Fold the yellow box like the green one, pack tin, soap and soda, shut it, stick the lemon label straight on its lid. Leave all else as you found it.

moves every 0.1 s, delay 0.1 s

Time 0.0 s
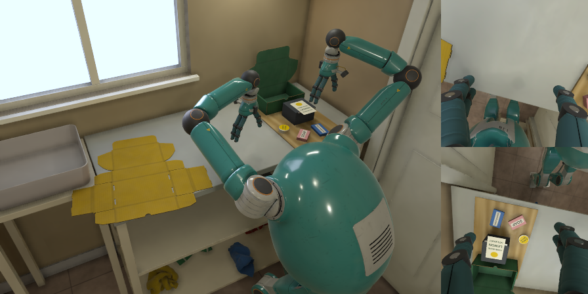C537 R609679582499600500425500434126t500425646i512574647m488574647e672647551 L529711559499600499575501566126t500575645i512426647m488426647e480665504

hold
R500497500e500495496 L500497500
R501491499e499484489 L500490500e501495500
R501483498501500501500e500473484 L501482499501500501500e502489499
R501477498e500467484 L501476499e504482498
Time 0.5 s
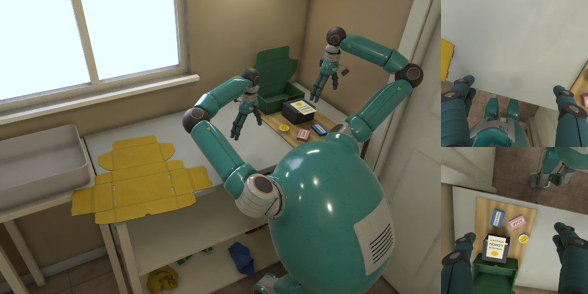C537 R609675581499600501425500434126t500425646i512574647m488574647e672641547 L529707559499600500575501566126t500575645i512426647m488426647e480662504

R501472499e498465486 L501470499e505476496
R501473500e498468489 L500472500500500500500e505476495
R501477499500500501500e500472492 L500477500e505478495
R501479499e502473493 L500479500e506478495
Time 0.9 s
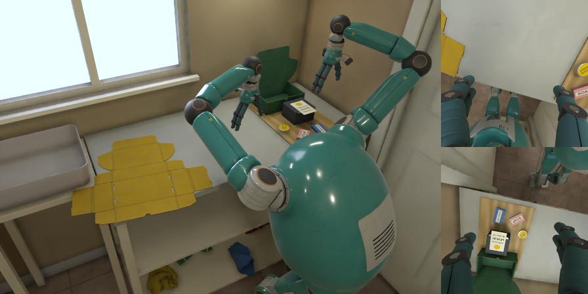C537 R610663581498600501425500434126t500425646i512574647m488574647e671627542 L529695558498600501575501566126t500575645i512426647m488426647e483652502

R501480499501500500500e502472495 L500480499501500501500e506478494
R501480500e501471495 L500479499e507477492
R500480500e501471495 L500480500e509477492
R500481500e500471496 L500482500e511478492
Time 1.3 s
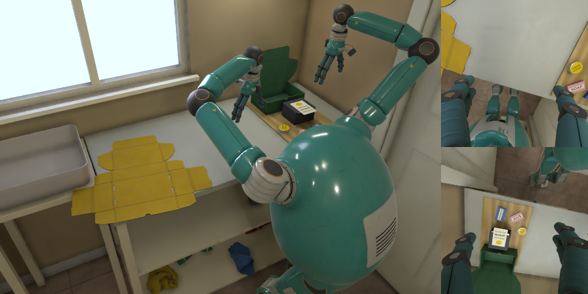C537 R610654580498600502425500434126t500425646i512574647m488574647e672614539 L529685558497600502575501566126t500575645i512426647m488426647e486641499

R499484501e499470496 L500485501499500499500e512480491
R498489503499500500500e496470496 L499491501e514484490
R497498504498500499500e493479498 L498501502499500498500e509495495
R497503503e494491500 L498506502
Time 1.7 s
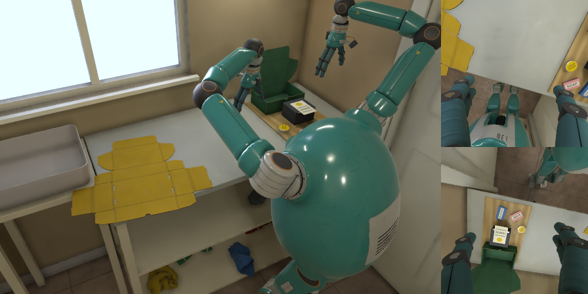C537 R610648581499600501425500434126t500425646i512574647m488574647e671605538 L529681558498600501575501566126t500575645i512426647m488426647e490635496

L499506501499500499500
hold
hold
hold
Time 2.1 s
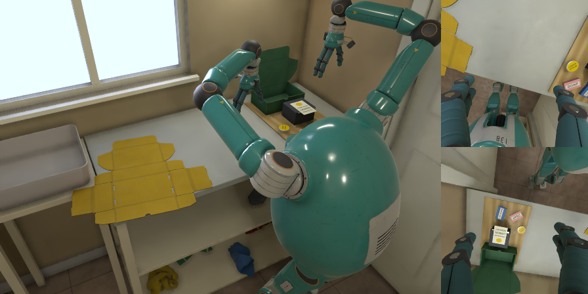C537 R609650582499600500425500434126t500425646i512574647m488574647e669602538 L529683559500600499575501566126t500575645i512426647m488426647e491636495

hold
hold
hold
hold
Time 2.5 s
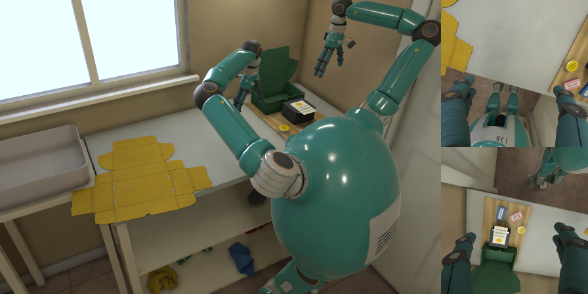C537 R609650582499600501425500434126t500425646i512574647m488574647e669602538 L529682559500600500575500566126t500575645i512426647m488426647e491636495

hold
hold
B500501499
B499504498
B499508497
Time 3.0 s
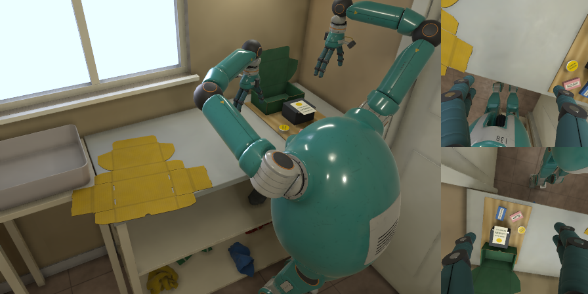C537 R609650582499600500425500434126t500425646i512574647m488574647e669602537 L529682559500600500575501566126t500575645i512426647m488426647e491636495

R500499498 B498512495
B497516493
B497520492
B497523490
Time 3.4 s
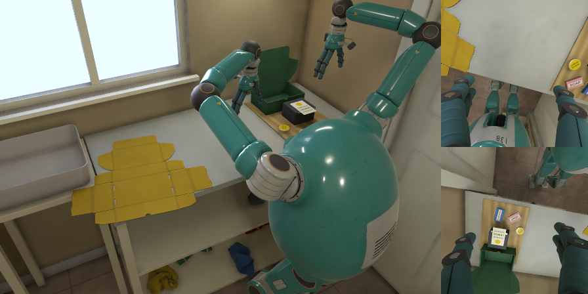C537 R608650577499600501424500435126t500425646i512574647m488574647e666602531 L527682555500600500576501565126t500575645i512426647m488426647e487636492

B496525489
B496528488
B495531487
B495534485
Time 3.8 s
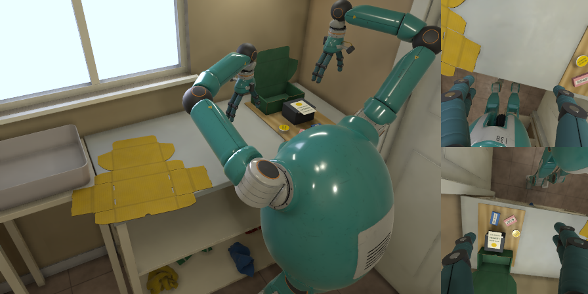C537 R604650568499600501422500437126t500425646i512574647m488574647e662602522 L523682549500600500578501562126t500575645i512426647m488426647e482636488

L499500499 B495536484
B495537484
B495537484
B494538483
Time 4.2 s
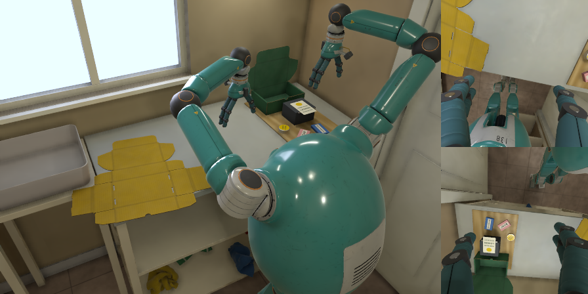C537 R599650555499600501419500441126t500425646i512574647m488574647e655602506 L517682540500600500581500559126t500575645i512426647m488426647e473636481

B494538483
B494539483
B495539484
B495537484
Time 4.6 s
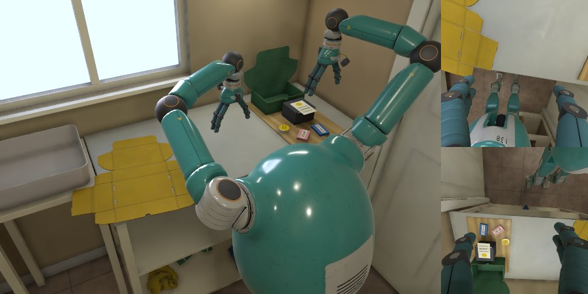C537 R592650540499600501416500446126t500425646i512574647m488574647e644602486 L509682529499600500584501554126t500575645i512426647m488426647e460636472

B495536484
B495534485
B495532486
B495530487
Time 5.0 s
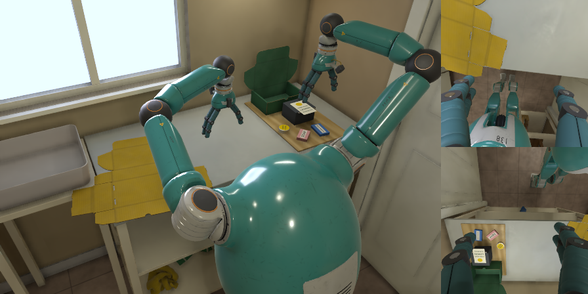C537 R586650529499600501414500449126t500425646i512574647m488574647e637602475 L503682522500600500586500550126t500575645i512426647m488426647e453636467

B496528488
B496525489
B497522490
B497519492
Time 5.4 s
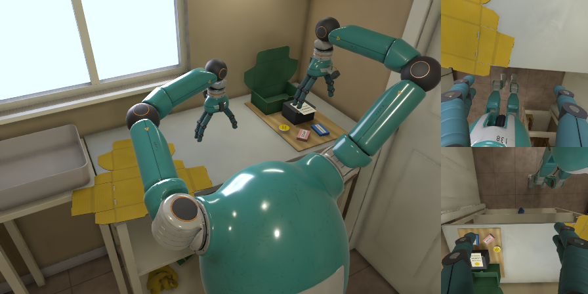C537 R579650519500600501412500453126t500425646i512574647m488574647e628602461 L496682515500600500588500547126t500575645i512426647m488426647e444636462

B498515494
B498511495
B499507497
hold
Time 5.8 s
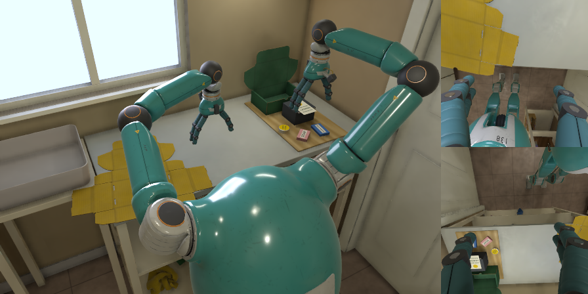C537 R577649514500600501411500455126t500425646i512574647m488574647e624602457 L493682512500600500589500545126t500575645i512426647m488426647e441636460

hold
hold
hold
hold
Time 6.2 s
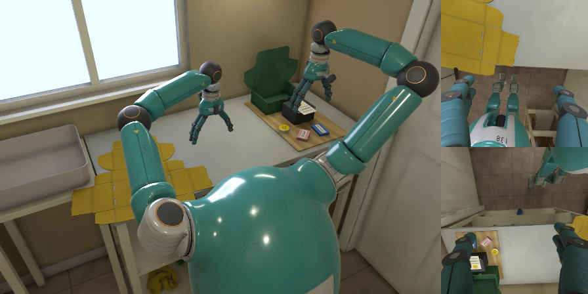C537 R577650514500600501411500455126t500425646i512574647m488574647e624602457 L493682512500600500589500545126t500575645i512426647m488426647e440636460

hold
Lt500503499i500497499m500497499
Lt500511494i500489495m500489495
Lt500520487i500480488m500480488
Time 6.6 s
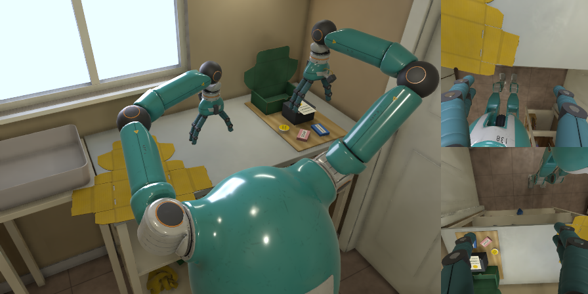C537 R576650514500600501411500455126t500425646i512574647m488574647e624602457 L493682512500600500589500545126t500576645i512425646m488425646e440636460

Lt500522483i500477484m500477484
Lt500517486i500482487m500482487
Lt500509491
hold
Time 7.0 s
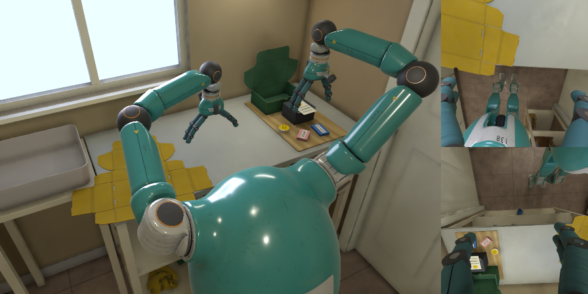C537 R576650514500600501411500455126t500425646i512574647m488574647e624602457 L493682512500600500589500545126t500599629i512402632m488402632e440636460

hold
Li500499499m500499499
Rt500497499i500503499m500503499
Rt500489493i500511494m500511494
Rt500480487i500521488m500521488
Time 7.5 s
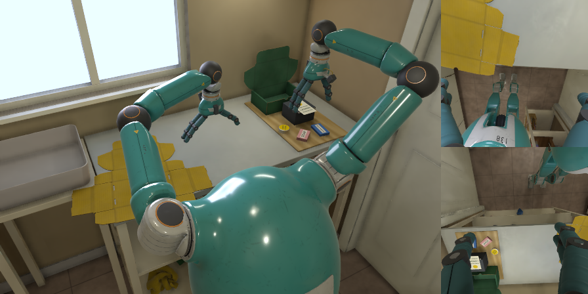C537 R576650514500600501411500455126t500423645i512575646m488575646e624602457 L493682512500600500589500545126t500602626i512398629m488398629e440636460

Rt500477482i500524484m500524484
Ri500518487m500518487
Ri500510492m500510492
hold
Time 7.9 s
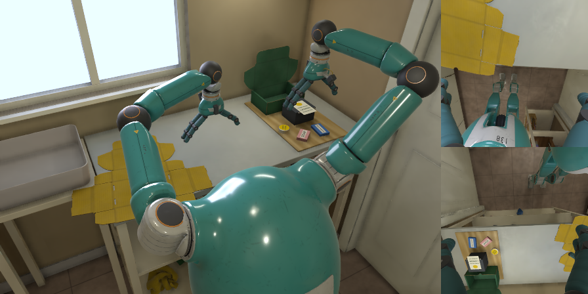C537 R576650514500600501411500455126t500399627i512601630m488601630e624602457 L493682512500600500589500545126t500602626i512398628m488398628e440636460

hold
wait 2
L502502499499500498500
L506504498499501495500
L509506498498501491500e494505499
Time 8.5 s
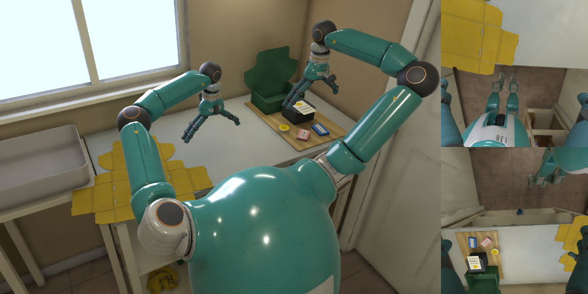C537 R576650514500600501411500455126t500398626i512602629m488602629e624602457 L495683511503600499590498544126t500602626i512398628m488398628e440637460

L511507497497501488500e492506498
L515508495497501485500e489509498
L519508494497501482500e487512498
L521506494496500479500e486514498
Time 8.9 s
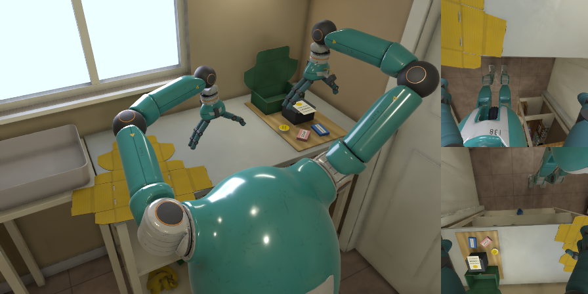C537 R576650514500600501411500455126t500398626i512602629m488602629e624602457 L500686510521598495588483544126t500602626i512398628m488398628e437639459

L523502494495499476500e485515496
L523500495495497474500e483518495
L523495497495495471500e481520494
L521490499494492469500e479522492
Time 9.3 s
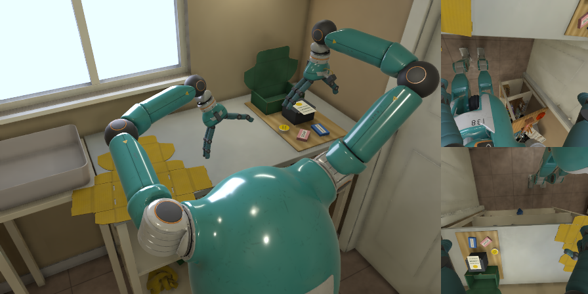C537 R577650514499600501411500455126t500398626i512602629m488602629e624602457 L513686507560580490572452550126t500602626i512398628m488398628e428648457

L517485503494490468500e479523490
L512481509493486467500e479524488
L504480516492482467500e478526486
L494480522491479468500e478527484
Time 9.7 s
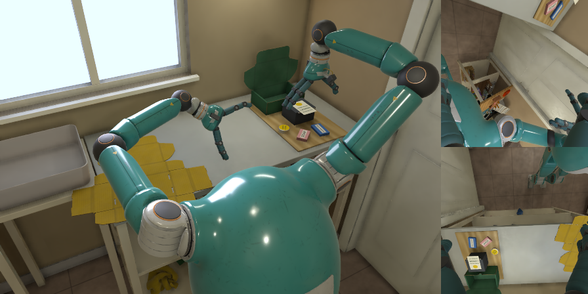C537 R576650514499600501411500455126t500398626i512602629m488602629e624602457 L519678510588547497538434565126t500602626i512398628m488398628e421655454

L482482529489475468500e478528482
L470486536488472470500e478527480
L457492541487469473500e480526478
L444500544485466476500e480525476
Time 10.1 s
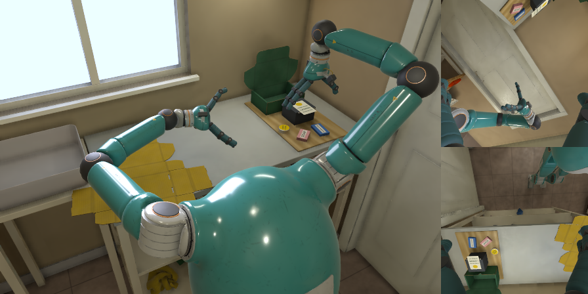C537 R576650514500600501411500455126t500398626i512602629m488602629e624603457 L507670527593503536472445579126t500602626i512398628m488398628e410669444

L432509544484464479500e481522474
L419520541482462482500e482520473
L408525535481462486500
L402531525480463490500
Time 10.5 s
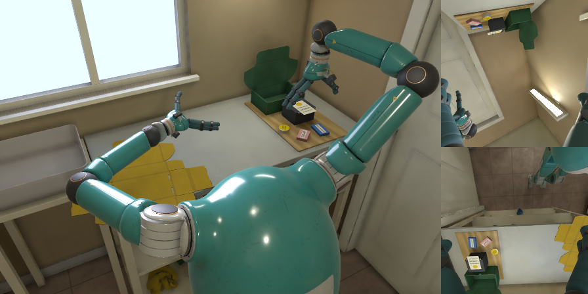C537 R576650514499600501411500455126t500398626i512602629m488602629e624602457 L478675544566496575427474563126t500602626i512398628m488398628e404676435

L397535514479463492500e484511471
L398536502478466494500e486510472
L403538489476469495500e487506472
L409534477476472496500e488502473
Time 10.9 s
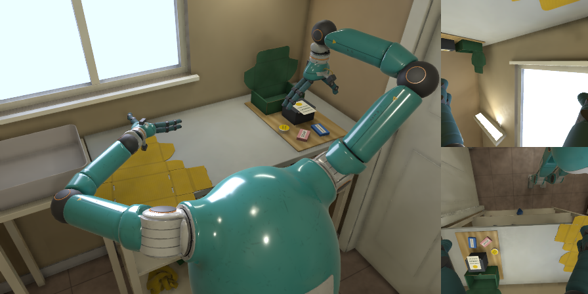C537 R576650514499600501411500455126t500398626i512602629m488602629e624602457 L433692549520520596402497521126t500602626i512398628m488398628e397680423

L417533467475476496500e489500473
L429531460475480496500e490498475
L441527455476484495500e492497476
L452524451477487494500e493496477
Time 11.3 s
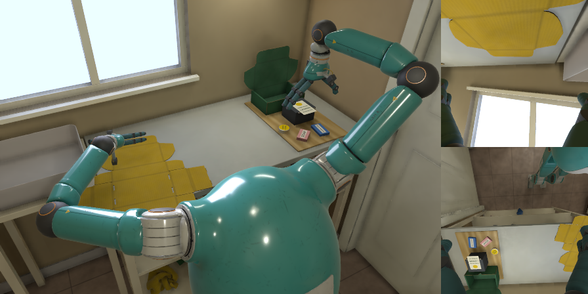C537 R576650514499600501411500455126t500398626i512602629m488602629e624603457 L398707533492553584401504487126t500602626i512398628m488398628e392680411

L462518450478491494500e494494479
L472516450479494493500e494495481
L480511454481496493500e495495483
L486508457483498493500e496495485
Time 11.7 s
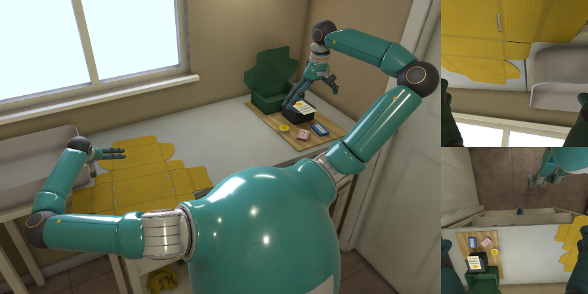C537 R576650514500600501411500455126t500398626i512602629m488602629e624602457 L383715511489578562404508473126t500602626i512398628m488398628e389678401

L490504461485499493500e497494486
L494502465488500494500e498495488
L497500471490501494500e499496490
L499499476492501495500e499496493
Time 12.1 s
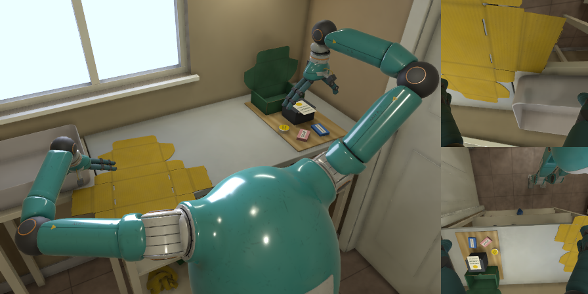C537 R576649514499600501411500455126t500398626i512602629m488602629e624602457 L379717493498590544405512471126t500602626i512398628m488398628e387675393

L499500482493501496500e499497495
L500500487495501497500e499498497
L500499493
hold
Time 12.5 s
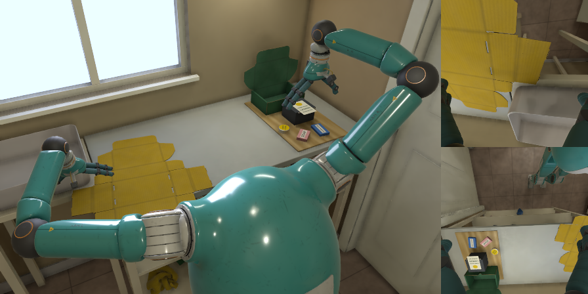C537 R576650514500600501411500455126t500398626i512602629m488602629e624603457 L379717486502593537405514471126t500602626i512398628m488398628e387674391

hold
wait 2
R499501501500499501500
R496504502500498503500
R491507503500496507500e504504504
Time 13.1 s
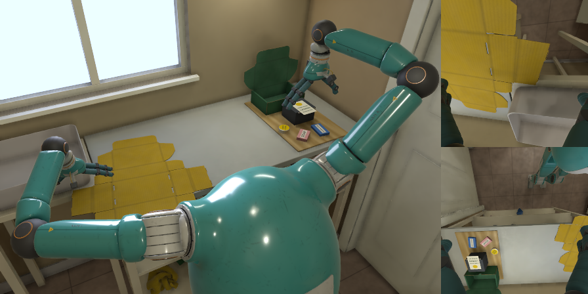C537 R576650514499600501411499454126t500398626i512602629m488602629e624603457 L379717486502593537405514471126t500602626i512398628m488398628e387674391

R486510505499494511500e506507507
R481513507499492514500e510512511
R475516509500491518500e512516514
R469516509501490522500e514519515
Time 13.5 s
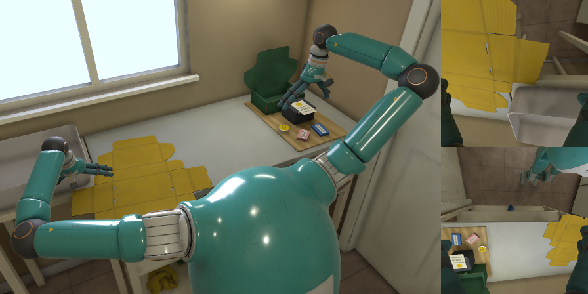C537 R569655517481598499418484445126t500398626i512602629m488602629e628608462 L379717486502593537405514471126t500602626i512398628m488398628e387674391

R464515509501489525500e514523518
R460512510502489528500e514526520
R457510511503490530500e514530522
R455505511504493532500e513533523 L500498500
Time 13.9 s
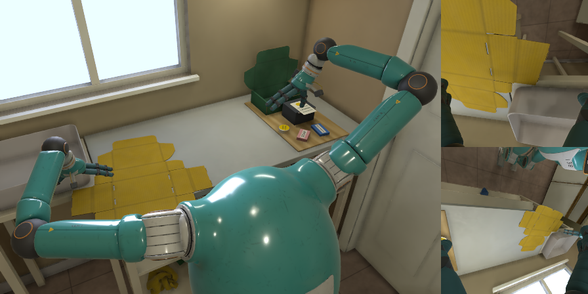C537 R554660520451587495436460434126t500398626i512602629m488602629e633616468 L379717486502593537405514471126t500602626i512398628m488398628e387674391

R453503512504495533500e511537525
R453500514504498533500
R454499515504501533500
R457498517503505531500
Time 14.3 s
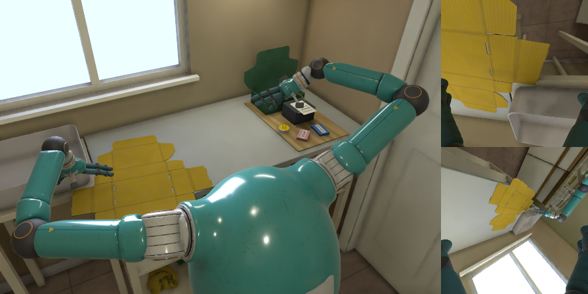C537 R534661526417555494466441427126t500398626i512602629m488602629e637632479 L379717486502593537405514471126t500602626i512398628m488398628e387674391

R461500518502508528500e497542526 L500500500
R463504519500511525500e493543525
R465510518499513520500e490544524
R467516515497514515500e486545523
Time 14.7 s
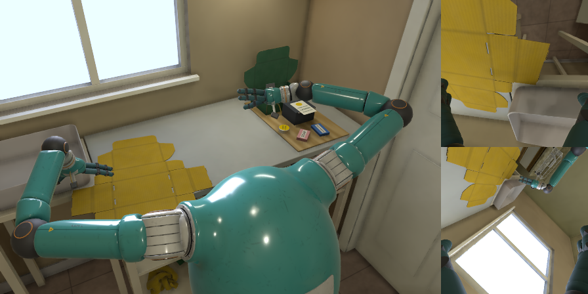C537 R514661535401513507486432428126t500398626i512602629m488602629e635655493 L379716486502593537405514471126t500602626i512398628m488398628e387674391

R468522512496514511500e483544521
R469528507495514506500
R470531502494512501500
R471535496493510497500
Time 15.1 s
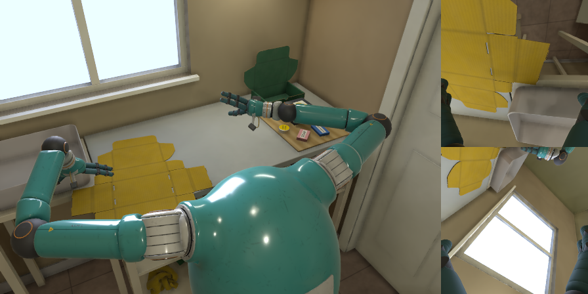C537 R502670540403500525483426435126t500398626i512602629m488602629e629669500 L379716486502593537405514471126t500602626i512398628m488398628e387674391

R473536490494508494500e476531513
R475536485495505492500e476531510
R478535482495503491500e477526508
R480529480496502491500e478519507
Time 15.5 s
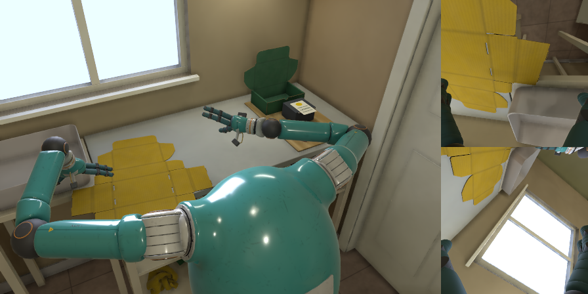C537 R491686536407510535470422445126t500398626i512602629m488602629e618683505 L379717486503593537405514471126t500602626i512398628m488398628e387674391

R483527480496500491500e480517505
R486523481497499492500e484514504
R490518484498499493500e487510503
R493513488498499495500e491507502
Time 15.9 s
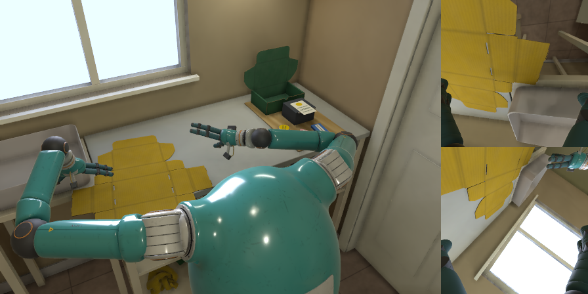C537 R483698528410524535460424449126t500398626i512602629m488602629e610691507 L379716486502593537405514471126t500602626i512398628m488398628e387674391

R496507492499499497500e494504501
R499504496
R500501499
hold
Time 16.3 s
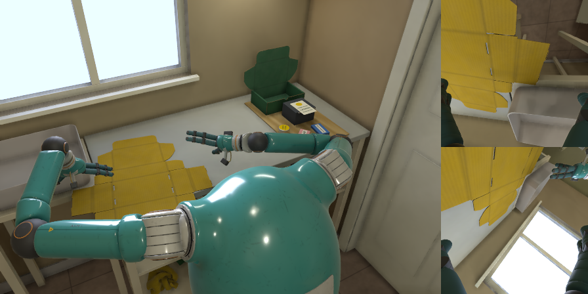C537 R481702524411529534457425450126t500398626i512602629m488602629e607694508 L379716486502593537405514471126t500602626i512398628m488398628e387674391

hold
R495503497498501492500t500502501i500498501m500498501 Lt500498501i500502501m500502501
R489506493496502485500t500510509i500489507m500489507 Lt500490509i500512507m500512507
R487507491496503482500t500512510i500487508m500487508 Lt500488510i500513508m500513508
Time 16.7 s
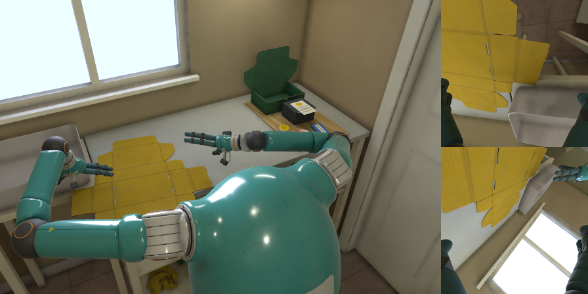C537 R480703523413536534451428452126t500400627i512600630m488600630e605692509 L379716486502593537405514471126t500601626i512400630m488400630e387674391

R488509492496503482500t500511509i500487508m500487508 Lt500488510i500513509m500513509
R488508492497503482500t500512509i500489507m500489507 Lt500489509i500512508m500512508
R488508492496502482500t500511508i500488508m500488508 Lt500489507i500513508m500513508
R487508492496502482500t500511507i500489507m500489507 Lt500487507i500513507m500513507
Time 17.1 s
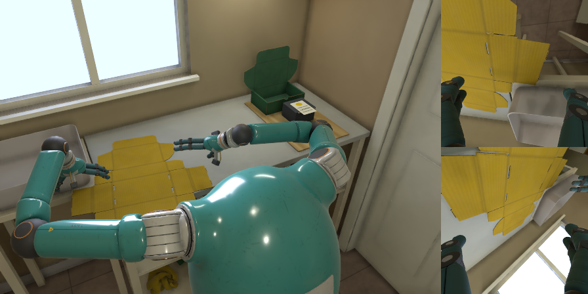C537 R474708519430562534429443459126t500416641i512583641m488583641e586683518 L379716486502593537405514471126t500584640i512418642m488418642e387674391

R487508493496503482500t500512505i500489506m500489506 Lt500488505i500511505m500511505
R487508492496503482500t500511503i500489503m500489503 Li500510503m500510503
R488508492496503482500i500489501m500489501 Lt500495501i500511501m500511501
R488509492497503482500i500487500m500487500 Lt500496500i500513500m500513500
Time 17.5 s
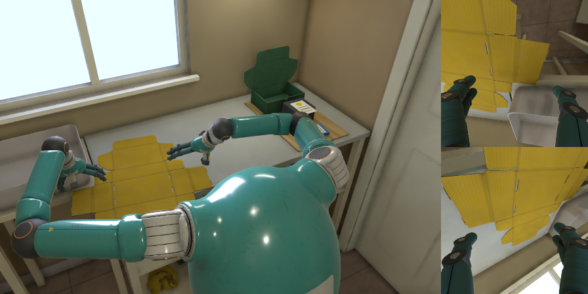C537 R469711516447579533416459465125t500429646i512571647m488571647e572678520 L379716486502593537405514471126t500573645i512430646m488430646e387674391

R487509492497503482500t500502500i500488500m500488500 Lt500495500i500512500m500512500
R486509492496503482500t500506500i500488500m500488500 Lt500489500i500511500m500511500
R488508493496503483500t500510500i500494500m500494500 Lt500489500i500505500m500505500
R493504496498501490500t500510499i500496500m500496500 Lt500490500i500504500m500504500
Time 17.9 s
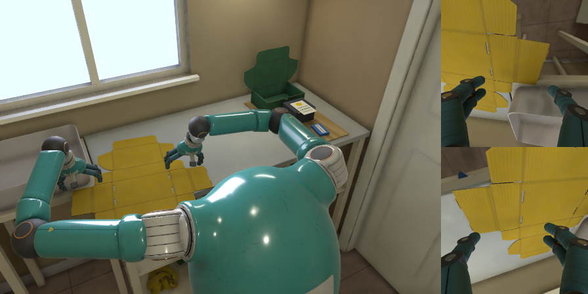C537 R464716512475592529406483471101t500436646i512555646m488555646e549672518 L379716486502593537405514471099t500561645i512445647m488445647e387674391

Rt500509499 Lt500495500i500501500m500501500
R500500500500500500500t500500501i500495501m500495501 Lt500496502i500508501m500508501
Rt500511502i500487501m500487501 Lt500501500i500501500m500501500
Rt500502500i500499500m500499500 Lt500495500i500504500m500504500
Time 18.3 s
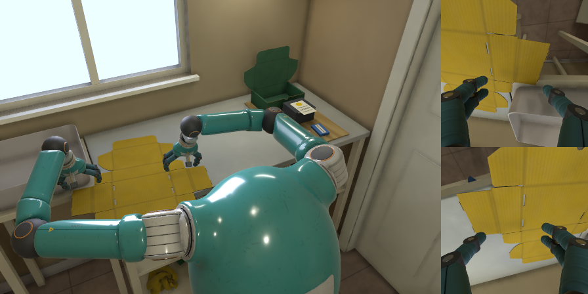C537 R463716512478593529405486471088t500444647i512549647m488549647e546671517 L379716486502593537405514471090t500556646i512450647m488450647e387674391

Rt500513500i500494500m500494500 Lt500498499i500497500m500497500
Rt500498498i500507499m500507499
Rt500497499
hold
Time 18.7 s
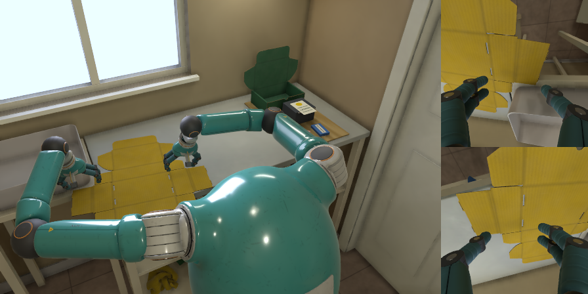C537 R463716512477593529405486471085t500448646i512551647m488551647e547671517 L379716486502593537405514471090t500554646i512447647m488447647e387674391

hold
R493502514498505505500i500501500m500501500 L516502514504500501500
R487504528497510509500 L531504529508499502500
R485506535497513511500 L538506536509499502500
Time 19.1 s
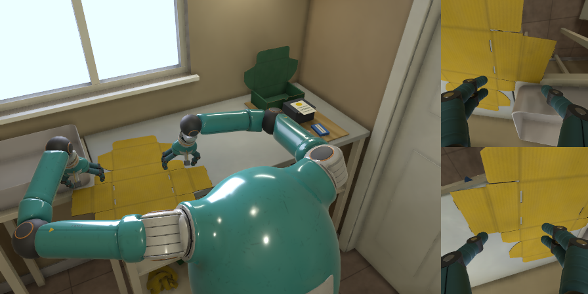C537 R460717518474592528405479479090t500446645i512553646m488553646e548673517 L385717492501591542405514471090t500554645i512447647m488447647e388677394

R484505535497513512500 L536505537510498502500
R483504533497512512500 L528508539511498502500
R484504533497512512500 L518511542511498502500
R484505534497512511500 L504514545511499502500
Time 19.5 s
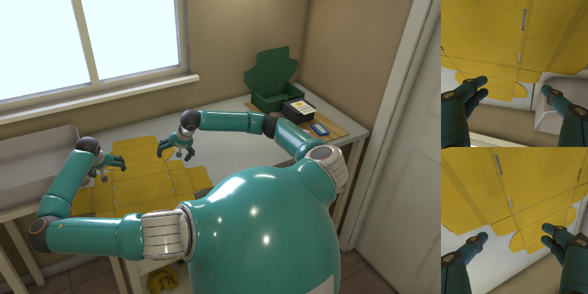C537 R453719532463588530407462498090t500446645i512553646m488553646e548678516 L398721510497583555406516471090t500554645i512447647m488447647e391684404

R484506534497512511500e496506498 L492517545511499502500
R483504533497512512500e495505497 L485518544510498502500
R484504533497512512500 L484520540509498503500
R484505533497512512500 L488524529507499502500
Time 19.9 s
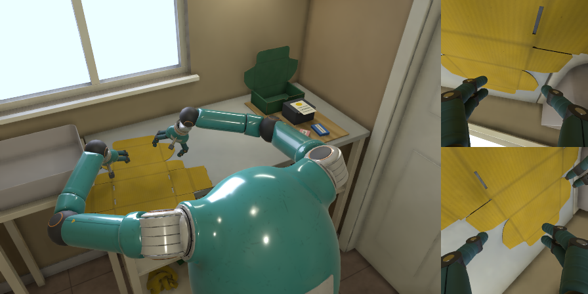C537 R447721546456584533415449514090t500446645i512553646m488553646e546680515 L394727527494575566406517472090t500554645i512447647m488447647e395690413

R485511531497512511500 L493531516504499501500
R489518522498508507500 L495526507
R494524512500504504500 L498518502501500501500
R498521504 L499508500
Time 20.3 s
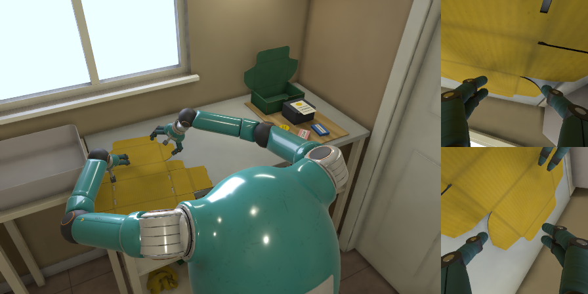C537 R442727557450579536425440528090t500446645i512553646m488553646e541683512 L391737534492572569406517472090t500554645i512447647m488447647e400696418

R500515501500501501500
R499508500 L500504499
R499504500500500500500
R499504500t500498500
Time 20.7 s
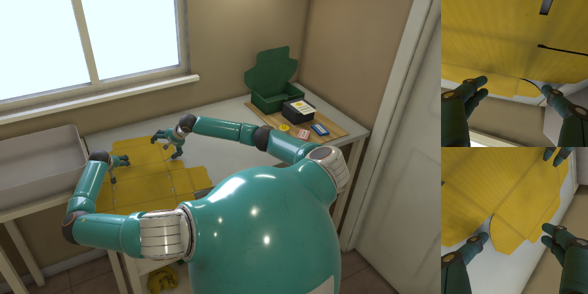C537 R442732558450578537426439529089t500448645i512553646m488553646e541686511 L391738534491571570405516472090t500554645i512447647m488447647e401697418

hold
Rt500497500 L500504499
R496502501t500496500 L504503499
R494501501 L508503499
R494501501t500496500 L511503499
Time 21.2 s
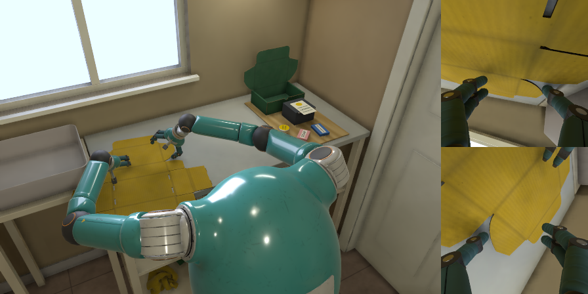C537 R441732558450579537426440529089t500447645i512553646m488553646e540686511 L393738534491571570405516472092t500556645i512447647m488447647e401697418

R497501500 L511502499t500497501
Rt500497501 L512502499
R501502500500500500500 L513502500499500498500
R509503503499500498500 L520502501495499497500t500497500
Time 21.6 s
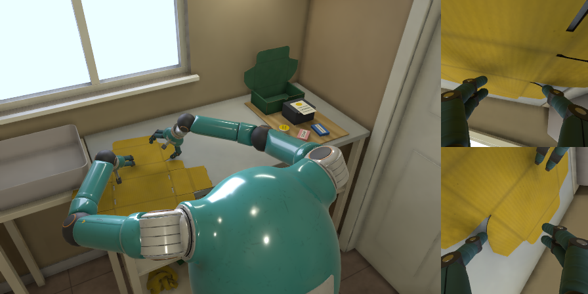C537 R440731558450578537426439529091t500446646i512553646m488553646e539686510 L397738534491571570405516472091t500555646i512447647m488447647e401698418

R518505507497500495500 L528502502491498496500
R524505509497500492500 L533503502489498495500t500496500
R525505510497500492500t500495499 L533503502489498495500
R524506509497499492500t500494499 L533503501489499495500
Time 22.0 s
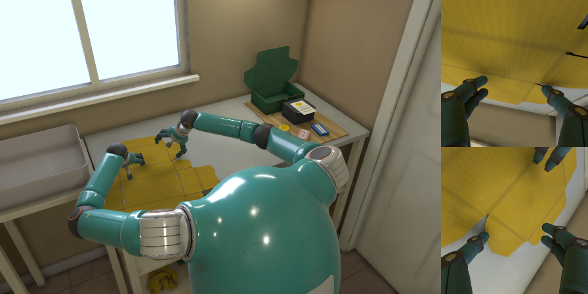C537 R447732560457583534421447530088t500448646i512553646m488553646e541685512 L408738535492579561407516468091t500555645i512447647m488447647e404697423

R525506509496499492500 L532503501488499496500
R525506509496500491500 L533504502488498496500
R525506509497500491500t500493499 L533504502489498495500
R525506509497500492500 L533504502489498495500t500496501
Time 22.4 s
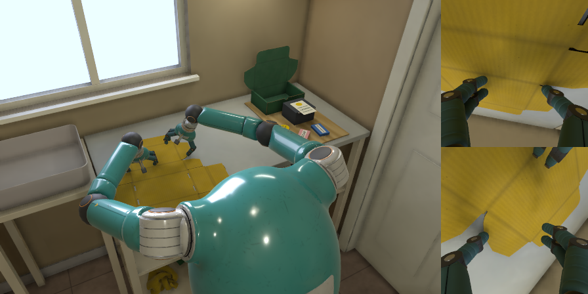C537 R457734563467590529415458533089t500447646i512553646m488553646e543683513 L422738535494588547408514463091t500555645i512447647m488447647e409694433

R523506508497500492500t500493499 L531504501489498495500
R515505506e504495503 L521504501493499496500
L509504500
R503503501 L502504499499500498500t500494501
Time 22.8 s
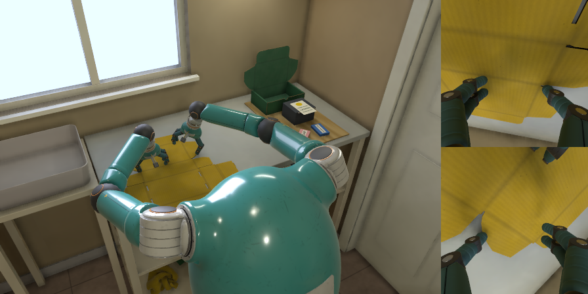C537 R465734566474593526412466534091t500445645i512553646m488553646e545680515 L431738535497593537409512460092t500556645i512447647m488447647e415692442

hold
hold
R513503506500498500500 L515504501500498498500
R524503510500497500500t500496500 L528504503500497498500
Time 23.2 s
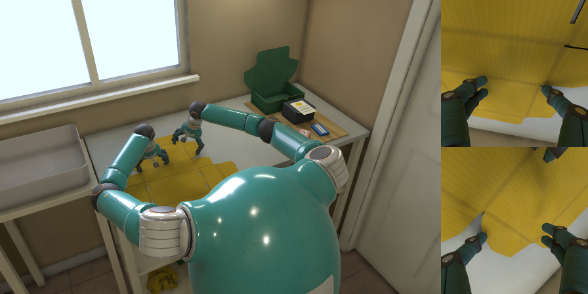C537 R465734566474593526412466534091t500445645i512553646m488553646e545680515 L432738535496593536409512460091t500555646i512447647m488447647e416692442

R530503513500496500500 L535504504500497498500
R528503512500496500500t500497500 L532504503500497498500t500495500
R518503508 L520504502t500495500
L508504500499499498500
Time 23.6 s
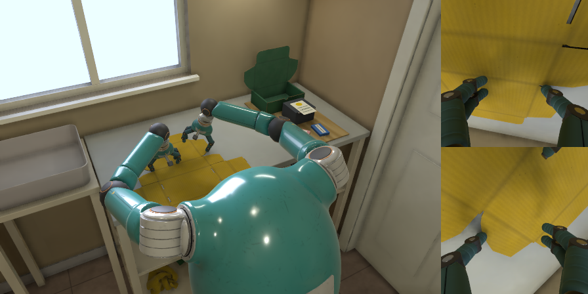C537 R477734570473593525411466529092t500445645i512553646m488553646e556681518 L445738537495593537411512456089t500553646i512447647m488447647e421693446

Rt500498500
hold
R502502500t500503500i500495500m500495500 L500502499501500497500t500497500
R505493498t500512500i500487500m500487500 L492490496502500494500
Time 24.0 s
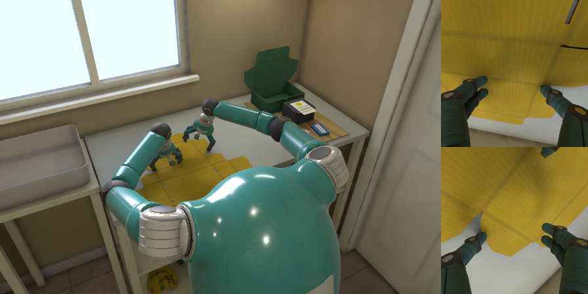C537 R477734570473593524410467529092t500445645i512553646m488553646e556681518 L445738537495593536411512456089t500553645i512447647m488447647e422693446

R508483492501498500500t500512500 L483479493504500491500t500498500
R509483474502493498500t500509500i500488500m500488500 L479479490506500487500t500502500
R509493456503488496500t500505500i500488500m500488500 L481489488507500484500t500503500
R509501448503486495500t500504500i500488500m500488500 L482495489508500483500t500503500
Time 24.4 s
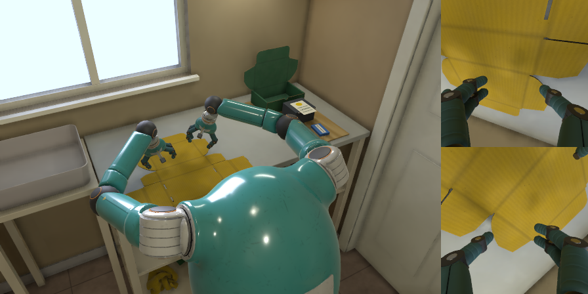C537 R480729560473593525407468520063t500457645i512537646m488537646e565681519 L438730533512589543415532457088t500552645i512447647m488447647e412695437

R508502448503486494500t500506500i500495500m500495500e518500501 L483495490508500483500
R508503447503486494500t500512500i500495500m500495500 L483495489508500483500
R507502447504486494500t500501500i500499500m500499500 L484495489508501484500
R507502448504485495500t500507499i500492499m500492499 L484496489508501484500
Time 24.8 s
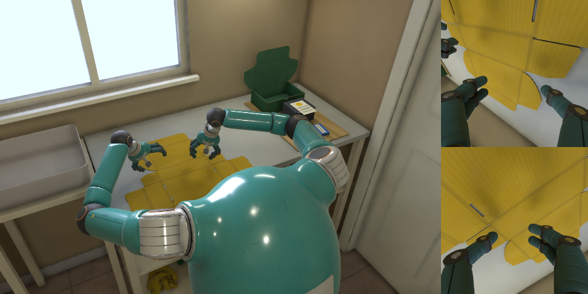C537 R483729537476594526403476498048t500465646i512530647m488530647e571681520 L432727529533578554426557463090t500554645i512447647m488447647e407700425

R508502448503485495500t500504500i500498500m500498500 L483496490508500483500
R508502449503486494500 L483496490508500484500
R507502447503486494500t500504500i500498500m500498500 L484496490508501484500
R507501447503486494500t500514497i500490498m500490498 L484497491508501483500
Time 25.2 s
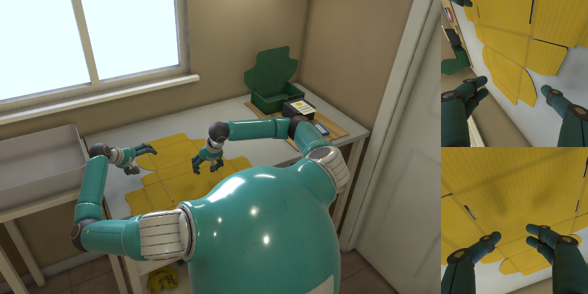C537 R486730515478594526404484475040t500470645i512527646m488527646e571682519 L425724525551560562443577472090t500554645i512447647m488447647e406706416

R507503449503486494500t500501500i500501500m500501500 L485499493507501483500
R506506452503487495500 L487503497507502484500
R504511458503489496500 L489506502506503484500
R501518471e485509495 L491510507505505483500
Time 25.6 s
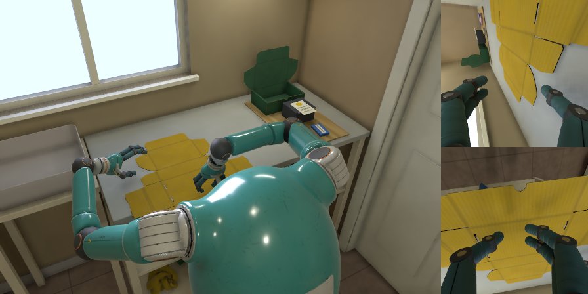C537 R489731496479594527409492459037t500472645i512526646m488526646e565683519 L420724523563542565461590481090t500554645i512447647m488447647e408710415

R498523483500498499500e491512495 L492510510505505484500
R498522493 L497507507504503491500
R499518498 L501504503501501497500
R500510500 L513500507
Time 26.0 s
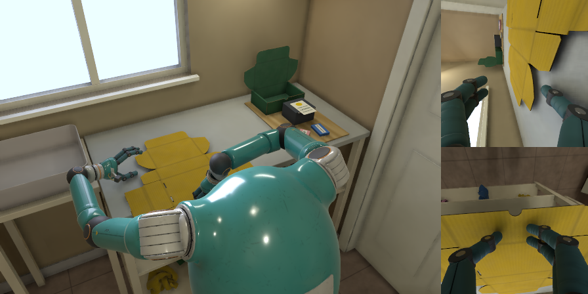C537 R488740490480594527411494455040t500471645i512528646m488528646e560688517 L418727526573525563477597489090t500554645i512447647m488447647e412708424

L526501513
L533502516
L533501517
L532500517
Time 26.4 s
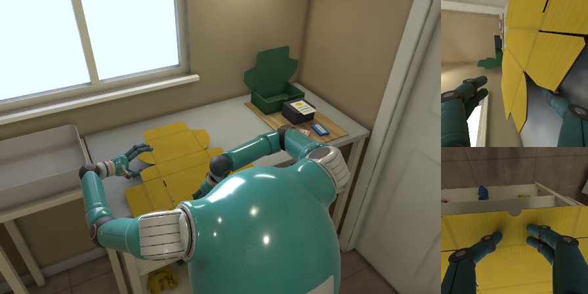C537 R488742490480594527411494455039t500471645i512528646m488528646e561689516 L430727533573525563477597488090t500554645i512447647m488447647e417712427

R500499500 L530500515e509504506
R499492501 L519501509
R498483503 L507500503
R497479504
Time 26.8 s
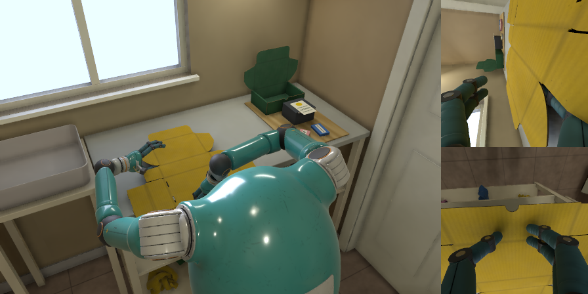C537 R488738490480594527411493455040t500471645i512528646m488528646e560688517 L439727537573525563477597488090t500554645i512447647m488447647e420713429

R495480506501499502500
R487487511506497506500
R478494515511496510500
R474499516512495512500
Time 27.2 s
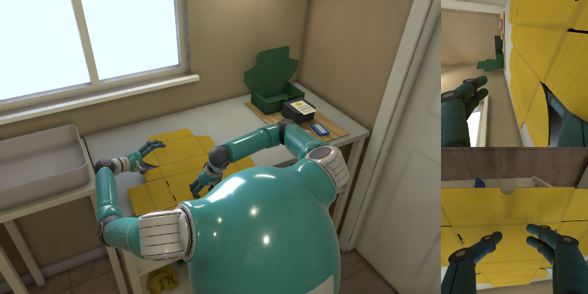C537 R482732495471590534413490451040t500471645i512528646m488528646e559684518 L439727537573525563477597488090t500554645i512447647m488447647e420713429

R474500516512494512500
R474501517513494512500
R474501517513495513500
R475502516513495513500
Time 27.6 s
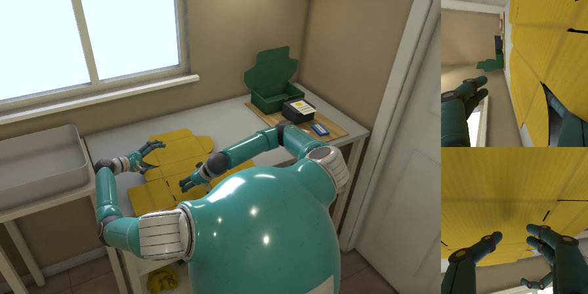C537 R470732503453575546420485442040t500471645i512528646m488528646e559686517 L439727537573525563477597488090t500554645i512447647m488447647e420713429

R477505515512495512500
R484512510508496508500
R493519504e500510496
R498519501501499501500
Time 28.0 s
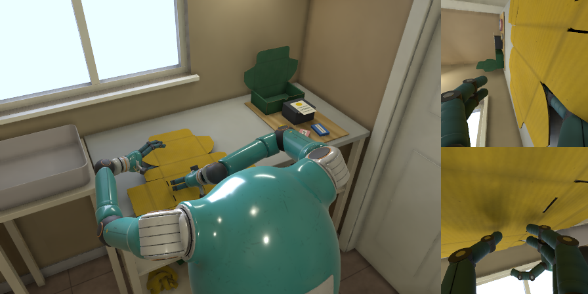C537 R463735507443563552425484436040t500471645i512528646m488528646e560690516 L439727537573525563477597488090t500554645i512447647m488447647e420713429

R499515500
R500512500
R501509499
Rt500499501
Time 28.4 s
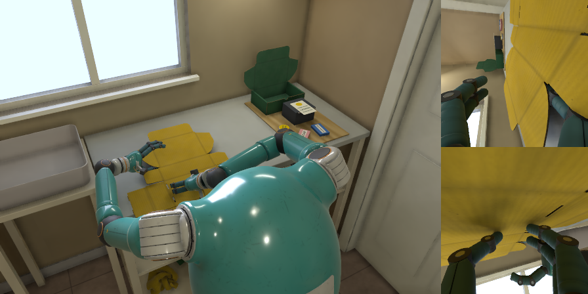C537 R463738508442561553425485435039t500472645i512528646m488528646e560692515 L439727537573525563477597488092t500556645i512447647m488447647e420713429

Lt500497501
L501498500500500501500t500496501
R500510499t500498502 L507491498502502502500
R500511499 L512484495505505504500
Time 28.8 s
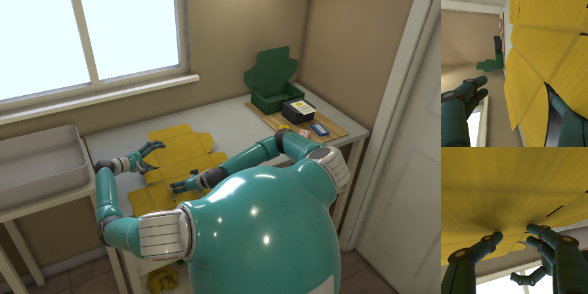C537 R463738508442561553425485435039t500472645i512528646m488528646e560692515 L439727536573526563476596489092t500556645i512447647m488447647e420713429

Ri500501501 L514480491508508506500t500495501
R500511500497500500500t500498502 L514481488509510507500t500494501
L512484486510511507500
L512486485510512506500t500493501
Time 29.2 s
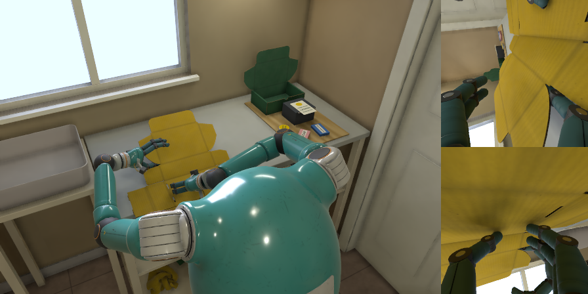C537 R463738508442561554425486436039t500471645i512528647m488528646e559692515 L443719531578526556464593506093t500557645i512447647m488447647e417713426

L511488484510513506500
L511490484510514505500t500492501
L510492483511514505500
Rt500497501 L510493482511513505500t500492501
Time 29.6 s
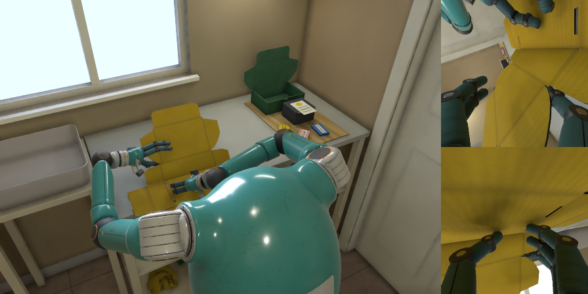C537 R463738508442561554425486436039t500471645i512528647m488528646e559693515 L446715524585527546459588524092t500556645i512447647m488447647e416712426

L510495482511513504500t500492501
L509497482511514504500t500492501
Ri500502500 L508499481511514504500
L507501481511513503500
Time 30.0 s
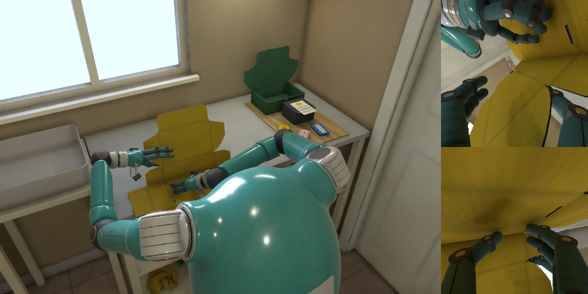C537 R463738507442561554425486436039t500471645i512527647m488528646e559693515 L450713515590527534459579546090t500554646i512447647m488447647e416712425

Rt500497502 L507504480512512503500
L507506479513512503500
L507508478514510503500
L508510478515508504500t500495500
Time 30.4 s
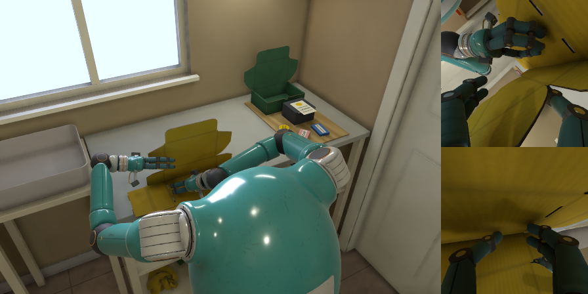C537 R463738507442561554425486436040t500471646i512529647m488528646e559692515 L453715505594526523465564568089t500553646i512447647m488447647e416715421

Ri500499500 L508512478515506504500e500514479
L507513480515505503500t500496500
L505509487509504501500
L502504495503502500500
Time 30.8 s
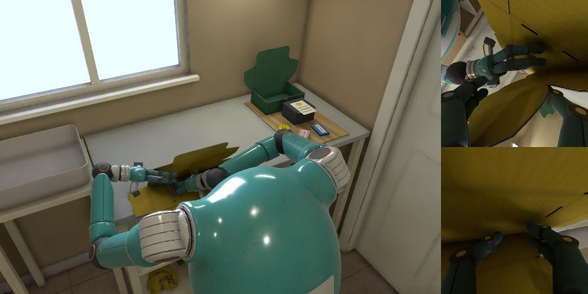C537 R463738507442561554425486436040t500471646i512528647m488528646e559693515 L455719498594526523467548581091t500555645i512447647m488447647e416720414

hold
Lm500500499
Rt500496501 L501502499t500493501
L500504497501502500500
L499506494504503501500
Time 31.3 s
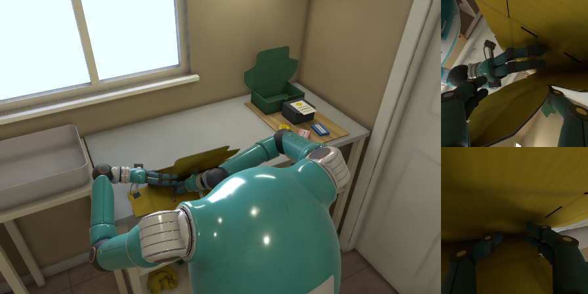C537 R463738507442561554425486436040t500471646i512528647m488528646e559693515 L455720497594526523467547582091t500555645i512447647m488447646e417721413

L498507493505504501500
L497508493504503501500t500492501m500500501
L497506495
L498503497500501500500
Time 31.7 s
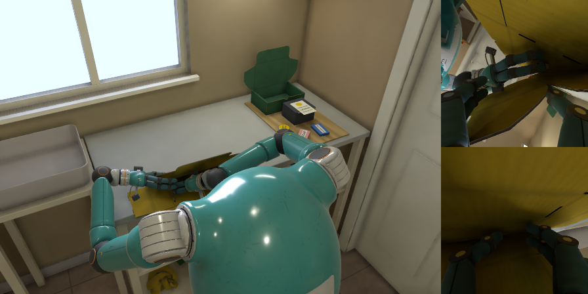C537 R463738507442561554425486435040t500471645i512528647m488528646e559693515 L455722495594526521470541586091t500555646i512447647m488447646e417722412

L498502498
Lt500492500
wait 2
Rt500495502
Lt500492500
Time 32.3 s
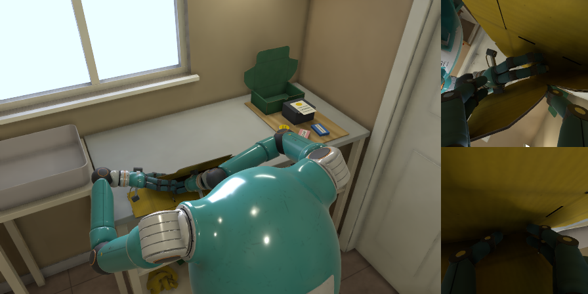C537 R463738507442561554425486435039t500472645i512528647m488528646e559693515 L455722494595526520471540587090t500554646i512447647m488447646e417722411

Lm500500499
hold
Rt500494502
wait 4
Rt500493502
Lm500500501
Ri500499500 L498501500498500500500
L496495507492498499500t500492500
Rt500493502 L494489514486496497500t500492499m500501500
Rt500493502 L492487519484496497500
R501511501 L492488521483495497500
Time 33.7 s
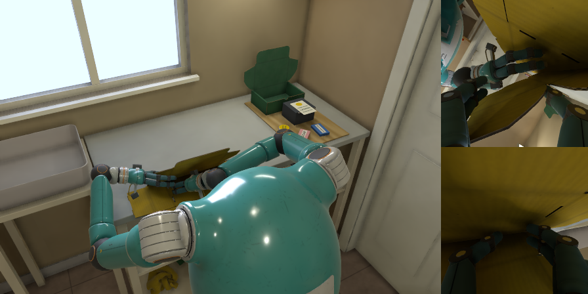C537 R463738507442561554425486435039t500471645i512528647m488528646e559693515 L453719498595525520469551580087t500551645i512447647m488447647e416718417

Rt500493502 L493490523484494497500t500497500m500501500
Ri500501500 L495492523484493497500t500499500
L497494523485491498500t500501501
L498496522486489498500t500502501
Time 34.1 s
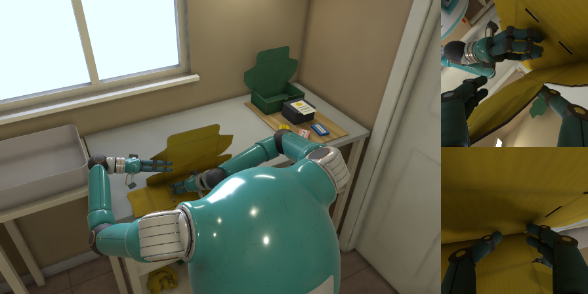C537 R463738507442561554425486435040t500470646i512527647m488528646e559693515 L450715506595524521468567566084t500548645i512447647m488447647e415713423

L498498522487488498500t500503501
Rt500494501 L495500520488487497500t500503500
Rt500494501 L493502520489487497500t500503500m500499500
Rt500495501 L493503519490489496500t500503500
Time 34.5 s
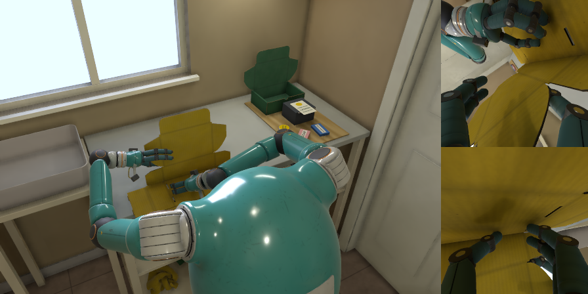C537 R463738507442561554425486435040t500471646i512528647m488528646e559693515 L449713515591525532462580547087t500551646i512447647m488447647e415711426

L496502513494493497500
Rt500495502
hold
Rt500495502
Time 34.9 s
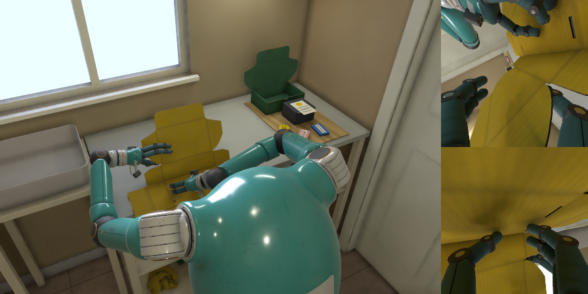C537 R463738507442561554425486435040t500471645i512528647m488528646e559693515 L447713520588526539460585535090t500554646i512447647m488447647e416711426

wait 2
Rt500495502
L499502502
hold
L499501501499500500500
Rt500495501
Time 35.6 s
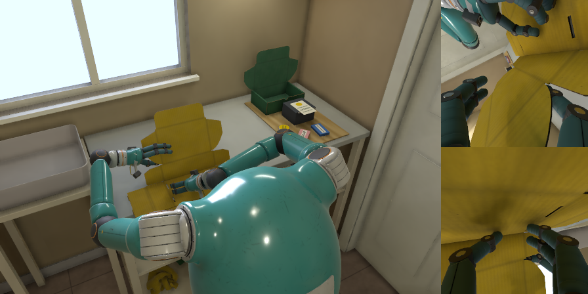C537 R463738507442561554425486435040t500471646i512528647m488528646e559693515 L447714520588526539460585535090t500554646i512447647m488447647e416711427

hold
hold
R500498501494500499500t500507501i500492500m500492500 L481502499497496498500
R499487501491500499500t500511500i500488500m500489500 L461504496494493497500
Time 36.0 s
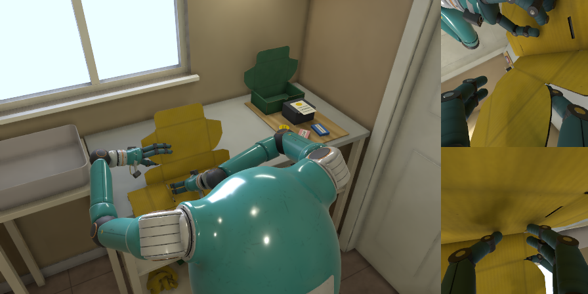C537 R463738507442563552425485436038t500472646i512527647m488526646e559692515 L444714520588526541460586532090t500554646i512447647m488447647e415711426

R496485501487500500500t500512500i500488500m500489500 L451503490495494497500
R494490499484499499500t500513496i500491498m500491498 L453501484497496498500e484486490
R495497499482499498500t500503500i500497500m500498500 L460503477496496498500
R494499500482499499500t500507497i500494498m500495498 L468504470495496497500
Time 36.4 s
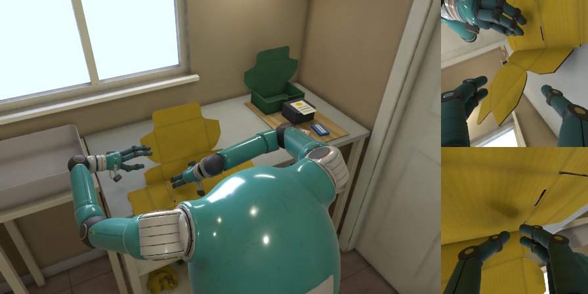C537 R461733507443572540425474439013t500486644i512515646m488515646e560688517 L426714515586525545461589524090t500554646i512447647m488447647e410707423

R494500499482499499500t500515494i500488496m500488496 L488506461494496495500
R494500499482499498500t500502500i500498500m500499500 L508506454493496494500
R494499499482499498500t500493503i500505502m500504502 L518506451493497493500
R494500500483499499500 L519505452493497493500e503519445
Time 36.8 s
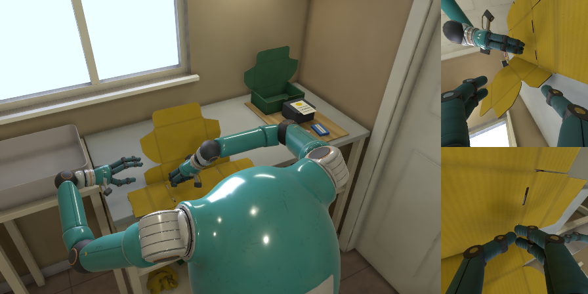C537 R458733506444581518425460447000t500492642i512509645m488510644e562685518 L423716498584524548466593513090t500554646i512447647m488447647e406713406

R494500500483499499500t500494502 L519505453493497493500e504515445
R494501500482499498500e498497501 L519505452493497493500
R494501500482499498500 L518505453493497492500
R494502500484499499500 L518507454493497492500
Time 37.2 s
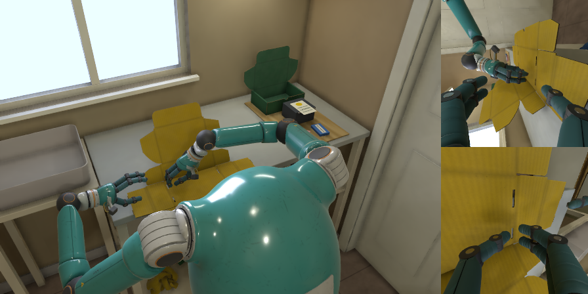C537 R455733506445583496425449458013t500484645i512515646m488515646e561684518 L431718477584520551476597501090t500554646i512447647m488447647e408720382

R495510499487499499500 L518518459495499492500
R497515499491499500500 L517529467498500490500
R499517499 L513541480501502489500
R500514500 L510545490503503490500
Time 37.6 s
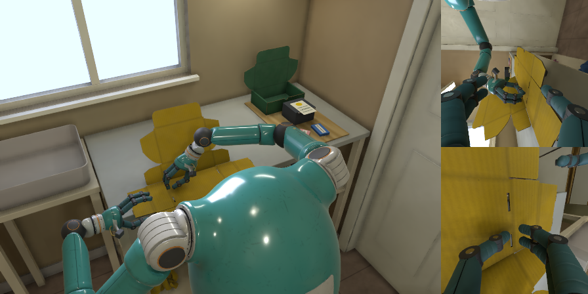C537 R454737505446582481425443467013t500484645i512515646m488515646e560687517 L439727461585512552489599496090t500554646i512447647m488447647e417725363

R500510500 L506530497502502494500
R500508499t500495502 L502512500
Rt500492503 L500502500500500500500
R500505499500500499500t500490504
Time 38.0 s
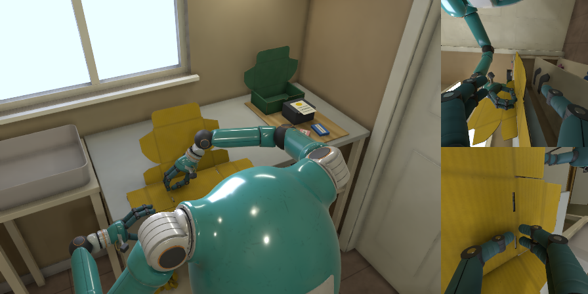C537 R454738506445581481426442467007t500491642i512515646m488515646e560689516 L441737459587504550497600499090t500554646i512447647m488447647e424730364

R500505499t500489505
Rt500487505
Rt500486506 L499500501
R500508499t500485506 L507500505
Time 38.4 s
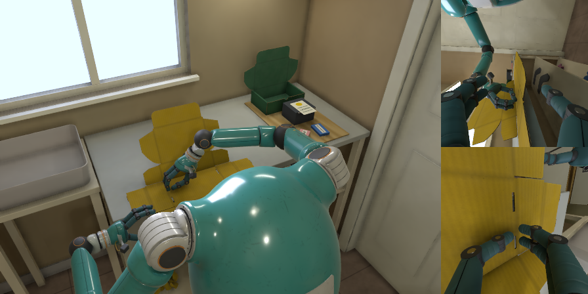C537 R454738506445582481425442467008t500490643i512515646m488515646e560689516 L441737459586504550497600498090t500554646i512447647m488447647e424730363

R500511499t500484506 L522500511
R500513499t500483506 L533500516e509507505
Rt500481506 L536501518e509507506
Rt500479507 L535501518
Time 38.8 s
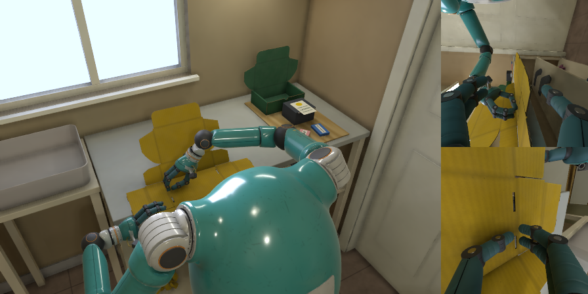C537 R454738506445581481426442467007t500491643i512515646m488515646e560689516 L454737465587504550497600498090t500554646i512447647m488447647e428733366

Rt500478507 L535501517
Rt500476507 L528494512
Rt500474507 L515482503
Rt500473507 L503475498499500499500
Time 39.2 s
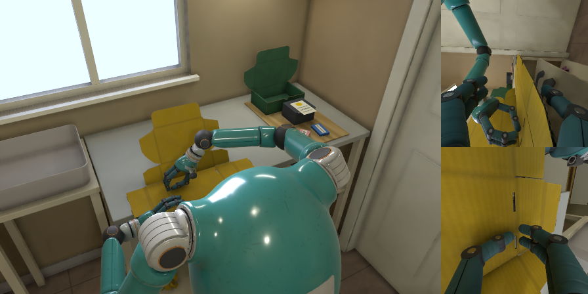C537 R454738506445581481426442467008t500490643i512515646m488515646e560689516 L466733470586504550497600498090t500554646i512447647m488447647e431735368

R500512499t500473507 L498473501497500498500
Rt500473507 L496473508493500497500
Rt500472507 L493474514489500496500t500497500
L491478519488499495500t500494500
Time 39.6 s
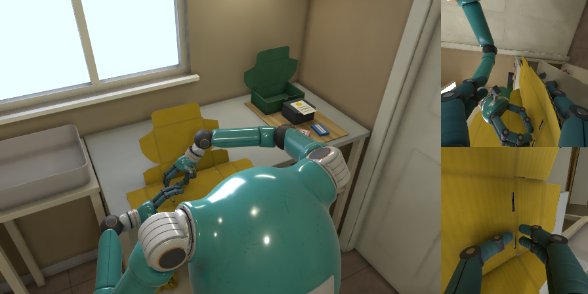C537 R453738505445581481426442467009t500489643i512515646m488515646e560689516 L465724471587505550500600490096t500560645i512447647m488447647e428734369

Rt500471507 L490481523487498494500t500491501
Rt500471507 L489486526487498495500t500490501
Rt500471507 L489490527487499495500t500489501
Rt500471507 L489494528488499495500t500489501
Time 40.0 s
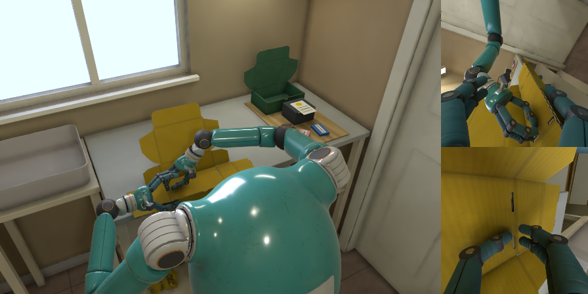C537 R453738505445581481426442467010t500488643i512515646m488515646e560689516 L460717482587509549508594468095t500559645i512447647m488447647e418729380

L488498528488498495500t500488501
Rt500471507 L487503528488498494500t500487501
L487507528489498494500
Rt500470507 L490506522492498495500t500486501
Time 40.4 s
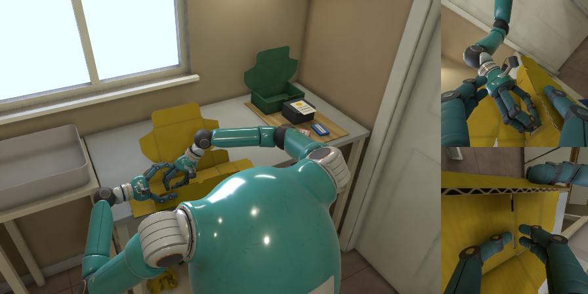C537 R453738505445581481426442467011t500487643i512515646m488515646e560689516 L456718491587511549516587453094t500558645i512447647m488447647e415726389

L494503512t500485501
Rt500470507 L497502505
hold
hold
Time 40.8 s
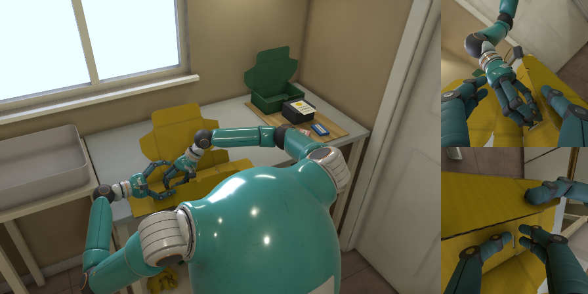C537 R453737505444581481426442467011t500487644i512515646m488515646e560688516 L455719495587511549519583448089t500553645i512447647m488447647e415725393

R502514500 L499502506500499499500
R502512500 L500504508498498499500
hold
L500502504
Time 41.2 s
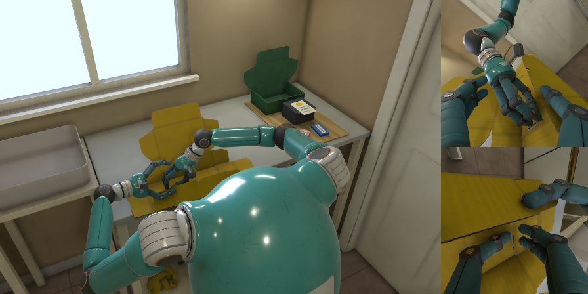C537 R453737506445581481426442467012t500485645i512515646m488515646e559688516 L455720496586511550520582446088t500552645i512447647m488447647e415725394

Rt500472506 Lt500493501
Rt500473506 L501500501502500500500
L506496492507501503500
L511492481512501506500t500495500
Rt500474505 L513493474514501507500t500497500e503506472
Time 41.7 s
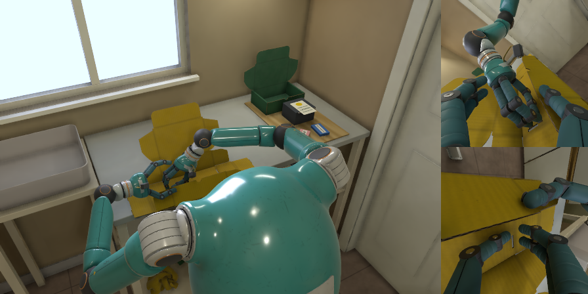C537 R453737506445581481426442467013t500485645i512515646m488515646e559688516 L456718493586511549517585450085t500549646i512447647m488447647e415726390

L514496471515502507500t500499500
L513502471515502506500
Rt500474505 L512506474514501505500t500501500
L507506484509501503500t500502500
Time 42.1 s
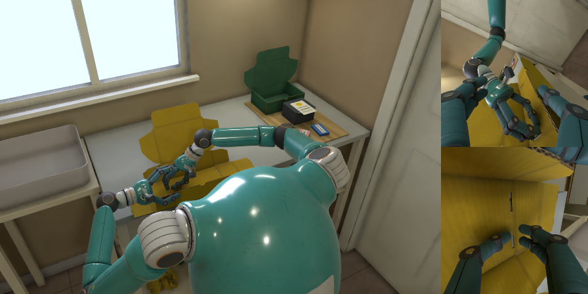C537 R453737506445581481426442467012t500486644i512515646m488515646e559688516 L462716481586509550508595470085t500548646i512447647m488447647e419729378

Rt500475505 Lt500505500
L500501500
Rt500475506
R503512499t500475506
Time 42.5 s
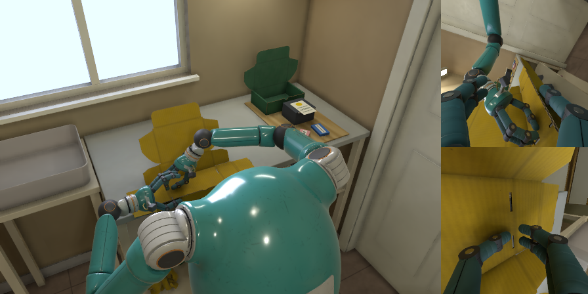C537 R453737506445581481426442467012t500486644i512515646m488515646e559688516 L463717478586507550506597475089t500553646i512447647m488447647e420730377

hold
R503511499t500473505i500503500m500503500 L498501500t500504500i500498500m500498500
R504497500t500463503i500511500m500512500 L486503492503501501500t500512500i500489500m500489500
R506480501501500497500t500457501i500514500m500515500 L470506481505501502500t500520499i500481499m500485500
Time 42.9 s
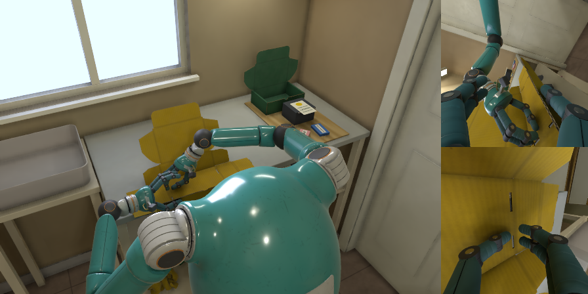C537 R453737505445581481426442467016t500484644i512517646m488516646e560688517 L462717478586507550506597475093t500555646i512446647m488446647e420730375

R515480506503500493500t500461499 L460504476505501502500t500522497i500476496m500476496
R525490511505500489500t500477497 L458502477t500525490i500475490m500474490
R530498514506500486500t500512500i500503500 L462503484497500499500t500522486i500473485m500472485
R531502515506500485500t500524500e505479504 L469505492490498498500t500522483i500476485m500476485
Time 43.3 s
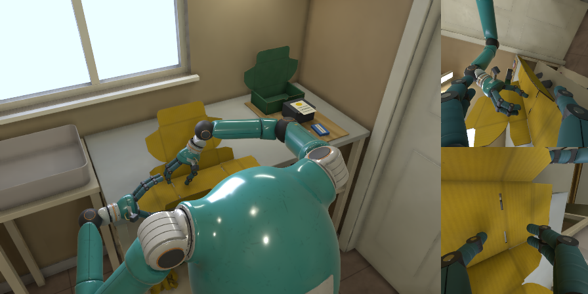C537 R459730508453587484421450464069t500443645i512529647m488529646e561682519 L447719469587506550504598481126t500580643i512421643m488422643e418728370

R531504514506500485500t500523500 L478506501486497497500
R531504514507500486500 L488506507484497496500i500493495
R532505514507500486500t500505500 L494507510483497496500t500503497
R532503514506501485500 L496506511483496496500e487489506
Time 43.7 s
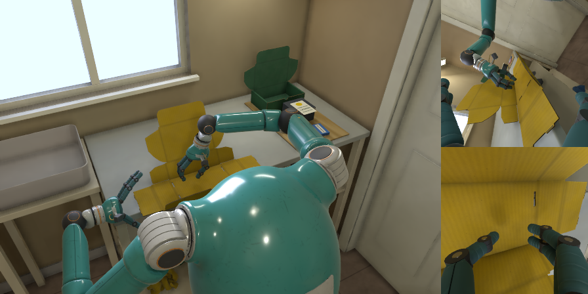C537 R473731514472596493412472461047t500466645i512530647m488530646e564674520 L437721469585512551509593464126t500601627i512398629m488398629e413723369

R531504514506501485500 L495506511483496496500
R529506513506500486500t500501500 L495506511483496496500
R521511509504500490500 L496506511483497496500
R510518505502500495500 L496507511483497497500
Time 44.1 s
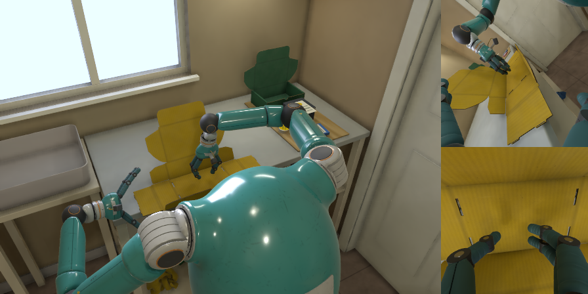C537 R487733520493600502409494460045t500468646i512530647m488530646e565669521 L435723473584520551516580442126t500601626i512398629m488398629e408718372

R503519502 L496507512483496497500
R500514500 L496506511483496496500
R500508499 L496506511483497496500
R500508499 L496507511483497496500
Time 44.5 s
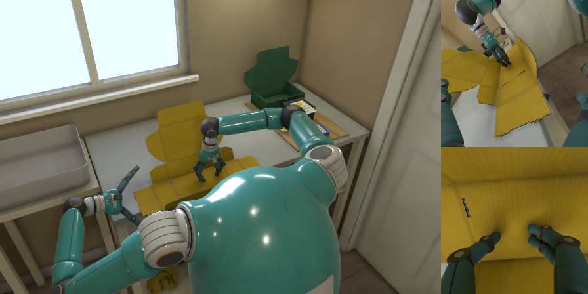C537 R490738522497600504408499460044t500468645i512530646m488530646e565671521 L434726478582528549524561425126t500601626i512398629m488398629e404714377

L495506512483496496500
Ri500501501 L495506512483496496500
L495505512483497497500
L495505512483497497500
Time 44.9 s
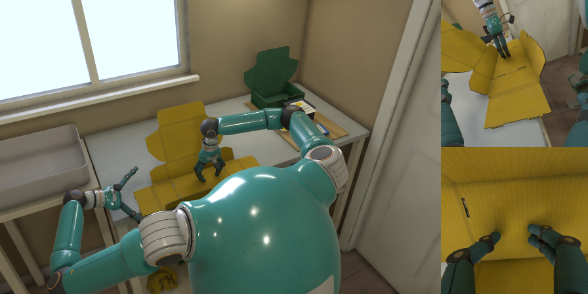C537 R490738522497600504408499460045t500468645i512529646m488530646e565671521 L432729483582536545531539413126t500601626i512398629m488398629e401710384

L496506512483496496500
Ri500502502 L496508512484496496500
Rt500502501 L498514513484496498500
L500522513485496500500
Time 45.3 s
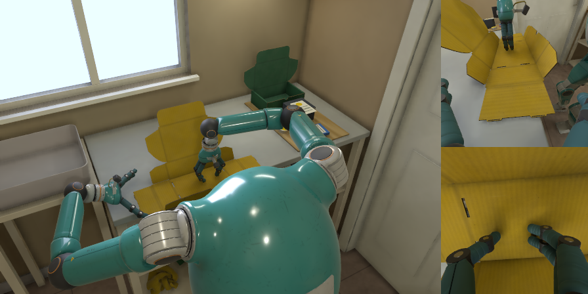C537 R490738522497600504408499460045t500468645i512529646m488530646e565671521 L430732488582542539537513408126t500601626i512398629m488398629e399707392

L501518509490497500500
Rt500502500
hold
Ri500503502
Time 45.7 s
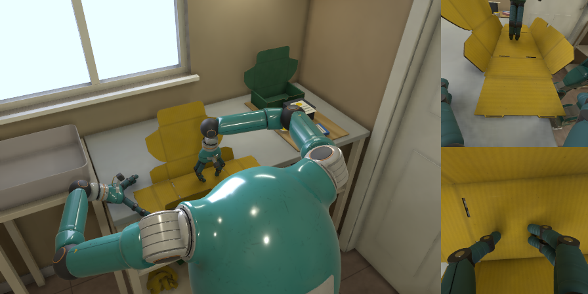C537 R490738522497600504408499460044t500468646i512529646m488530646e565671521 L430739491581547535540499408126t500601626i512398629m488398629e400707398

L499500501
hold
L501501501500498501500
R500509499 L505501501499493503500e496497485
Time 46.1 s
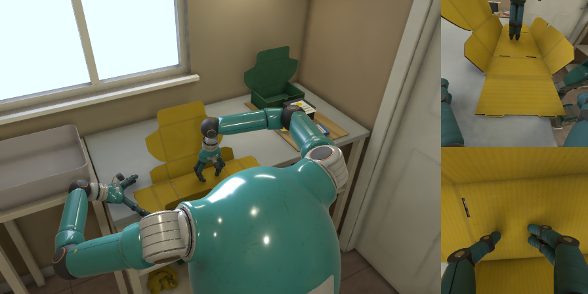C537 R490738522497600504408499460044t500468646i512529647m488530646e565671521 L430739491580548536541500409126t500601626i512398629m488398629e400707397

Rt500503499i500504501 L507502500498488505500
L508502499498486506500
L512501502500488503500
L522500509504493497500
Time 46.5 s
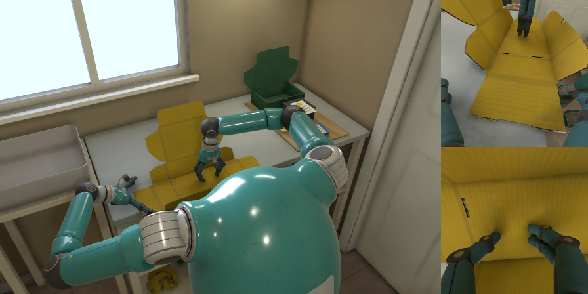C537 R490738522497600504408499460044t500468645i512529646m488530646e565672521 L434739492569553549557501418126t500601626i512398629m488398629e398706388

Rt500503500i500504502 L524501513505498494500
L514501512503500496500
L505500510501502498500
Ri500505502 L505500507500506499500
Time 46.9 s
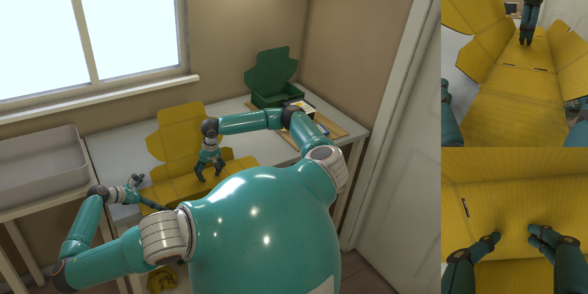C537 R490738522497600504408499460044t500469645i512529646m488530646e565672521 L441739496572547552558502418126t500602626i512398629m488398629e401710391

L509501506500509500500
L511501506500510500500
L509500506500508500500
L505500504500504500500t500501500
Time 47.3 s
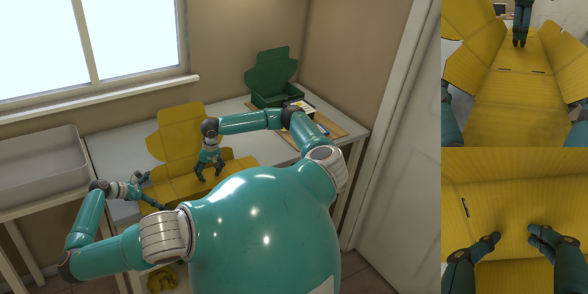C537 R490738522497600504408499460044t500469645i512529646m488530646e565672521 L444739498578547542547502412126t500602625i512398629m488398629e402711397

hold
R500509499i500506502
Li500502501
L503499501500500501500t500499501m500508505
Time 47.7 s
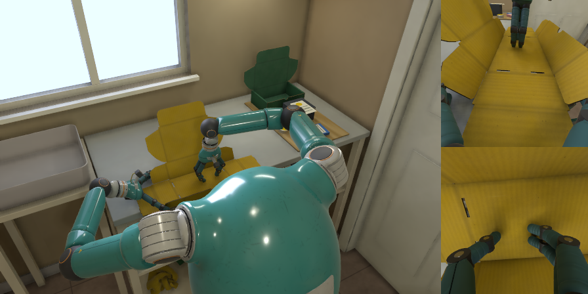C537 R490738522497600504408499460044t500469645i512529646m488530646e565672521 L445739498579546541545502411126t500603625i512396628m488398629e403710399

L503498501499500502500i500501501m500513509
Rt500504500 L503496501499501502500m500513509
Ri500507502 L504494501498501502500m500511507
L504493500498501503500m500508505
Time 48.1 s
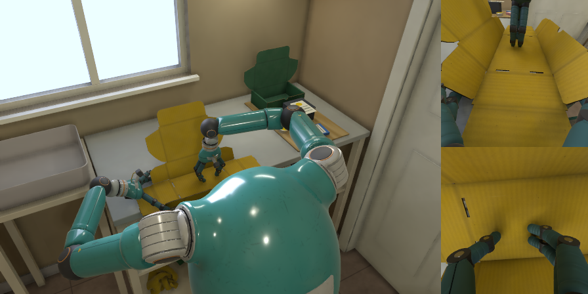C537 R490738522497600504408499460044t500469645i512529646m488530646e565672521 L445738498578549539545501411126t500603626i512396628m488412638e402709400

Ri500507502 L503494500499501503500m500514508
Ri500507503 L503494500499501503500m500513507
Rt500502500 L503494500499501503500m500512505
L503494500498501503500m500511502
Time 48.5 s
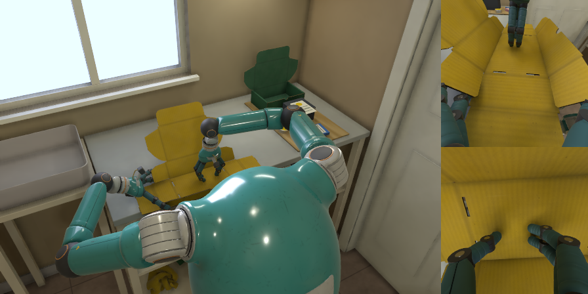C537 R490738522497600504408499460043t500470646i512529646m488530646e565671521 L446736497576553538544501410126t500602626i512398629m488426646e400707400

L503494500498501502500m500512501
L502493500498501502500m500512500
Ri500508502 L502494499498501502500m500505501
Ri500509502 L502495499498500503500t500492505i500506504m500506502
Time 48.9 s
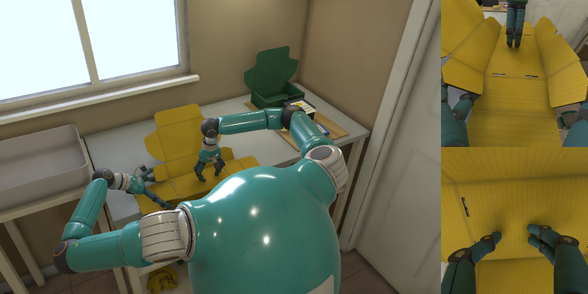C537 R490738522497600504408499460043t500470645i512529647m488530646e565672521 L447734497575556536543501410126t500602626i512398629m488437647e399705401

Rt500501500 L503495501t500482511i500513509m500515503
L504495503499500502500t500473515i500521513m500526503
L505497503499500502500t500482510i500515509m500521502
L506499503499499503500t500484509i500516507m500517499
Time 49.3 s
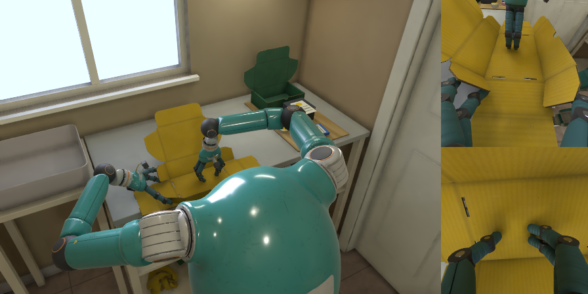C537 R490738522497600504409499460043t500470645i512529647m488530646e565672521 L448732497573559534542500409126t500582638i512416641m488454650e398703403

Rt500501500i500510502 L507499503499499503500t500484508i500513504m500511497
Rt500500501 L505497504499499502500t500483508i500513504m500511497
L505497503499499502500t500474509i500520507m500516495
Rt500499500 L506498503499499502500t500468504i500528506m500522494
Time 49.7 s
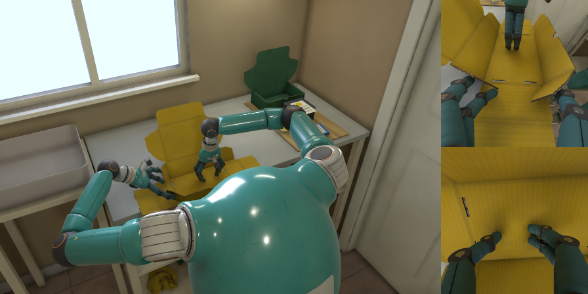C537 R490738522497600504409499460043t500470646i512529647m488530646e565672521 L450731498571562533542500409103t500568646i512429645m488466647e398702404

L506498503499500502500t500475501i500523504m500517496
L508498505499500503500t500482498i500518501m500501500
L513497508499500505500t500485496i500515498
Ri500511502 L519498510498500505500t500485495i500516497
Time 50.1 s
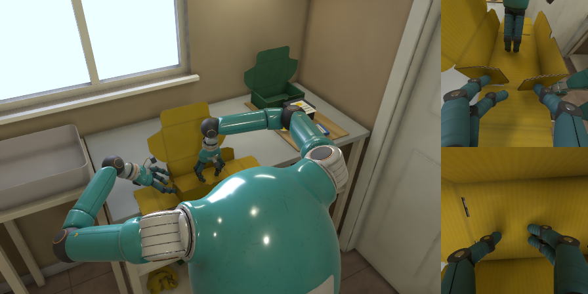C537 R490738522497600504409499460043t500470645i512529646m488530646e565672521 L453730499569565532543500409055t500540648i512453650m488481643e398700407

Rt500499501 L521500510498500504500t500478492i500523494m500499500e503494518
L520502511498500504500t500487495i500515496m500497501
Rt500498501i500511503 L519504511498500504500t500501500i500503499m500492502
L519505510498500503500t500513503i500491501m500488502
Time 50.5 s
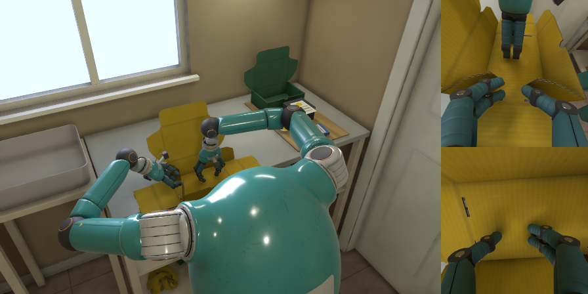C537 R490738522497600504409499460043t500470645i512530646m488530646e565672521 L463730504564571530542500409028t500520642i512475645m488475645e400698416

Rt500497501 L519506509498499503500t500520504i500485502m500485502
L516506508499499503500m500489501
L509504505
Ri500512502
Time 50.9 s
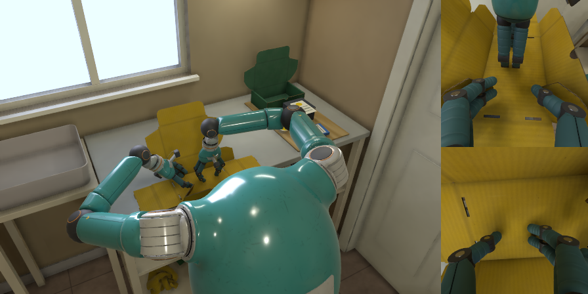C537 R490738522497600504409499460043t500470645i512529647m488530646e565672521 L469732507561574529543501410059t500538645i512462646m488462647e403698421

Lt500502500i500498500m500498500
Rt500497500 Lt500502500i500498500m500498500
Rt500490500i500519501m500506500 L500501501499500502500t500503500i500498500m500497500
Rt500479500i500530500m500515501 L502501502498500508500
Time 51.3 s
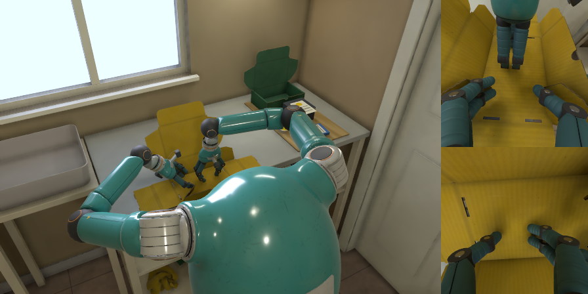C537 R490738522497600504409499460045t500469645i512529646m488531646e565672521 L469732507560575529543501410063t500540646i512460646m488460647e403698422

Rt500467498i500543497m500522500 L504502503497500513500
Rt500459495i500552492m500526500 L505503504497500515500t500502500i500499500
Rt500463493i500553487m500523500 L504506504497500513500
Rt500481498i500533488m500526498 L502512503498499509500t500503500i500498500m500497500
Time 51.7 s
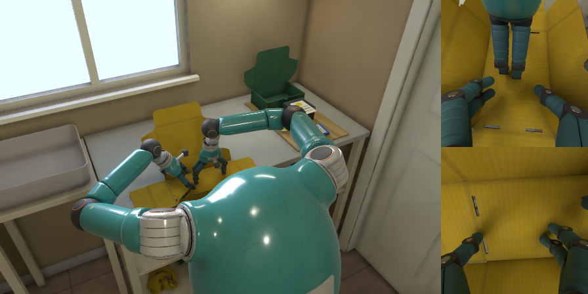C537 R490739522496600504408498460114t500432643i512573644m488552647e566672521 L471733508545585526542505410066t500542646i512459646m488459647e405694428

R504500500t500488497i500511495m500535490 L501517501499499505500
R513482503500499499500t500488493i500506496m500542477e513485502 L500517500m500497500
R521465508498500502500t500480484i500509493m500535476 L500511500
R525464510495504504500t500483486m500516489 L500510499
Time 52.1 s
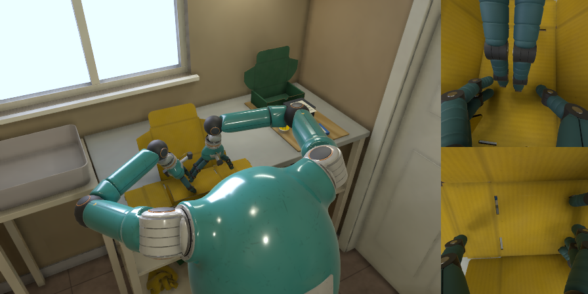C537 R494733523495600504409497459126t500411637i512595634m488596633e569670522 L471738509540588526543507410071t500545645i512457646m488457647e407694431

R526474510493508505500t500490492m500502499 Lt500499500
R523484510492511505500t500497497m500497502 Lt500500501
R520492510491514505500m500497502
R518496509490515505500 Lm500501500
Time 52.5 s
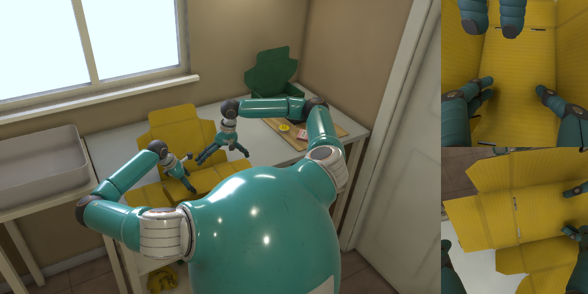C537 R504723526487599495405486472126t500398626i512600630m488603628e584664521 L471738508540588525543506410071t500544645i512457646m488456647e407694431

R518498509490515505500
R517498509491514505500
R517498508491515505500
R518498508491515506500
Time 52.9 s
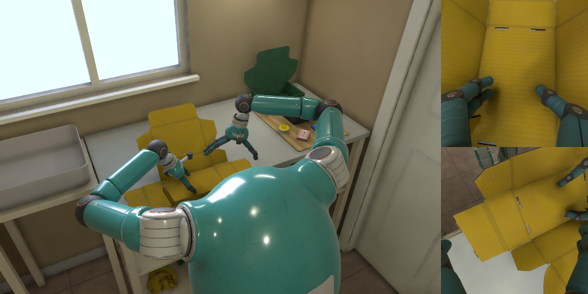C537 R513721530476596484403476500126t500398626i512600630m488602629e598665518 L471738508540588525542506410071t500544645i512457646m488456646e407694431

R518498508491514506500 Lm500502500
R518499508490514505500
R517499508490515505500
R517499508491515505500e521496490
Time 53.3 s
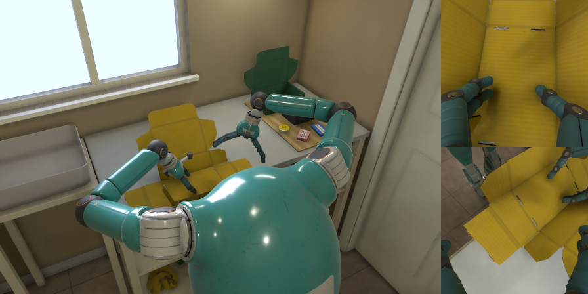C537 R520720533463590478408469525126t500398626i512600630m488602629e608665514 L471738508540588525542506410071t500544645i512457646m488456646e407694431

R517499508491514505500 Lt500499501
R516500507490514505500
R513502506489514504500 Lm500503500
R510504506488513504500
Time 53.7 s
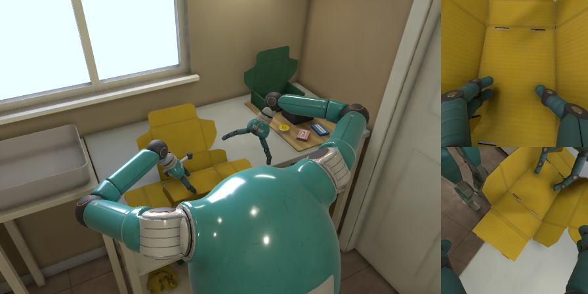C537 R526720535453585475417468546126t500398626i512600630m488602629e615664510 L471738508540588525542506410070t500544645i512457646m488456646e407694431

R509506506488513504500
R507508504488512503500 Lm500503501
R505509503487512503500
R503510503486512503500
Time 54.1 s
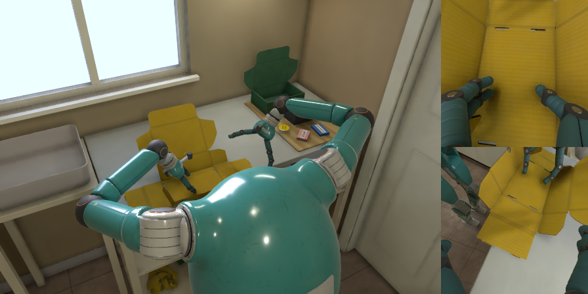C537 R530722537443577470429474566126t500398626i512600630m488602629e619666508 L471738508540588525542506410070t500544646i512457646m488457647e407694431

R502511503486511503500
R501512503486511503500 Lt500499501
R501512503486511503500
R501514502486511503500
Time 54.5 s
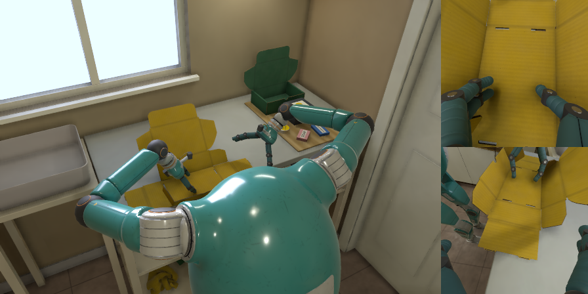C537 R531727538434567466443486581126t500398626i512600630m488602629e620671507 L471738508540588525543506410070t500544646i512457646m488457647e407694431

R499518502487510504500
R495526502489509505500e495519500
R494528501491506504500
R497517501 Lm500503499
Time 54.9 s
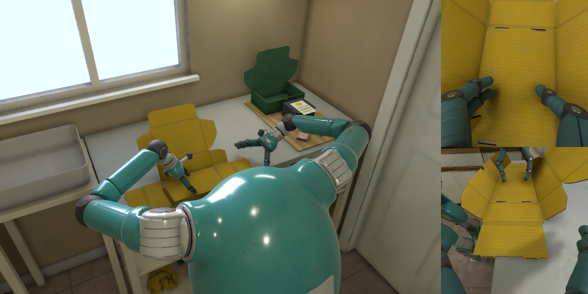C537 R529737539425555464457500590126t500398626i512600630m488602629e618680506 L471738508540588525543506410070t500544646i512457646m488457647e407694431

R499505501
Lt500499500
R500500500500501500500 Lm500501500
hold
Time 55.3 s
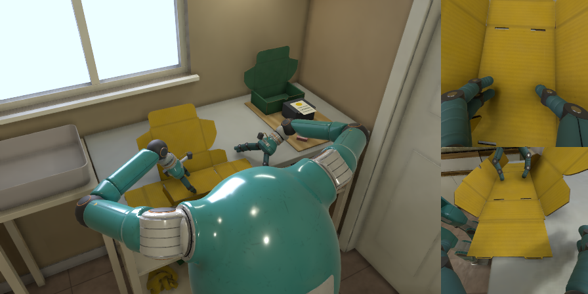C537 R529738539424555464457500590126t500398626i512600630m488602629e618681506 L471738508540588524542506410069t500544646i512457646m488459646e407694431

R500501501500500500500 Lm500500501
Lm500499500
Lm500499500
Lm500498501
hold
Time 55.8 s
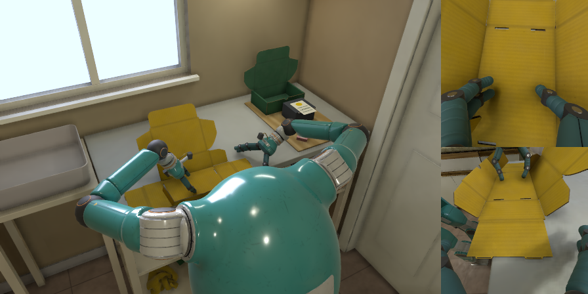C537 R529738539424555464457500590126t500398626i512600630m488602629e618681506 L471738508540588525543506410069t500544645i512457646m488459646e407694431

hold
R500501502 Lm500498501
Lm500497501
hold
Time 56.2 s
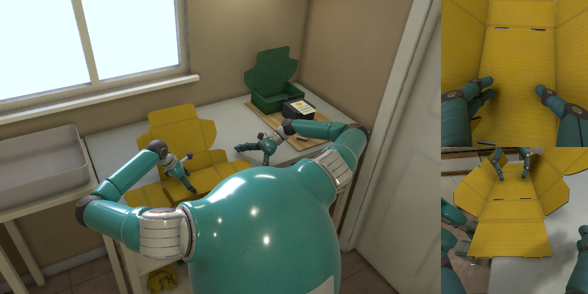C537 R529738539424555464457500590126t500398626i512600630m488602629e618681506 L471738508540588525543506410069t500544645i512457646m488459647e407694431

hold
R495502496500506500500 Lm500496500
R491503490501512500500
R491502488501515500500 Lm500495500
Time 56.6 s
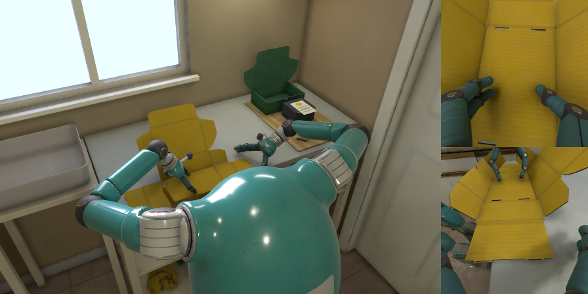C537 R527739537422555471465499594126t500398626i512600630m488602629e621680504 L471738508540588525543506410069t500544645i512457646m488459646e407694431

R490501488500514502500
R481501488499508506500 Lt500500501m500495501
R473501489498503508500
R476501499498500506500e490521501
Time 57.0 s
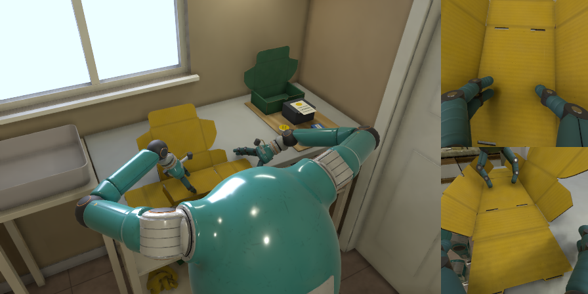C537 R519739532415549482478498598126t500398626i512600630m488602629e624683501 L471738508540588525543506410069t500543646i512457646m488457647e407694431

R485500509
R489500507500496501500
R489501500500492500500 Lm500496500
R489502497500490500500
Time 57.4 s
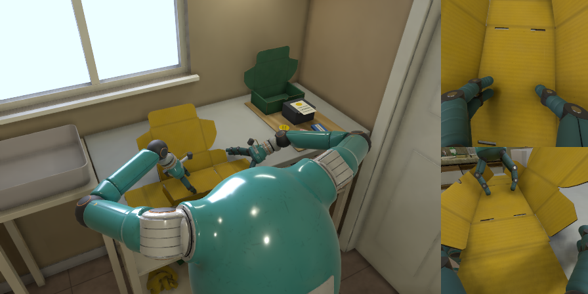C537 R514739533415547477474499596126t500398625i512600630m488602629e620687503 L471738508540588525543506410070t500544646i512457646m488457647e407693431

R489501497501490500500 Lt500501500
hold
R495501497
Lt500501501m500499500
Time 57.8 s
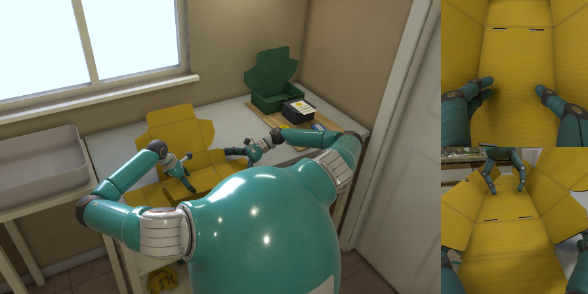C537 R512739533417547469464498593126t500398625i512602629m488602629e614689506 L471738508540588525543506410071t500544645i512457646m488455647e407693431

hold
Rm500495503 Lt500502501m500500501
R497499496500498498500m500487508 Lm500501500
R497497495500498497500m500487508
R497496494500498497500m500488508 Lm500502500
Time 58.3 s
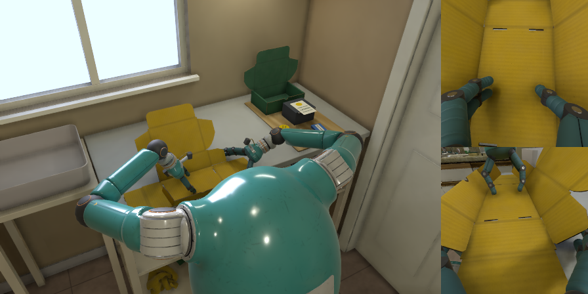C537 R512739533417547469464498593126t500398625i512602629m488596633e615688506 L471738508540588525543506410070t500543645i512457646m488455647e407693431

R498496495500498497500m500488508 Lt500502501
R498496495500497497500m500488508
R498496495500497497500m500488507 Lm500502501
R498495495501498497500m500488504
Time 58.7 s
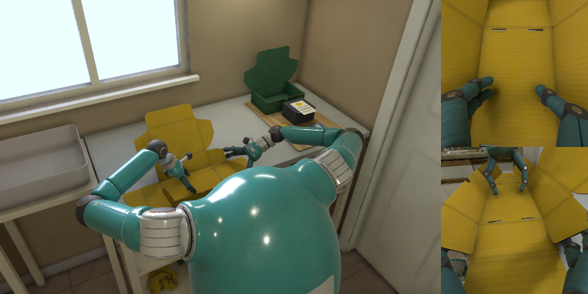C537 R512737531419551469463499593126t500398625i512602629m488581642e615686506 L470738508540588525543506410071t500544645i512457646m488455646e407693431

R498495495501498496500t500508506i500493505m500492502 Lm500503501
R498496495500497496500t500518512i500486510m500484505
R498495495499498497500t500526515i500479513m500477506
R498496495500498497500t500523511
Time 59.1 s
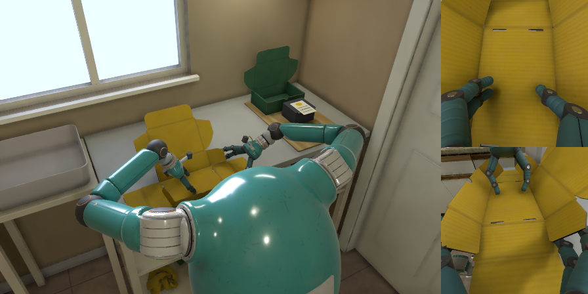C537 R512735530422554469462499592126t500405631i512597632m488571646e615683507 L470738509540588525543506410071t500545646i512457646m488456647e407693431

R497497496500499497500t500528512i500475509m500476503
R496498497501500497500t500523509i500479506m500480501 Lm500503500
R496497497501501497500t500520508i500480506m500480499 Lt500500501
R495497497501501497500t500520506i500481506m500480496
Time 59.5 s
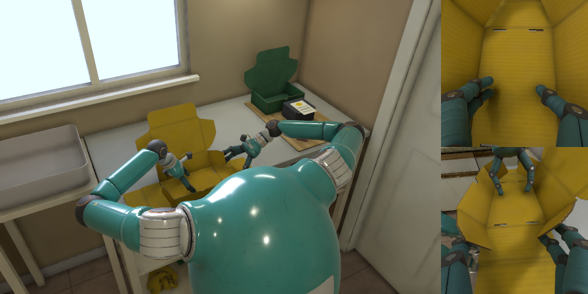C537 R511733529425557467460500592108t500434645i512569645m488548651e614680508 L470738508540588525542506410071t500545646i512457646m488456647e407693431

R495497498501501498500t500522504i500475505m500479493
R495498498501500498500t500526497i500472500m500482493 Lm500503499
R495498498501500498500t500519495i500482498m500491496
R495496499501500498500t500513494i500489496m500501499
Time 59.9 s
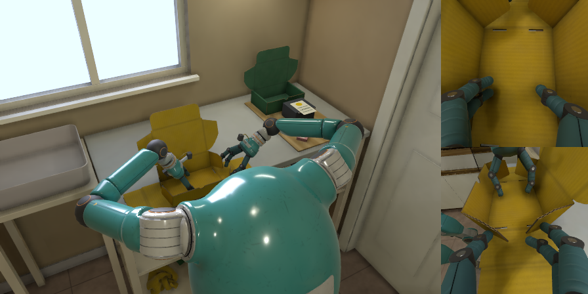C537 R509732527427560468460500592060t500457650i512546651m488523645e614678509 L470738508540588525542506410071t500544646i512457646m488457647e407693431

R495496500501500498500t500517493i500485495m500503501 Lm500502500
R495497499501500498500m500505501 Lt500501500
R493497498501500497500t500502499i500496499m500508502 Lm500501500
R488497495502500496500t500492502i500505501m500510502
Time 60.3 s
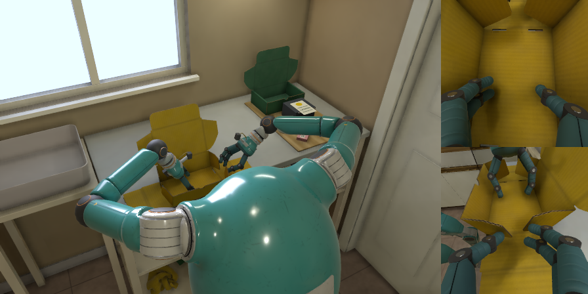C537 R507730527429564469460500592030t500478642i512527645m488524644e612676511 L470738508540588524542506410070t500544646i512457646m488458646e407693431

R482498493503500495500t500487503i500509501m500510502 Lm500500501
R480500491502500495500t500488502i500509501m500509501
R479502491501500496500t500491501i500507500m500507500e482494510
R480504492501500496500t500493501i500506501m500505500 Lt500500501
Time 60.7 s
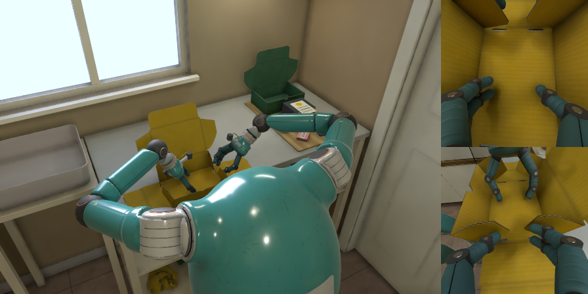C537 R501729524433569471460500592050t500467645i512534646m488535647e607674514 L470738508540588525543506410070t500544645i512457646m488458646e407693431

R480505492502500496500t500495500i500504500m500504500
R480505492502500496500t500496500i500503500 Lm500499500
R482506492502500497500t500497500i500503500m500502500
R489504496m500502500
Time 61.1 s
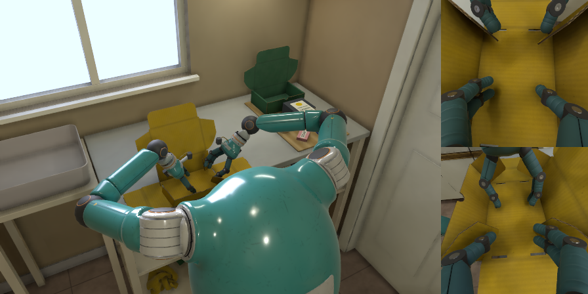C537 R491731520438573473460500592063t500460645i512539646m488540647e597673518 L471738508540588525543506410069t500544646i512457646m488458646e407694431

R496502500t500498500 Lm500499501
hold
R500501501 Lm500498501
hold
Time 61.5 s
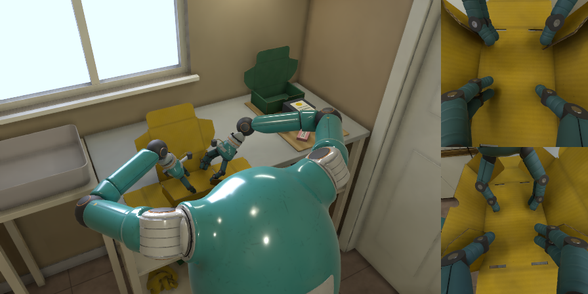C537 R489732519438574474460499592066t500458645i512541647m488541646e596673518 L471738508540588525543506410069t500544646i512457646m488458647e407694431

R500501501500500499500i500501500 Lt500501500
R497502501503499495500
R494503501507499491500m500501500
R492503501509498489500t500499500
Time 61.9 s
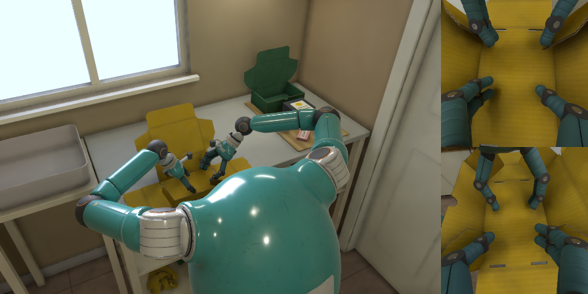C537 R488732519444579477459498591066t500458645i512541647m488541646e592670519 L471738508540588525543506410069t500544645i512457646m488458647e407694431

R493505501509498489500i500501500 Lm500497500
R495511502507499492500
R497516501504499496500
R499517501502500498500
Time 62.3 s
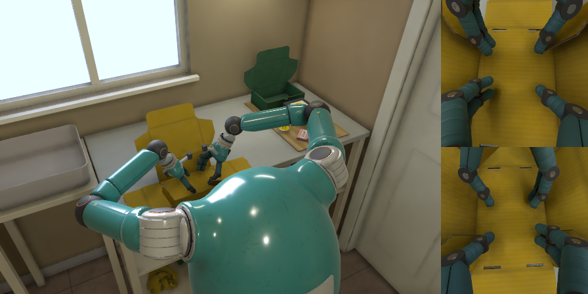C537 R486736520454587484457494590067t500458645i512542647m488541646e586667521 L471738508540588525543506410069t500544645i512457646m488458646e407694431

R499514501 L500506500m500497501
R500511500 L498489500498500499500t500501501m500496501
L494468500497500497500
L487454499499500495500m500501500
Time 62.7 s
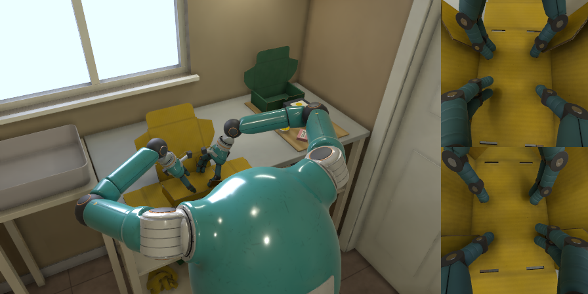C537 R486738520454587485457493590067t500457645i512542647m488541646e584669521 L470732508541588522543503410072t500545646i512457646m488455647e406691432

L482454495500500493500
L474461491502500491500t500499499
L467469488504501490500
L460484483506501488500e479501458
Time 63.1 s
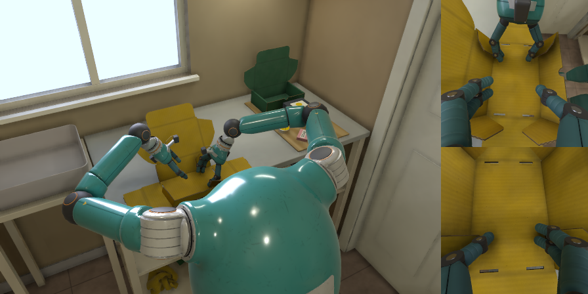C537 R486738520454587485457493590067t500457645i512542647m488540646e584669521 L461716505550583524543500410071t500544646i512457646m488456647e401686427

L457498481506500487500
L456510480506500487500
L461520482505500488500
L474533487504500492500
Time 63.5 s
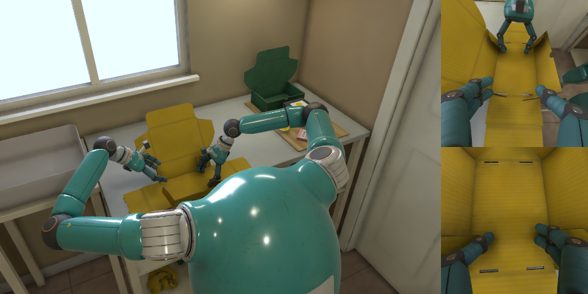C537 R486738520454588485457493590067t500457645i512542647m488541646e584669521 L442717496566568532543500410070t500544645i512457646m488456647e393691404

L486541492502500495500
L495529497
L498511499
hold
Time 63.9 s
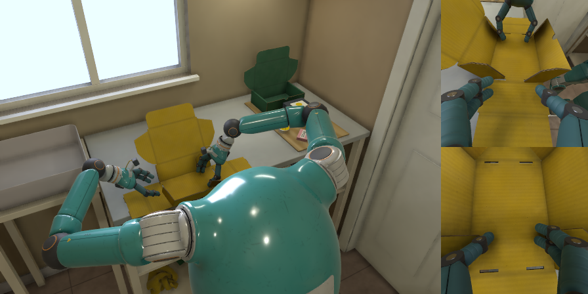C537 R486738520454588485457493590067t500457645i512542647m488541646e584669521 L438728493569564533543500410070t500544645i512457646m488456647e395697399

hold
L512502507499500502500t500503500i500497500m500498499
L524503513498500503500
L529503515498500504500i500498500
L529504514497500505500
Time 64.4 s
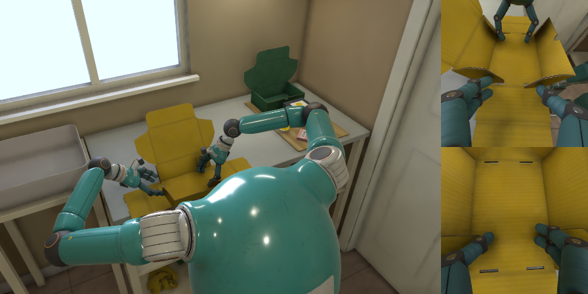C537 R486738520454588485457493590067t500457645i512542647m488541646e584669521 L445729496567567532543500410074t500546645i512455646m488455646e396698405

L529505514497500506500
L528507515497499508500
L523511513496499511500t500500501
L519513510495500514500
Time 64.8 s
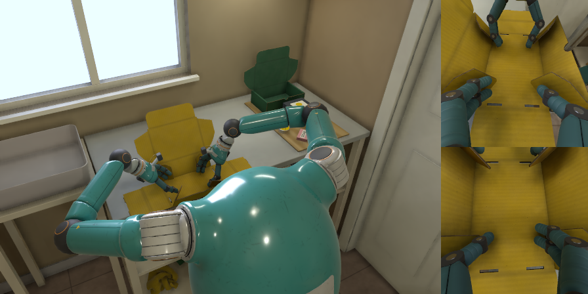C537 R486738520454588485457493590067t500457645i512542647m488541646e584669521 L457731502559575529543501410075t500546645i512455646m488454646e400697416

L513513507496500516500i500499500
L508512505497499516500
L503508503498499510500t500501500
Lm500500501
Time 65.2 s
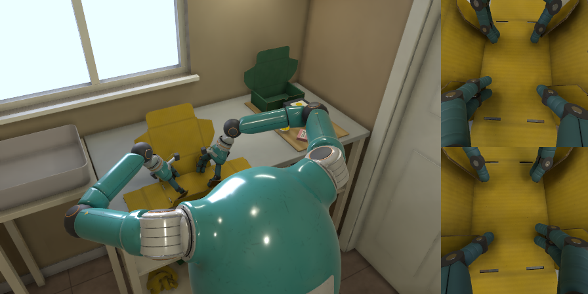C537 R486738520454588485457493590067t500457645i512542647m488541646e584669521 L462737504541588525543506410075t500546646i512454646m488454646e402693424

L499501501500500501500
L498500500500500499500
L492494497501501492500
L483488493502501485500
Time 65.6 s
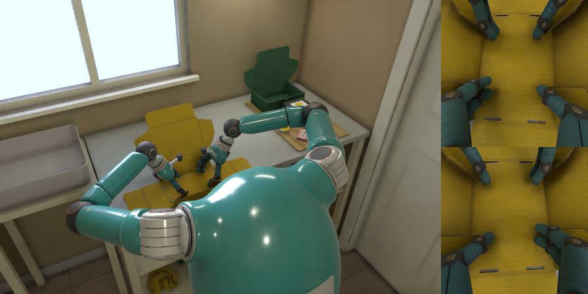C537 R486738520454588485457493590067t500457645i512542647m488541646e584669521 L462737504540588525543506410075t500546646i512454646m488455647e402693424

L473488489504500482500
L466492486506500482500i500499500
L459498483506499483500t500501499i500496500e489508457
L455503482506498483500i500491500m500497499
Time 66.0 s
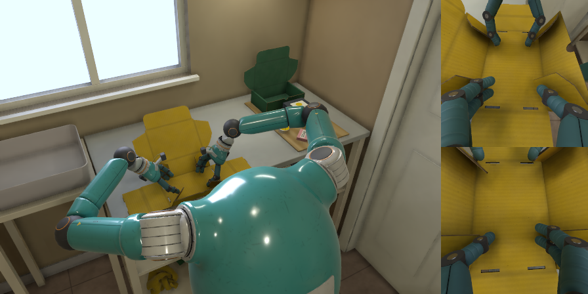C537 R485738519453587485457493590066t500459645i512542647m488543646e584669521 L452730499563571530541502409069t500547646i512464646m488457647e397697406

L455507483506498483500i500485501
L461507484506499484500i500484501m500499500
L476503491504500490500t500499500i500486500
L492500497501500496500i500497500
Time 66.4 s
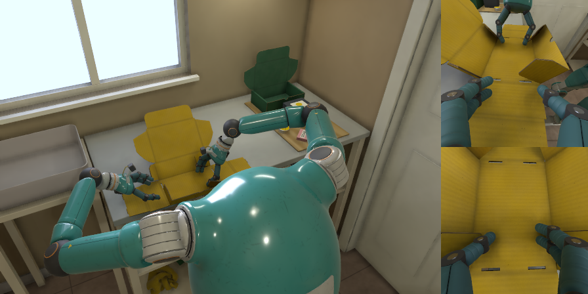C537 R485738520454587485458493590066t500459645i512542647m488544646e584669521 L435731491577551537543500410077t500547645i512452647m488454647e397702395

Li500503500
Li500505500
L500501501i500504500
hold
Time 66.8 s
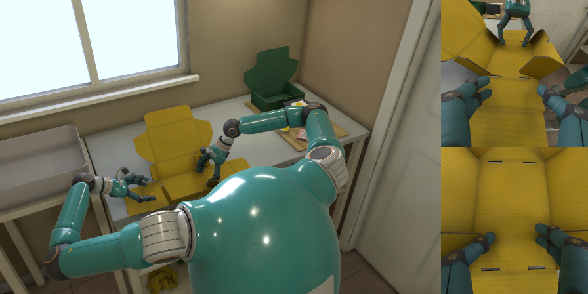C537 R485738520453587485458493590066t500459645i512542647m488544646e584669521 L434731491578550538543500410076t500546645i512453646m488454647e397703395

L501501501
hold
L501501501
hold
L500501501
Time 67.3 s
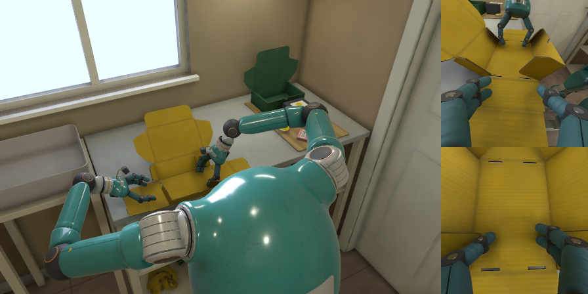C537 R485738520453587485458493590066t500459645i512542647m488544646e584669521 L435731491578550537543500410075t500546645i512454647m488454647e397703395

hold
R503510500t500514499i500485499m500479499 L497501500t500509501i500492500m500492500
R503508500t500525496i500476497m500471497 L493501498t500516501i500484500m500484500
Rt500536490i500470493m500463493 L493501498t500524500i500477500m500478500
Rt500528490i500477494m500468492 L496503501501501499500t500526497i500474497m500474497
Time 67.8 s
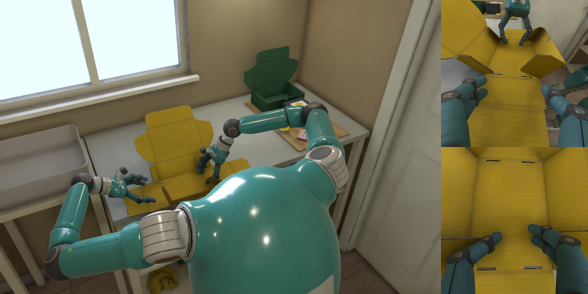C537 R485738520453587486457492590034t500477643i512525645m488530645e584669521 L433731491578550537543500410098t500558646i512443647m488443647e397702394

R503507497t500513496i500489497m500483496 L500504504502501497500t500527491i500474491m500474491
Rt500498503i500500501m500500502 L501505505t500524486i500473486m500473486
Rt500474510i500519506m500523508 L501505504501500497500t500523482i500475484m500475484
Rm500528509 L501505504501501497500
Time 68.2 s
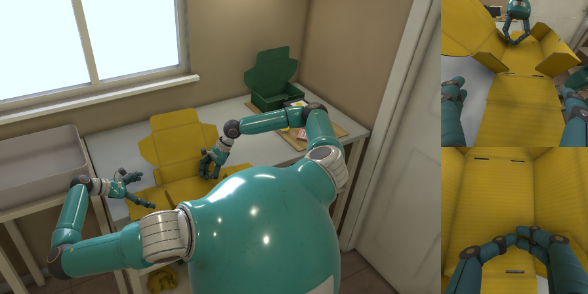C537 R486738520454588486457492590001t500492638i512511642m488509639e584669521 L433732492580547538542500409126t500590636i512410637m488410637e398704396

Rm500531509 L501505503501501498500i500492494
Rt500490502i500506501m500529506
R500501501500500500500t500493501m500527504 L499500500t500501499
R500502501t500495501m500523503
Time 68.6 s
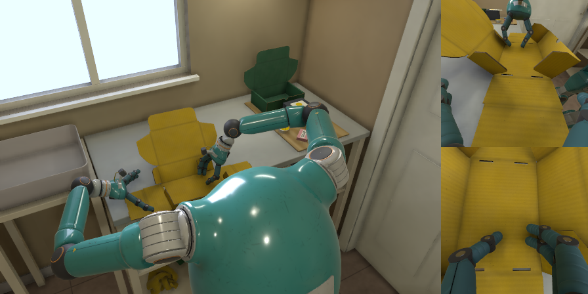C537 R486737519454588486457492590041t500470645i512528646m488529646e584668521 L433733493582544537542501409126t500601626i512398629m488398629e399706397

Rt500499500
Rt500502500m500505501
Rm500500501
R501504500m500496500
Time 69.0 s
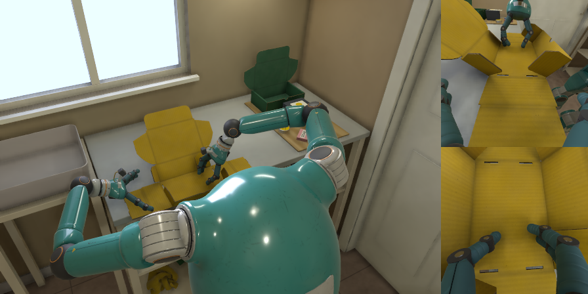C537 R486737520454588486457492590051t500469646i512529646m488545648e584668521 L433733493581544538542501409126t500602626i512398629m488398629e399705397

R501507500498500499500m500492500 L500502501
R502510499497500499500m500489499 L501504501
R503511499m500487499 L501505502500500498500
Rm500485499 L501505504501500497500
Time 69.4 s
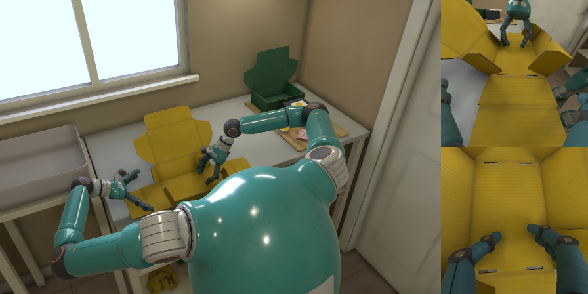C537 R485737520453587486457492590050t500470646i512529646m488544648e584669521 L433734493582544538542501409126t500602626i512398629m488398629e399706397

Rm500482498 L501505505502500497500
Rm500479498 L501505505502501498500
Rm500478497 L500504505501501498500
Rt500501500m500479497 L501504505501501497500
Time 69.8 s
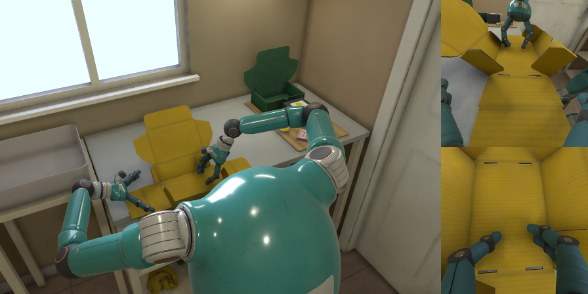C537 R485737520453587486457492590046t500469645i512529646m488536647e584669521 L433736495584539538541501409126t500602626i512398629m488398629e401708400

Rm500480497 L501505504501500497500
Rm500484498 L500504504502500497500
R503510498t500501500 L500504505502501497500
Rm500490499 L501504505501501498500
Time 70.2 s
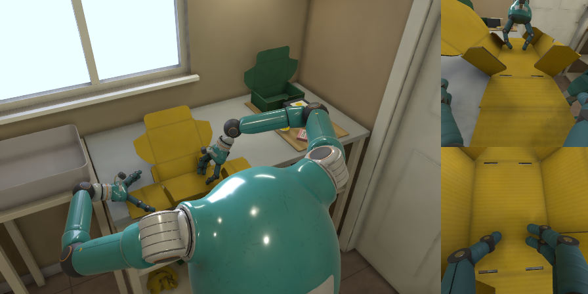C537 R485737520453587485457492590040t500470645i512529646m488525645e584669521 L434737497586534538540501408126t500602626i512398629m488398629e403710402

L501504505501501498500
Rm500492500 L501504504501500498500
Rm500493500 L501502503501500498500
Rt500502500i500501500 L500501501
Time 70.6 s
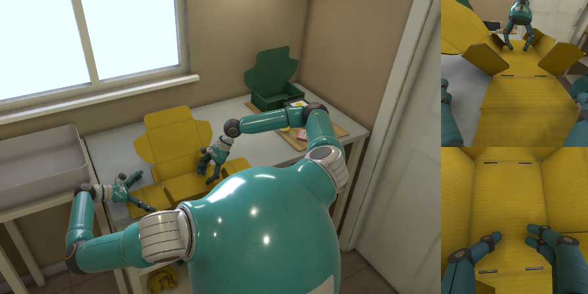C537 R485737520453587485457492590040t500469645i512529646m488525645e584669521 L434739498587531538540501408126t500602626i512398629m488398629e405712405

Rm500495501
hold
Rm500496501
Rm500497501
Rm500498501 L499500500
Rm500499502
hold
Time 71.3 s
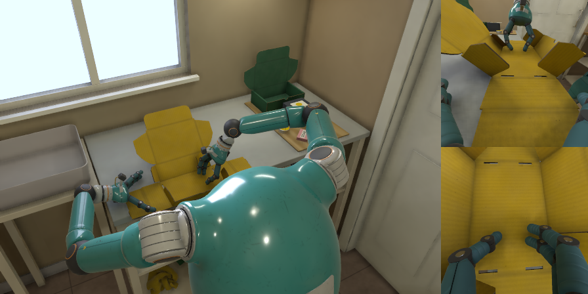C537 R485737520453587486457492590040t500470645i512529646m488525646e584669521 L434739498587531538539501408126t500602626i512398629m488398629e405712405

Rm500500502 L500500501
Rm500501502
Rt500500501m500502502
L508500505500504500500
Rm500503502 L520500511500510500500
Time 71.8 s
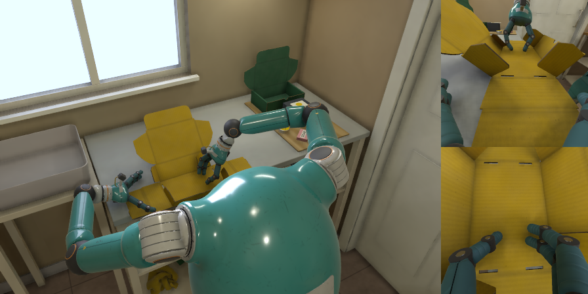C537 R486737520453587486457492590039t500471646i512529646m488526646e584669521 L435739498588531536537501407126t500602626i512398629m488398629e405711406

Rt500498500m500503502 L528501515500510500500
Rm500504502 L529501515500506501500
Rm500505503 L524501503
Rt500498500 L518500489500499500500
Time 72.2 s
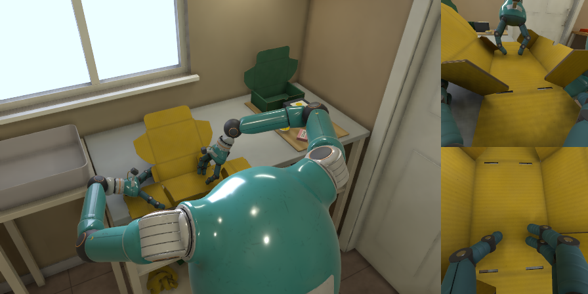C537 R486737520453587486457492590039t500471645i512529646m488526646e584669521 L446739503591532527528502404126t500602626i512397628m488398629e409712414

Rt500498500m500506503 L515501487500493500500
Rt500498500m500507503 L514503495499487500500i500503502e497510468
Rm500508503 L509501500499488499500
Rm500508503 Li500503502
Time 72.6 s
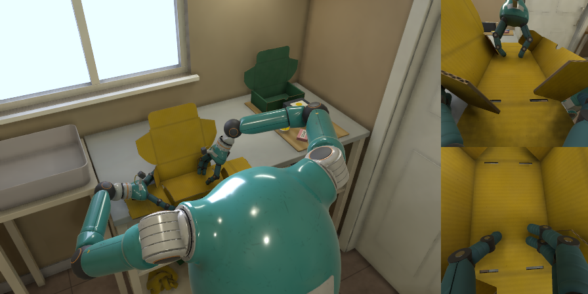C537 R486737520453587486457492590041t500470645i512529646m488526646e584669521 L452738500586531541542502409126t500602626i512398628m488398629e408716402

Rm500508503
Rm500509503 L500502501
hold
Rm500510503 L501497502497500504500
L503490504494499508500i500499500
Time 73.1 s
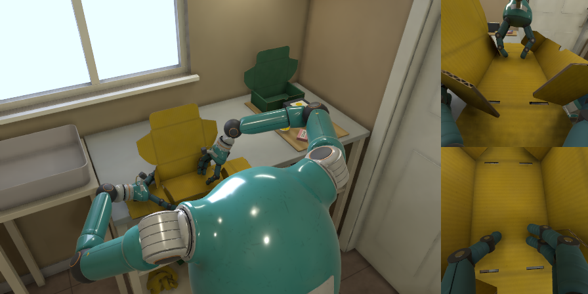C537 R486737520453587486457492590041t500470645i512529646m488527646e585669521 L452738500585532541543502410126t500602626i512399629m488398629e407715401

Rt500499501i500500501m500511504 L503488505495500507500i500499499
L502492505498500503500
Rm500512503
hold
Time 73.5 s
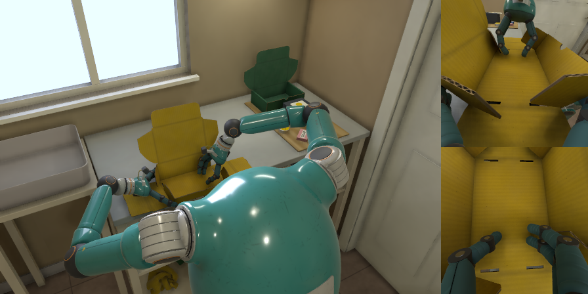C537 R486737520453587486457492590041t500470646i512529647m488527646e585668521 L452736500582541540544500410126t500602626i512398629m488398629e404712402

L502497502i500499499
Ri500500499m500513503 Li500499500m500502501
Rt500498500 Li500500501m500511507
Rm500513503 L502497502i500501500m500513508
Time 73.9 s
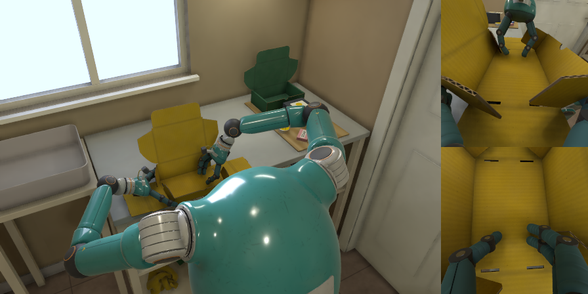C537 R486737520453587486457492590041t500470646i512528647m488527646e585668521 L452736500582541540544500410126t500602626i512397628m488401631e404712402

Rm500514503 L501496502500500501500i500501500m500513508
L501496502m500511507
L501496502500499501500m500512508
Ri500502500m500515503 L501496501t500494505i500505504m500504502
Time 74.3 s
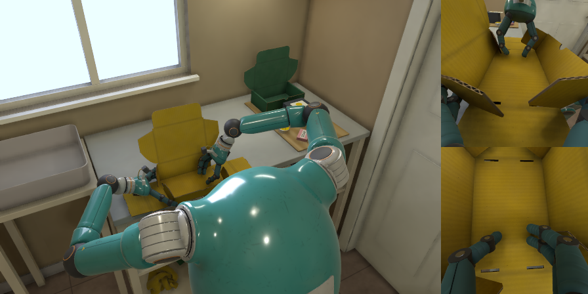C537 R486737520453587486457492590041t500470645i512528646m488527646e585668521 L452735501581542541545500410126t500602626i512400630m488413639e404711402

L501496500t500484511i500512509m500511505
L500496501499500501500t500474515i500520513m500520507
Rm500516503 Lt500476513i500518511m500522508
R501511500 L501496502500499501500t500475511i500521508m500527509
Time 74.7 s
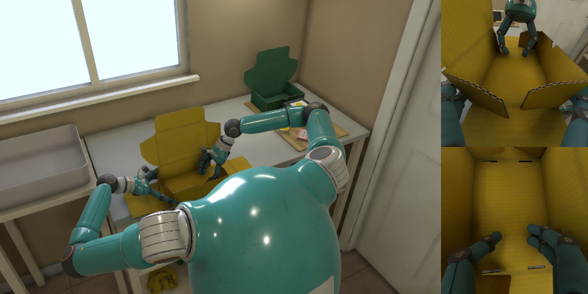C537 R486737520454587486457492590042t500470645i512529646m488528646e585668521 L452735500581544540545499411126t500587636i512413639m488421642e403711401

L501497501t500472512i500521507m500532510
Ri500501501 L500497501t500472512i500516505m500534510
Rt500497501 L500497502501499501500t500467512i500515505m500539508
Li500514505
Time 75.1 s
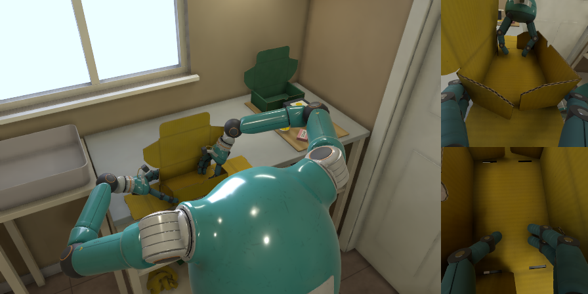C537 R486737520454587486457492590043t500470645i512530647m488530646e585668521 L452734499580545540545499411126t500585639i512425644m488424645e403710401

L501498502501499500500m500539507
Lt500470511i500510504m500532507
Lt500476509i500505502m500527507
Ri500499500m500514504 L502500503t500483507i500499500m500522506
L502502503t500490505i500494498m500517506
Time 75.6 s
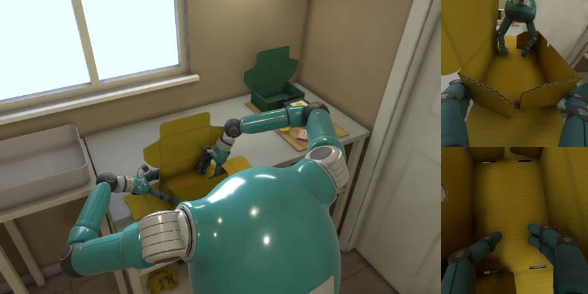C537 R486737520454587486457492590043t500470645i512530647m488530646e585668521 L452734499580545540545499411126t500586639i512424644m488424645e403710401

Ri500499499m500513504 Lt500493504i500493497m500514505
Lt500494504m500516506
Rm500513503 Lt500488506i500510504m500519506
Lt500477509i500520507m500527507
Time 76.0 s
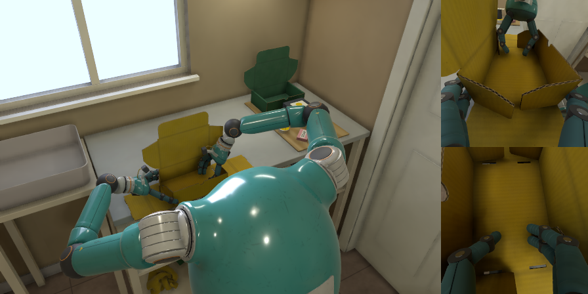C537 R486737520454588486457492590043t500469646i512528646m488529647e585668521 L451735499580545541546499411126t500588638i512418642m488424645e403710401

Rt500499500i500501500 Lt500468511i500526508m500535507
Ri500502500 L502500503t500470511i500520506
L502502502t500473511m500532505
L502502502t500478509i500514505m500527505
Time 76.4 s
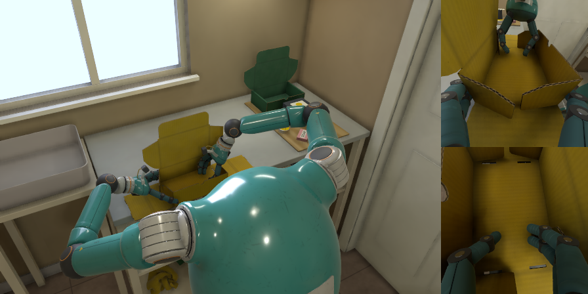C537 R486737520454587486458492590043t500469646i512529646m488530647e585668521 L451735500580544541546500411126t500587638i512426645m488426646e403710401

Rt500501500 Lt500483508i500511505m500522505
Lt500486507i500507503m500517504
Lt500488507i500505503m500513504
Rm500512502 Lt500490505i500502501m500511503
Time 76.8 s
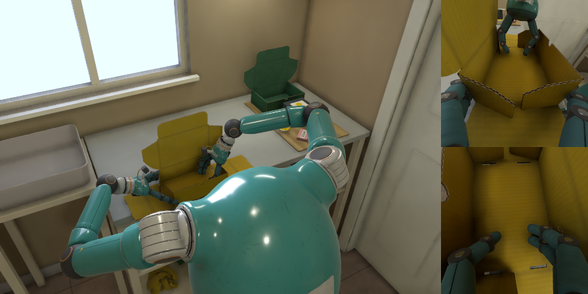C537 R486737520454588486457491590044t500469646i512529646m488530647e585668521 L451735500580544541546500411126t500589637i512425645m488426645e403710401

L502501502t500491506i500501501m500509503
L502502502t500491505
Ri500500501 L502503502t500488506i500507503m500512503
Li500509504
Rm500511503 Lt500487507i500511504m500513504
Rm500510503 Lt500484508i500515505m500517505
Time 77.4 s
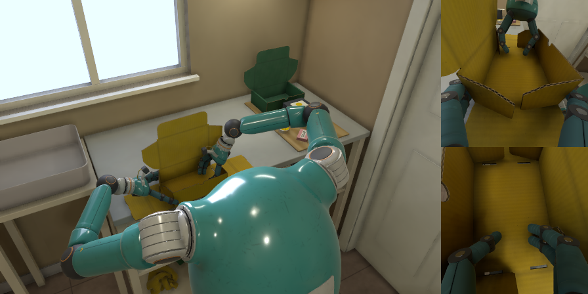C537 R486737520454587486457492590044t500470646i512530647m488531647e585668521 L451736500580544541546500411126t500589637i512423644m488425645e403711401

Lt500478510i500521507m500522506
Lt500481509i500518506m500521505
Rt500501499i500500499 L501503501t500485508i500513505m500516505
R501498501495498499500m500509502 L501503500t500487507i500507503m500513504
R502481501492496498500m500509503 Lt500489506i500504502m500510503
R500466501492495500500m500506501 Lt500490506i500502501m500508503
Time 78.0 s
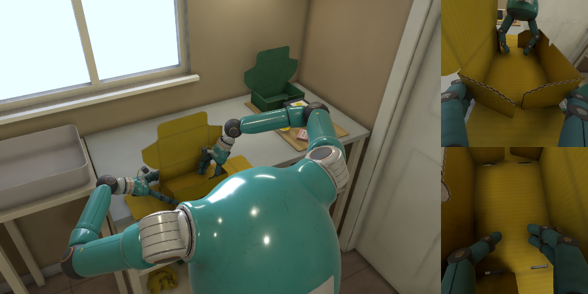C537 R487737519454588484457494590044t500470645i512529646m488533648e585668521 L451736500580544541546500411126t500590637i512425645m488426645e403711401

R499459498494496502500m500494498 Lt500490505i500501500m500507502
R499461495496498503500t500499501m500491498
R498461494497500504500m500492498e506483499 Lt500489506i500506503m500510503
R498473495497500503500 Lt500487507i500510504m500513504
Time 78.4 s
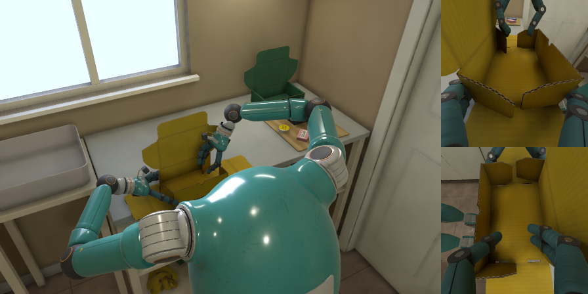C537 R486718518453584474452500588043t500470645i512529646m488532647e587661521 L452736500580544541546500411126t500589637i512422644m488425645e403711400

Lt500482509i500516506m500518505
Lt500481509i500518506m500519505
R500502500500500500500 Lt500483508i500516505m500518505
R500501500 Lt500486507i500511504m500514504
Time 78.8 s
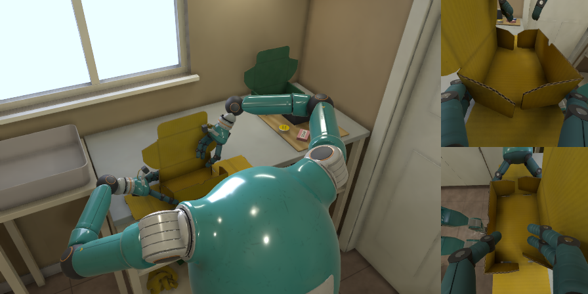C537 R486713517451583472452501588043t500470646i512529646m488529647e587660521 L451736500580544541546500411126t500589638i512425645m488426645e403711400

Lt500488506i500506502m500511503
Lt500489506i500502502m500508503
Lt500490506i500501501m500507503
Lt500491505i500501501m500506502
Lt500490505i500505502m500508502
Lt500489506i500508503m500510503
R500501499 Lt500488506i500511504m500511503
Lt500486507i500514505m500514504
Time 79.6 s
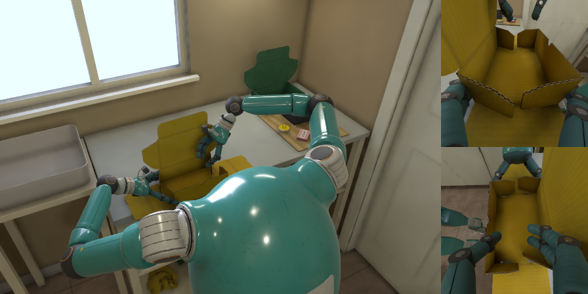C537 R486713517451583473452501588043t500470646i512529646m488529647e587660521 L452736500580544541546500411126t500589638i512423644m488425645e403711400

R495499498 Lt500484508i500515506m500516505
R481493494499500501500 Lt500485507i500515505
R468488489499500502500 Lt500487507i500509504m500512504
R462486486499500503500 Lt500489506i500505502m500509503
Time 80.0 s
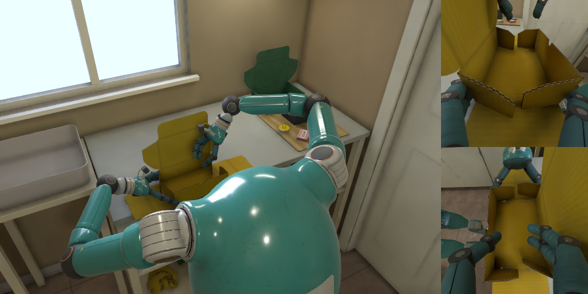C537 R480711515450582472452501588043t500470646i512529646m488529647e584660521 L451736500580544541546500411126t500589637i512425645m488426645e403711400

R461485486499500503500 Lt500490506i500502501m500507502
R462486488499500503500e467495501 Lt500490505i500501500m500506502
R464487493499500503500e469495499 Lt500489506i500504502m500508503
R469492506 Lt500489506i500507503m500509503
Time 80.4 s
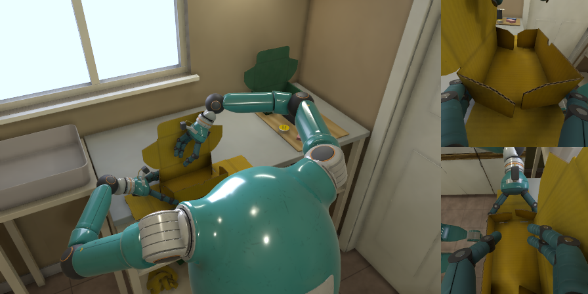C537 R464705509447580470452500588043t500470646i512529646m488529647e570659522 L452736500580544541546500411126t500589638i512422644m488425645e403711400

R474495518 L499502501t500487507i500512505m500512504
R479500525 Lt500486507i500516505m500515504
R484500524m500501500 Li500517506m500514504
R491500514m500502500 Li500516506
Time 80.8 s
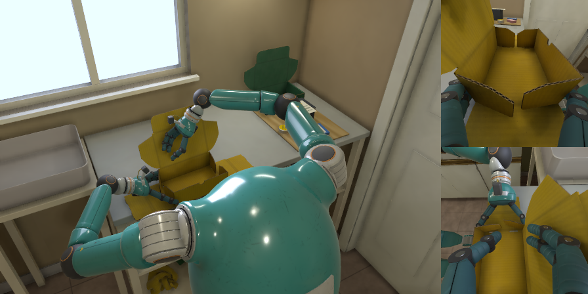C537 R453703518446579470452501588041t500470646i512529646m488526646e557660520 L451736500580544542547500411126t500589637i512423644m488426645e403711401

R501500501 Li500514505
R518501484m500505501 Lt500487507i500511505m500511504
R530502476502498500500m500506501e533494505 Lt500486507i500513505m500512504
R533504481506493500500e531492504 Lt500488506i500507503m500509503
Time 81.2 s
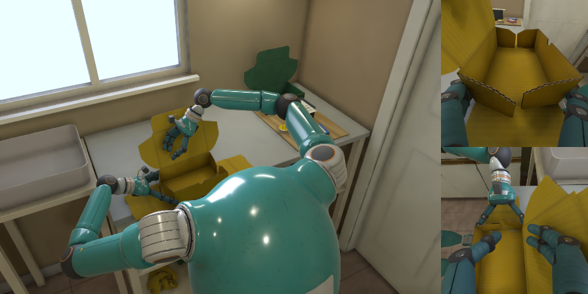C537 R457703514446579471452499587042t500470646i512529646m488528647e559660521 L451736500580544542547500411126t500589638i512424645m488426645e403711400

R528505490509489499500m500503500 Lt500489506i500506503
R521507498510487498500m500500499
R516506504511486499500m500498500 Lt500488506i500509503
R514506507511487499500m500498500 Li500509503m500509503
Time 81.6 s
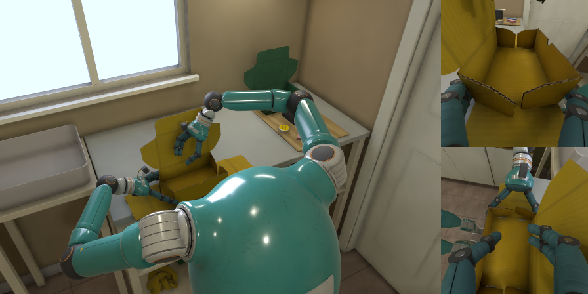C537 R468706512452584474436487576043t500470646i512529646m488530647e570657522 L451736500580544541546500411126t500589638i512423645m488426645e403711400

R513506507511487499500 Lt500489506i500507503m500508503
R513506506511487499500 Lt500488506i500508503m500510503
R513506507512487498500 Li500510503
R513506507512487499500 Lt500486507i500514505m500512504
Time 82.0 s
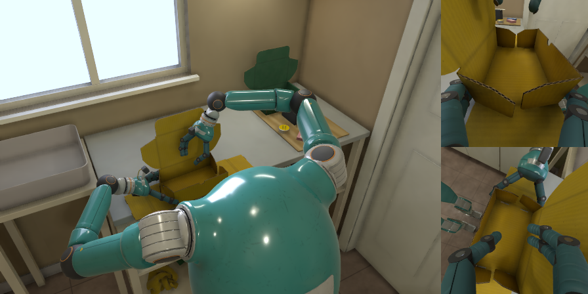C537 R474708514457588479424478561043t500470646i512529646m488529647e572657522 L451736500580544541546500411126t500589638i512423645m488425645e403711400

R512506507511486499500 Li500512505
R513506507511487499500 Lt500488506i500507503m500509503
R513506507512487499500 Lt500490506i500504502m500508503
R513506507512487499500 Lt500491505i500502501m500507502
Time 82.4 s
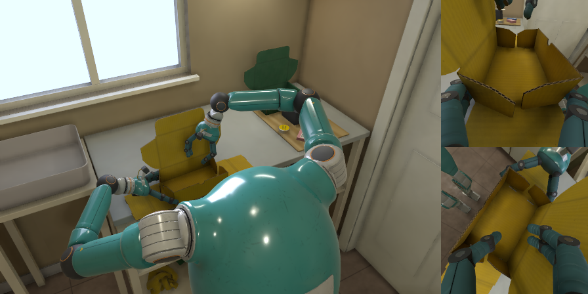C537 R479710518462592488414470540043t500470646i512529646m488529647e575656522 L451736500580544541546500411126t500589638i512424645m488426645e403711401

R513506507511487499500 Li500502501
R513506507511487499500e509494499 Lt500489506i500507503m500510503
R513506506511487499500 Lt500488506i500509504
R513505506512487499500 Li500511504m500511503
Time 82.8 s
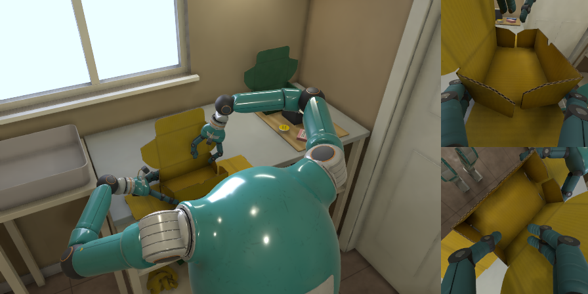C537 R485713521465594496407466516043t500470646i512529646m488529647e579654522 L452736500580544541546500411126t500589638i512423644m488425645e403711401

R512506507512487499500 Lm500511504
R512506507511487499500 Lt500488506i500511504m500512504
R513506507511487499500
R513506506511487499500 Lt500489506i500506503m500509503
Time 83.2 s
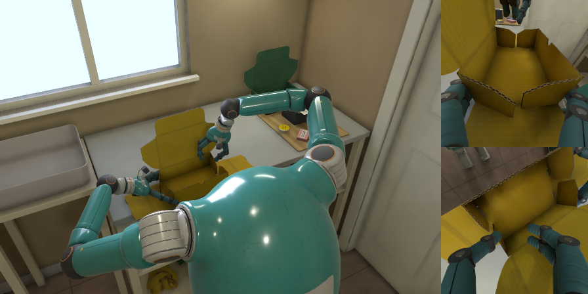C537 R491715524466594506406467492043t500470646i512529646m488529647e583653521 L451736500580544541546500411126t500589638i512424645m488426645e403711401

R512505505510489499500 Lt500490505i500503501m500507502
R507503503506494499500 Lt500491505i500501501
Lt500490505i500505502m500509503
Lt500488506i500511504m500512504
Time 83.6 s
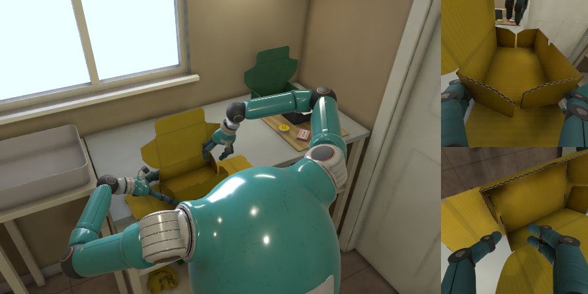C537 R495717526466593513408470476043t500470646i512529646m488529647e588653520 L452736500580544541546500411126t500588638i512422644m488425644e403711401

Lt500486507i500515505m500514504
Lt500485507i500515505m500515504
Lt500487507i500511505m500513504
Lt500489506i500506503m500510503
Lt500490506i500503502m500508503
Lt500490505i500503501m500507502
hold
Lt500491505i500503502m500507503
Lt500490505i500506502m500509503
Re501507500 Lt500488507i500512505m500512504
R499500501e502518501 Lt500486507i500515505m500514504
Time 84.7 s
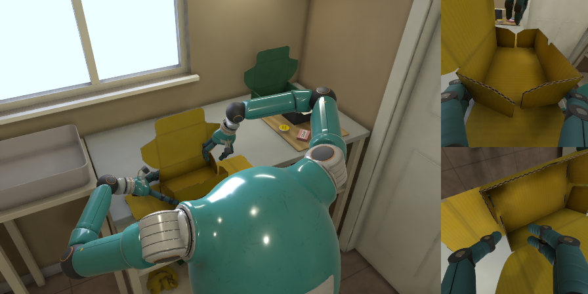C537 R495717526467593513408470476043t500470646i512529646m488529647e588654520 L451736500580544541546500411126t500588638i512423644m488425644e403711401

R499500501e502526501 Li500514505m500514504
R500500500e502528500 Lt500487507i500512505m500512504
Re501528499 Lt500489506i500506503m500509503
Re499529498 Lt500490505i500503501m500507502
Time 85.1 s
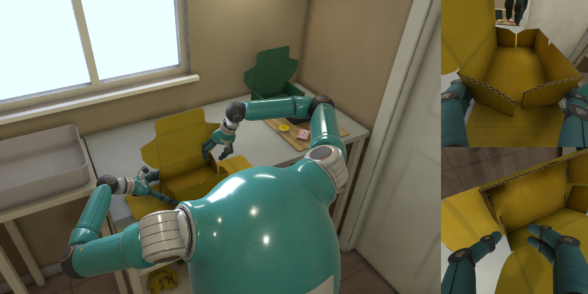C537 R495717526467593513408470476043t500470646i512529646m488529647e588666520 L451736500580544541546500411126t500589638i512424645m488426645e403711401

R499501500500500501500e498530498 Lt500491505i500502501m500506502
R499500501e497528497 Li500502501
Re497518498 Lt500490505i500505502m500509503
Li500508503
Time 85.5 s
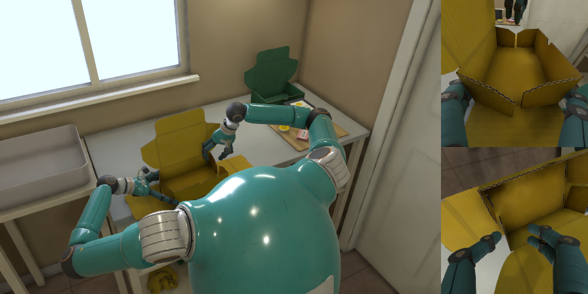C537 R495717526466593513408470476043t500470646i512529646m488529647e587677519 L451736500580544541546500411126t500589638i512422644m488425644e403711401

hold
Lt500488506i500511504m500512504
Lt500485507i500515505m500515504
R498500499500500499500 Lt500484508i500517506m500516505
R488502495501498493500 Lt500487507i500511504m500512504
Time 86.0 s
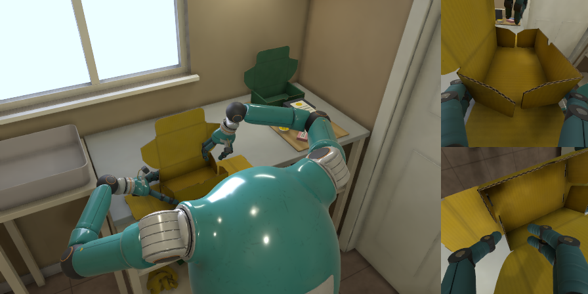C537 R494717526466593513408470476043t500470646i512529646m488529647e587677519 L451736500580544541546500411126t500588638i512425645m488426645e403711401

R476505490501496487500 Lt500489506i500506503m500509503
R470507487501495485500 Lt500489506i500503502m500507503
R471510487501495485500 Lt500490505i500501501m500506502
R477517489501496488500 Lt500491505i500501500m500506502
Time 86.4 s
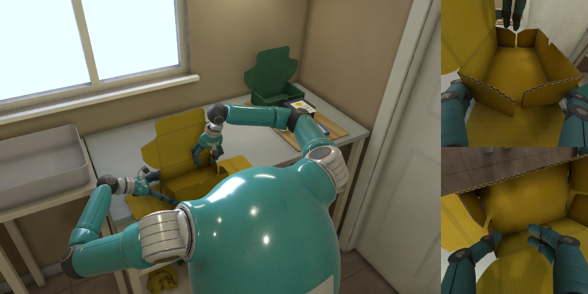C537 R485720521483598512405487470043t500470646i512529646m488529647e571675521 L452736500580544541546500411126t500589638i512423645m488426645e403711401

R484523493501497492500 Lt500491505i500503501m500507502
R492526497500499496500 Lt500490506i500506503m500509503
R497525499 Lt500488506i500510504m500511503
R500525499500500500500 Lt500487507i500512505m500512504
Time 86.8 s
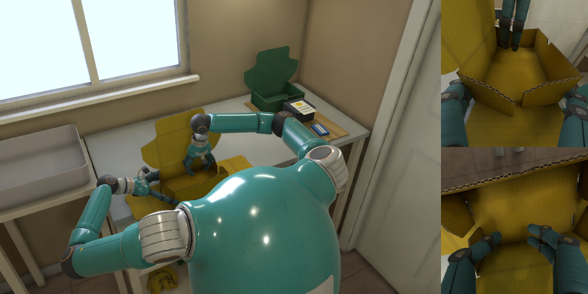C537 R479729519493599512406497467043t500470646i512529646m488529647e557677519 L452736500580544541546500411126t500589638i512422644m488425645e403711401

R500523500 Lt500488506i500510504m500511504
R500519500 Li500508503m500510503
R500514500 Lt500489506i500507503m500509503
R500507500 Li500506503
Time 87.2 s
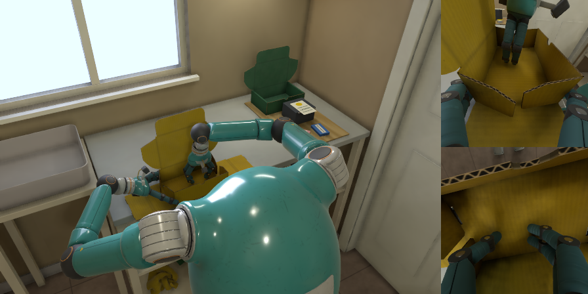C537 R479738519493599512406498467043t500470646i512529646m488529647e557682518 L452736500580544541546500411126t500589638i512424645m488426645e403711401

R500507500 Li500506502
Ri500500501 Lt500490505i500506502m500508502
Rt500501500 Li500504501m500507502
Lt500493504i500502501m500505502
R500508500 Lt500498501i500501501m500502501
R500510500 L500502501t500501499i500500501m500500501
Lt500502498i500499499m500499500
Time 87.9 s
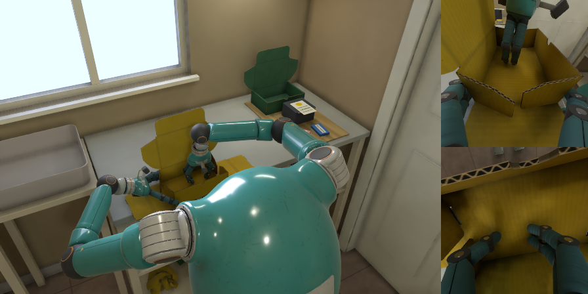C537 R479738519493599512406498467043t500469645i512529646m488529647e557682518 L452736500580544541546500411126t500589638i512422644m488424644e403711401

L501502501t500503498i500498499m500498500
Rt500503501i500501502 L501502502t500504497i500498498m500497499
Lt500505496i500492494m500486491
L501501503500498500500t500502498i500492493m500488492
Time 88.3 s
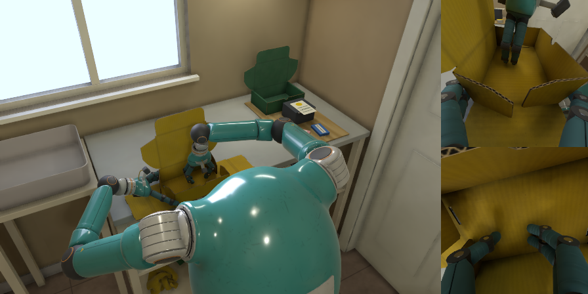C537 R479738518493599513406498467043t500469645i512528646m488529647e557682518 L452736500580544541546500411126t500594634i512418642m488421644e403711401

Ri500502502 L502500503500496500500t500499500i500492494m500493495
L503498503500495500500t500496502i500496497m500499499
Rt500504500 L503498504500495500500t500492506i500501501m500505503
L503498504t500483511i500512507m500513507
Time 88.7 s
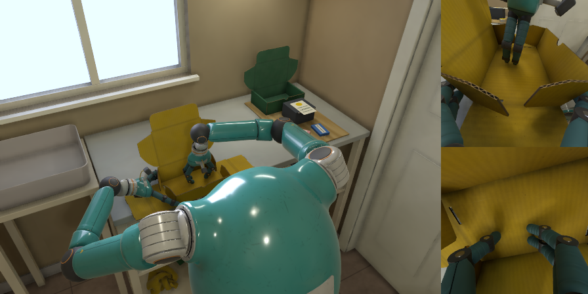C537 R479738518493599512406498467043t500468646i512528647m488529647e557682518 L453737500578545544550500413126t500597631i512409635m488411637e403712399

Lt500471514i500520509m500521509
Ri500504502 Lt500467514i500523510m500524508
Rt500505499i500505501 L503500504t500477510i500514506m500515505
Rt500506499i500506501 Lt500474512i500512507m500519508
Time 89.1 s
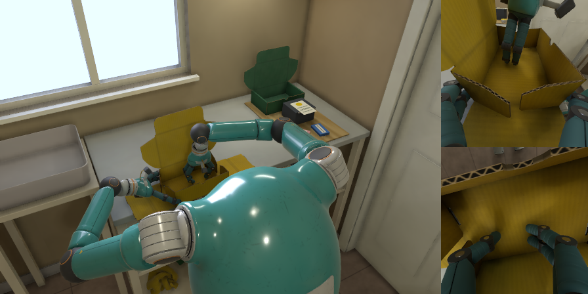C537 R479738519493599513406498467043t500468646i512526647m488529647e557682518 L453736500577545545551500414126t500585638i512423642m488423643e403711399

Lt500475512i500511506m500521508
Ri500507502 Lt500468512i500516506m500526508
L503501505t500465512i500518506m500529507
Rt500506499i500507502 L503501504i500517506
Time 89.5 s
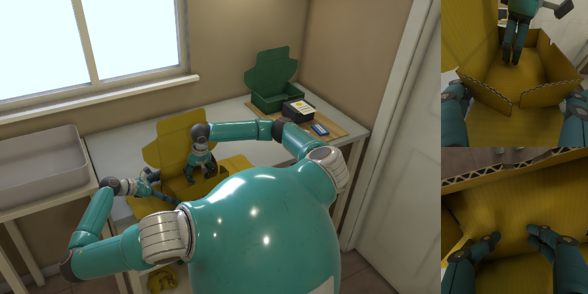C537 R479738519494599513405498467042t500469646i512527646m488529647e557682518 L453736500577545545551500414126t500587638i512424644m488424645e403711399

Ri500508502 L502501504t500472511i500511504m500522507
L502500504t500478510i500505503m500517506
L502500504t500484508i500501501m500513505
Rt500505500i500509503 Lt500486506i500500501m500512504
Lt500480509i500506502m500519506
Ri500510503 Lt500471511i500514505m500527507
Lt500464512i500519506m500533508
Lt500462512m500534507
Rt500504500i500510503 Lm500534507
R500507498t500501500i500515502m500503500 Lt500469511i500511504m500528507
R500488498t500490500i500525501m500512500 L501500502t500475510i500506503m500524507
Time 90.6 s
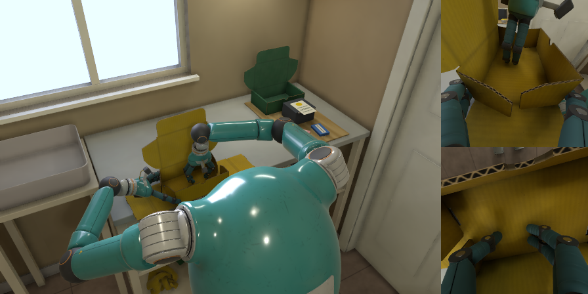C537 R479738519493599513405498467041t500471646i512527646m488529647e557682518 L453736500577545545551500414126t500586639i512424644m488424645e403711398

R501467498500500501500t500478500i500537499m500520500 L500500501t500480509i500502501m500520506
R510451501501501507500t500471500i500528497m500525500 L499500499500498500500m500522506
R522452502500502513500t500474500i500518498m500526500 Lt500482508
R535467505498503517500t500482500i500509500m500520499 L500501500500500500500t500481508m500525507
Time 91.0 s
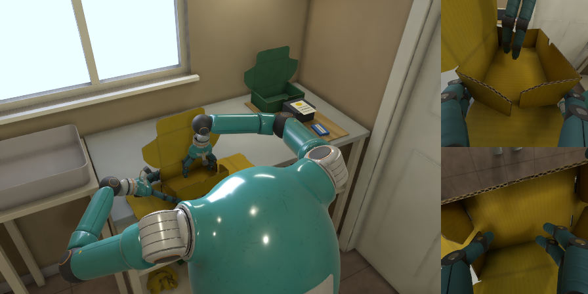C537 R481726519489599513406494468085t500452646i512560647m488548647e561677520 L452736500577544547552500415126t500586639i512421643m488423645e403711398

R543484509496505517500t500488499m500512499 L500501502500502500500t500476510i500510504m500530508
R549499512494506516500t500492499 L500502502t500468511i500516506m500537508
R551506514493507516500e582504479 L500502501500502500500t500466511i500518506m500540508
R552510514492508516500t500499500i500499500e581499470 L500502500500503500500t500465511m500541508
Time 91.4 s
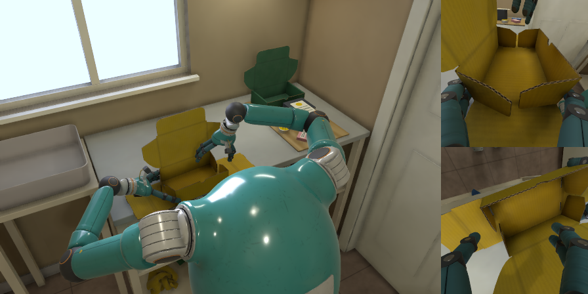C537 R501717523463592510409466476120t500431645i512569646m488568647e600677516 L452736500577544545551500414126t500585640i512422644m488423645e403711399

R552510514492507516500 L499501500500503500500
R552511515492507516500 L499502501500502500500
R551512513492507516500 L500502501500502500500t500467511i500515505
R547516506492506516500 Lt500470510i500513504m500539508
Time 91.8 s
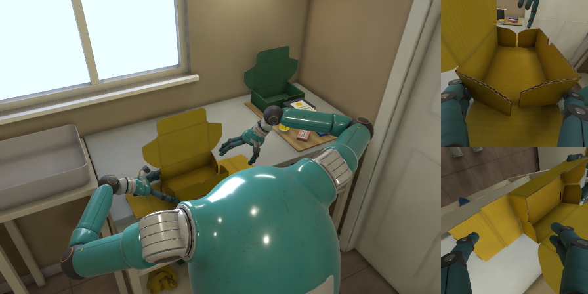C537 R520719528445583506417445489120t500431646i512568646m488568647e624675503 L452736501579544543548500412126t500585640i512422644m488423645e403711400

R542521498493504515500e537479462 Lt500474510i500509504m500535508
R537527490494503515500e528490466 Lt500476509i500508503m500534508
R531531482495502515500 Lt500477509i500507503
R528535477495501515500 Lt500478509i500507503
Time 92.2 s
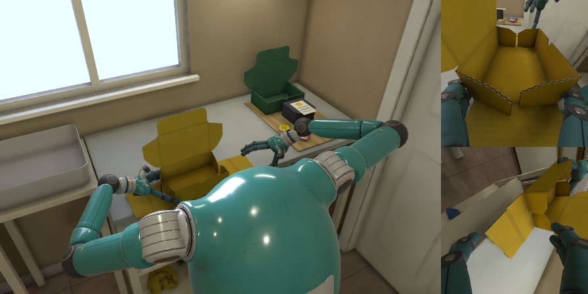C537 R538727528427569503431427500120t500431646i512568646m488568647e641667487 L452736501579544542547500412126t500585640i512422643m488423645e403711401

R527537477496500515500 Lt500477509
R520542485501496513500 Lt500475510i500509504m500536508
R509547496507492510500 Lt500474510m500537508
R500550504511489509500e479560489 Lt500471510i500511504m500540508
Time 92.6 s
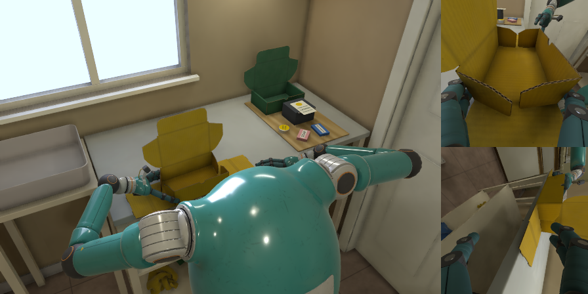C537 R549743519414552499448414503120t500431646i512568646m488568647e647686469 L452736501579544542547500412126t500586639i512422644m488424645e403711401

R497549509512489508500 Lt500472510
R492537516509492505500
R486523525505496502500 Lt500471511m500541508
R488509523
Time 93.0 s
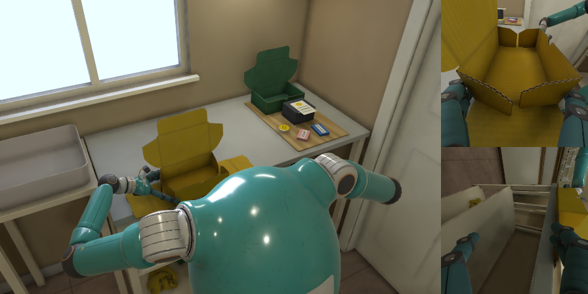C537 R547763525409541493461410482120t500431646i512568646m488568647e633712470 L452736501579544542547500412126t500586639i512423644m488424645e404711401

hold
R500500501500500499500 L500501500t500472510i500508503m500538507
R501500500 Lt500477509i500505502m500532507
Lt500478509i500503501m500529507
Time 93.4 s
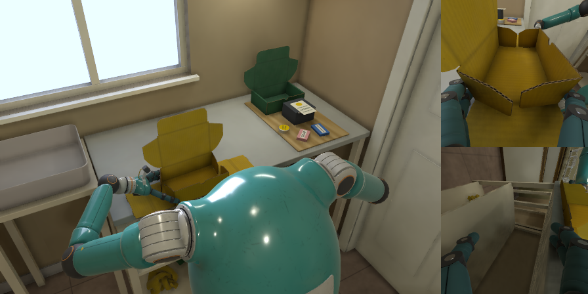C537 R545764529409541493461410481120t500431646i512568646m488568647e631713472 L452736501579544542547500412126t500586639i512423644m488424646e404711401

Rt500502500i500498500m500498500 Lt500475510i500506502m500534507
R500491501t500510500i500490500m500490500 L500502500t500471510i500509503m500538507
R501478501500499500500t500512500i500488500m500488500 L500504500t500470511i500510504m500539508
R502470501501498499500t500510500i500488500m500489500e513480506 Lt500475510i500506502m500534507
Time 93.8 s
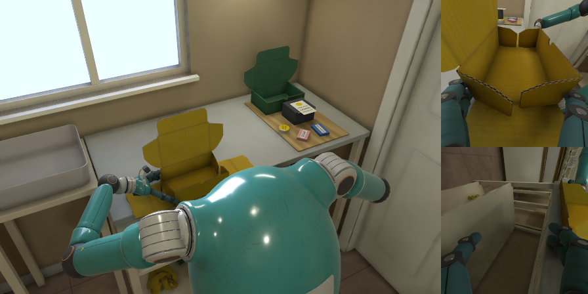C537 R545760529409541493461410480103t500439646i512559647m488559647e633711472 L452736501579544542547500412126t500586639i512423644m488424646e404711401

R501469501502498497500t500506500i500488500m500488500 Lt500482508i500502501m500524506
R499469501503499493500t500504500i500488500m500488500 L500504500t500487506i500500501m500516505
R497468502505500490500t500505500i500488500m500489500 Lt500489506i500499500m500511504
R495468501506499488500t500507500i500488500m500488500 Lt500485507i500503502m500517506
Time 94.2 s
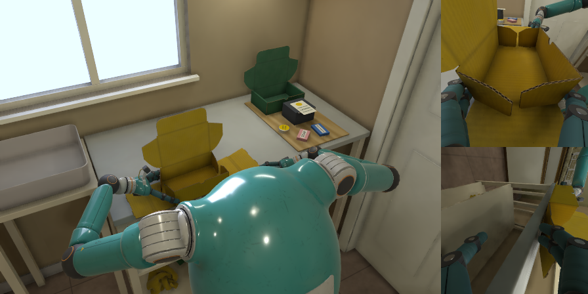C537 R545748529413548493454414476084t500446646i512547647m488546647e638702475 L452736501579544542547500412126t500587639i512421643m488423645e403711401

R492469499506499487500t500508500i500488500m500488500e508455517 Lt500474510i500513504m500527507
R490470498505499487500t500509500i500488500m500490500e503453520 Lt500466512i500520507m500535508
R487471498505498487500t500509500i500495500m500495500 Lt500465511i500519506m500537507
R483476501503497489500t500509500i500496500m500497500 Lt500465512m500537508
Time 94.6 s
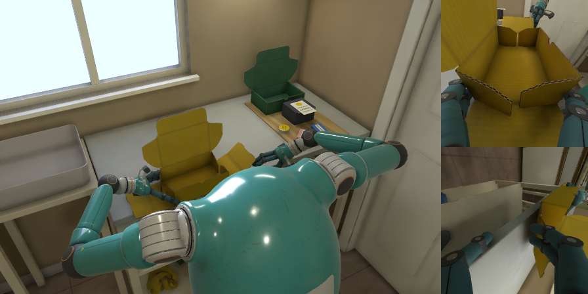C537 R542735529424565497439427469060t500455646i512533647m488531647e641683482 L452736501579544542547500412126t500586639i512423644m488424645e403711401

R479481505500497492500t500511500m500499500 Lm500536507
R477486508498496495500t500504499i500495499m500496499 Lt500473510i500511504m500530507
R475488509498496496500t500514496i500487497m500489497 Lt500479509i500505502m500525507
R474490509497496497500t500524493i500481495m500481495 Lt500485507i500500501m500519506
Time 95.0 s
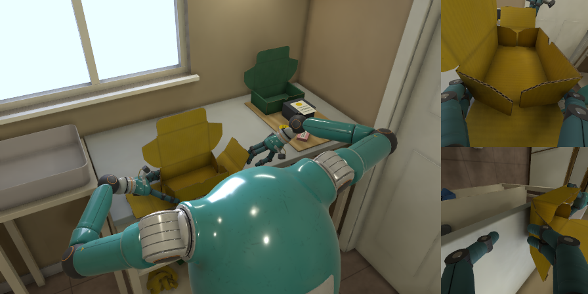C537 R532727532432573492433434465041t500467645i512526645m488526646e633678494 L452736501579544542547500412126t500586639i512423644m488424645e403711401

R474491509497497498500t500500501i500504501m500504501 Lt500488506i500499500m500516505
R474491507497497498500t500493503i500513503 Lt500480508i500507503m500525507
R474491505497497498500i500517504 Lt500477509i500511504m500528507
R474492500497498499500i500512502 Lt500475510i500511504m500530508
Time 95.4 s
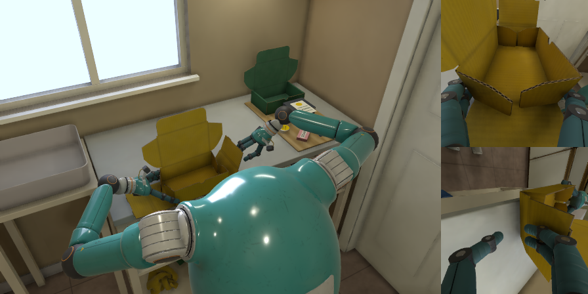C537 R522723534434574486433435465039t500471645i512526646m488527646e624682501 L452736501579544542547500412126t500586639i512421644m488423645e403711401

R475493494497498500500i500508501 Lt500468511i500516506m500537508
R475494490498498500500 Lt500466512i500517506m500539508
R475497488499498499500m500501500 Lt500466511m500540507
R475500487500498495500i500503500 Li500516505
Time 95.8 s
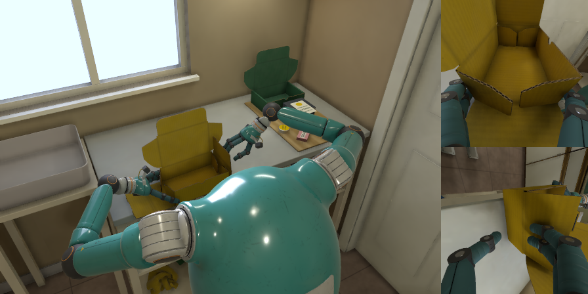C537 R510720531436574481434434465044t500469645i512532647m488529647e613685508 L452736501579544542547500412126t500586639i512423644m488424645e403711401

R475502487502499491500i500504500 Lt500468511i500514505m500538508
R480503490503499492500e479493512 Lt500470510i500512504m500537507
Lt500475510i500508503m500532507
R498502499i500507502 Lt500482508i500502501m500525507
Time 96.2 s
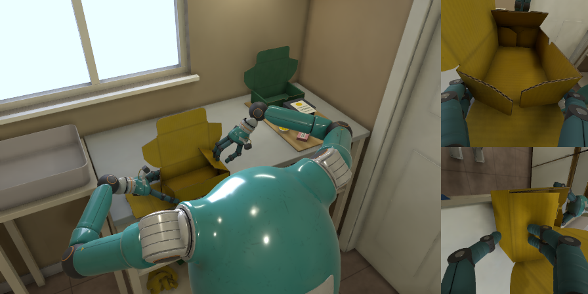C537 R503721527443580482429441462043t500469645i512530646m488530647e606683512 L452736501579544542547500411126t500586639i512423644m488424645e403711401

Ri500506502 Lt500483508i500501501m500522507
hold
Lt500482508i500503501m500525507
hold
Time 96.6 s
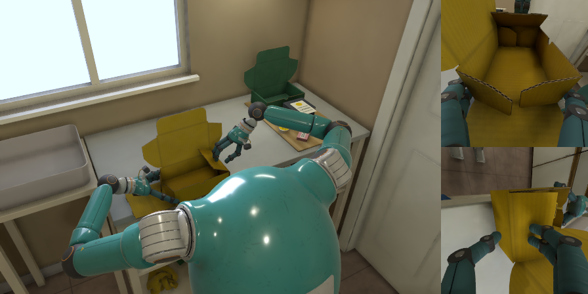C537 R503721527443580482428441462045t500469645i512532647m488530647e605683512 L452736501579544542547500412126t500586639i512421643m488423645e403711401

Ri500503501 L501503501t500492504i500502500m500513504
Ri500502501 L500501501t500501500i500499500m500500501
R497504499502500496500 L500500501t500501499i500498499m500498499
R493507497505499489500i500501501 Lt500502498i500497498m500498498
R492508497507499485500 Lt500503498i500496498m500497498
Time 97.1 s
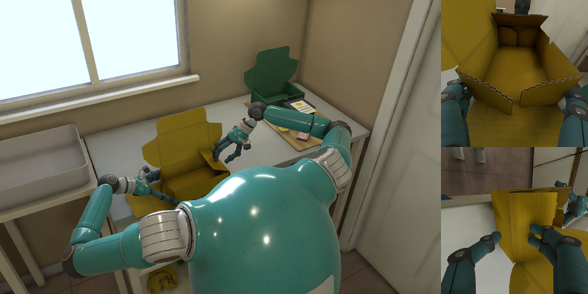C537 R502721527445582483427443462045t500469645i512533647m488530647e604682513 L452736501579545542547500412126t500589638i512420643m488421645e403711401

R493509498508499483500i500500501 Lt500503498i500496498m500497498
R495509498508500483500i500499500
R496509498508500484500 Li500499499
R498508499507500487500i500498500
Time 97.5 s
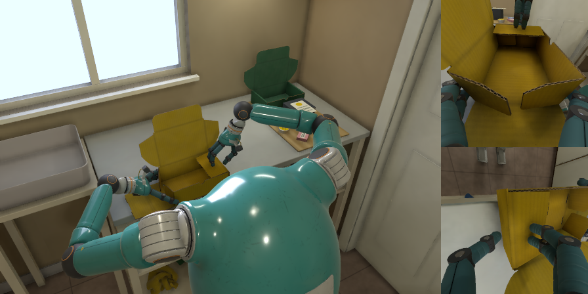C537 R500724526465593491417465456045t500469645i512533647m488530647e592678518 L452736501579544542547500412126t500592635i512415640m488418642e403711401

Ri500498500
Ri500498500
Ri500498500 Li500501500
Ri500497500
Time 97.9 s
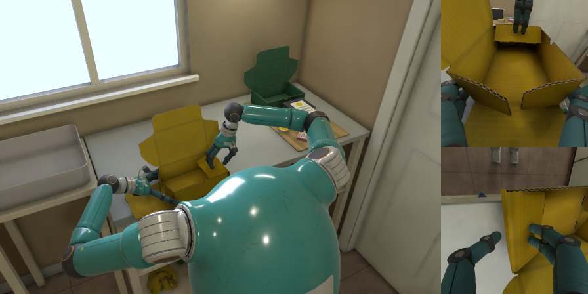C537 R499725526476597497414477454045t500469645i512532647m488530647e587677519 L452736501579544542547500412126t500592635i512414639m488418642e403711401

R500504500502500497500t500505500i500499500m500495500 Lt500490506i500499500m500504502
R498506499504500492500 Li500498499
R497510498505499488500t500505500m500499500 Lt500493504i500503502m500505502
R498514498504499487500t500505500m500501500 Lt500484508i500516507m500515506
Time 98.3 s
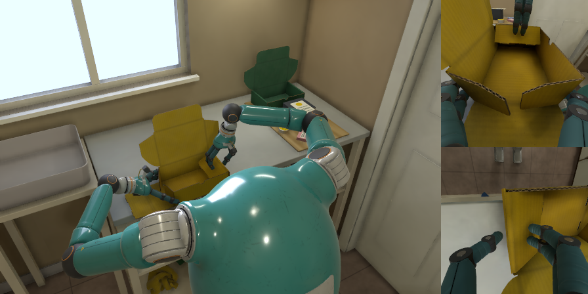C537 R499727526483599501413485453039t500473645i512531647m488527646e581676520 L452736501579544542546500411126t500588638i512413639m488419643e403711401

R499518499504500488500t500505500m500502500 Lt500472510i500526509m500526508
R501523500504500488500t500505500 Lt500467511i500525508m500529508
R502522500504500490500t500505499i500495499m500496500 Lt500466511m500530508
R502514501503500492500t500504498i500494499 Lt500469511i500518507m500527508
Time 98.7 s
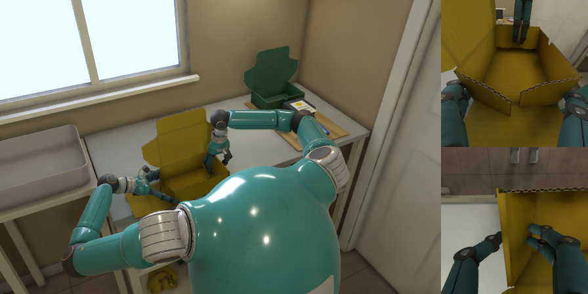C537 R499732525498600506412502452034t500478645i512531647m488526645e573676521 L452736501579544541546500411126t500585639i512422643m488422644e403711401

R503506501503500494500t500505498i500493499m500495500 Lt500475510i500514506m500523508
R503505501502500495500t500505499i500494499m500496500 Lt500481508i500510504m500518506
R503504501500500498500t500506499i500495499 Lt500473510i500516506m500526508
R503503501496500505500t500506499i500495499m500496500 Lt500476509i500514505m500524507
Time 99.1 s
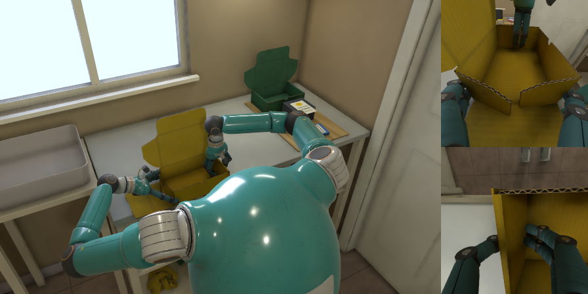C537 R499735526508599511413512453023t500482644i512524646m488521645e569677520 L452736501579544541546500411126t500585640i512421643m488422645e403711401

R503503501494500511500t500506498i500495499m500495499 Lt500478509i500512505m500522507
R503503501493500512500t500507498i500495499m500494499 Lt500479509i500511505
R502503501492500512500t500507498i500494499m500493499
R502502500492500513500t500507498i500494498m500493498
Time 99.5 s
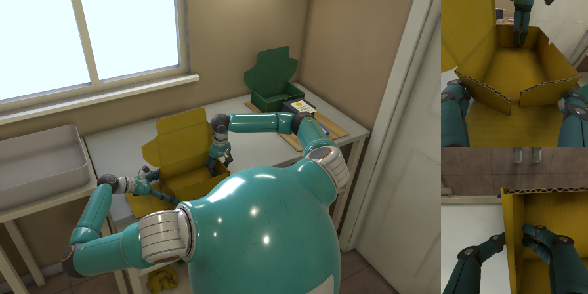C537 R500735526494600504412497453016t500487643i512520645m488519645e579679520 L452736501579544542546500411126t500586639i512421643m488423645e403711401

R501502500494500511500t500508498i500494498m500492498 Lt500479508i500511504m500521506
Rt500508498i500494498m500492497 Lt500480508i500510503m500520506
Rt500508498i500494498m500491497 Lt500481508i500509503m500519506
Rt500509497i500494498m500491497 Lt500478509i500511504m500522507
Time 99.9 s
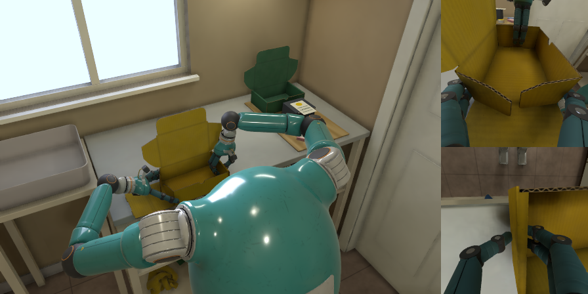C537 R501736527483599498413484453009t500490642i512516644m488515645e584681519 L452736501579544542546500411126t500586639i512422643m488423645e403711401

Rt500509497i500494498m500491497 Lt500471511i500516506m500528508
Rt500510496i500494498m500492497 Lt500469511i500518506m500530508
R498502498500500499500t500511496i500494498m500491497 Lt500482508i500510504m500518506
R498504498503500493500t500512496i500493498m500490496 L501501501t500497501i500501500m500503501
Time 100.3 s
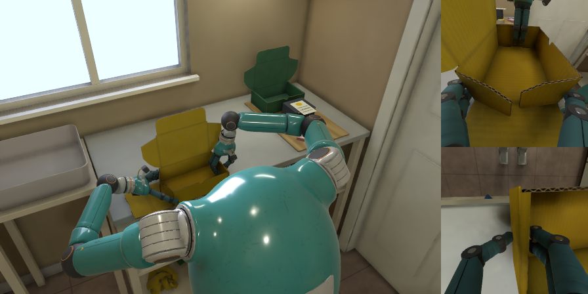C537 R501736527483599498413484453005t500491642i512513644m488513645e584681519 L451736501579545542546500411126t500586639i512422643m488423645e403711401

R498506499506500488500i500492498m500489496 Lt500501499i500498499m500499499
R498508500507500486500t500513495i500491497m500488495 Lt500502498i500497498m500497498
R498509500506500488500t500513494 Lt500503498i500497498m500497498
R499509501503500493500t500514493i500490496 Lt500505496i500493495m500492494
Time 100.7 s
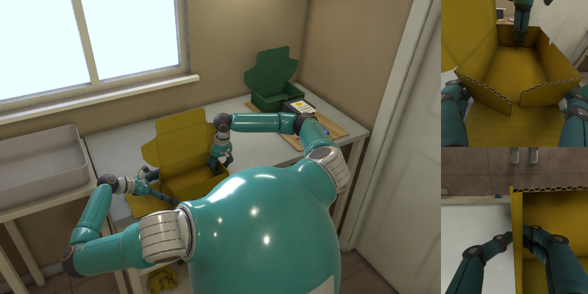C537 R500736527500600507412503453004t500492643i512513644m488512644e573678520 L451736501579544542547500412126t500589637i512419641m488420643e404711401

Rt500515493m500487495 Lt500513489i500481489m500481488
Rt500518490i500490496 Lt500511490i500483490m500484490
Lt500505496i500491495
Rt500519490i500488496m500486495 Lt500499500i500499499
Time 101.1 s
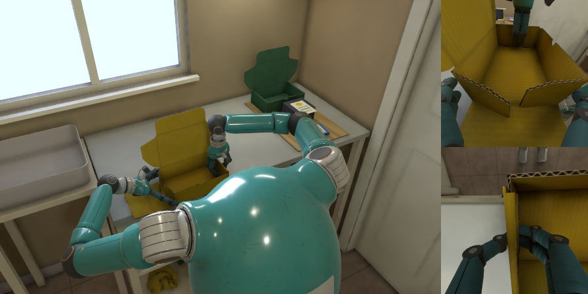C537 R500736527504600508412507453004t500492643i512512643m488512644e572678520 L452736501579544542547500412126t500599628i512403633m488405634e404711401

Lt500498502
Rt500520489i500487496m500485494 L499499501
hold
Rt500521488i500486495m500484493
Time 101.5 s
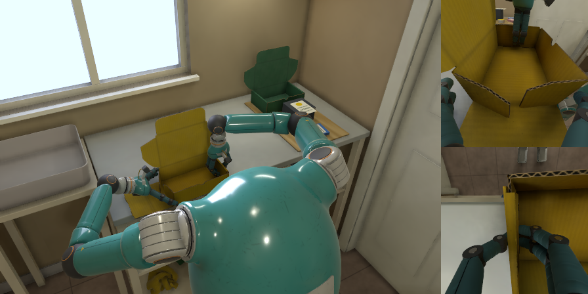C537 R500736527504600508412507453003t500492643i512512644m488512644e572678520 L452736501579544542547500412126t500598629i512402632m488402632e403711401

hold
Rt500523487i500485494m500483493
L498500501t500497503i500502501m500501500
L489496495t500488509i500511507m500510506
L477490486t500487510i500512508m500512507
L472486480502499503500t500487509i500511507m500511507e486485477
L473484478504499506500t500488508i500512508m500511508
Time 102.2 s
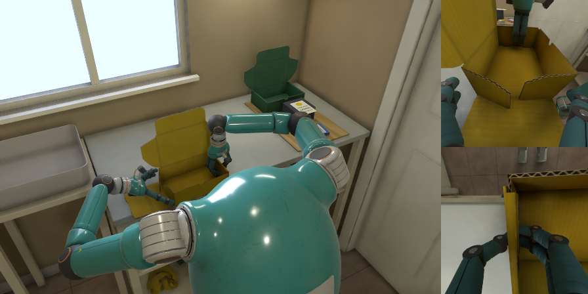C537 R500736527504600508412507453003t500492643i512512643m488512644e572678520 L447734498579544542547500412126t500589637i512411637m488410636e402709398

L479482478506499509500t500489506i500513507m500511507
L487481480508500510500t500490504i500512505m500513506
L495481485509502510500t500491502i500512503m500514504
L502484491509504509500t500495501i500510501m500511502
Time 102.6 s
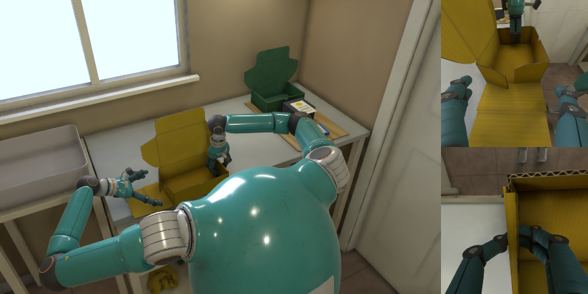C537 R500736527504600508412507453003t500492643i512512643m488512644e572678520 L437726488573550548547514413126t500575645i512425645m488423645e396702386

L506486495509504508500i500514501m500513501
L507487496508504507500t500497500i500512500m500512500
L508487497508505506500t500492500i500512500m500512500
L509488498508505506500t500490500i500512500m500512500
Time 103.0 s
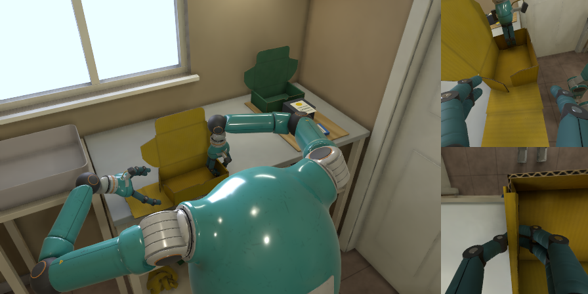C537 R500736527504600508412507453003t500492643i512512643m488512644e572678520 L439719485569552551540531414113t500570646i512440647m488439647e394699381

L510489499508506507500t500490500i500512500m500512500
L511489500508506508500t500491500i500512500m500512500
L512490502508506507500t500492499i500512500m500512500
L513492504508507507500t500491499i500512500m500512500
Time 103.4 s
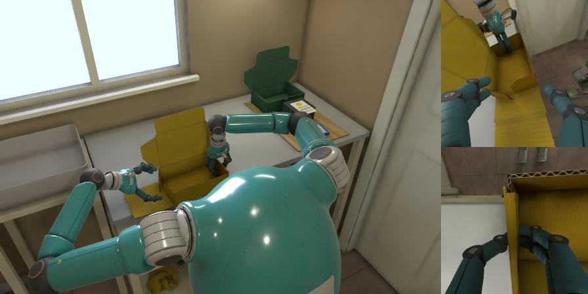C537 R500736527504600508412507453003t500492643i512512643m488512644e572678520 L444714484568553551528545416086t500557646i512455647m488454647e394697381

L513494506508508507500t500491500i500512500m500512500
L513496507507507507500t500490500i500512500m500512500
L514497507507507507500t500490500i500512500m500512500
L514496508507507506500t500490500i500512500m500512500
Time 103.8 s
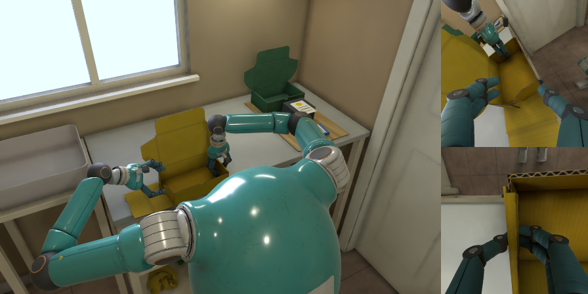C537 R500736527504600508412507453003t500492643i512512643m488512644e572678520 L449711486567554551514558420061t500546646i512469647m488468647e394697385

L513496508507507506500t500488500i500512500m500512500
L513497508507507506500t500488500i500512500m500512500
L514497508507507507500t500488500i500506500m500506500
L514497508507507507500t500488500i500505500m500506500
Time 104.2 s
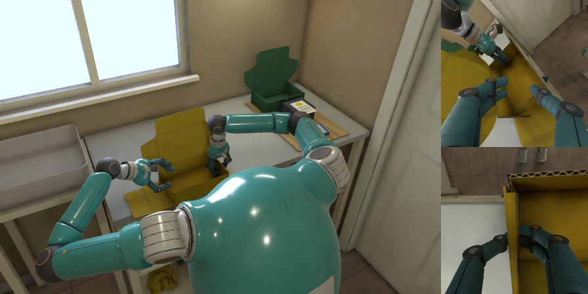C537 R500736527504600508412507453003t500492643i512512643m488512644e572678520 L456709489567555549498568427029t500531646i512485647m488484647e395698393

L514497508507507506500t500488500
L514498507507507505500t500488500
L513500507507507505500t500494498i500506498m500506498
L514501507508507505500t500498500i500501500m500501500
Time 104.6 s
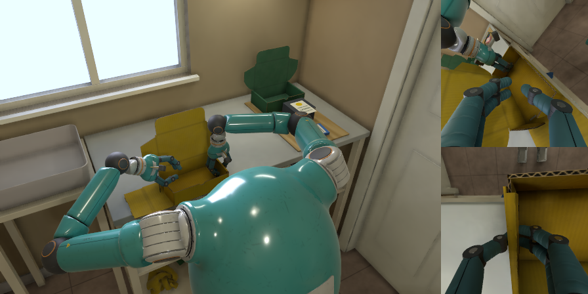C537 R500736527504600508412507453003t500492643i512512643m488512644e572678520 L463708492567556548484575435011t500516646i512488647m488488647e396699399

L514503507508507504500t500498500i500499500m500499500
L514504507508507503500
L513504507509506503500
L514505507509507503500
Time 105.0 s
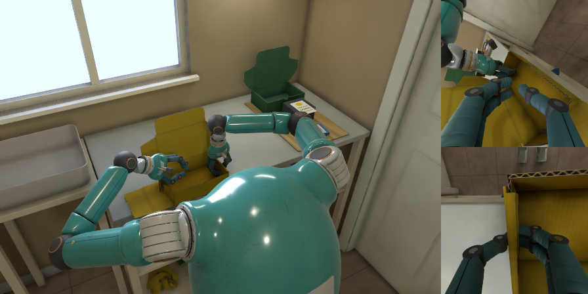C537 R500736527504600508412507453003t500492643i512512643m488512644e572678520 L468709494569555548474580446009t500514645i512489647m488488647e398701402

L513506507508507503500
L513505507508507502500
L513505507509506502500
L514506507509506503500
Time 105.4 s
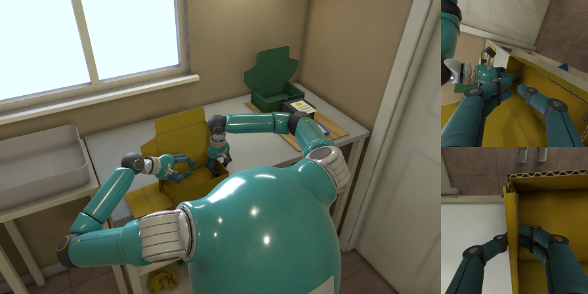C537 R500736527504600508412507453003t500492643i512512643m488512644e572678520 L474711496572551547466585460008t500513645i512488647m488488647e401705405

L514506506508507503500
L513505506508507502500
L508504505506504501500
L503502503502502501500
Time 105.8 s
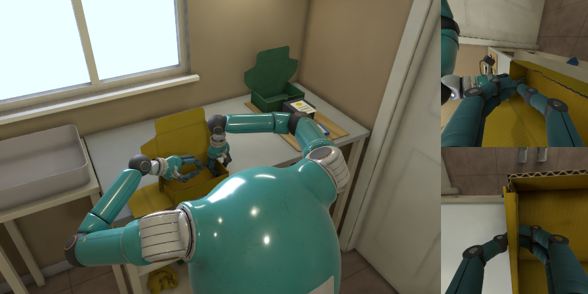C537 R500736527504600508412507453003t500492643i512512643m488512644e572678520 L481713499575548546459588475008t500513645i512488647m488488647e404708408

hold
hold
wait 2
Rt500523486i500484494m500482492 L499501501
L499502501
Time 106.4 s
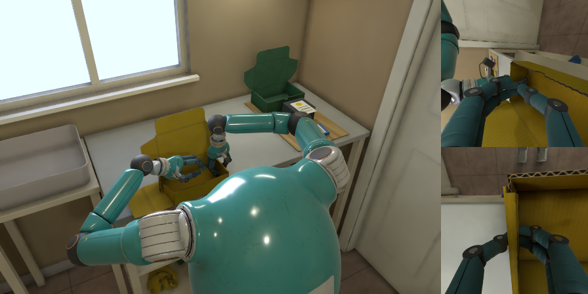C537 R500736527504600508412507453003t500492643i512512643m488512644e572678520 L482713499575547546458588478008t500513645i512488647m488488647e405709409

hold
hold
hold
R502508501493499504500t500521488i500486495m500484493 L507501505
R502508502486499508500t500516492i500491497m500488496 L514502509
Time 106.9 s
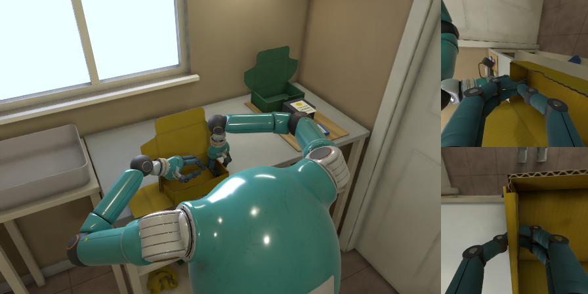C537 R500736527503600508412506453003t500492643i512512644m488512644e574678520 L482714499575547546458588478008t500513645i512488647m488488647e405709410

R502508503484499510500t500510496i500495499m500493498 L517502511
R502507502484498510500t500507497i500496499m500495498 L517502510
R501507502483498510500t500504499i500497499m500496499 L516502510500499499500
R501507502483498511500t500502500i500497499m500497500 L516502510
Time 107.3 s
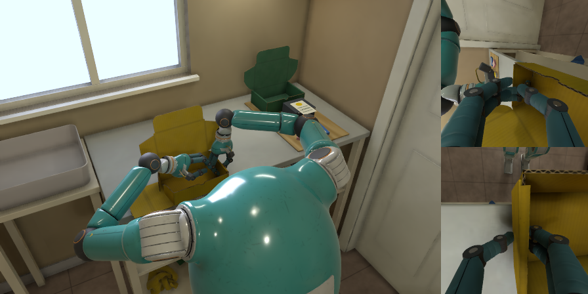C537 R500736527490599488414485451004t500493642i512514645m488513645e579681519 L488714503575548546458588478008t500513645i512488647m488488647e408710415

R501506502483499511500t500500501 L516502510
R501506502484499510500t500499501 L517502510
R500505501490499506500t500498502i500496498m500496499 L517502510
Rm500497499 L517502510
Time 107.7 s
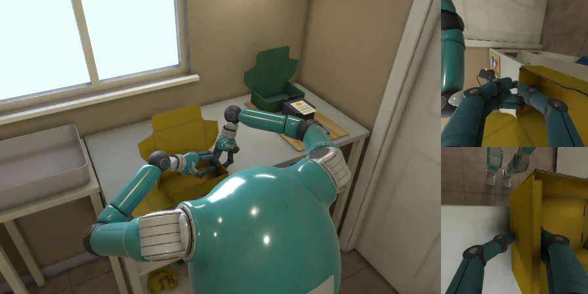C537 R500736528475591465419461456006t500493642i512517646m488515646e582686518 L496715507575547547459588477008t500513645i512488647m488488647e412711421

Rt500497502 L516503509
L516503509
L514504510
Rt500496502m500498499 L510507510
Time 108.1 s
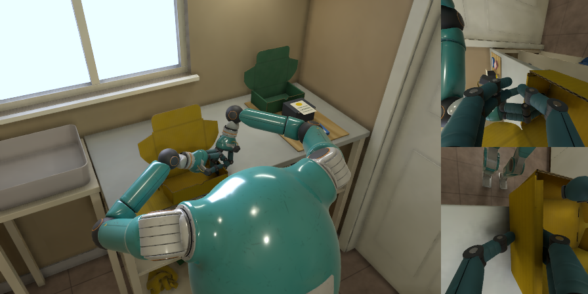C537 R500736528474589463420459457006t500493642i512517646m488515645e582686518 L503716511575547546459588478008t500513645i512488647m488488647e417712426

L505510508
Ri500496498 L501511504
L499512501
Rm500498500 L499513500
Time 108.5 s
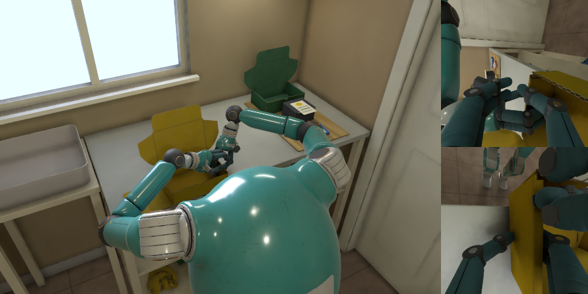C537 R500736528474589463420459457007t500492642i512517646m488515645e582686518 L506719514575547547459588478007t500512645i512488647m488488647e420713428

Lt500505502
L500508501t500509504
Lt500512505
Lt500514506
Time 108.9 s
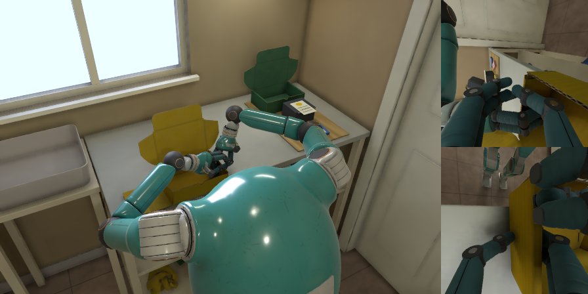C537 R500737528474589463420459457007t500492642i512517646m488515645e582686517 L506721514575546547459589478000t500504641i512488647m488488647e420714428

Lt500517507
Lt500519507
Lt500520507
L499508500t500521507
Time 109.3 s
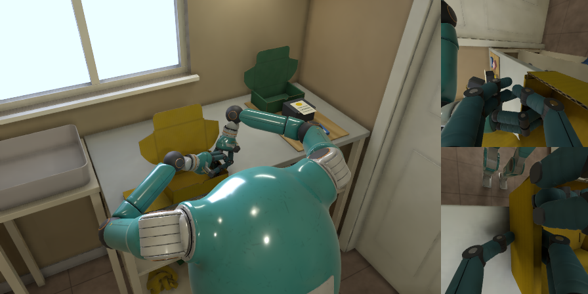C537 R500737528474589463420459457006t500492642i512517646m488515645e582686517 L506720514575546547459589478000t500505642i512488647m488488647e420714428

L498510500t500523507
L498511500t500524507
L498512500t500526507
Lt500527508
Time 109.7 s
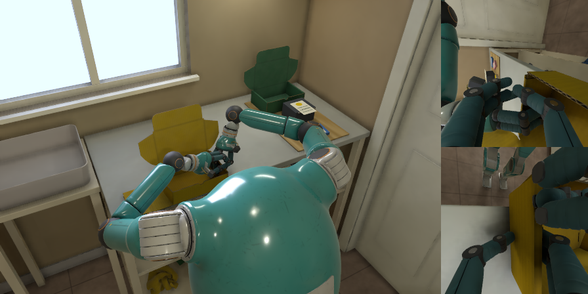C537 R500737528474589463420459457006t500493642i512517646m488515645e582686517 L505720514575546547459589479001t500506643i512488647m488488647e420714427

Lt500529508
Lt500530508
Lt500531507
Lt500532507
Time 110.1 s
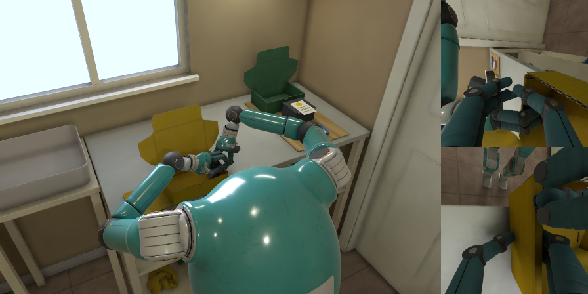C537 R500737528474589463420459457006t500493642i512517646m488515646e582686517 L505720514575546547460589479002t500507643i512488647m488488647e420714427

Rt500497502i500497498 L498510500t500537506i500497500m500497500
R501502500t500499501i500499500m500499500 L492498497499501501500t500547503i500489500m500489500
R501501500t500499500i500501500m500501500 L483485492499502501500t500555499i500481500m500481500
R500500500t500497501i500502500m500502500 L470484486t500555495i500475500m500475500
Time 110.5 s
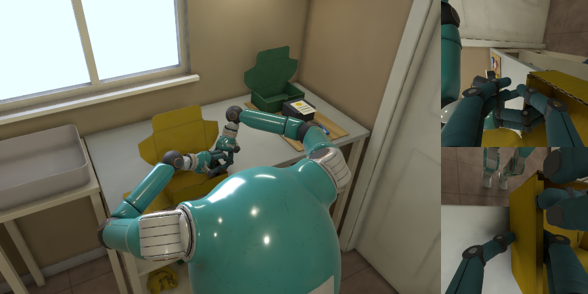C537 R500737528474589463420459457007t500493641i512518647m488516646e582686518 L504717513576546546459589479024t500523646i512482647m488482647e417712427

R500499499501500500500t500495501i500503500m500503500 L462483482t500528495i500473500m500473500
R499497498507502497500t500494501i500504500m500504500e503491502 L458486480500500501500t500505500i500472500m500472500
R499497498513503494500t500489502m500505500 L457488483500499501500t500502503i500472500m500472500
R498497498516504493500t500490503i500501500m500503501 L454490487501497502500t500504502i500478499m500479499
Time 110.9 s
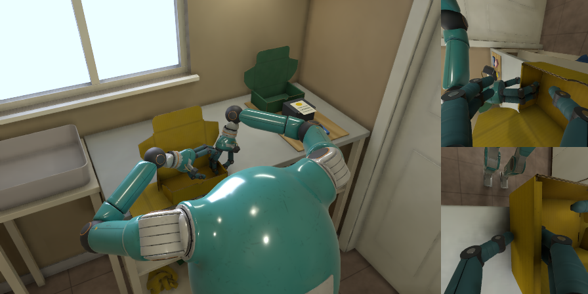C537 R500736527475591467419462456014t500489642i512521647m488519646e583685518 L489711507575547546458588479095t500565643i512454647m488453647e409709419

R498498498516504493500t500492503 L453491491501496502500t500505501
R498498497516504493500t500495502 L453493493501495503500i500495499m500495499
R498496497515504494500 L452493494501495503500
R500486499507503500500t500498500 L452493494501495503500t500499500
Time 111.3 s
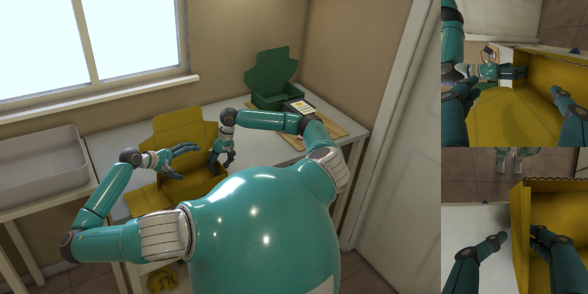C537 R499734527486599494412485454027t500478645i512522647m488522647e581679520 L466707502570549552456587477120t500570645i512432647m488433647e399702404

R502475500498501507500 L452493494502495503500
R503470501494500511500 L453493494502495504500
R502470500494500511500 L455493494501496503500
R501473500494500511500 L472496497500497502500
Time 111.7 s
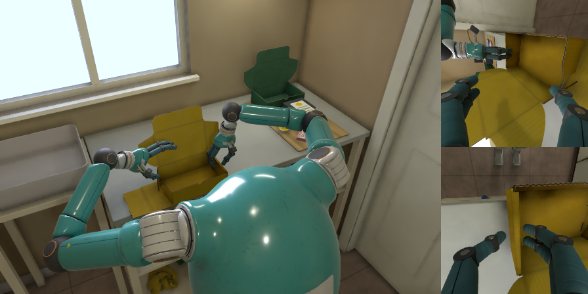C537 R499725527477597495413477456028t500477645i512522647m488522647e586676520 L448704500564551558454586477119t500569645i512432646m488433646e395699397

R499477499493499512500 L491500499500499501500
R495486497493499513500 L500501501
R490495495492500513500
R487499494492500513500
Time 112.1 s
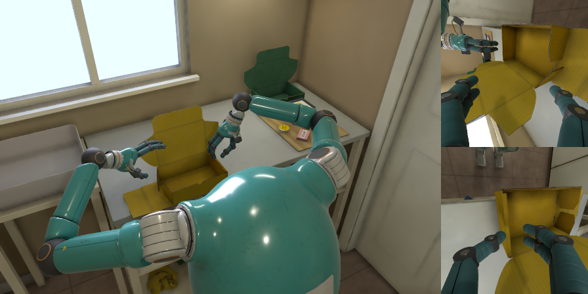C537 R498715526460591486419458458028t500477645i512522647m488522647e593676518 L440702499562551559453585476119t500569645i512432646m488433646e394697394

R485500493493500514500
R485502493493500514500e506516494
R486506493493500513500e504517494
R490514495495500509500
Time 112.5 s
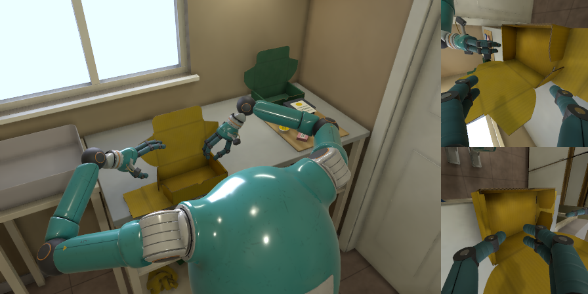C537 R491714523441577476431437465028t500477645i512522647m488522647e595684515 L441702499562551559453585476119t500569645i512432646m488433646e394697394

R494522497497500505500
R496519498
R499514499
R500513499t500497501
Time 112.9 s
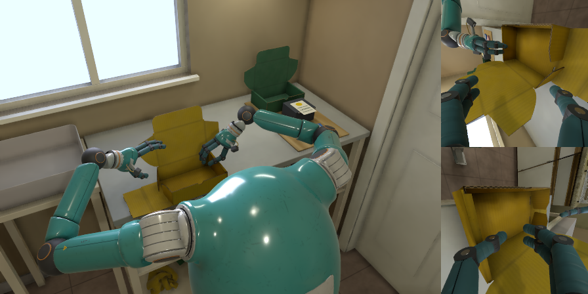C537 R488720522436572474436431467025t500480644i512522647m488522647e596689514 L441702499562551559453585476119t500569645i512432646m488433646e394697394

R500512499t500494502
Rt500492503
Rt500490503
Rt500489503
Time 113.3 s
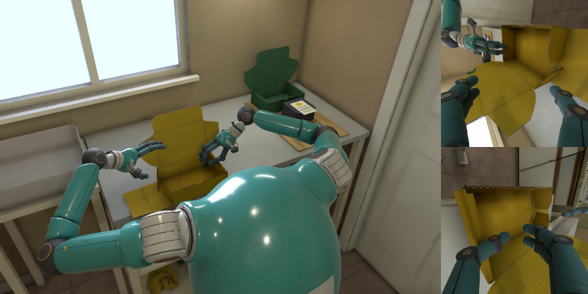C537 R489721522437573474435432466022t500483644i512522647m488522647e595689514 L441703499562551559453585476119t500569645i512432646m488433646e394697394

Rt500488503
Rt500487503
Rt500487503
Rt500487502
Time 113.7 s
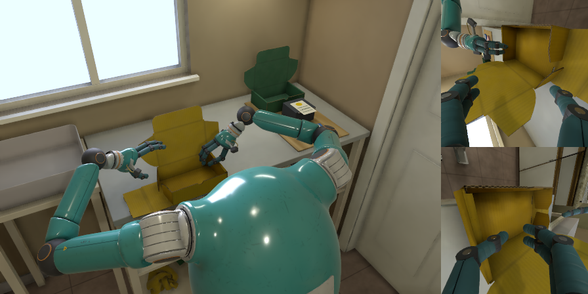C537 R488720522437573474435432466024t500481645i512522647m488522647e595689514 L441703499562551559453585476119t500569645i512432646m488433646e394697394

Rt500487502 L500499501
Rt500487502
Rt500487502
Rt500487502
Rt500486502
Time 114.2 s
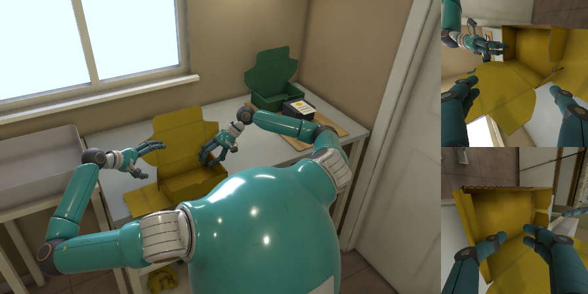C537 R488720521437573474435432466027t500478645i512522647m488522647e595689514 L441703499562551559453585476119t500569645i512432646m488433646e394697394

L499509505500500499500
L499525511500501498500
L503534517499502497500
R502512500 L510531520499502497500
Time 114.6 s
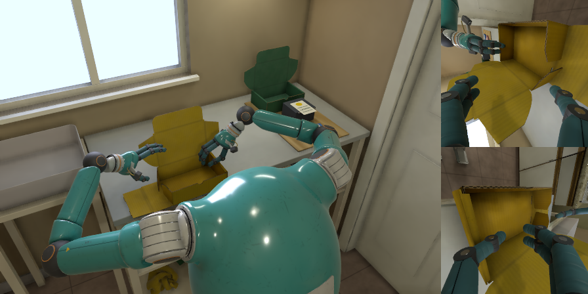C537 R488720521437573474435432466028t500477646i512522647m488522647e595689514 L441711503565550558455586476119t500569645i512432646m488433646e397702397

L520522523499503498500
L529511524498504499500e510504529
L532503525497504499500e509499533
L533501527497504499500e512498536
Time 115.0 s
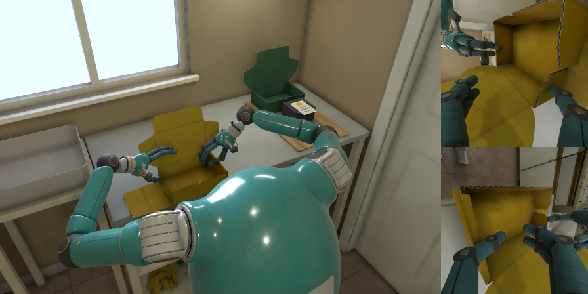C537 R488720521437573475435432466028t500477646i512522647m488522647e595689514 L451717511568549554456587477120t500569645i512432646m488433646e401705405

L525501522498504499500
L513499511
L503500503t500499501
hold
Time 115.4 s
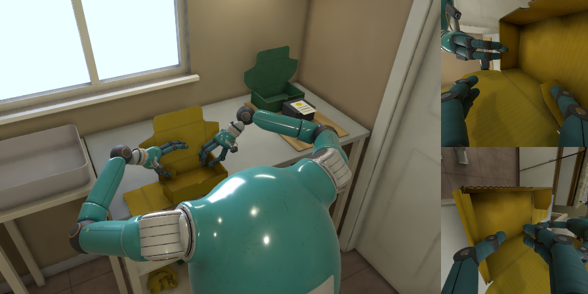C537 R488720521437573475435432466028t500477646i512522647m488522647e595689514 L459717518571550549456586476121t500570645i512432646m488433646e405705417

hold
Lt500498501
L494500497501499500500
L483501488502497500500
L474501481502496501500
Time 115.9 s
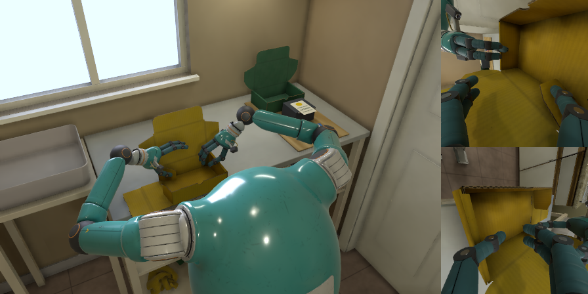C537 R488720521437573474435432466028t500477646i512522647m488522647e595689514 L458717517571550550456587477120t500569646i512432646m488433646e404705416

Rt500487501 L473500478502496501500t500499500
L477500476502496501500t500500499
L482501473502496501500t500501499
L488501477
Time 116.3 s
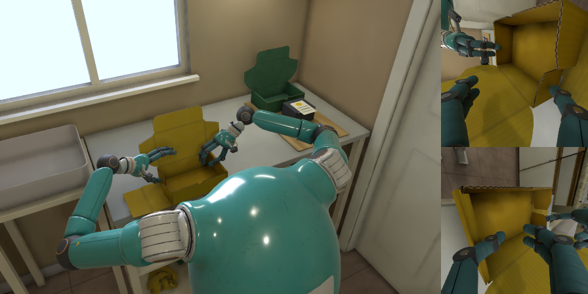C537 R488720521437573474435432466029t500477645i512522647m488522647e595689514 L448717507567549556456587477119t500568646i512432646m488433646e400705402

L495500490500499501500
Rt500488502 L499500499
hold
hold
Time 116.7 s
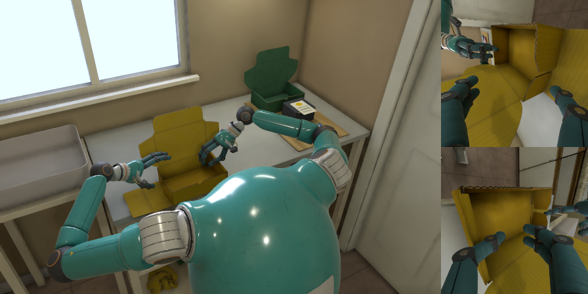C537 R488720521437573474435432466029t500476645i512522647m488522647e595689514 L444717501565549558456586476120t500569645i512432646m488433646e398705395

hold
hold
L500501502
Rt500489503
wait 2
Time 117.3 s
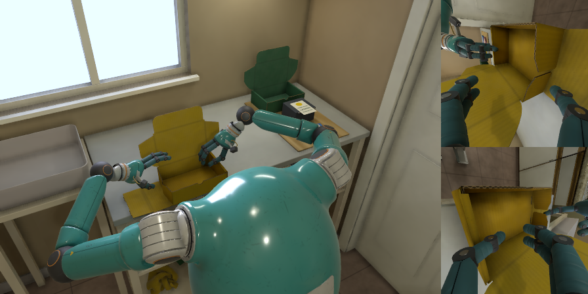C537 R488720521437573474435432466029t500476646i512522647m488522647e595689514 L444717501565549558456586476120t500569645i512432646m488433646e398705395

hold
R502511500 L503499482498498498500
R502510500t500489501 L507497462496495496500
Rt500489501 L507498453496494495500
L505501455496495494500e498490450
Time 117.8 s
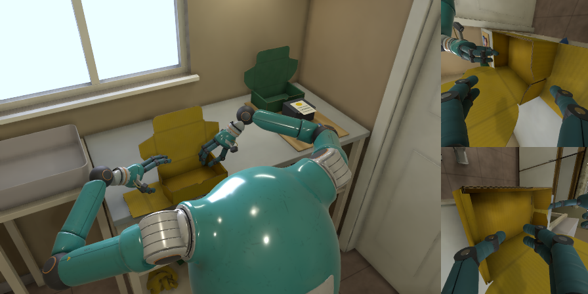C537 R488720521437573474435432466029t500476646i512522647m488522647e595689514 L446716491564549560460587471120t500569645i512432646m488432646e397704381

Rt500490501 L496510459495494494500e502491451
L487520464494494494500
Rt500491501 L482527467494494494500
L479528469495494494500
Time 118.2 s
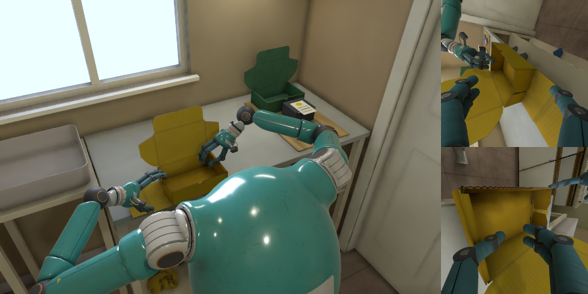C537 R488720521436573474436432466029t500476646i512522647m488522647e595689514 L444720475562548562470588463120t500569645i512432646m488432646e398701365

Rt500491501 L478529470495493494500
L478530470495493494500
Rt500491501 L479531472496495496500
L480532476497496497500
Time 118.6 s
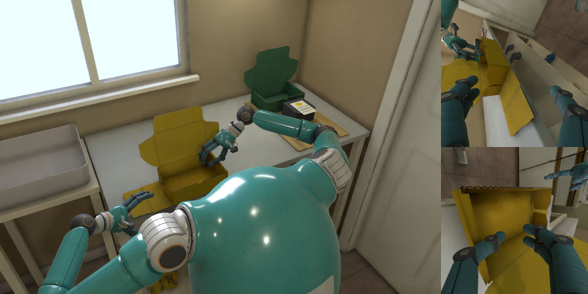C537 R488720521437573474435432466029t500476646i512522647m488522647e595689514 L435732461560547565482587454120t500569645i512432646m488432646e405702349

L483535486503500502500
L488538496509504507500
L492539503512506510500
L492539505512507511500
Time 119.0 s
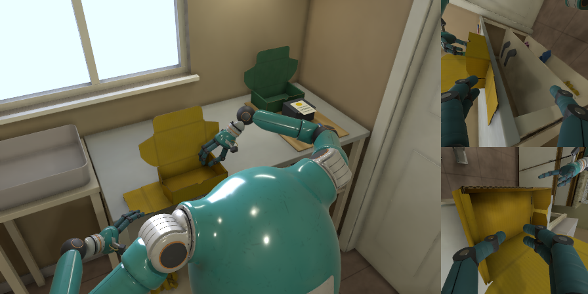C537 R488720521436573474435432466028t500477645i512522647m488522647e595689514 L427749454559544568478589460120t500569645i512432646m488432646e415713345

L491537508512507511500e511523516
L490533512511506509500
Rt500491502 L487522521506503506500
L486511527502501503500
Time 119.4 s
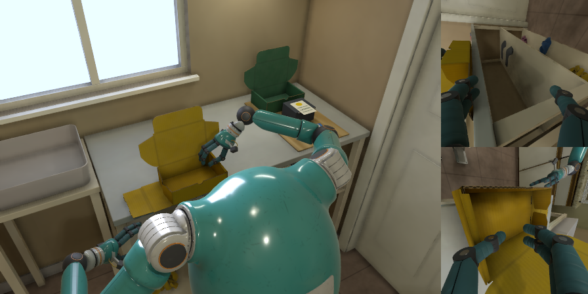C537 R488720521437573474435432466028t500477645i512522647m488522647e595689514 L424763457559541569464591478120t500569645i512432646m488432646e418720351

L490504520
hold
hold
L500500500
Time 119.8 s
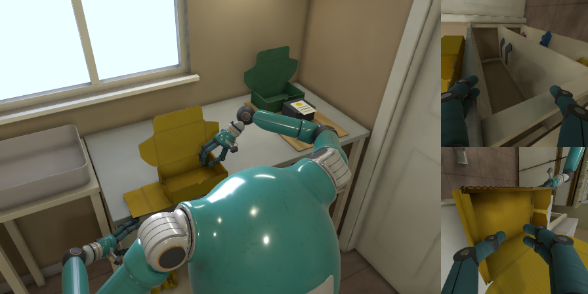C537 R488720521437573474435432466028t500477646i512522647m488522647e595689514 L420766465559541570462590480120t500569645i512432646m488432646e417723359

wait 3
L500501500
hold
hold
L500500500
Rt500491501
L500493501t500491500i500509500m500509500
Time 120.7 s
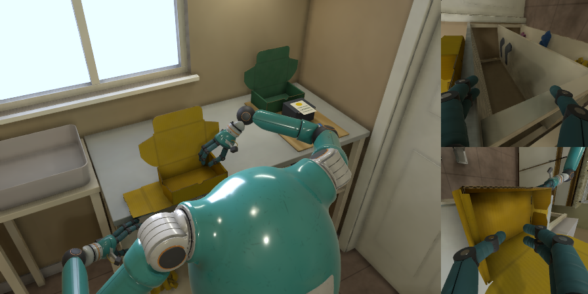C537 R488720521437573474435432466028t500477646i512522647m488522647e595689514 L420766465559541570462590480120t500569645i512432646m488432646e417723359

R501511500 L501481502t500487500i500512500m500512500
L502472502500500501500i500512500m500512500
L502469502499500503500t500493500i500512500m500512500
L502467504497500505500t500496500i500512500m500512500e483478493
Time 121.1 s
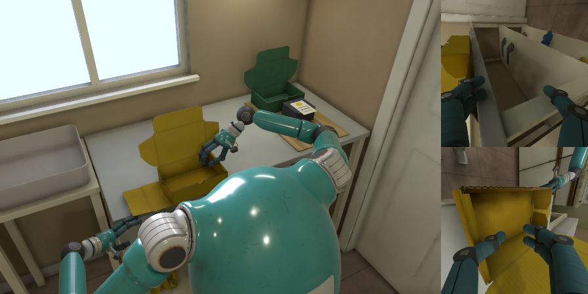C537 R488720521437573474435432466028t500477645i512522647m488522647e595689514 L420755465558543570460589479092t500556645i512446647m488447647e414719356

L502467505495500509500t500496500i500512500m500512500
L503468506494501511500t500494500i500512500m500512500
R501511500t500491502 L505468506493501512500t500492500i500512500m500512500
L507469508492501512500t500490500i500512500m500511500
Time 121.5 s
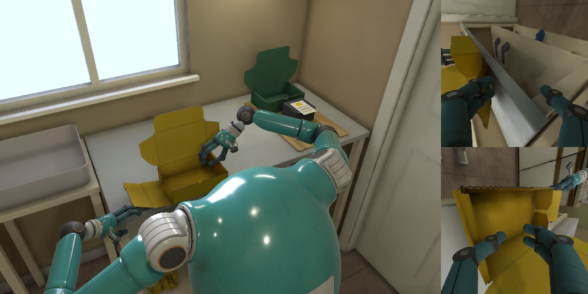C537 R488720521437573474435432466028t500477645i512522647m488522647e595689514 L422741466551557565446580472070t500550646i512461647m488463647e404706355

L509470510492502512500t500490500i500505500m500505500
L510473515492503510500t500491500i500505500m500503500
L509479522493504505500t500489500
L509484527494504501500t500497500i500504500m500503500
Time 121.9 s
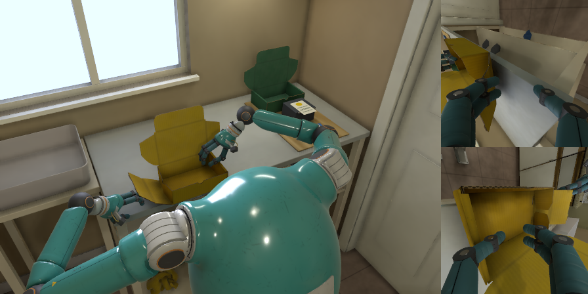C537 R488720522437573474435432466029t500476645i512522647m488522647e595688514 L425731471544570557435568466053t500539646i512468647m488470647e397696361

L509486529495504500500t500487498i500512498m500510498
Rt500492502 L509488529495504499500t500477493i500519495m500518495
L510489529496503498500t500475492i500517495m500517495
L513490527496503498500t500506502i500489502m500491502
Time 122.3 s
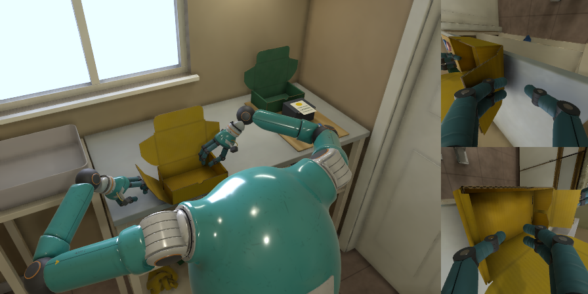C537 R488720521437573474435432466028t500477646i512522647m488522647e595688514 L430725484548574548434566465013t500516640i512486643m488485643e393696383

L519491524497503498500i500480504
L524492521498502497500i500477504
L526495518498502498500i500484502
L526498516497502501500
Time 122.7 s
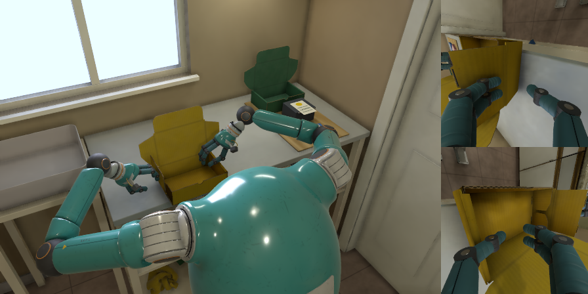C537 R488720521437573474435432466028t500477646i512522647m488522647e595689514 L439721493552574543434567465044t500530645i512466647m488471647e394697397

Rt500491501 L527501516494502506500
L522502513494501507500i500496500m500499500
L512502508497500504500i500495501
hold
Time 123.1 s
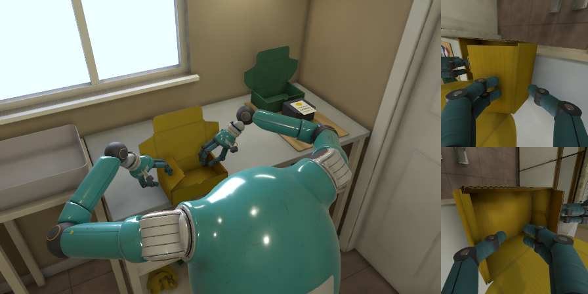C537 R488720521437573474435432466028t500477645i512522647m488522647e595689514 L447721497547580537429560463046t500531645i512466646m488471647e396695407

Li500498501
L500502501i500499501
L503504502497500504500i500500501
Rt500490502 L506507503494501510500i500501501
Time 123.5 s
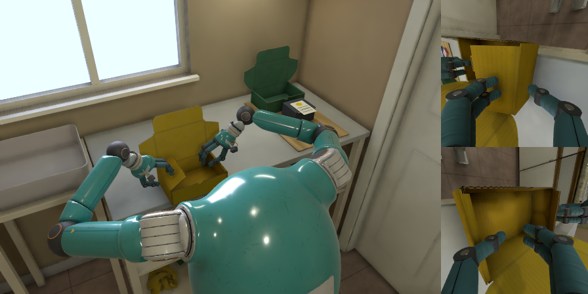C537 R488720521437573474435432466028t500477645i512522647m488522647e595689514 L448722497547580537429559462046t500531645i512465647m488470647e396695408

L508509504491501514500i500503500
L508509504490500515500i500503500
L506508504491500516500i500503500
L504508503491500516500i500503500
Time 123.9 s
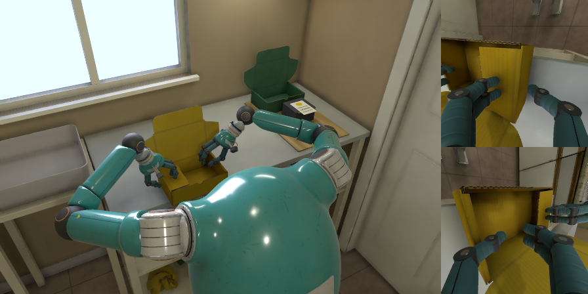C537 R488720521437573474435432466028t500477645i512522647m488522647e595689514 L450725498530592526418538457045t500531645i512467647m488470647e398691418

L502506503493500512500i500503500
L501503502497500506500
Li500502500
hold
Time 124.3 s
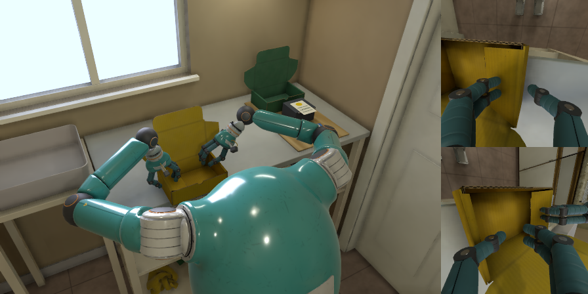C537 R488720521437573474435432466028t500477645i512522647m488522647e595689514 L451726498516597518414523455044t500531645i512469647m488470647e401687426

Li500502499
L500503501498500503500t500495500m500505500
L500505502495500507500i500501500
L501509502493500510500t500495500i500500501m500505500
L501513502492500511500t500495500i500499500m500499500
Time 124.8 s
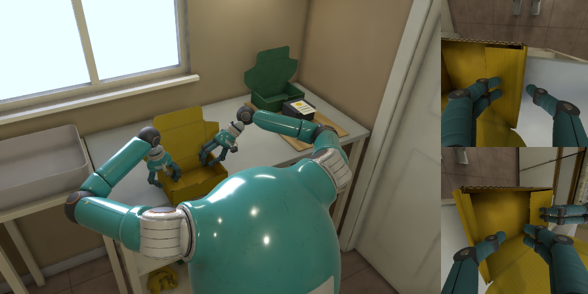C537 R488720521437573474435432466028t500477646i512522647m488522647e595689514 L451727498511598515413517454039t500527645i512470646m488472647e403686429

Rt500490502 L501519502492500510500t500495500m500498500
L500523501493500509500t500495500
L499521500494500509500t500495500
Rt500490501 L498513500495500507500t500495500
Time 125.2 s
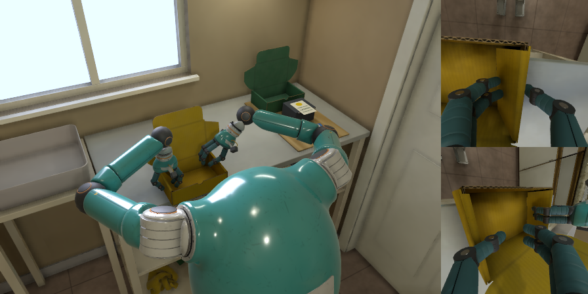C537 R488720521437573474435432466028t500477646i512522647m488522647e595689514 L451734498495600504412497453032t500521645i512469646m488474645e409686438

L497506500496500505500t500495500
L497503500496500505500t500495500e503493507
L498503500499500501500t500495500e497489502
Rt500489502 L497503499503500494500t500495500m500498501e489494490
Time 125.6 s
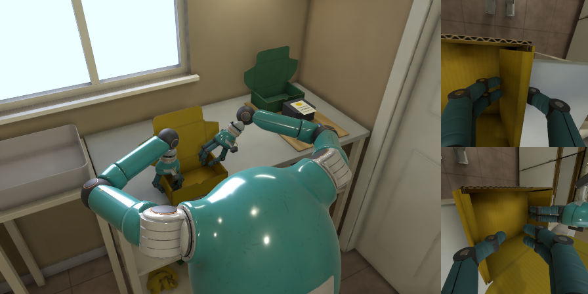C537 R488720521437573474435432466028t500477645i512522647m488522647e595689514 L450736498487599500412488454028t500515645i512469646m488473645e411684440

L496503499505500489500t500495498i500504499m500503500
L497503499506500488500t500485492i500514497m500514497
L497503500506500488500t500476486i500523494m500524493
L498502500506500487500t500475485i500524493m500526492
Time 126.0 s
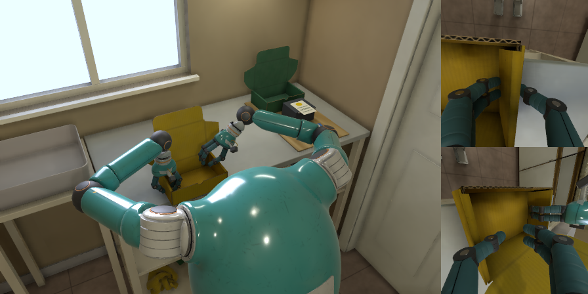C537 R488720521437573474435432466029t500477646i512522647m488522647e595689514 L449736498499600506412502453023t500511644i512471646m488472646e405684434

L499501501505500490500t500475485m500526491
L500500502503500495500t500476486i500519493
Lt500480489i500513496m500517494
Rt500491501 L502499502m500518494
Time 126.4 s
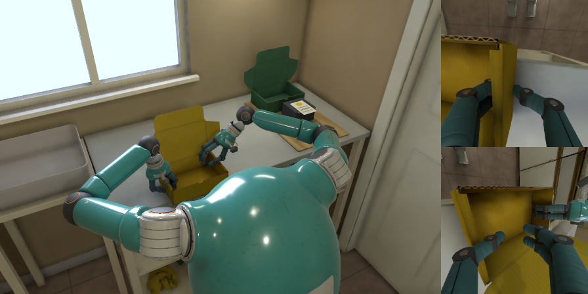C537 R488720522437573475435432466030t500475646i512522647m488522647e595688514 L448737497512598513413517454003t500503641i512483644m488483644e401687427

Rt500492501
R499502499 L503501502498500502500
R495484498 L503503502495500508500
R493475505498500503500t500495501 L502504502493500512500t500479488i500516494m500521492
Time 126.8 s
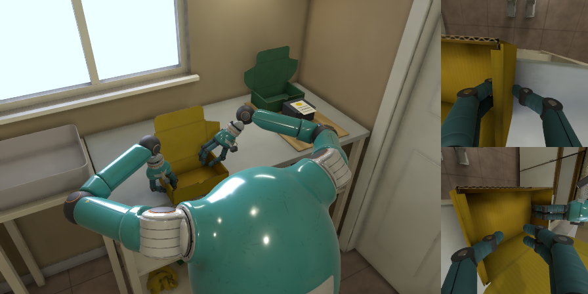C537 R488719521437574474434432467034t500471646i512522647m488522647e595688514 L449737497509599511412513454003t500503642i512482645m488482645e402686428

R497480520499501504500t500504500 L500506500492500514500
R501494530499501504500t500508499 L500505499494500511500
R502498533499501504500 L499503499496500506500
R501500533499501504500t500505499 L495502505
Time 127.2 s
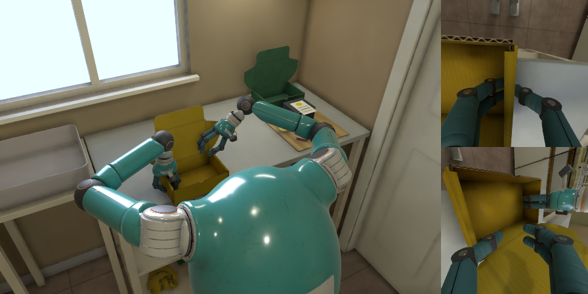C537 R487712532433569474438428468031t500475646i512522647m488522647e592686516 L449737498492600502412494454003t500503643i512482645m488483645e407683437

R501499533499502504500 L489503517
R502499533500502503500 L485503527
R503499534500502503500 L484503531
R502500526 L484503531500501500500
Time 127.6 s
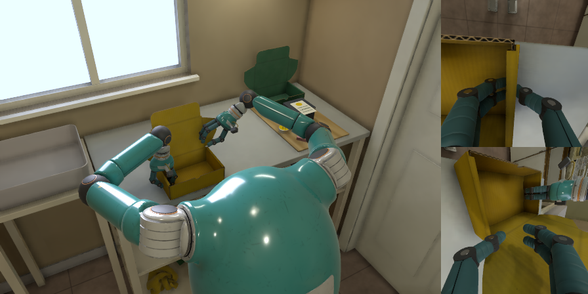C537 R488711546428565475442424470028t500477646i512522647m488522647e588687517 L443737507492600502412493454004t500503643i512483645m488483645e411681441

R501501512 L484503531
R499501503500500500500 L487503523
L493503511
hold
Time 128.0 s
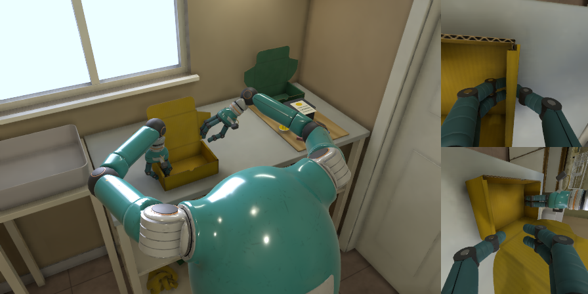C537 R488710550428564475442424470028t500477646i512522647m488522647e586686517 L439737517492600502411494454004t500503643i512483645m488483645e415680446

hold
Lm500521491
hold
R500502500
hold
R500502501
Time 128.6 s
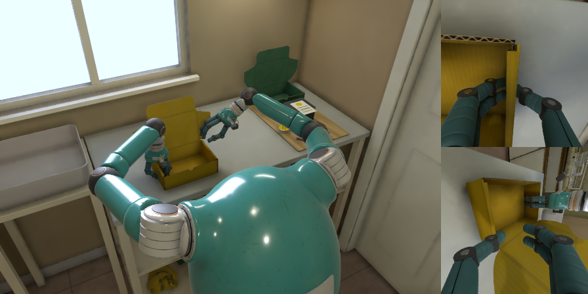C537 R488711550428564475442424470028t500477646i512522647m488522647e586686517 L439737517492600502411494455003t500503643i512483645m488483645e415680446

hold
R500501500
hold
hold
B500498500
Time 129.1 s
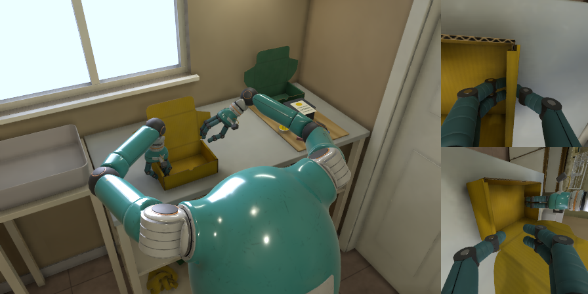C537 R488711550428564475442424470028t500477646i512522647m488522647e586686517 L439737517492600502411494455003t500503643i512483645m488483645e415680446

B500494500
B501490500
B501485500
B501481500
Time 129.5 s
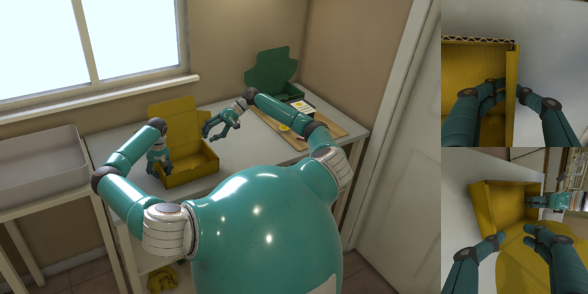C537 R491711551428565475442424470028t500477646i512522647m488522647e588686518 L441737518492600502411494454003t500503643i512483645m488483644e417680447

B501478500
B502475500
B502471500
B502468500
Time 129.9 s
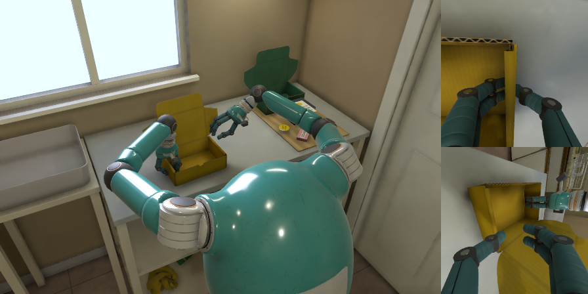C537 R499711556428565475442424470028t500477646i512522647m488522647e596686523 L449737523492600502411493454003t500504643i512483645m488484644e425680452

B502466500
B503465500
B503464500
B503463500
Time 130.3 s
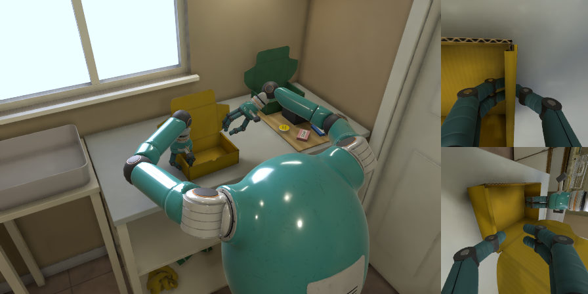C537 R512711564428564475442424470028t500477646i512522647m488522647e609686530 L462737531492600502411493454003t500504643i512483645m488484644e438680459

B502462500
B502462500
B503462500
Lt500479487m500521490 B503463500
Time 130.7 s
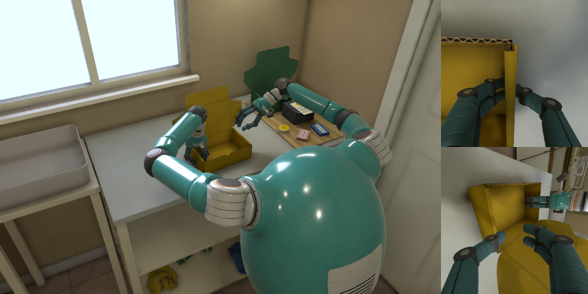C537 R527711572428564475442424470028t500477646i512522647m488522647e623686539 L477737540492600502411493454003t500504643i512483645m488484644e452680468

B502465500
B502467500
B502470500
B502473500
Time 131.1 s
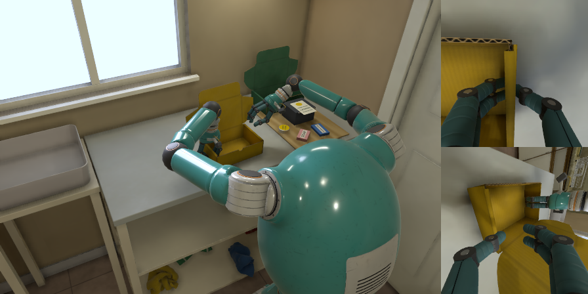C537 R540711580428564475442424470028t500477646i512522647m488522647e636686547 L490737548492600502411493454003t500504643i512483645m488484644e465680476

B502475500
B502478500
B501483500
B501487500
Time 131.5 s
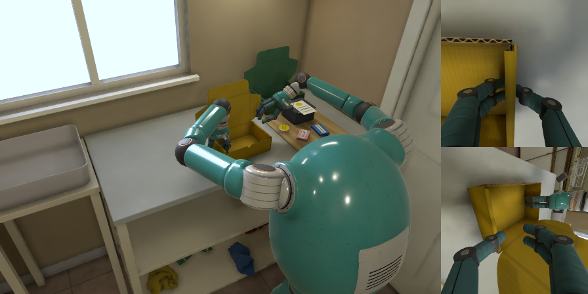C537 R549711586428564475442424471028t500477646i512522647m488522647e647686553 L499737554491600502411493454003t500504643i512483645m488484644e476680483

B500491500
B500495500
hold
hold
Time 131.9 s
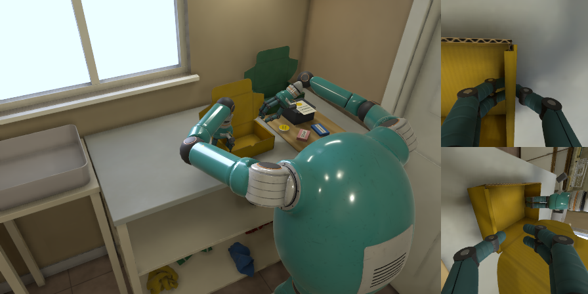C537 R551711587428564475442424470028t500477646i512522647m488522647e649686555 L501737555492600502411493454003t500504643i512483645m488484644e478680484

hold
hold
hold
R510496504504500494500t500493500i500507500m500507500 L500500501501499497500t500488494i500509497m500512495
R519493508508500488500t500485500i500515500m500516500 L501499501503499494500t500499500i500501500m500501500
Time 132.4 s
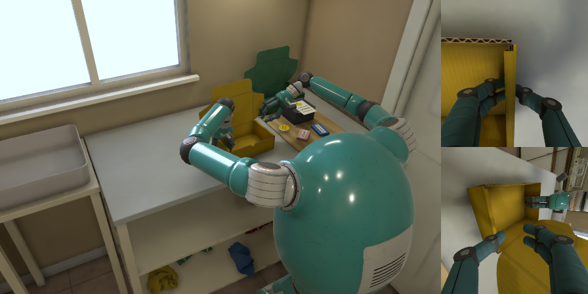C537 R551711587428564475442424470028t500477646i512522647m488522647e649686555 L501737555492600502411494454003t500504643i512483645m488484644e478680484

R523490510509499485500t500481500i500519500m500519500 L501499501504499494500t500501500i500499500m500499500
R523491510508499485500 L501499500504498494500t500502500i500498500m500498500
R523491510509500485500 L501499500503498493500t500503499i500497499m500497499
R523492510509500485500 L501498500503499493500t500510500i500493500m500494500
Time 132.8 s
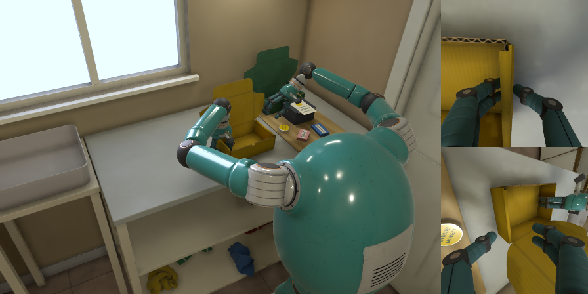C537 R562707592444582484428443461065t500458646i512540647m488540647e652675557 L502736555501600507412505452009t500506644i512480645m488480645e475682480

R522493510509500484500 L500486501505499491500t500516501i500493501m500493501
R521495510508500484500 L498473500506499490500i500497502m500495502
R519497511508501485500 L497467499506500489500t500508501i500501501m500500501
R518501512507502485500 L498468499506501489500t500503501i500504500m500503501
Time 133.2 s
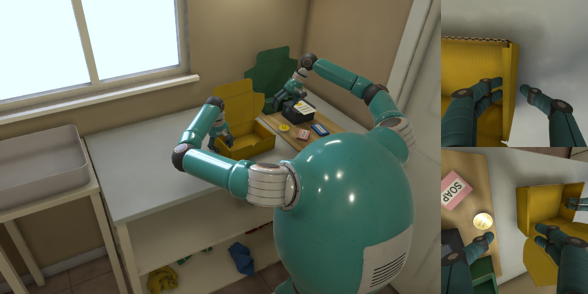C537 R571705596462592494418464455068t500457646i512542647m488542647e652669558 L502730556513598514414518452029t500520645i512474646m488474646e471681477

R514507513506504484500 L500470500506500488500
R510512514505507485500 L501474501507500488500i500502500m500503500
R505518515504509486500 L505484504507500488500
R503520515503509487500 L510493507507500487500m500501500
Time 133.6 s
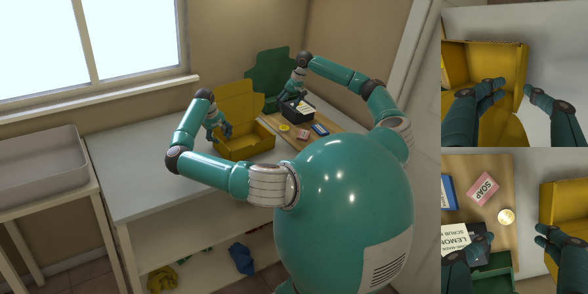C537 R578707602484599504410487459068t500457646i512542647m488542647e647665559 L503717556529593523419537454029t500523645i512477646m488477647e467680472

R501513510502506492500 L513499508507500486500
L513501508508500486500
R500500500 L514502508508500487500
L514505508507500488500
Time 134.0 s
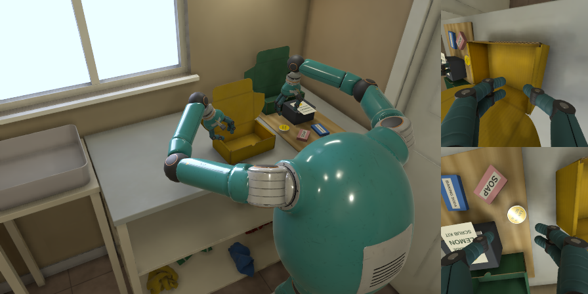C537 R579713606497600508406500467068t500457646i512542647m488542647e641665559 L508715559547582532428557460028t500523645i512478646m488478646e467686469

L510514507505500491500
L507521504503500495500
L503520502
L501515500t500501500
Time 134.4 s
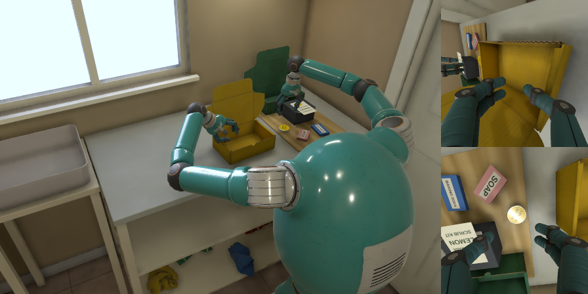C537 R579713606497600508406500467068t500457646i512542647m488542647e641665559 L513720562558572538437569465027t500522645i512478646m488478646e469694467

L500514500t500504501
R499501501500500499500 Lt500507502
L501511500t500510503
Lt500511503
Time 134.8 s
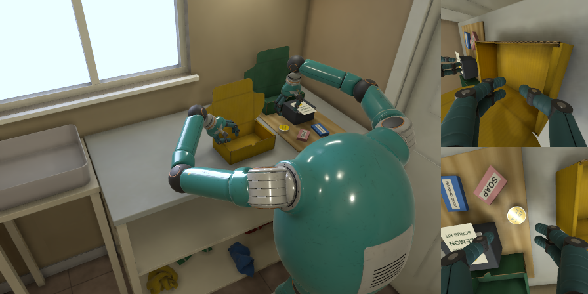C537 R579713605497600508406500467068t500457646i512542647m488542647e641665559 L513721562557572539437569465021t500516643i512478646m488478646e470694467

Lt500512503
Lt500514503
Lt500515503
Lt500515503
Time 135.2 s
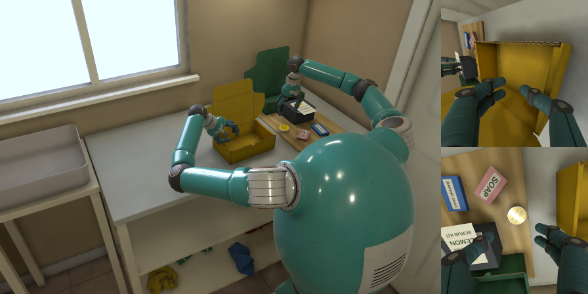C537 R579713605497600508406500467068t500457646i512542647m488542647e641665559 L513721562557573539436568465023t500518644i512478646m488478646e469694467

R499499502 Lt500516503
R498498502
Lt500516503
Lt500516503
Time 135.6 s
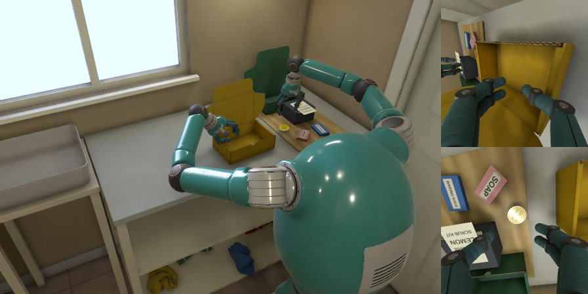C537 R579712606497600508406500467068t500457646i512542647m488542647e640665559 L513721563556573539436568465026t500521644i512478646m488478646e470694467

Lt500516503
hold
R499505501 L500510499t500522502i500494500m500494500
R497523498 L502498501t500524501i500493500m500493500
R496539496500499501500e503516499 L504486502t500523501e498492503
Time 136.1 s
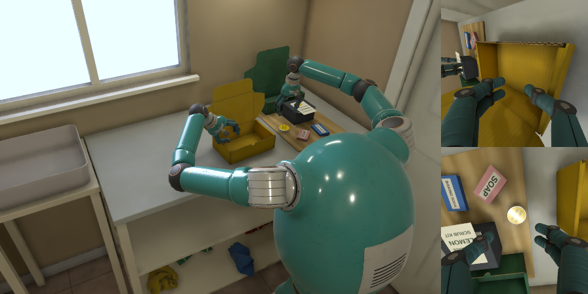C537 R578714606497600508406500467068t500457646i512542647m488542647e640665559 L514720563556573539436568465036t500528646i512475647m488475647e470694468

R496542496 L505476502t500515500
R498536497 L500468498501500500500t500499499
R500531498 L485475484501498503500t500487499
R500523499 L470482472501496505500t500485499
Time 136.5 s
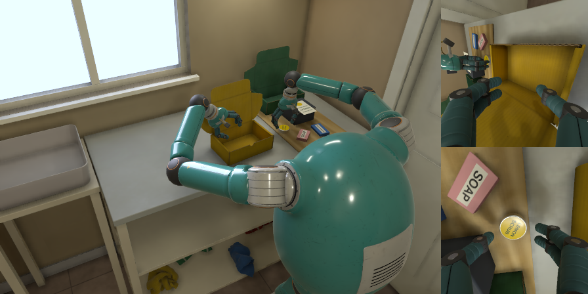C537 R577731604497600508406500466068t500457646i512542647m488542647e641673559 L514709562556573539436568464056t500544646i512471647m488471647e468689469

R499511499 L462486467500496506500
R500504499 L462486467500497507500
L463487468500497507500t500498500
L468489472500497506500
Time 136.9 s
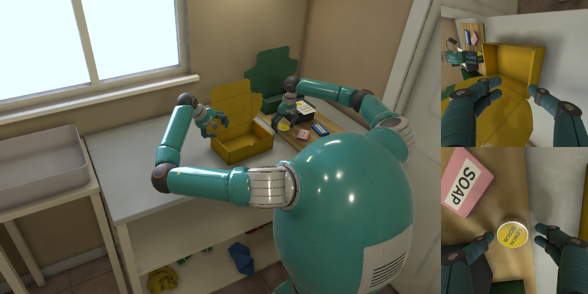C537 R577735604497600509406500466068t500457646i512542647m488542647e641676558 L498703548546578543432562461043t500531646i512471647m488471647e459684456

L481495484500498504500
hold
L500501501
R500501501
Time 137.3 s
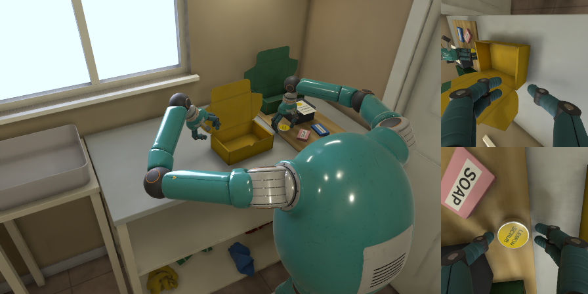C537 R577735604497600508406500466068t500457646i512542647m488542647e641676558 L491700543541580544430559460043t500530646i512471647m488471647e455681448

hold
hold
hold
hold
R501502499
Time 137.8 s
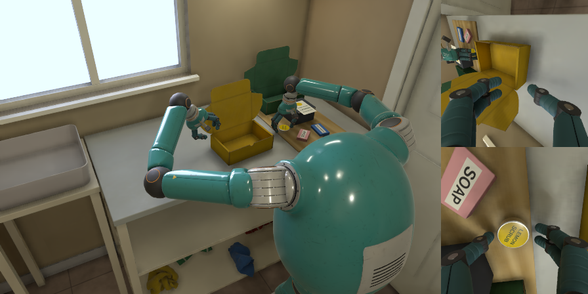C537 R577735604497600508406500466068t500457646i512542647m488542647e641676558 L491700543541580544430559460042t500530646i512471647m488471647e455681448

R501502498
R501502499
hold
hold
hold
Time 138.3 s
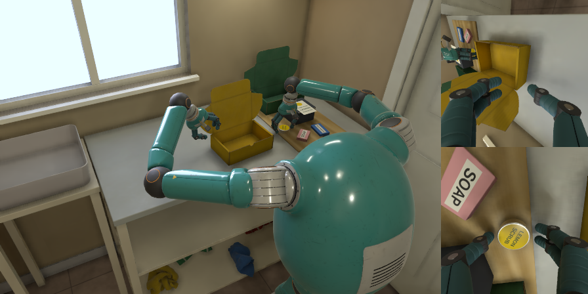C537 R577736604497600508406500466068t500457646i512542647m488542647e642676558 L491700543541580544430559460042t500530646i512471647m488471647e455681448

Rt500505500i500495500m500495500
R500501500
R500502500t500505500i500495500m500495500
Rt500505500i500495500m500495500
R500502500t500505500i500495500m500495500
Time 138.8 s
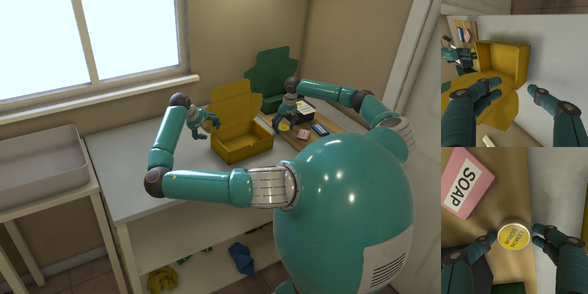C537 R577736604497600508406500466057t500462646i512537647m488536647e641676558 L491701543541580544430559460042t500530646i512471647m488471647e455681448

Rt500505500i500495500m500495500
Rt500505500i500495500m500495500
Rt500505500i500494500m500494500
R500501500t500501500i500499500m500499500
Rt500505499i500497499m500497499
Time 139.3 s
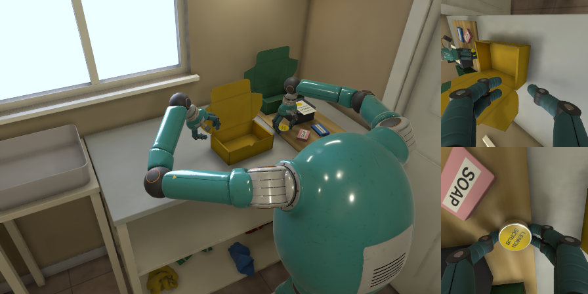C537 R577737604497600508406500466049t500466646i512532647m488532647e641676558 L491701543541580544430559460042t500530646i512471647m488471647e455681448

R500497500t500508498i500494498m500494498
R500479500t500510497i500493498m500492498
R500457500
R499446499500499500500t500510498i500493499
R495450496500498499500
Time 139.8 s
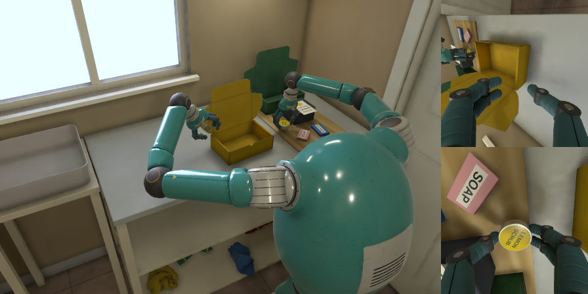C537 R577724604496600509406500466047t500467645i512531646m488532647e642670559 L491700543541580544430559460042t500530646i512471647m488471647e455681448

R481464488500495499500
R466480479500491500500e477488501
R457492475500491500500e471494500
R454497474500493500500e466498499
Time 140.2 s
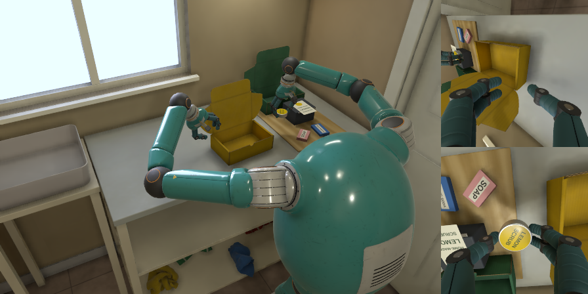C537 R567711597496600508410500457047t500468645i512531646m488532647e633664559 L491700543541580544430559460042t500530646i512471647m488471647e455681448

R453502475499496500500
R453501477500498500500
R453501477500498500500
R452502477
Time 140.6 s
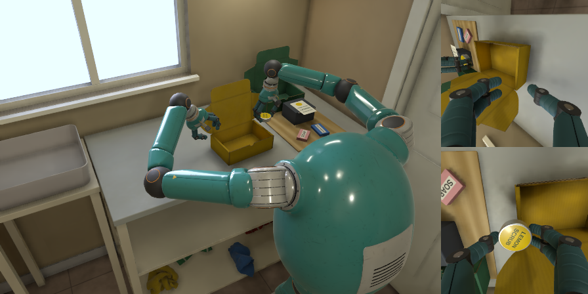C537 R547711587496600507412500452047t500468645i512532646m488532647e616664557 L491701543541580544430559460042t500530646i512471647m488471647e455681448

R452501477
R453502477501499500500
R452502477
R455501478500499501500
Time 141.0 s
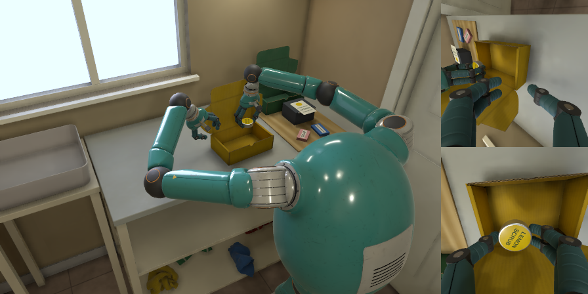C537 R528712578496600507413500451047t500468645i512532646m488532647e601664552 L491701543541580544430559460042t500530646i512471647m488471647e455681448

R472500487500499501500
R491500496
hold
hold
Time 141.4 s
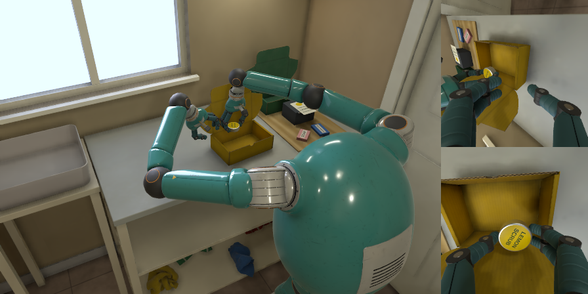C537 R516712572496600507413500450047t500468645i512532646m488532647e588663544 L491701543541580544430559460042t500530646i512471647m488471647e455681448

hold
hold
hold
R499499500
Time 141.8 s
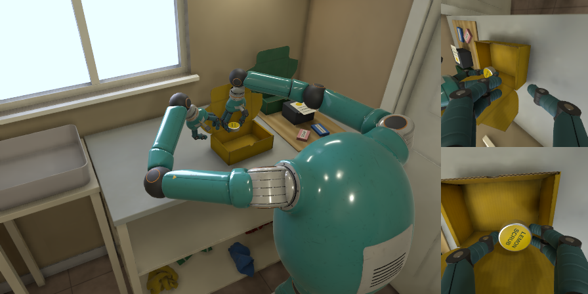C537 R516712572495600507413500450047t500468645i512532646m488532647e589663545 L491701543541580544430559460042t500530646i512471647m488471647e455681448

hold
hold
hold
R498515499
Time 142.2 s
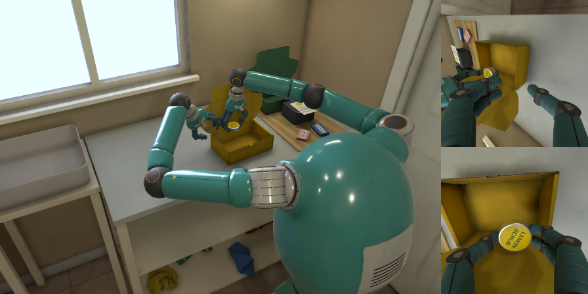C537 R515712572495600507413500450047t500468645i512532646m488532647e588662545 L491701543541580544430559460042t500530646i512471647m488471647e455681448

R496531498
R496539498e496517496
R496536499e496515495
R496533498e495515494
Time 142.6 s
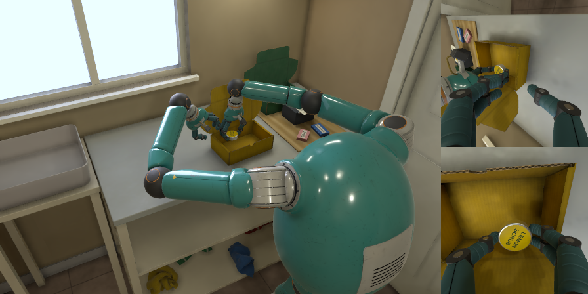C537 R514725572495600507413500450047t500468645i512532646m488532647e587668543 L491701543541580544430559460042t500530646i512471647m488471647e455681448

R496530498
R497522499
R500514500
R500506500
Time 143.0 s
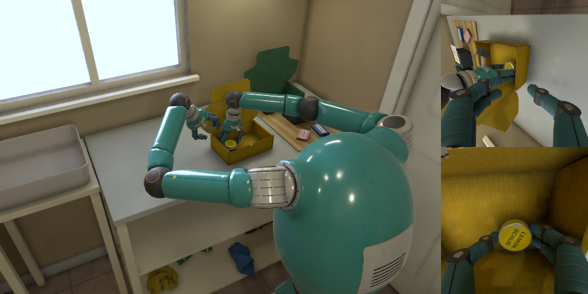C537 R513736571496600507413500450047t500468645i512532646m488532647e585674540 L491701543541580544430559460042t500530646i512471647m488471647e455681448

R500502500
hold
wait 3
R501500501
hold
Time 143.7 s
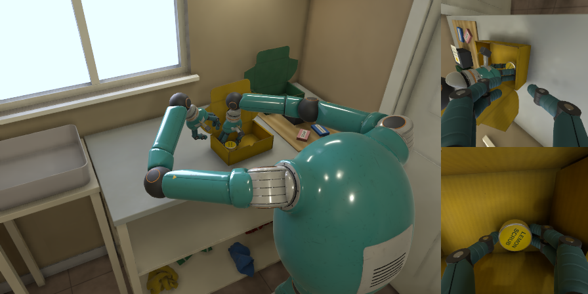C537 R513737571495600508413500450047t500468645i512532646m488532647e585674540 L491701543541580544430559460042t500530646i512471647m488471647e455681448

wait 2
Rt500505499i500496499m500496499
Rt500499500i500499500m500499500
Rt500498500i500502500m500501500
Rt500498500i500503500m500503500
Rt500497500i500504500m500504500
Rt500497500i500504500m500504500
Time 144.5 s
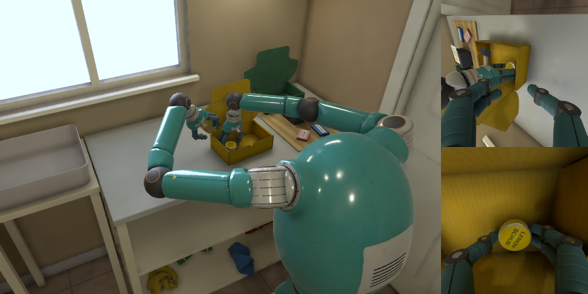C537 R513737571495600508413500450051t500465645i512533646m488533647e585675540 L491701543541580544430559460042t500530646i512471647m488471647e455681448

hold
hold
hold
hold
R501477500t500499500i500501500m500501500
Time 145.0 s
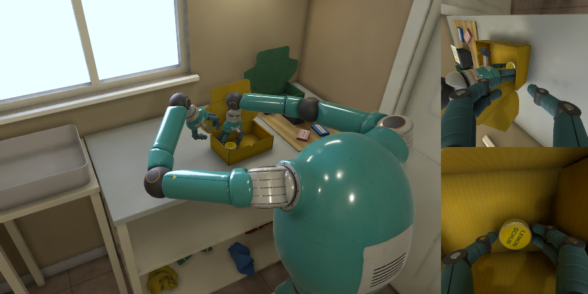C537 R513737571495600508413500450058t500462645i512537646m488537647e585674540 L491701543541580544430559460042t500530646i512471647m488471647e455681448

R501455500
R503445502
R510452504
R524466511
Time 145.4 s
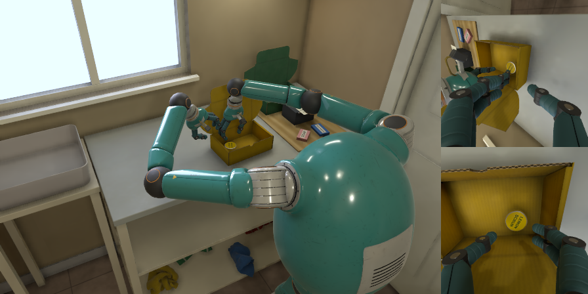C537 R514719572495600508413500450059t500462645i512537646m488538647e587667543 L491700543541580544430559460042t500530646i512471647m488471647e455681448

R538481519e538492524
R546492523
R548495523
R548496523
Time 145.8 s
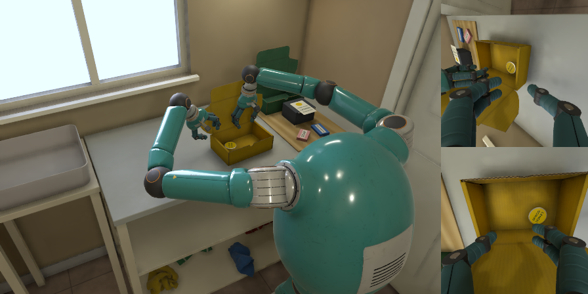C537 R531711580495600508413500450059t500462645i512537646m488538647e601663552 L491701543541580544430559460042t500530646i512471647m488471647e455681448

R548496523
R548496523
R548497522500502499500
R547498517500507499500
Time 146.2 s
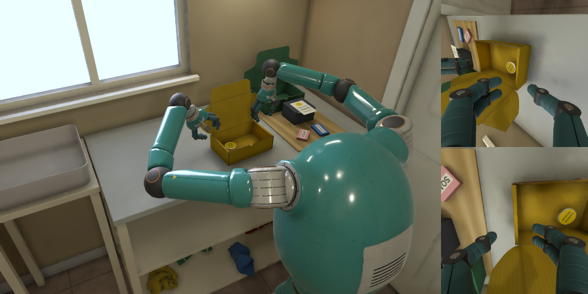C537 R552709590495600508413500450059t500462645i512537646m488538647e621664558 L491701543541580544430559460042t500530646i512471647m488471647e455681448

R544500512499513500500e539498503
R538502506499516500500
R531503502500518500500
R526503499500518500500
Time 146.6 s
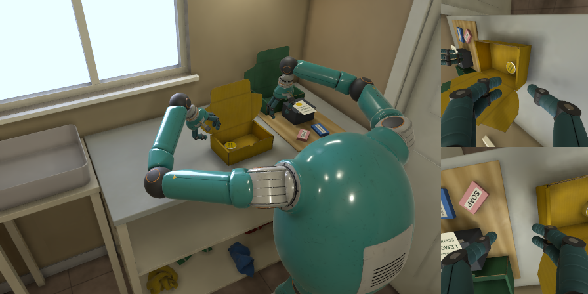C537 R570710594497600508405500468059t500462645i512537646m488538647e637664560 L491701543541580544430559460042t500530646i512471647m488471647e455681448

R524502498500518500500
R524503498500518500500
R524503498500518500500
R524503498499518500500
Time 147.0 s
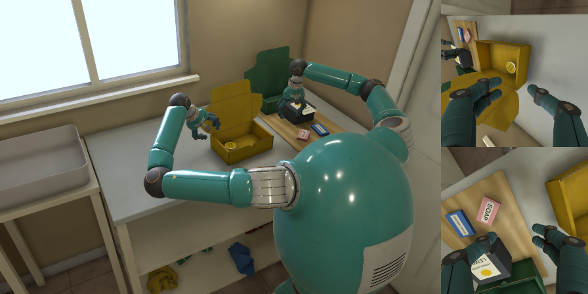C537 R581711593499600509400499495059t500462645i512537646m488538647e647665559 L491701543541580544430559460042t500530646i512471647m488471647e455681448

R524503498499518500500
R523503498500518499500
R523503498500518499500
R524503498500518500500
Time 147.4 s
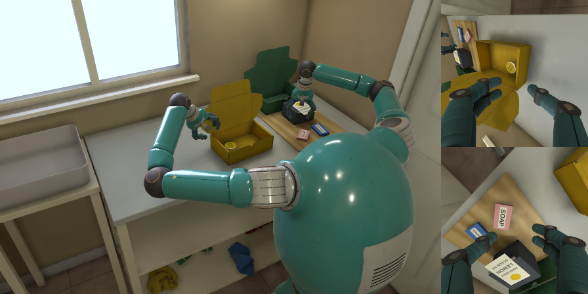C537 R592712592502600509403500526059t500462645i512537646m488538647e658665557 L491701543541580544430559460042t500530646i512471647m488471647e455681448

R523503498500516500500
R514502499500510500500
hold
hold
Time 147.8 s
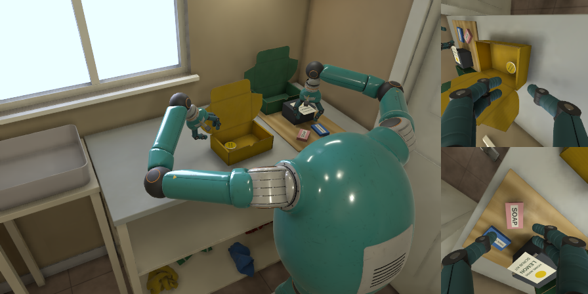C537 R599713591503600508409499540059t500462645i512537646m488538647e663665555 L491701543541580544430559460042t500530646i512471647m488471647e455681448

hold
R500519500499500500500
R500538501
R500544501e500517499
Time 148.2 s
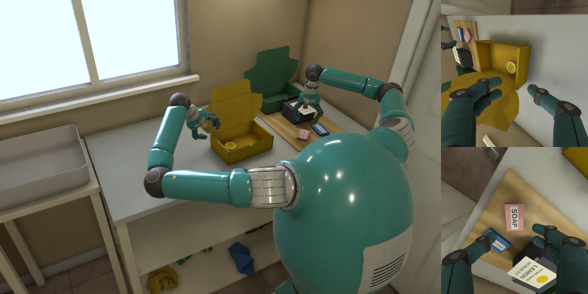C537 R599721591504600507409500540059t500462645i512537646m488538647e663669555 L491701543541580544430559460042t500530646i512471647m488471647e455681448

R499539501e500514499
R499531500
R500522499
R500511500
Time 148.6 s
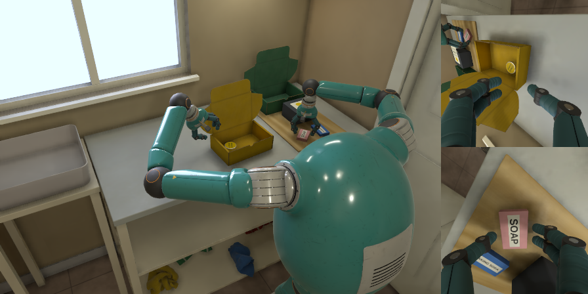C537 R598735592503600508409500540059t500462645i512537646m488538647e663675554 L491701543541580544430559460042t500530646i512471647m488471647e455681448

hold
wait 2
Rt500505500i500495500m500495500
R500501500
Rt500505500i500495500m500495500
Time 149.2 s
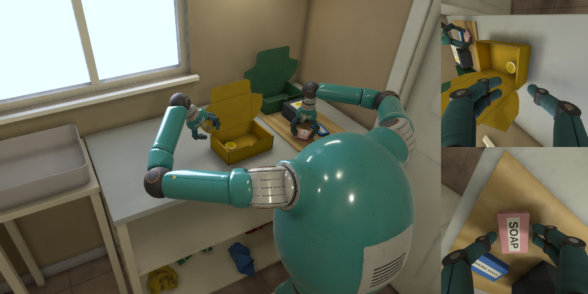C537 R598736592503600508409500540055t500464645i512535646m488536647e663675554 L491701543541580544430559460042t500530646i512471647m488471647e455681448

R500501500t500505500i500495500m500495500
R500501500t500505500i500495500m500495500
Rt500505500i500495500m500495500
R500501500t500501500i500499500m500499500
Rt500505499i500497499m500497499
Rt500508498i500494499m500495499
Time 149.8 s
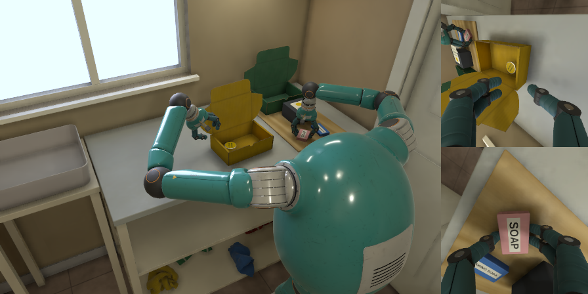C537 R598736592503600508409500540045t500469646i512531646m488530647e663675554 L491701543541580544430559460042t500530646i512471647m488471647e455681448

Rt500510498i500493499m500493499
R500497500i500493499
R500478500
R500456501
R498445501500499500500
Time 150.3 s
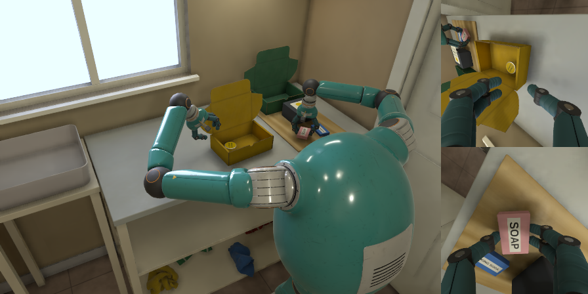C537 R598730592503600508409500540044t500469645i512531647m488530647e663674554 L491701543541580544430559460042t500530646i512471647m488471647e455681448

R494449500500497499500
R483464501500491499500
R472479502500484500500
R467492502500481500500
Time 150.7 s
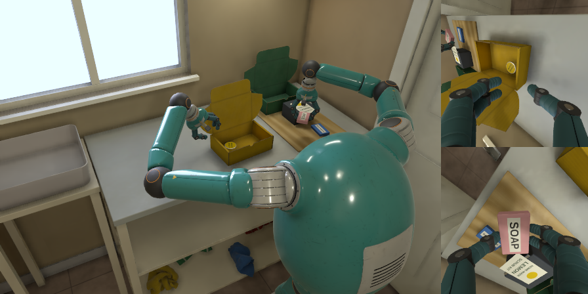C537 R593711592503600508405500531044t500469645i512531647m488530647e659665556 L491701543541580544430559460042t500530646i512471647m488471647e455681448

R467497502500481500500
R468500502500482500500
R467500502500482500500
R467500502500482500500
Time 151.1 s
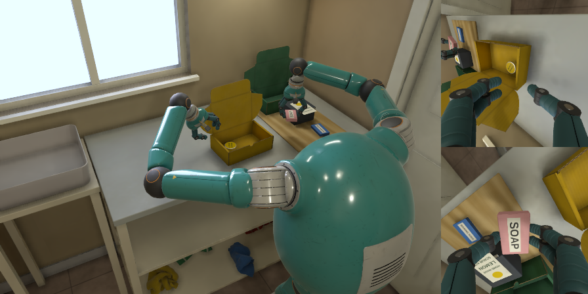C537 R577710593500600508400500500044t500469645i512531647m488530647e644665559 L491701543541580544430559460042t500530646i512471647m488471647e455681448

R467500501500482500500
R465500500500481501500e470496500
R462501497500481501500
R456501491501483500500
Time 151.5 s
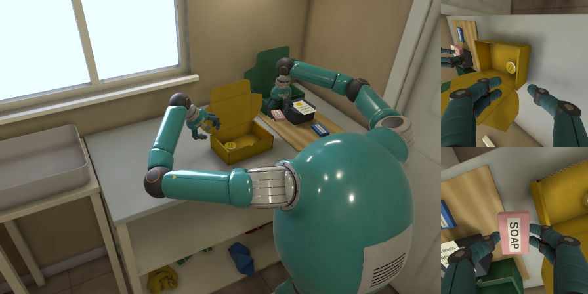C537 R562710593498600507404500472044t500469645i512531647m488530647e630664559 L491700543541580544430559460042t500530646i512471647m488471647e455681448

R452503485501485500500
R451502481500488500500
R452503478500490500500
R457511479500492501500
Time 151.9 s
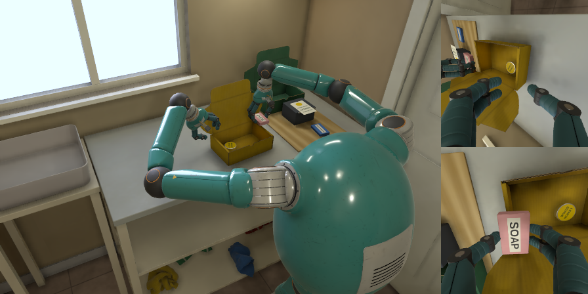C537 R541712585497600507411500454044t500469645i512531647m488530647e611664556 L491701543541580544430559460042t500530646i512471647m488471647e455681448

R464522483500494501500
R479533490500496500500
R493540496
R500541500e502519498
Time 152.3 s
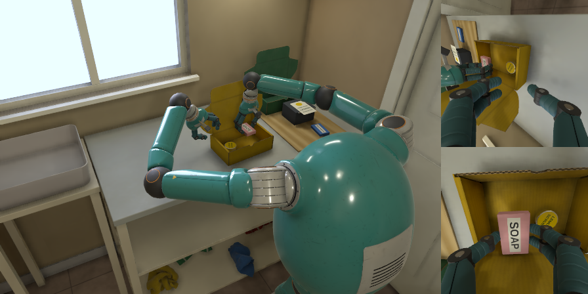C537 R530725581496600506414500449044t500469645i512531647m488530647e603671552 L491701543541580544430559460042t500530646i512471647m488471647e455681448

R500537500e502516498
R500527500e501513498
R500516500e501508498
R500507500
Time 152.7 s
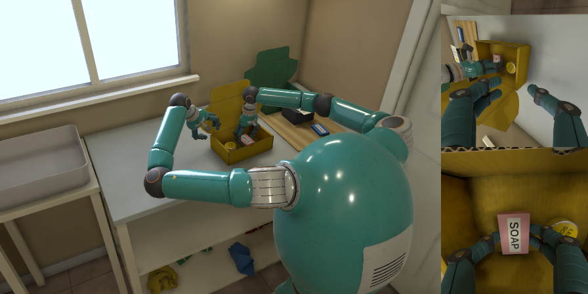C537 R531737581496600507414500449044t500469645i512531647m488530647e603676551 L491701543541580544430559460042t500530646i512471647m488471647e455681448

hold
hold
hold
R500500500t500507499i500494499m500494499
Rt500502500i500498500m500498500
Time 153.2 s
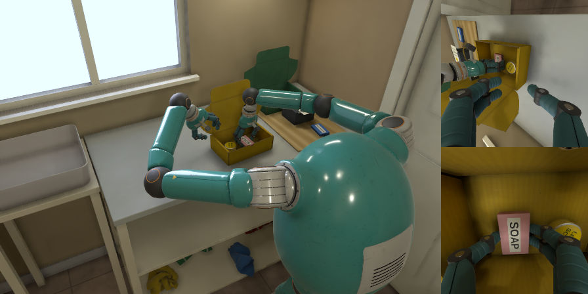C537 R530738581496600507414500449044t500469645i512531647m488530647e602677551 L491701543541580544430559460042t500530646i512471647m488471647e455681448

Rt500499500i500501500m500501500
Rt500498500i500502500m500502500
Rt500497500i500504500m500504500
Rt500496500i500504500m500504500
hold
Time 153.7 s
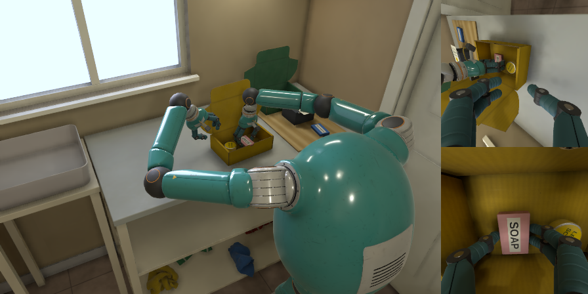C537 R531738581496600507414500449050t500466646i512533647m488533647e602677551 L491701543541580544430559460042t500530646i512471647m488471647e455681448

Ri500501500
hold
hold
R500478500t500496500i500504500m500504500
R501456500
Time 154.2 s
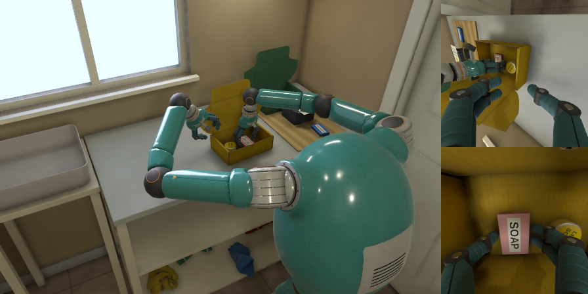C537 R531738581496600507414500449055t500464646i512535647m488535647e602677551 L491701543541580544430559460042t500530646i512471647m488471647e455681448

R503445502
R508451504500500500500
R522463510
R537477517
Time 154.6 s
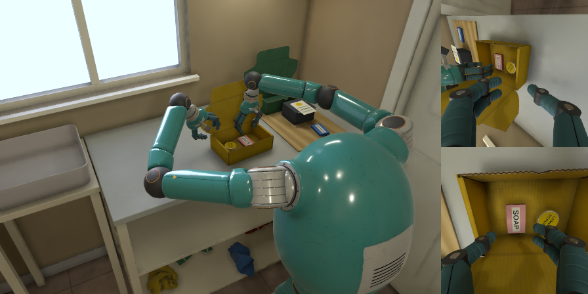C537 R532717581495600507414500449062t500460646i512539647m488539647e604667553 L491701543541580544430559460042t500530646i512471647m488471647e455681448

R547488521e542494513
R548493521e543495510
R549495520500501500500
R549496518
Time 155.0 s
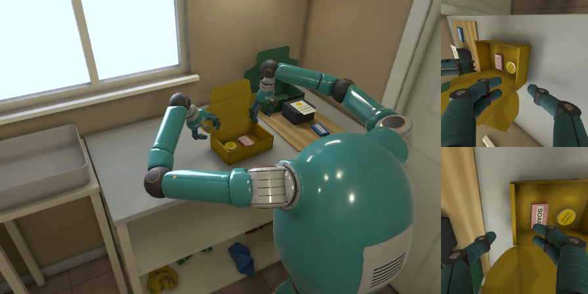C537 R550710589495600507414500449062t500460646i512539647m488539647e621664558 L491701543541580544430559460042t500530646i512471647m488471647e455681448

R551499515500503499500
R552501512499504499500
R551503509499505500500
R552504508500505500500
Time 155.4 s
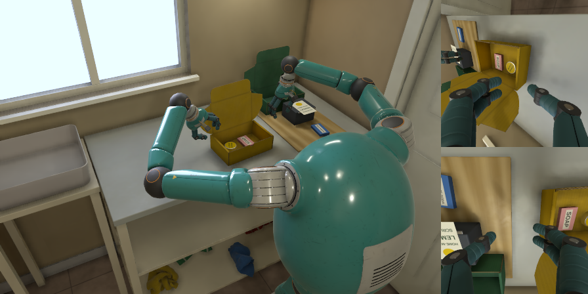C537 R572709596496600507412500452062t500460646i512539647m488539647e640664559 L491701543541580544430559460042t500530646i512471647m488471647e455681448

R552504507500505500500
R552504507500506500500e542495490
R551504508500506500500e539493488
R552504508499505499500
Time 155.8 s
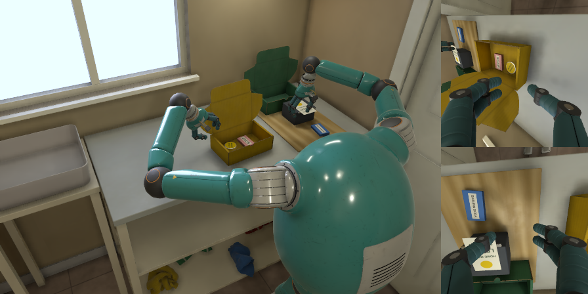C537 R595711599496600508409500459062t500460646i512539647m488539647e660664556 L491701543541580544430559460042t500530646i512471647m488471647e455681448

R552504508499505500500
R549505507500505500500
R530503504
R510501501500501499500
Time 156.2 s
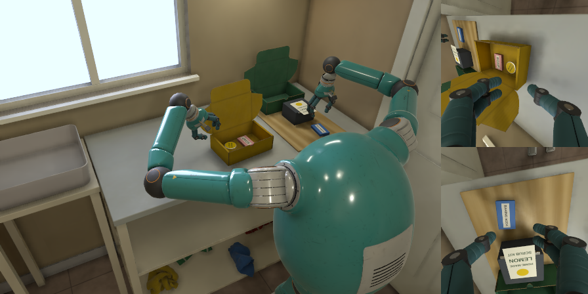C537 R617713602497600508406500466062t500460646i512539647m488539647e675661549 L491701543541580544430559460042t500530646i512471647m488471647e455681448

hold
hold
hold
hold
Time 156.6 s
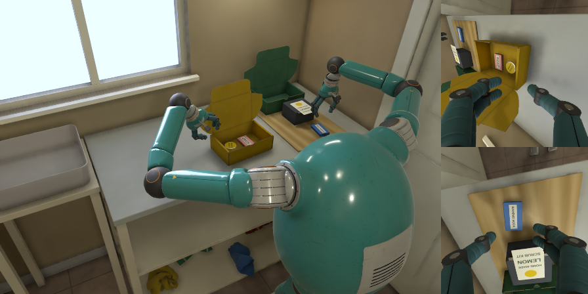C537 R620713603498600508406500467062t500460646i512539647m488539647e677661549 L491701543541580544430559460042t500530646i512471647m488471647e455681448

R500519501500500501500
R500537502
R501544502500499500500
R501539501
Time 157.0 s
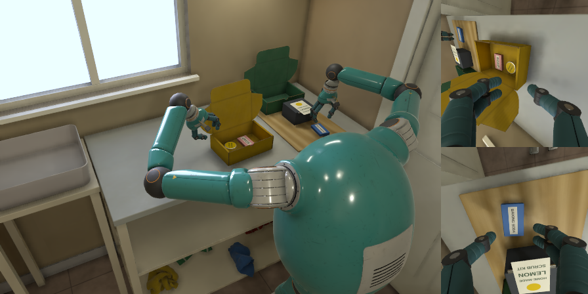C537 R620723603497600508406500467062t500460646i512539647m488539647e677664549 L491701543541580544430559460042t500530646i512471647m488471647e455681448

R500531500
R500521500
R500511500
hold
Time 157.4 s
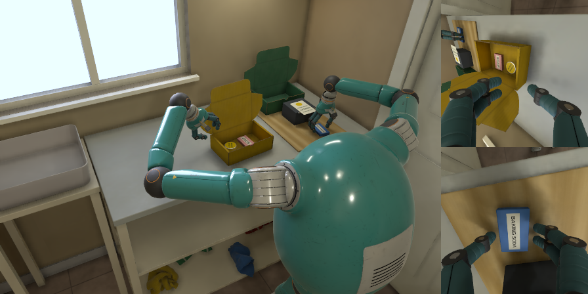C537 R620735603497600508406500466062t500460646i512539647m488539647e676670548 L491701543541580544430559460042t500530646i512471647m488471647e455681448

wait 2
R500500500t500505500i500495500m500495500
R500501500
Rt500505500i500495500m500495500
R500502500t500505500i500495500m500495500
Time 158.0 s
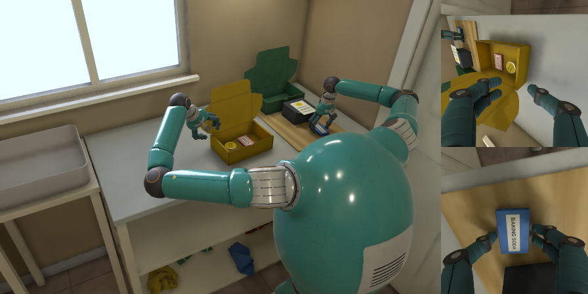C537 R620736603497600508406500466056t500463646i512536647m488536647e676671548 L491701543541580544430559460042t500530646i512471647m488471647e455681448

Rt500505500i500495500m500495500
Rt500502500i500495500m500494500
R500501500t500503499i500498499m500498499
Rt500506499i500497499m500497499
hold
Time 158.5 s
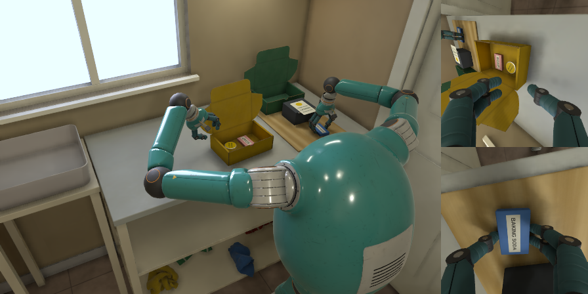C537 R620736603497600508406500466049t500466646i512532647m488532647e676671548 L491701543541580544430559460042t500530646i512471647m488471647e455681448

hold
R500478500t500505499i500496500e502487500 L494497505499497493500
R500456500e503478500 L488493510499493486500
R498446500e501476501 L486492511499492483500
R494451499 L486494511499492482500
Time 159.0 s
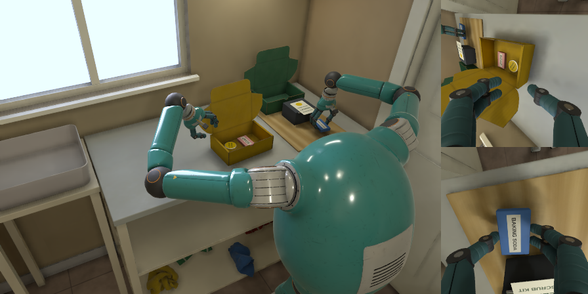C537 R620724603497600508406500466048t500467646i512532647m488532647e677664549 L488698546549574546441567455043t500530646i512471647m488471647e456683449

R479463497500498500500 L486493512499492482500
R461477495500497500500 L487492511499492483500
R451491493500496500500 L487494511499492483500
R448497493500496500500 L486494511499492483500
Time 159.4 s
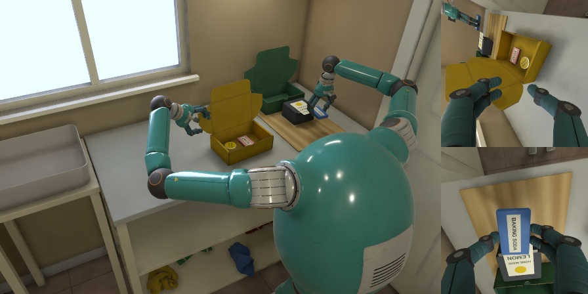C537 R608710602496600508407500463048t500467646i512532647m488532647e667662553 L483695551561561551466578448043t500530646i512471647m488471647e457686451

R448499493500496500500 L487493511499492483500
R448499492500496500500 L487492512499492483500
R448500492500496500500 L487493512499492483500
R449500493501497500500 L487493511499492484500e503502504
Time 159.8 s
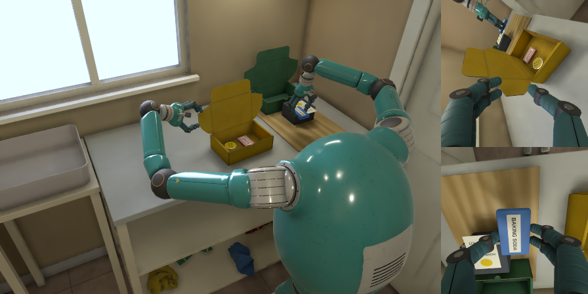C537 R588710599496600507409500458048t500467646i512532647m488532647e654664558 L478692555568547557490582444043t500530646i512471647m488471647e459688453

R448500491501496501500 L487493511499492483500
R448500490500496501500e455497502 L487493511499492483500
R449501488500497500500 L488494511499492483500
R450500485500497500500 L489494511500492484500
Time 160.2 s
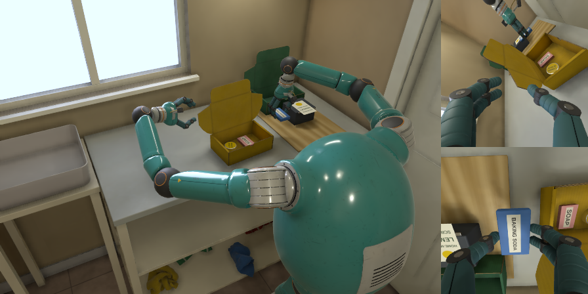C537 R566710595495600507411499454048t500467646i512532647m488532647e635664560 L472689560570530565518580443043t500530646i512471647m488471647e461689456

R452502482 L492497506500495490500
R452503479501498500500
R453505478501498500500 L500499500
R457509480500498501500
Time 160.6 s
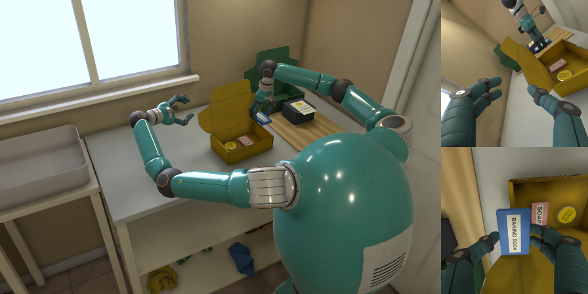C537 R542711586496600507413500450048t500467646i512532647m488532647e611664556 L469686563569520570534576444043t500530646i512471647m488471647e462691458

R470522486
R483534492
R494540497
R499537499
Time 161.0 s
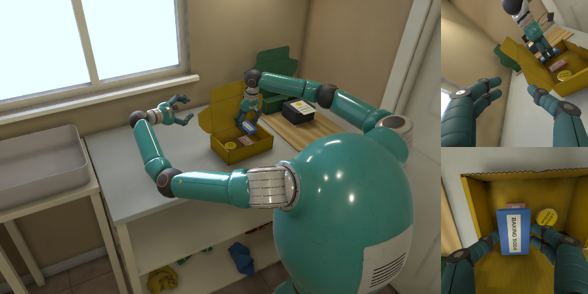C537 R530722581495600507414500449048t500467646i512532647m488532647e603671552 L469687563569520570534576444043t500530646i512471647m488471647e462691458

R500528500e501511499
R500517499
R500507500
hold
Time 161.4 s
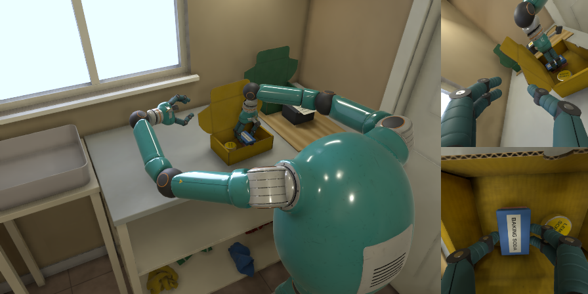C537 R530732581495600507414499449048t500467646i512532647m488532647e603674552 L469687563569520570534576444043t500530646i512471647m488471647e462691458

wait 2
R500499500t500502500i500498500m500498500
R500498500t500500499i500499500m500499500
Rt500498500i500502500m500502500
R500497500t500497500i500503500m500503500
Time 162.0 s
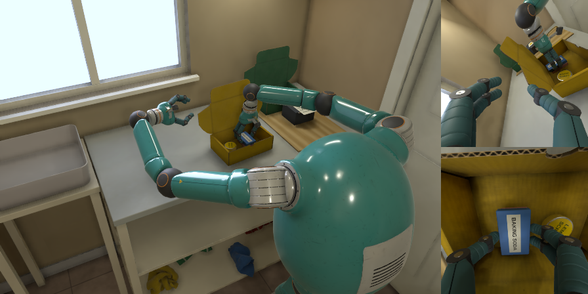C537 R530733581495600507414499449049t500466646i512533647m488532647e603674552 L469686563569520570534576444043t500530646i512471647m488471647e462691458

R500486500t500497500i500504500m500504500
R500476500t500497500i500504500
R500481500i500502500
hold
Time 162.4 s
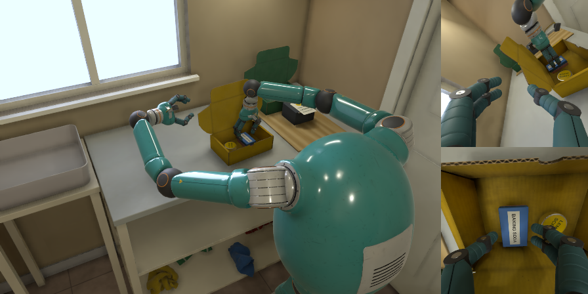C537 R530726581495600507414499449057t500463646i512537647m488536647e603671552 L469686563569520570534576444043t500530646i512471647m488471647e462691458

Rm500501500
hold
R499500497t500504500i500496500m500496500 L503499501
R493500482t500505500i500495500m500495500 L514499508
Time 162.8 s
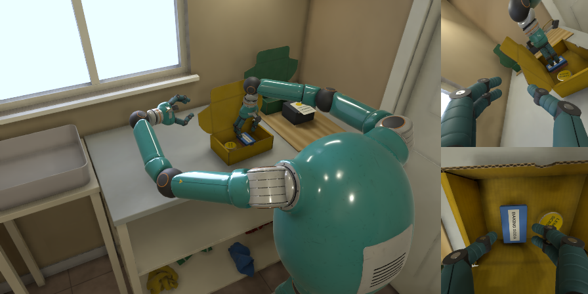C537 R530725581495600507414499449057t500462646i512537647m488536647e603671552 L469687563569520570534576444043t500530646i512471647m488471647e462691458

R486501467500500501500t500505500i500494500m500495500 L526499515
R483502460t500502500i500499500m500499500 L530499517
R484504461500499501500t500509498i500493498m500493498 L527499516500499500500
R488512470500499501500t500503500i500497500m500497500 L525500515
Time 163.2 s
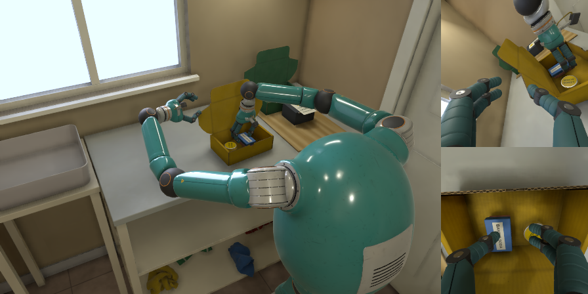C537 R525726569494600507414499449048t500467646i512532647m488532647e602672551 L478686568569520569534576444043t500530646i512471647m488471647e464692460

R493520482500500501500t500510498i500491499m500492499 L525500515
R497523492t500498501i500500501m500500501 L525500516e506499510
R499522498i500502500 L523499515
R499519500 L514499509
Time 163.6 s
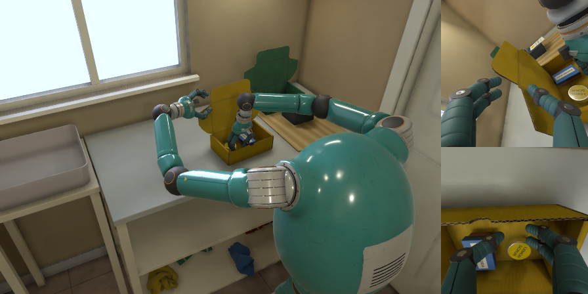C537 R522733560493599508414498449035t500474645i512526646m488526646e600677549 L489686575569520570534576444043t500530646i512471647m488471647e467694464

R500515500i500502500
R500507500m500501500
hold
hold
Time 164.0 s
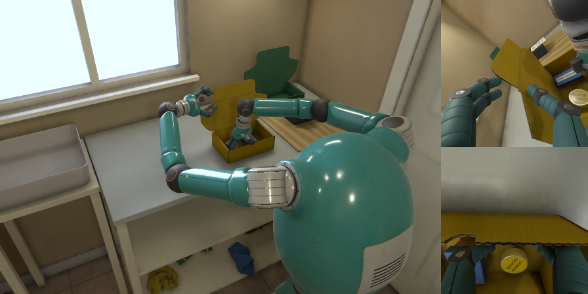C537 R521738560493599508414498449042t500470645i512529646m488528647e599680548 L492686577568520570534576445043t500530646i512471646m488471647e468693466

hold
R501506500 L502499499505502505500i500501500
R501508500 L504498497510503511500
L505498497512504513500
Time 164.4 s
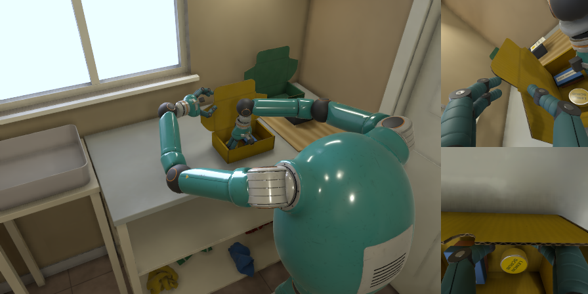C537 R521738560493599508414498449042t500470645i512528646m488529647e599680548 L493686577569520570529580448042t500530646i512471646m488471647e468694465

L505498497513504513500
Ri500502501 L506498498513504514500i500500501
L506498498513504514500i500499501
L507498498512504513500
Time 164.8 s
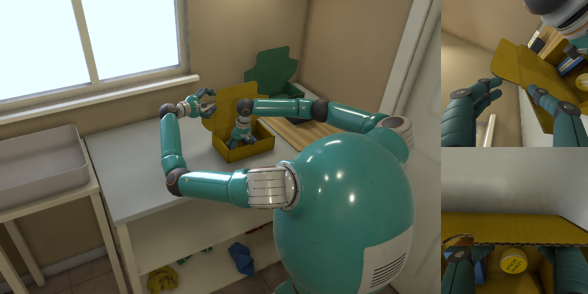C537 R521738560493599508414498449042t500469645i512528646m488529647e599680548 L494685575568520570513591461042t500530646i512472646m488471647e468696464

R500508500 L506499498512504513500i500498501
Ri500503502 L505499498513504514500
Rt500502501 L506500499513504514500
Ri500504502 L506502499513504515500t500498499i500497502
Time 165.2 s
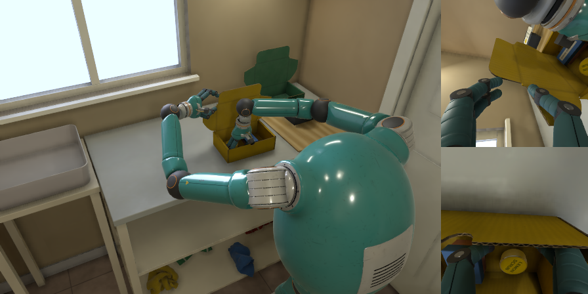C537 R521738561493599508414498449042t500469645i512527646m488529647e599680548 L495685573568520570494598479043t500532646i512473646m488471647e469698463

Rt500503500 L506502499513504515500i500497502
Ri500505502 L505503499513504515500t500498499
L506504499513504515500e499502498
Rt500503500 L507506499513505515500t500498500
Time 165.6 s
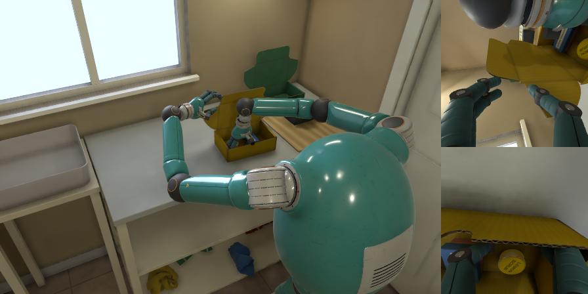C537 R522738561493599508414498450042t500469646i512527646m488528647e599680548 L497686572568520570474597498044t500531645i512470647m488471647e469700462

Ri500506502 L507508500513505515500t500498500
Rt500504500m500502500 L507511500513504515500i500502500
Ri500507502 L508514500513504515500
L509520501512504515500t500501501i500504501
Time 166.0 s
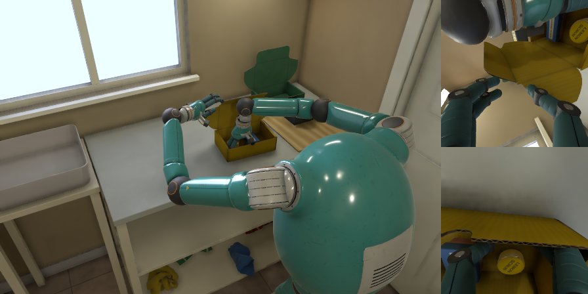C537 R522738561493599508414498450042t500469646i512527646m488528647e599680548 L497688570569519570457589518041t500528645i512468647m488471647e469702460

Ri500508501 L508524501511503513500t500503501
L507524502506501509500i500505501
Rt500504499i500508501m500502499 L506522503502500504500i500504501
L505514503
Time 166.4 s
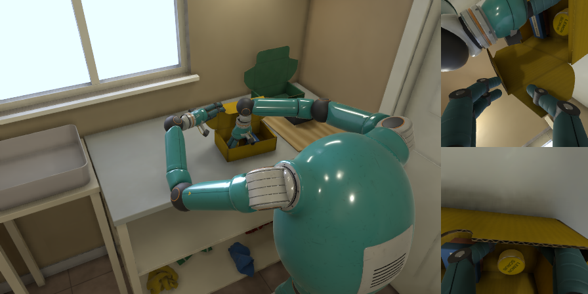C537 R522738561493599508414498450042t500469646i512528646m488529647e599680549 L499696569569519570445577533041t500529646i512472646m488471647e472708458

Ri500508502
Rt500504500i500508502m500502500 Li500499501
Li500498501
hold
Li500497502
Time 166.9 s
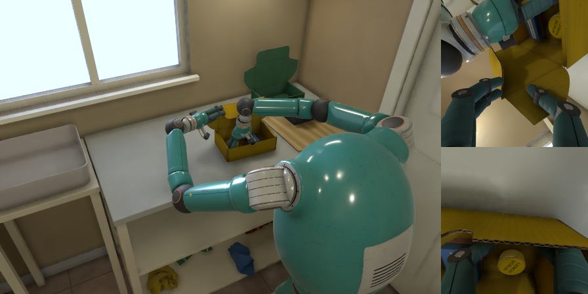C537 R522738561493599508414498450042t500470645i512529646m488529646e599680549 L499698569569519570445577533040t500530646i512474646m488471647e472708458

Rm500502501 Li500496502
Ri500509503
Li500496502
Li500495502
Rt500503500
hold
Li500497501
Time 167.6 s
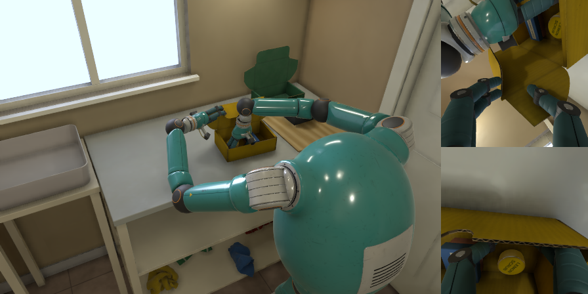C537 R522738561493599508414498449042t500470645i512528646m488530647e599680549 L499698569569519570445576533042t500530646i512470647m488471647e473708458

Ri500510503m500500499
Li500498500
Ri500511503 Li500499500
Ri500511502m500501500
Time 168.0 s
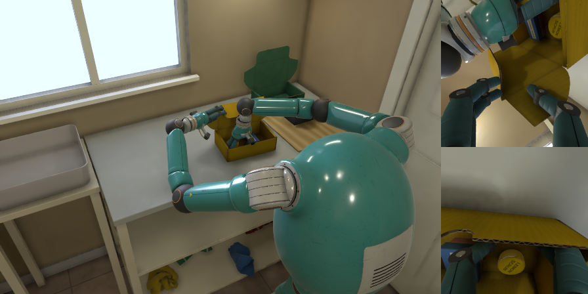C537 R522738561493599508414498449041t500470646i512528647m488529646e599680549 L499698569569519570445576533043t500530646i512469647m488471647e472708458

Li500500501
Ri500512502m500502501 L500501502498501500500
L497494503495506497500i500501501
Rt500502500 L494487504491510493500
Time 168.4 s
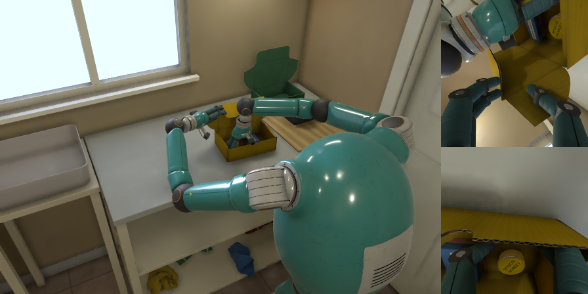C537 R522738561493599508414498449041t500470646i512528646m488529647e599680549 L499698569570520568446577533043t500530646i512469647m488471647e472708458

L493484505488508490500i500502500
Ri500512502 L491485505486503489500i500504499
Ri500512502m500499500 L490487505485499489500i500505499
R500506498500501500500 L488488504486497489500i500504499
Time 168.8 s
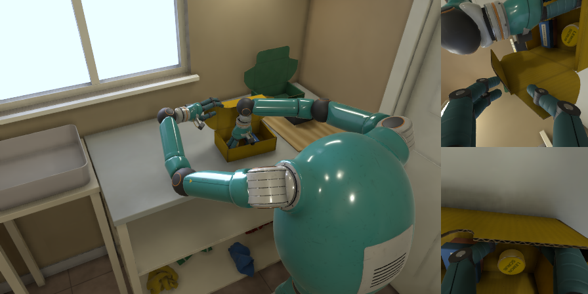C537 R522738561493599508414498449042t500471646i512528646m488530647e599680548 L497691571579520558461590522043t500530646i512469647m488471647e472699467

R501497502500508499500t500501500 L480490499490497492500
R502484505502513499500i500512502 L472492493494498496500i500500499
R504465504507511502500t500499500i500504501e507479508 L471497488501500504500i500499500
R508455500512506506500t500498500i500493499 L475503487506501511500i500499500
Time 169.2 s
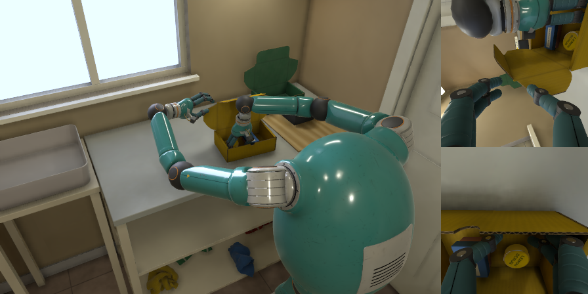C537 R522730562494599513408500462046t500472645i512539648m488529647e600675550 L485687569579522558467594510041t500530646i512472646m488471647e469692468

R513461497514503509500i500491498 L486508492507501515500
R516473497514501510500i500492499 L495510497507500517500e493497490
R520481499513501511500i500496499 L500511500507500518500e493499490
R524485501512501513500 L500510501507500518500
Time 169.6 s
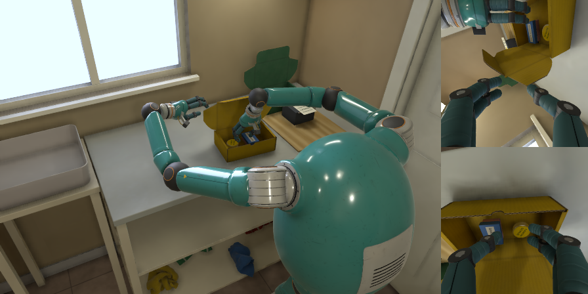C537 R529716562481592534407494464043t500470646i512530647m488529647e613670556 L482690567572533560445581520042t500530646i512471646m488471647e465690464

R535489507507501514500 L502511501506500518500
R543491514502501515500 L503509501507499518500
R548493518499501515500 L503510501507499517500
R549494519499501515500 L503510501506500517500
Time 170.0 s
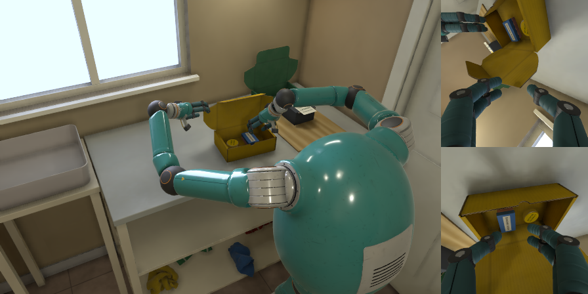C537 R546711567462583541410475465042t500470646i512529647m488529647e640672559 L482695567561545565426561528042t500530646i512471646m488471647e464692460

R548494520499501514500 L503509501506500517500
R544494520500500513500 L503510501506500518500
R530495522504494509500 L502510501507500518500
R515496523509489504500 L502510501507500517500
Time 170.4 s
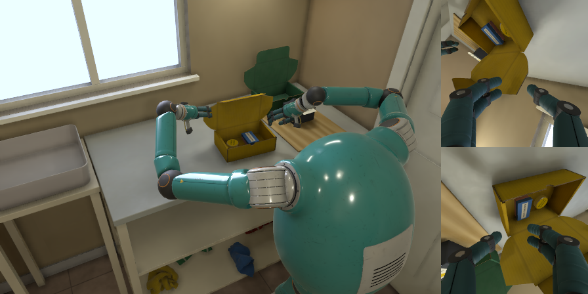C537 R563708575448575541416461464042t500470646i512529647m488529647e664672554 L483698568550552569414540532042t500530646i512471646m488471647e463692457

R505497522512487500500 L502511501506499517500
R499496521513486499500 L502510502506499517500
R498497521512486498500 L503509501507500517500
R499498520512487498500 L503509500506500516500
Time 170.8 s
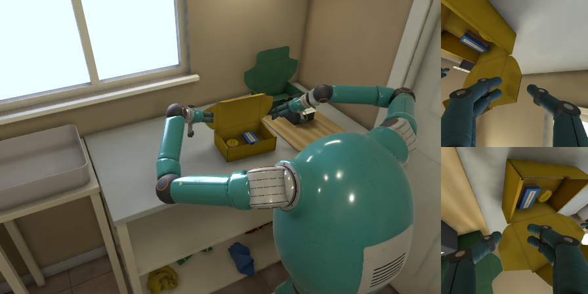C537 R564706586438566542427470439042t500470646i512529647m488529647e674669550 L484702568534556576407509535042t500530646i512471646m488471647e461694453

R499497520513486498500 L502506500503500510500
R499497520513486499500 L500502501501500503500
R499497521513486499500 L500501501
R499497521512486498500
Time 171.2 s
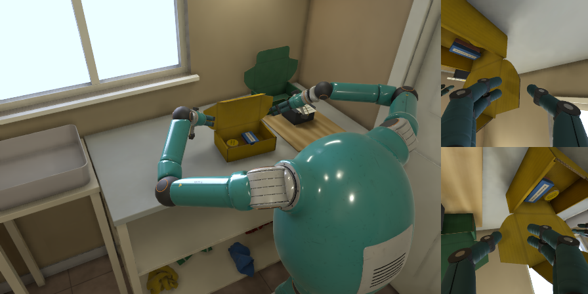C537 R564704593432561541439483423042t500470646i512529647m488529647e675668549 L484704569528556578406500535042t500530646i512471646m488471647e461694452

R499496521513486498500
R499497518512488499500
R499499511507493499500
R500500504e499496501
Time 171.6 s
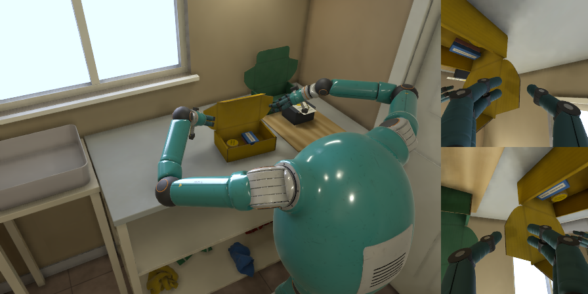C537 R563702602426556537455500411042t500470646i512529647m488529647e675666550 L484704569529556578406500535042t500530646i512471646m488471647e461695452

hold
R500500500500500500500
hold
hold
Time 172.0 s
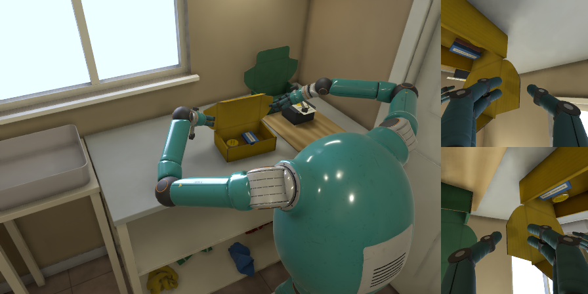C537 R563702602426556537455500411042t500470646i512529647m488529647e675665550 L484704569529556578406500535042t500530646i512471646m488471647e461695452

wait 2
R500502499
hold
R500501499
hold
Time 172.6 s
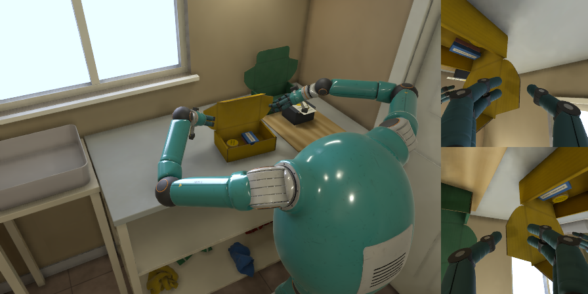C537 R563703602426556537455500411042t500470646i512529647m488529647e674665550 L484704569529556578406500535042t500530646i512471646m488471647e461695452

hold
R495501506 L501500508501501500500
R489501511501500500500 L503500516
R482501506501502500500 L511500517501499501500
R479501497500506500500 L519500512500495501500
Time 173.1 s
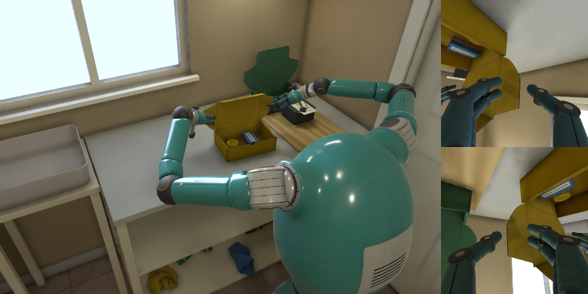C537 R561703604426555537455500411042t500470646i512529647m488529647e672666551 L485704572530555578407500536042t500530646i512471646m488471647e462695455

R484500492500511500500 L518500506500489500500
R491499493500516500500 L511500501500484500500
R495500495500518500500 L508501499500482500500
R495499495500518501500 L507501499501481499500
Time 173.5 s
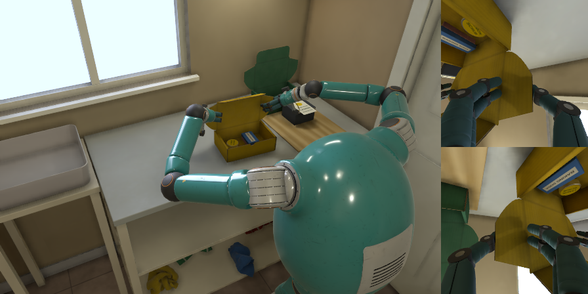C537 R555703602432556548442501418043t500469646i512529647m488529647e666671554 L491704575517555581402499521042t500530646i512471646m488471647e465696458

R494499494500518501500 L508501499500481499500
R493499492500518500500t500502500 L510501499500481500500
R492499490500519500500t500504499 L513501499500481500500
R491499489500518500500t500506499i500497500m500496499 L515501499500482499500t500494499i500502500m500502500
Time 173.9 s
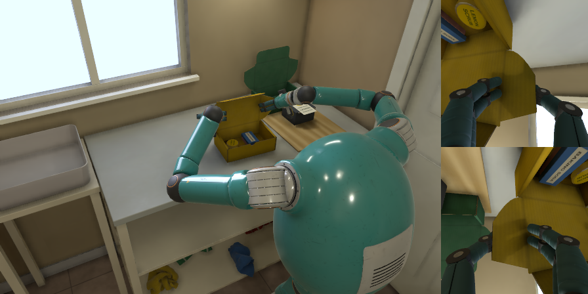C537 R553703600450555567420500440046t500466646i512529647m488529647e655678556 L494704574490555583401499489046t500534646i512471646m488471646e471701464

R490500490500517500500t500513497i500493498m500492498 L515501500500482499500t500487498i500507499m500507499
R491500492500517500500t500519495i500488497m500487497 L513501500500483499500t500479495i500513497m500513497
R494500495500511500500t500501500i500503500m500504500 L508501500500489500500t500498500i500498500m500498500
Rt500495502 Lt500505501
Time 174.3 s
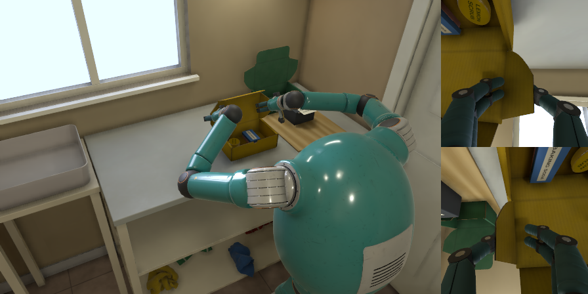C537 R550703597468555577408499462027t500476643i512521645m488520645e642681557 L498703574471554579406500465027t500523644i512479645m488479645e478703471

Rt500492503i500507502m500508502 Lt500509502
Rt500496501i500503501 Lt500505501m500496501
hold
hold
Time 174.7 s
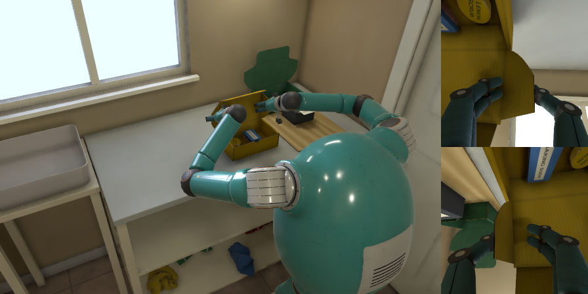C537 R550703597469555577407499463045t500467646i512529647m488529647e642681557 L498703574469554578407500463044t500533646i512472646m488472646e479703471

R500500500t500501500 Lt500499500
Rt500502500 L500502500t500498500
Rt500503499 Lt500497499
Rt500503499 Lt500497499
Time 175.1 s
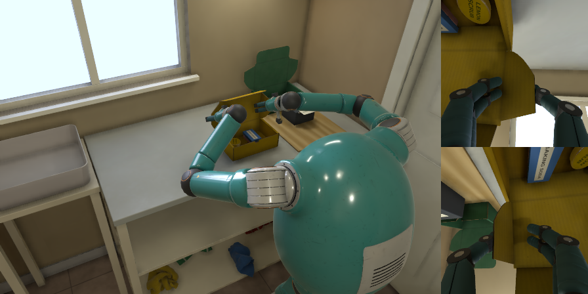C537 R550703597469555577407500463045t500467646i512529647m488529647e642681557 L498704574469554578407500463045t500533646i512472646m488471647e479703471

Rt500503499 Lt500497499
Rt500503500 Lt500497500
Rt500501500i500495500m500495500 L500500498500504500500t500497500
R500500500501499500500t500499500 L499500496500511500500t500497500
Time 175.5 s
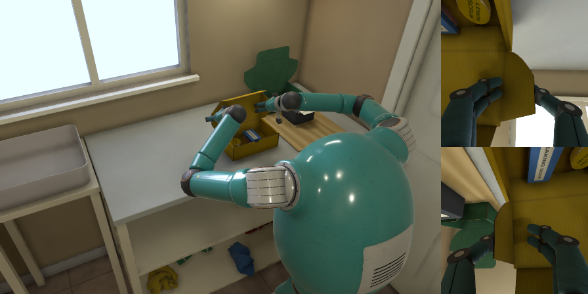C537 R550703597469555577407500463043t500469646i512529647m488529647e642681557 L498704574470555578407499464043t500531645i512472646m488471647e479703471

R500500500501498500500t500499500i500495500m500494500 L498500495500517500500
R500500500500498500500i500495500m500494500 L498500495501519500500
R501500500500498500500i500495500m500494500 L498500495501519500500t500498500
R501500500500498500500i500495500m500494500 L497500495500519501500
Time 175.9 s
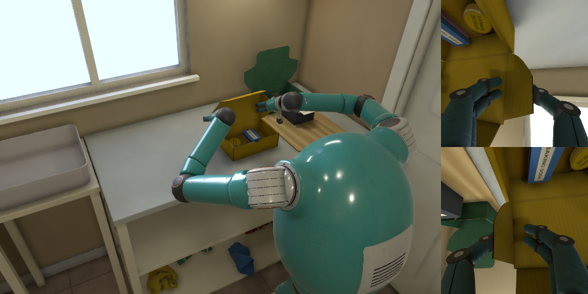C537 R550703597466555577408500460038t500467646i512522647m488521647e643681557 L498704572490554583401499488041t500529645i512472646m488471647e472703464

R501500500500498500500i500495500m500494500 L497500495500519501500t500499500
R500500500501498500500i500495500m500494500 L497500496500519501500
R500501500501498500500i500495500m500494500 L499500497501515500500
R501501500500498500500i500495500m500494500 L501500500501508500500t500501500
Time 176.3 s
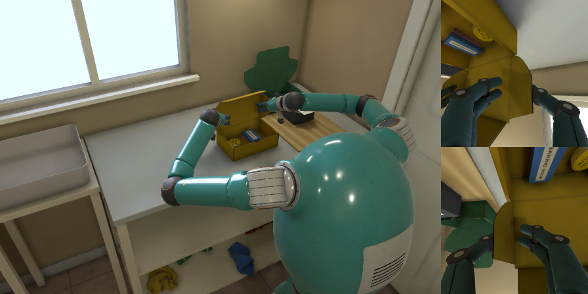C537 R551703597464554576410500457031t500467646i512516647m488514647e645681557 L497704570512554583401498515040t500529645i512472646m488471647e465698456

R501500500500497500500i500495500m500494500 L503500501500504500500
R501500500i500495500m500494500 L505500502
R500500500500498500500i500495500m500494500 L504500502500502500500
R500500500500499500500i500495500
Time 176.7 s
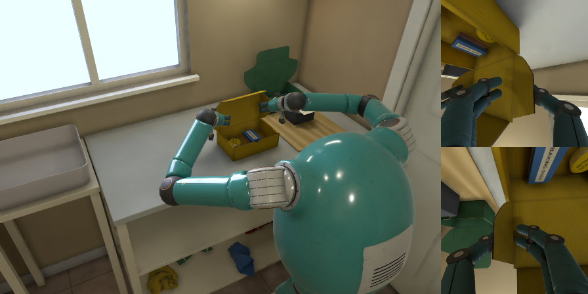C537 R551703597461554575411500454025t500467646i512511647m488508647e647681557 L499704570517554583402498521042t500530646i512472646m488471647e464697455

Ri500495500 L500500501
Rt500502499i500499499m500498499
Rt500507499i500497498m500495498
Rt500513497i500494496m500491495
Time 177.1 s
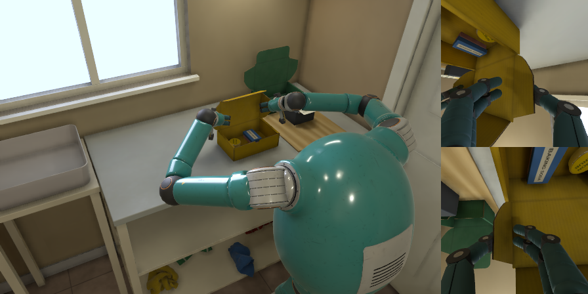C537 R551703597461554575411500454019t500468645i512506646m488503646e647680557 L499704570518554582403498522042t500530646i512472646m488471647e464697455

Rt500516496i500491496m500490495
Ri500493497
R499499500t500511497i500493498m500494498
Rm500493498
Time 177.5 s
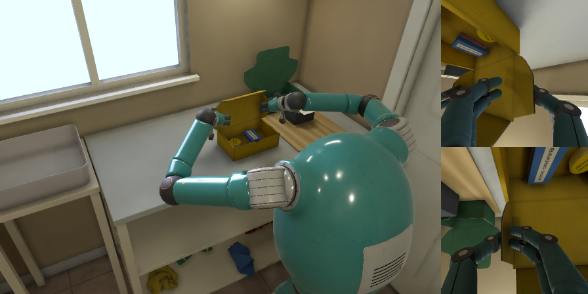C537 R551703597461554575411500454001t500479643i512497642m488496643e647680557 L499704570518554582403498522042t500531646i512472646m488471647e464697456

Ri500496500
Rt500509498i500497500m500492497
Ri500497499m500492496 L501501500500498500500i500503501m500504500
Rt500510497i500497499 L506501502499492499500i500504501m500505500
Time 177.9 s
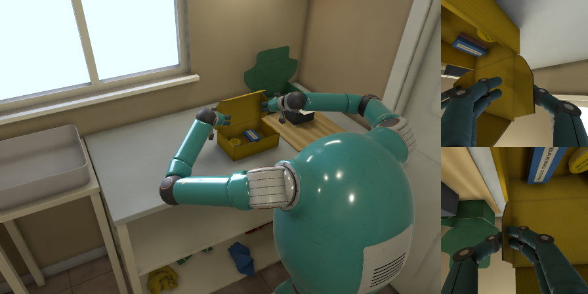C537 R551703597461554575411500454000t500479644i512495642m488496644e647680557 L499704570517554583402498521042t500531646i512472646m488472647e464697456

Rt500511496i500497499m500492496 L511501504499485499500t500499500i500505500m500505500
L513500505499482499500t500499500i500506500m500505500
Ri500496498 L512501505500481499500i500506500m500505500e522513522
R499500500 L511500505500480499500t500499500i500506500m500505500e524512523
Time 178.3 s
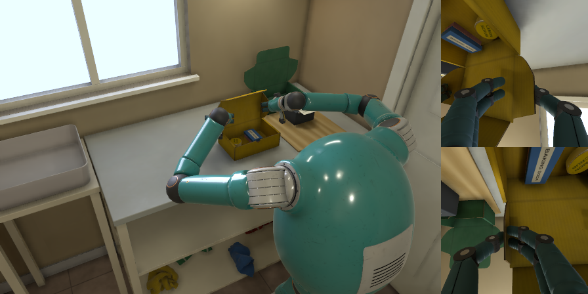C537 R551703597461554575411500454000t500479644i512495643m488495644e647680557 L502704572500555584400499501037t500531646i512477647m488477647e468700461

R497500499i500495498 L511500505500480500500t500499500i500506500m500505500
L511500505500481500500t500499500i500506500m500505500
R497500499i500494497 L510501505500481499500t500499500i500506500m500505500
R497501498 L511501506500481499500t500499500i500506500m500505500
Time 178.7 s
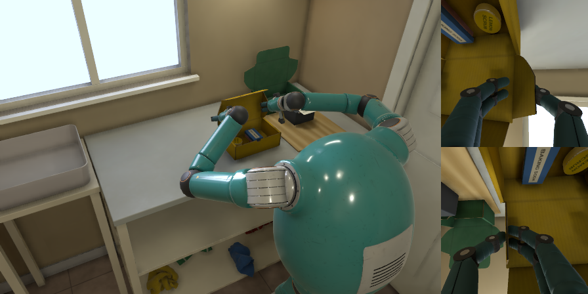C537 R550703597461554575411500454000t500479644i512496644m488494644e647680557 L506704574477555580404500472032t500532646i512484647m488483647e478704470

R497501498499499500500 L511501506500483500500t500499500i500506500m500505500
R497500499 L508500504500489500500t500499500i500506500m500505500
R497500499 L503500502i500506500m500505500
Li500506500m500506500
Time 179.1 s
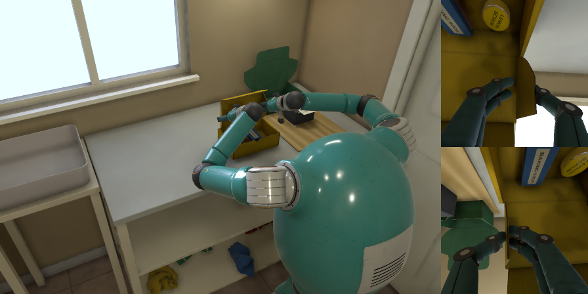C537 R549703596461554574411499454000t500479644i512496644m488494644e646680557 L509704575461555574411500454026t500533646i512491647m488489647e487704479

Ri500492496m500494497 Lm500506500
Lt500497499i500502499m500501499
Lt500492498i500504497m500503497
Lt500486497i500507496m500506496
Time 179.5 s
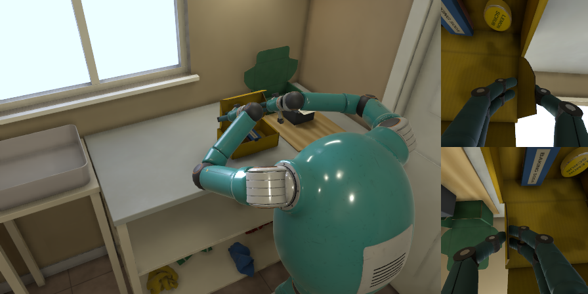C537 R549703596461554574411499454000t500479644i512496644m488494644e645681557 L509704575461555574411500454020t500532645i512497646m488494646e488703479

Lt500484496i500509495m500508496
hold
Lt500489497i500507498m500506498
Lm500505499
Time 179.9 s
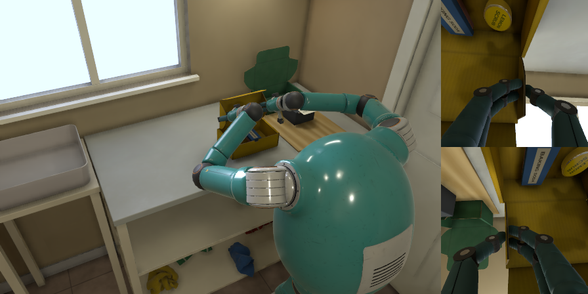C537 R549703596461554574411499454000t500479644i512496644m488494644e645680557 L509704575461555574411500454001t500521643i512504642m488501642e488704479

Lt500492498i500506499m500504500
R500502498501500500500 L501500499501500501500t500491498i500507498m500504500
R501504493504503502500t500510497i500492495 L505504495504500503500t500490497m500504499
R501507487508506504500 L509508490508500504500t500489496
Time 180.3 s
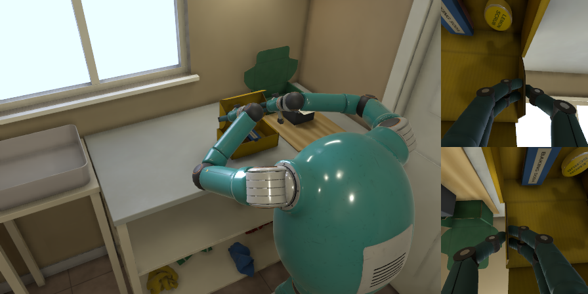C537 R549703596461553575411500454000t500479644i512496644m488494644e646681557 L509704575461553575412500453000t500521644i512506644m488504643e488704479

R502509483511504506500 L509511486511501505500t500488496m500504499
R504511483513500506500e507517494 L506512484512502507500i500507496
R505513484514497506500 L505514485513503508500
R505514485514497506500 L505516486513504508500
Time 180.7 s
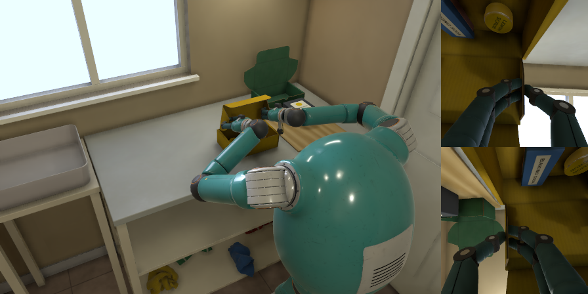C537 R551707590460536584409500457000t500479644i512495644m488493644e646687555 L512708569458537583411500455000t500521644i512505644m488505643e486710472

R505517487514496506500 L505518487514504508500m500504498
R504517488515496507500 L504519488514504508500
R504519490516497506500i500491494m500496497 L505520489514504509500
R503518491515497506500 L504520491513503509500
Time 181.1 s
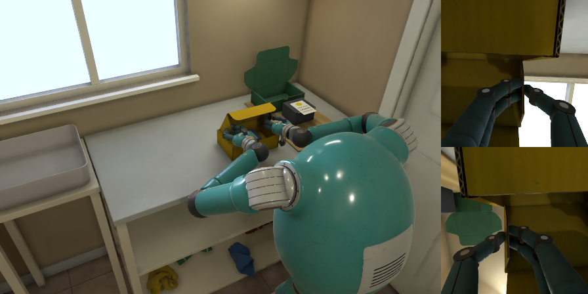C537 R553714584454510588412503453000t500479644i512496644m488493644e652699549 L514715564460510591408497460000t500521644i512505644m488506643e484719459

R501512494509497504500 L503514494508502505500
R500505497 L502507498i500509495m500503499
hold
hold
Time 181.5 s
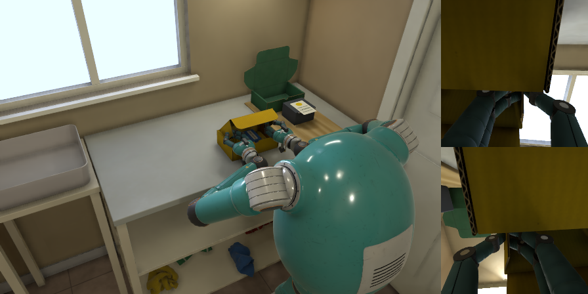C537 R554716583451501587413504451000t500479644i512496644m488493643e653703547 L515717562461501592408496461000t500521644i512505645m488506643e484722455

Rt500508498i500492495m500497499
Rt500503499i500497498m500499499
Rt500499500i500501500m500501500
Rt500498500i500502500m500502500 Li500510494m500502499
Rt500497500i500503500m500504500
Rt500497500i500505500m500505500
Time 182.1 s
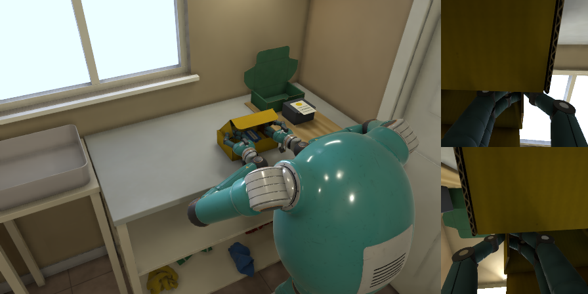C537 R553717583451502587413504451003t500476645i512498644m488495643e653703547 L515717562461501592408496461000t500521644i512505645m488506643e484722455

Rt500487500i500522501m500522502
Rt500477500i500526502m500528503
Rt500477500i500526502m500525503
Rt500487499i500518501m500520501
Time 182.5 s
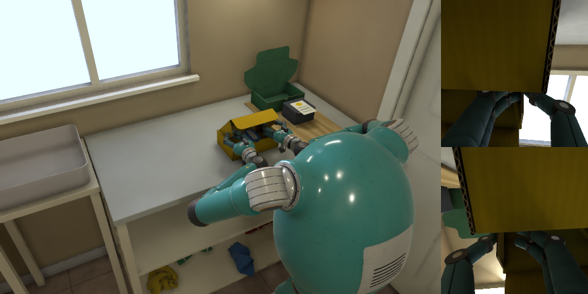C537 R553717583451502587413504451034t500463645i512514645m488512645e653703547 L515717562461501592408496462000t500521644i512505645m488505643e484722455

R501500499t500502500
R506498490t500509500i500505500m500507500
R513497481t500511501e508500498
R517497477t500509500m500502500e510500497 Li500510493m500503499
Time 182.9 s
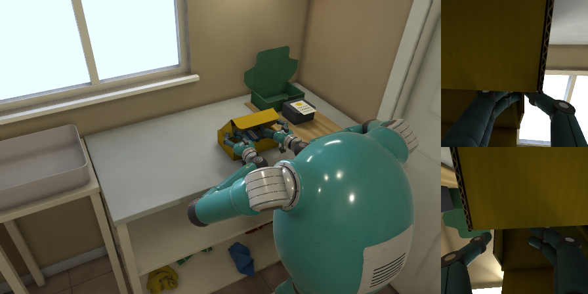C537 R554716581451502587413504451060t500455645i512532646m488531646e654703546 L515717563462501592408496462000t500520644i512505645m488505643e484722455

R519496480t500508500i500501500
R529494495t500505500
R539493510499500500500
R538491518496500502500e541469497
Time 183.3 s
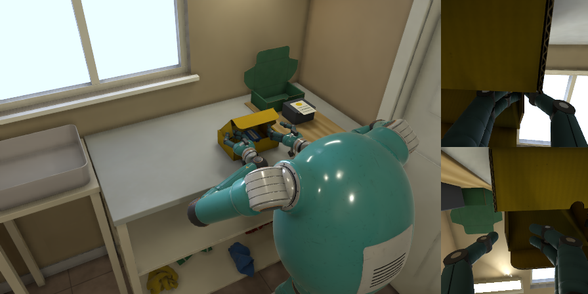C537 R564714574451502587413504451051t500465645i512533646m488533646e662701545 L515717562462501592408496462000t500520644i512505644m488505643e484722455

R530491517491499505500e534467498
R518489514487498507500
R509490509484498508500
R504489507484498508500
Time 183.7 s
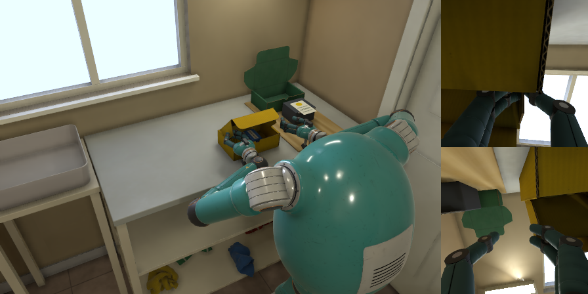C537 R577710581449511585414489450050t500466645i512533646m488533646e679685544 L515718562462501592408496462000t500520644i512505644m488505643e484722455

R502491506484498508500
R500491505484498508500
R500491505483498508500 Lt500489497i500511493
R500491505483498508500
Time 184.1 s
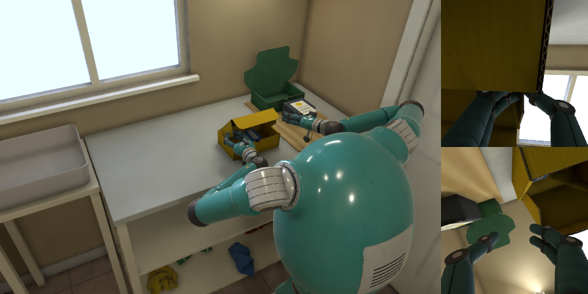C537 R578706583445523580418469452050t500466645i512533646m488533646e682678543 L515717562462501592408496462000t500520644i512505644m488505643e484722455

R500491505484498508500
R500491506484498509500
R500492506484497509500
R500492505483497508500
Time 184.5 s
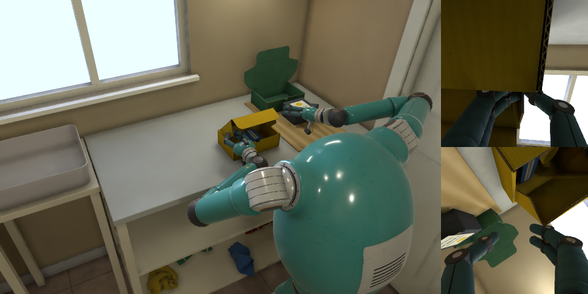C537 R578702585438535570426445462050t500466645i512533646m488533646e688667541 L515717562462501592408496462000t500520645i512505644m488505643e484722455

R500492505483498508500
R499491505484498508500
R500492506484498508500
R500492506484498508500
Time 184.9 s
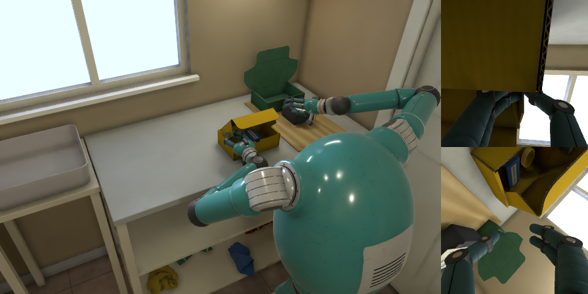C537 R577699587432542560434430473050t500466645i512533646m488533646e689662540 L515717562462501592408496462000t500520645i512505644m488505643e484722455

R500493505483498508500
R499492505483498508500
R498492504483498508500
R498492504483498507500
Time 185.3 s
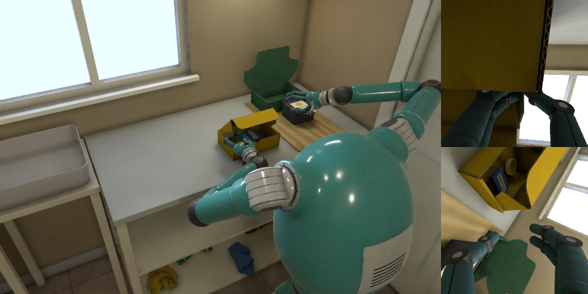C537 R577695589424546545445417493050t500466645i512533646m488533646e690653538 L515717562462501592408496462000t500520645i512505644m488505643e484722455

R498492504484499507500
R496492503483500507500
R495492502482500506500 Li500512492m500504499
R492491500482501506500
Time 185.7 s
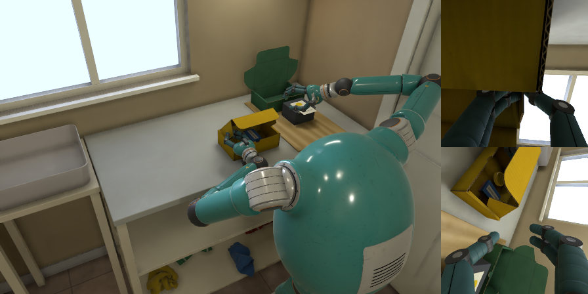C537 R576691590419547535454412511050t500466645i512533646m488533646e689650539 L515717562462501592408496462000t500520645i512505644m488505643e484722455

R489491498482502505500
R485492495483504502500e487495509
R481491492484506499500
R475491487485508495500
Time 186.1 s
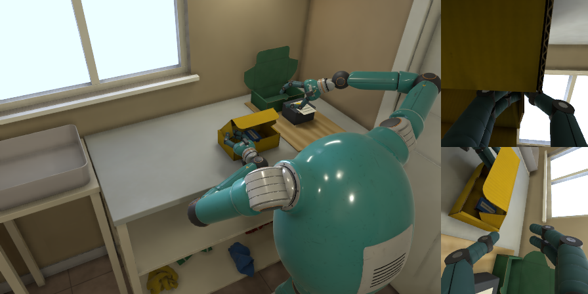C537 R571688589416549525461415535050t500466645i512533646m488533646e686649541 L515717562462501592408496462000t500520645i512505644m488505644e484722455

R472494485486509491500 L500503500499500500500
R471493485488510490500
R471493485488510490500
R471493484487510490500
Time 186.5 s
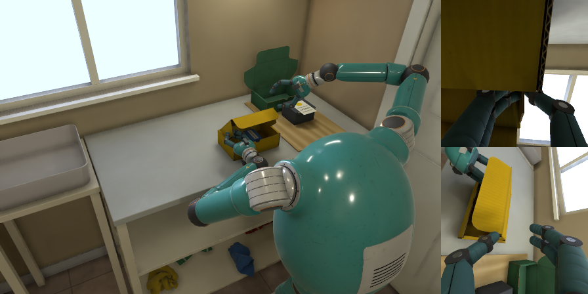C537 R558684582427564523459431559050t500466645i512533646m488533646e670643550 L515717563462501592408496462000t500520645i512505644m488505644e484722455

R471493485487510490500
R473496487488509489500
R474498488489508488500
R477501490489506487500
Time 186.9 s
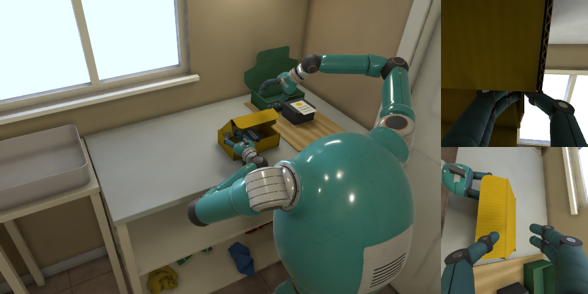C537 R546682576441578519458450576050t500466645i512533646m488533646e652639555 L515717563462501592408496462000t500520645i512505644m488505644e484722455

R480503491490504485500e454489503
R482504493490503485500e454490501
R482504493490502485500
R483507494490502484500
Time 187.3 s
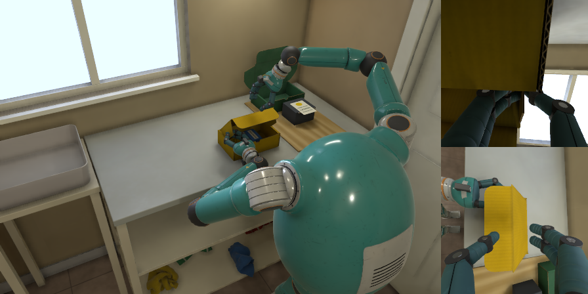C537 R538684572460591508455473585050t500466645i512533646m488533646e632636556 L515717562462501592408496462000t500521645i512505644m488505644e484722455

R482504494491503485500
R481506493490503485500
R482509493490502485500
R485512494494501490500
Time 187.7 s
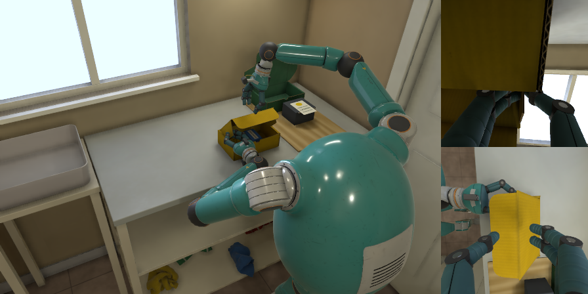C537 R532686569479598496455494589050t500466645i512533646m488533646e615636554 L515717562462501592408496462000t500521645i512505644m488505644e484722455

R489516495497501495500
R495512498
R498505500
hold
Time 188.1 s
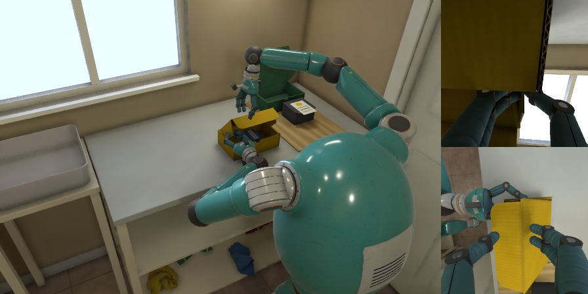C537 R527691566490599489456505589050t500466645i512533646m488533646e604639550 L515717563462501592408496462000t500520645i512505644m488505644e484722456

hold
R501505499502500501500 Lt500491497i500510493
R502510498504500502500 Lt500497499i500504498m500501500
R502513497505500502500 Lt500501500i500499500m500499500
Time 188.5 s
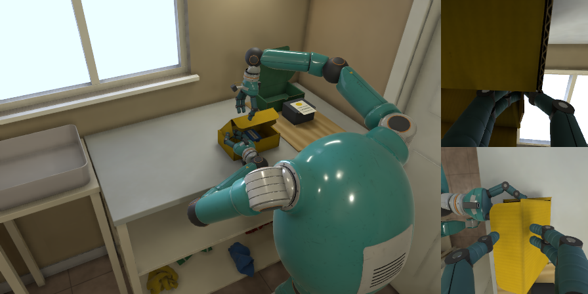C537 R527694566488599492455502590050t500466645i512533646m488533646e606640551 L515717563462501592408496462000t500521645i512505644m488505644e484722455

R502512497504500502500 L500502498t500502500i500498500m500498500
R501507498502500501500 L504501488t500503500i500497500m500496500
L509499477t500504500i500496500m500496500
L511497471t500511500i500480501m500480501
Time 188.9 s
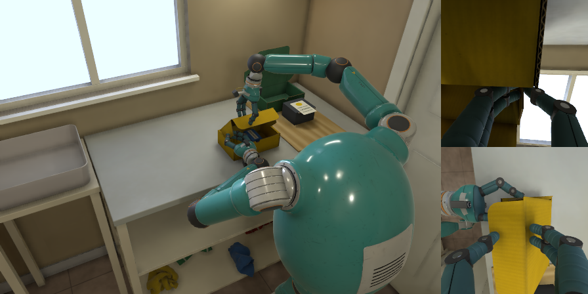C537 R527697565486599496456497590050t500466645i512533646m488533646e608640553 L516718559462502592408496462004t500524645i512502644m488502644e484722454

R500501500 L507497470t500518500i500472502m500470502e496504484
R500501500 L488498472i500475502e484496477
L469498475t500507500i500480501m500480501e473489469
L462498480498500496500t500499500e471484469
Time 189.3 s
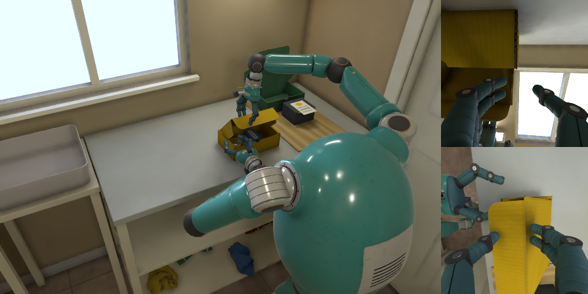C537 R528697565486599496455497589050t500466645i512533646m488533646e608640552 L515716547462502592408496462048t500540645i512476647m488475646e481724446

Rm500500501 L465498487496500492500t500496500e475482477
L474497497494499488500t500494500
L483499504492499485500
Rm500499500 L489498507491499484500
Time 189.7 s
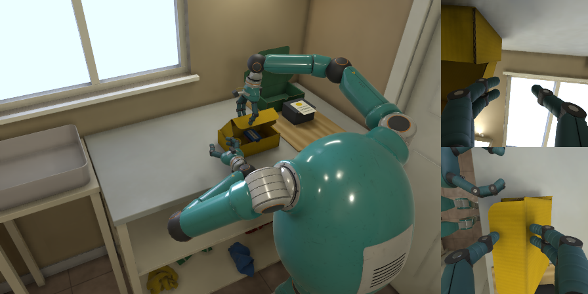C537 R527697565486599496456497590050t500466645i512533646m488534647e608640552 L501716543463517591408508461051t500536645i512468647m488468646e470716437

L490498508491499485500
Rm500499500 L491499509491499485500
L492499510491500484500
Rm500499500 L493499510491500484500
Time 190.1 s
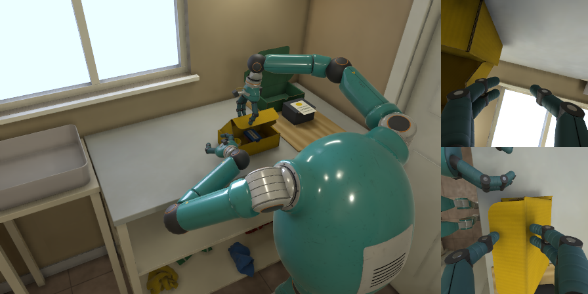C537 R527697565486599496455497589050t500466645i512533646m488533647e608640552 L497716546467534588412521458050t500535645i512467647m488468646e468712440

L492499510491499484500
L492500510490499484500
L492500510491500484500
L492500511491500484500
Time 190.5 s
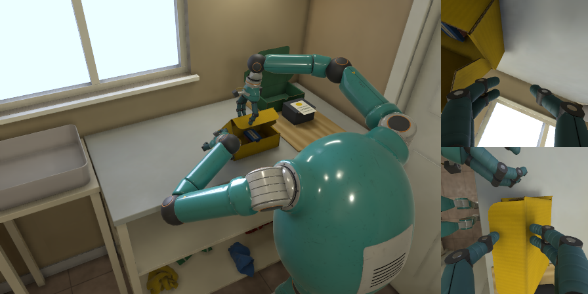C537 R527697565486599496455497589050t500466645i512533646m488533647e608640552 L494716550477553581419536453050t500535645i512467647m488468646e465707444

L492501512491499484500
L492502513491499485500
L492503513491500485500
L492504515491500484500
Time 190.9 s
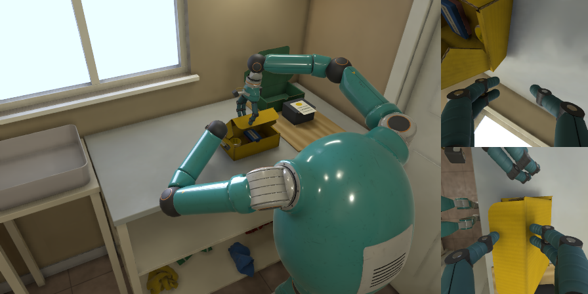C537 R527697565486599496455497589050t500466645i512533646m488533647e608640552 L491717555490568573429547447050t500535645i512467647m488468646e464703449

L492506517491499484500
L492509519491499484500
Rm500498499 L492510520491500484500
L491510521492500484500
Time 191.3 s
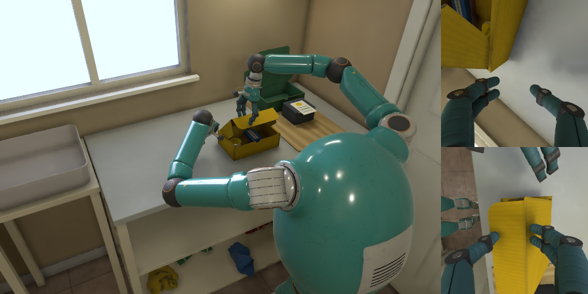C537 R527697565487599496455497589050t500466645i512533646m488533647e608640552 L487721564510578561444555439050t500535645i512467647m488468646e466699458

L492510522492499485500
L492511522491499485500
Rm500499500 L494512522491499485500
L505515523493499487500
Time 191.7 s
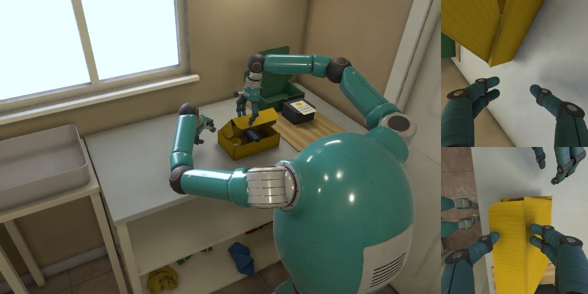C537 R527697565487599496455497589050t500466645i512533646m488533646e608640552 L485725572525581552456558432050t500535645i512467647m488468646e470696467

L518517524494499490500
L530518522497499494500
L535516517
Rm500499501 L525510507
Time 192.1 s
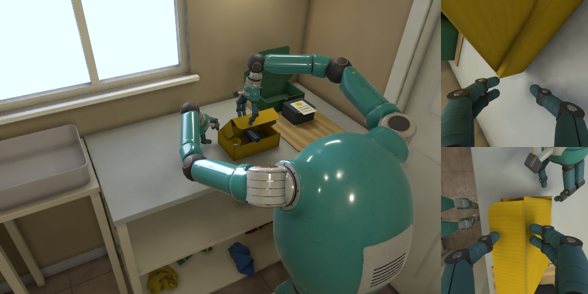C537 R527697565487599496455497589050t500466645i512533646m488533646e608640552 L495732582536581547464558427050t500535645i512467647m488468646e480694479

L513503498500500501500
Rm500498501 L503501496
L500501498
hold
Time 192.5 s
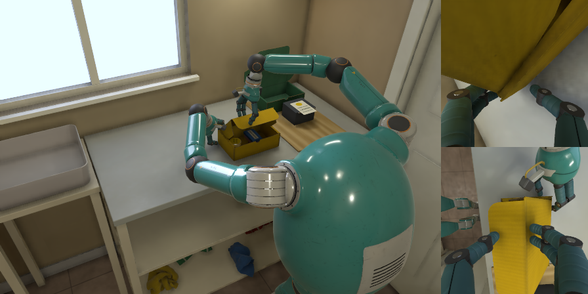C537 R527697565486599496455497589050t500466645i512533646m488533647e608640552 L500733582535581547463558427050t500535645i512467647m488468646e482696480

hold
hold
Rm500499499
L500499500
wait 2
L500499500
hold
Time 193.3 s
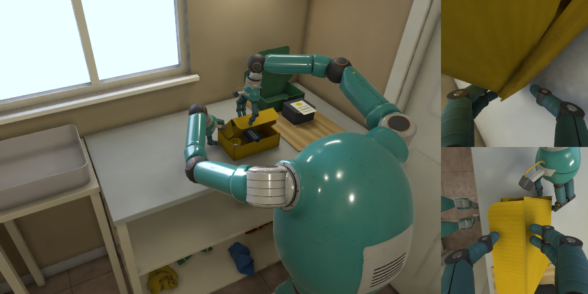C537 R527697565487599496455497589050t500466645i512533646m488533646e608640552 L500733582535581547463558427050t500535645i512467647m488468646e482696480

hold
R501503499506501503500e509493501 L499501499
R501505498513502506500
R502507498515502508500 L499500499500500499500
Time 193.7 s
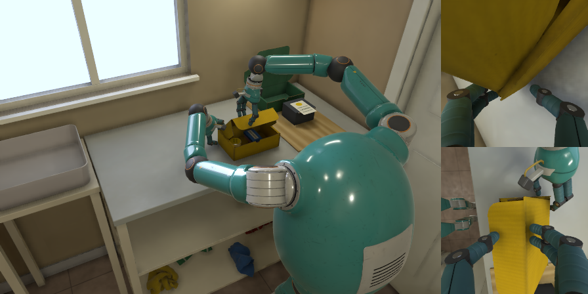C537 R527698565482598506457487589050t500466645i512533646m488533646e611638553 L499733581535581547463558427050t500535645i512467647m488468646e482696479

R501509499515502508500
R501511500515502508500
R500514501514502508500m500500501
R500517501512502507500t500500501
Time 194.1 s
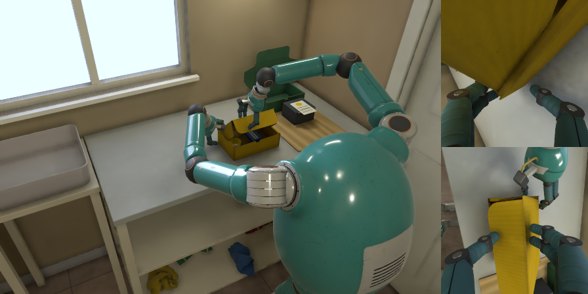C537 R528702565472592528463463585050t500466645i512533646m488532646e617636554 L499733581536581547464558427050t500535645i512467647m488468646e482696479

R500519501509502505500e501502501
R500519502506501503500
R498518503m500501500 L500500500
R497518506497500498500
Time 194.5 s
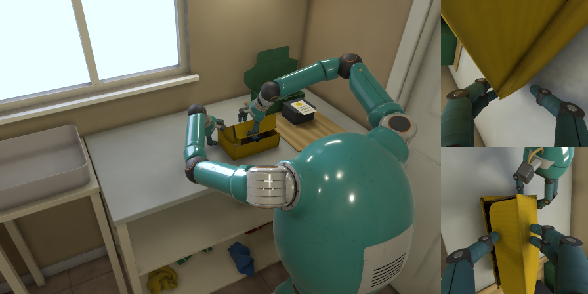C537 R527709565468587537466453581050t500466646i512533646m488532647e617638554 L499733581536581547464558427050t500535645i512467647m488468646e482696479

R496517508492499496500
R497511506494499497500t500501499
L501500500500501500500
Rt500504499m500502501
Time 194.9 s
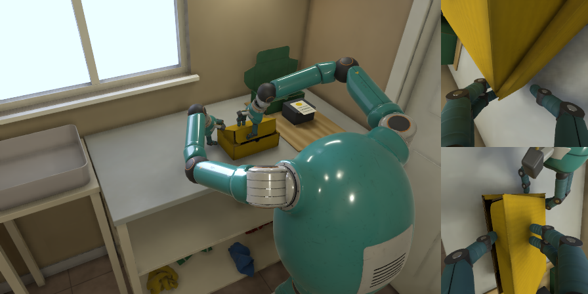C537 R527713567471591530463460584053t500462646i512533646m488532646e615641555 L499733581535581547464558427051t500535645i512466647m488468646e482696480

Rt500506499i500497500m500498501
Rt500507499i500496500m500496501
R500506502497500499500 Li500502499
R500509500496500498500m500497500 Li500503499
R501510499495500497500
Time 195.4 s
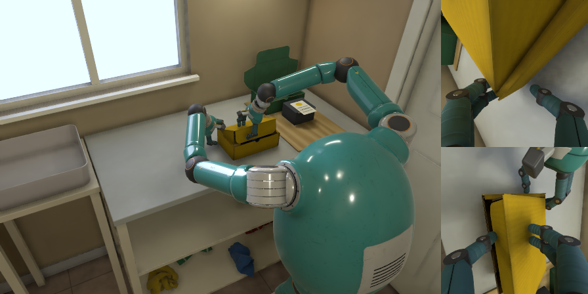C537 R527713567471591530463460584051t500462646i512530646m488531646e615641555 L499733581535581547464558427051t500535645i512466647m488468646e482696480

R501510499493500495500
R502508500490499492500
R502507501487498489500
R502506501485499489500 Li500504500
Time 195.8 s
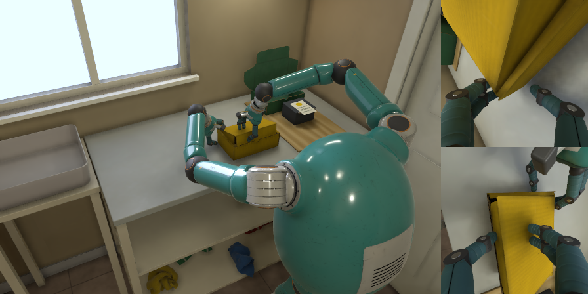C537 R527716565477595523460470587050t500464646i512530646m488532645e613643555 L499733581535581547464558427051t500535645i512466646m488468646e482696480

R502506500485499490500
R503507499485499492500t500507499i500497500m500495501
R503509498484499492500t500505499i500498500m500496501
R502511498484499492500i500499500
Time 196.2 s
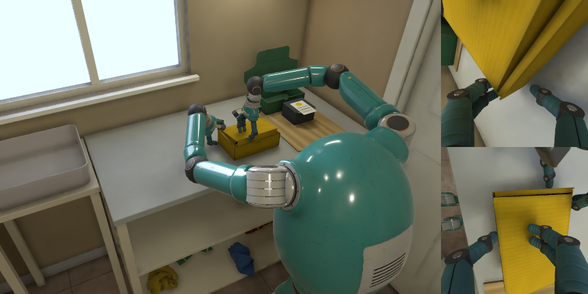C537 R528718565490600501456495589047t500466646i512528646m488532646e606649553 L499733581536581547464558427050t500535645i512468647m488468646e482696480

R501511499486499493500t500501500i500503500m500499500 Li500501499
R500506498491499496500t500497500i500505500m500504500 Li500499500
Rt500496501m500505501 Li500498500
R501504498m500505501
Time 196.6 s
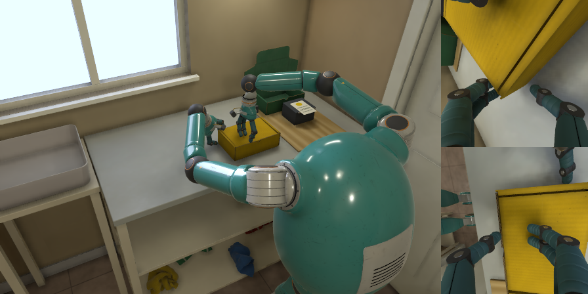C537 R529720564498599486455512588046t500468645i512531646m488530645e601653552 L499733581536581547463558427050t500535645i512469646m488468646e482696480

Rm500505502
R501501500t500504500i500496500m500499502 L499498501t500496500i500504500m500503500
R506485502501500500500t500505500m500497502e508486502 L492489504t500488500i500512500m500511500
R513468505504500502500t500505500i500495500m500496501e519474505 L486477506499499500500t500488500
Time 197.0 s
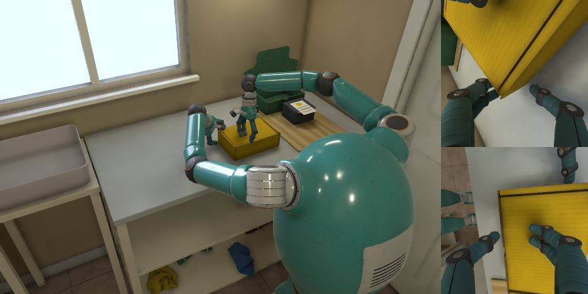C537 R530720564499599486455512588047t500468646i512531646m488531646e601653552 L499732581536581547463558427046t500532645i512469646m488469646e482696480

R522467509510501504500t500501500i500500501m500499500e535470508 L489466501497496498500t500498500i500501500m500501500
R531482513515502505500t500505499i500497500m500496499e545475509 L497463493495493496500t500494498i500505499m500505499
R536491515517502506500t500502500i500498500m500497500 L501472489493490494500t500499500i500501500m500500501
R536490515517502506500t500506499i500495499m500495499 L504479489492487492500t500493498i500506499m500505499
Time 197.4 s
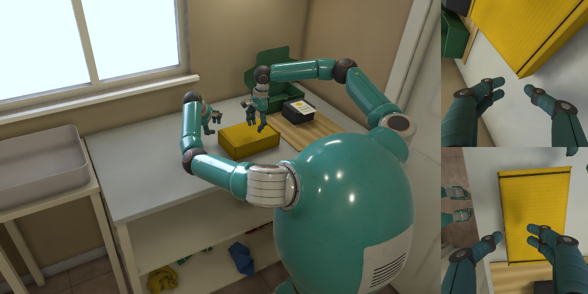C537 R542708570491599508457489589037t500473645i512527647m488527646e620640556 L496717580536582545474555421028t500522645i512478646m488477646e479688481

R535492514517502505500t500501500i500499500m500500501 L505487488491486492500t500490497i500508498m500508498
R536493515518502505500t500499500m500501500 L506490488490486492500t500500501i500500501m500501500
R536493515518501506500m500501500 L506491488490486491500t500497500i500503500m500503500
R536494515517501506500e542491494 L506490489491486491500t500505502i500497501m500498501
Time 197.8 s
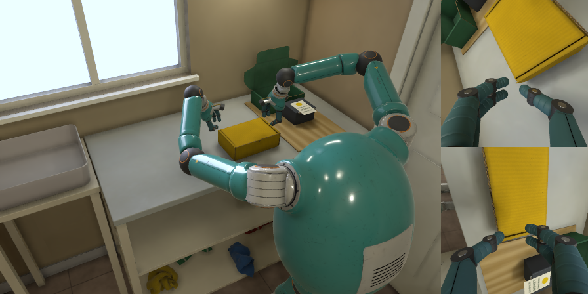C537 R558704577483592534461462584036t500473645i512526647m488526647e640634555 L498712575537584541499544410020t500518644i512482646m488481646e477688480

R537495514517502506500 L505491489491487492500t500503501m500499501
R538497514517502506500 L505490488490487492500
R540500515517502505500 L506491488490486492500e495499497
R542501515518502505500 L506491488491486492500e495499497
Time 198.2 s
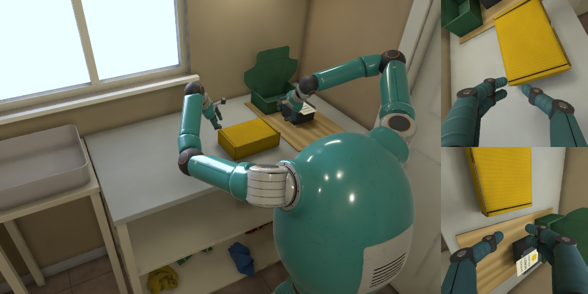C537 R572702583478581554467441574036t500473645i512526647m488526646e654633553 L500708570538585537519532407024t500521645i512480646m488480646e477688479

R544502515518502506500 L506491488491486492500e497500497
R544502515518502506500 L506489488491486491500
R545505515518502506500 L506491488490486491500
R543505515518502506500 L505492490491487492500
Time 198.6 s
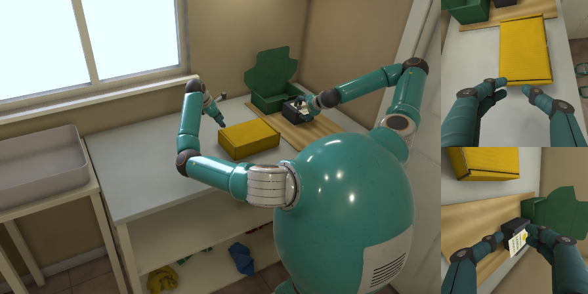C537 R594703591473559577476419553036t500473645i512526647m488526646e678640545 L503703564542584534544513411024t500521645i512480646m488480647e475688477

R544504516518502506500 L503494494494492495500
R541504514517501506500
R526503509511501504500
L500500500
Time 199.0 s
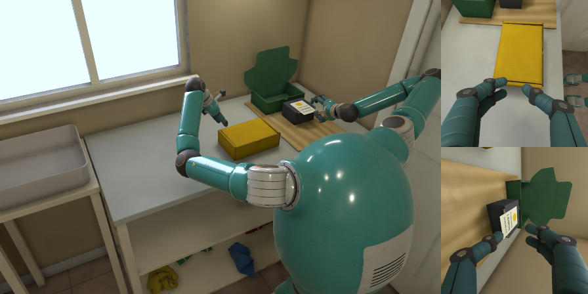C537 R611705597472538588483408534036t500473645i512526647m488526646e690645536 L504702562543584532551507414024t500521645i512480646m488480647e475688477

R499499501501500500500
hold
R500503501501500500500e496500503
R500519505503500501500e490508511
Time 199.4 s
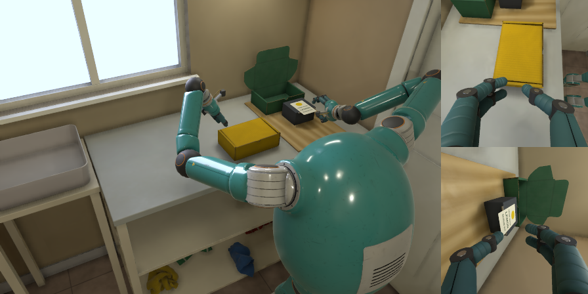C537 R610704597472537589484407533036t500473645i512526647m488526646e690645536 L504702562543584532551507414024t500521645i512480646m488480647e475688477

R499535510504501502500
R497537515504501502500
R497527519505500502500
R498515521504500502500
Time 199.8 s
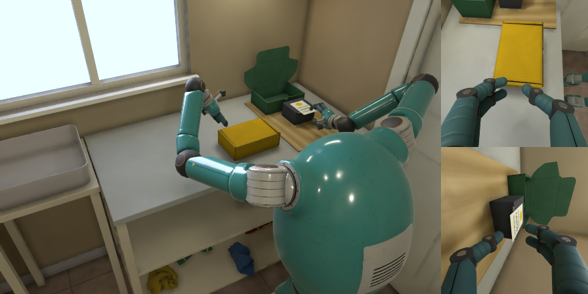C537 R610718603471530591486405527036t500473645i512526647m488526646e684654544 L504702563543584532551507414024t500521645i512480646m488480647e475688478

R497506521503500502500
R497502522
R497502520502500501500
R498501513e494500504
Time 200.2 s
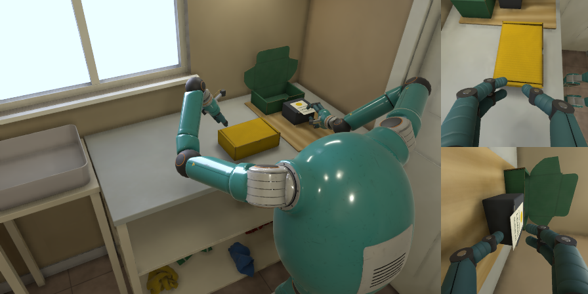C537 R609720612471526592488404524036t500473645i512526647m488526646e681656546 L504702562543584532551507414024t500521645i512480646m488480647e475688478

hold
hold
hold
hold
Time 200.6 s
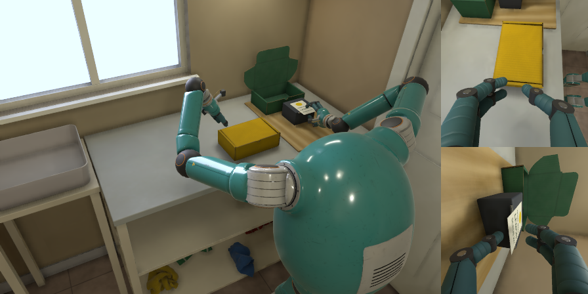C537 R608720614471525592489403523036t500473645i512526647m488526646e680656547 L504702562543584532551507414024t500521645i512480646m488480647e475688477

hold
Rt500504500i500495500m500495500
hold
Rt500504500i500495500
Rt500504500i500495500m500495500
Rt500504500i500495500m500495500
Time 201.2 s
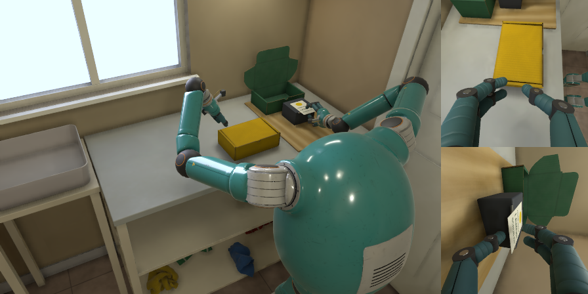C537 R608720614471525592489403523028t500477645i512521647m488522646e680656547 L504702562543584532551507414024t500521645i512480646m488480647e475688477

Rt500504500i500495500m500495500
Rt500504500i500495500m500495500
Rt500504500i500495500m500495500
Rt500504500i500495500m500495500
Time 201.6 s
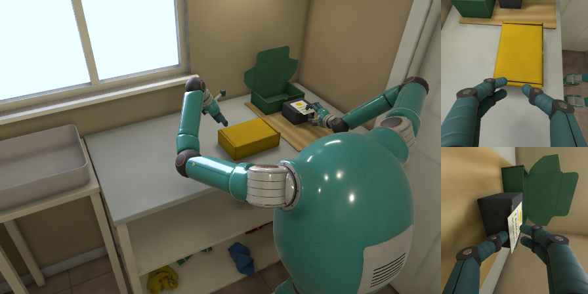C537 R608720614471525592489403523018t500481645i512516647m488516646e680656547 L504702562543584532551507414024t500521645i512480646m488480647e475688477

Rt500504500i500495500m500495500
Rt500504500i500495500m500495500
Rt500504500i500495500m500495500
Rt500504500i500495500m500495500
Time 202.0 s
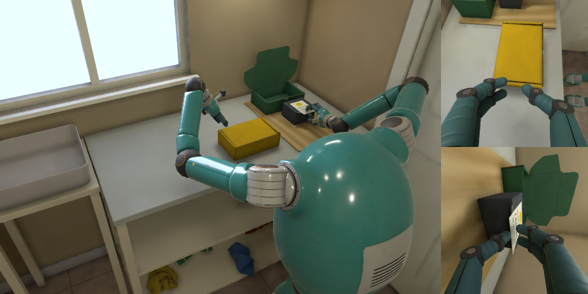C537 R608720614471525592489403523007t500486645i512510647m488511647e680656547 L504702562543584532551507414024t500521645i512480646m488480647e475688477

Rt500504500i500495500m500495500
Rt500504500i500497500
Rt500502500i500499499
Rt500505498i500495498m500496498
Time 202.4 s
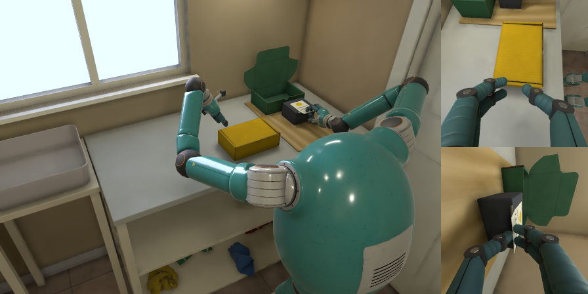C537 R608720614471525592489403523000t500490646i512506647m488506647e680656547 L504702562543584532551507414024t500521645i512480646m488480647e475688477

Rt500510495i500490496m500492496
Rt500514492i500487494m500489494
hold
Rt500514493m500489495
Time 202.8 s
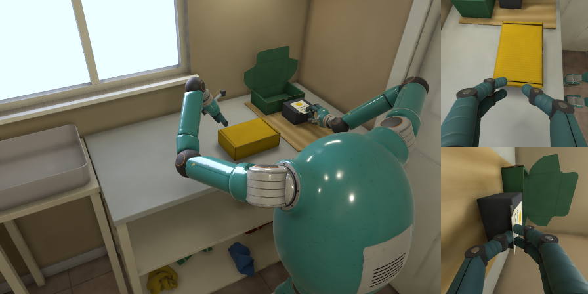C537 R608720614471525592489403523000t500492645i512505647m488504646e680656547 L504702562543584532551507414024t500521645i512480646m488480647e475688477

hold
hold
hold
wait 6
R500489500499500499500
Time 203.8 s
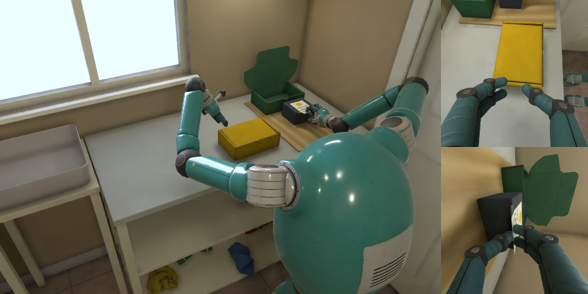C537 R608720614471525592489403523000t500492645i512504647m488504646e680656547 L504702562543584532551507414024t500521645i512480646m488480647e475688477

R500478501497500498500
R500472501497500498500
R500471500497500498500
R500467499495500498500t500511495i500490495m500491496
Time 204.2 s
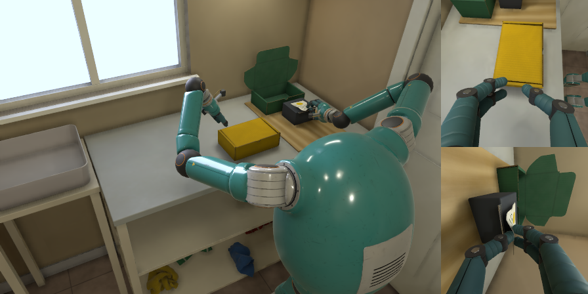C537 R608713614471528592487404526000t500492645i512504646m488504646e682651544 L504702562543584532551507414024t500521645i512480646m488480647e475688477

R502464497493500497500t500509496i500492496m500493497
R503462495492500496500
R503464494492500495500
R502478495495500497500
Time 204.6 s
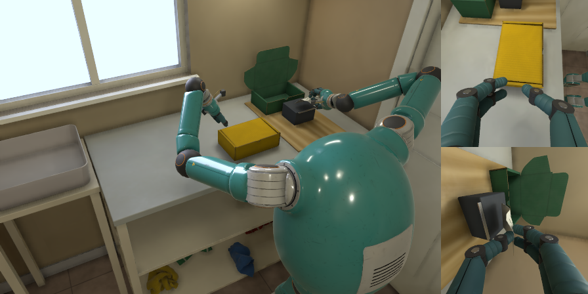C537 R609698613473538588483408535000t500492645i512504646m488504646e687642538 L504702562543584532551507414024t500521645i512480646m488480647e475688477

R501492498
hold
R500500501
R498500500500499500500
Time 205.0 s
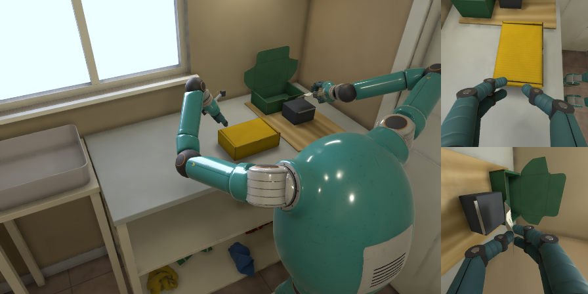C537 R609692611474543586481410539000t500492645i512504646m488504646e689639536 L504702562543584532551507414024t500521645i512480646m488480647e475688477

R489501496499493500500e499497500
R480503491499486499500e500497499
R476503490500483499500e499499500
R476503490500482499500
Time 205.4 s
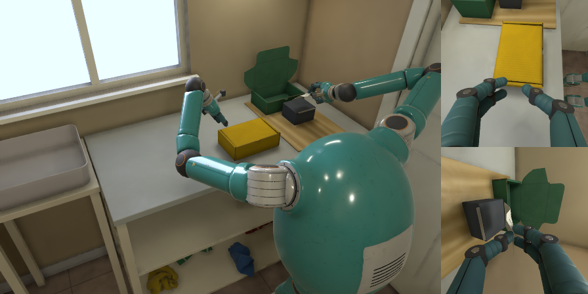C537 R604692609465544583476410537000t500492645i512504646m488504646e689638536 L504702562543584532551507414024t500521645i512480646m488480647e475688477

R475503490499482499500
R475503489499482500500
R475503490500482500500
R475503490500482499500
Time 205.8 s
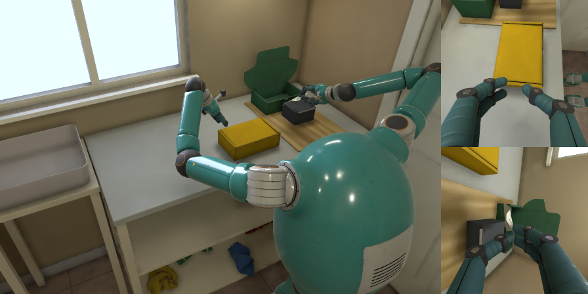C537 R593694605445545571466411530000t500492645i512504646m488504646e688639536 L504702562543584532551507414024t500521645i512480646m488480647e475688477

R475502490499482499500
R475502490499482499500
R475503491500482499500
R475503491500482500500
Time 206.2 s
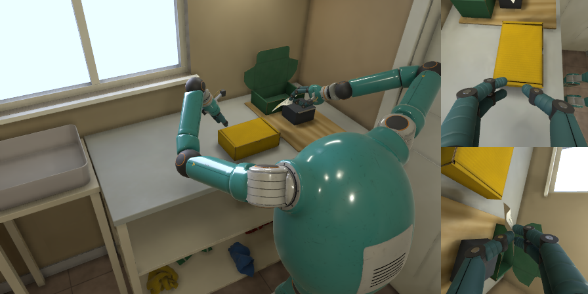C537 R580695600427546551457412518000t500492645i512504646m488504646e683638540 L504702562543584532551507414024t500521645i512480646m488480647e475687477

R475503491499482500500
R474503491499482499500
R474502491500483499500
R475503490500483499500
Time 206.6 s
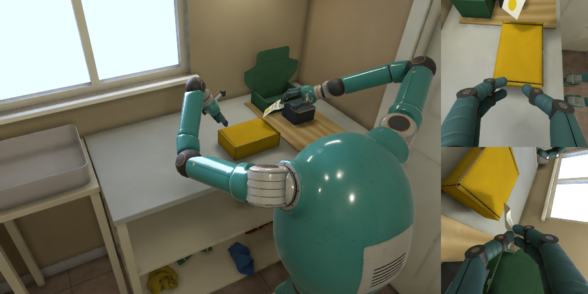C537 R570696596417547532453412508000t500492645i512504646m488504646e676635544 L504702562543584532551507414024t500521645i512480646m488480647e475687477

R475503491499482499500e473498513
R474503491499482499500e472500513
R474503491499482499500
R473501491500482499500
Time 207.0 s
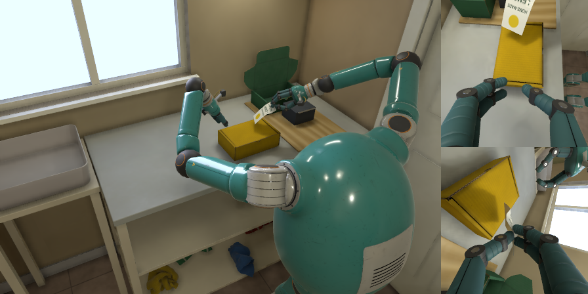C537 R559698591413548509452413496000t500492645i512504646m488504646e664633550 L504702562543584532551507414024t500521645i512480646m488480647e475688478

R473502491500483499500
R474504490500483500500
R473503491499482500500 L500501500
R475503492499484499500
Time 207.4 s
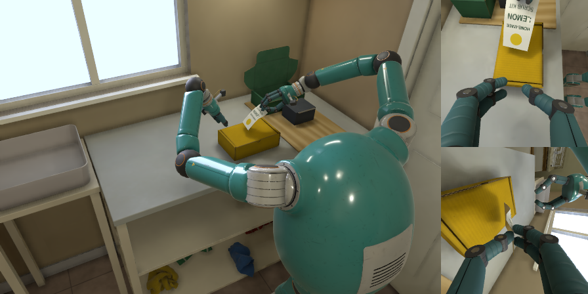C537 R546699586415549483454413482000t500492645i512504646m488504646e645637556 L504702562543584532551507414024t500521645i512480646m488480647e475688478

R484501494500490499500
hold
R501500500
hold
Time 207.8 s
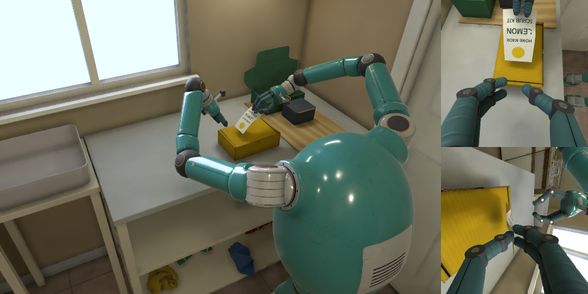C537 R540699584418550472456414477000t500492645i512504646m488504646e639638557 L504702562543584532551507414024t500521645i512480646m488480647e475688478

hold
hold
R497505499
R495511498500499501500
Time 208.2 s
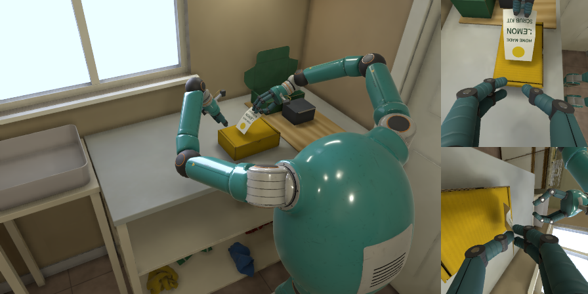C537 R540699584418550472456413477000t500492645i512504646m488504646e639638557 L504702562543584532551507414024t500521645i512480646m488480647e475688478

R493513497
R495512498500499500500 L501501501
R501513501501499498500 L507507504500501503500
R507516504502500497500 L515514508500501505500
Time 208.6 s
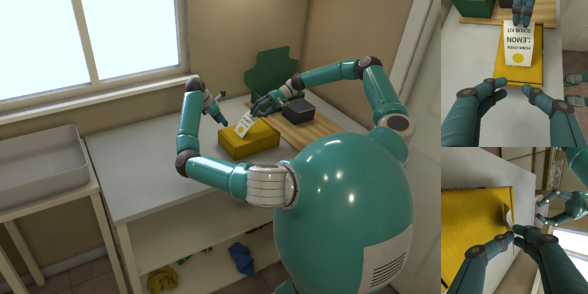C537 R538704583418549471456413476000t500492645i512504646m488504646e637642558 L504702563543584532551507414024t500521645i512480646m488480647e475688478

R509518506503500496500 L519518510500502506500
R509519506503500495500 L519518510500502505500
R507519504503500494500 L518518509500502505500
R505518502502500495500 L517517508499501505500
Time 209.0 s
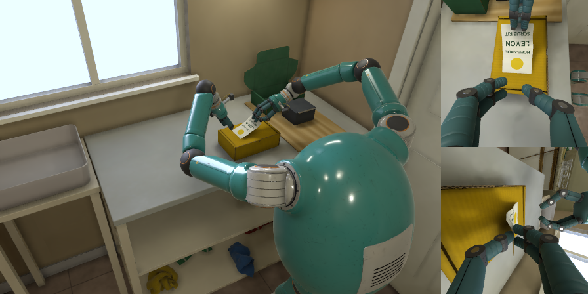C537 R541712585421555472451417473000t500492645i512504646m488504646e636644558 L511709566537587531548511413024t500521645i512480646m488480647e479690481

R502511501 L511510506500501504500
R501504501501500499500
R500500500 L500500500500500500500
hold
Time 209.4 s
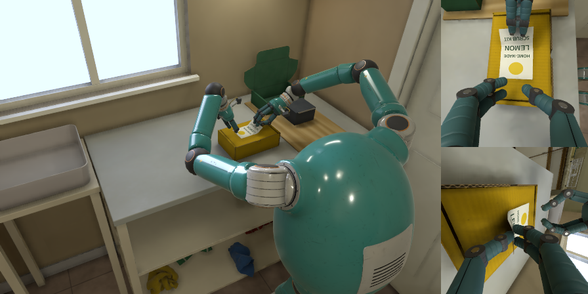C537 R543717586424559474448420471000t500492645i512504646m488504646e635645558 L516713569533590530546513412024t500521645i512480646m488480647e482690483

L501501500
R501500499 L507503504
R501500498 L513506507
R502500498 L516507509
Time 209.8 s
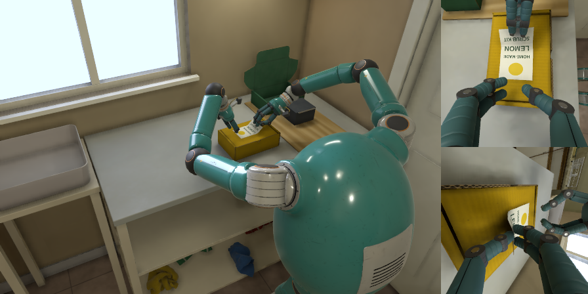C537 R543717585424559474448420471000t500492645i512504646m488504646e635644558 L517714569533589530546513412024t500521645i512480646m488480647e483691484

R501500498 L517507509
L517507509
L515507508
L509504505
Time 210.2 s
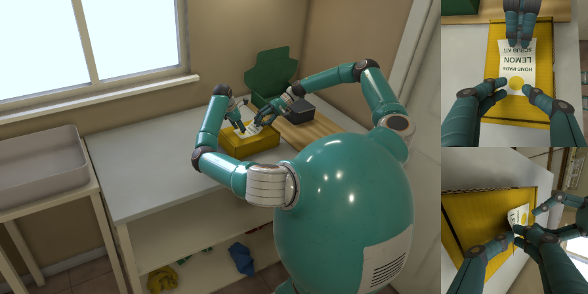C537 R543717585424559474448420471000t500492645i512504646m488504646e636644558 L524717573533589530546513412024t500521645i512480646m488480647e488691487

L504501502
hold
hold
R501500500 L499504500
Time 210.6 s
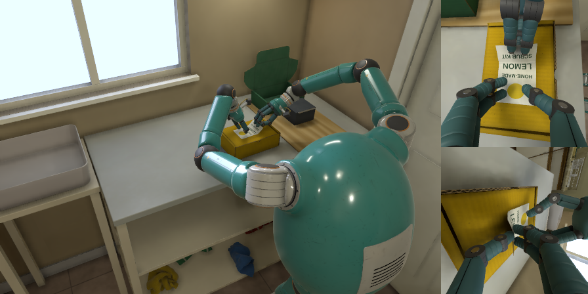C537 R543717585424559474448420471000t500492645i512504646m488504646e636644558 L526718574533589530546513412024t500521645i512480646m488480647e489691488

L499508500
R500500500 L500510500
L500510500
R499500500
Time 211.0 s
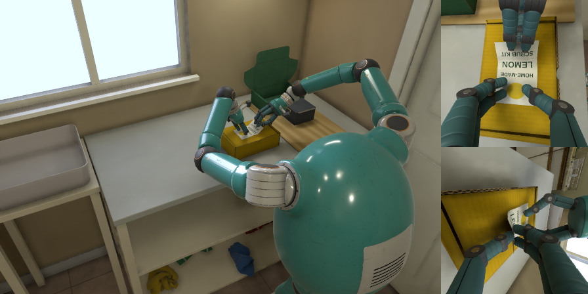C537 R543717585424559474448420471000t500492645i512504646m488504646e636644558 L526720574533589530546513412024t500521645i512480646m488480646e489692488

R499501500
Lt500501501
Ri500491496m500492496 Lt500498500i500502500m500502500
Rt500508497i500493497m500493497 Lt500494499i500505499m500505499
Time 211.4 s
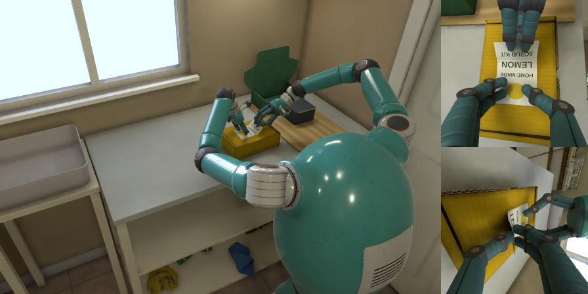C537 R543717584424559474448420471000t500492645i512504646m488505646e636644558 L526721574533589531546513412024t500520645i512480646m488479646e490693488

Rt500503499i500498499m500498499 Lt500490497i500508498m500509498
R498500500t500499500i500501500m500501500
Rt500498500i500502500m500502500 Lt500497499i500502499m500506499
R498499499t500496500i500503500m500503500 Lt500509503i500493502m500498502
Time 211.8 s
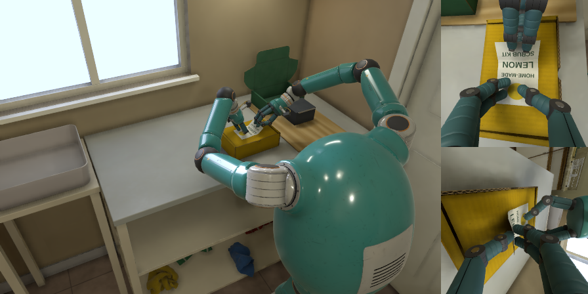C537 R543717584424559474448420471000t500492645i512505647m488506646e636644558 L526721575533589531546514412011t500512642i512487645m488481645e490693488

R498499499t500495500i500504500m500504500
R498500499t500490501i500509500m500509500
Rt500489501i500508500 L500506499t500506502m500498502
Rt500489502i500506500 Lt500506502
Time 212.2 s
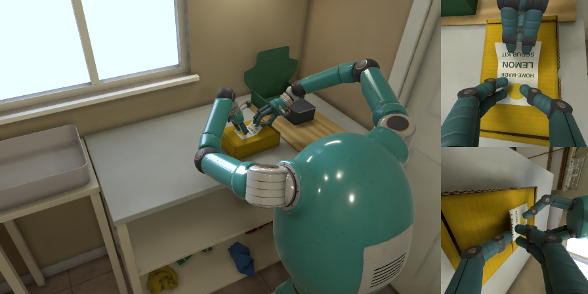C537 R543717584424559474448420471005t500488644i512510647m488510646e636644558 L526721575533589531546514412020t500517644i512481646m488481646e489693488

Rt500491502
Lt500506502m500498502
R498500500500500499500
R497500500503500494500 Lt500506502
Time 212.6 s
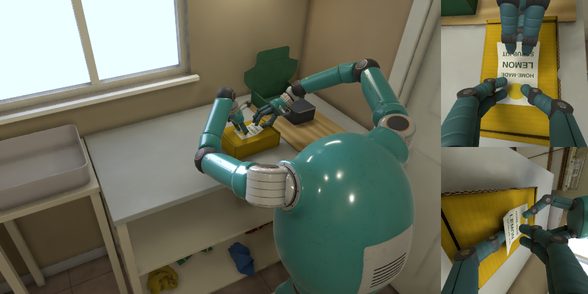C537 R543717584424560474447420471021t500477645i512516647m488515646e636644558 L526721575533589531546514412022t500519645i512480647m488481646e489693488

R496501499506500488500t500500501 Lt500506502m500497502
R496501499508500485500 Lt500506502
R496501499509500484500t500501501 Lt500507502
R496501499509500484500t500501500e476478489
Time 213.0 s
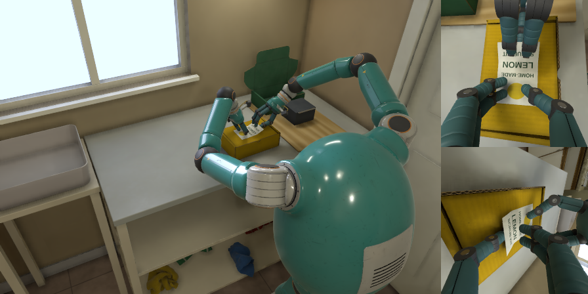C537 R542717584434572479436431465021t500477646i512516647m488516646e630636556 L526720575533589531546514412022t500520645i512480647m488481647e489693488

R496501499508500485500t500502500e477483490 Lt500507501m500496501
R497501500508500485500e474483488
R497502500508500485500t500502500e474486488
R498500501505500491500t500502500
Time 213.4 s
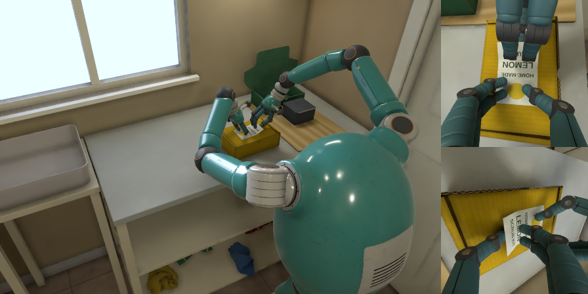C537 R542718583452587488423452458020t500479646i512516647m488516646e619627551 L526720575533589531546513412024t500521645i512480647m488481646e490692488

R501500502502500497500
R503500503t500502500e505502502 Lm500496502
R503500503e508503504
R503500504e507503503 Lt500504502
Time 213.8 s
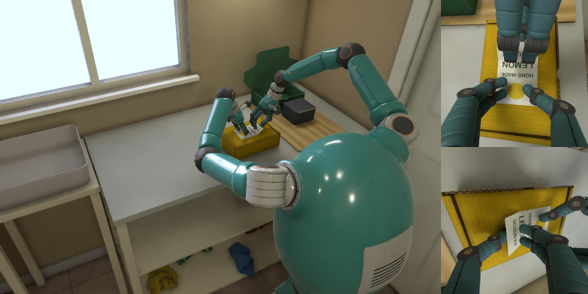C537 R542718583459591492419460456017t500482646i512516647m488516646e616626550 L526720575533589531546513412025t500522645i512480647m488480646e490692487

R504500504e506503503
R505498504e508501502 Lt500503502
R507500504e508503503
Rt500501500e505502502 Lt500503501
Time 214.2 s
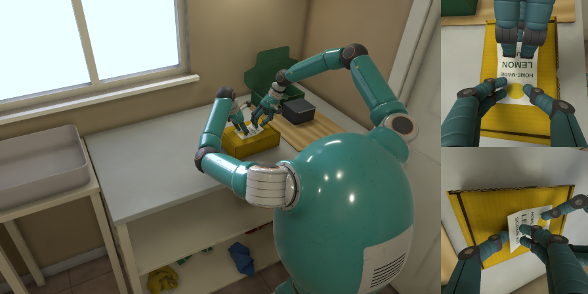C537 R544718585459591492419460456017t500482646i512516647m488516646e620627551 L526720574533589531546513412025t500522646i512480647m488480647e490692488

Lt500503501m500497501
hold
R500501501 Lt500502501
hold
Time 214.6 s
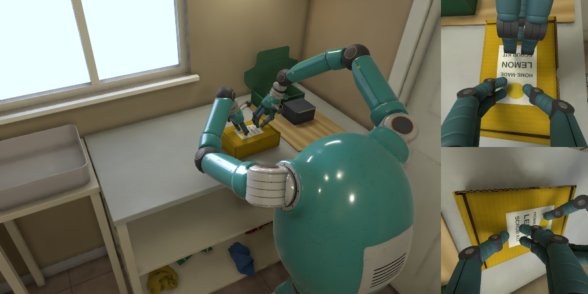C537 R545718585459591493419460456016t500483646i512516647m488516646e620627552 L526720574533589531546513412025t500522646i512480647m488479647e490692488

hold
Lm500498500
R500501502
Lt500502500
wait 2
Lt500501501m500499501
R504497503
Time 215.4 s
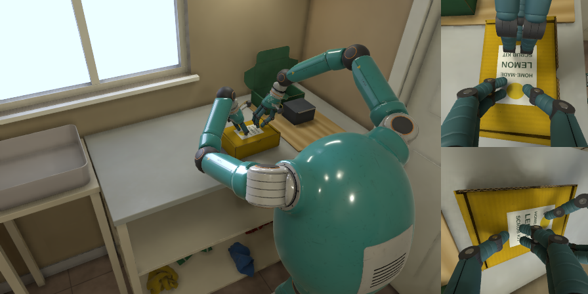C537 R545718585459591492419460456016t500483646i512516647m488516646e620628552 L526720574533589530546513412026t500522645i512480647m488479646e490692488

R511491507499500502500e518502504
R521491512497500505500e533509508
R531497518494500509500 Lm500500501
R536502522491499512500
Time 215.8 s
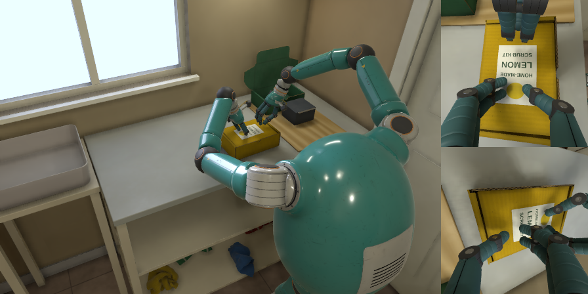C537 R549715588456589491421457457016t500483646i512516647m488516646e628629553 L526720574533589531546513412025t500522646i512480647m488479647e490692488

R537503522491499513500
R532510519492500512500
R522522514494500510500 Lt500500501
R512534507496500506500 Lt500500501
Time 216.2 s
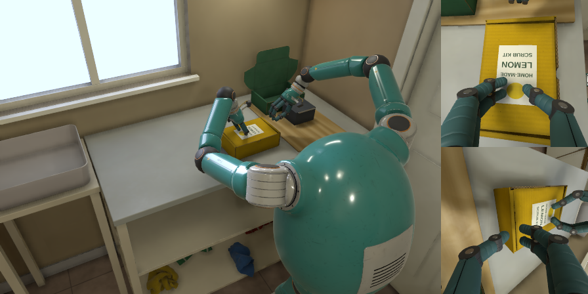C537 R565716596441579481430439463016t500483646i512516647m488516646e644641557 L526720574533589531546513412025t500522646i512480647m488479647e490692487

R502539502 Lt500501500m500501500
R495532499 Lt500501500
R492517497 Lt500500499
R493505497 L499507500
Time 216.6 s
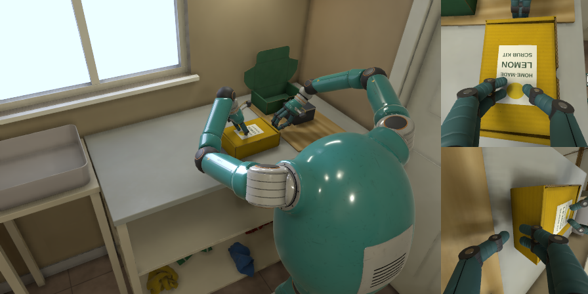C537 R567731598437575478434434465016t500483646i512516647m488516646e644654559 L526720574533589531546513412025t500522646i512480647m488479647e490692488

Lt500499500
hold
Lm500501500
Ri500501500
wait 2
Ri500502501 Lt500499501
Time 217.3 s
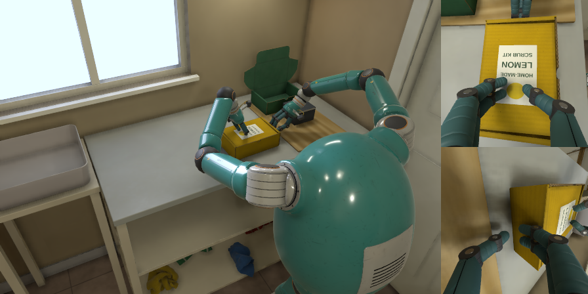C537 R566732597437575478434434465015t500483646i512515646m488516646e644654559 L526720574533589531546513412025t500522645i512480647m488479647e490692487

R498501500
hold
R499500500 Lt500499500m500502500
hold
Ri500503500
Ri500503501 L502506502499499501500m500503500
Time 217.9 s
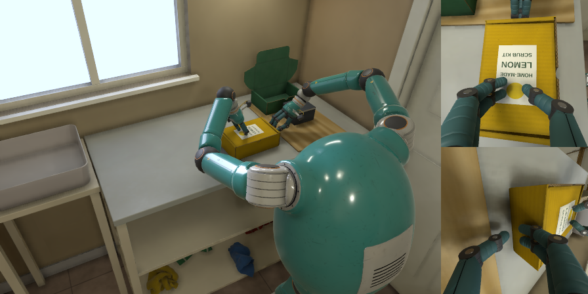C537 R565732597437575478434434465015t500483646i512515646m488516646e644654559 L526720574533589530546513412025t500521646i512480647m488479647e490692488

Ri500504501 L505505503
L509505505498499502500
R499501500 L512505506497499503500m500501500
Ri500504501 L514505507496500503500t500501500
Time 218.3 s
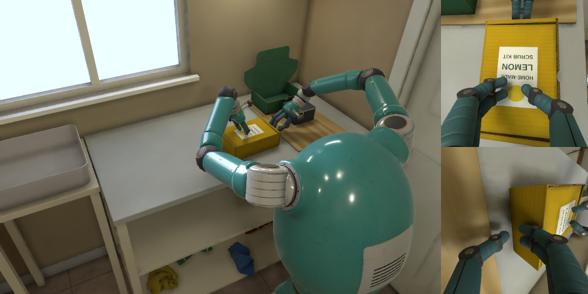C537 R565732597437575478434434465015t500483646i512515646m488516646e644653559 L528720575531590530547513413022t500520645i512480647m488482646e491691489

L511505505497500503500m500499500
Lt500503501m500498501
Ri500504501 Lm500497501
Lt500503501
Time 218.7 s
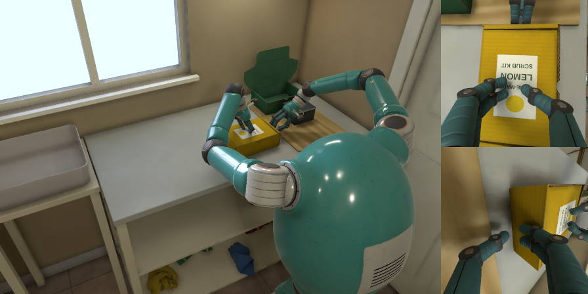C537 R565732597437575478434434465016t500483646i512515647m488516646e644654559 L532721577527592527546512412021t500519645i512480647m488483645e496688493

R500500500i500505501 L500500500500500500500t500503501m500496502
Lt500504501
Lm500496502
Lt500501500m500497501
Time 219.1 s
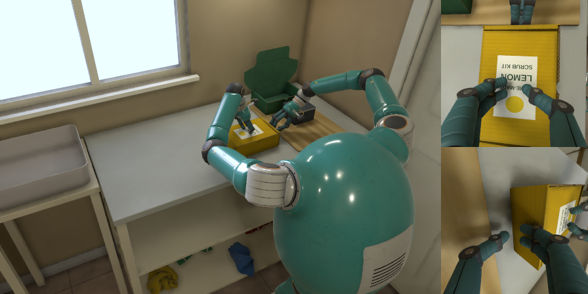C537 R565732597437575478434434465017t500483646i512517647m488516646e644653559 L532720577527593527546512412024t500522646i512480647m488481647e496688493

Ri500502500 Lt500499500
Ri500501500 L500503501
L502505501498500500500
L503506501m500498500
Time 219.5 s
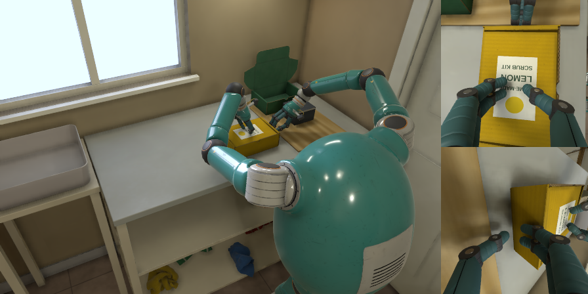C537 R565732597437575478434434465017t500483646i512518647m488516646e644653559 L532720577527592527547512412025t500522646i512480647m488480647e496688493

Ri500500501 L503506501
hold
Ri500499500 L502506500499500499500m500499501
hold
Lm500500501
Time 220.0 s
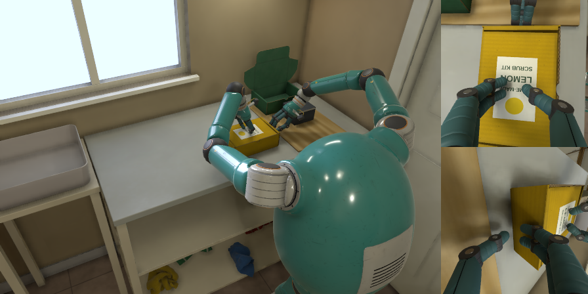C537 R565732597437575478433434465016t500483646i512517647m488516646e644653559 L532721578527593526547511412025t500521646i512480647m488479646e497687493

R501501501i500499499
R501500501
R501500502
Lm500501501
hold
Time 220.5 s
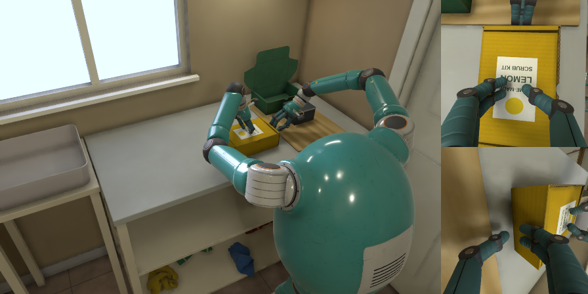C537 R566732597438575478433434465016t500483646i512516646m488516646e644654559 L532721578527593526547511412025t500521646i512480647m488479646e497687493

hold
L509506504497500502500
L517506508494500504500
R501500501 L521506510493501505500m500501502
L521506510494501505500t500501500
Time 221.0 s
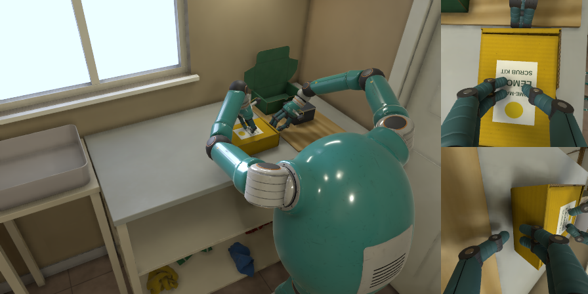C537 R566732597438575478433434465016t500483646i512516646m488516646e644654559 L535721579524595523547509412023t500521646i512480647m488481646e501684496

L520506510494501505500m500498502
L519506509494501505500
L513506505m500494503
L506505502499500501500m500493503
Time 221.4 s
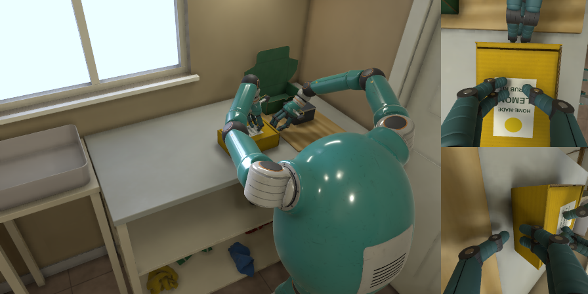C537 R566732597438575478433434465016t500483646i512516646m488516646e644653559 L542721583516598514545506411022t500521645i512480647m488485645e515675503

Lm500492503
Lm500491503
R502498500 L501504500
R510485495 L500498500m500490503
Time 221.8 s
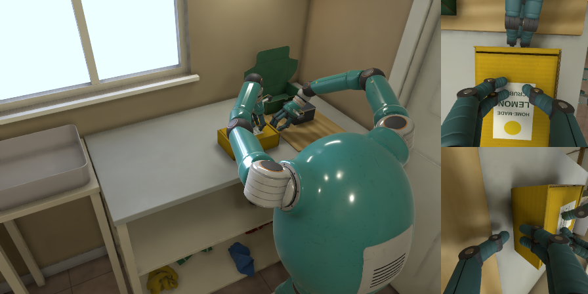C537 R566732597438575478433434465016t500483646i512516646m488516646e645653559 L543721583514598514545506411022t500521645i512480647m488484646e517674503

R519471489 L496492498m500489503
R520462483 L485491493501500498500
R516461479 L474495487m500501499
R513461478 L468499483501500498500m500505498
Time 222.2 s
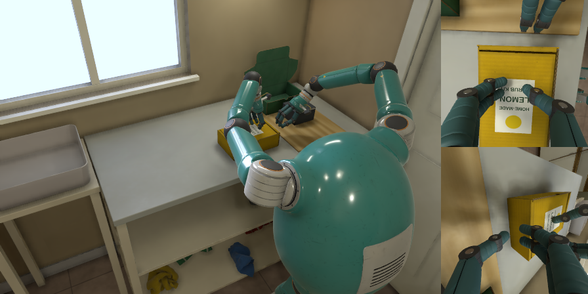C537 R572721593437575479434434465016t500483646i512516646m488516646e654644556 L541718582515598514545506411027t500521645i512480647m488474649e513675503

R512465480 L468500484502500497500
R509479488 L470502485502500497500m500503499
L473503486
R500501500 L482507491501501499500m500501500
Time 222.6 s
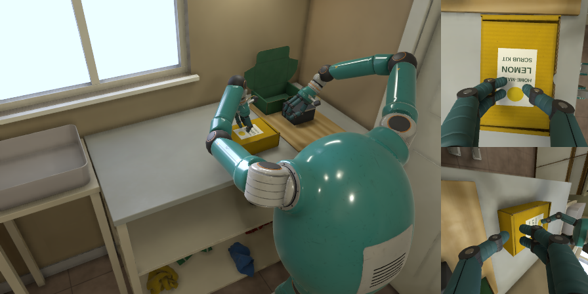C537 R577706584437575479434434465016t500483646i512516646m488516646e664634550 L527718575519597517545507411025t500522645i512480647m488479647e498682496

L492509496
L498510499
L499509500
L500508499
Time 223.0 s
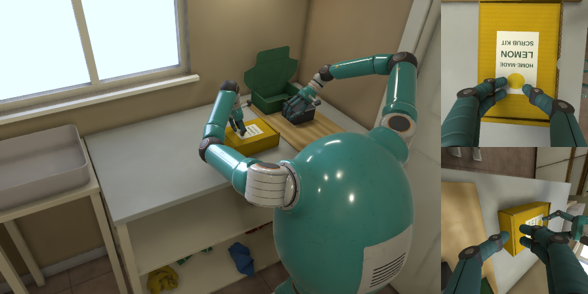C537 R577706584437575478434434465016t500483646i512516646m488516646e664634550 L522720573520596518545508411025t500522645i512480647m488480646e493686492

L500507499
Lt500499500
Lt500500501
R501499500t500496499i500504500m500504500 L499504499t500505500i500495500m500495501
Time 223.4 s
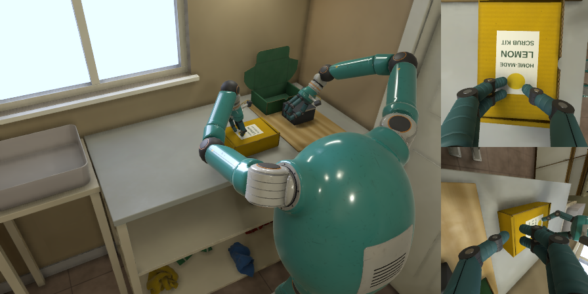C537 R577707584437575478434434465016t500483646i512516646m488516646e663634550 L522721573520596519544508411024t500521645i512480647m488480646e493686492

R504493497t500488499i500513500m500513500 L498489498t500516500i500487500m500485501
R508486494t500480500i500520500m500521500 L496472495500499499500t500524500i500483500m500477501e491486500
R511483491t500482500i500518500m500518500 L490464487504498499500t500515500m500484500
R512484490t500489500i500511500 L484472476506498498500t500505500m500494500
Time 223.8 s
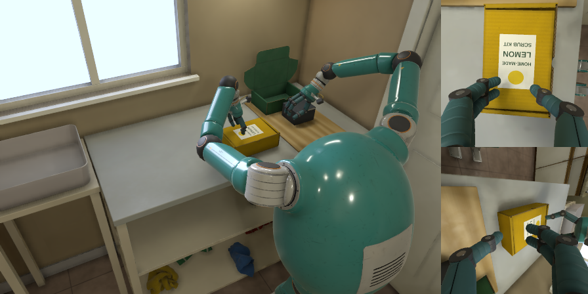C537 R580702582437575478434434465051t500465646i512533646m488533647e668632547 L520711570520596521546510412061t500541646i512465647m488461647e489683491

R511485490 L479478470507497497500t500499500
R510484491 L477479469507497497500m500502500
R511485491 L477480469507498497500t500499500e467503468
R511487492 L478481469507498497500e467498466
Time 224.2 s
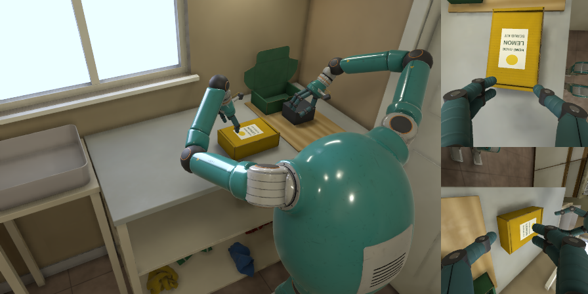C537 R584696578437575478434434465059t500461645i512537646m488537646e672629544 L512703559523592531550516415061t500540646i512462647m488461647e479687482

R506491495 L478481469507497497500
L480483471506497498500
L488490482504499499500
L495496494
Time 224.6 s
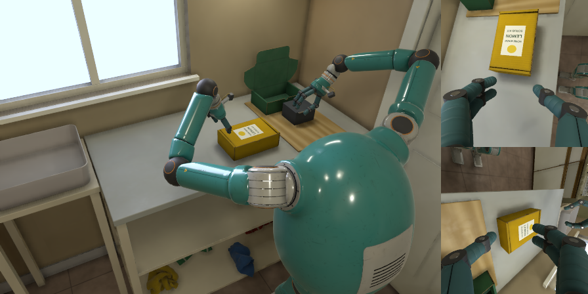C537 R586693576437575478434434465059t500461645i512538646m488537646e676628541 L503695546524588542554524419061t500540646i512462647m488462647e465687466

hold
hold
hold
hold
L501501501
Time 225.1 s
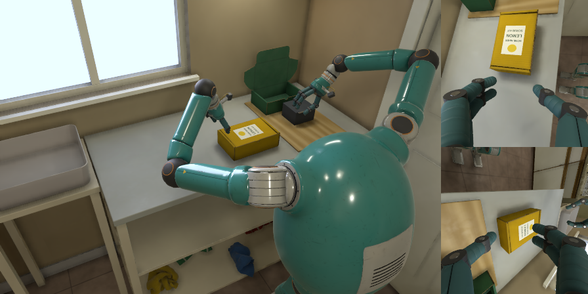C537 R587693577437575478434434465059t500461645i512538646m488537646e676628541 L503694546524588541553524419061t500540646i512462647m488462647e465687465

hold
R500500499
R500500499
hold
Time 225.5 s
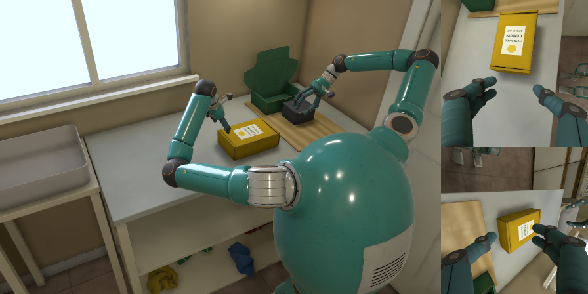C537 R586693576437575478434434465059t500461645i512538646m488537646e676628541 L503695546524588541553524419061t500540646i512462647m488462647e465687466

hold
hold
hold
hold
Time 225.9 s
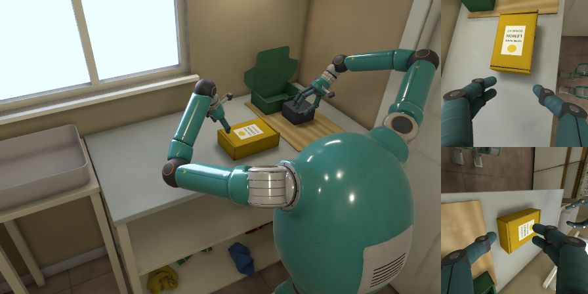C537 R587693576437575478434434465059t500461645i512538646m488537646e676628541 L503695546524588541553524419061t500540646i512462647m488462647e465687466

hold
hold
hold
hold
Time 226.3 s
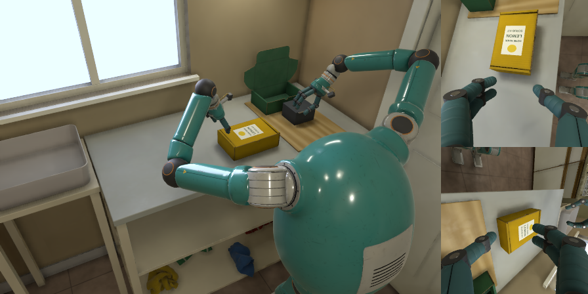C537 R587693576437575478434434465059t500461645i512538646m488537646e676628541 L503695546524588541553523419061t500540646i512462647m488462647e465687466

done
